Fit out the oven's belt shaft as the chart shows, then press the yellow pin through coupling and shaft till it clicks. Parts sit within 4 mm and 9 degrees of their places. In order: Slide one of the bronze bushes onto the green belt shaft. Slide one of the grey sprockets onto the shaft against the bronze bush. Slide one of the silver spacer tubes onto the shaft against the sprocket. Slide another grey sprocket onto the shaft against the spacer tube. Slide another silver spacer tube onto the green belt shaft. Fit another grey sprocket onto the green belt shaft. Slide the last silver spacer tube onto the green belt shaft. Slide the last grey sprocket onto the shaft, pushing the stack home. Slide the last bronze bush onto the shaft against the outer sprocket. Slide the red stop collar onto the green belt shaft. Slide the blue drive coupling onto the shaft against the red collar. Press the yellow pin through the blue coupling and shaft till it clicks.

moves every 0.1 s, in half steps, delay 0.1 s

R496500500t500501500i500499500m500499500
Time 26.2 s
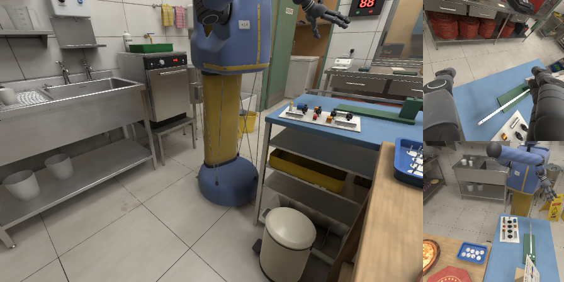C528 R669494565579561504530467411152t500408677i515590678m485590678e575400464

Rt500509500i500491500m500491500
R492498499t500512500i500488500m500488500
R493498497t500511500i500489500m500489500
Rt500509499i500490499m500490499
Rt500507500i500489500m500489500
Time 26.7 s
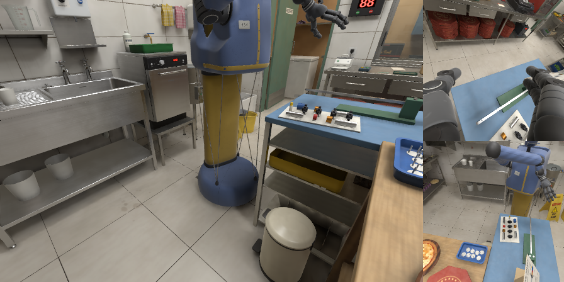C528 R668493564579561505531467411132t500422677i515576679m485576679e574400463

Rt500506500i500489500m500489500
Rt500506500i500489500m500489500
Rt500507500i500489500m500489500
R494500504t500507500i500489500m500489500
R491500505t500508500i500489500m500489500
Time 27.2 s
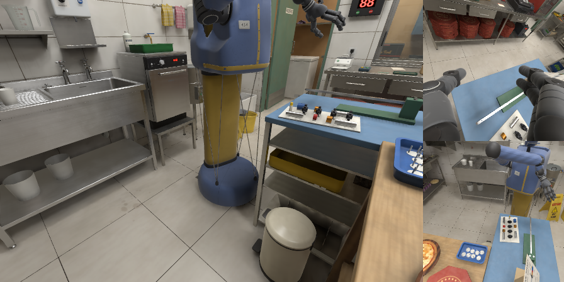C528 R668493564579561505531467411105t500432677i515559678m485559678e574400463

R491498505t500508500i500489500m500489500
Rt500509500i500488500m500488500
Rt500509500i500488500m500488500
R495500502t500509500i500488500m500488500
Rt500509500i500488500m500488500
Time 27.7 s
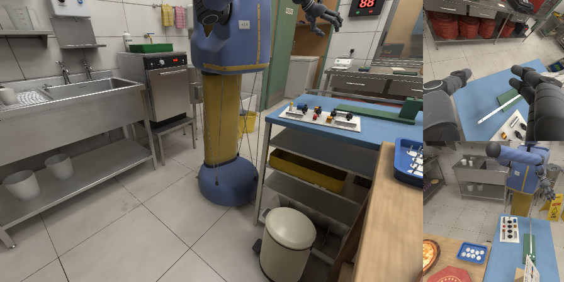C528 R668493564579561505531467411075t500445677i515542678m485542678e574400463

Rt500510500i500488500m500488500 B499501503
Rt500511500i500489500m500489500 B493506513
Rt500512500i500494500m500494500 B483512528
Rt500512500i500496500m500496500 B473518544
Rt500513500 B465523558
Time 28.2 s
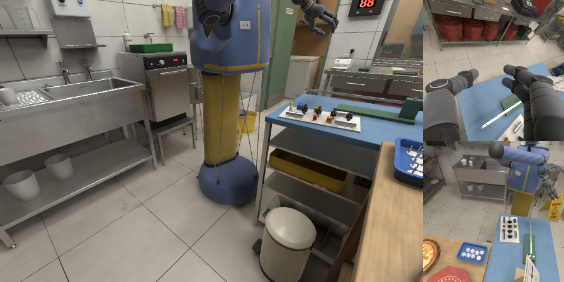C528 R670493581579561511537467413046t500461677i515530678m485530678e586399476

Rt500505499i500494499m500494499 B459527567
Rt500502500i500499500m500499500 B457529570
Rt500503500 B458529569
B462527563
B469522552
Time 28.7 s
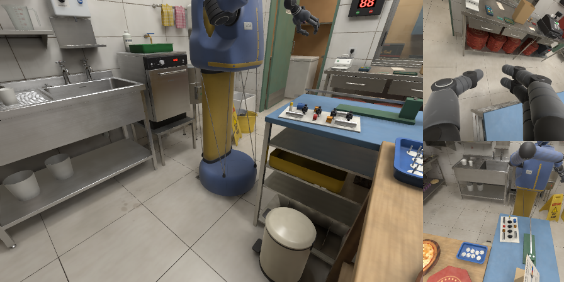C528 R671493643574561529557466425036t500469677i515527678m485527678e614400517

B478517538
B488510521
hold
hold
hold
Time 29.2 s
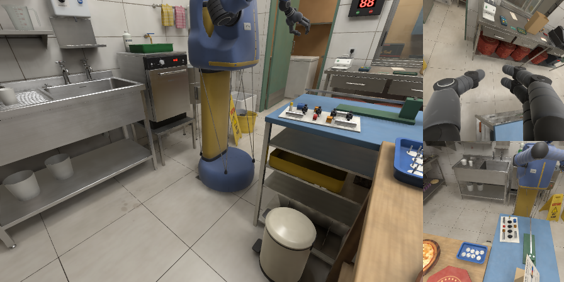C528 R669493659571561534562467429035t500470677i515527678m485527678e621400529

hold
hold
hold
hold
hold
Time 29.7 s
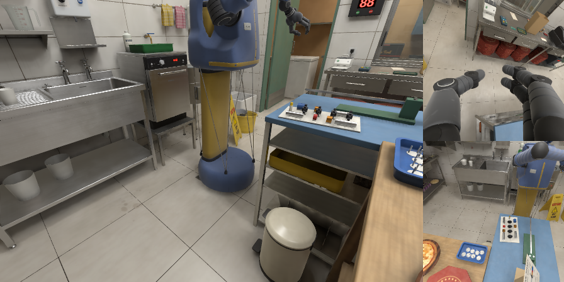C528 R669493660571561534562467429035t500471677i515527678m485527678e621400531

hold
R496500499
R496502499502502501500
R498502495504504501500
R500502489506506502500
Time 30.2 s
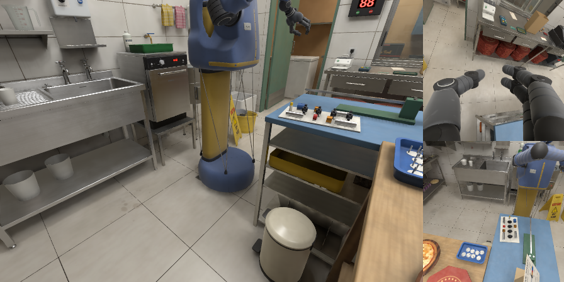C528 R669494659572561534562468428035t500471677i515527678m485527678e621401529

R502502484507510503500
R502504479509512506500e500522478
R502504477509514506500e498520471
R506504474510516506500e499526470
R506506468514518508500e497528464
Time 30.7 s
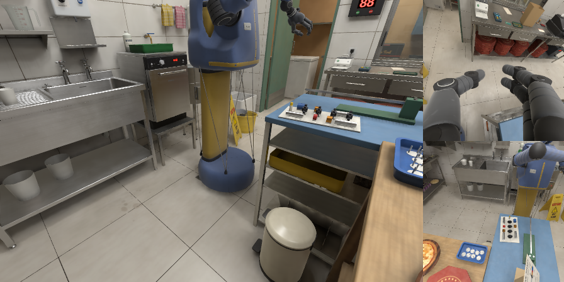C528 R671495653572562531554477419035t500471677i515527678m485527678e619400526

R508506462516520508500e494528461
R507508460516522508500e494528461
R508510458519524507500e494528461
R510508452520528508500e493526458
R509510450522530511500e491528458
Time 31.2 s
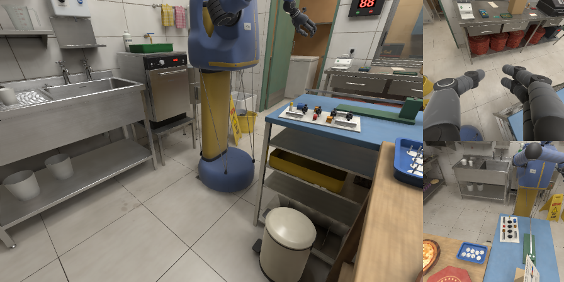C528 R675497642574562526537495407035t500471677i515528678m485527678e615401519

R509512445523530511500e487528456
R510512442524532510500e486526454
R509512439526534510500e485526456
R508514436528536511500e483528455
R507514434529538509500e482526454
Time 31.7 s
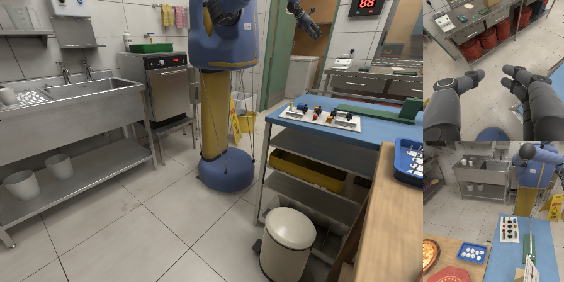C528 R678501625574564519507521402035t500471677i515528678m485527678e609401509

R504516429531540510500e480528453
R503516426531542510500e479528451
R501518425533544509500e478526453
R500520423533544509500e476526456
R498520422533544509500e475526456
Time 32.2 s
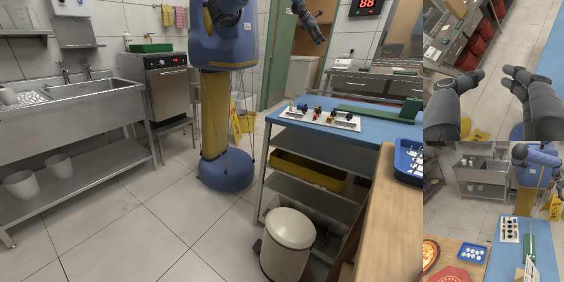C528 R680506603574567509465550421035t500471677i515528678m485528678e601402498

R497518421534546507500e475528454
R493520420536548506500e473528455
R491522419536548506500e472528457
R489524418535548505500e472528457
R487522418535550505500e471528459
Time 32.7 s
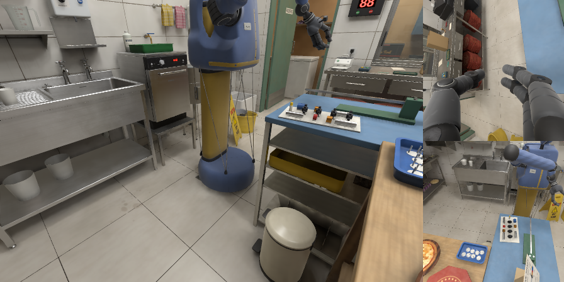C528 R680511583573569500438566458035t500471677i515528678m485528678e591405487

R485524419537550504500e469528460
R480524419537552504500e469526460
R478524418536552501500e468526462
R477526422536552501500e469528464
R474526423534550501500e469528464
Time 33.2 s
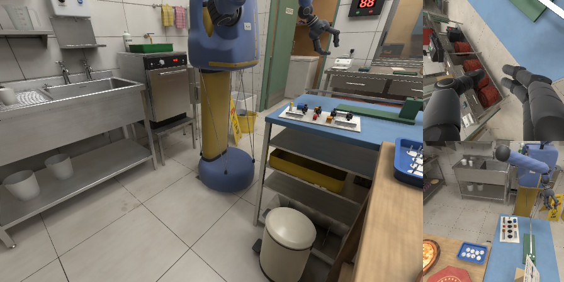C528 R675518561569572491430569515035t500471677i515528678m485528678e579407476

R472526424534550501500e468526466
R471528426535552499500e468528466
R468528427533550498500e471528471
R467526431531550497500e471526471
R466526433531550497500e472526474
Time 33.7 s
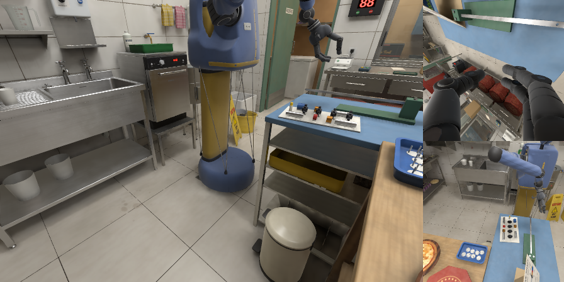C528 R667526540564575483453556568035t500471677i515528678m485528678e567411467

R465528437531548497500e471524476
R464526439529546497500e474524479
R463526442527546498500e474526475
R464526445527544498500e476526480
R464526449526544495500e478524480
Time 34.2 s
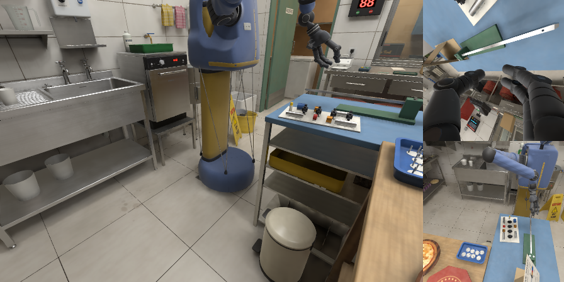C528 R659532525558578478485537592035t500471677i515528678m485528678e555414460

R463524451524542494500e479522483
R464524456523540496500e482522484
R463522457520538497500e482522484
R465522463519536497500e484520485
R466522465519534497500e487522489
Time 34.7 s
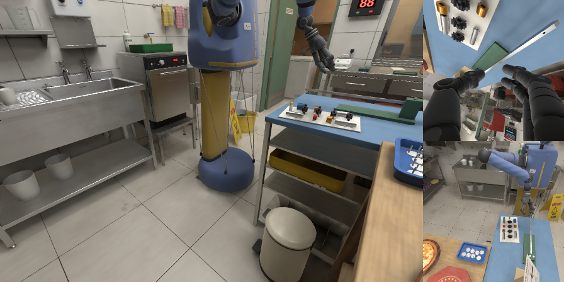C528 R650538513553580474521517596035t500471677i515528678m485528678e545418456

R469520469517532496500e489518489
R471516471515530495500e491518490
R472516474514526497500e494516493
R473516476512524496500e496514494
R476514480510522497500e500514494
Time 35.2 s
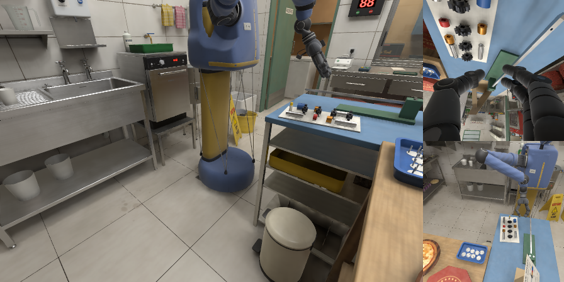C528 R643543506550582472546502589035t500471677i515528678m485528678e538420453

R479512483510518497500e503514497
R482510486510516497500
R484508487507514498500
R485508490504510500500
R490506494503508499500
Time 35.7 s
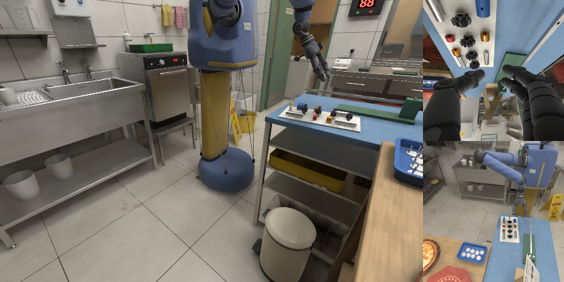C528 R639546502547583471559495581035t500471677i515528678m485528678e534422451

R493504497503506499500
hold
hold
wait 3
R498500499
R500500500
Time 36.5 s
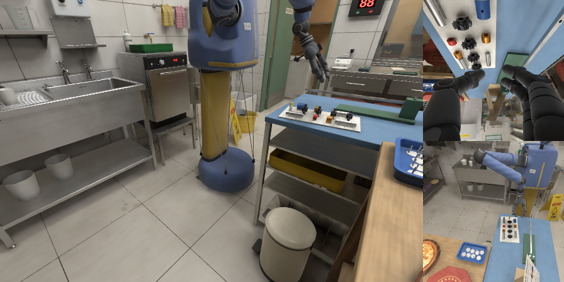C528 R639546501547584471560494580035t500471677i515528678m485528678e534422451

hold
hold
R496504499
R495514496502500505500
R493526491506500511500e526512504
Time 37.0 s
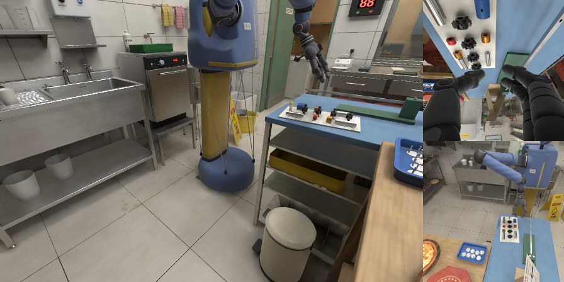C528 R639547501545584471560495580035t500471677i515528678m485528678e534423451

R494544487511500521500
R495558485515502527500
R495568485517502533500
R495568485517502533500e565530509
R496560488517502533500
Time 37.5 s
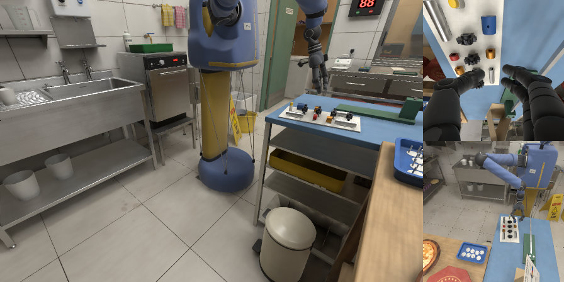C528 R638563498523596483562500578035t500471677i515528678m485528678e541427451

R497548490517502533500
R498534493516500530500
R500522496514500529500
R499512497510502519500
hold
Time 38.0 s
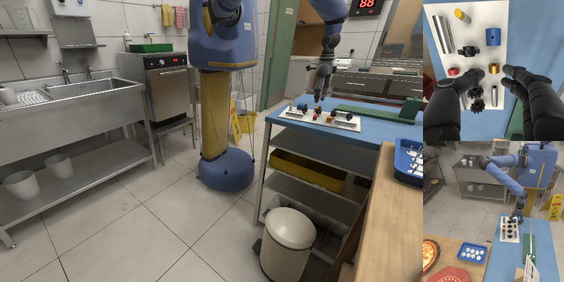C528 R637571496497600496562505578035t500471677i515528678m485528678e553431454

hold
hold
R499514497500498500500
R501530496500496500500e539522509
R499540497
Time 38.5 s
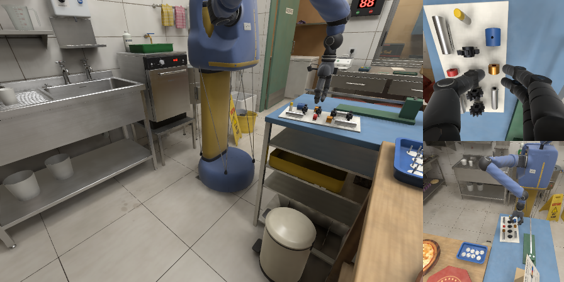C528 R638574496497600496561505579035t500471677i515528678m485528678e554432454

R499540497
R496540499
R496536499
R496528499
R496518499
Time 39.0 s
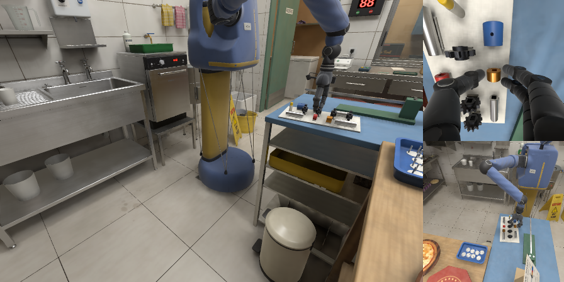C528 R638584496497600496561505579035t500471677i515528678m485528678e557439454

hold
hold
hold
R498502499t500506500i500495500m500494500
hold
Rt500506500i500494500
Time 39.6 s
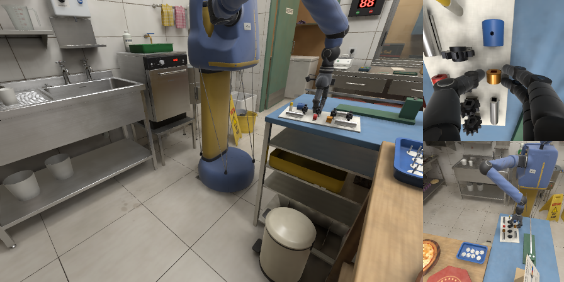C528 R638584496497600496561505579031t500473677i515526678m485526679e557439453

Rt500503499i500499499m500497499
Rt500508497i500496498m500493497
Rt500508496i500495498
Ri500495498
hold
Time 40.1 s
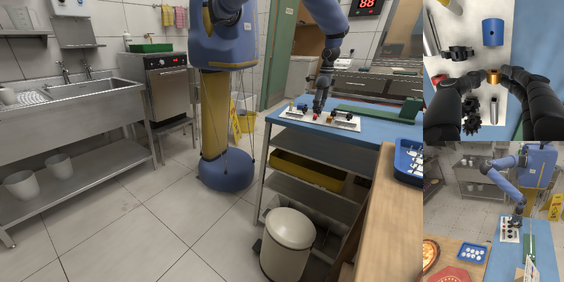C528 R638585495497600496561505579026t500475676i515523678m485525678e557440453

Rt500509497i500494498m500491497
Rm500491498
hold
R496490500
R496476500e522488511
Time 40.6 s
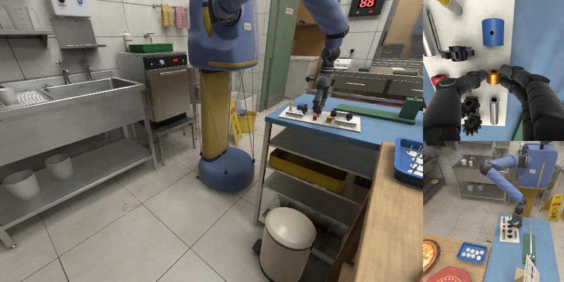C528 R638584496497600496561505579026t500475676i515523677m485525678e556439453

R494464504497500497500
R489462511494500489500
R477466525488500480500t500511497i500493498m500490497
R465468544487502473500t500512496i500492498m500489496
R461468566486502469500t500513496i500491498m500488496e492494499
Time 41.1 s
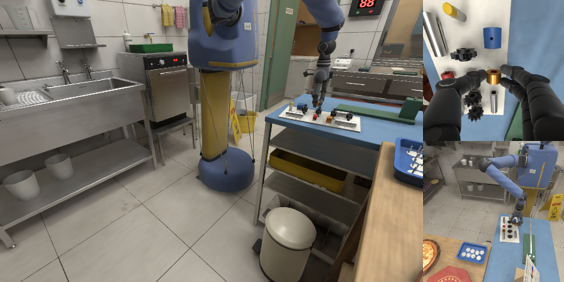C528 R635576499507599490562504579026t500475676i515523677m485525678e549433452

R459466583487500467500e510494506
R465466594489500468500e535496514
R473468601494500472500
R483472603501500481500
R494476603508502497500
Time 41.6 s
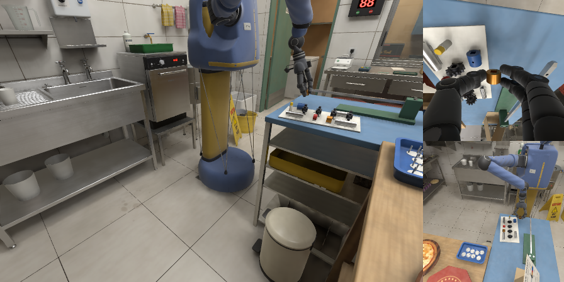C528 R628566522534592481562493578025t500475676i515522678m485524678e556430455

R508484600512502513500e607474555
R519494598513502527500e614474564
R523508584512502535500e610490565
R520522564509504538500
R515528543508504540500
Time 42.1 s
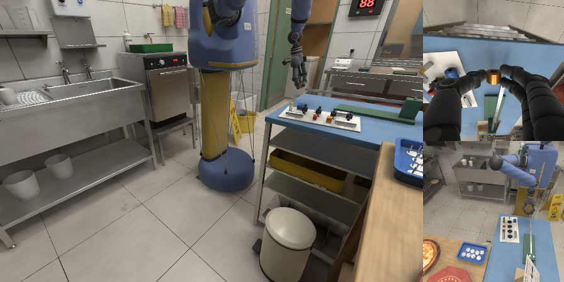C528 R631565547517598489565498576025t500475676i515522678m485524678e583424471

R510526523506504539500
R505518509503502529500
R499508502502502516500
R497502501
R496500500500500500500
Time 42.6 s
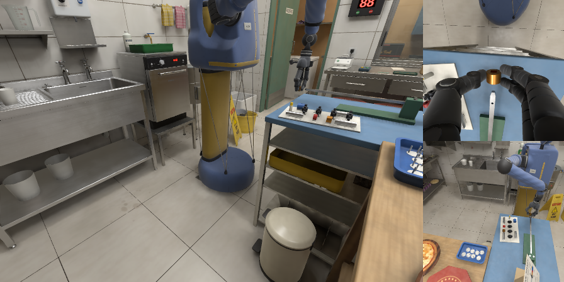C528 R633570551492599492566511574025t500476676i515522678m485524678e592427477

hold
R504500495501502498500
R518502486499504497500
R523502479499506497500e509508506
R520500482e509506506
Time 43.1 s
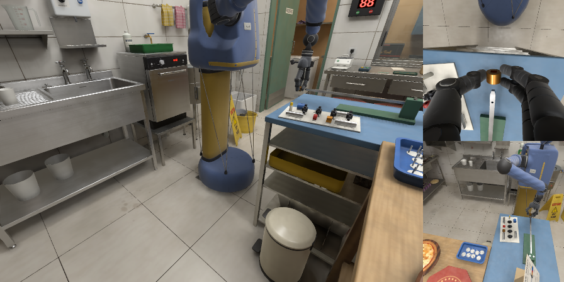C528 R636570550493599491567511573025t500476676i515522678m485524678e592427477

R515500484e507508503
R514500486e512510507
R514500486
R518498481
R526498472i500489496m500491498
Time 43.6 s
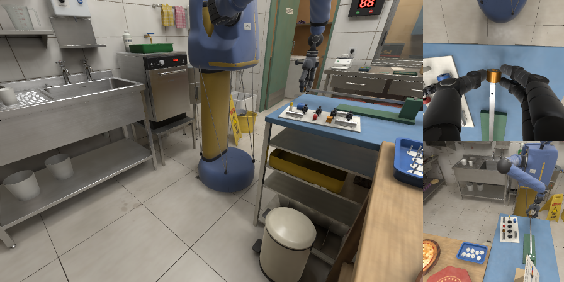C528 R640570546493599492568511572025t500476676i515524679m485522677e591427476

R535502465
R546502460
R547502458e517510511
R539500462m500497499e517506511
R528498472t500500501i500499501m500500501
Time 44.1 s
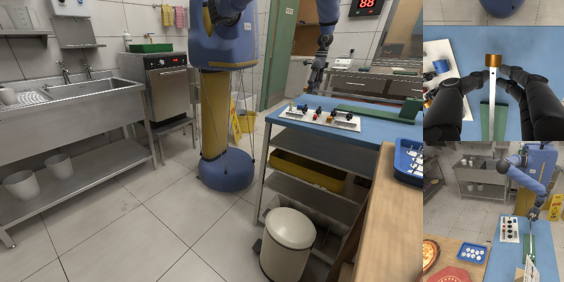C528 R651570536493599492568511572009t500484674i515515675m485516676e590427475

R515500484t500495503i500506503m500504502
R505500493
Rt500497501i500503501m500502501
Rt500497500i500502500m500503500
R496502500t500498500m500502500
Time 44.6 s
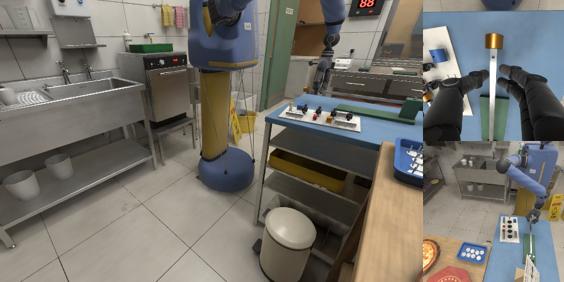C528 R654570533493599492568511572018t500479676i515520678m485519678e590427475

hold
hold
R496502500
hold
hold
hold
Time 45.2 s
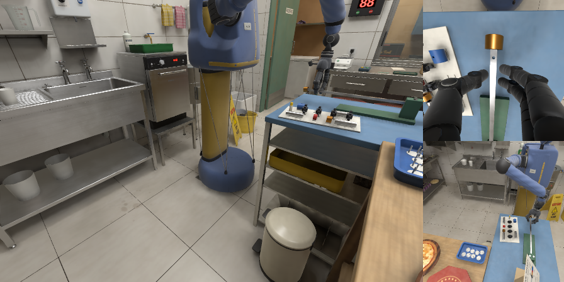C528 R654570533493599492568511572021t500478676i515521678m485521678e590427475

Rt500491500i500509500m500509500
Rt500490500i500510500m500510500
hold
hold
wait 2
R489500506
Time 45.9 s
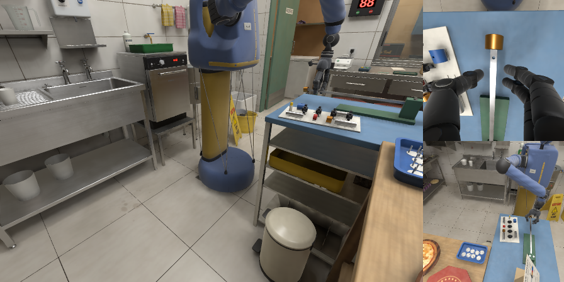C528 R654570533493599492568511572040t500468676i515531678m485530678e590427475

R478500517500502500500
R466498525
R460498531
R462498532e520506514
R465500529501500503500
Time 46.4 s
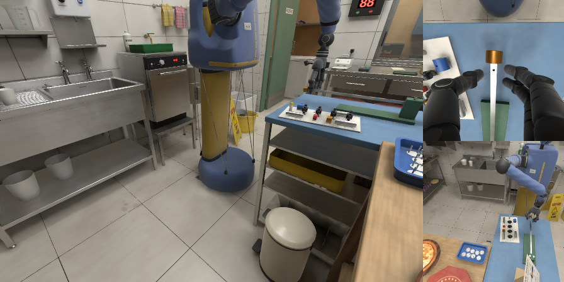C528 R647570539493599492569511572040t500468676i515531678m485531678e590427475

R471498525
R476500518
R483500510500500500500
R491502505
hold
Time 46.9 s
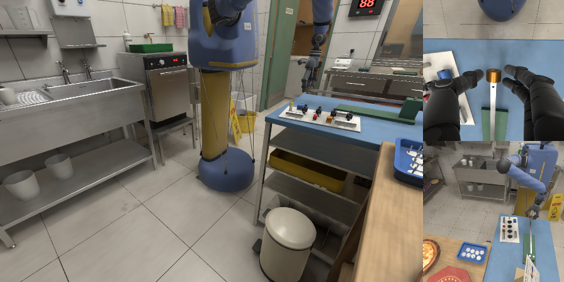C528 R642570544492599492569511572040t500468676i515531678m485531678e591427476

hold
Rt500505500i500495500m500496500
hold
Rm500496500
Rt500505500i500495500m500496500
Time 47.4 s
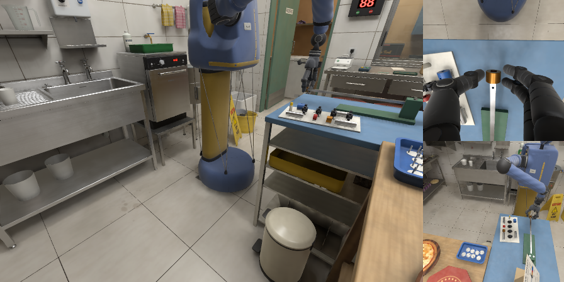C528 R642570544492599492569511572033t500472676i515527678m485528678e591427476

Rt500505500i500495500m500496500
Rt500499500m500496500
Rt500502500i500499500m500499500
Rt500507497i500496498m500495498
Rt500514495i500492497m500492497
Rt500514495i500491497m500491497
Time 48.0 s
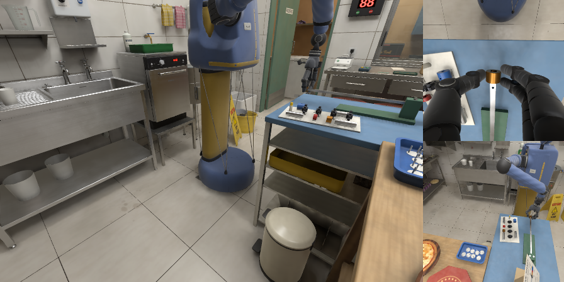C528 R642570544492599492569511572026t500475676i515523678m485524678e591427476

Ri500491497m500490497
hold
Rt500510497i500493498m500492498
Rt500508497i500495498m500493498
hold
Rt500508498
Ri500494499
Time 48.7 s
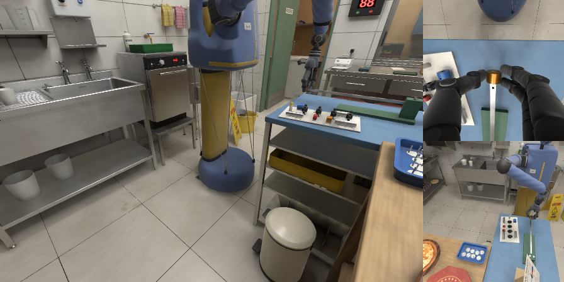C528 R642570544492599492569511572025t500476676i515523677m485524678e591427476

R498498499
hold
hold
hold
R496498499503498503500
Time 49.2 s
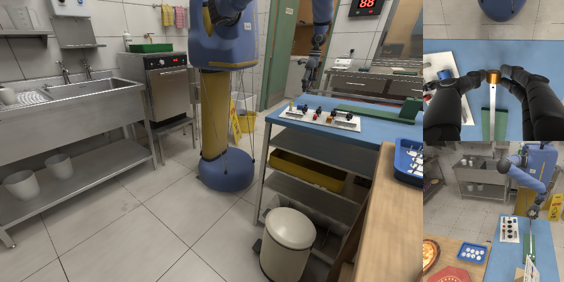C528 R642570544492599492569511572025t500476676i515523678m485524678e591427476

R498498499508496507500
R501498498509496510500
R501498496509496510500
R505498493506496507500
R506498491
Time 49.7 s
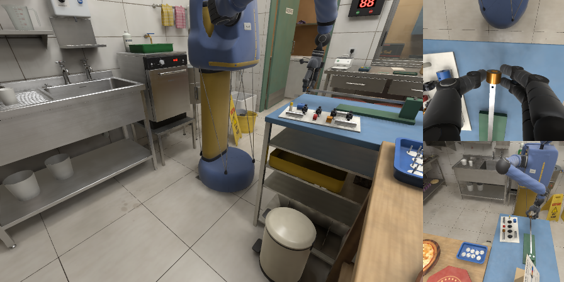C528 R643569543485599498565512575026t500475676i515522678m485524678e590428475

R509500488
R512500485
R517500483e517504511
R521500480
R525498475
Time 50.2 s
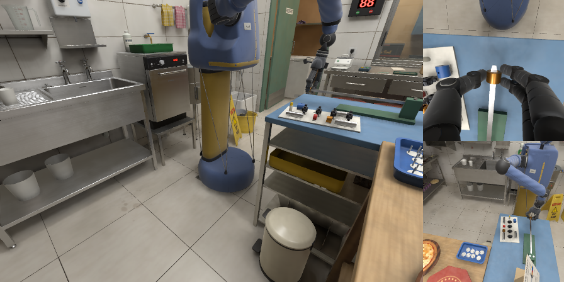C528 R646570540484599498565512575025t500475676i515522678m485524678e590428475

R528498472
R528500472
R522500476
R511498487
hold
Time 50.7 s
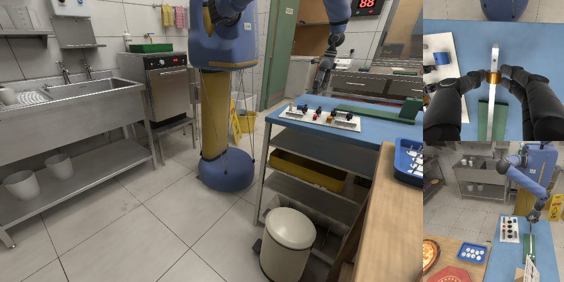C528 R654570533484599498565512575025t500475676i515522678m485524678e590428475

hold
hold
Rt500504498i500497499m500497499
Rt500501500i500499500m500499500
Rt500498500i500502500m500502500
Rt500497500i500503500m500503500
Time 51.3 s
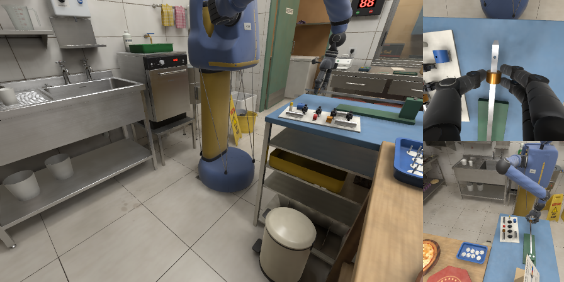C528 R654569533484599498565512575027t500474677i515523678m485525678e590428475

Ri500503500m500503500
hold
Rt500499500i500502500m500501500
Rt500499500i500502500
R498492499
R500474500e516492515
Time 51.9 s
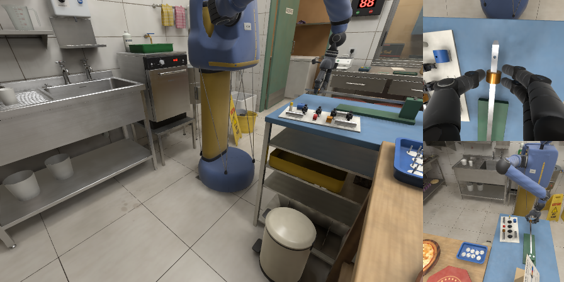C528 R654569533484599498565512575034t500471677i515527678m485528678e590428475

R496458494499500491500t500492500i500508500m500508500e494478504
R485454483496496477500i500508500
R464458460494494465500
R441468436491494462500
R428482420489494463500e377500435
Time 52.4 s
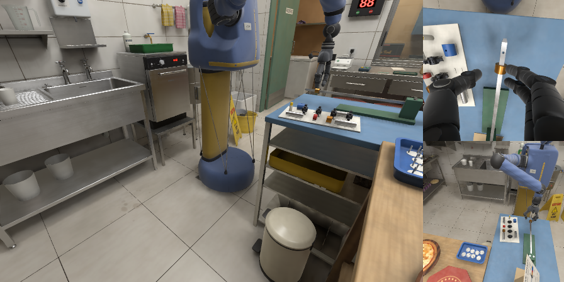C528 R649558525506600493564501577049t500464677i515535678m485535678e570420465

R423496416487494467500e379510442
R424506414488496476500e392522453
R424516414490496487500e400532459
R428522416497496501500e414540466
R434528416506496513500e418564463
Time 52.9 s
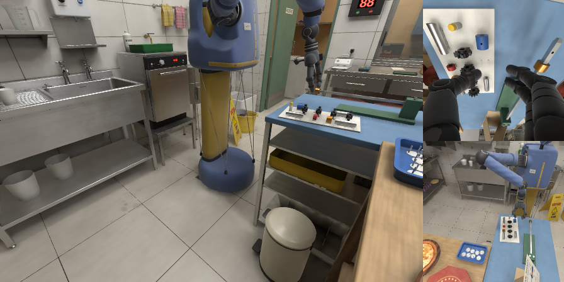C528 R628560501522597487559497580050t500463677i515535678m485536678e535424451

R442530423512494518500e432564471
R448532436516494519500
R461524452519494518500
R475514466522494515500
R484506481520494510500
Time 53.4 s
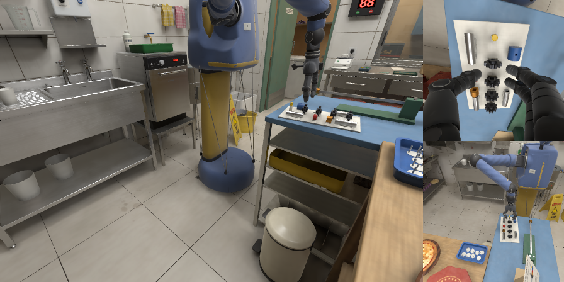C528 R618567487507600505555492583050t500463677i515535678m485536678e517435446

R492502493
hold
hold
hold
R496502499
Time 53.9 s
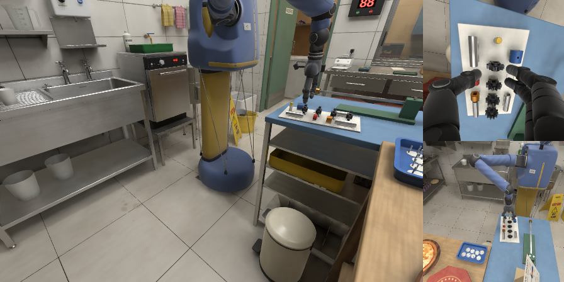C528 R617567487506600508555491583050t500463677i515535678m485536678e516435446

hold
R495506496
hold
hold
hold
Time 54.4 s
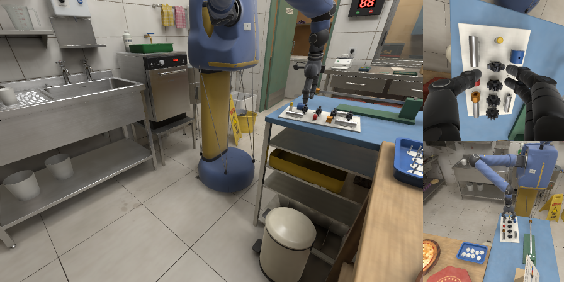C528 R617567486506600508555491583050t500463677i515535678m485536678e516436445

hold
R497514501503500499500
R497530501508500497500
R499542504e524528494
R499544502503500497500e532528495
R501540503e536526497
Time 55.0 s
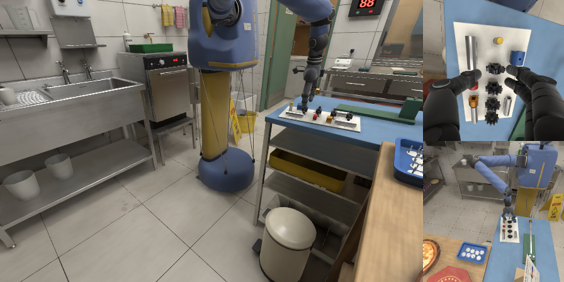C528 R618574487507599511555487583050t500463677i515535678m485536678e516441444

R499536504501500498500e535524499
R499526504e534518501
R499518504e534514501
R497510503
hold
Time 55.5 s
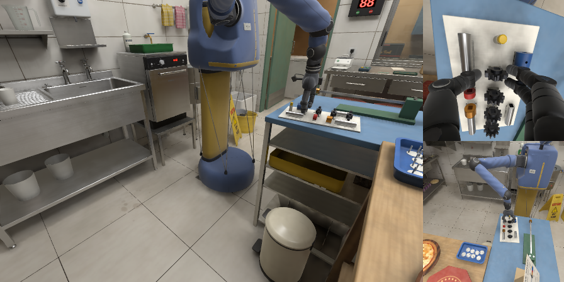C528 R618581488508599512555486583050t500463677i515535678m485536678e518444444

hold
Rt500504500i500496500m500496500
Rt500511500i500489500m500489500
Rt500504499i500497499m500497499
Rt500508498i500493499m500493499
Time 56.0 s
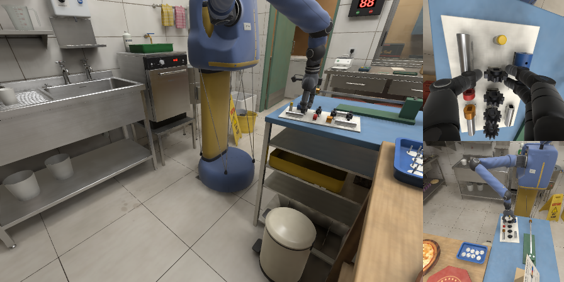C528 R618581488508599512555486583038t500469677i515530678m485530678e517444444

Rt500511497i500491498m500492498
Rt500509498i500493499m500493499
Rt500508498i500493498m500493498
Rt500508498i500492498m500492498
hold
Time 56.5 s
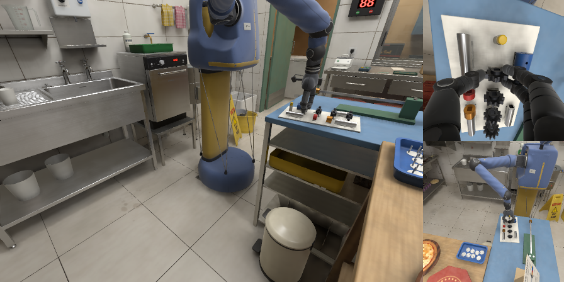C528 R618581488508599512555486583032t500473676i515527678m485528677e517444444

Rt500509497
hold
Rt500510497
Ri500492498
Rm500492498
R497500501t500510497i500491498
hold
Rt500511497m500491498
Ri500491497
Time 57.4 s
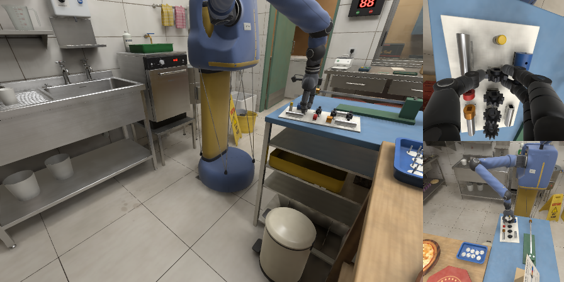C528 R618581488508599512555486583032t500473676i515527678m485527678e518444444

hold
R497490501499500497500t500512496i500490497
R495474502495502496500
R490458520488504491500t500512496i500490497m500490497
R484450547481506484500
R483452575476508478500e526478506
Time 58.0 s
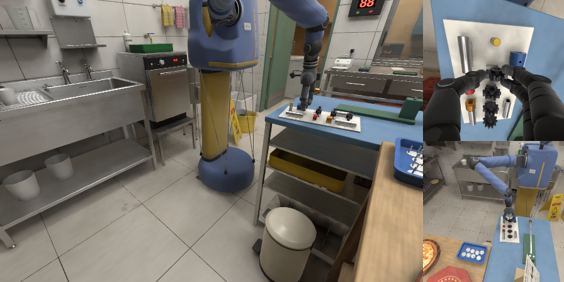C528 R617573493515599503556489582030t500474676i515526677m485526677e514441444

R485460597475508475500e559478508
R493470609479506477500e594486511
R502480615484506476500e626490518
R512490612494506483500e644492527
R522496608506504491500e636498530
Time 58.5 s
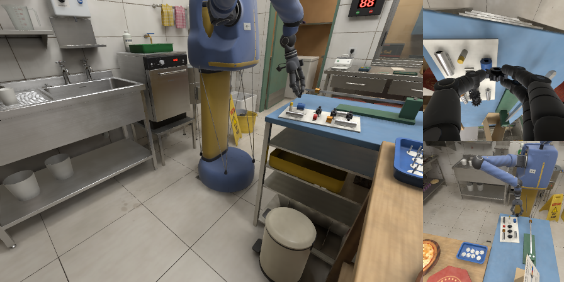C528 R618565520535593486559490580030t500474676i515525677m485526677e536435448

R532502603514502501500e619502530
R541508598523500511500e606506535
R546510585526500521500
R543508571525502523500
R533508552523502524500
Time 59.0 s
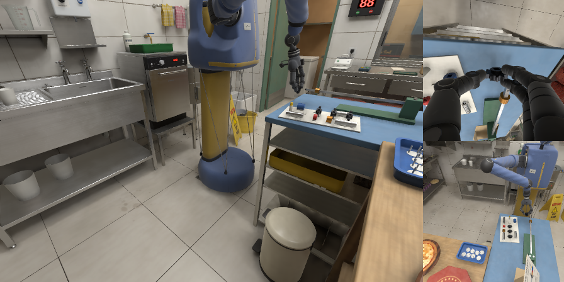C528 R629567545524597501562484576030t500474676i515525677m485526677e562435457

R524506533520502525500
R515502517515502521500
hold
hold
R497498501
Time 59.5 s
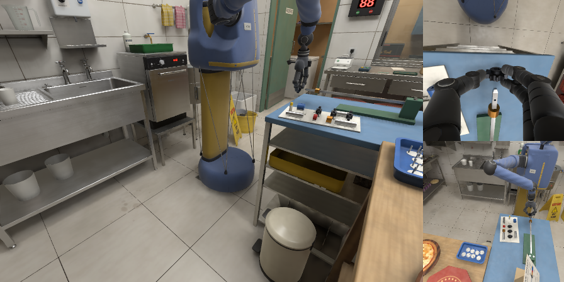C528 R632568550510599511566485574030t500474676i515525677m485526677e566436458

Re515504506
hold
hold
R506500490
R516500481
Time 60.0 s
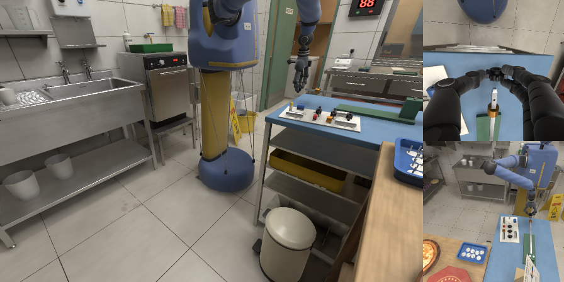C528 R634568549510599511566485574030t500474676i515525677m485526677e566436458

R519502479
R515502484
R511500487e510504502
R511498487e513504505
R511498487e515504506
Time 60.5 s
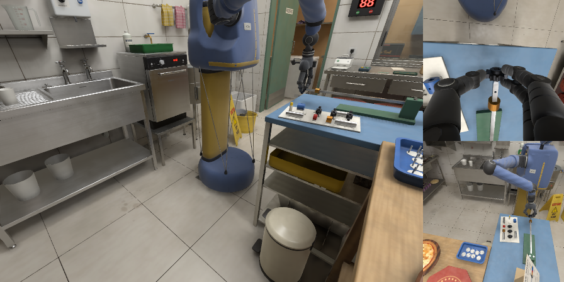C528 R637568545510599511566485574029t500474675i515526677m485524677e565436458

R518500481501502498500e513506505
R529500471t500512497m500495499
R536502463i500488497m500496499
R527504470i500492499m500496500
R516502481t500489504i500506503m500505503
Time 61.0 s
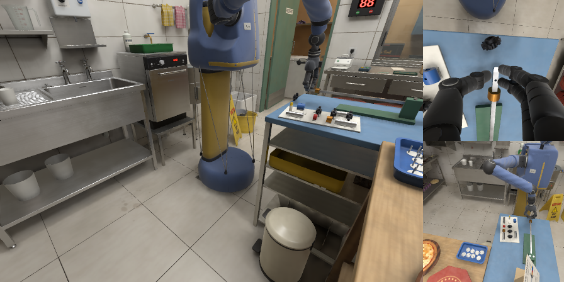C528 R644568540510599512566484573012t500486672i515519676m485520676e565436457

R504500489t500489504i500506503m500506503
Ri500506502m500506502
Rm500503500
Ri500500499m500500499
hold
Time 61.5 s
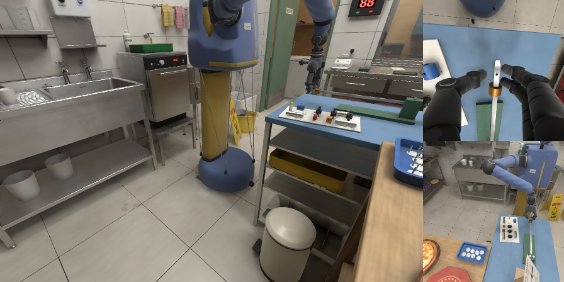C528 R645568538511599512566484573028t500475676i515525678m485525678e564436457

Rm500499500
hold
hold
hold
hold
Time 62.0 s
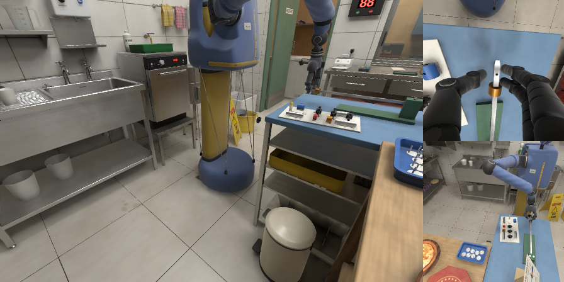C528 R645568538511599512566484573027t500475676i515524678m485525678e564436457

hold
hold
hold
hold
hold
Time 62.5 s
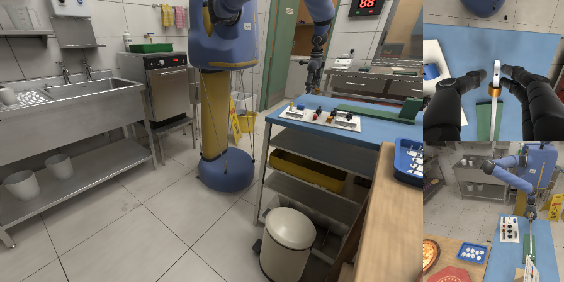C528 R645568538511599512566484573027t500475676i515524678m485525678e564436457

hold
hold
hold
hold
hold
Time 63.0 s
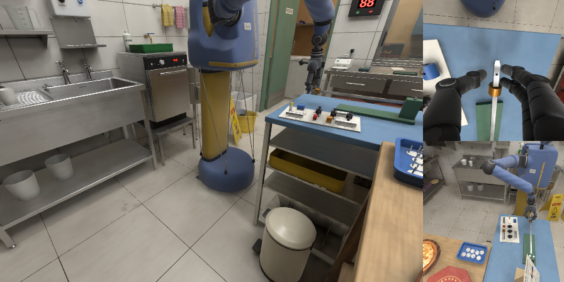C528 R645568538511599512566484573027t500475676i515524678m485525678e564436457

hold
hold
hold
hold
hold
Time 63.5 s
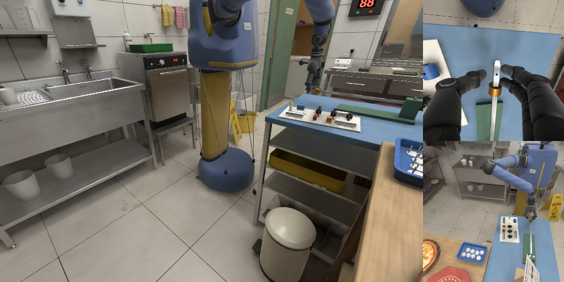C528 R645568538511599512566484573027t500475676i515524678m485525678e564436457

hold
hold
hold
hold
hold
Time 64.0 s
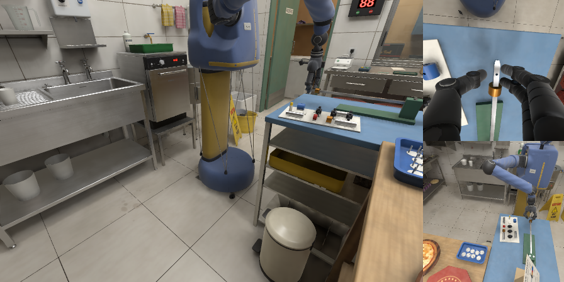C528 R645568538511599512566484573027t500475676i515524678m485525678e564436457

hold
hold
hold
hold
hold
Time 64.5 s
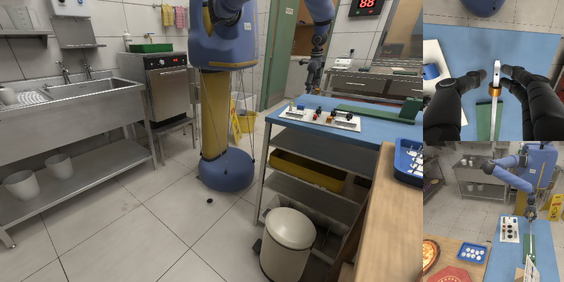C528 R645568538511599512566484573027t500475676i515524678m485525678e564436457

hold
hold
hold
hold
hold
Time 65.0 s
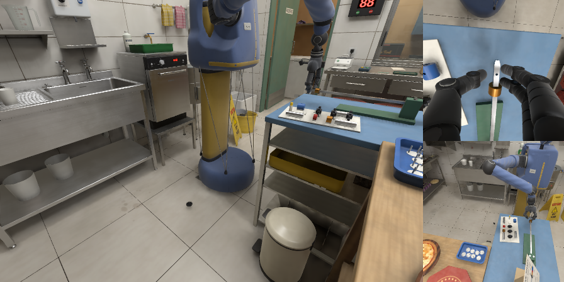C528 R645568538511599512566484573027t500475676i515524678m485525678e564436457

hold
hold
hold
hold
hold
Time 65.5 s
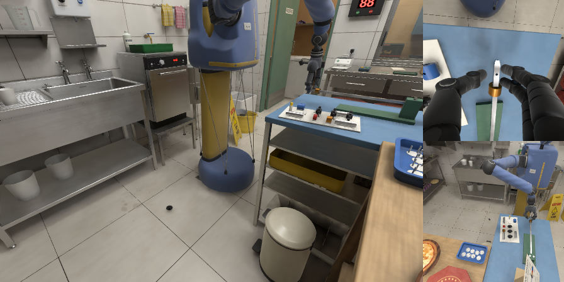C528 R645568538511599512566484573027t500475676i515524678m485525678e564436457

hold
hold
hold
hold
hold
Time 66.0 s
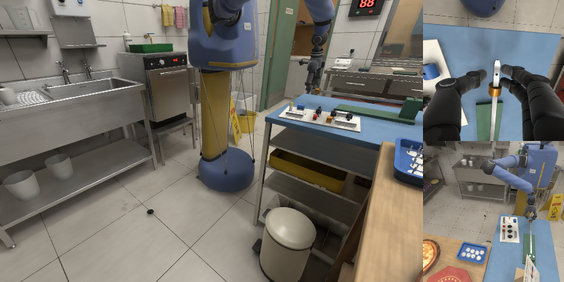C528 R645568538511599512566484573027t500475676i515524678m485525678e564436457

hold
hold
hold
hold
hold
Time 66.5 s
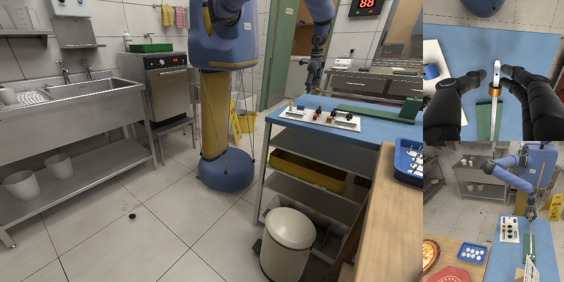C528 R645568538511599512566484573027t500475676i515524678m485525678e564436457

hold
hold
hold
hold
hold
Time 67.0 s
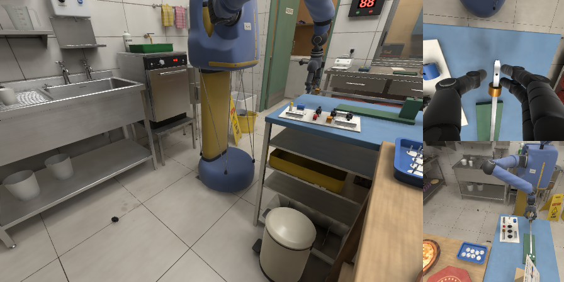C528 R645568538511599512566484573027t500475676i515524678m485525678e564436457

hold
hold
hold
hold
hold
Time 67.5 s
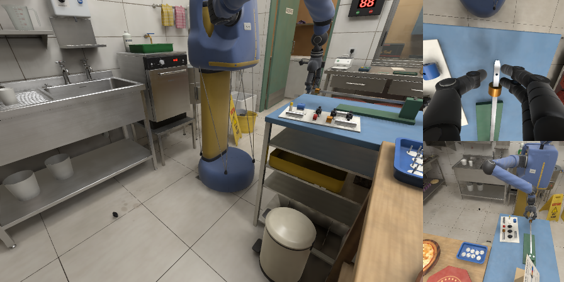C528 R645568538511599512566484573027t500475676i515524678m485525678e564436457

hold
hold
hold
hold
hold
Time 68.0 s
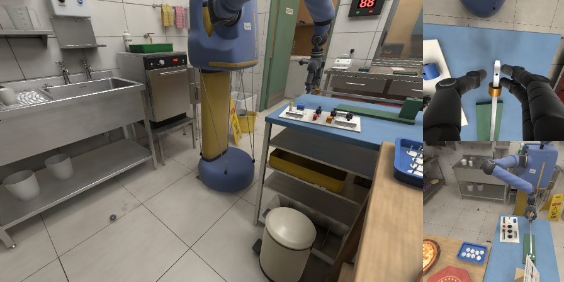C528 R645568538511599512566484573027t500475676i515524678m485525678e564436457

hold
hold
hold
hold
hold
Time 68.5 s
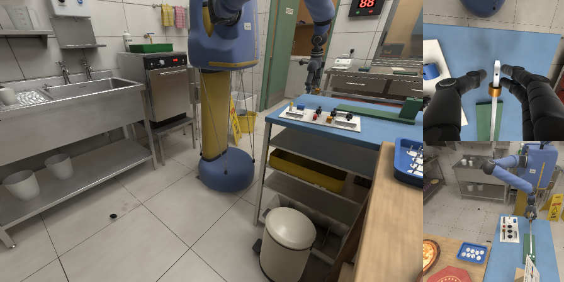C528 R645568538511599512566484573027t500475676i515524678m485525678e564436457

hold
hold
hold
hold
hold
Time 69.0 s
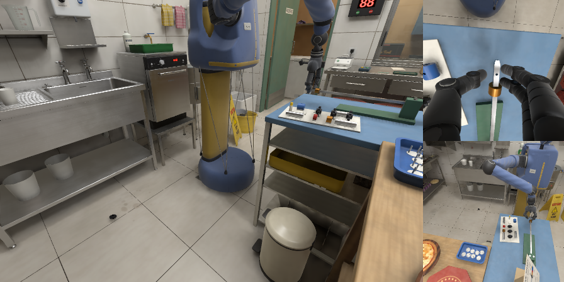C528 R645568538511599512566484573027t500475676i515524678m485525678e564436457

hold
hold
hold
hold
hold
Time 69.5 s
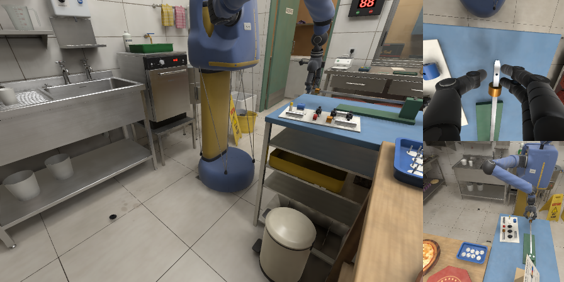C528 R645568538511599512566484573027t500475676i515524678m485525678e564436457

hold
hold
hold
hold
hold
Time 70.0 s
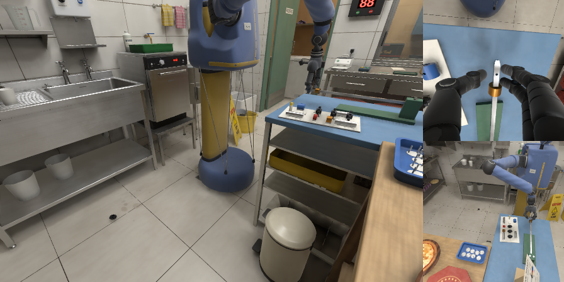C528 R645568538511599512566484573027t500475676i515524678m485525678e564436457

hold
hold
hold
hold
hold
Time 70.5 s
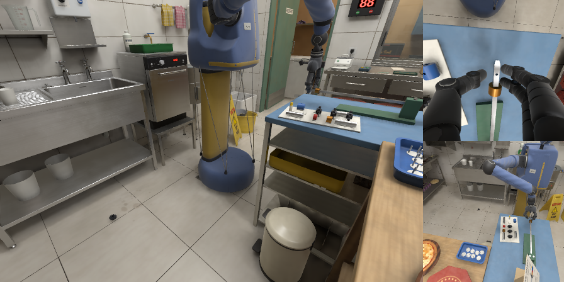C528 R645568538511599512566484573027t500475676i515524678m485525678e564436457

hold
hold
hold
hold
hold
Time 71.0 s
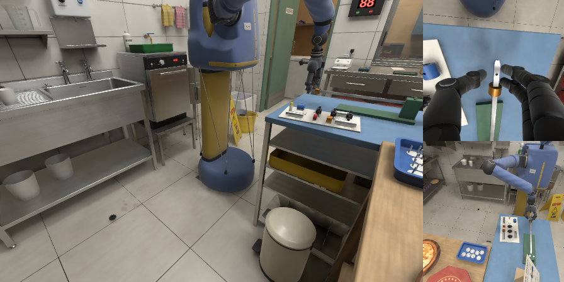C528 R645568538511599512566484573027t500475676i515524678m485525678e564436457

hold
hold
hold
hold
hold
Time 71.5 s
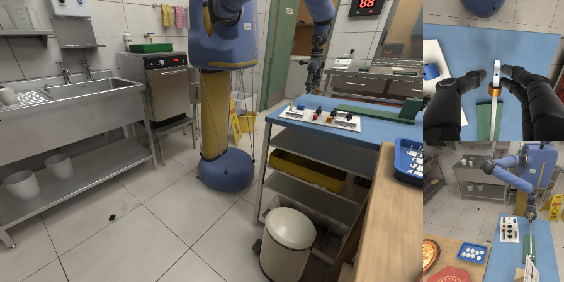C528 R645568538511599512566484573027t500475676i515524678m485525678e564436457

hold
hold
hold
hold
hold
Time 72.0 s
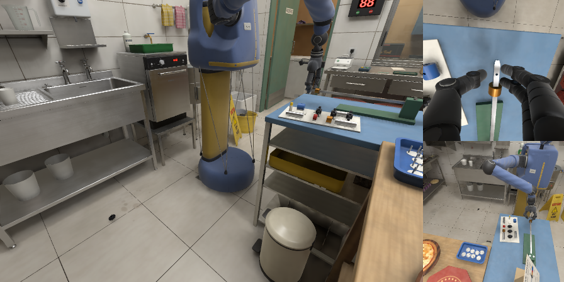C528 R645568538511599512566484573027t500475676i515524678m485525678e564436457

hold
hold
hold
hold
hold
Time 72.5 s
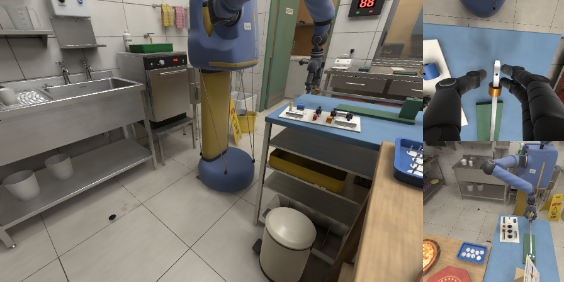C528 R645568538511599512566484573027t500475676i515524678m485525678e564436457

hold
hold
hold
hold
hold
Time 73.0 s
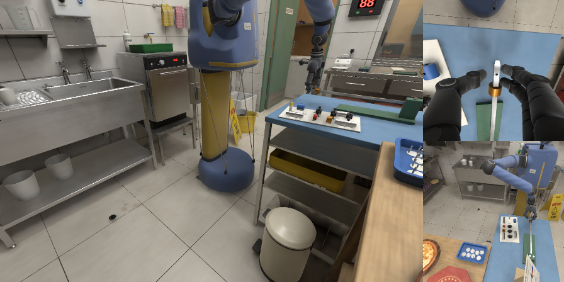C528 R645568538511599512566484573027t500475676i515524678m485525678e564436457

hold
hold
hold
hold
hold
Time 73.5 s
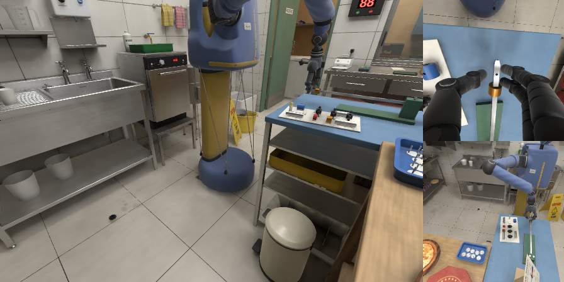C528 R645568538511599512566484573027t500475676i515524678m485525678e564436457

hold
hold
hold
hold
R497476501
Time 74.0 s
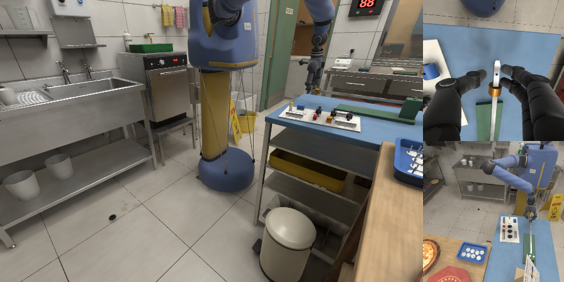C528 R645568538511599512566484573027t500475676i515524678m485525678e564436457

R497448501502500501500
R493420502503498508500e504456512
R484408502507498516500e504446517
R462410504509498521500e497450514
R435424507512496524500e487464506
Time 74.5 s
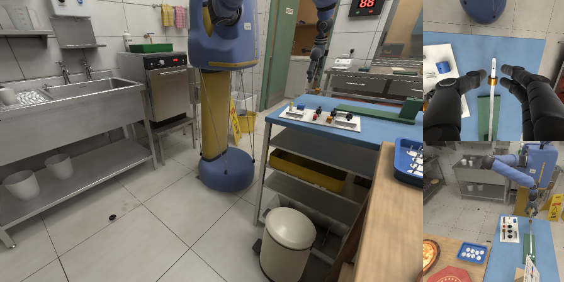C528 R642549539502599516567487573027t500475676i515524678m485525678e559423458

R411446508513496527500e483478500
R399464510513496527500e483492495
R394480512513496527500e485502494
R392488513513496527500e488508493
R390494512512496529500e490514492
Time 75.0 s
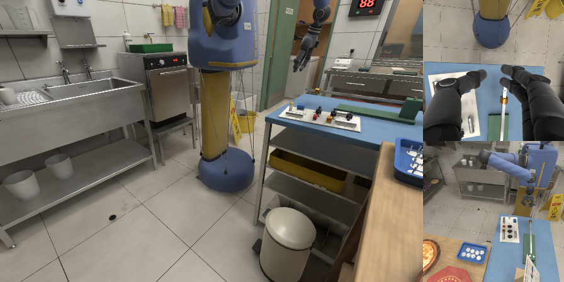C528 R613539542478594527567494574027t500475676i515524678m485525678e547420455

R390496512512496529500e491516490
R390500512513496527500e492516493
R396502513513496527500
R432502508
R473502504
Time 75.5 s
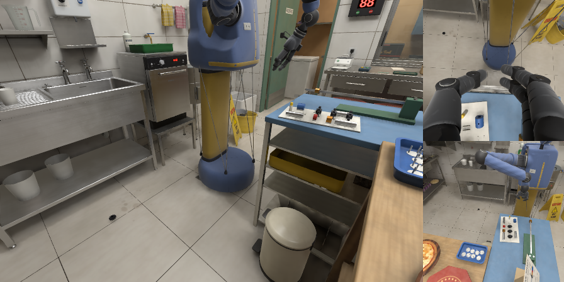C528 R591538545462586534566499576027t500475676i515524678m485525678e538423452

hold
R497502501501500503500
hold
hold
B501496495
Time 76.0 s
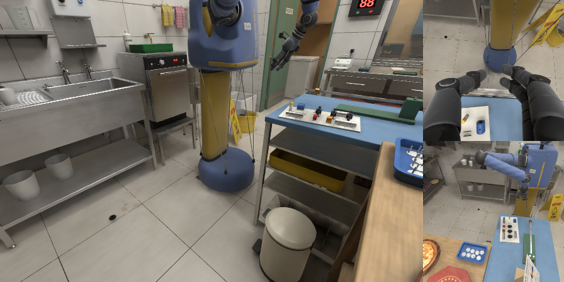C528 R591538545460585535566500576027t500475676i515524678m485525678e539423452

B504490487
B506483479
B508476470
B510469461
B512463453
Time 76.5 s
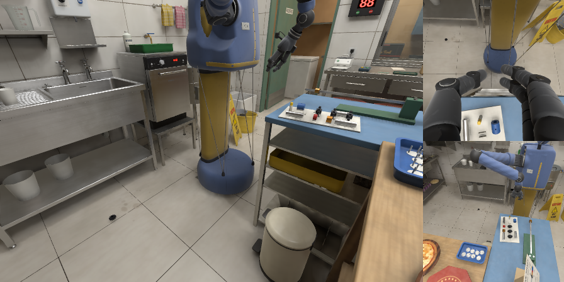C528 R578538530463585538572500569027t500475676i515524678m485525678e518423442

B514458446
B515453441
B516449438
B516446434
R491500501 B516445430
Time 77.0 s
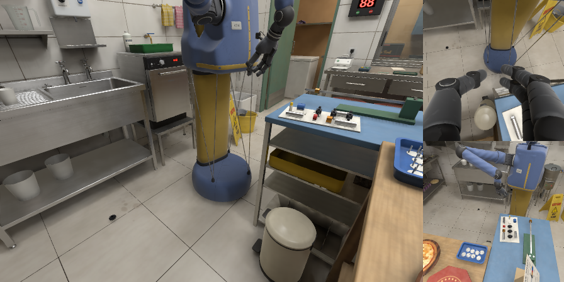C528 R536538496474585546587499550027t500475676i515524678m485525678e464423425

B516444429
B516446431
B516448433
B516450437
B516451443
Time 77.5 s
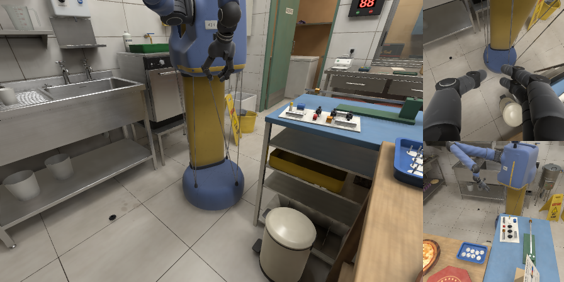C528 R495539470485584551596500529027t500475676i515524678m485525678e406423421

B514457447
B510464452
B508470461
B507477470
B506484478
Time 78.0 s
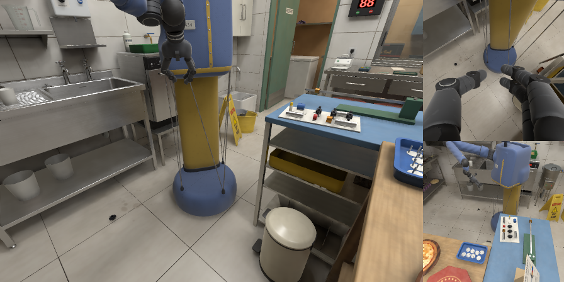C528 R460538464493585552599499514027t500475676i515524678m485525678e367422425

B503491488
B502497494
B505499492
B512499485
B518498476
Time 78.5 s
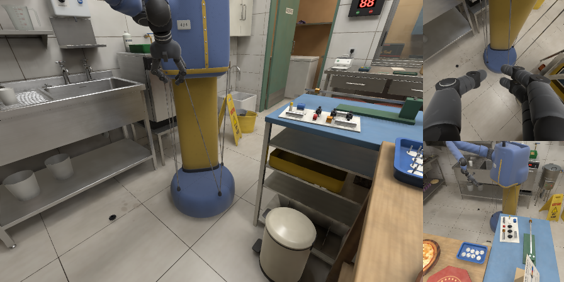C528 R454538461495585552600500509027t500475676i515524678m485525678e358422427

B524496467
B530495458
B535495451
B540494444
B544492439
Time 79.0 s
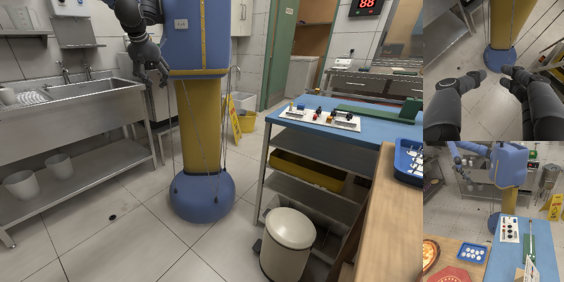C528 R435539449504585553600500493027t500475676i515524678m485525678e333424432

B547491435
B549491432
B550491430
B550491429
B549491431
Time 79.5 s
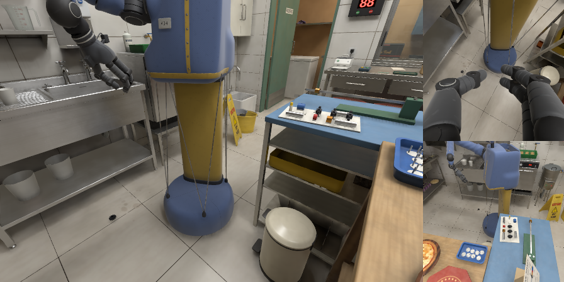C528 R403539437517585550595500469027t500475676i515524678m485525678e300423446

B549491432
B546491436
B542492441
B538494447
B534495453
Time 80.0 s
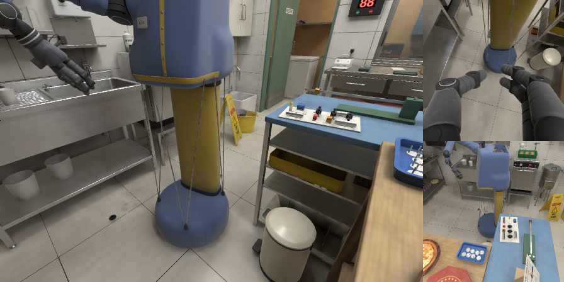C528 R372539433528585545585499448027t500475676i515524678m485525678e274423465

B528495460
B522496469
B516498478
B509499487
B504500493
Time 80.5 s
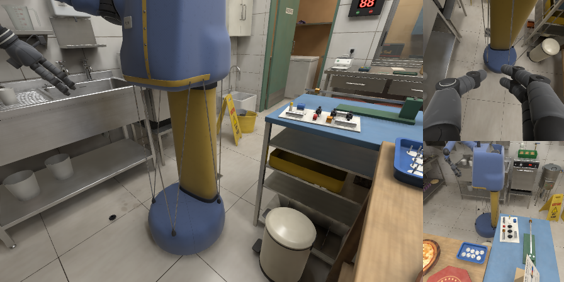C528 R358539434533585542579500439027t500475676i515524678m485525678e264423476

B504506491
B507514481
B511522468
B515529457
B519536447
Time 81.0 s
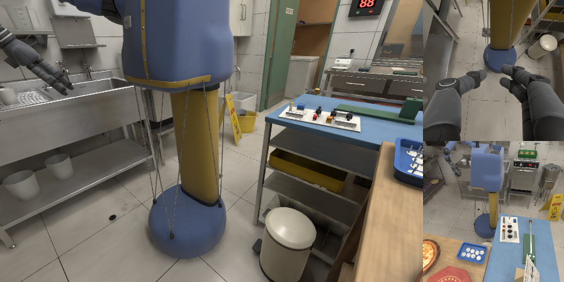C528 R357539433536585539574500432027t500475676i515524678m485525678e267423483

B522542438
B525546430
B528549424
B530551422
B530553421
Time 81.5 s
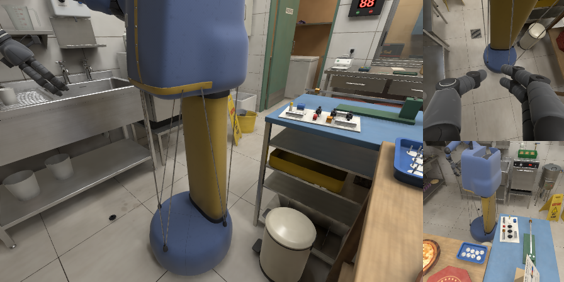C528 R354538433545585528554500416027t500475676i515524678m485525678e279423505

B529552421
B529551423
B527548429
B524543435
B521537443
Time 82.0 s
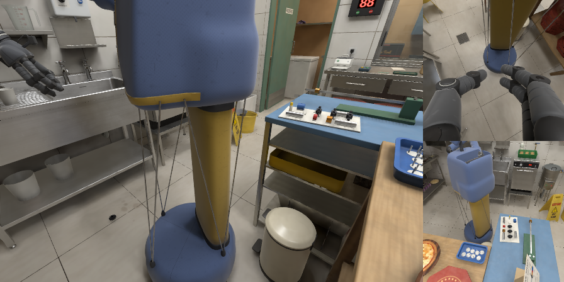C528 R350539434551585515529500404027t500475676i515524678m485525678e298423524

B517532453
B513525464
B509517475
B504508488
hold
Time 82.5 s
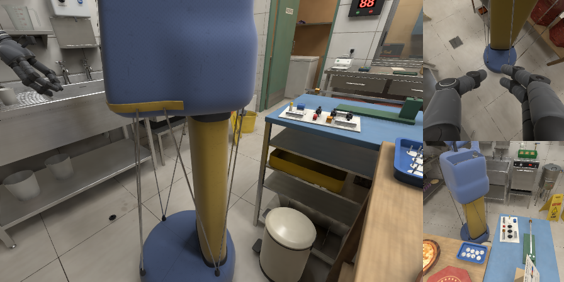C528 R349539434552585509518500402027t500475676i515524678m485525678e308423530

hold
hold
hold
hold
R503500497
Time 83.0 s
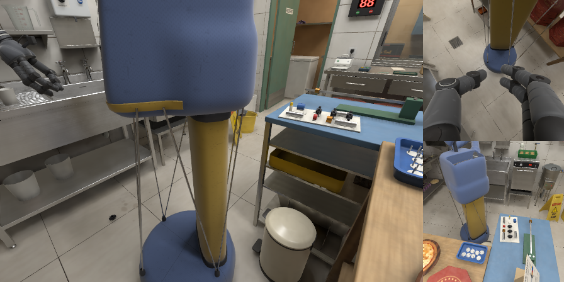C528 R349539434552585509518500402027t500475676i515524678m485525678e307423529

R503506499e502512505
R502516501e502520505
R503524499e502530505
R503530499e500536504
R503540499e499542504
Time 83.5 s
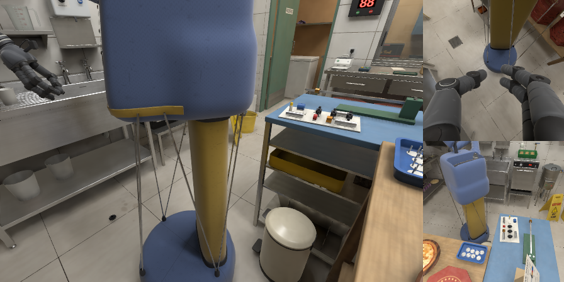C528 R349544435552585509518500402027t500475676i515524678m485525678e307429529

R503546497e497546501
R503546497e499548502
R503544499e500548504
R503540499e502544505
R504540500e502544505
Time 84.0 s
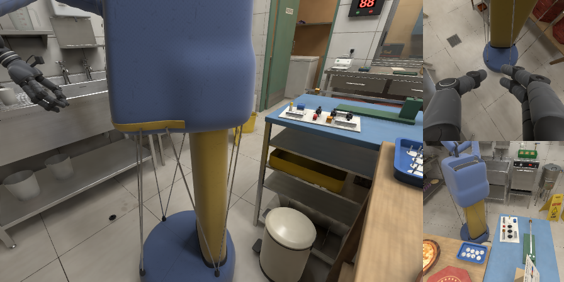C528 R349556434552585509518500402027t500475676i515524678m485525678e307441529

R503540499e502544505
R503544499e500548504
R503540497e500546504
R503540497e500546504
R503540499e500544504
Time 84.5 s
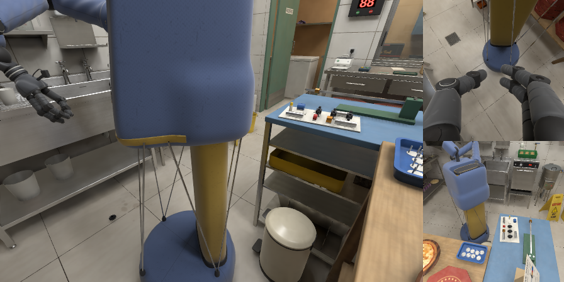C528 R349568434552585509518500402027t500475676i515524678m485525678e307452529

R503538499e500542504
R501536498e500540504
R503534499e502540505
R503538499e502542505
R503542499e501546503
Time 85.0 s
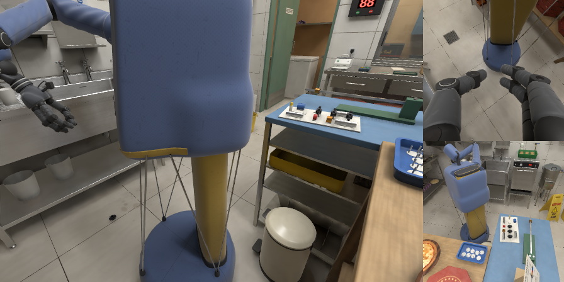C528 R349579434552585509518500402027t500475676i515524678m485525678e307463529

R503542499e501546503
R503540499e500546504
R503538499e500544504
R501536498e501540503
R501538498e501540503
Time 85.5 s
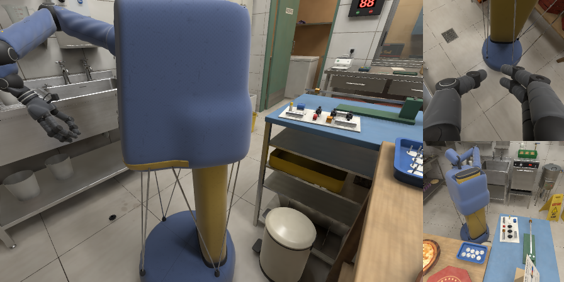C528 R349591434552585509518500402027t500475676i515524678m485525678e307474529

R503540497e501544503
R503542497e500548504
R503542499e500548504
R503540499e500544504
R503538499e500542504
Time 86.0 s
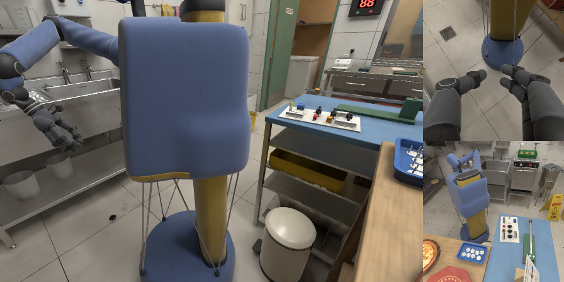C528 R349601434552585509518500402027t500475676i515524678m485525678e307485529

R503534499e502540505
R503538499e502542505
R503538499e502542505
R501532498e502540505
R501522498e504532506
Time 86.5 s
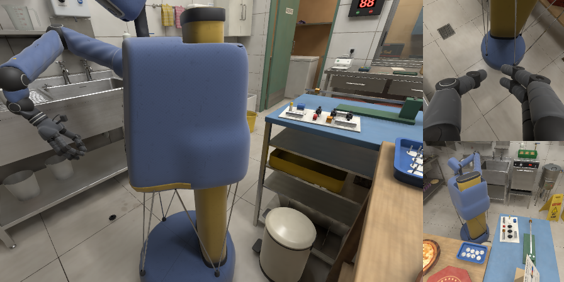C528 R349611434552585509518500402027t500475676i515524678m485525678e307496529

R503514499
R503506499
hold
hold
hold
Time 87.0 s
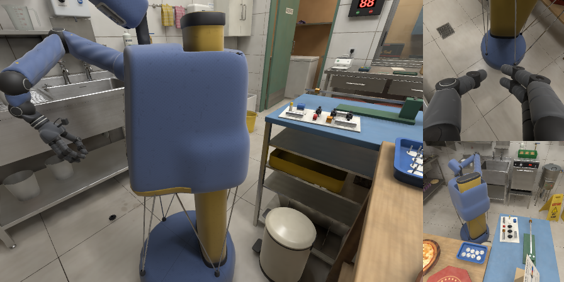C528 R349613434552585509518500402027t500475676i515524678m485525678e307498529

R499520508499502508500t500498500i500502500m500502500
R493546519500504515500t500489500i500510500m500510500
R488568532500506517500t500486500i500514500m500514500
R485582537499504519500t500488500e504542534
R486588542499504519500e505546536
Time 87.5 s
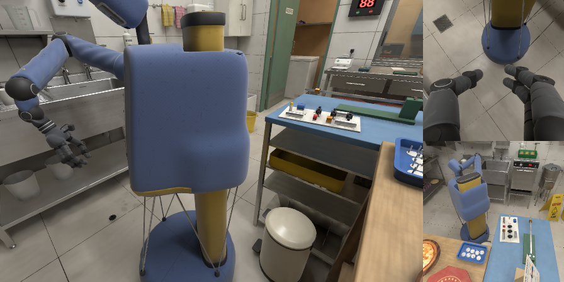C528 R346627440543590507515501401051t500462677i515536678m485536678e308505535

R485590544499506519500e508548535
R482590545499506519500
R482590545500504522500
R484588547500504522500
R484588547498504521500e515554543
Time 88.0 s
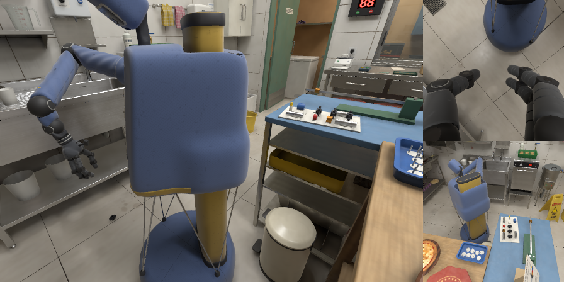C528 R341651453528596506510503401056t500460676i515538678m485539678e309519543

R484588547498506521500e518554542
R484586547500506522500e518556542
R483588549501504520500e520560542
R482588551499504519500e525558544
R483586549498506521500e530558548
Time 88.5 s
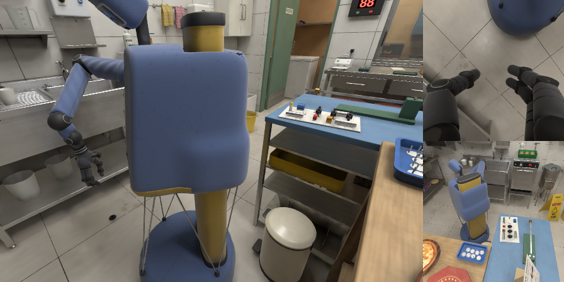C528 R336676466513599504505503400056t500460676i515538678m485539678e314533553

R482586551500506522500
R482586551498504521500
R482586551498504521500e539554550
R481586553498506521500e541552544
R480586550498506521500e540552540
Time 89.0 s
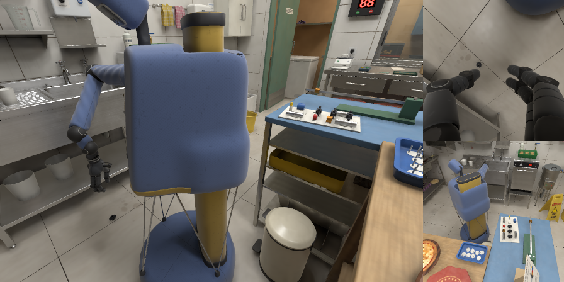C528 R330699480496600503500503400056t500460676i515538678m485539678e322547564

R480588550499504519500
R478586550498504521500
R476588549498504521500e543556534
R476588549498506521500e537552527
R474588544498506521500e531554519
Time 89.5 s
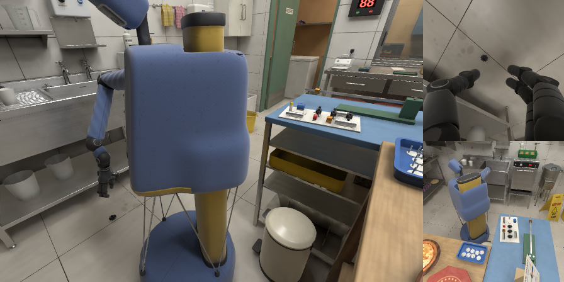C528 R324723493480598504495503400056t500460676i515538678m485539678e330561571

R474588544498504521500e525552512
R471590540498504521500e518556503
R470590533496504520500e510560491
R468592526496504520500e502568477
R467586519496504520500e495566468
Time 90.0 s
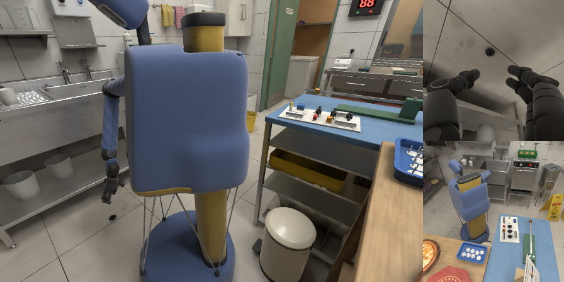C528 R316748503465594505491501400056t500460676i515538678m485539678e333576569

R479554511499502514500e496544477
R491518501e498520488
Re503508499
hold
hold
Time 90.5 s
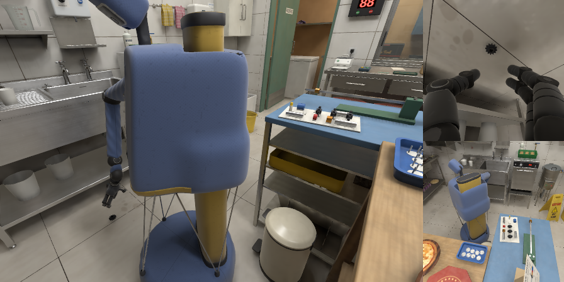C528 R313755504459591504490500401056t500460676i515538678m485539678e332582566

hold
hold
R499496497
R499494497
R499494497
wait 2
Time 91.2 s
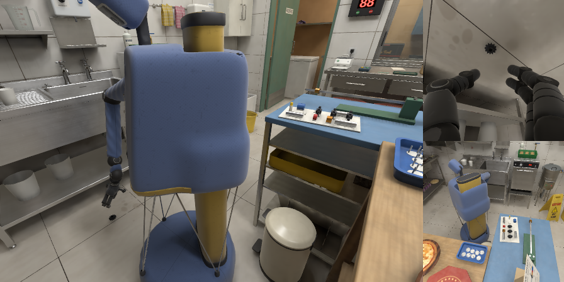C528 R313755504459591504490500401056t500460676i515538678m485539678e332582567

R494514504500496494500t500501500i500499500m500499500e507510503
R486534509499492487500t500503500i500498500m500497500e515522506
R481556516500492483500t500501500i500500501m500499500e522538504
R476570518500492483500i500499500e525554497
R476580518500490483500e529566492
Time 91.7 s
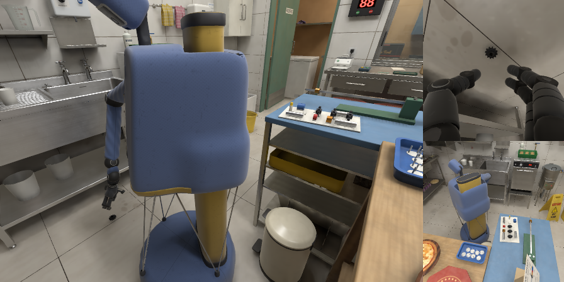C528 R309767506469595502496501400054t500462677i515538678m485537678e336589567

R476582516500490485500e521568480
R480576512500492485500
R484564507500492485500
R488548504500492485500
R493534502500492485500
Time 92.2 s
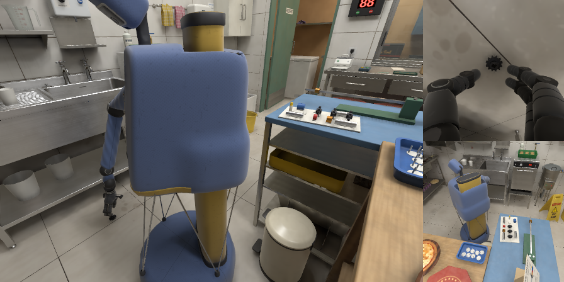C528 R305786509483599500504500400054t500461677i515537678m485538678e337602559

R496516500500494489500
hold
hold
hold
R497512497
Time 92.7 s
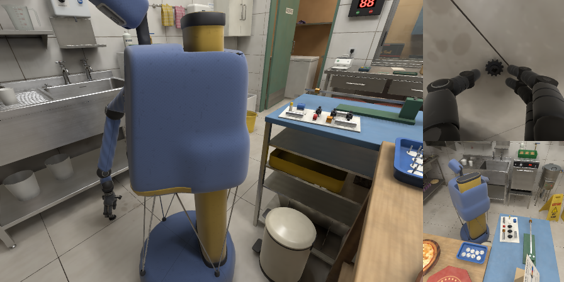C528 R305788509488599499506500400054t500461677i515537678m485538678e335604556

R493526495
R493536495
R494534500e495532468
R498532499
R496526499
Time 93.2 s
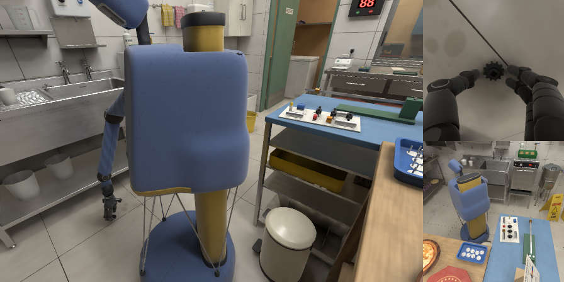C528 R303798509488599499506500400054t500461677i515537678m485538678e335611550

R497520501
R498514499
R499506502
hold
hold
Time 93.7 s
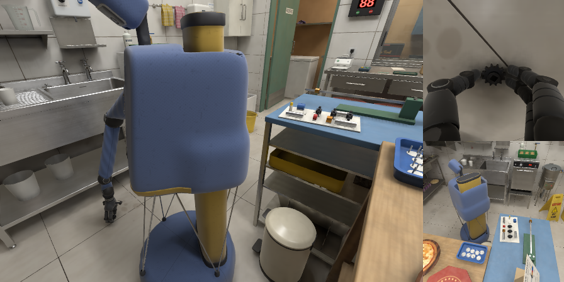C528 R302801509488599499506500400054t500461677i515537678m485537678e335614547

Rt500504500i500496500m500495500
Rt500505500
Ri500495500m500495500
Rt500505500i500496500m500499500
Rt500499500i500496500
Rt500499500i500496501
Ri500496501
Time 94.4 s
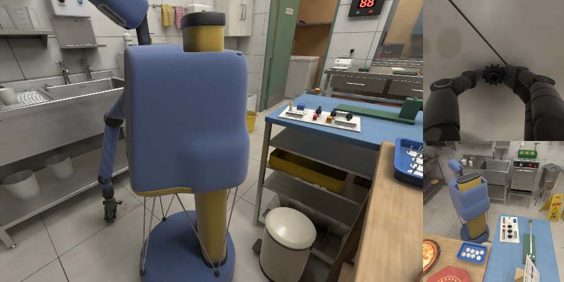C528 R302801508488599499506500400046t500464677i515530679m485535679e335614547

Rt500502500i500499500
Rt500509498i500495498m500493498
Rt500517496i500489497m500487497
Rt500520493i500485495m500483495
Rt500519494m500485496
Rt500520494i500484495m500484496
Rt500519494
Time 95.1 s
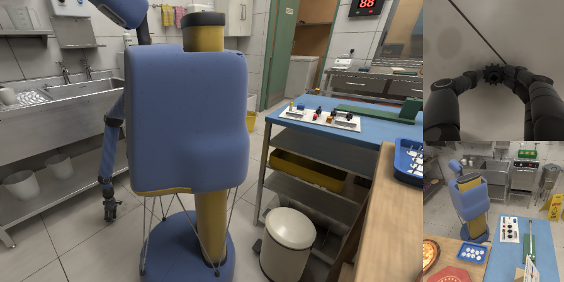C528 R302801509488599499506500400041t500468676i515529678m485532678e335614547

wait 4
R500494500
hold
hold
hold
R502494501
R502488501e500496496
R500480500e498488493
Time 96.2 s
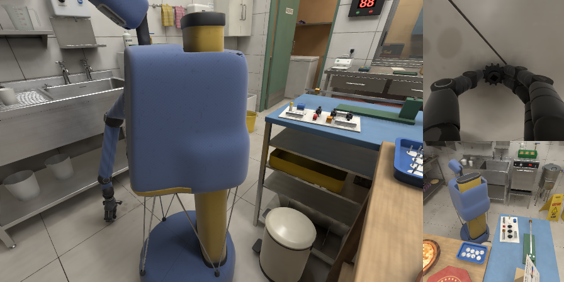C528 R302801509488599499506500400041t500468676i515529678m485532678e335613548

R498472499e500480494
R502464501e501474496
R502456501e501464496
R500448500e501458498
R500442500e499454502
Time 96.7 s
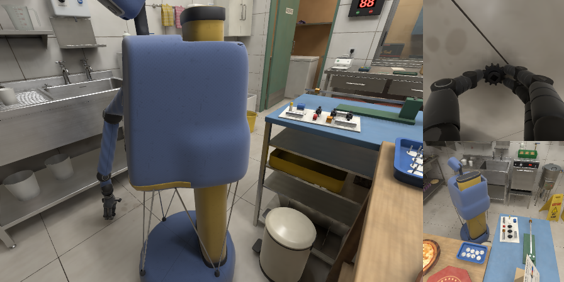C528 R302792509488599499506500400041t500468676i515529678m485532678e335604548

R500442500e499454504
R501450498e500460500
R501454498e501464496
R500452500e501460496
R500450500e500458496
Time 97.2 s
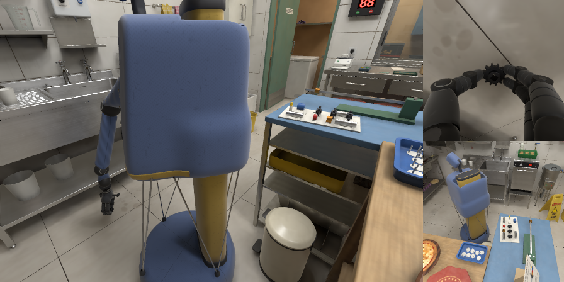C528 R302779509488599499506500400041t500468676i515529678m485532678e335591549

R500450500e500458496
R500450500e500460496
R500450500e501458498
R500454500e501462496
R500452500e501462496
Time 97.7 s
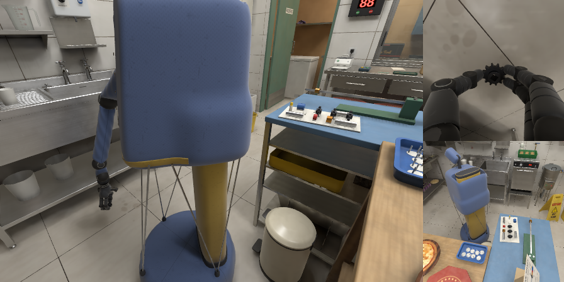C528 R302767509488599499506500400041t500468676i515529678m485532678e335579549

R501450498e501458498
R501452498e500460496
R503456499e500464494
R500454500e500462496
R500454500e501464496
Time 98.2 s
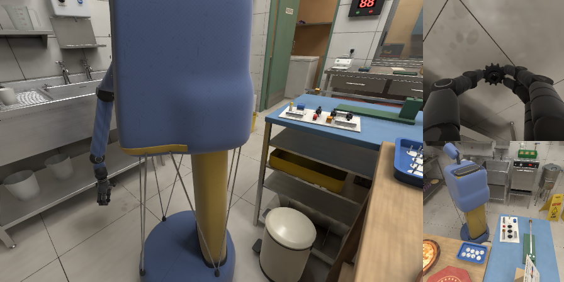C528 R302755509488599499506500400041t500468676i515529678m485532678e335567548

R500450500e501460498
R502450501e501460498
R500452500e500460496
R500452500e500460496
R501452498e500460496
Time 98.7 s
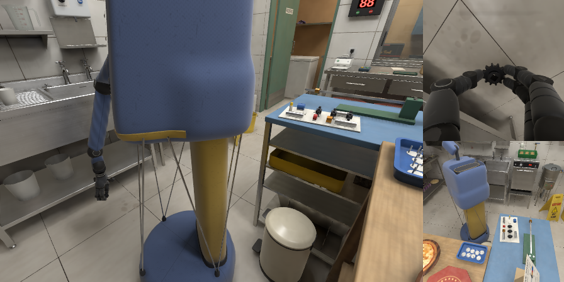C528 R302744509488599499506500400041t500468676i515529678m485532678e335556548

R503454499e501462496
R502454501e501462496
R502450501e501460498
R500452500e500460496
R501458498e501464492
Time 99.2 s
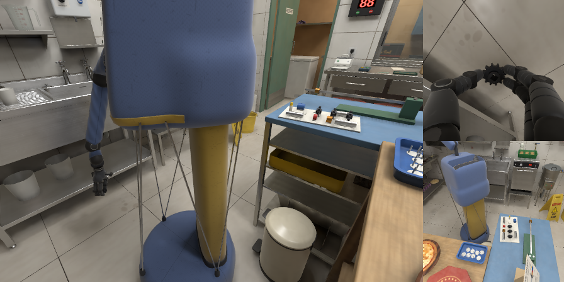C528 R302732509488599499506500400041t500468676i515529678m485532678e335544548

R501466498e501472487
R503474499e501480492
R502482501e501492496
hold
hold
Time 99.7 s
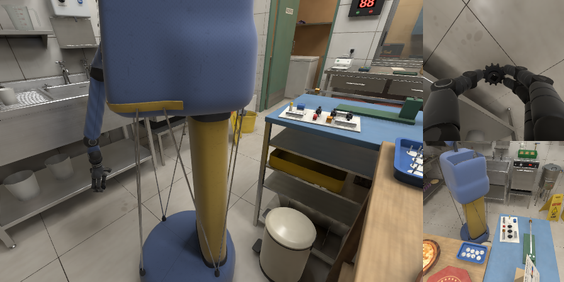C528 R302726509488599499506500400041t500468676i515529678m485532678e335539547

hold
hold
R500470496494512500500
R500442489486522497500
R499416487483524495500
R501402481480524496500e516438569
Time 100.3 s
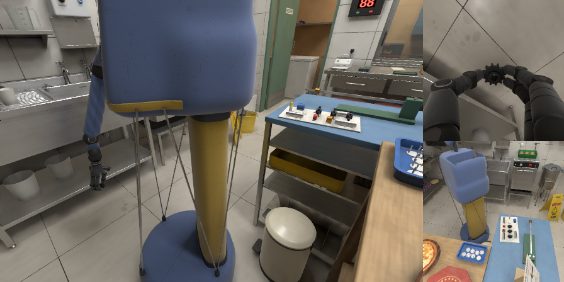C528 R302719507489599494496494400041t500468676i515529678m485532678e338532556

R500392478480524496500e517434567
R499388474480526496500e520438564
R498390471481526495500e525440562
R501392470481524495500e529444559
R499392470480524496500e531448553
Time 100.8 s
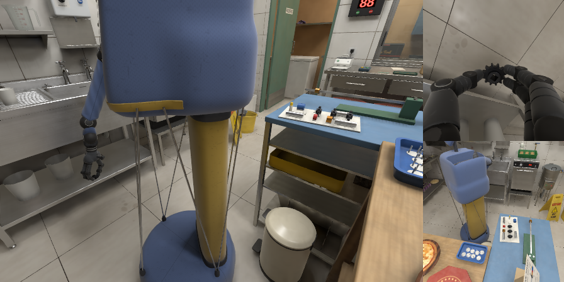C528 R302692501489597480473478406041t500468676i515529678m485532678e344515574

R501392470480524496500e533446552
R502392468478524496500
R501392466478526496500
R503394465481526495500
R501396464481524495500e531456536
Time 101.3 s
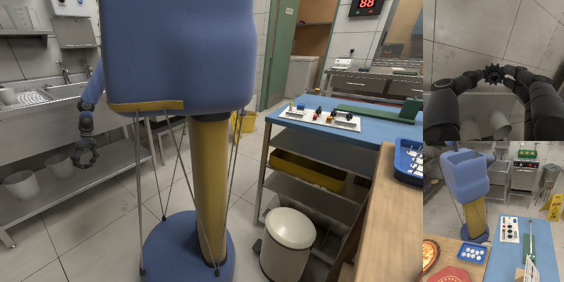C528 R302664492486593466451464421041t500468676i515529678m485532678e354502587

R502396462480524496500e532456534
R502396462480524496500
R503396460480524496500
R501396460480524496500
R504398458481524495500
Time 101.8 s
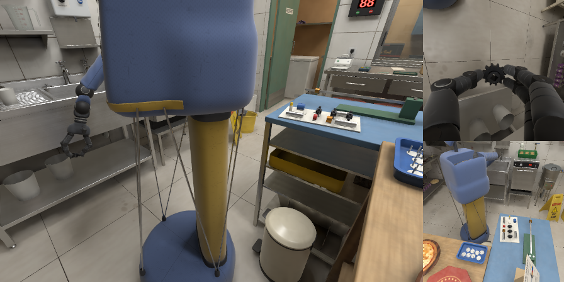C528 R302637482480587455434454441041t500468676i515529678m485532678e363491595

R504398458481524495500
R502398458480524496500e529468520
R502398456480524496500e527468519
R504400457480524496500e526472517
R505400455480524496500
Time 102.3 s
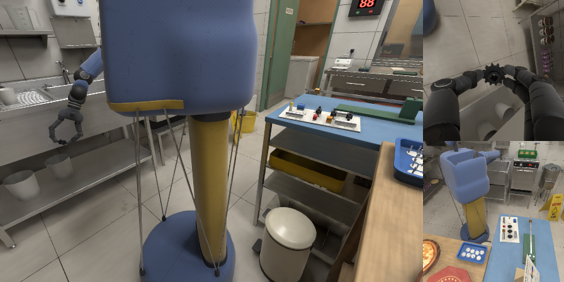C528 R302611471472580446421449466041t500468676i515529678m485532678e370483601

R505400455480524496500
R504400452480524496500
R504402452482526497500
R505402450482526497500
R505402450480524496500
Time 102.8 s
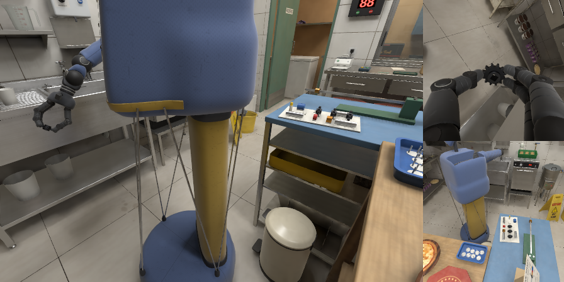C528 R303585459461571441414449495041t500468676i515529678m485532678e374479603

R505402450480524496500
R505402450480524496500
R503400448480524496500e488488493
R504402446482524497500
R503408448484524498500
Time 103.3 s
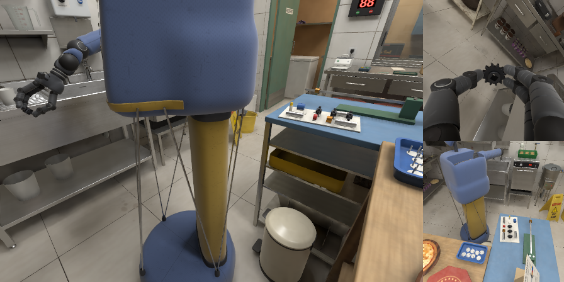C528 R303556444449562440415454526041t500468676i515529678m485532678e370477601

R504444469490514498500
R503476488
R503494499497500501500
hold
hold
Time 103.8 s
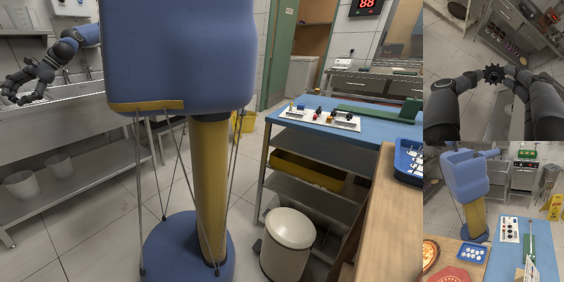C528 R303549440446559440416457534041t500468676i515529678m485532678e368477600

hold
hold
R504498495
R505500493e499490502
R504498495e502492501
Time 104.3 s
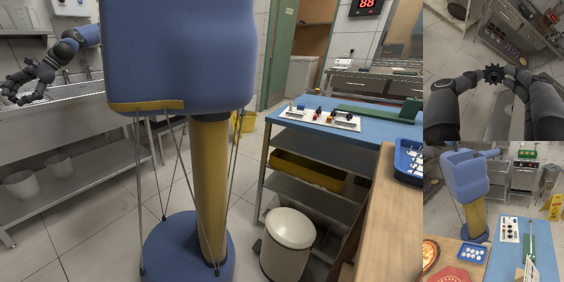C528 R303550440446559440416457533041t500468676i515529678m485532678e367477600

hold
hold
hold
B500500501
B499499507
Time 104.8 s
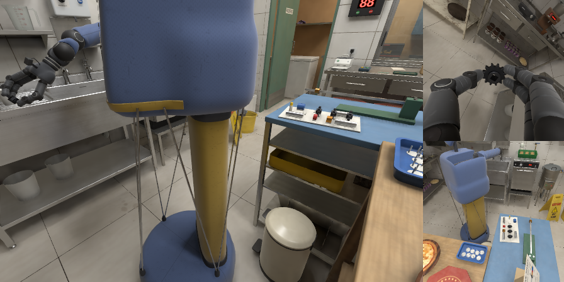C528 R303550439446559440416457533041t500468676i515529678m485532678e366477600

B498498515
B497496524
B496495532
B495493541
B494492549
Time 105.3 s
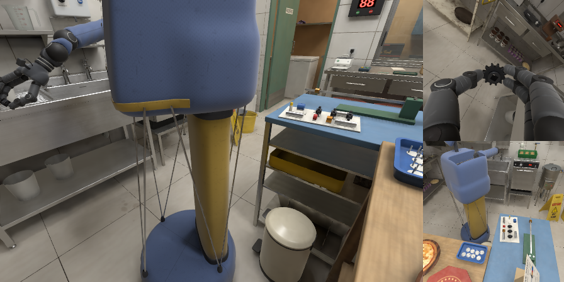C528 R303550424453559434413457523041t500468676i515529678m485532678e350477592

B493491556
B492490562
B491489568
B491488573
B491487577
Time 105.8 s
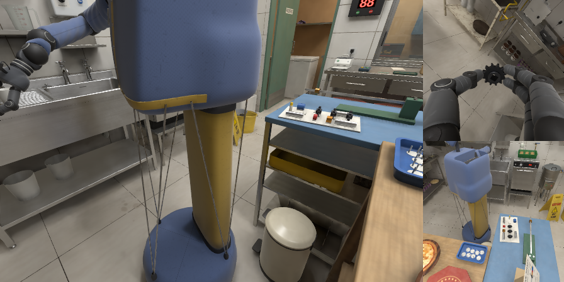C528 R309550396468559426410457504041t500468676i515529678m485532678e316477568

B490487580
B490486583
B490486585
B489486584
B489486584
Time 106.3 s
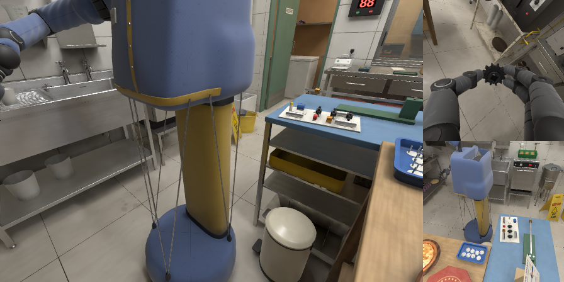C528 R329550357495559419414457474041t500468676i515529678m485532678e282477527

B490486583
B491487580
B491487577
B491488572
B491489567
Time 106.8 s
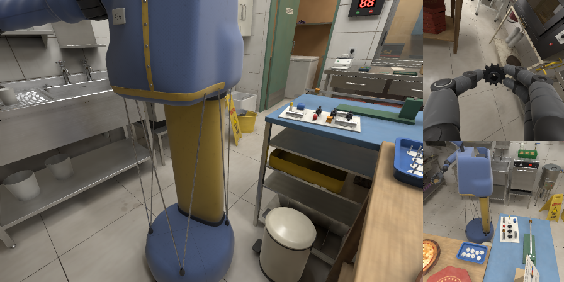C528 R352550333516559421423457453041t500468676i515529678m485532678e262477479

B492490562
B493491556
B494492548
B495493540
B496495533
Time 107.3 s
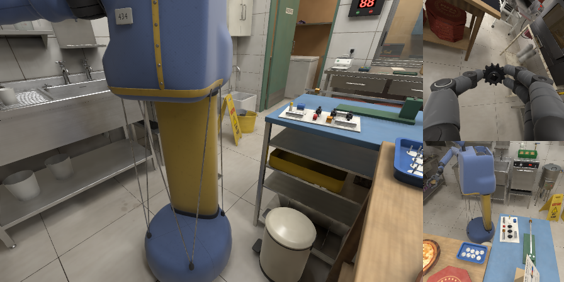C528 R374550319531559425434457439041t500468676i515529678m485532678e257477445

B497496524
B498497515
hold
B496501503
B489502504
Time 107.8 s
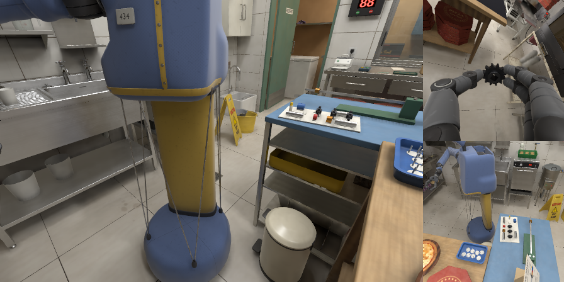C528 R380550316534559427437457435041t500468676i515529678m485532678e257477436

B481503506
B473504509
B466504512
B459505514
B453506516
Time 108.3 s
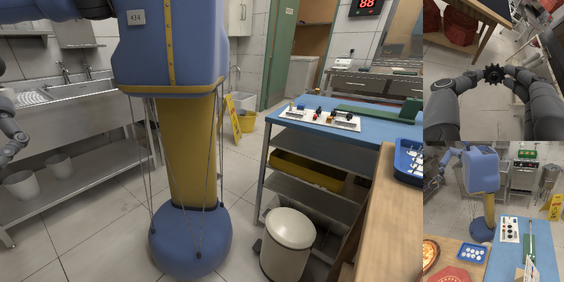C528 R390550329537559428440457433041t500468676i515529678m485532678e262477444

B446507519
B441508521
R503496503 B437508522
B433508523
B429508525
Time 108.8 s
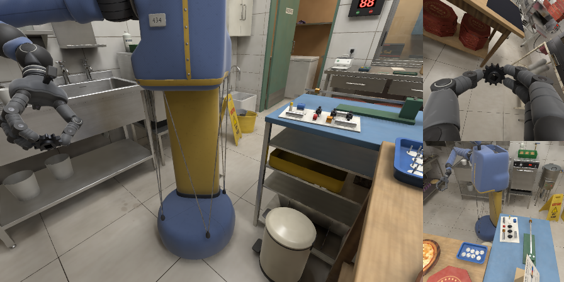C528 R409550354543559431445457429041t500468676i515529678m485532678e272477459

B428509526
B427509526
B427509526
B427509525
B429509525
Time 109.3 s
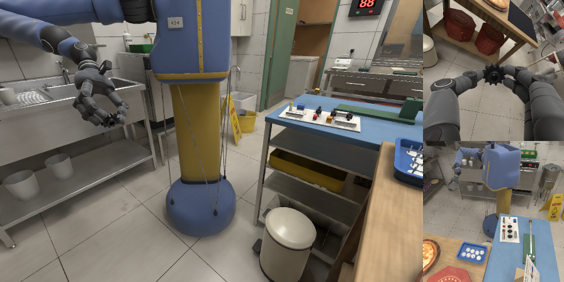C528 R430550391549559436453457423041t500468676i515529678m485532678e283477479

B432508524
B436508523
B440507521
B445507519
B451506517
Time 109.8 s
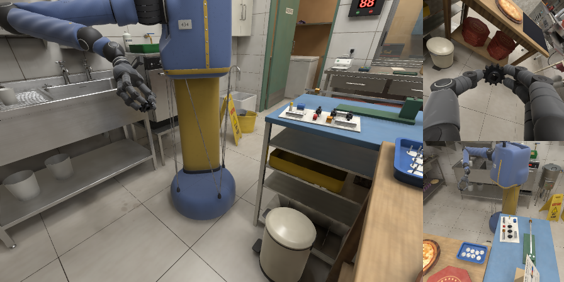C528 R443550418554559440458457420041t500468676i515529678m485532678e291477497

B456504518
B463503514
B471504509
B479504506
B488502504
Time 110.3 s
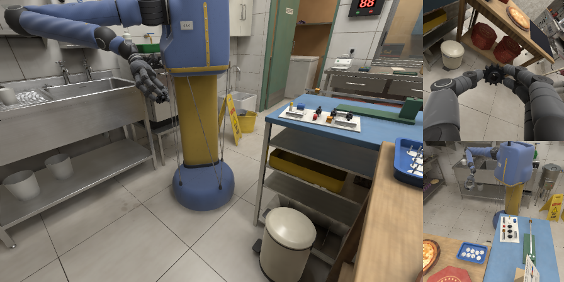C528 R450549435557559442462456419041t500468676i515529678m485532678e295477505

B495501502
B497504500
B494511500
B490519500
B486526500
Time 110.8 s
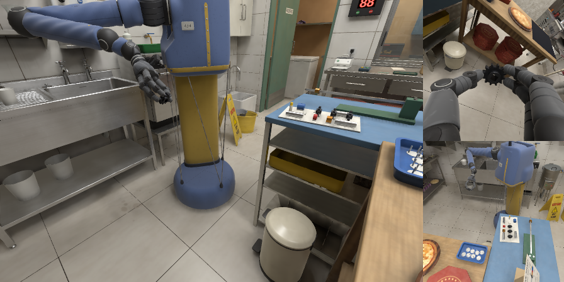C528 R453550438557559443462457418041t500468676i515529678m485532678e298477509

B482532500
B478538500
B474545500
B471551499
B469554500
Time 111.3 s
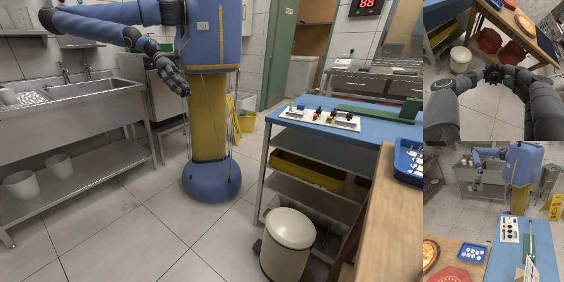C528 R474549455557559442462456418041t500468676i515529678m485532678e317477526

B467557500
B465560500
B465563500
B465565499
B467566497
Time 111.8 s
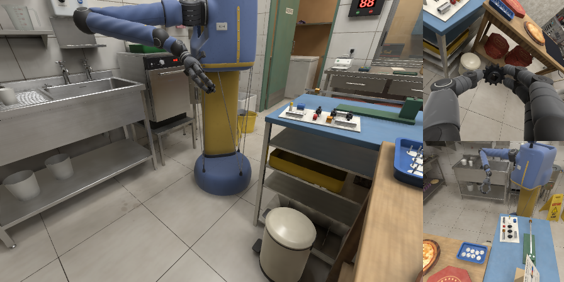C528 R502550478557559443463457418041t500468676i515529678m485532678e343476552

B469566497
B469562499
B465556502
B466551502
B469546501
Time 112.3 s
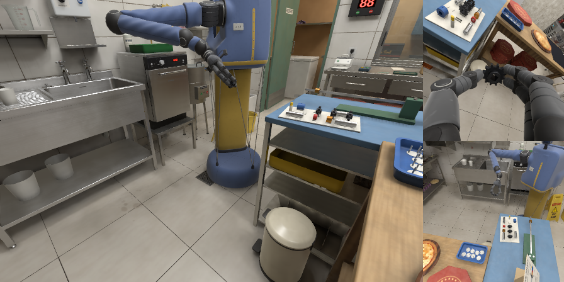C528 R532550502557559442462457418041t500468676i515529678m485532678e373477573

B473541501
B476536500
B480530500
B485524500
B490517500
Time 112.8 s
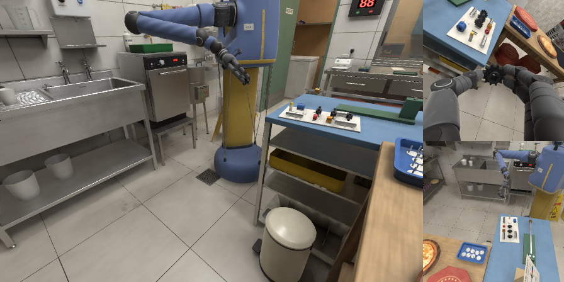C528 R546550516557559442462456418041t500468676i515529678m485532678e389477587

B494510500
B497505500
B497508500
B495517500
B491528500
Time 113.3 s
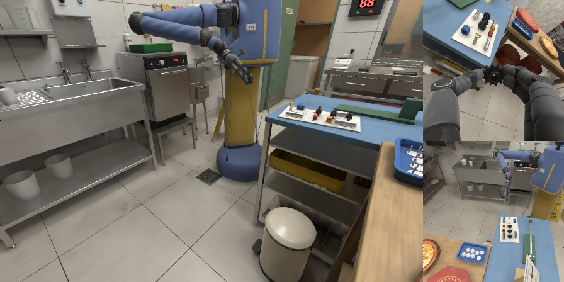C528 R551550519557559443462457418041t500468676i515529678m485532678e395477591

B488537500
B485545500
B483553500
B481558500
B479562500
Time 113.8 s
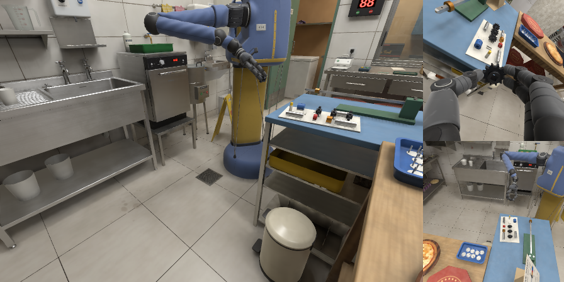C528 R574550531557559442462457418041t500468676i515529678m485532678e418477602

B478565500
B478567499
B479565499
B480562500
B481558500
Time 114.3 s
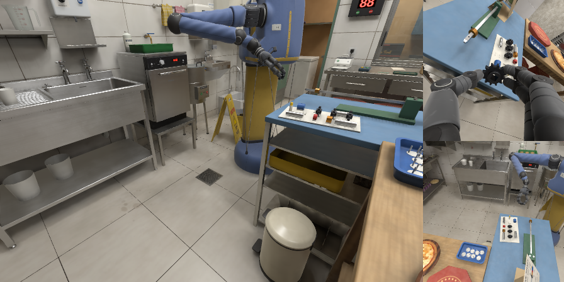C528 R609550549557559442462457418041t500468676i515529678m485532678e449477620

B483552500
B485544500
B488535500
B491526500
B495516500
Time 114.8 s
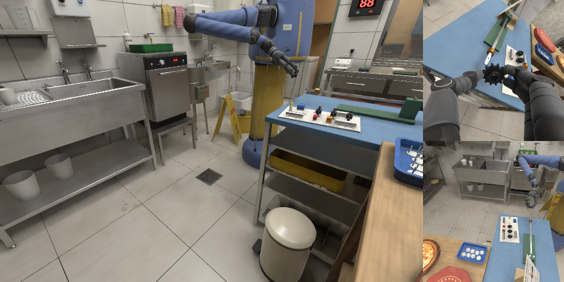C528 R626550558556559442462456418041t500468676i515529678m485532678e469477631

hold
hold
hold
hold
hold
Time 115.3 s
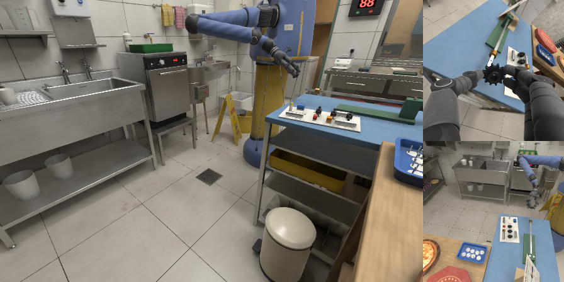C528 R627550558557559442462457418041t500468676i515529678m485532678e471477631

R503508508492500493500
R496524509485500483500
R487536512480500479500
R484544513478502479500
R485554511476502478500
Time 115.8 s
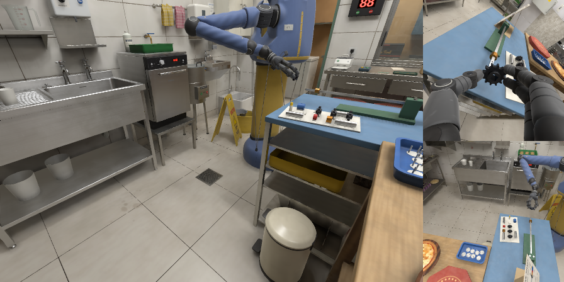C528 R626557560563545437456453423041t500468676i515529678m485532678e469482638

R489558511475502475500e510550495
R490558509474502475500
R493550508472502474500
R494542509472502474500
R497524507479502481500
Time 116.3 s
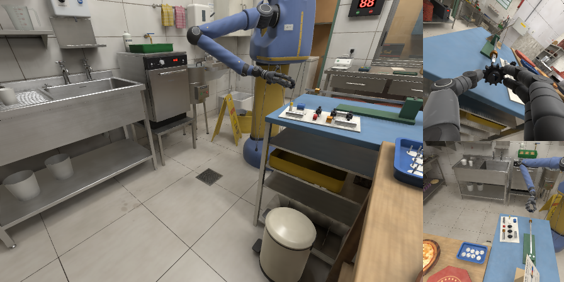C528 R624570562570515430445448434041t500468676i515529678m485532678e473498635

hold
hold
R503498503500502500500
hold
R502498501
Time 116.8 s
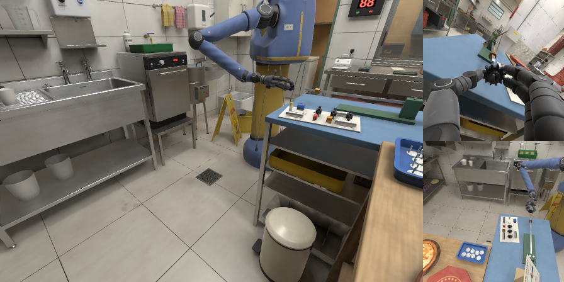C528 R624571563569510429442448437041t500468676i515529678m485532678e475502634

R512498492
R524500482
R534504473500502500500
R540504469
R537502472
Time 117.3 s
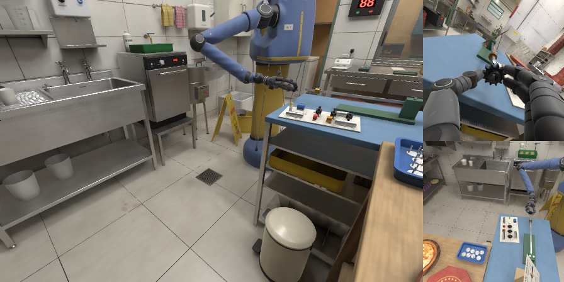C528 R630572557569509428442448438041t500468676i515529678m485532678e479507628

R532500478
R524498482
R520496487
R514496493e508500486
hold
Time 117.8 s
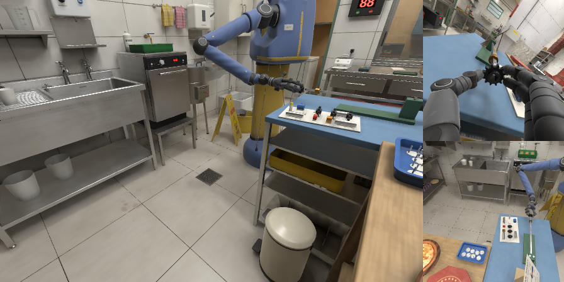C528 R636573552569510428442448438041t500468676i515529678m485532678e483510623

hold
hold
hold
R507496498i500485496
R511496494
R514496491
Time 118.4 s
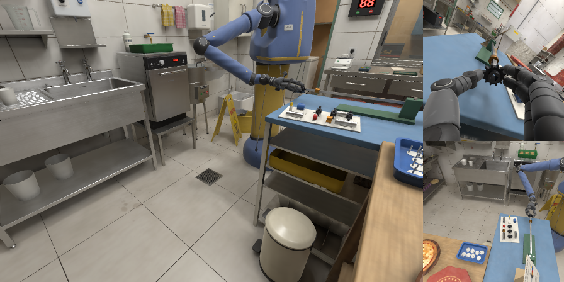C528 R637573551569510428442448438041t500468676i515529678m485532678e484511622

R511496494
R508496497
hold
hold
hold
R507498498
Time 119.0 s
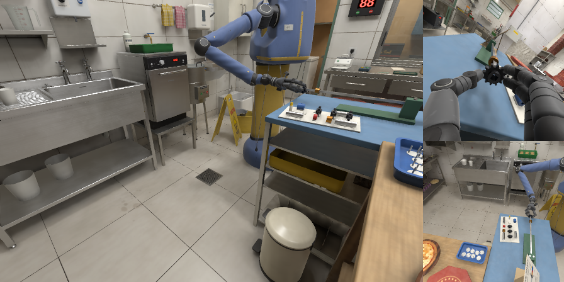C528 R638572550569509428442448438041t500468676i515529678m485532678e485511621

R511498494
hold
hold
hold
R517498490
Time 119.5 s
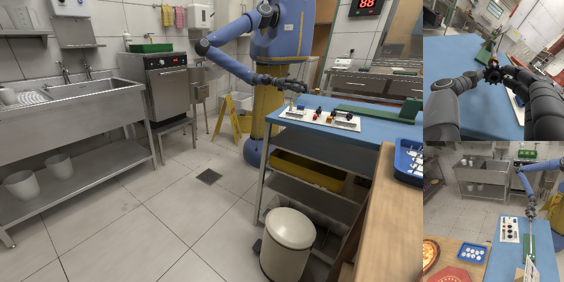C528 R640572549569509428442448438040t500468676i515529678m485532678e485512620

R530498478
R534498475
R524498482
R516498491
hold
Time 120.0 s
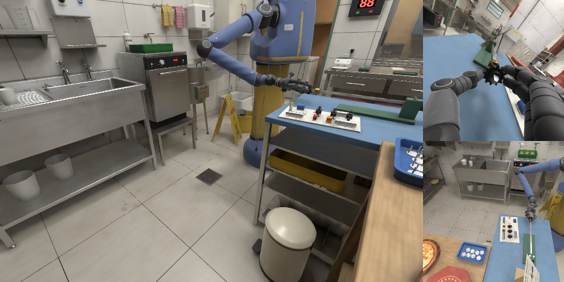C528 R646572543569509428442448438040t500468676i515530678m485532678e490515615

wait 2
Rt500514496i500488497m500488497
Rt500505499i500496499m500496499
Rt500499500i500501500m500501500
Rt500498500i500502500m500502500
Rt500497500i500503500m500503500
Rt500497500i500503500
Rm500502500
Rt500499500m500501500
Rm500499500
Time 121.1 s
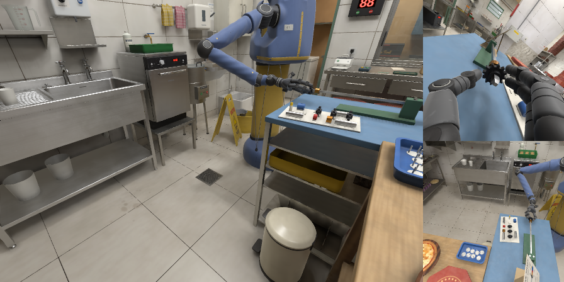C528 R646572543569510428442448438049t500464676i515534678m485537678e490515615

R498496506m500499500
R494496510
R487496516i500502500
R484494519497498501500t500503500i500496500m500496500
R480492522493490508500t500509500i500495500m500490500e474464518
R479492522490480515500t500504500m500490500e464440520
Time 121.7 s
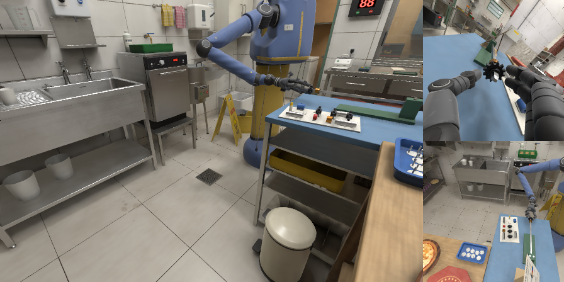C528 R643572547570509429443447437047t500465676i515534678m485534678e486512618

R474490516487474521500t500504500i500495500m500495500
R473488509485470522500t500503500i500495500m500497500
R476486501485470522500t500505499i500497499m500498499
R477484493487470523500t500502500i500497500m500499500
R481482482487470523500t500504499i500496499m500496499
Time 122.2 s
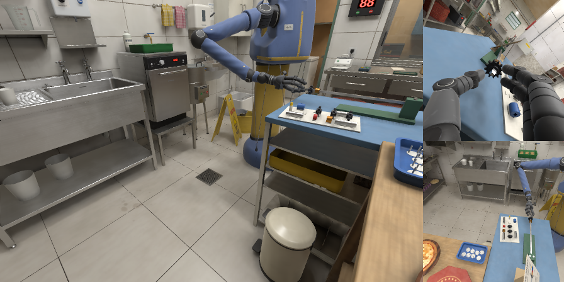C528 R636570549582515445469431435031t500473676i515527678m485526678e477495624

R485480473487470523500t500510497i500491498m500491498
R491478464487470523500t500501500i500499500m500499500
R495476457485472522500t500497502i500502501m500503501
R501476453485472522500
R505476450487472523500e515468463
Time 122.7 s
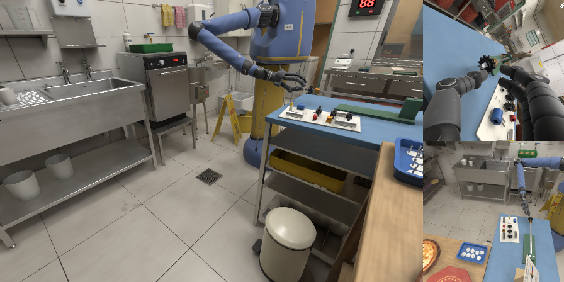C528 R633565540590526464500419441026t500475676i515524678m485524677e476486622

R507476449487472523500t500499500
R512478449487472523500
R515480450487472523500
R517480451486472525500
R518482453484472524500
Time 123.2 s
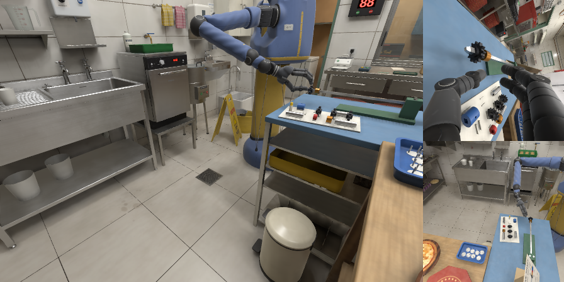C528 R635561527590540483529415456030t500473677i515525678m485526678e484479609

R520484454485472522500e546462432
R521484452487472523500e555460425
R524482451487472523500e559460427
R525486452487474523500e564458426
R527490455484474524500
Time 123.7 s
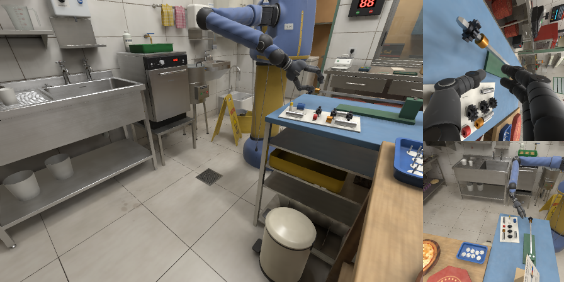C528 R640558514583556499554419478030t500473677i515525678m485526678e497469591

R529486453484472524500
R530490456486472525500
R532494457486472525500
R534494457485472522500
R534498457485474522500
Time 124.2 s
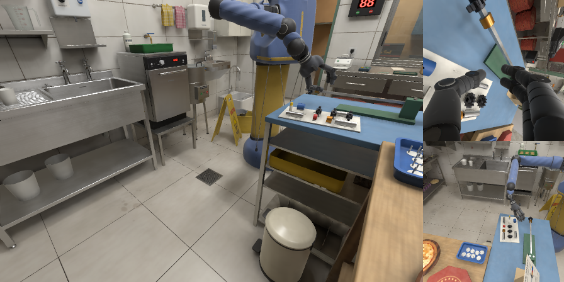C528 R647556500568573511572431507030t500473677i515525678m485526678e519456573

R533502459484474524500e605446440
R535504460484472524500e611448443
R536508463484472524500e613454448
R535514465484474524500e617456454
R532520468484474524500
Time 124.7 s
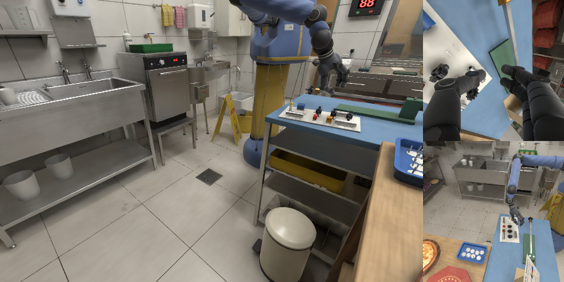C528 R654559490551585515578447532030t500473677i515525678m485526678e546443559

R530522473485474522500
R526524478485472522500
R521526485484472524500e598488476
R517524490482474523500e583504479
R513526494485474522500e571512483
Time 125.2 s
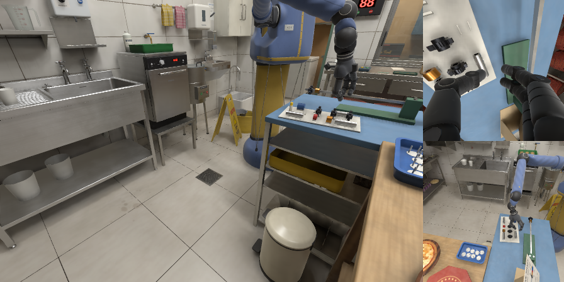C528 R660565483529595514575468558030t500473677i515525678m485526678e571438553

R510522497485474522500e566514485
R509518499484472524500e563512488
R506512502484472524500e558510490
R507510505485472522500e554502493
R507510505486474520500e552502495
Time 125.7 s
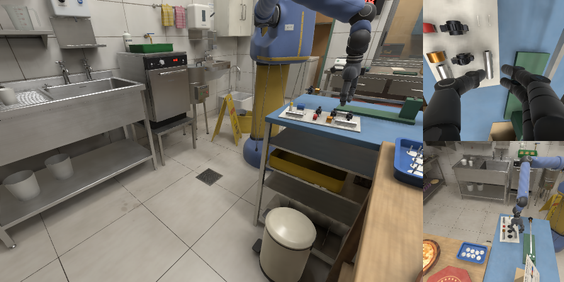C528 R661570482508600505562491578030t500473677i515525678m485526678e584438550

R506506502490484513500e534506496
hold
hold
hold
R496510499
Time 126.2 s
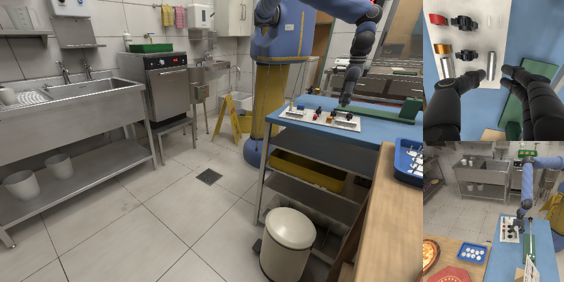C528 R662572481500600500554500584030t500473677i515525678m485526678e588438550

R494522498499502502500
R494530498
R498532499
R500534500
R499532502e498542495
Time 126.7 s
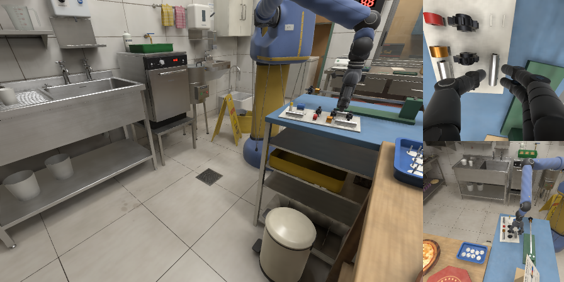C528 R660579480499600500555500583030t500473677i515525678m485526678e589444549

R501526503e498544495
R501516503e495540496
R503506503e499526497
Re503512499
hold
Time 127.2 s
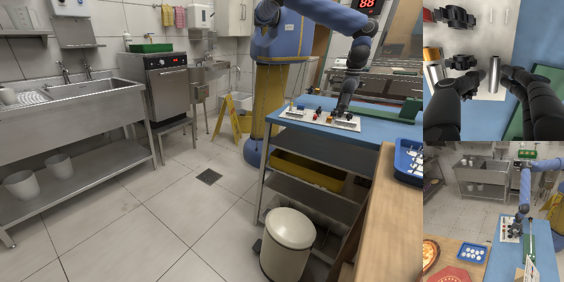C528 R660585481500600500555500583030t500473677i515525678m485526678e587450548

R502494501t500504500i500496500m500496500
Rt500505500i500495500m500495500
Ri500495500
Rt500505500i500499500m500499500
Rt500501499i500498499m500498499
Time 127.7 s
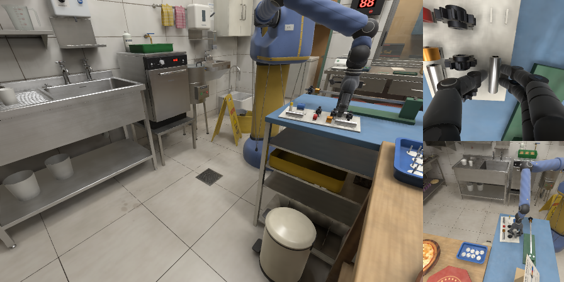C528 R660584480500600500555500584022t500477676i515522679m485522678e588450548

Rt500505498i500495498m500495498
Rt500509496i500490497m500491497
Rt500511496i500489497m500490497
Rt500511496i500489497m500490497
hold
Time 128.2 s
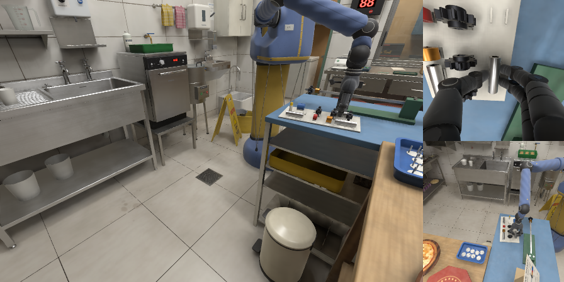C528 R660585480500600500555500584019t500480675i515521678m485521677e588450548

hold
R495480507491500496500
R488462515483502495500i500489496
R471446536472504493500
R458442559467504491500e374454532
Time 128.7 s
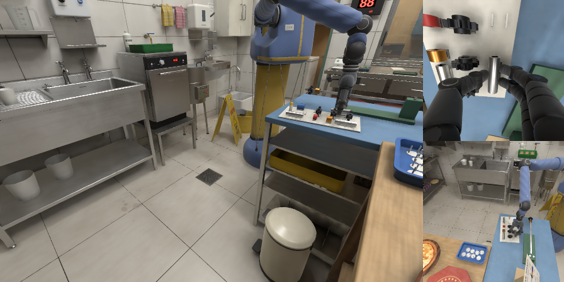C528 R657579483502599488556509582018t500480676i515521678m485521677e574444551

R447440574466504489500
R447446585468504489500
R447454591468504489500
R450460594469504490500e393486548
R452464599473504492500e409488546
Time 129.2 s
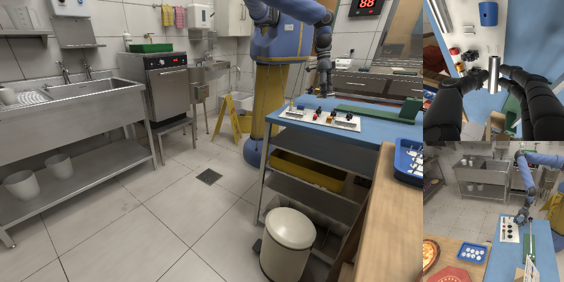C528 R643565504510590458561528574018t500480676i515521678m485521677e541436563

R457470603481504495500e424494541
R461476605494504498500e444494534
R465482605509504504500e464484525
R472490605521504506500e485478516
R478498605531504508500e499476508
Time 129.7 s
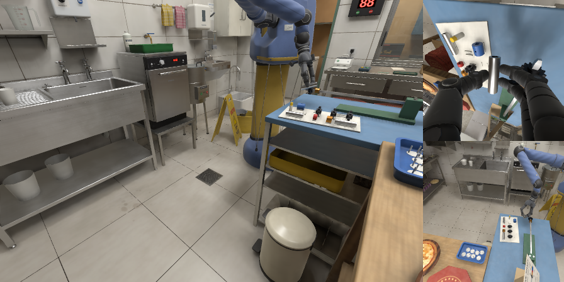C528 R632560531510589455564529571018t500480676i515521678m485521677e528431571

R484508601535504509500e511480500
R489518594534504511500
R493528579534504511500
R496534559532506511500
R499532536530506512500
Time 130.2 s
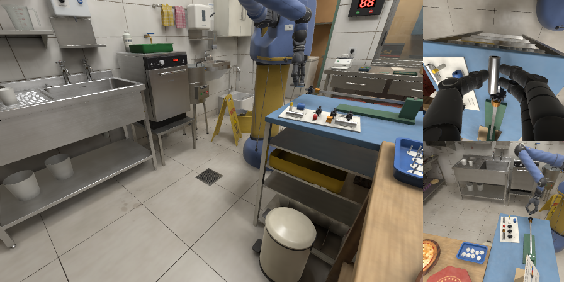C528 R628567555501599484566512574018t500480676i515521678m485521677e533429569

R500524517528504511500
R503512508519502507500
hold
hold
hold
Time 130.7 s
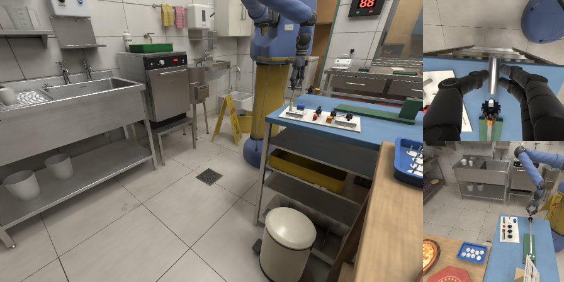C528 R628569557496600494566507575018t500480676i515521678m485521677e537431566

R509494493500502500500
R517494485498502499500
R519496484498502499500e513498494
R518496488
R517496490498500499500
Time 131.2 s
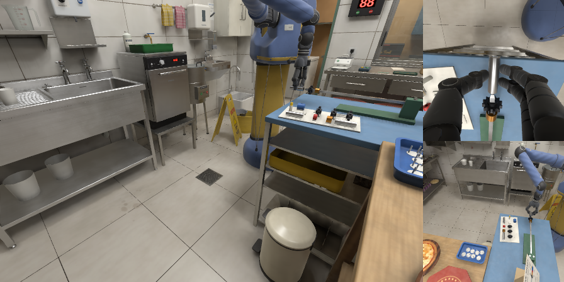C528 R632569553496600494567507574018t500480676i515521678m485521677e541430564

R516498491
R518498488
R524496484
R534496475
R541496467
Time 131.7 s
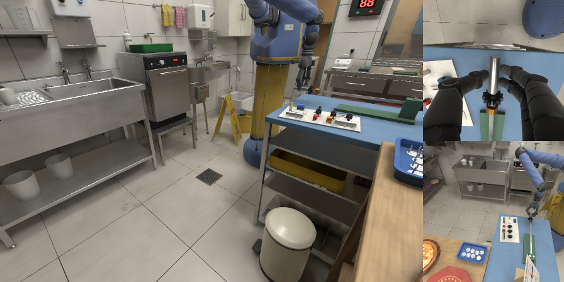C528 R637569548497600493567507574018t500480676i515521678m485521677e546430562

R544496464
R544498464e541502484
R544498466e540502486
R541498467e537504487
R532498474
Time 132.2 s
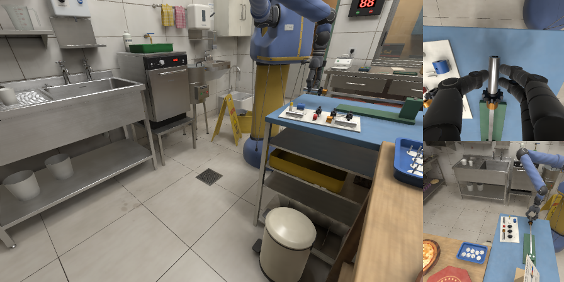C528 R648569538496600493567507574018t500480676i515520678m485521677e557430558

R524498484
R513498494
hold
hold
Rt500510497i500490497
Rt500505499i500495499m500496499
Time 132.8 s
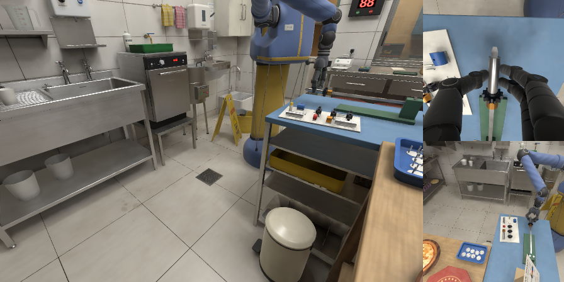C528 R651569536497600493567507574021t500478676i515522678m485522678e560431557

Rt500499500i500501500m500501500
Rt500499500i500502500m500502500
Rt500498500i500502500m500502500
hold
Rt500500499
R501486503498500499500t500491500i500509500m500509500
R502468505494500500500t500486500i500514500m500513500
R500448500484498498500t500486501
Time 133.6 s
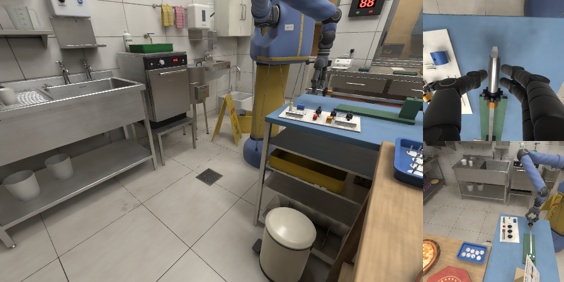C528 R651565536497599490567509574041t500468676i515532678m485531678e559429558

R497436492472494495500e472460521
R488440471464494494500m500503500
R480460447462494492500
R474488423464494492500
R468508408466494493500e441532513
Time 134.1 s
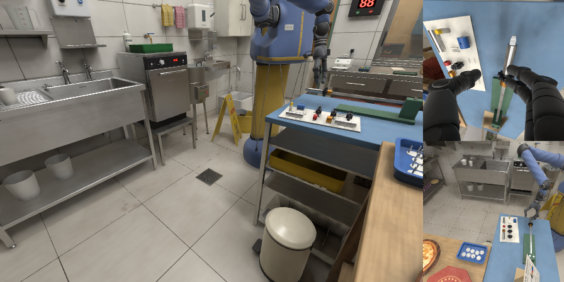C528 R647555524504593463564526572051t500462677i515537678m485536678e549423563

R467524403475494497500e457538507
R468532406485496505500e479534498
R472536407495498513500e517528485
R475536411505498521500e544528475
R478532420509500527500e554544467
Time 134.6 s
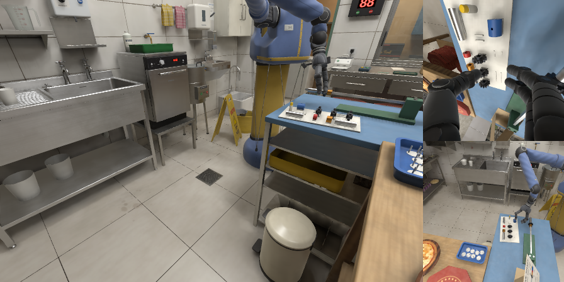C528 R639563499499589455559537572052t500462677i515537678m485536678e549430561

R483528435510502530500e570542465
R487522452509502532500
R494512467506502533500
R500504483503502525500
R501500496
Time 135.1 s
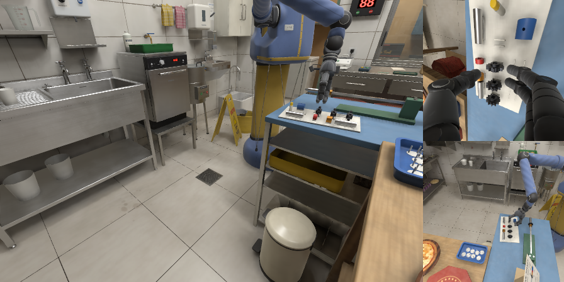C528 R635568486476589461549545574052t500462677i515537678m485536678e569435554

hold
R499498504499500502500
hold
R503506499
R500518494
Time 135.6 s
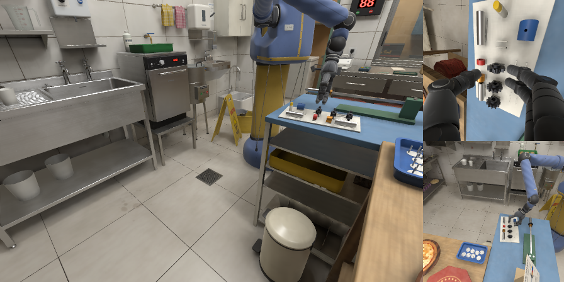C528 R635569486475589461549546574052t500462677i515537678m485536678e571435553

R497528490
R494534489500502500500
R492534488
R492530488
R495522491
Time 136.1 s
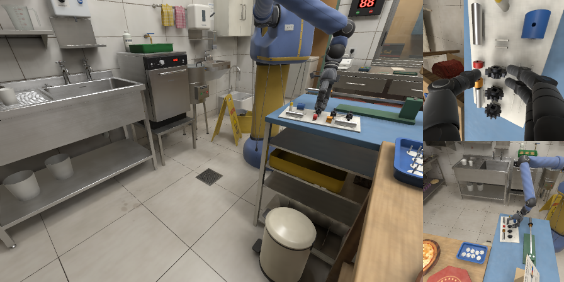C528 R633578482474589462549546574052t500462677i515537678m485536678e572442552

R498516495
R499506497
hold
hold
Rt500505500i500495500m500495500
Rt500512500i500488500m500488500
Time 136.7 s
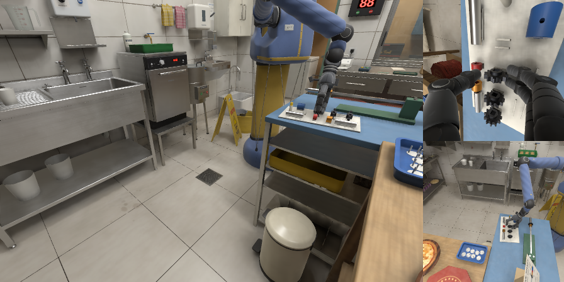C528 R632580481474589462549546574052t500462677i515537678m485536678e572444551

Ri500488500
Rt500504499i500497499m500497499
Rt500506497i500496498m500495498
Rt500511496i500493497m500491497
Rt500512496i500491497m500490497
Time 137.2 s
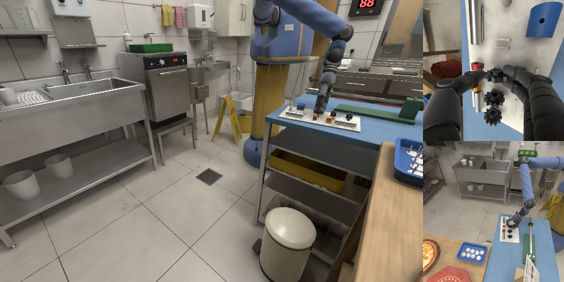C528 R632580481474589462549546574034t500472676i515528677m485530678e572444551

Ri500491498m500489497
Rt500508498i500492498m500490498
Rt500506499i500494499m500491498
hold
R499494502m500492498e504498500
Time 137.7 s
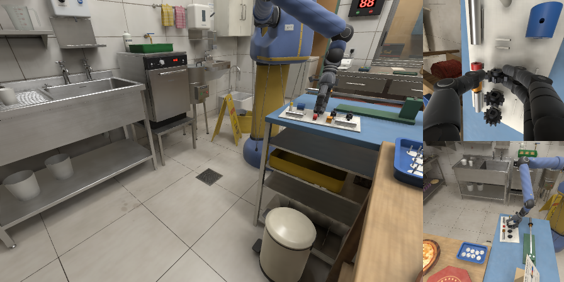C528 R632580481474589462549546574033t500473676i515527677m485529678e571444551

R499482502
R500470504499500497500t500508498i500493498m500492498
R493464519492498488500t500509497i500493498m500491498
R481466538485496479500t500507498i500494499m500492498
R469468563482496474500
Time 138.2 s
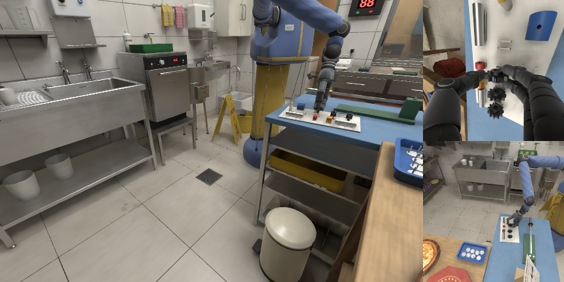C528 R630575485482588456552546572033t500473676i515527678m485529678e560439555

R464466580483496472500t500509497i500493498m500491497e358492554
R464470596485496473500t500510496i500492497m500489497
R470474602485496473500t500511496i500491497
R475480606488498476500t500512496i500490497m500488497e372524568
R479484608493498480500e391528564
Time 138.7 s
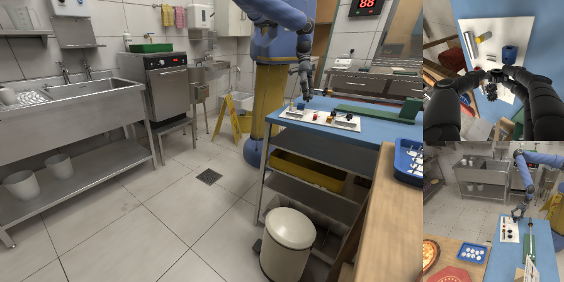C528 R622568508504583444561543567032t500473676i515527677m485529678e525440570

R489488610499500487500e413544552
R496494608505502493500
R507496602509504504500
R516498596513506511500e567458462
R525502589515508517500e611442441
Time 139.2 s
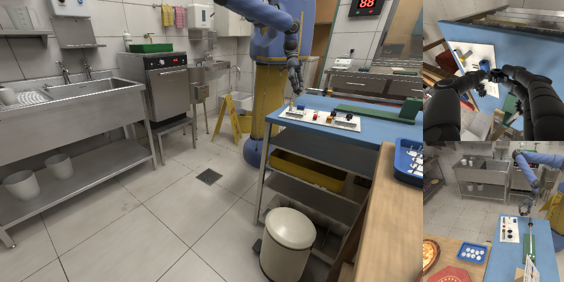C528 R621567536505585447563538567032t500473676i515526677m485528678e521441573

R530502581518510520500e635444435
R534504567518510524500
R536504551516510526500
R537506536515512527500
R536502518516512530500
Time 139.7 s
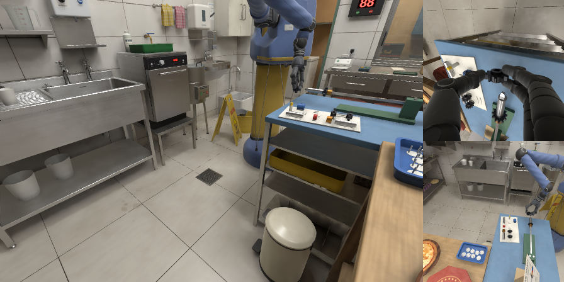C528 R629568551485590459562541567032t500473676i515526677m485528678e558430558

R532500506514512529500
R519498501510508519500
hold
hold
R500496504
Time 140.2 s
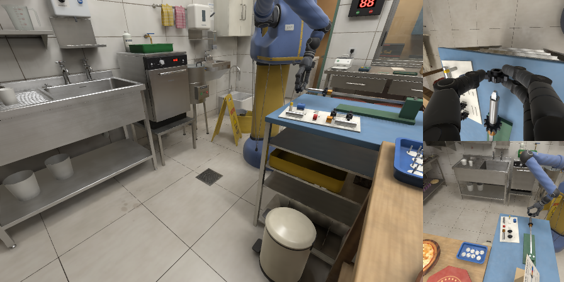C528 R632569552471590467560544567032t500473676i515526677m485528678e575429554

R506496500502502501500e506498500
R518494492507504498500e507478505
R526492482510508495500e501466509
R524492482509506495500e497478507
R519494484506504496500e495496502
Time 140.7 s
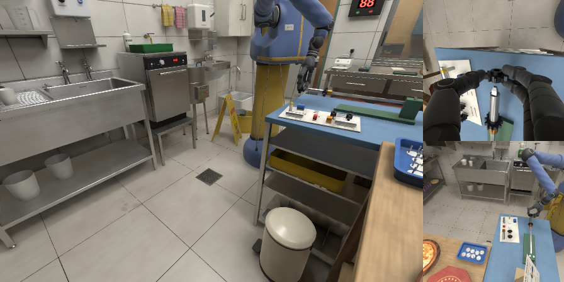C528 R636568548471592473563539567032t500473676i515526677m485528678e578424555

R515496489
R515498489
R517498490
R520496487
R530498479
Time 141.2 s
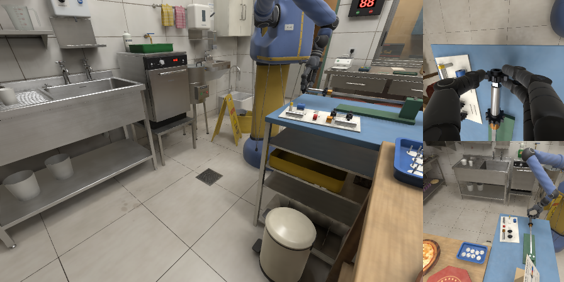C528 R640568545472593474564538567032t500473676i515526677m485528678e579424555

R534500475
R530500478
R521500485
R512500492
hold
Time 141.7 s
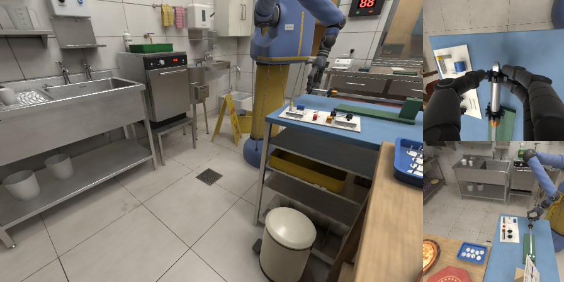C528 R646568540472592475564538567032t500473676i515526677m485528678e584425554

hold
Rt500511497i500492498
Rt500505499i500496499m500495499
Rt500499500i500501500m500501500
Rt500499500i500502500m500502500
Rt500498500i500503500m500503500
Rt500497500i500504500m500504500
Rt500493500i500507500m500506500
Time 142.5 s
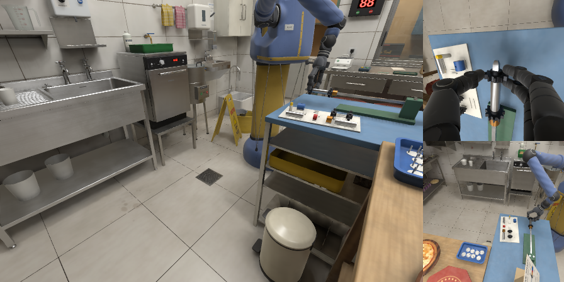C528 R646568540472592474564538567039t500469676i515529677m485531678e584425554

Rt500492500i500509501
Ri500508501
Rt500498500i500506501
Ri500501500
R504486506i500499500
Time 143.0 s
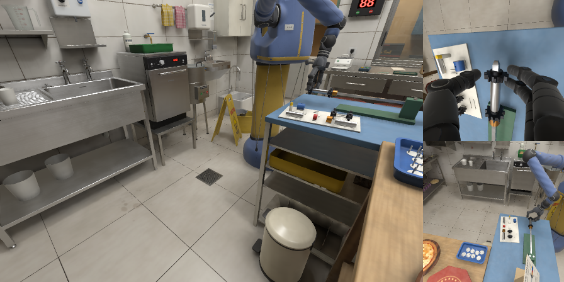C528 R646568540472592474564538567052t500462676i515538678m485536678e584425554

R509470510i500499500e512468509
R508454512498496495500t500508500i500491500m500491500e491448518
R499444508497494486500t500501500i500499500m500499500e443454525
R472446493495492479500t500505499i500495499m500496499
R445456472494492478500t500504500i500495500m500495500
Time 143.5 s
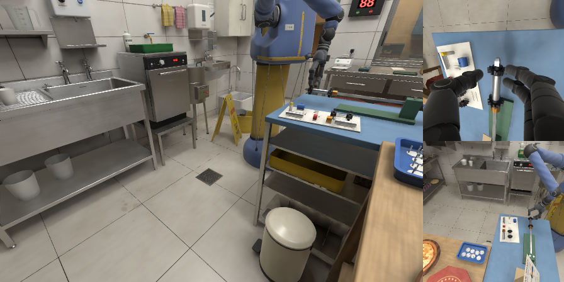C528 R645557540481594471565534568044t500466676i515534678m485532678e573415559

R426474454493490480500t500504500i500495500m500496500
R419488438490490483500t500503501i500496501m500497501e342524547
R420500430486492486500t500503501i500496500m500497500e359532548
R424508425484492487500t500504499i500496499m500497499e374542547
R430514421486494492500t500502500i500497500m500498500e386564539
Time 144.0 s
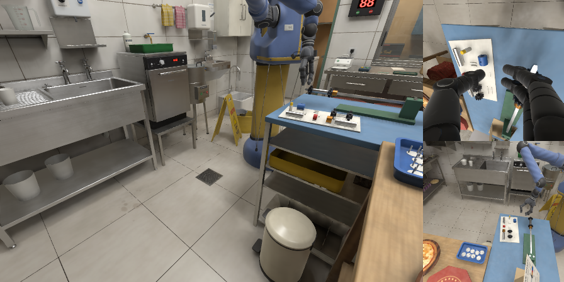C528 R625556523497592462564531570032t500472676i515527678m485527678e536420570

R434520416492494499500t500504499i500496499m500497499e397600528
R438526411501494503500t500500501i500500501m500500501e424600517
R442532406509496504500t500504499i500497499m500497499
R452532408517496505500t500499501i500501501m500501501
R458532410524496505500i500501500
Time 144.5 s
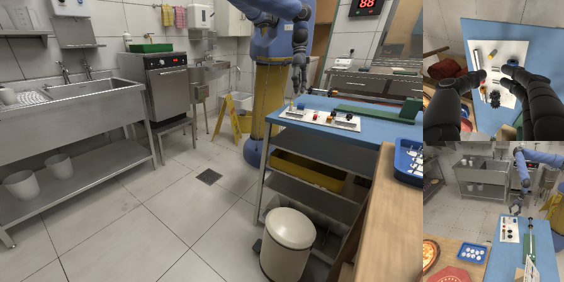C528 R609563500498594467560528575026t500475676i515524678m485524677e523437573

R466530418526496504500e542518469
R472526429528494500500e555514464
R481518445530494499500t500499500e560520461
R487510463533496498500e562524462
R494504478525496497500e552514471
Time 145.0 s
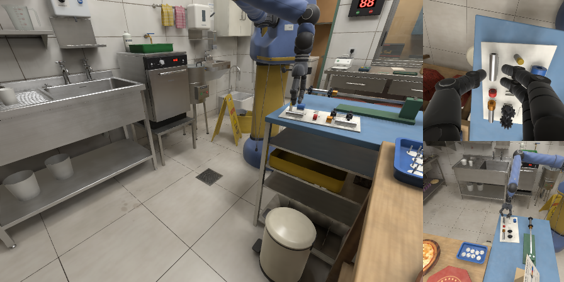C528 R601570483499600494556505582030t500473677i515526678m485526678e536441564

R498500493512498498500e530508484
hold
hold
hold
R506512502
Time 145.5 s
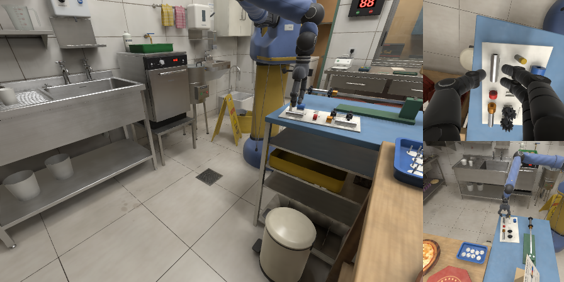C528 R601571482500600500556500583030t500473677i515526678m485526678e539441563

R510526502
R510536502
R506536500
R503536503
R501532503
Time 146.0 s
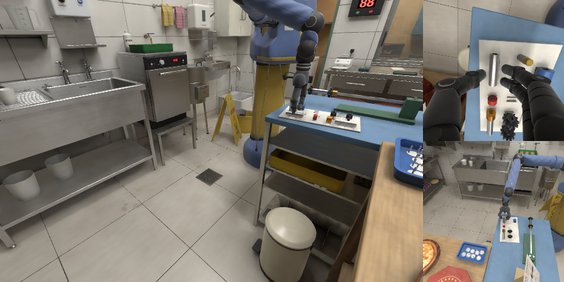C528 R603580482500600500555500583030t500473677i515526678m485526678e541447561

R501524503
R501516503
hold
R501500503500500500500
Rt500505500i500496500m500495500
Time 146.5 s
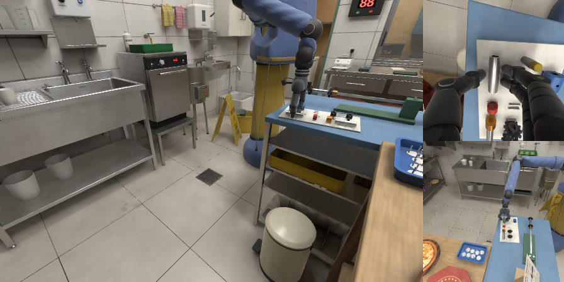C528 R602585482500600500556500583030t500473677i515526678m485526678e542450560

Ri500495500
R503496503t500505500m500494500
Rt500504500i500495500m500499500
Rt500503499i500498499m500497499
Rt500508497i500495498m500494498
Rt500512495i500491497m500489496
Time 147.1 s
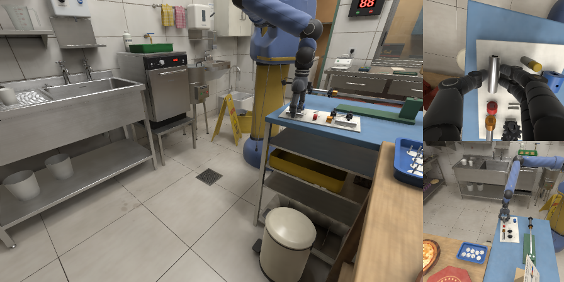C528 R603585482500600500556500583021t500478677i515521678m485522678e542450560

Rt500513495i500490497
Rt500513495i500490497m500489496
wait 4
R501494503
hold
hold
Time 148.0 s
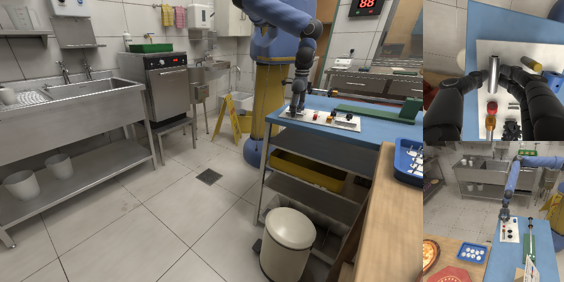C528 R603584482500600500556500583019t500480676i515521678m485520678e542450560

hold
R502478505492502499500
R505458509483502500500
R513436520472502500500e447468531
R526426538467504498500e437462540
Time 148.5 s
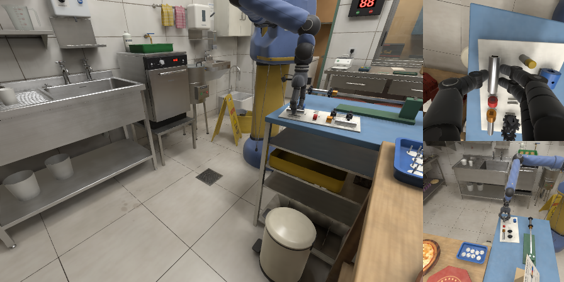C528 R604577483500599488556510582019t500480676i515521678m485520678e534445564

R541426559465504497500
R550438576465504495500
R554454588466504493500
R551468595469502492500e456498530
R548482603474502490500e468506522
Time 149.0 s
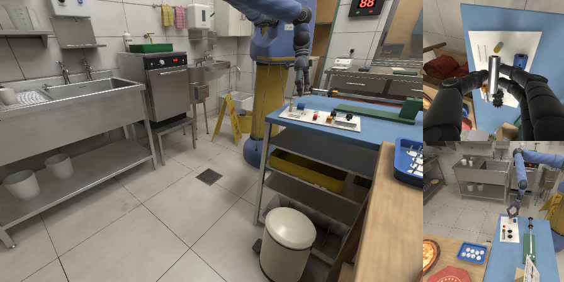C528 R616563502504590458560532573018t500480676i515521678m485520678e520439574

R543490603480502490500e477510515
R538498605492502493500e492510503
R534504606508502497500e507502494
R530510604522502500500e520494487
R524514602531504504500e528486483
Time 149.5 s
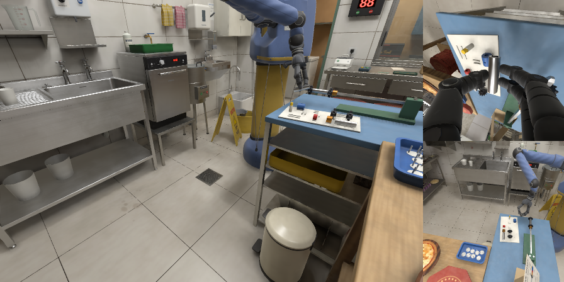C528 R625563529508589455564530571018t500480676i515521678m485520678e521439574

R518516602536504506500e533488481
R512518595536504508500e533494481
R507516580533504509500e531496482
R504514566532504511500e531498482
R505508547532506511500e531498482
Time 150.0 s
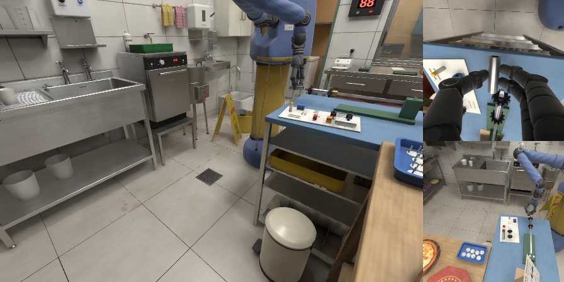C528 R627568554500599484565512575018t500480676i515521678m485520678e530436568

R505504530528506511500e531498482
R505498515519504507500
hold
hold
hold
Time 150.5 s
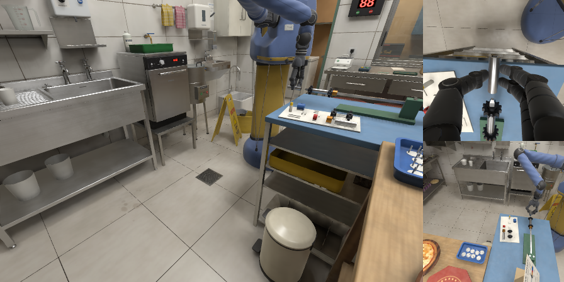C528 R628569557496600495567507574018t500480676i515521678m485520678e535435566

hold
R502498501
R502500501
hold
R501500503
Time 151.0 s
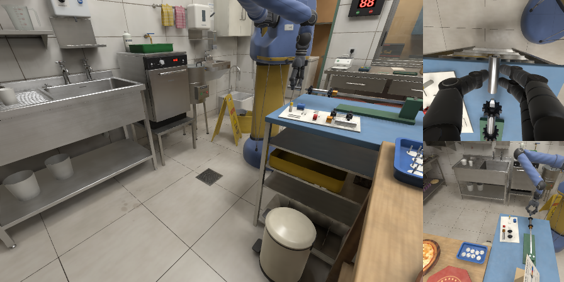C528 R628569556495600495567507574018t500480676i515521678m485520678e535436566

hold
hold
R512494496496498499500
R523494490495496496500
R524496488
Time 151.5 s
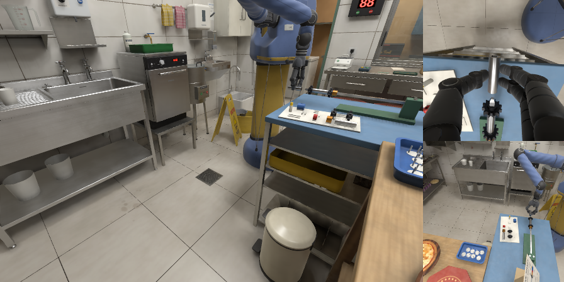C528 R630569555497600493566507575018t500480676i515521678m485520678e536436565

R520498488
R516496487
R516496487i500489496
R518496488
R523498485
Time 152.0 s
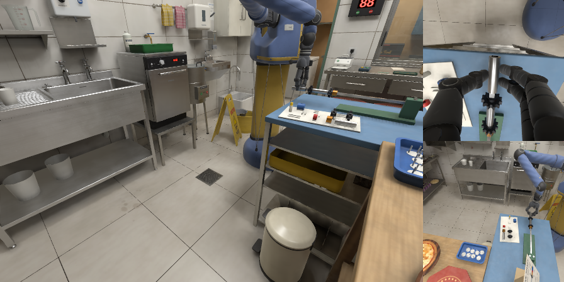C528 R634569551497600493566507575018t500480676i515520678m485520678e540436563

R533496476
R540496469e536498484
R547498463e543498483
R547498463
R544498464
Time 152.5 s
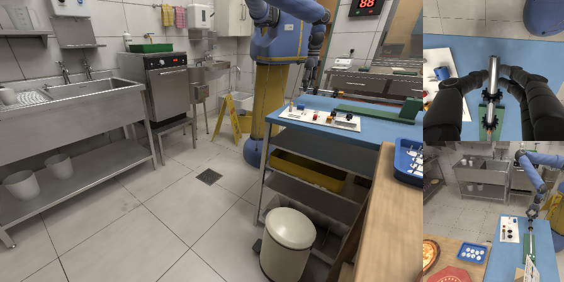C528 R645569541497600493566507575018t500479676i515520677m485520678e550435559

R542498465
R534498473
R524498484
R513498494498500499500
hold
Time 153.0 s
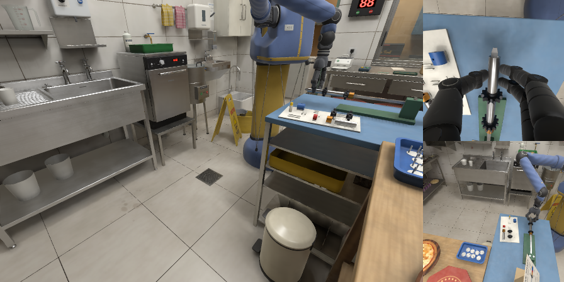C528 R651569536497600493566507575018t500479676i515520677m485520678e557436556

hold
Rt500509497i500492498m500492498
Rt500503499i500497499m500497499
Rt500499500i500501500m500501500
Rt500498500i500502500m500502500
R502500501t500498500i500503500m500503500
Ri500502500
R501496503t500497500i500503500m500503500
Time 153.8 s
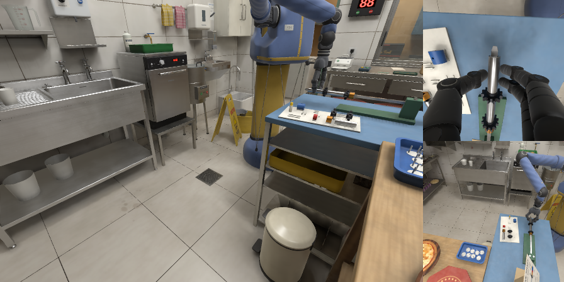C528 R651569536497600493566507575024t500476676i515523678m485523678e557436556

R502478505498500499500t500488500i500512500m500511500
R503460503494500500500t500486500i500513500m500513500e493474508
R502444490482498497500
R503440471470496495500
R502450441462494492500
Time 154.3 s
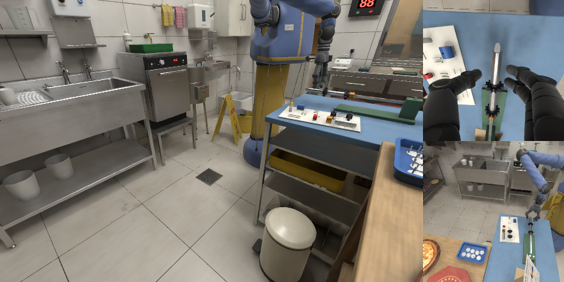C528 R652558531501597477565517574051t500462676i515536678m485536678e554430559

R501468415462494492500e470498512
R503490400463496490500e469516507
R504504396466494489500e468530505
R506516397469494490500e470544501
R508522398477496493500e483548495
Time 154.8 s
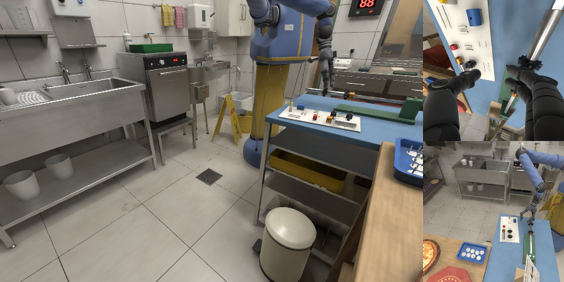C528 R653557506510588453563531571052t500462676i515536678m485537678e548433561

R512530399488498502500e522538483
R516534399499498513500e560526472
R526534403507500520500e598520463
R529532410511502526500e622518462
R530526424512502529500e641514465
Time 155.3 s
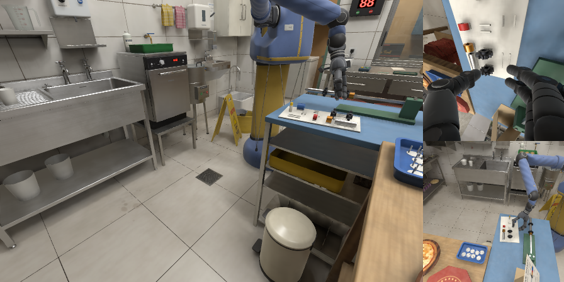C528 R657566480499589454558538572052t500462676i515536678m485537678e567439553

R530518441511502532500
R526508461508504533500
R524502477506504533500
R514500491504502523500
hold
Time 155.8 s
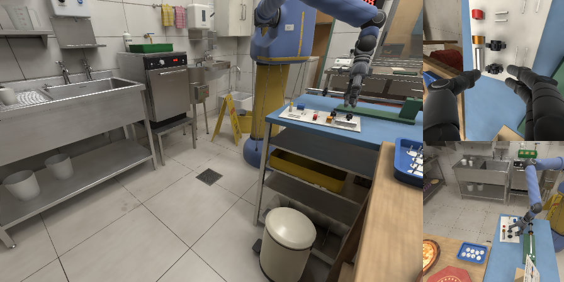C528 R662569469476589462549545574052t500462676i515536678m485537678e598441549

R499496502
hold
hold
hold
R505498504
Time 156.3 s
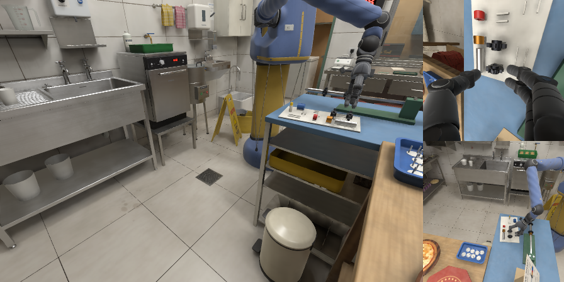C528 R662569469475589461549546574052t500462676i515536678m485537678e600441549

hold
hold
hold
R500508494
R499520487
R496528483
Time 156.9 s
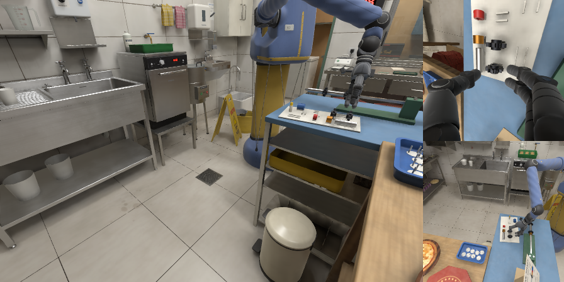C528 R662570468475589461549546574052t500462676i515536678m485537678e601443549

R492530482
R491530486
R492528488
R494520493
R497514497
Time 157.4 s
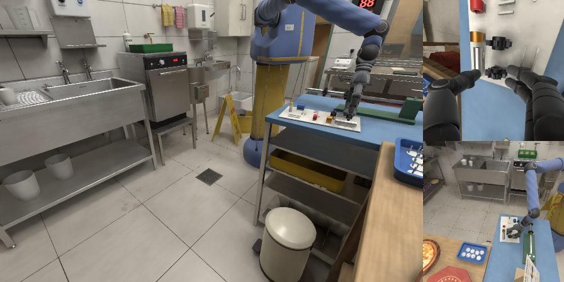C528 R660579464475589462549546574052t500462676i515536678m485537678e601449548

hold
R502500501
Rt500504500i500496500m500496500
Rt500512500i500489500m500488500
R501496503i500489500m500488500
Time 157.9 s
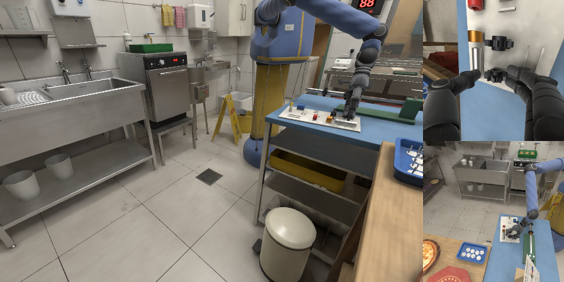C528 R660580463475589461549546574049t500464676i515535678m485535678e602450548

Rt500502500i500498500m500498500
Rt500504498i500497499m500496498
Rt500508497i500495498m500493497
Rt500506498i500496499m500495498
Rt500505499i500496499m500495499
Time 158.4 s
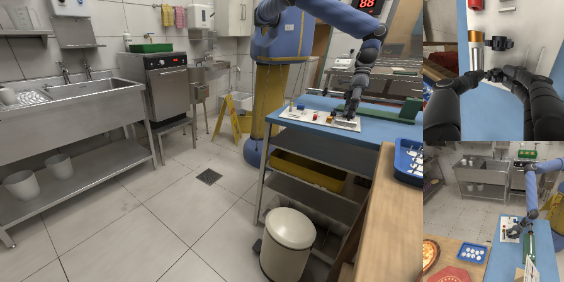C528 R659580463475589461549546574034t500472676i515528677m485529678e601450548

Rt500506499i500495499m500494499
Rt500507499i500494499m500492499
Rt500507498m500492498
Rt500508498i500493499m500491498
Rt500509497i500492498
R499496502m500490498
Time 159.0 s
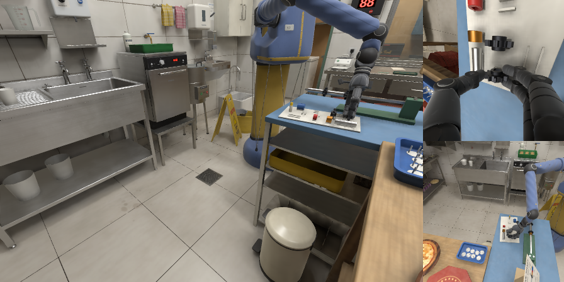C528 R659580463475589461549546574033t500472676i515527678m485528678e601450548

hold
Rt500509498
hold
hold
R500476504497498497500
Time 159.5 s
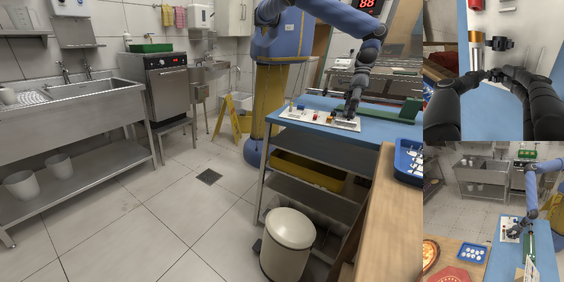C528 R659580463475589461549546574032t500473676i515527678m485528678e601450548

R498456510495498491500e462470504
R488438532490498483500
R482432557484496474500t500511496i500490497m500488496
R474434578482494469500t500512496
R470442592485494468500i500489497m500487496e340472536
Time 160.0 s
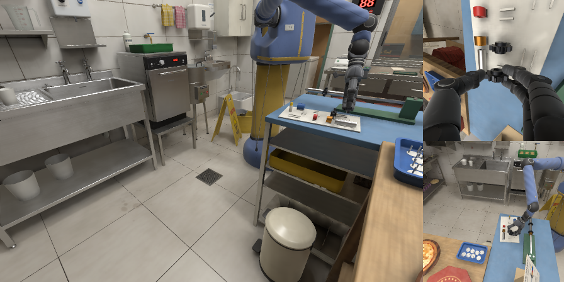C528 R657568471488587452553546571032t500473676i515527678m485528678e575438552

R469454602485494466500e339488544
R471458607487494467500e340502551
R470464609491496473500e359510552
R470468609495498479500e391504547
R469474610501500487500e422494540
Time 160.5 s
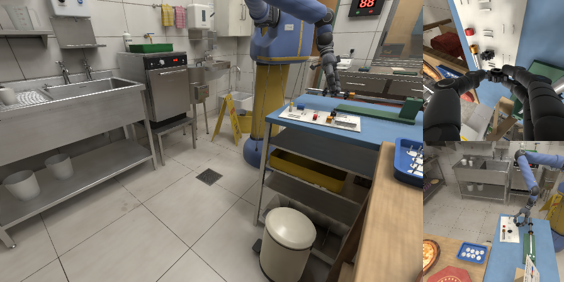C528 R649557497513581442562539568032t500473676i515526678m485528678e539435564

R469478610504502495500e444488532
R472484609506502500500e460488525
R471490611508504501500e470486521
R471498611510506506500e500478506
R471508611513508516500e542468486
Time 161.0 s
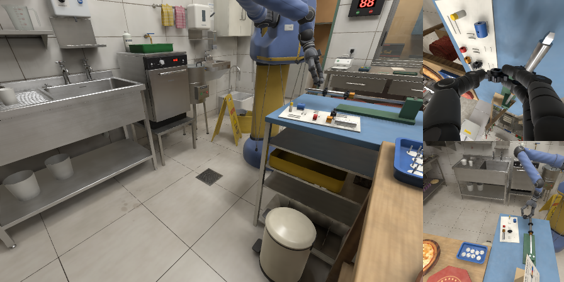C528 R639553529514583446565534568032t500473676i515526678m485528678e531430570

R476524604516510526500e582466466
R480538595520512531500e617472454
R487550572518514535500e635486446
R491556550518514535500e645504449
R497548529518514535500e647494461
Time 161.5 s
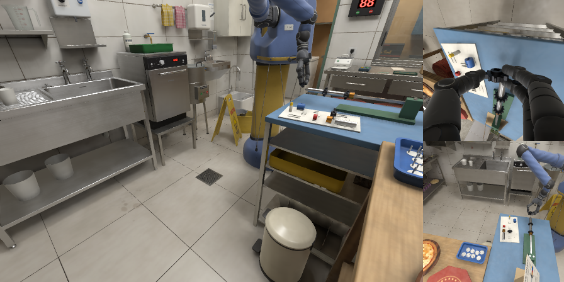C528 R633562549491590456563539567032t500473676i515526678m485528678e560425559

R500534515517512534500e648476474
R502516507509508525500e602478486
R503502503504504512500e545494494
hold
hold
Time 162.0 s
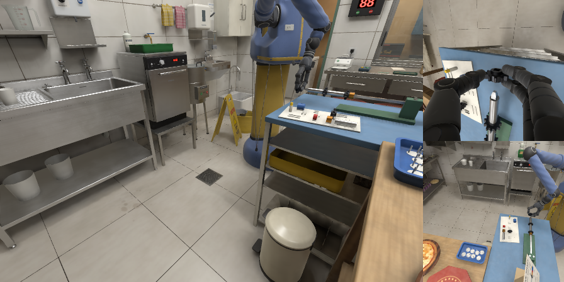C528 R632568552470589466559545566032t500473676i515526678m485528678e582421555

hold
hold
R505498504
R505498504
hold
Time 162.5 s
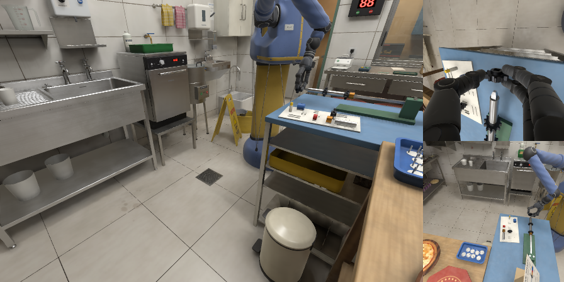C528 R633569552470589466559545567032t500473676i515526678m485528678e583421555

hold
R513494490508504497500
R521494478514506493500
R522494476511506494500
R518496481506504496500
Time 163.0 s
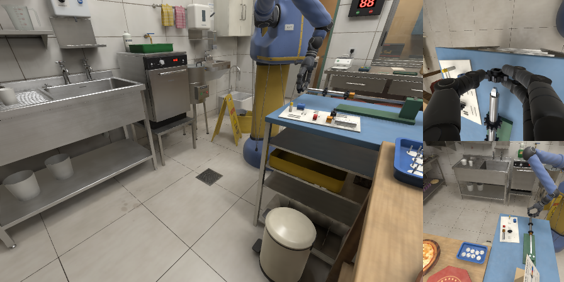C528 R635569549472592472563539567032t500473676i515526678m485528678e578422555

R518494486
R517494490
R519496490
R523496485e512500498
R534496475e520500497
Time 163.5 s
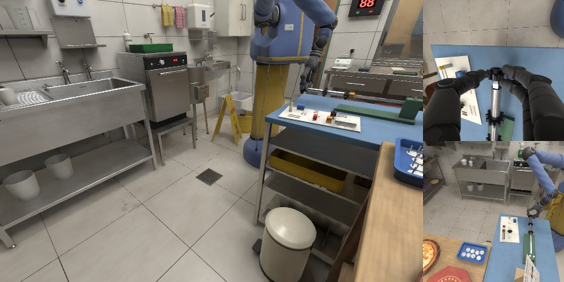C528 R638569546472593475564537567031t500473676i515527678m485525677e580422555

R541494467e523504496
R533496466i500485496m500497499e519504497
R521496474t500490504i500489498m500508503
R511496489t500487505m500508503
Rt500490504i500505502m500507503
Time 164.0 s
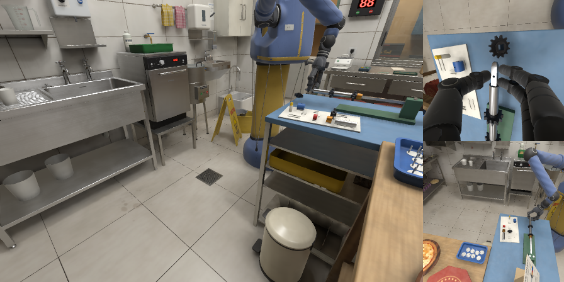C528 R646568539472593475564537567019t500479675i515520676m485522677e585422554

Rt500498501m500505502
Rm500501501
Rm500498499
Rm500497499
hold
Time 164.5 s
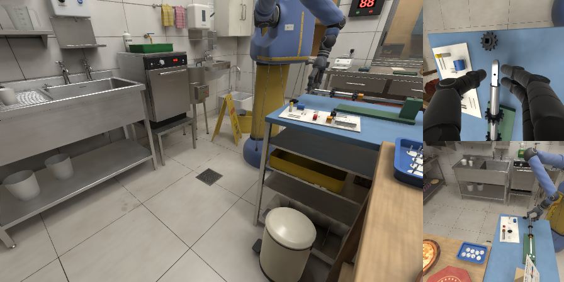C528 R646568539473593474564538567029t500474677i515524678m485526679e585422554

hold
hold
hold
hold
hold
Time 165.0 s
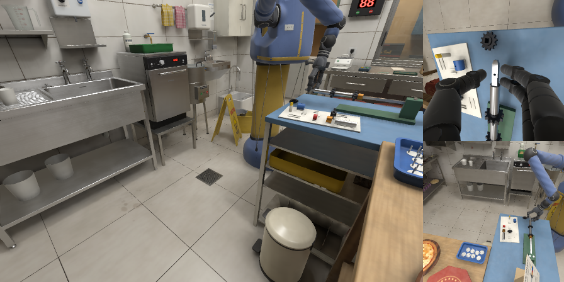C528 R646568539473593474564538567028t500474677i515524678m485525678e585422554

hold
hold
hold
hold
hold
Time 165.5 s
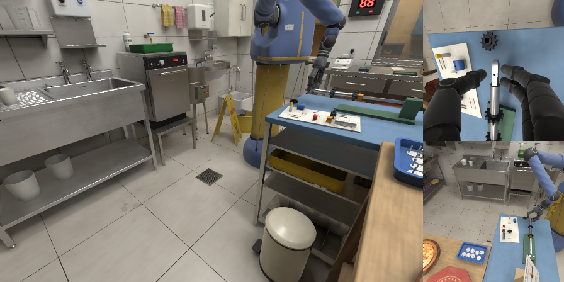C528 R646568539473593474564538567028t500474677i515524678m485525678e585422554

hold
hold
hold
hold
hold
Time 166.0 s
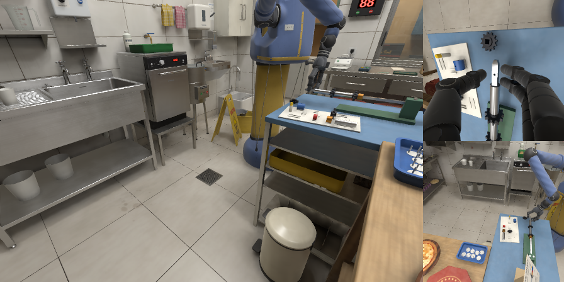C528 R646568539473593474564538567028t500474677i515524678m485525678e585422554

hold
hold
hold
hold
hold
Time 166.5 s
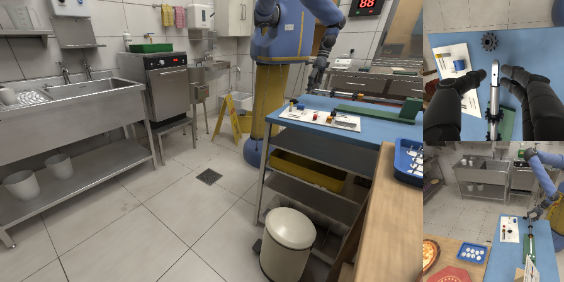C528 R646568539473593474564538567028t500474677i515524678m485525678e585422554

hold
hold
R506484507
R509470510t500497500i500505501m500503500
R504464512500494494500t500488500i500513501m500512500
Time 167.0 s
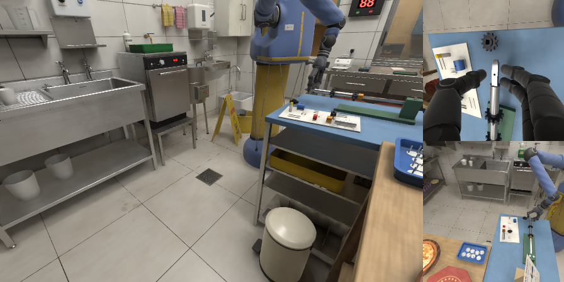C528 R647567540473593474564538567028t500474677i515524678m485525678e585420555

R492468514501486486500t500488500i500513500m500512500
R466476517501480481500e382484527
R446484517500478478500e362484538
R432498520499476480500e348502543
R422512523500476485500e340528546
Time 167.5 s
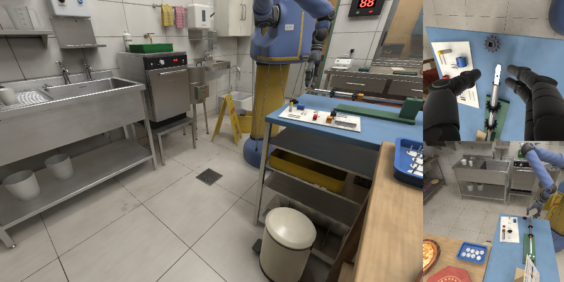C528 R639561543490595472558529576053t500462677i515537678m485537678e557416563

R422528519503478488500e352544547
R432538510507478492500e367562544
R452540496515478495500e383584536
R475538486522478494500e407586528
R493526480525476491500e428584523
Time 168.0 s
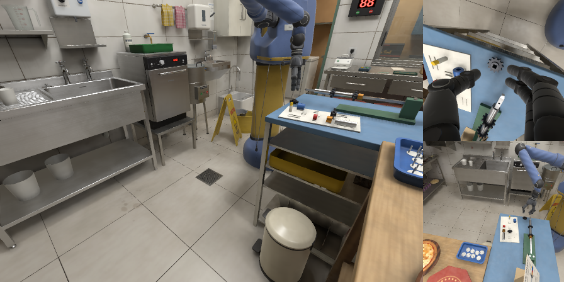C528 R622570545503598479542518589053t500462677i515537678m485537678e526432572

R506512479524476488500e448574518
R510502487519482490500e468548511
R506498496509492495500
R504496501
hold
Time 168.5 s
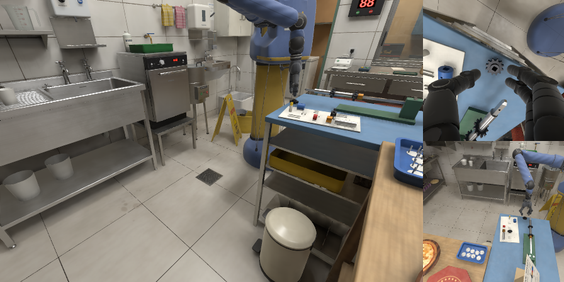C528 R623573542512599496529500596053t500461677i515537678m485537678e519442574

hold
R502498501500500500500
R502502501
R503514503
R503528503
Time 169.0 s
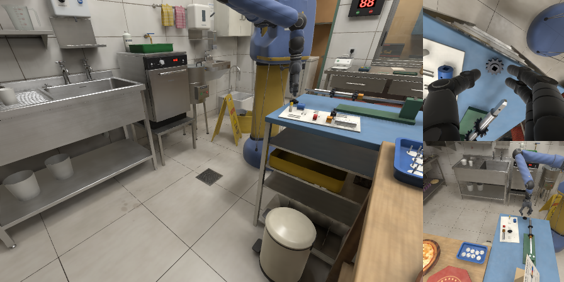C528 R623574542512599496529500596053t500461677i515537678m485537678e519443574

R504536501
R506538500
R506534500
R504530501e509516493
R504520501e509510495
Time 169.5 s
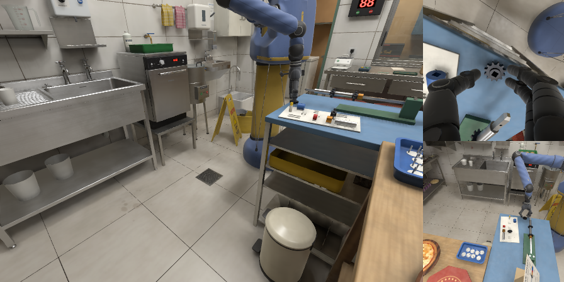C528 R624584541512599496529500596053t500461677i515537678m485537678e522448571

R504512501e503510497
Re496510500
hold
hold
Rt500506499i500495500
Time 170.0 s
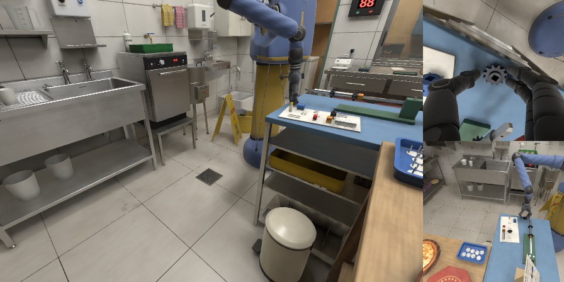C528 R624586541512599496529500596054t500461677i515537678m485537678e522449571

Rt500506500
Ri500495500
Rt500505500i500495500
Rt500501500i500495500
Rt500501500i500499500m500499500
Rt500509497i500494498m500493498
Rt500517495i500489497m500487497
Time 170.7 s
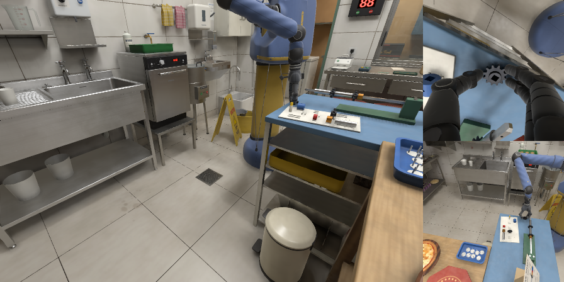C528 R624586541512599496529500596046t500467677i515532678m485537678e522449571

R501498503t500521493i500485496m500484496
Ri500485496
Rt500519494i500484496m500485497
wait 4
R499496502
hold
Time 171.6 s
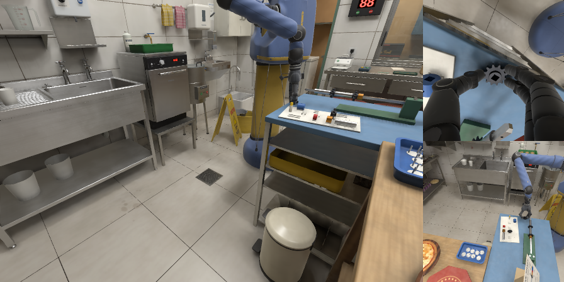C528 R624587541512599496529500596041t500470676i515532678m485535678e522449571

R499496502
hold
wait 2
R501494503
R501492503
R501490503
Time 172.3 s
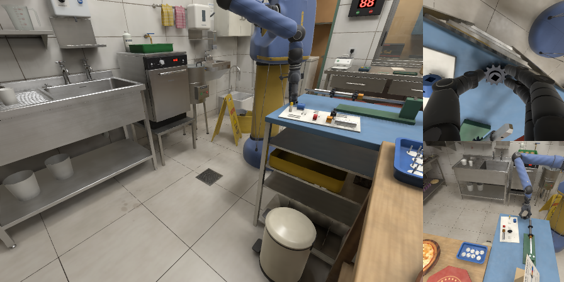C528 R624586541512599496529501596041t500470676i515532678m485535678e522449571

R501490503
R501488503
R502488501
R502484501507510492500
R500484500517520485500
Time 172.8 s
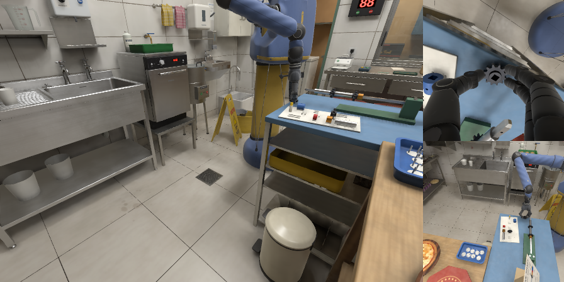C528 R624584541512599496530500595041t500470676i515532678m485535678e520449573

R497484501520526482500
R497484501520526482500
R499482502519526479500
R499480502519526479500
R499480504518526481500
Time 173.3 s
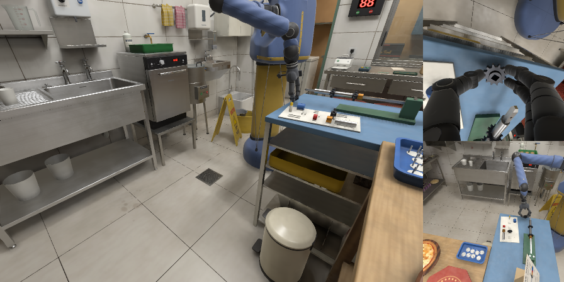C528 R624581541529595508549477584041t500470676i515532678m485535678e509454580

R499480504520526482500e462518532
R499480504521526480500e458518535
R498478506519526479500
R496478509518526481500
R498478510519526479500
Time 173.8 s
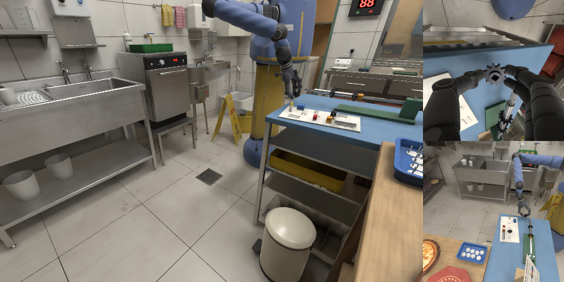C528 R623576543548587515562455564041t500470676i515532678m485535678e498459590

R497478512519526479500
R497480512519526479500
R499482514521526480500
R499484514521526480500
R499484514518528481500
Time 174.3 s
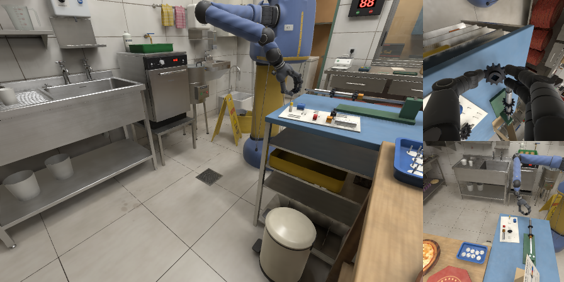C528 R623571545566574516565434538041t500470676i515532678m485535678e488466601

R500486517518528481500
R499488519519526479500
R499490519519526479500e469518546
R499492519519526479500
R499494519519526479500i500483495
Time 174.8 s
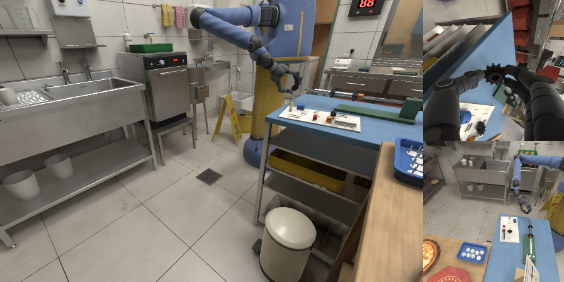C528 R623568549580559509559420510041t500470676i515532678m485534678e480471614

R498498521519526479500
R500498522519528479500
R500500522518528481500
R500502522518526481500
R499502519519526479500
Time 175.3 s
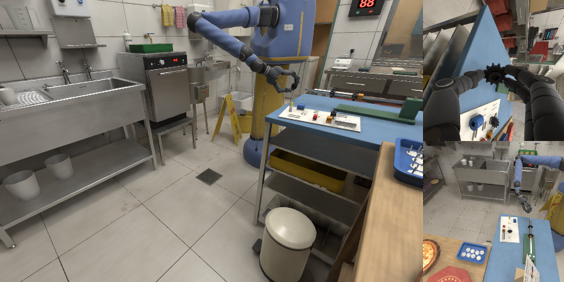C528 R623568554590543496541411479041t500470676i515531678m485534678e473476626

R501504520519528479500
R501506520517528479500
R502506518517528479500
R500506515518526481500
R502504516518526481500
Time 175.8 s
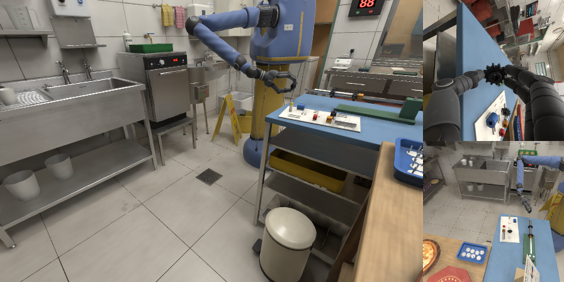C528 R623570557594530481519411458041t500470676i515531678m485534678e470481633

R502504516519528479500
R503504514519528479500
R501504513518526481500
R502504512518526481500
R504504512519528479500
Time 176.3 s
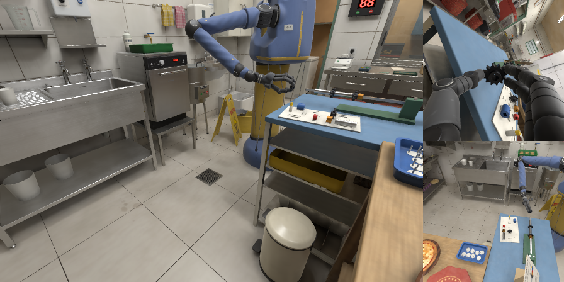C528 R623571560591519463493419442041t500470676i515531678m485534678e470486636

R504504512519528479500e507524494
R502502512518528481500
R503500508518526481500
R505500509518526481500
R505500509518528481500
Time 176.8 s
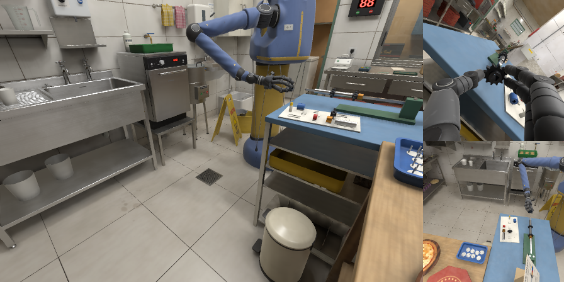C528 R623572562582512444465434433041t500470676i515531678m485534678e472492634

R505500509518528481500
R505498509516526482500
R502498505509516488500
hold
R504498501501502498500
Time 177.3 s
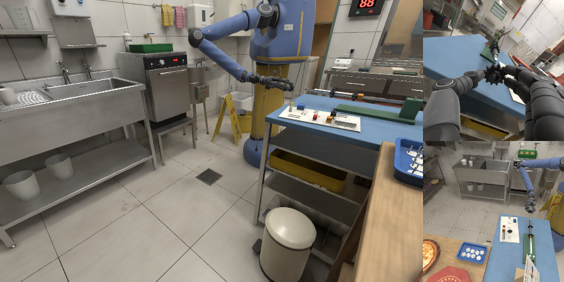C528 R623573562571511430444449435041t500470676i515531678m485534678e475500633

R503496503
hold
R504496501
R516498491497502501500
R530498479497504503500
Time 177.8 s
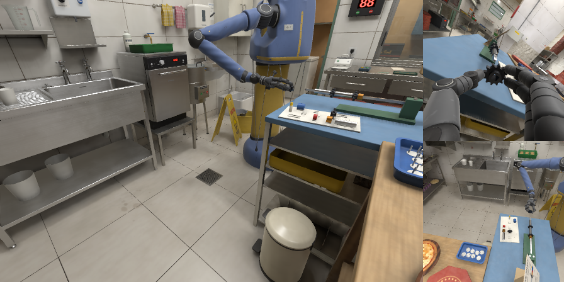C528 R624573562570510430443449435041t500470676i515531678m485534678e476501631

R539496472497504503500e523520464
R541494471497504503500
R536496473
R530498479
R524496484
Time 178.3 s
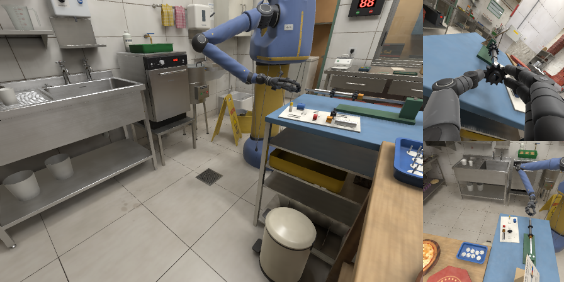C528 R633573555569510428442447438041t500470676i515531678m485534678e482507623

R518496486
R511496494
R506496500
hold
hold
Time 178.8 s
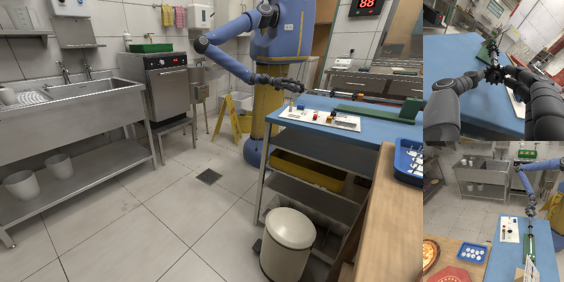C528 R636573552568510428442447438041t500470676i515531678m485534678e484508621

R507498498
R514498493
R514498491
R512496492
R508496497
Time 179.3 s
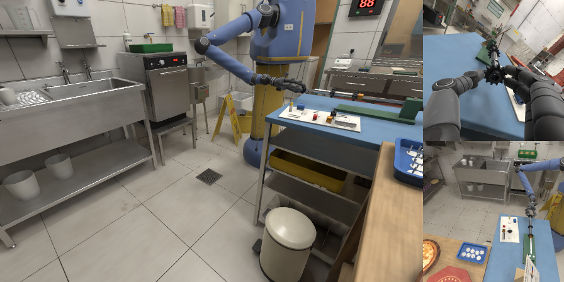C528 R638573550569510428442447438041t500470676i515531678m485534678e485510619

hold
hold
R507498498
R511498494
R510498495
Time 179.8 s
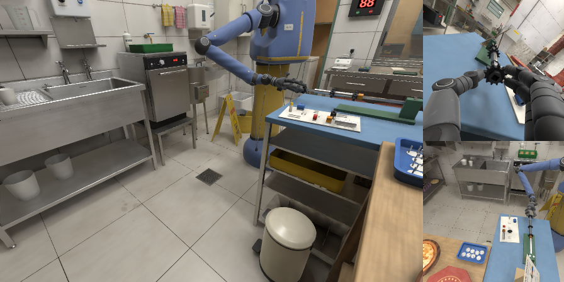C528 R639573549568510428442447438041t500470676i515531678m485534678e486510618

hold
hold
hold
R516498491e511500483
R530498479
R534498475
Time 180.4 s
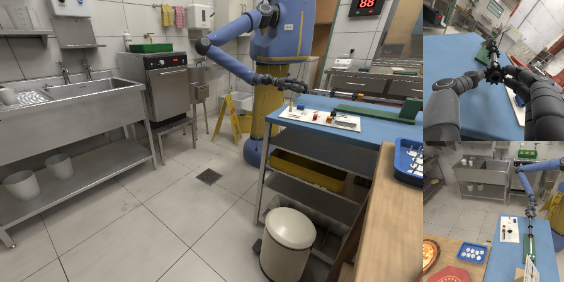C528 R641573547568510428442447438041t500470676i515532678m485535678e489511614

R529498481
R516498491
R507498498
hold
hold
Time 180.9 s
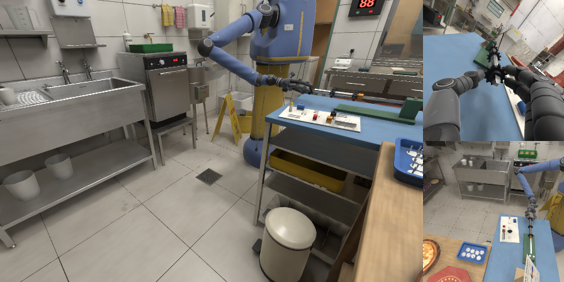C528 R646573543568510428442447438040t500470676i515532678m485535678e491512612

Rt500509498i500491498m500492499
Rt500501500i500499500m500499500
Rt500498500i500501500m500501500
Rt500497500i500502500m500502500
Rt500496500i500503500m500503500
hold
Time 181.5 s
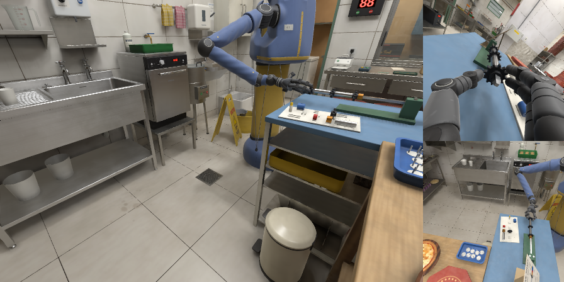C528 R646573543568510428442447438047t500467676i515535678m485538678e491513612

Ri500502500
hold
R498498506m500499500
R494496510t500498500m500497500
R487494516t500505500i500491500m500491500
R483494521499498504500t500505500i500489500m500487500
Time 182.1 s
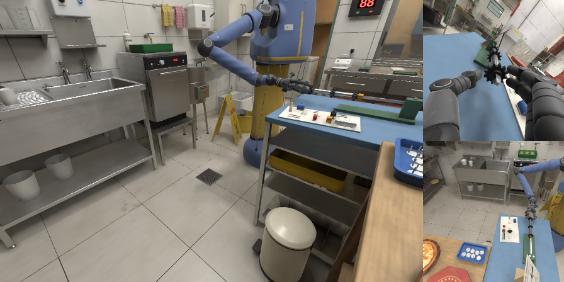C528 R645573544568510428442447438050t500465676i515537678m485538678e490512613

R479492522494490509500i500494500m500494500
R475488520490480513500t500505500i500495500m500494500
R470486512486474518500i500498499m500498499
R469482503485472522500t500509498i500493498m500493498
R471478491487472523500t500503499i500497499m500496499
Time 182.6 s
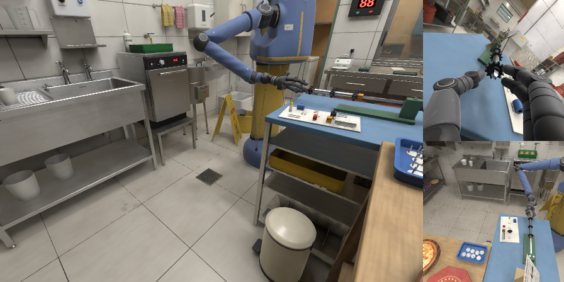C528 R637570548578514439460435435030t500474676i515526677m485526678e480499621

R473474481487470523500t500508498i500493499m500493499e470428522
R476474467487470523500t500497501i500502501m500502501e478434513
R477472454487470523500
R482472448487470521500m500504501
R486474443487472523500t500497501
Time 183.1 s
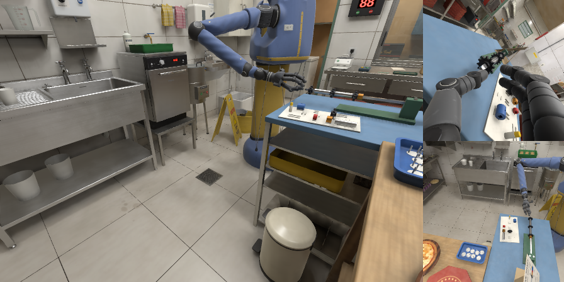C528 R631565541587522456488423438027t500475676i515524678m485525678e476485623

R492478443487472523500
R497480443487472523500
R499484442487472523500e522472455
R500484440487472523500e530472445
R504486441487472523500e534472442
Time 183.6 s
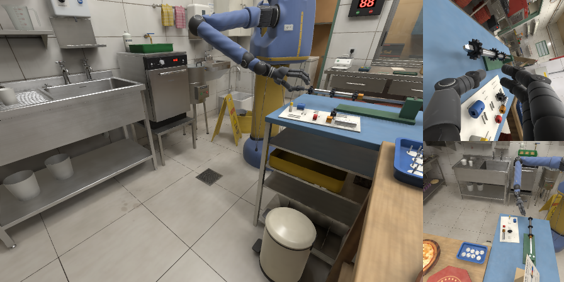C528 R629561525590535475518416449030t500473677i515525678m485526678e480477613

R506488442487474523500e540472436
R508490441485474522500e546470432
R510490442485472522500
R512494442487472523500
R513496441487474523500
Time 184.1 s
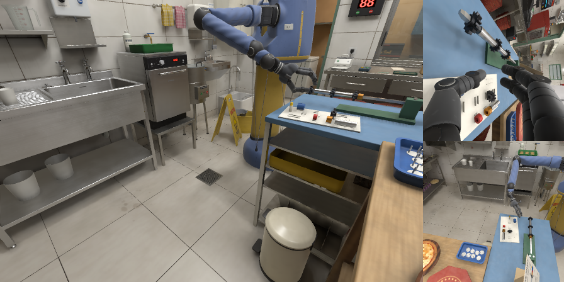C528 R630559510587549492545416468030t500473677i515526678m485526678e492469596

R515496441487474523500
R516496444487474523500e577454425
R518498445487474523500e586448424
R518502445484472524500e590450426
R519504445484472524500e600450427
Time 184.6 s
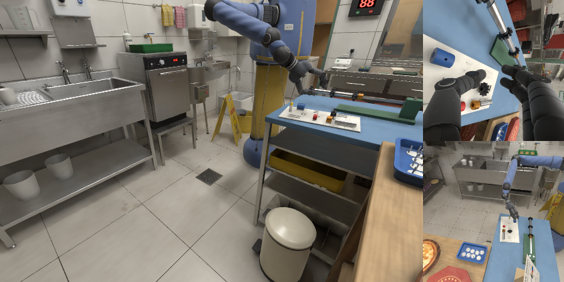C528 R633560494576564506565424491030t500473677i515526678m485526678e512458577

R519504445485474522500e602452433
R521504446487474523500
R521508446486474525500
R524508445484474524500
R523510447484472524500e622484447
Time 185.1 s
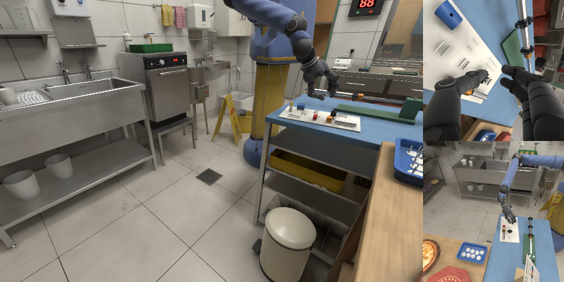C528 R637562479560579513577439518030t500473677i515526678m485526678e540445562

R524512449484472524500e622498451
R526514450485474522500e623510456
R526514450485474522500e621510462
R525514454484474524500e627514466
R522516459484474524500e627514473
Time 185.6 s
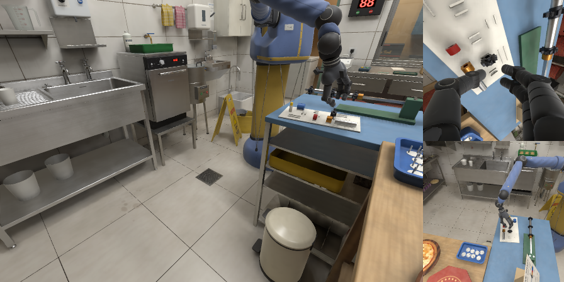C528 R643566464540590515578457545030t500473677i515526678m485526678e569445552

R523514464484472524500e617518477
R519514469484472524500e614522483
R518512475484474524500e606526488
R515510478484474524500e594522492
R513508484485472522500e579518495
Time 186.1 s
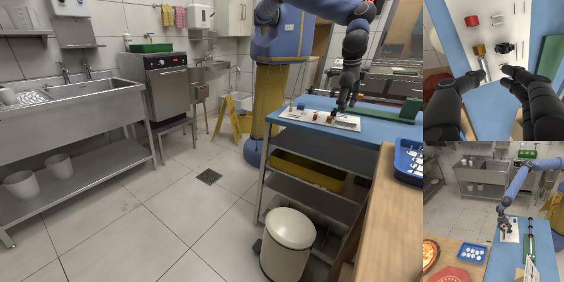C528 R647569454519598510570480568030t500473677i515526678m485526678e594447548

R509506488485472522500e570516497
R507506494484474524500e556516499
R507502498486478518500e541516499
hold
R499500502
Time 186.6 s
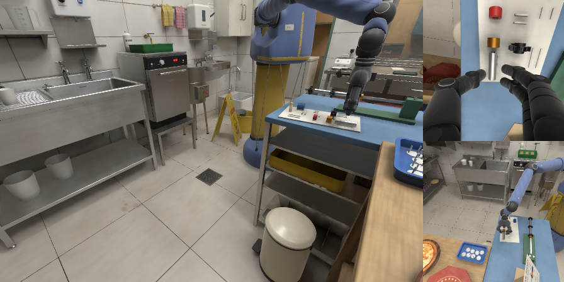C528 R648570451501600500555499584030t500473677i515526678m485526678e603447548

hold
hold
hold
hold
R502498507
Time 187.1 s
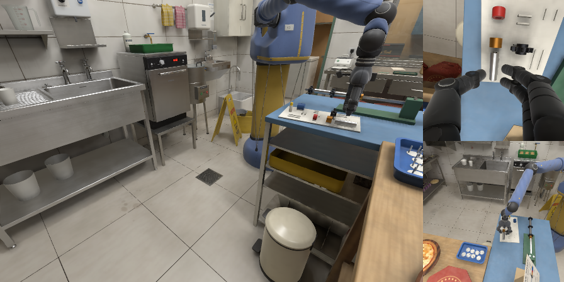C528 R648571451500600500555500584030t500473677i515526678m485526678e603447548

R502498507
hold
hold
R502510501
R502526501e523552496
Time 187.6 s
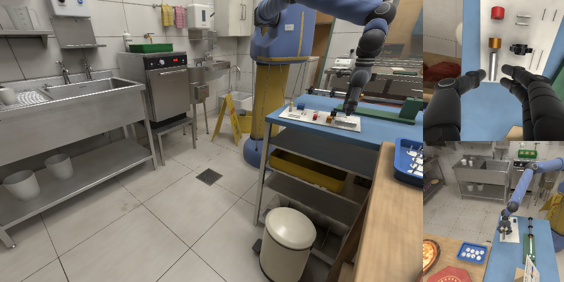C528 R648571451500600500555500584030t500473677i515526678m485526678e603448548

R502538501e517568494
R500542500e520568499
R499542502e520556497
R500532504e519542501
R500522504
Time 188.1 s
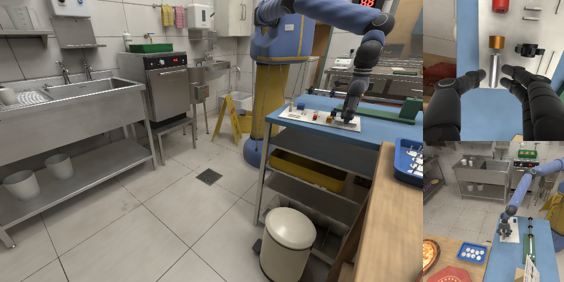C528 R648582450500600500555499584030t500473677i515526678m485526678e604460547

R500516504
hold
hold
hold
Rt500505500i500496500m500495500
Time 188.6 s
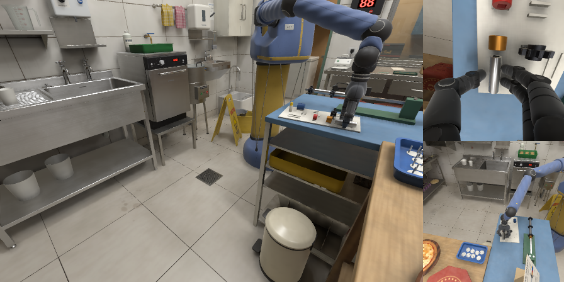C528 R648585451500600500555500584030t500473677i515526678m485526678e604461547

hold
Rt500505500i500496500m500495500
Rt500502500i500499500m500499500
Rt500502499i500498499m500497499
Rt500507497i500494498m500494497
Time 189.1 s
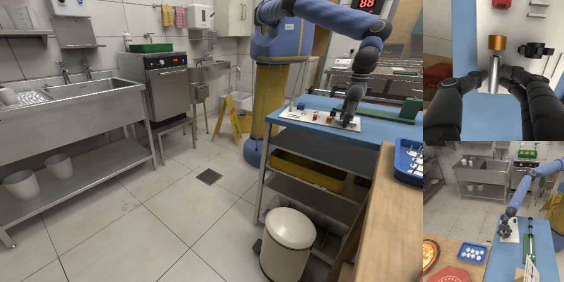C528 R648585451500600500555500584023t500478677i515523678m485523679e604462547

Rt500511496i500490497m500490497
R501498503t500511496m500490497
Ri500490497m500489497
Rt500510496
hold
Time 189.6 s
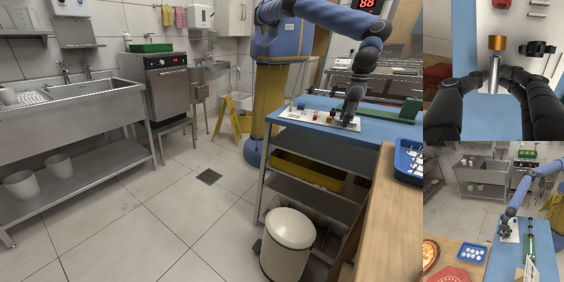C528 R648585451500600500555500584019t500480675i515522677m485521678e604462547

hold
hold
hold
hold
hold
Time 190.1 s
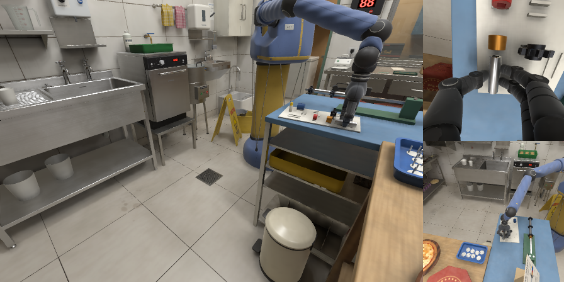C528 R648585451500600500555500584019t500480675i515522677m485521678e604462547

hold
hold
R500480506491502501500
R498462510484502498500
R494446521476502495500
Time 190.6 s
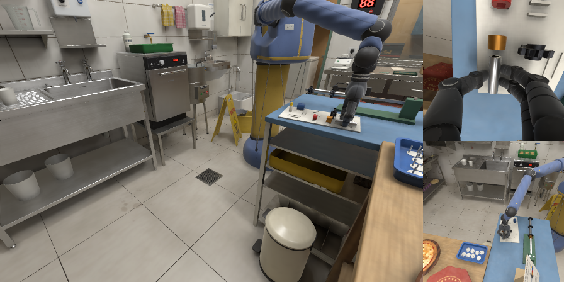C528 R648583451500600496555503583019t500480675i515521677m485521678e596457547

R494442532472502493500
R495438541471502493500
R493440555471502493500
R489442571471502491500e382462533
R486448585469502490500e381468539
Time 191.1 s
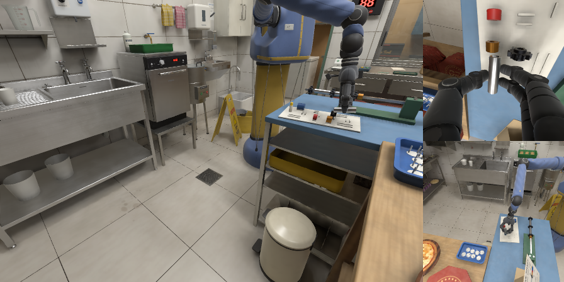C528 R646569460505595471557521579019t500480676i515521677m485521678e562443554

R482454596469502490500e384480543
R480460604471502491500e393490544
R480466606476502490500e406496542
R482474605486502492500e428494536
R482478605495502496500e445492530
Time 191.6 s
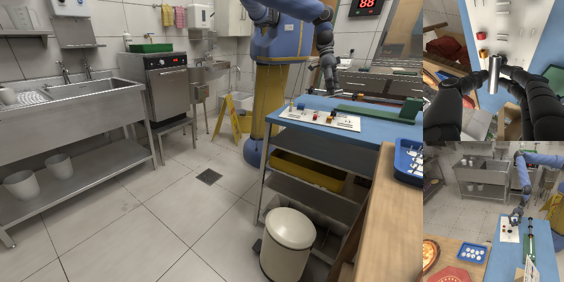C528 R641558486512584447561536570019t500480675i515521677m485521678e536438565

R482484605503502499500e458492524
R480490604506502500500e463494522
R480494604506502500500e469494520
R480498606506504500500e471494519
R480504606510504502500e482492514
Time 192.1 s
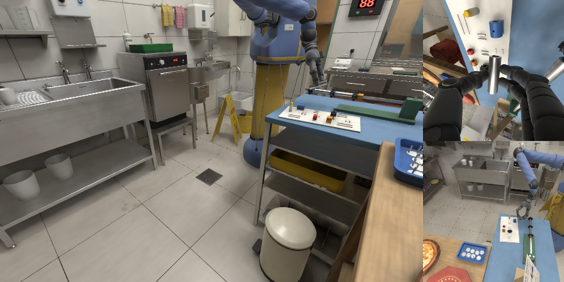C528 R636555513512584447564534569019t500480676i515521677m485521678e526435571

R480508604516502504500e487494510
R481514602523502507500e496492505
R482518600531504510500e505492498
R482526594534504511500e516492493
R484532588534504511500e517498490
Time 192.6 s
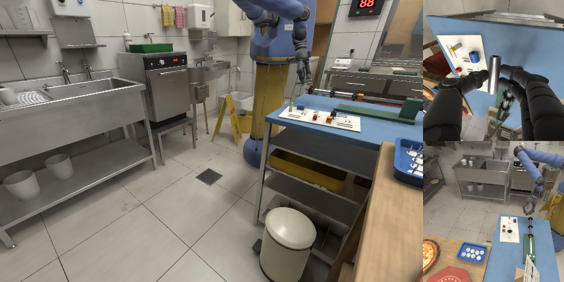C528 R630558540508592462564524572019t500480676i515521677m485521678e527432572

R487536570532504511500
R491536555532504512500
R495532535532504512500
R499522519530504512500
R503512510520502508500
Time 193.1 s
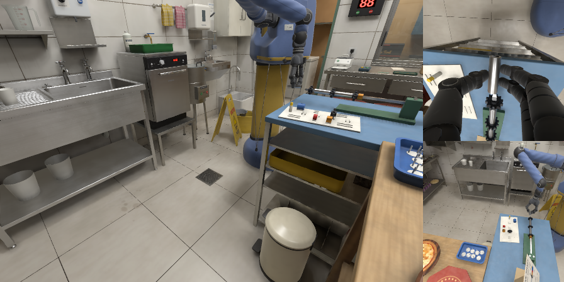C528 R627568556498599488566510575019t500480676i515521677m485521678e533434567

hold
hold
hold
hold
R502498501
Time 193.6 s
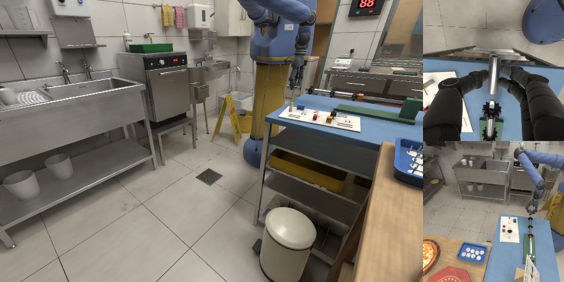C528 R627569556495600494566507575019t500480676i515521677m485521678e535434566

R503500499
hold
R502498501
hold
hold
R510496497
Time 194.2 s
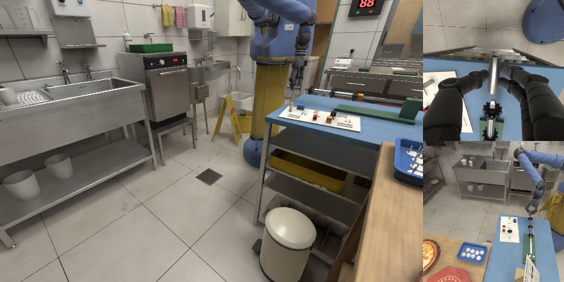C528 R627569556495600494566507575019t500480676i515521677m485521678e535435566

R519494490
R521494489
R516496491500498500500
R510498497
Re497498503
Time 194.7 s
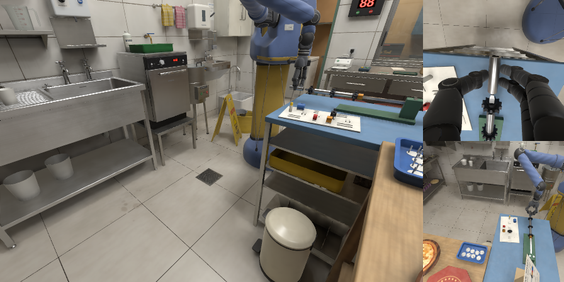C528 R630569553495600495565507576019t500480676i515521677m485521678e538435564

R501496503
hold
hold
hold
R507498498
R510498495
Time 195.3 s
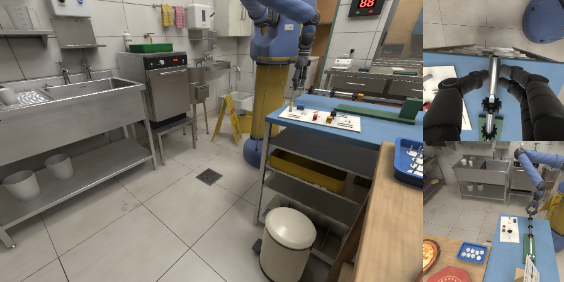C528 R631569553496600494565507576019t500480676i515521677m485521678e539434564

R514498493
R514496493
R511496494
R510498495
R507498498
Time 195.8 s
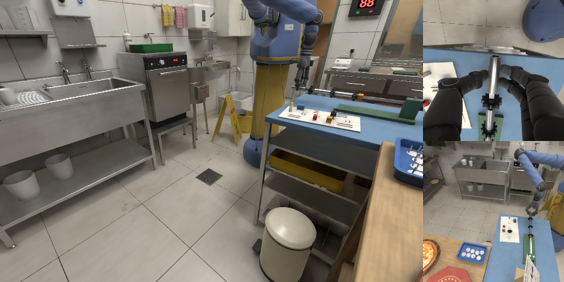C528 R633569551495600494565507576019t500480676i515521677m485521678e542434563

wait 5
R501496503
hold
hold
hold
R514496493
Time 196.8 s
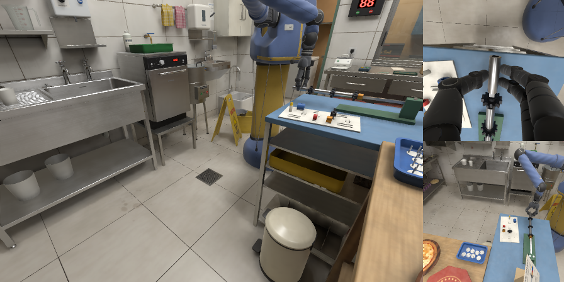C528 R634569551496600494565507576019t500480676i515521677m485521678e542434563

R527496481e521498491
R536498473e531500486
R540498470e534502485
R540496469e534504485
R541496467e531502486
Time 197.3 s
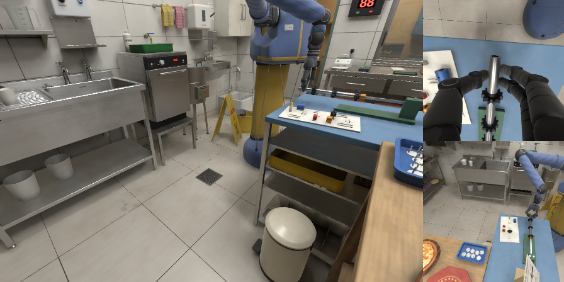C528 R642569543495600495565507576019t500480676i515521677m485520678e551434559

R541496467
R540496470498500499500
R533496476
R524496484
hold
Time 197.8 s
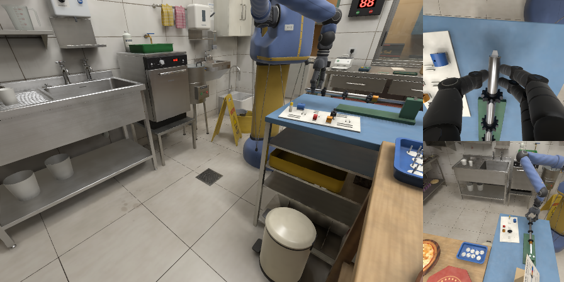C528 R651569536496600494565507576019t500480676i515521677m485520678e559434556

R504496500
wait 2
R503498503t500506498i500496499m500496499
Rt500499500i500499500m500499500
Rt500498500i500502500m500502500
hold
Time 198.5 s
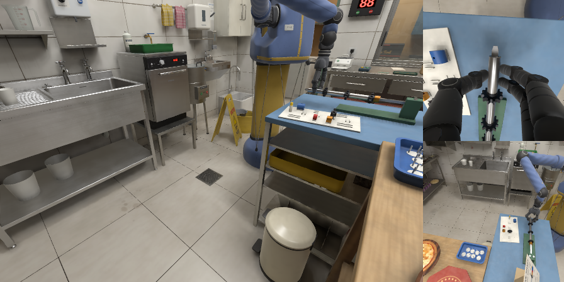C528 R651569535496600494565507576021t500478676i515521678m485521678e559434556

hold
hold
R501488503t500491500i500508500m500508500
R503470503496500499500t500483500i500513500m500514500
R502450494488498497500
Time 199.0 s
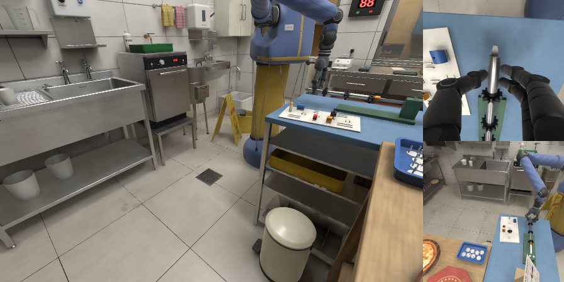C528 R651568535496600494565507576030t500473676i515526677m485526678e559433557

R500440478475496497500t500492500e481460516
R499444452465496495500i500504500
R498460422464496494500
R497482404466494493500e468508509
R496500395467494491500e467522506
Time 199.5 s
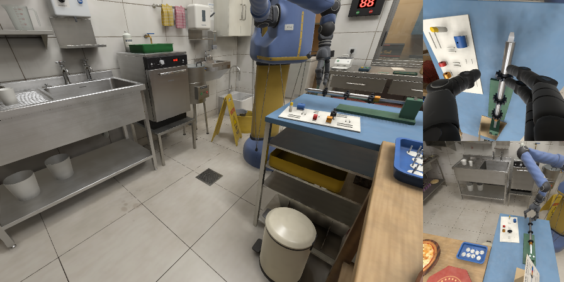C528 R651555519502594467563525574052t500462676i515536677m485536678e553427560

R497514393472494493500e481532499
R496524395482496502500e500538489
R498530396492498510500e534532479
R500538401502500518500e567528471
R502538413506500524500e594518468
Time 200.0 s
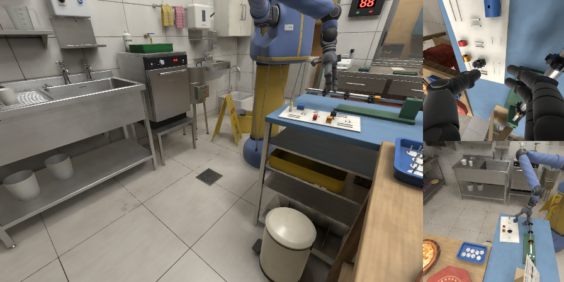C528 R650561493501590456560535572052t500462676i515537677m485536678e559433557

R504534431506502528500
R503526448505502530500
R503518465505502532500
R501510481503502525500
R502502494501502513500
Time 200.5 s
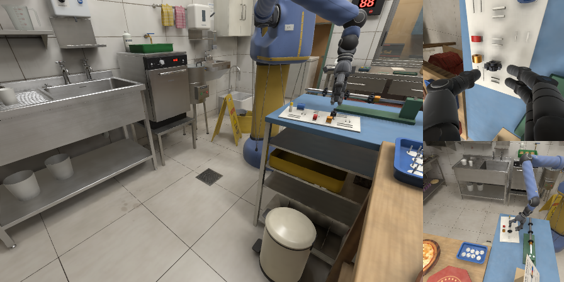C528 R649569478478590462550544574052t500462676i515537677m485536678e585436551

hold
hold
hold
R501510498
R497522492
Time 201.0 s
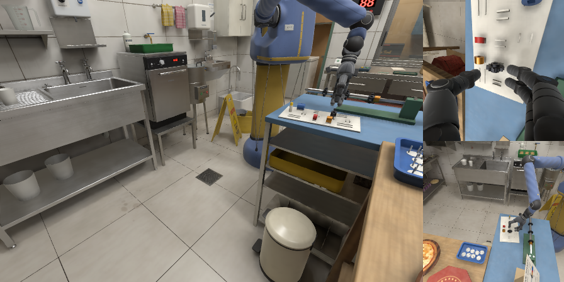C528 R649569477475589462549546574052t500462676i515537677m485536678e587437550

R492532488
R491532486
R492530488e494544493
R494524489e485552494
R494518493e491542494
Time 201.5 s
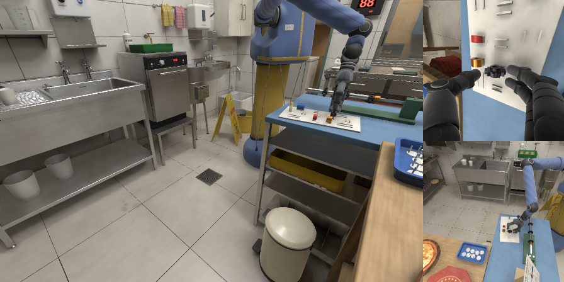C528 R647577473474589462549546574052t500462676i515537677m485536678e586446549

R497514497
hold
hold
hold
Rt500503500i500497500m500496500
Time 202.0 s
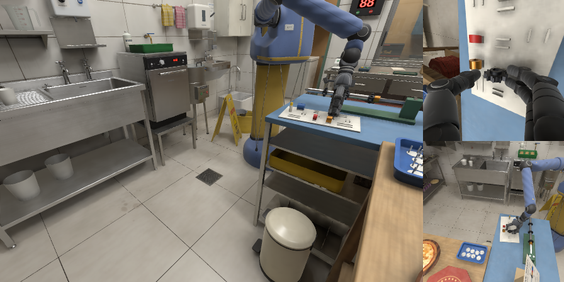C528 R646580472474589462549546574052t500462676i515537677m485536678e585448549

Rt500511500i500489500m500488500
hold
Rt500500501i500500501m500499500
R501498503t500502499i500499499m500499499
Rt500507498i500496499m500495498
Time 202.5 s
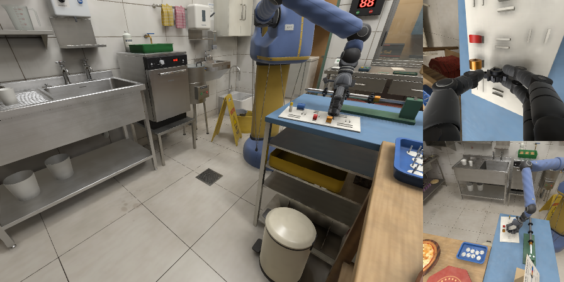C528 R646580472475589462549546574038t500468677i515529678m485529678e585448549

Rt500516496i500488497m500488497
Ri500490498
hold
Rt500507498i500495499m500492498
hold
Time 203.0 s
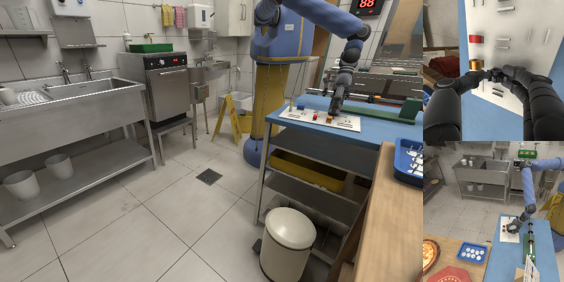C528 R646580472475589462549546574033t500472676i515527677m485527678e585448549

R501494503
R501478503498500499500
R500462506495498496500
R493448528489498485500t500508498i500494498m500491498
R484444552484496474500
R476444578484496470500t500509497i500492498m500490497e354474537
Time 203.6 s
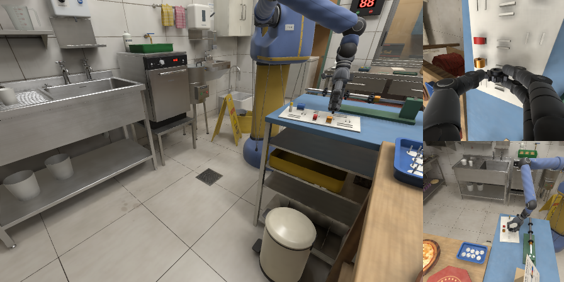C528 R645572477484588455553546572033t500472676i515527677m485527678e570442552

R471448596483496467500t500511497m500489497e348482548
R473454606485494468500i500491498e344494557
R472462609486494469500t500512497m500488497e351508562
R471468611491496475500e369516560
R471476611495498481500e392512556
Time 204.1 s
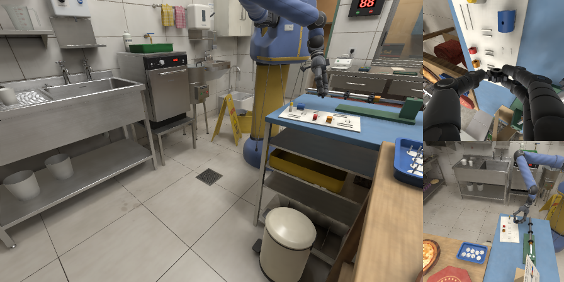C528 R638561504509582444561540568032t500473676i515527678m485527678e534439566

R475482613501500487500e425506543
R477486613506502496500e457496528
R481492613510506506500e500478504
R484500612514508514500e543464483
R489510610516510524500e589456460
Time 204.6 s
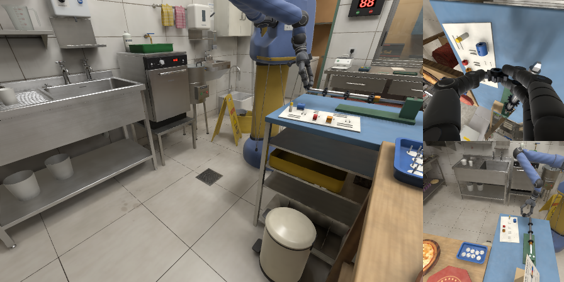C528 R631559533508585447564536568032t500473676i515527678m485527678e528435570

R494520603521512530500e625460446
R503530581520514531500e646474441
R512536556519514533500
R516534530518514535500
R519524512515512532500e640488467
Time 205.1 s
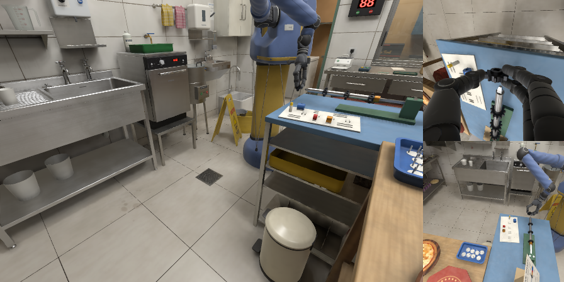C528 R631567551480590462561542567032t500473676i515527678m485527678e564429556

R514510503509508521500e590486484
Re536494495
hold
hold
R511498494505500498500e492494503
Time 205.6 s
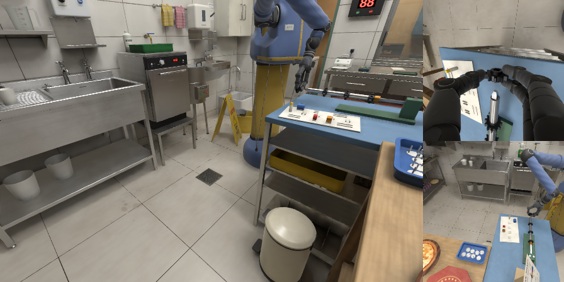C528 R632568551471589466560545567032t500473676i515527678m485527678e576427554

R523496485510500495500e489484506
R524492484511502494500e484480509
R520492488511502494500e482482508
R511494494e485492505
Re488498504
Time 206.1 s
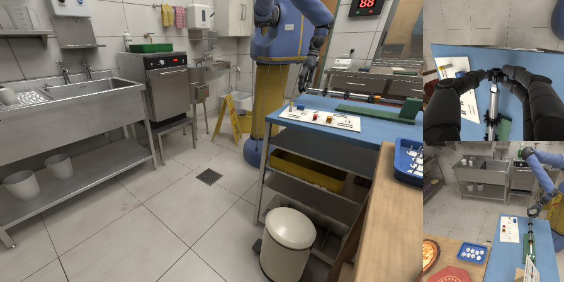C528 R636568548474593474562536570032t500473676i515527678m485527678e575422556

hold
hold
R505496498
R510496495
R511496494
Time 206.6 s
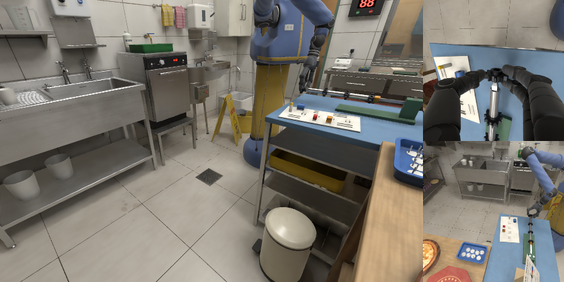C528 R637568547474593474562536570032t500473676i515527678m485527678e575422556

R511496494
hold
hold
hold
R507498498
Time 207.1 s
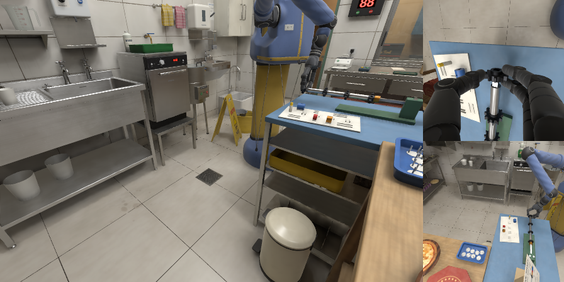C528 R638568546474593474562536570032t500473676i515527678m485527678e576422556

R511498494
R510498495
hold
hold
hold
R514498491501500498500
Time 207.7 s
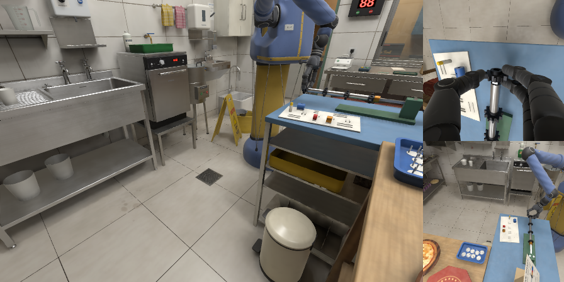C528 R640568545474593474562536570032t500473676i515526678m485527678e577422555

R528498477
R538498470e526504495
R544498466e535504494
R544498466e535508494
R544498466
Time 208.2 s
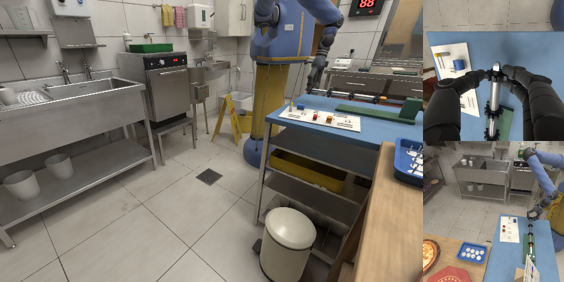C528 R647568538475593475562536570032t500473676i515526678m485527678e584423554

R542498465
R541498467
R534498473
R525498480
R514498491
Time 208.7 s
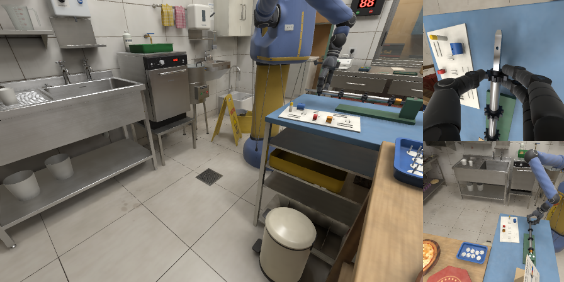C528 R658568529475593475562536570032t500473676i515526678m485527678e591425553

hold
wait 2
R502500501t500506498i500495498m500494498
Rt500499500i500499500m500499500
Rt500498500i500502500m500502500
Rt500498500i500503500m500503500
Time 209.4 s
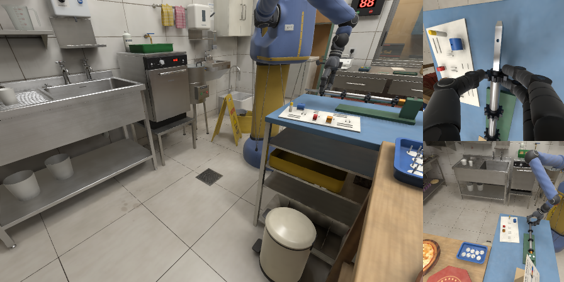C528 R658568528475593475562536570035t500470676i515528678m485528678e592425553

Rt500497500i500504500m500504500
R501498503t500492500i500508500m500507500
Rt500491500i500509500
Rt500494500i500509500
Rt500498500
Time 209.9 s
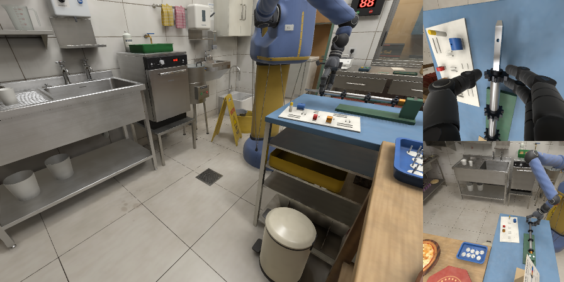C528 R658568528475593475562536570052t500462676i515537678m485535678e592425553

Rt500501500i500500501
R504488506
R507472509i500497500
R512454507498498495500t500505500i500495500m500495500e487472510
R513444501496496488500i500494500
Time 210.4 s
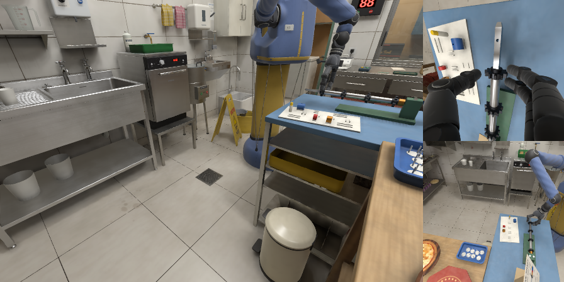C528 R659563529477594474562535570050t500463676i515536678m485535678e591421554

R506444479495492481500i500495500m500495500
R496456445494492478500t500500501i500499500m500499500
R484472416490492477500t500504499i500497499m500497499e400506514
R474488404487492478500t500502500i500497500m500498500
R464500400484490481500t500505499i500496499m500496499
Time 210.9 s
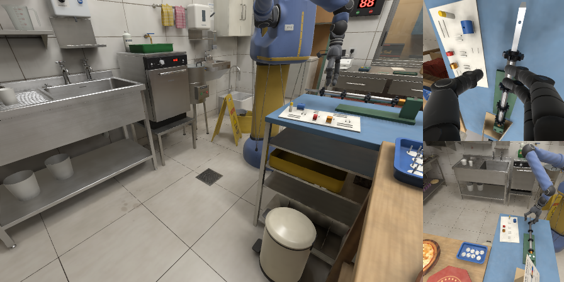C528 R658554513496594466563529572039t500469676i515531678m485530678e569419558

R456512403482492484500t500501500i500499500m500499500
R451520406485494490500t500504499i500497499m500497499e427540510
R450526409490494494500t500499501i500500501m500501501e447544505
R448528409499494502500e456564498
R446532408510496506500t500498501e483564489
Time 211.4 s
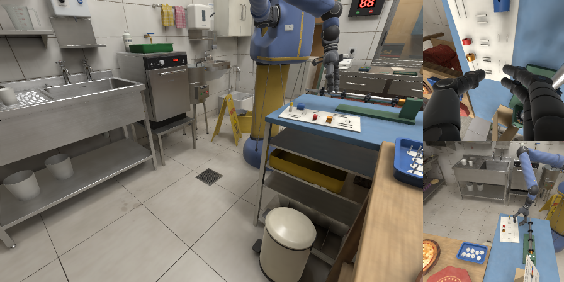C528 R645559487505591459561530574036t500470677i515529678m485529678e552430560

R447536410519496507500
R455532413523496507500
R462530421527496508500
R478524431530496505500
R492516445531496504500
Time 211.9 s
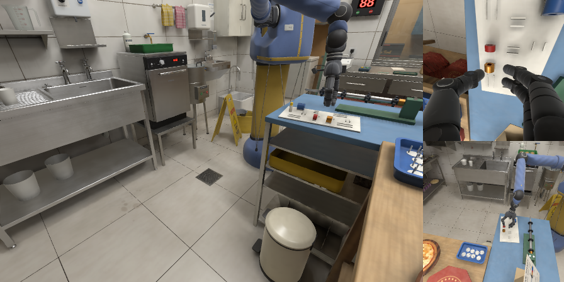C528 R634569465500598482556515581037t500470677i515529679m485529678e564440554

R501508460533496502500
R506502479525498501500
R509496493513500501500
hold
hold
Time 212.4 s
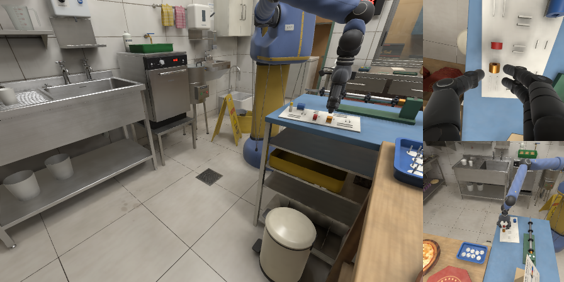C528 R634570460500600501555500584037t500470677i515529679m485529678e580445550

hold
R504512501
R506528502500498500500
R506540502
R504540501e507550494
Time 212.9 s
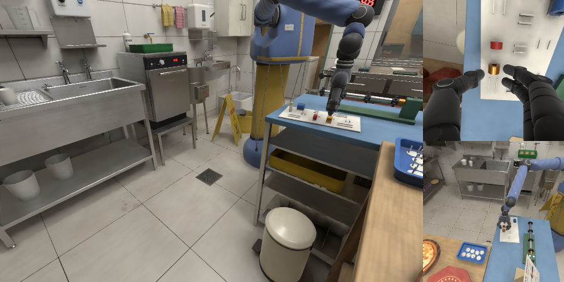C528 R635577460500600501554500584037t500470677i515529679m485529678e582449549

R500540504e507554494
R499534504e510538495
R501524503e512528496
R505514504
R503506503
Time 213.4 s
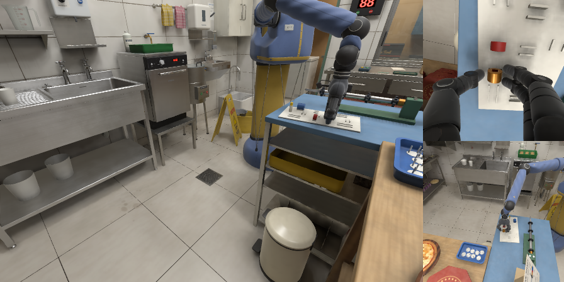C528 R635584460500600500554500584037t500470677i515529679m485529678e582456548

hold
hold
Rt500505500i500495500m500495500
Rt500506500i500494500m500494500
Ri500494500
Rt500501499i500498499m500498499
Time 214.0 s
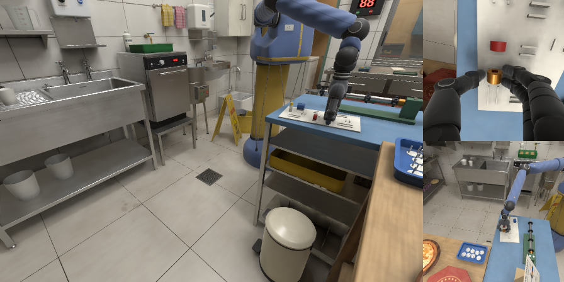C528 R635585460500600500554500584029t500474677i515525679m485526679e582456548

Rt500504498i500496498m500496498
Rt500509496i500492497m500492497
Rt500513496i500490497m500490497
hold
Ri500491497m500490497
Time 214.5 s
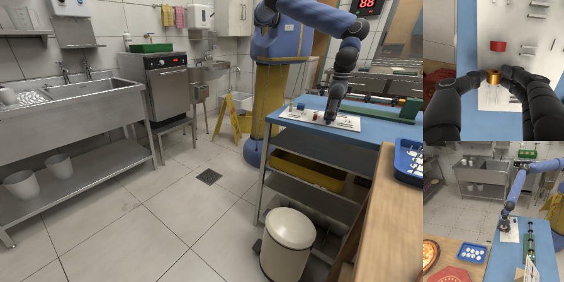C528 R635585460500600500554500584025t500476676i515523678m485524678e582456548

Ri500490497
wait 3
Rt500508497i500494498m500493498
R501494503
hold
hold
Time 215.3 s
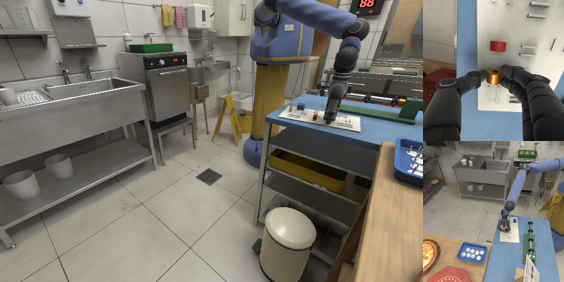C528 R635585460500600500554500584025t500476676i515523678m485524678e582456548

hold
R498482510492502499500
R495468519482502497500
R483458536474502496500
R478458556470502495500t500509497i500493498m500492498
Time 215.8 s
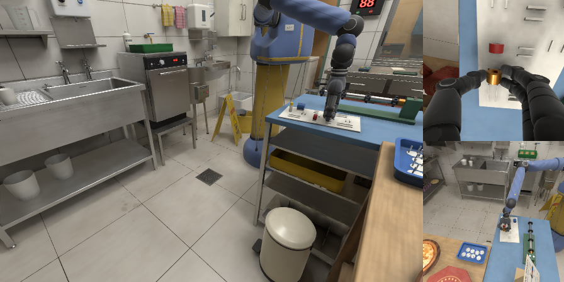C528 R633580463501599489555509583025t500476676i515523678m485524678e567451551

R475462574468504494500t500511497i500492498m500491498e370474541
R472466588468504494500t500512496i500491497m500490497e373474549
R474468599468504494500
R473474607468504494500i500490497m500489497
R476476609471504493500
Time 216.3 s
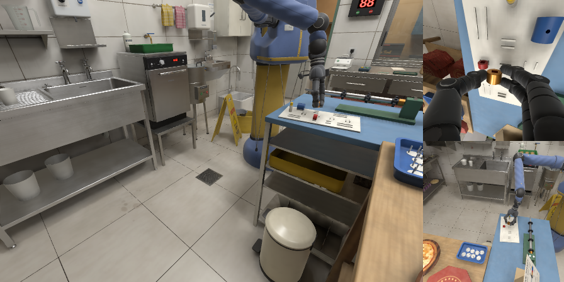C528 R626572485505591459559530575025t500476676i515523678m485524678e534444565

R481482609475502492500e414506550
R485486608483502495500e434502541
R492488608493502497500e451502532
R496490608503504497500e470500521
R499492607513504499500e484490513
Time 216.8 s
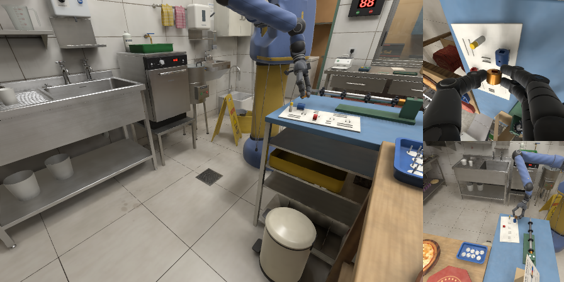C528 R622568517508585448563536569025t500476676i515523678m485524678e518444574

R502494608521504502500e501484503
R509498607528502505500e516480493
R518500602535504505500e530478484
R526502596536504506500e544478476
R532504583536504508500
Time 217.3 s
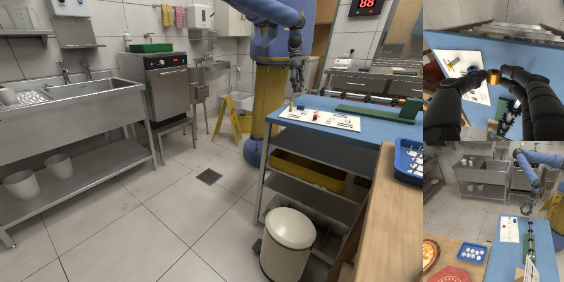C528 R625568541505595468564521574025t500476676i515523678m485524678e524438572

R536504566535504509500
R537502543532504511500
R533500520531504510500
R524498505524504510500
R513496501
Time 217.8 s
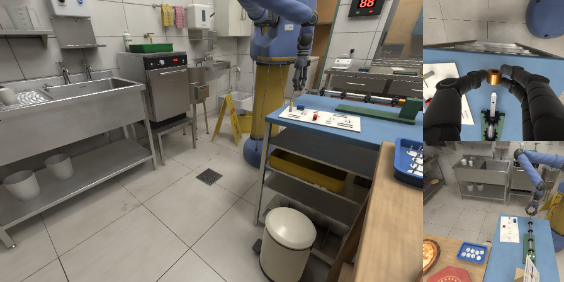C528 R632570551496600494566507575025t500476676i515523678m485524678e538436564

hold
hold
hold
hold
R506498500
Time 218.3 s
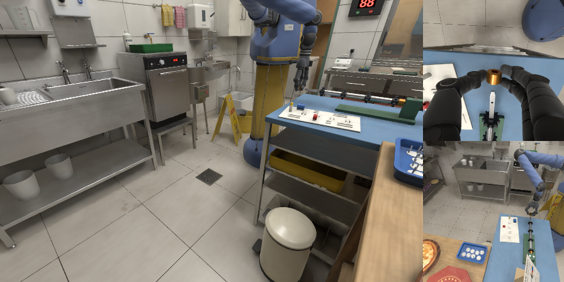C528 R632570551496600495566507575025t500476676i515523678m485524678e540436564

hold
hold
hold
R508498497
R515498489498496499500
R518498486496494499500
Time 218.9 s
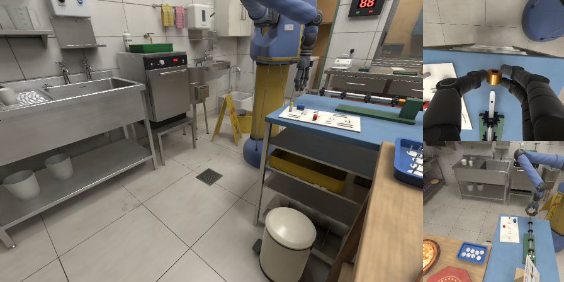C528 R634570550496600495566507575025t500476676i515523678m485524678e541436563

R515496489496494499500
R509496495
hold
hold
hold
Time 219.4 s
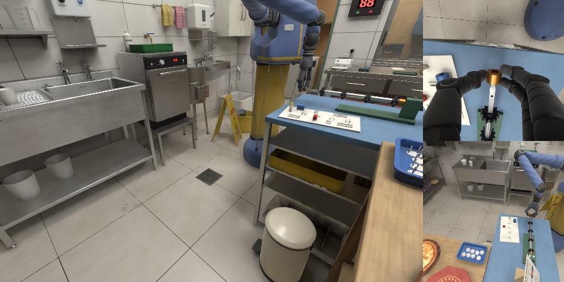C528 R636570548497600493563507577025t500476676i515523678m485524678e542437562

R503496503
hold
hold
hold
R506496500
R510496495
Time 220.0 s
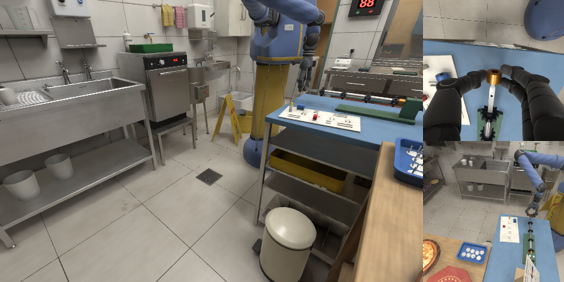C528 R636570548497600493563507577025t500476676i515523678m485524678e543436562

R514496493
R514496493
hold
hold
hold
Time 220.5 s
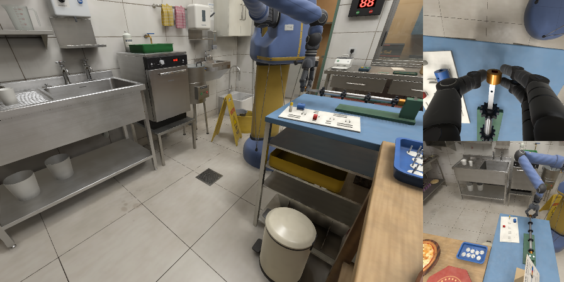C528 R639570546497600493563507577025t500476676i515523678m485524678e545437561

hold
hold
R500498500
Re495498502
hold
hold
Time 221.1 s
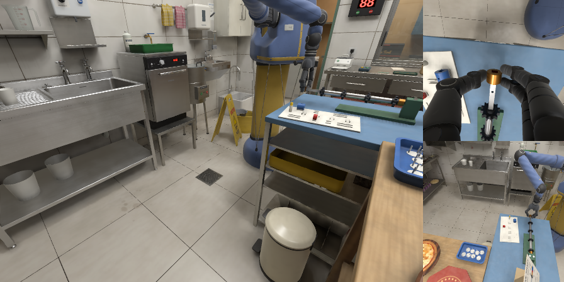C528 R638570546497600493563507577025t500476676i515523678m485524678e545436561

hold
R507496498
R510496495
hold
hold
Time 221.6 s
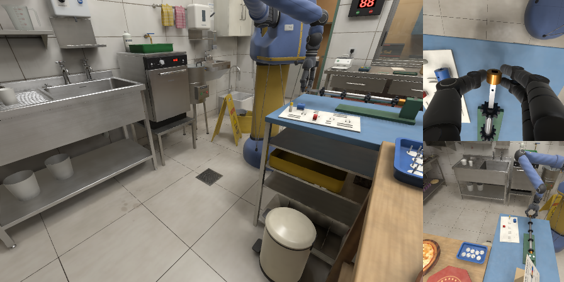C528 R639570545497600493563507577025t500476676i515523678m485524678e546436561

hold
R511496494
R524496484
R533496476
R534496473
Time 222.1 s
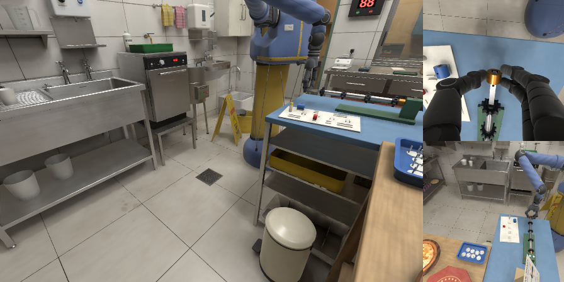C528 R643570542497600493563507577025t500476676i515523678m485524678e550436559

R534496473
R532496474
R526496482e518502492
R518496488e515498495
R510496495
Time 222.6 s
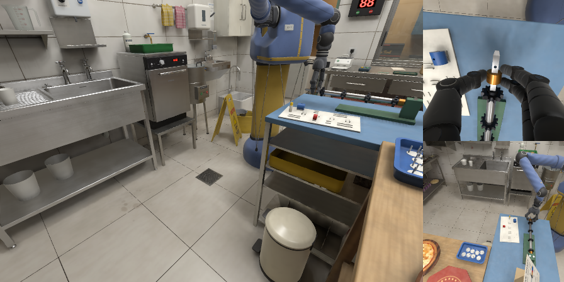C528 R650570535497600493563507577025t500476676i515523678m485524678e557436557

hold
Rt500512496i500492498m500489496
hold
R502498501t500509497i500494498m500491497
Rt500503499i500498499m500497499
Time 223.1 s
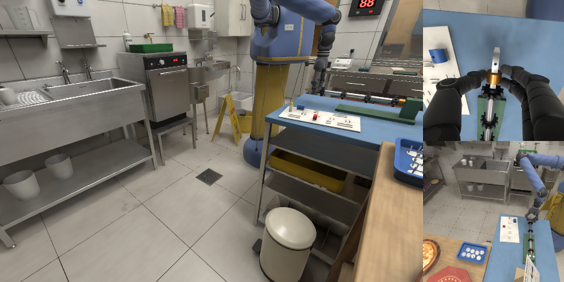C528 R651570535497600493563507577025t500476676i515523678m485524678e557436556

Rt500499500i500501500m500501500
Rt500498500i500502500m500502500
Rt500497500i500503500m500503500
hold
hold
Rt500499500
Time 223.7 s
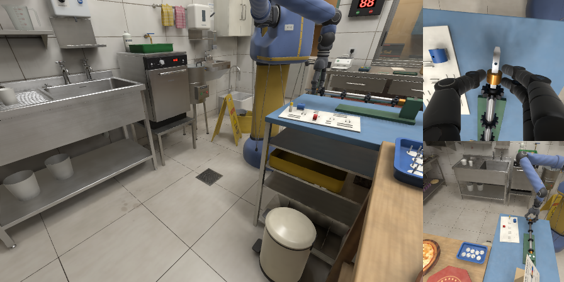C528 R651570535497600493563507577032t500472676i515527678m485528678e557436556

R501494503t500499500
R502480505i500501500
R502464505498500499500i500499500m500499500
R497448497491498494500i500499500
R491442484482498491500i500499500
R479448460476498490500e440478528
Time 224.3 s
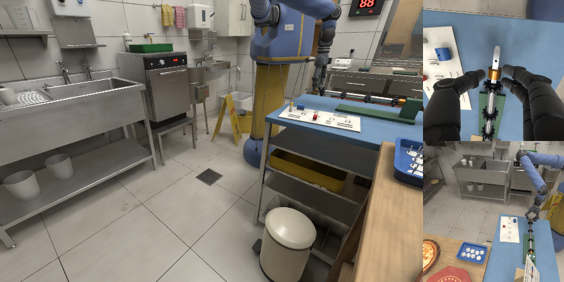C528 R650562534500599489563509577033t500472676i515526678m485527678e551432560

R470460434472496489500i500501500e439488530
R464478417469496490500
R460492411469496492500
R459504408468498494500
R460512411467498496500e450536517
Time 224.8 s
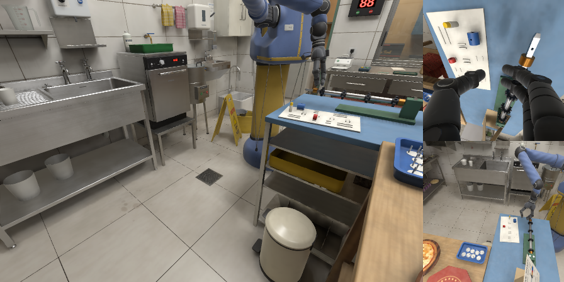C528 R641555514508593464562523575033t500472676i515527678m485527678e536433566

R460520411475498499500e463534511
R462524410486498503500e481528503
R463528408504498506500
R465532409520498508500
R465532413529498509500
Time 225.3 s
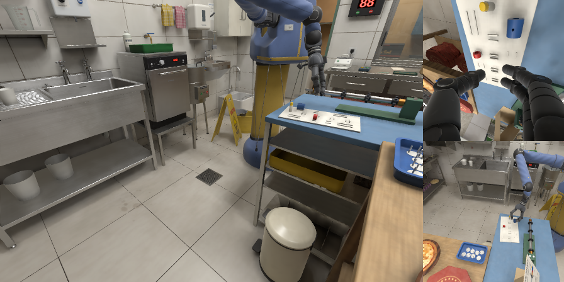C528 R631562489508590457560531574033t500472676i515527678m485527678e535439565

R469532421531496510500
R473526431533496509500e577518462
R479522444536498508500e593516459
R488512461536498506500e602516460
R493506474535498505500
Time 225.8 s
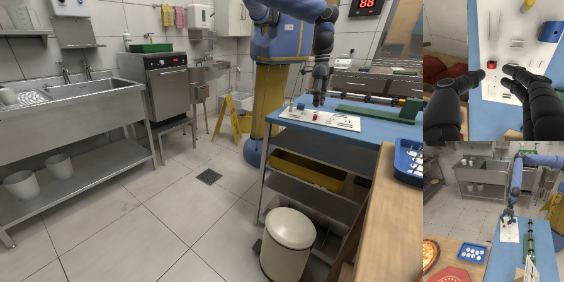C528 R623570471502599487556510582033t500472676i515527678m485527678e555442556

R498500488522498504500
hold
hold
hold
hold
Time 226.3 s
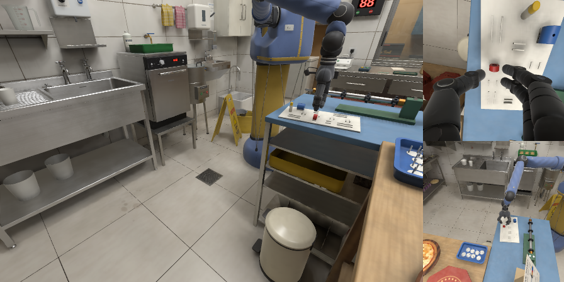C528 R622571469500600500555500584033t500472676i515527678m485527678e563443553

hold
R504498501
hold
hold
hold
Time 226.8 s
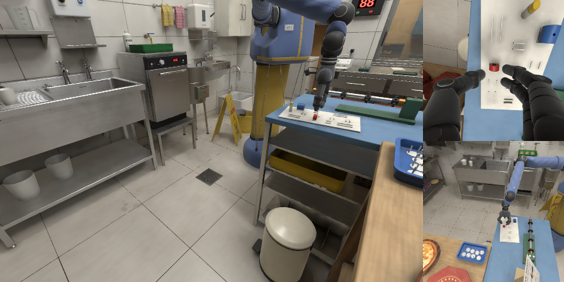C528 R622571468500600500555500584033t500472676i515527678m485527678e564443553

R503510503
R504526501
R504538501500498500500
R502542501
R501538503
R501532503
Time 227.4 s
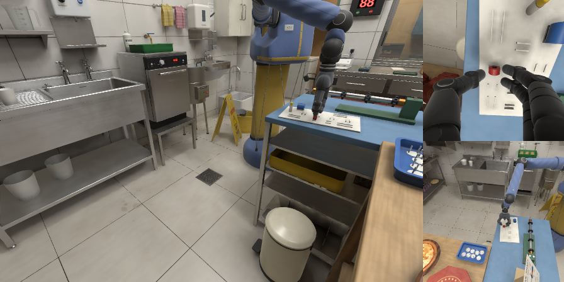C528 R623580468500600500554500584033t500472676i515527678m485527678e566450552

R500524504
R501516503
hold
hold
Rt500503500i500496500m500496500
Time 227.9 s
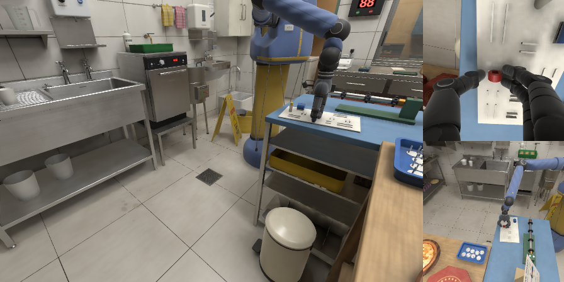C528 R622585468500600500554500584033t500472676i515527678m485527678e566452552

Rt500504500i500495500m500495500
Rm500495500
Rt500504500i500495500m500495500
Rt500504500i500495500m500496500
Rt500501500m500499500
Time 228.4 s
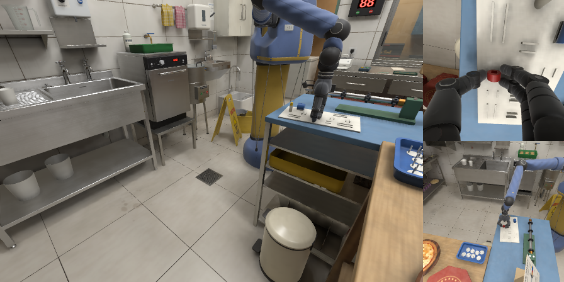C528 R623585468500600500554500584023t500476677i515521678m485521678e566452552

Rt500503499i500497499m500496499
Rt500509497i500494497m500493497
Rt500513495i500491496m500490496
Ri500492497
Rt500513496i500492498m500490497
Rt500512496
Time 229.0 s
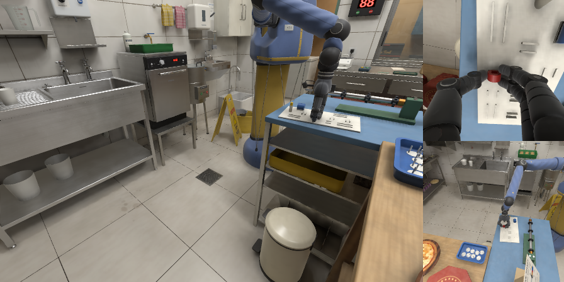C528 R622585468500600500554500584019t500478676i515519677m485520677e566452552

hold
R500496504498500499500
R501482509492502499500
R501468520484502498500
R501458546475502497500
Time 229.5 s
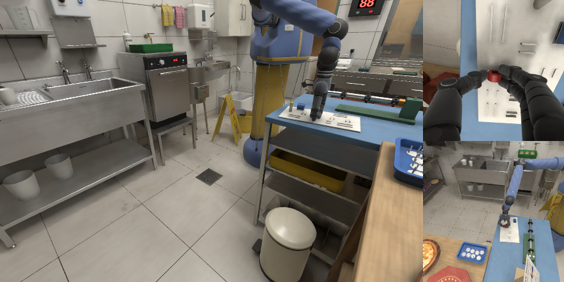C528 R622582471501600492555507583019t500478676i515519677m485520678e559450554

R502456572470504495500e393468542
R502458593466504493500e388474548
R504462605467504491500e394486551
R504468611467504491500e402494552
R505470612469504492500e417502547
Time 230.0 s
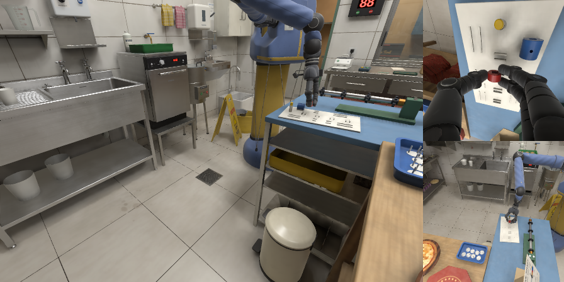C528 R623572495506592461559528576019t500478676i515519677m485520678e531443566

R505474612473504492500e430508541
R505476612477504493500e443504536
R505478612491504494500e464498525
R509480609510502497500e484490513
R512480606524502499500e500476506
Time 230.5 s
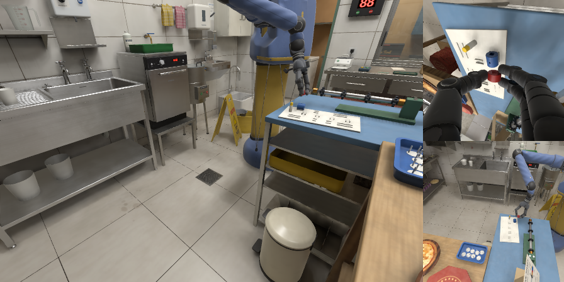C528 R624566524509588454563531571019t500478676i515519677m485520678e520441574

R515484605534502501500
R518490602540502503500
R523496595542502504500
R528506576542504504500e534492479
R533516554539504505500e543500472
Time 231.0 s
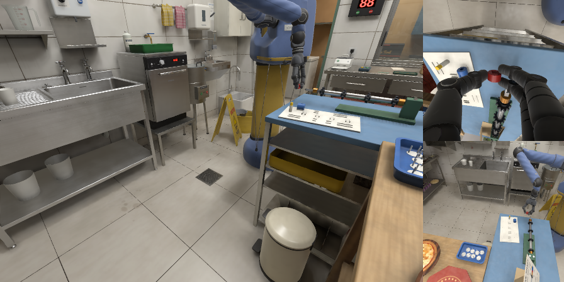C528 R628566547507598481565510576019t500478676i515519677m485520678e525436572

R530520527539504505500e548508470
R523520507536502506500
R514510497525502503500
hold
hold
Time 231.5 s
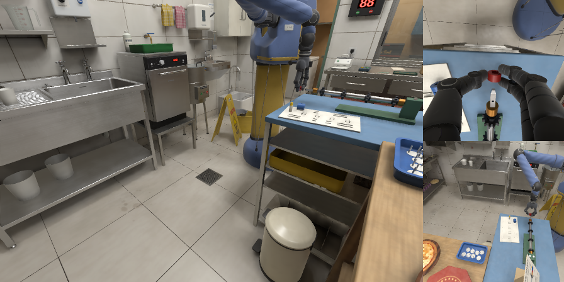C528 R633570550504600504567494574019t500478676i515519677m485520678e533438566

hold
R510496495500496500500
R520496488499494502500
R523496485497494501500
R520496488497494501500
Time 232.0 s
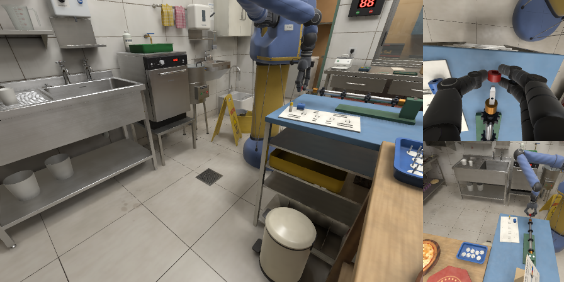C528 R636570548503600504564495577019t500478676i515519677m485520678e537437565

R510496495
hold
hold
hold
R508498497
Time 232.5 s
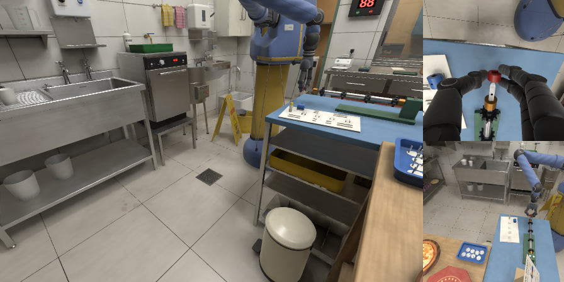C528 R637570547503600503563495578019t500478676i515519677m485520678e538437564

R512498492
R513498490
R511498494
R507498498
hold
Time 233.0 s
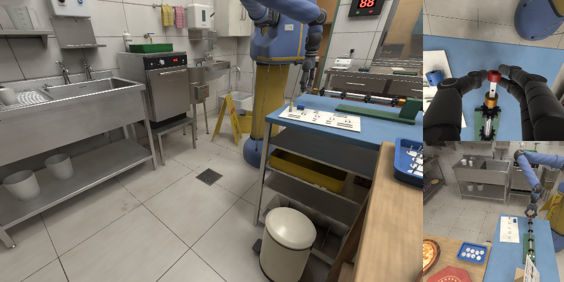C528 R639570545503600503563495578019t500478676i515519677m485520678e541437563

hold
hold
hold
R499496502
hold
hold
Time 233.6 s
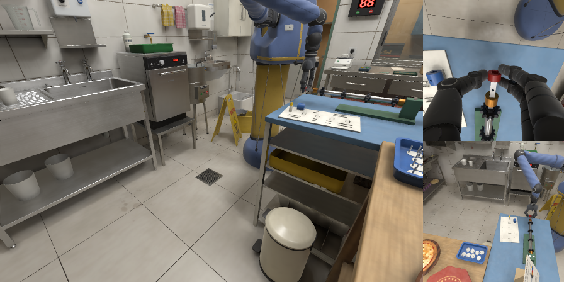C528 R639570545503600503563495578019t500478676i515519677m485520678e540437563

hold
R507496498
R510496495
R508498497
R504498500
hold
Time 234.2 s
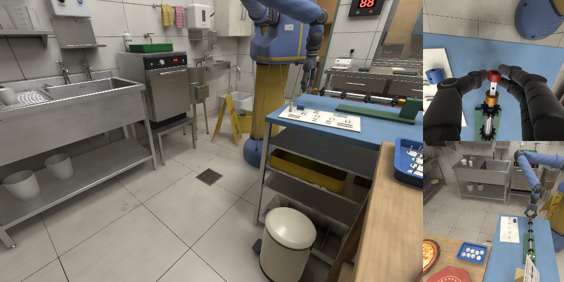C528 R640570544503600503563495578019t500478676i515519677m485520678e542437562

hold
R511496494
R521496485
R524498484m500488496e523498490
R518498488
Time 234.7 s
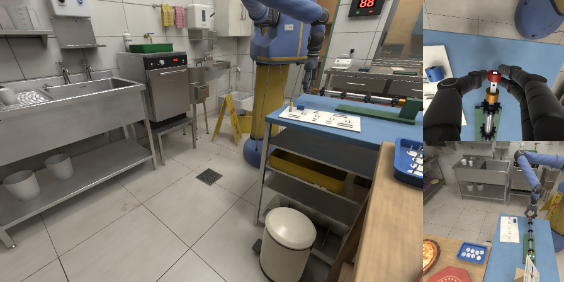C528 R643570542503600503563495578019t500478676i515519678m485520678e545437561

R510496495
hold
hold
R501498503t500508497i500495498m500491497
Rt500503499i500498499m500497499
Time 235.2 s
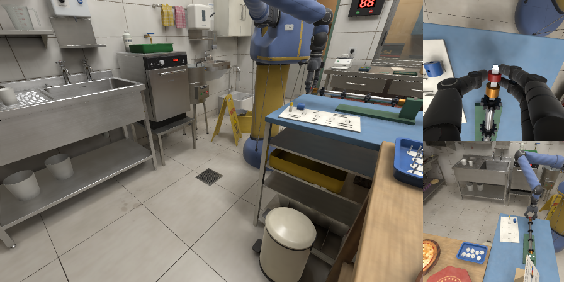C528 R644570540503600503563495578019t500478676i515519677m485520678e546437560

Rt500499500i500501500m500501500
Rt500498500i500502500m500502500
Rt500497500i500503500m500503500
hold
hold
Rt500501500i500501500
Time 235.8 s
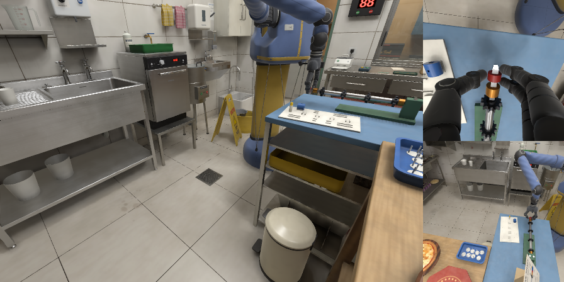C528 R644570540503600503563495578026t500475676i515522678m485524678e546437560

R501494503t500501500
R501478503
R500462500497498501500t500497500i500505500m500504500
R494448493486498499500t500493500i500508500m500507500
R486448486472498495500t500493501m500507500
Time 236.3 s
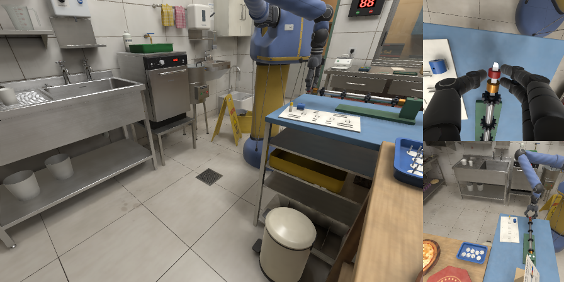C528 R644563539503600499562499578031t500473676i515526678m485527678e544433562

R469464469464498492500t500494501i500505501e439484534
R458486449462496494500
R447510432467496498500i500502500
R445528422472496500500
R445538420488498504500e468532511
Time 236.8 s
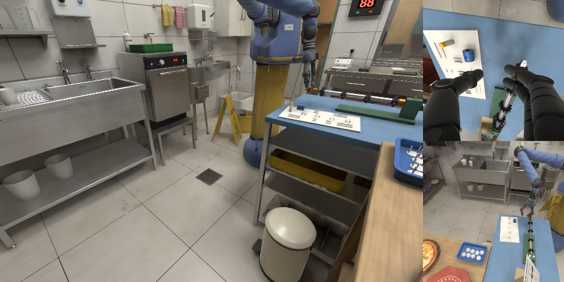C528 R632562524508595470560519578042t500467677i515531678m485532678e529434569

R449538426508498507500e494522498
R459532434522496509500e516514487
R467526448531496510500
R476516463535496509500
R486508475534496507500
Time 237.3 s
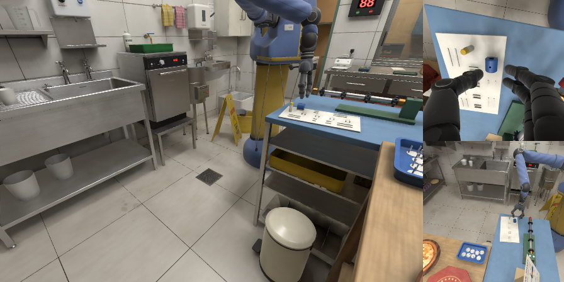C528 R621570509502600491556507583042t500467677i515532678m485532678e535437566

R494500489522498504500
hold
R501496503
hold
hold
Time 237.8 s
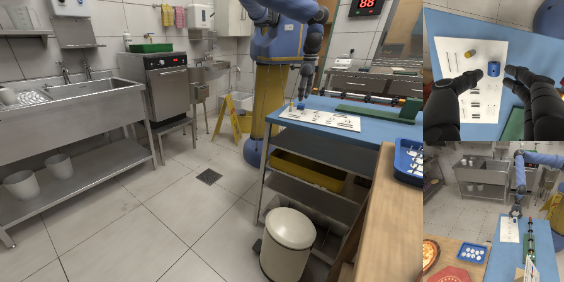C528 R620571507500600500555500583042t500467677i515532678m485532678e539438563

hold
hold
R504496501
hold
hold
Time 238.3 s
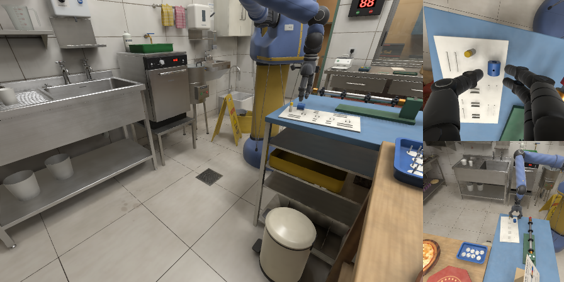C528 R620571507500600500555500583042t500467677i515532678m485532678e540437563

hold
R504512501500498500500
R504526501
R504536501
R504538501
R501538503e507524492
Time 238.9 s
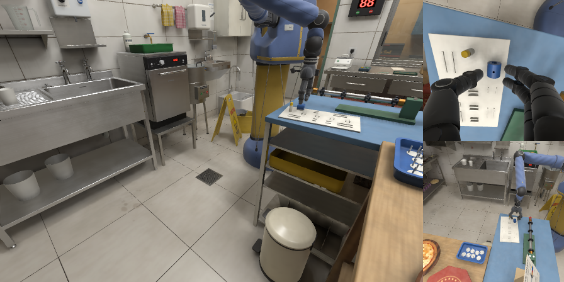C528 R621578507500600501554499584042t500467677i515532678m485532678e541442562

R501530503e507518494
R501522503
R500516504
hold
hold
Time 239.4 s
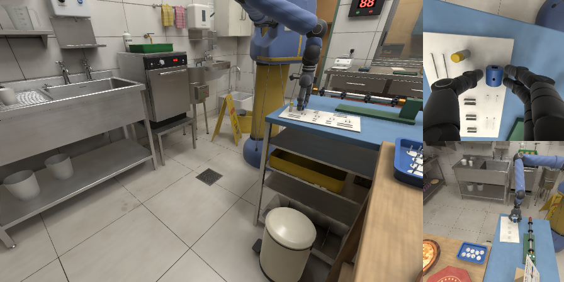C528 R621584507500600501555500584042t500467677i515532678m485532678e542445561

Rt500505500i500496500m500496500
Rm500495500
Rt500506500i500495500m500495500
Rt500505500i500496500m500495500
Rt500501500i500500501m500499500
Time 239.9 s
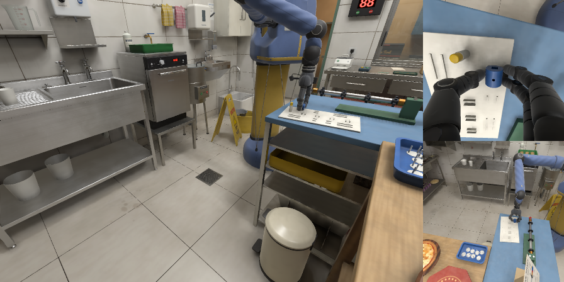C528 R621584507500600500554500584033t500472677i515528678m485528678e542445561

Rt500505498i500497499m500496499
Rt500510496i500493497m500492497
Rt500514495i500489496m500489496
Ri500490497
Rt500513496m500489497
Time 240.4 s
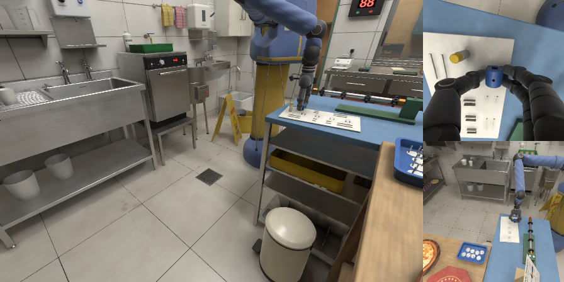C528 R621584507500600500555500584031t500474676i515527677m485526678e542445561

Ri500490498
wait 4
R501496503
hold
hold
R499486508492500499500
R495476517481502499500
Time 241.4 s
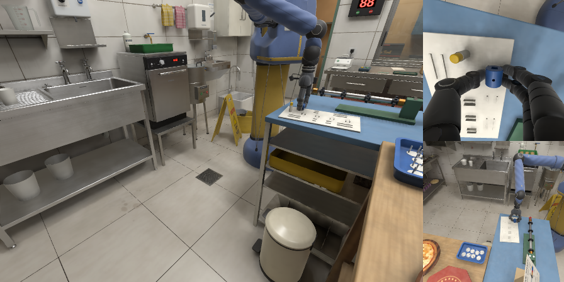C528 R621584507500600500554500584030t500474676i515527678m485526678e541444562

R487472538471504497500
R486474563465506495500
R488472585464506494500e419496548
R497472600466506493500e434494543
R509474607477506493500
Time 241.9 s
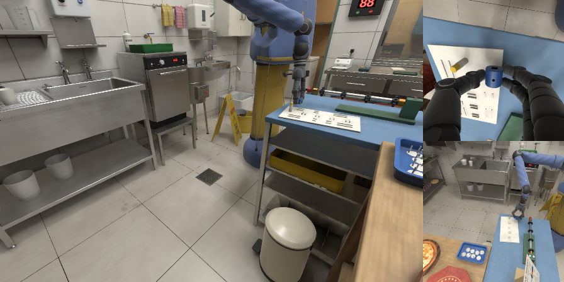C528 R618578521503596472558521579030t500474676i515527678m485526678e523442572

R523474606490506494500
R535476596507506498500e516486491
R546478585521506502500e546474475
R549480567530506505500e555474470
R544484552536506508500e557478471
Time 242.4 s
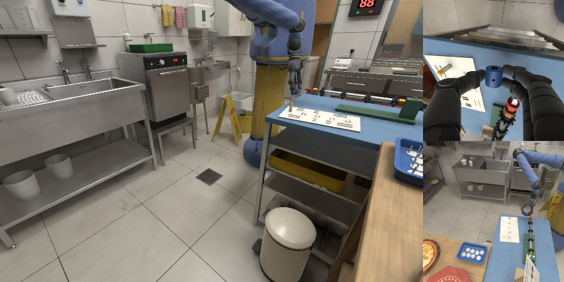C528 R627571547503597475564517575030t500474676i515527678m485526678e528437569

R532488534535506509500e558480473
R522490521532506511500e550488477
R513492511520504508500
R505496504509502504500
hold
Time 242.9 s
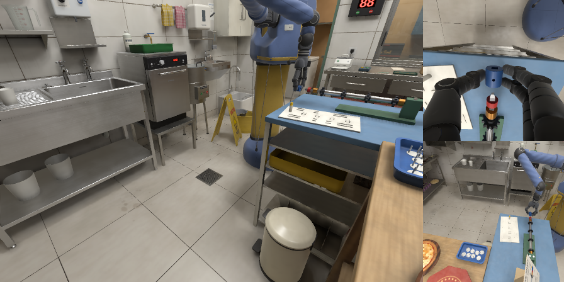C528 R631570553496600495566506575030t500474676i515527678m485526678e539434565

hold
hold
hold
R504498501
R504498501
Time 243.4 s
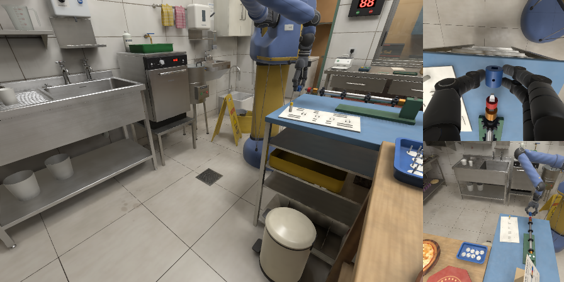C528 R631570553496600496566506575030t500474676i515527678m485526678e539434564

hold
hold
R510496495
R518494488501500498500
R521494485
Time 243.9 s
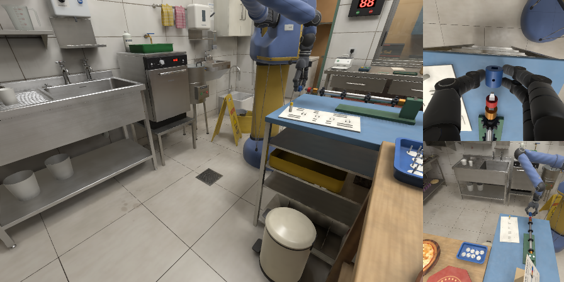C528 R633570551497600496566505575030t500474676i515527678m485526678e541434564

R515496489
R509496493500500500500
R504496500
hold
hold
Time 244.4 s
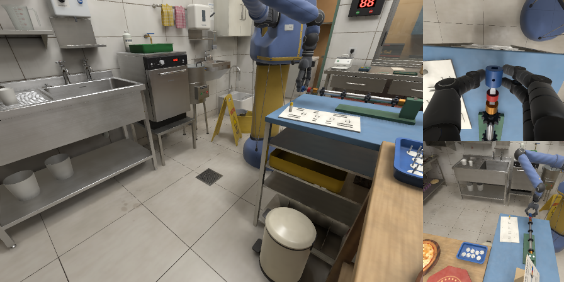C528 R635570549497600497566504575030t500474676i515527678m485526678e542434563

hold
hold
R505498498
R510498495
R513496494
R511496494
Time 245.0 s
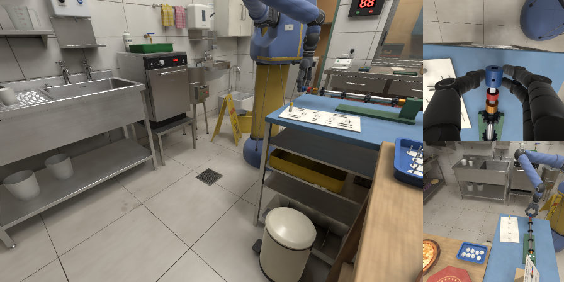C528 R636570548497600497566504575030t500474676i515527678m485526678e543434562

R511498494
R509498495
R506498496
hold
hold
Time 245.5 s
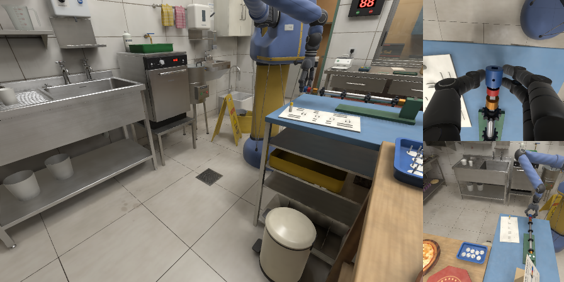C528 R638570546497600497566504575030t500474676i515527678m485526678e545435561

hold
hold
Ri500489496
R500498504
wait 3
R511498494
R521498485
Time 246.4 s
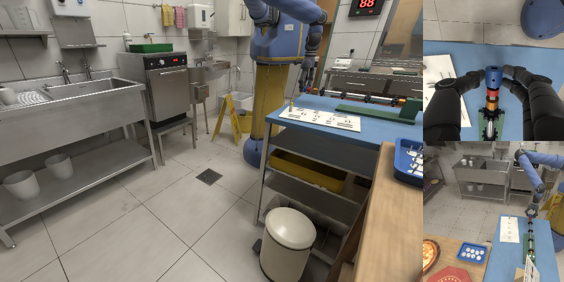C528 R638570546497600497566504575030t500474676i515527677m485526678e545435561

R530498478e526500489
R533498476e530500488
R527498481e525500491
R518498488
R509498495
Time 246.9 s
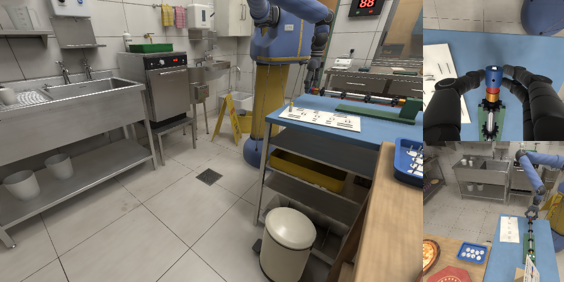C528 R645570541497600497566504575030t500474676i515527677m485526678e553434559

R504498500
hold
hold
R500498504
R498498506
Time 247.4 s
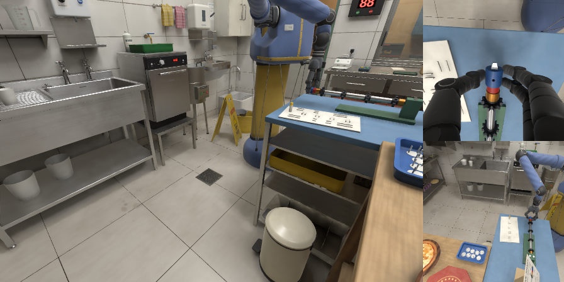C528 R645570540497600497566504575030t500474676i515527677m485526678e553434559

R501498503
R504498500
hold
hold
R502498501
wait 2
Rt500506498i500495499m500495499
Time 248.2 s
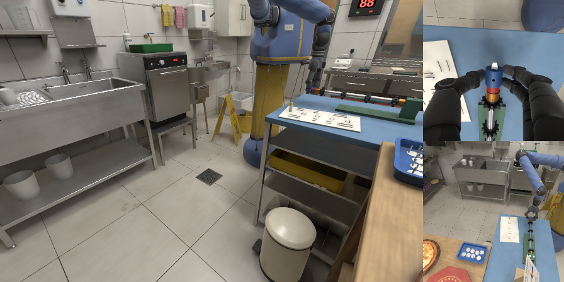C528 R645570540497600497566504575030t500474676i515527677m485526678e553434558

Rt500499500i500499500m500499500
Rt500498500i500501500m500501500
Rt500497500i500503500m500503500
hold
Rt500499500
R503488503t500499500i500500499
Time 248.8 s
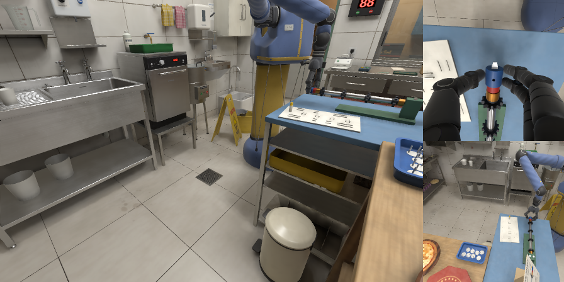C528 R645570540497600497566504575037t500470676i515530678m485529678e553434558

R503470503t500498500i500499500
R498452499494500498500t500504500i500496500m500495500
R488442491484500492500i500497501
R470446473477500489500i500497501m500495500
R446462451472500489500t500504500i500496500m500495500e417490542
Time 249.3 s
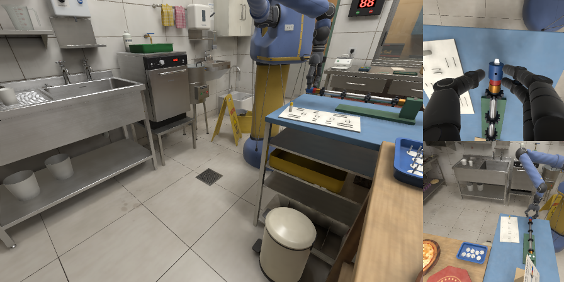C528 R644560538501599489566507574031t500473676i515527678m485526678e543429564

R434482433469500492500t500503500i500495500
R429498425468500494500t500501500i500498500m500499500
R428506422475500497500t500506499i500496499m500496499
R426510419485500500500t500501500i500499500m500498500e443524529
R430512421499502504500t500506499i500495499m500495499
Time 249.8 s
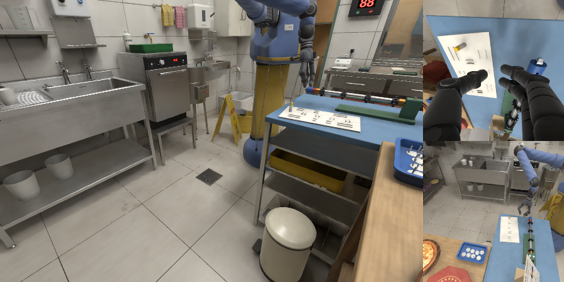C528 R626558518507594467567521572022t500478676i515523678m485522678e524432573

R432514422515502506500t500498501i500499501m500501501
R439514426528500505500
R448510436535498503500
R461506452538498502500i500501500m500501500e543502472
R474502468538500502500
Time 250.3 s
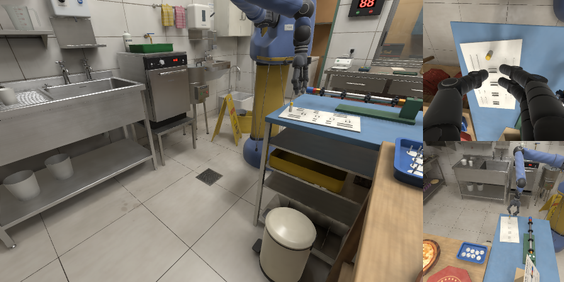C528 R608563498504600491566505575022t500477677i515521678m485521678e527435571

R488498482528500500500
R496496494514500501500
R499496502504500501500
hold
hold
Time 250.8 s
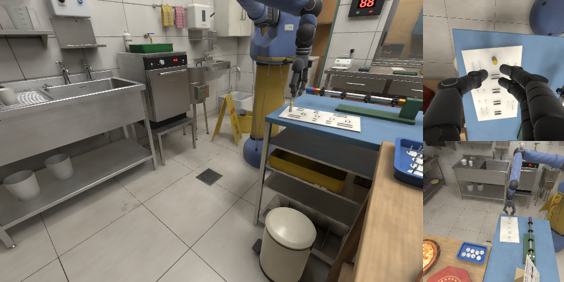C528 R606563496504600504566494575022t500477677i515522678m485521678e533435567

hold
hold
hold
R504496501
hold
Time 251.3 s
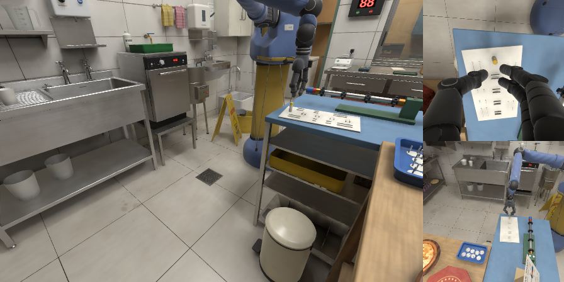C528 R606563496503600504566495575022t500477677i515522678m485521678e534435567

hold
hold
R499512508
R497526512
R496536511
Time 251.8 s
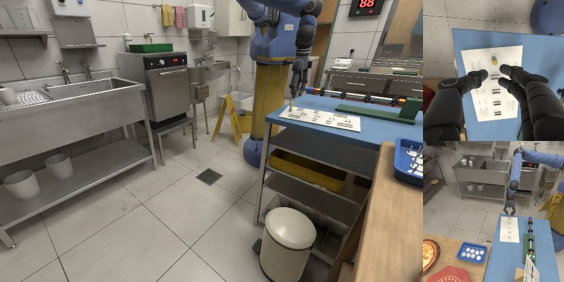C528 R606567497503600504566495575022t500477677i515522678m485521678e533436567

R497536507
R500536506
R502534505e507520492
R505526504
R502518505
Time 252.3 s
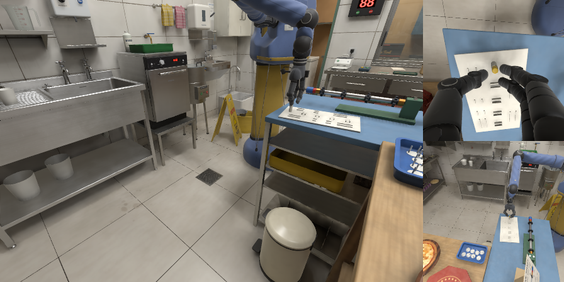C528 R605576498503600504566495575022t500477677i515522678m485521678e534441565

hold
R501500503
hold
Rt500505500i500495500m500495500
hold
Rt500506500i500495500m500495500
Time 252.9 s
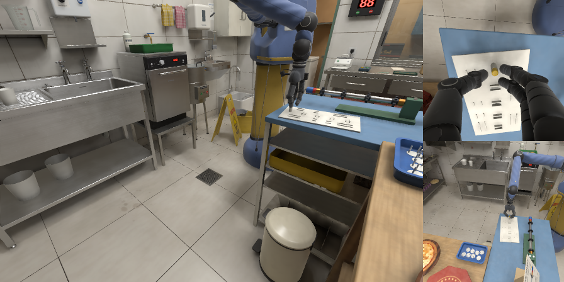C528 R605577498503600504566495575018t500479677i515520678m485520678e534442565

Rt500506500i500494500m500494500
Rt500505500i500495500m500495500
Rt500505500i500494500m500494500
Rt500501500i500500499m500494500
Rm500494500
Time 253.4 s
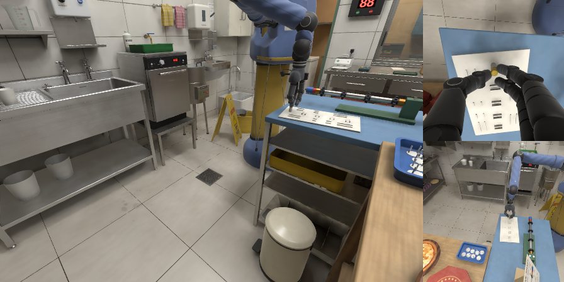C528 R605577498503600504566495575005t500486677i515515679m485512678e534442565

Rt500505498i500495498m500498499
Rt500510496i500490497m500496497
Rt500514494i500486496m500493496
Rt500514494i500486495
Ri500485495m500495498
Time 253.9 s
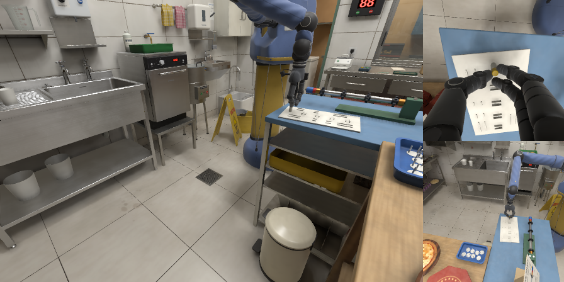C528 R605577498503600504566495575000t500489676i515516679m485504676e534442565

hold
Rt500511495i500484494
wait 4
R501494503
hold
hold
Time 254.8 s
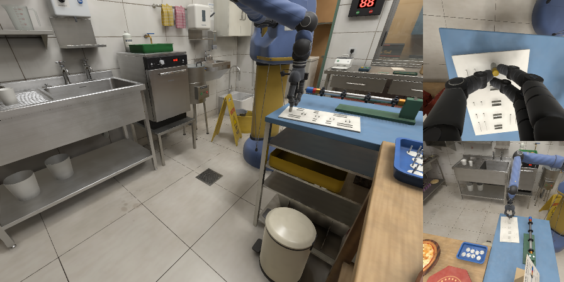C528 R605577498503600504566495575000t500489676i515516679m485503675e533442565

hold
R501478503
R501456503
R501438503
R504430506496500500500
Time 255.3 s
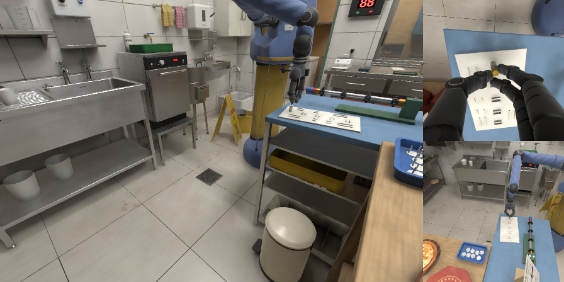C528 R605570498503600504566495575000t500489676i515516679m485503675e532438567

R519436518485500500500e474468522
R536446534472502500500e463474528
R559458553465502497500e463482528
R576466569465500497500
R587474575472500495500
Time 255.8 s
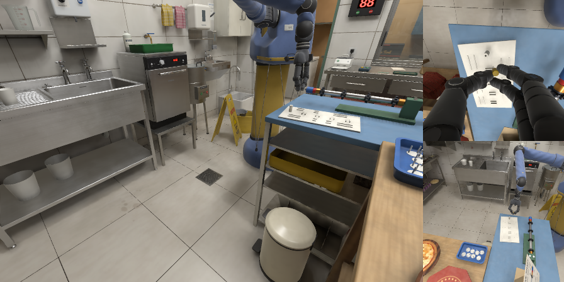C528 R616557508505598480567512574000t500489676i515516679m485503675e525431573

R589478574481500493500e511496494
R588484571498500495500e533490481
R583486567516500498500e550490472
R574488557528498500500e564488469
R560488545535498503500e564494469
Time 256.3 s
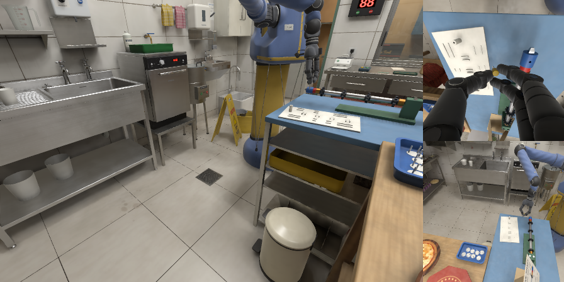C528 R638553525507598481567509574000t500489676i515516679m485503675e536427568

R544490530536498506500e563494471
R529492520536500508500e553502474
R515492510524500505500e534504483
hold
hold
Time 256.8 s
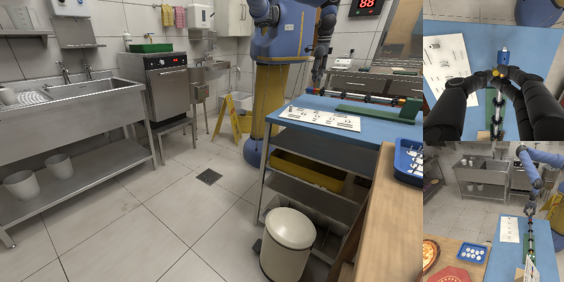C528 R645552530503600504567495574000t500489676i515516679m485503675e547426563

hold
R503498508503500499500
R505500515507500498500
R504500523512500496500i500483493
R503500529515498495500
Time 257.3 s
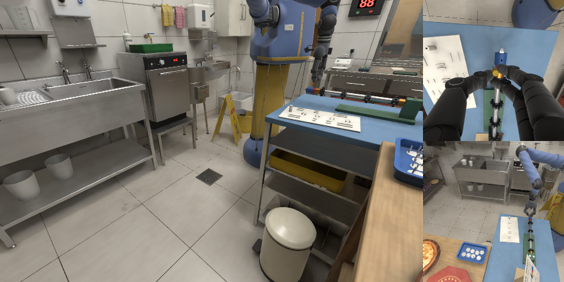C528 R645552533505600509567490574000t500489676i515516679m485503675e546427563

R504500527512498496500
R505500521510500497500
R503502514
R502504505
R501506503
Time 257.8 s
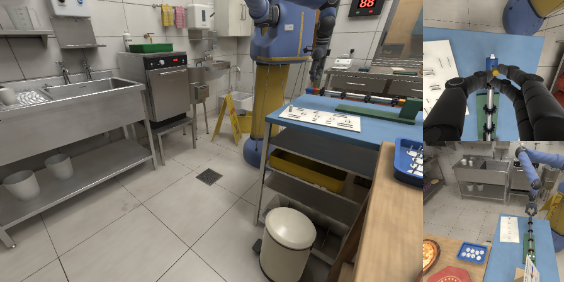C528 R646553537507599516566484573000t500489676i515516679m485503675e545430563

R501508503
R501508503
R501506503
hold
hold
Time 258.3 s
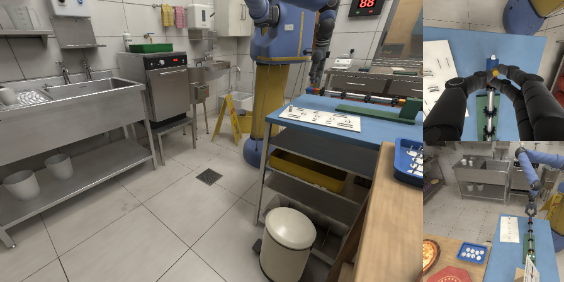C528 R646555537507599516566484573000t500489676i515516679m485503675e545431562

hold
R504506501t500516493i500478491m500494497
R503516503t500517492i500477490m500493496
R501520503m500492496e501510496
R501518503t500517492
R503520503
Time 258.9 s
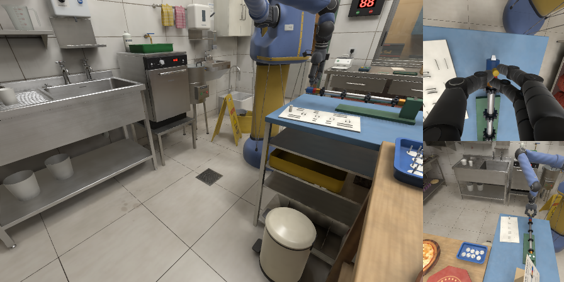C528 R646559537507598516566483573000t500490676i515515679m485501674e546433562

R503520503
R500522504
R499526504
Ri500476489
R501510503
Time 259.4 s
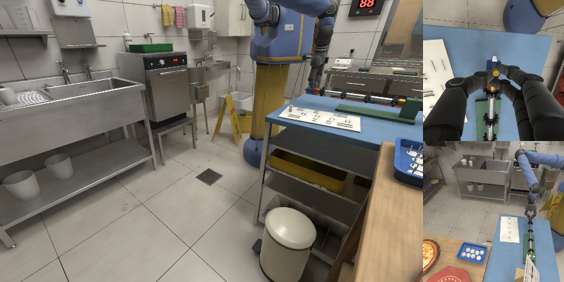C528 R646563537507598516566483573000t500490676i515516679m485501674e546435561

hold
Ri500475489
Ri500476489
R501510503
R502514501
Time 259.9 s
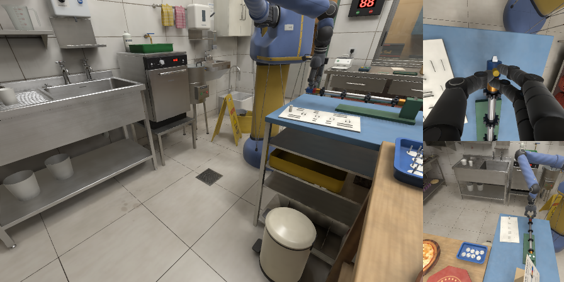C528 R646563537507598516566483573000t500490676i515516679m485501674e546436561

Rt500519490i500479492
hold
hold
R501508503
R501502503
R501498503
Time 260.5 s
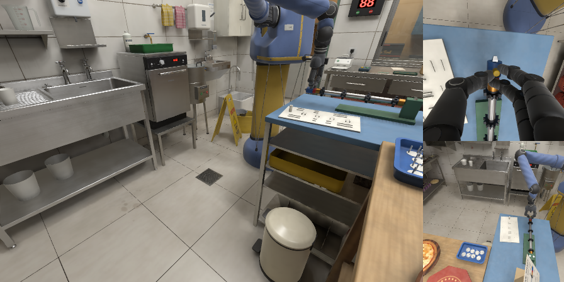C528 R646563537507598516566483573000t500491675i515517679m485500673e546436561

R501496503
R504494501
hold
R502496501
hold
Rt500514493i500483494m500496498
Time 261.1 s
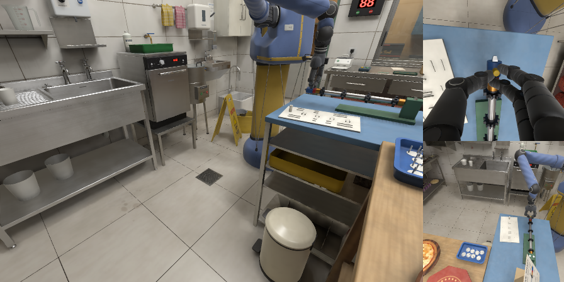C528 R646563537507598516566483573000t500491675i515517679m485501674e546436561

Rt500505498i500494498m500498499
Rt500499500i500501500m500501500
R502480501t500498500i500502500m500502500
R500464504498500499500t500500499i500499500m500501500
R497454514486500499500t500499500i500500499m500501500e473470519
R489452528471502497500t500494500i500504499m500509501e453466531
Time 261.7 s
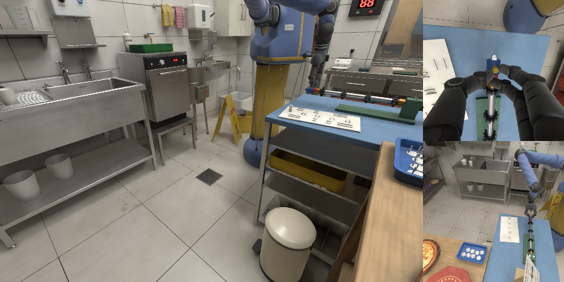C528 R645558538508599512566486574000t500489675i515518679m485502674e543432563

R478444550465502495500t500484501i500513499m500519503e434468543
R468438565464502494500t500476501i500520499m500527503e422470551
R465438572467502496500t500475501i500520500m500529503e426472551
R465440572475500497500i500512500m500522502e438472549
R471450564481500499500
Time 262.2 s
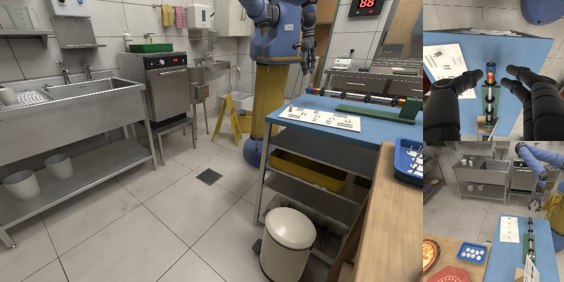C528 R636541554512597480567507574056t500460677i515540679m485536678e526422575

R476460551483502500500
R483472536486502499500m500503500
R490480526486500499500
R494488515489500500500
R500494506
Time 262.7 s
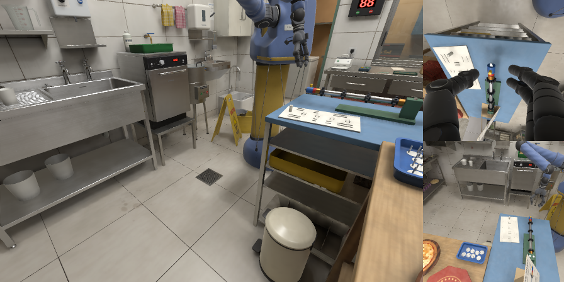C528 R633535561513594468567515572060t500458677i515540679m485540678e521419580

hold
hold
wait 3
R502500505
hold
hold
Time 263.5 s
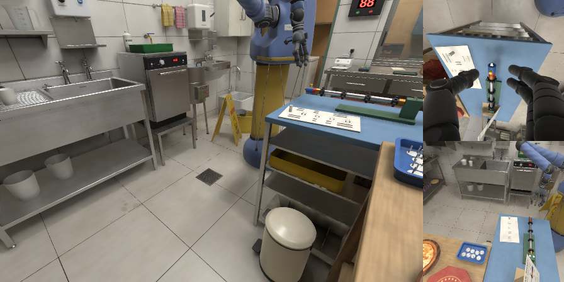C528 R633536561513594468567515572060t500458677i515540679m485540678e521419580

hold
hold
hold
hold
hold
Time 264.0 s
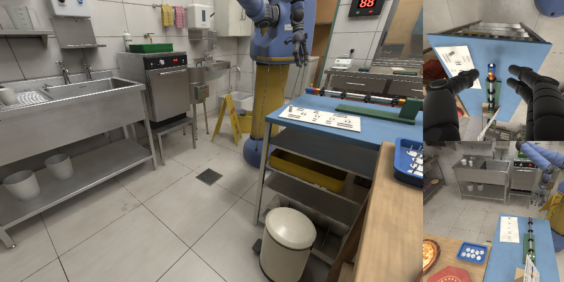C528 R633536561513594468567515572060t500458677i515540679m485540678e521419580

hold
hold
hold
hold
hold
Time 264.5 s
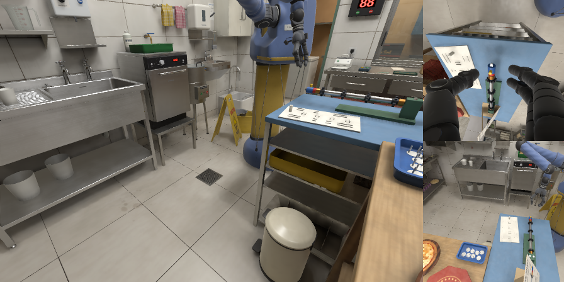C528 R633536561513594468567515572060t500458677i515540679m485540678e521419580

done
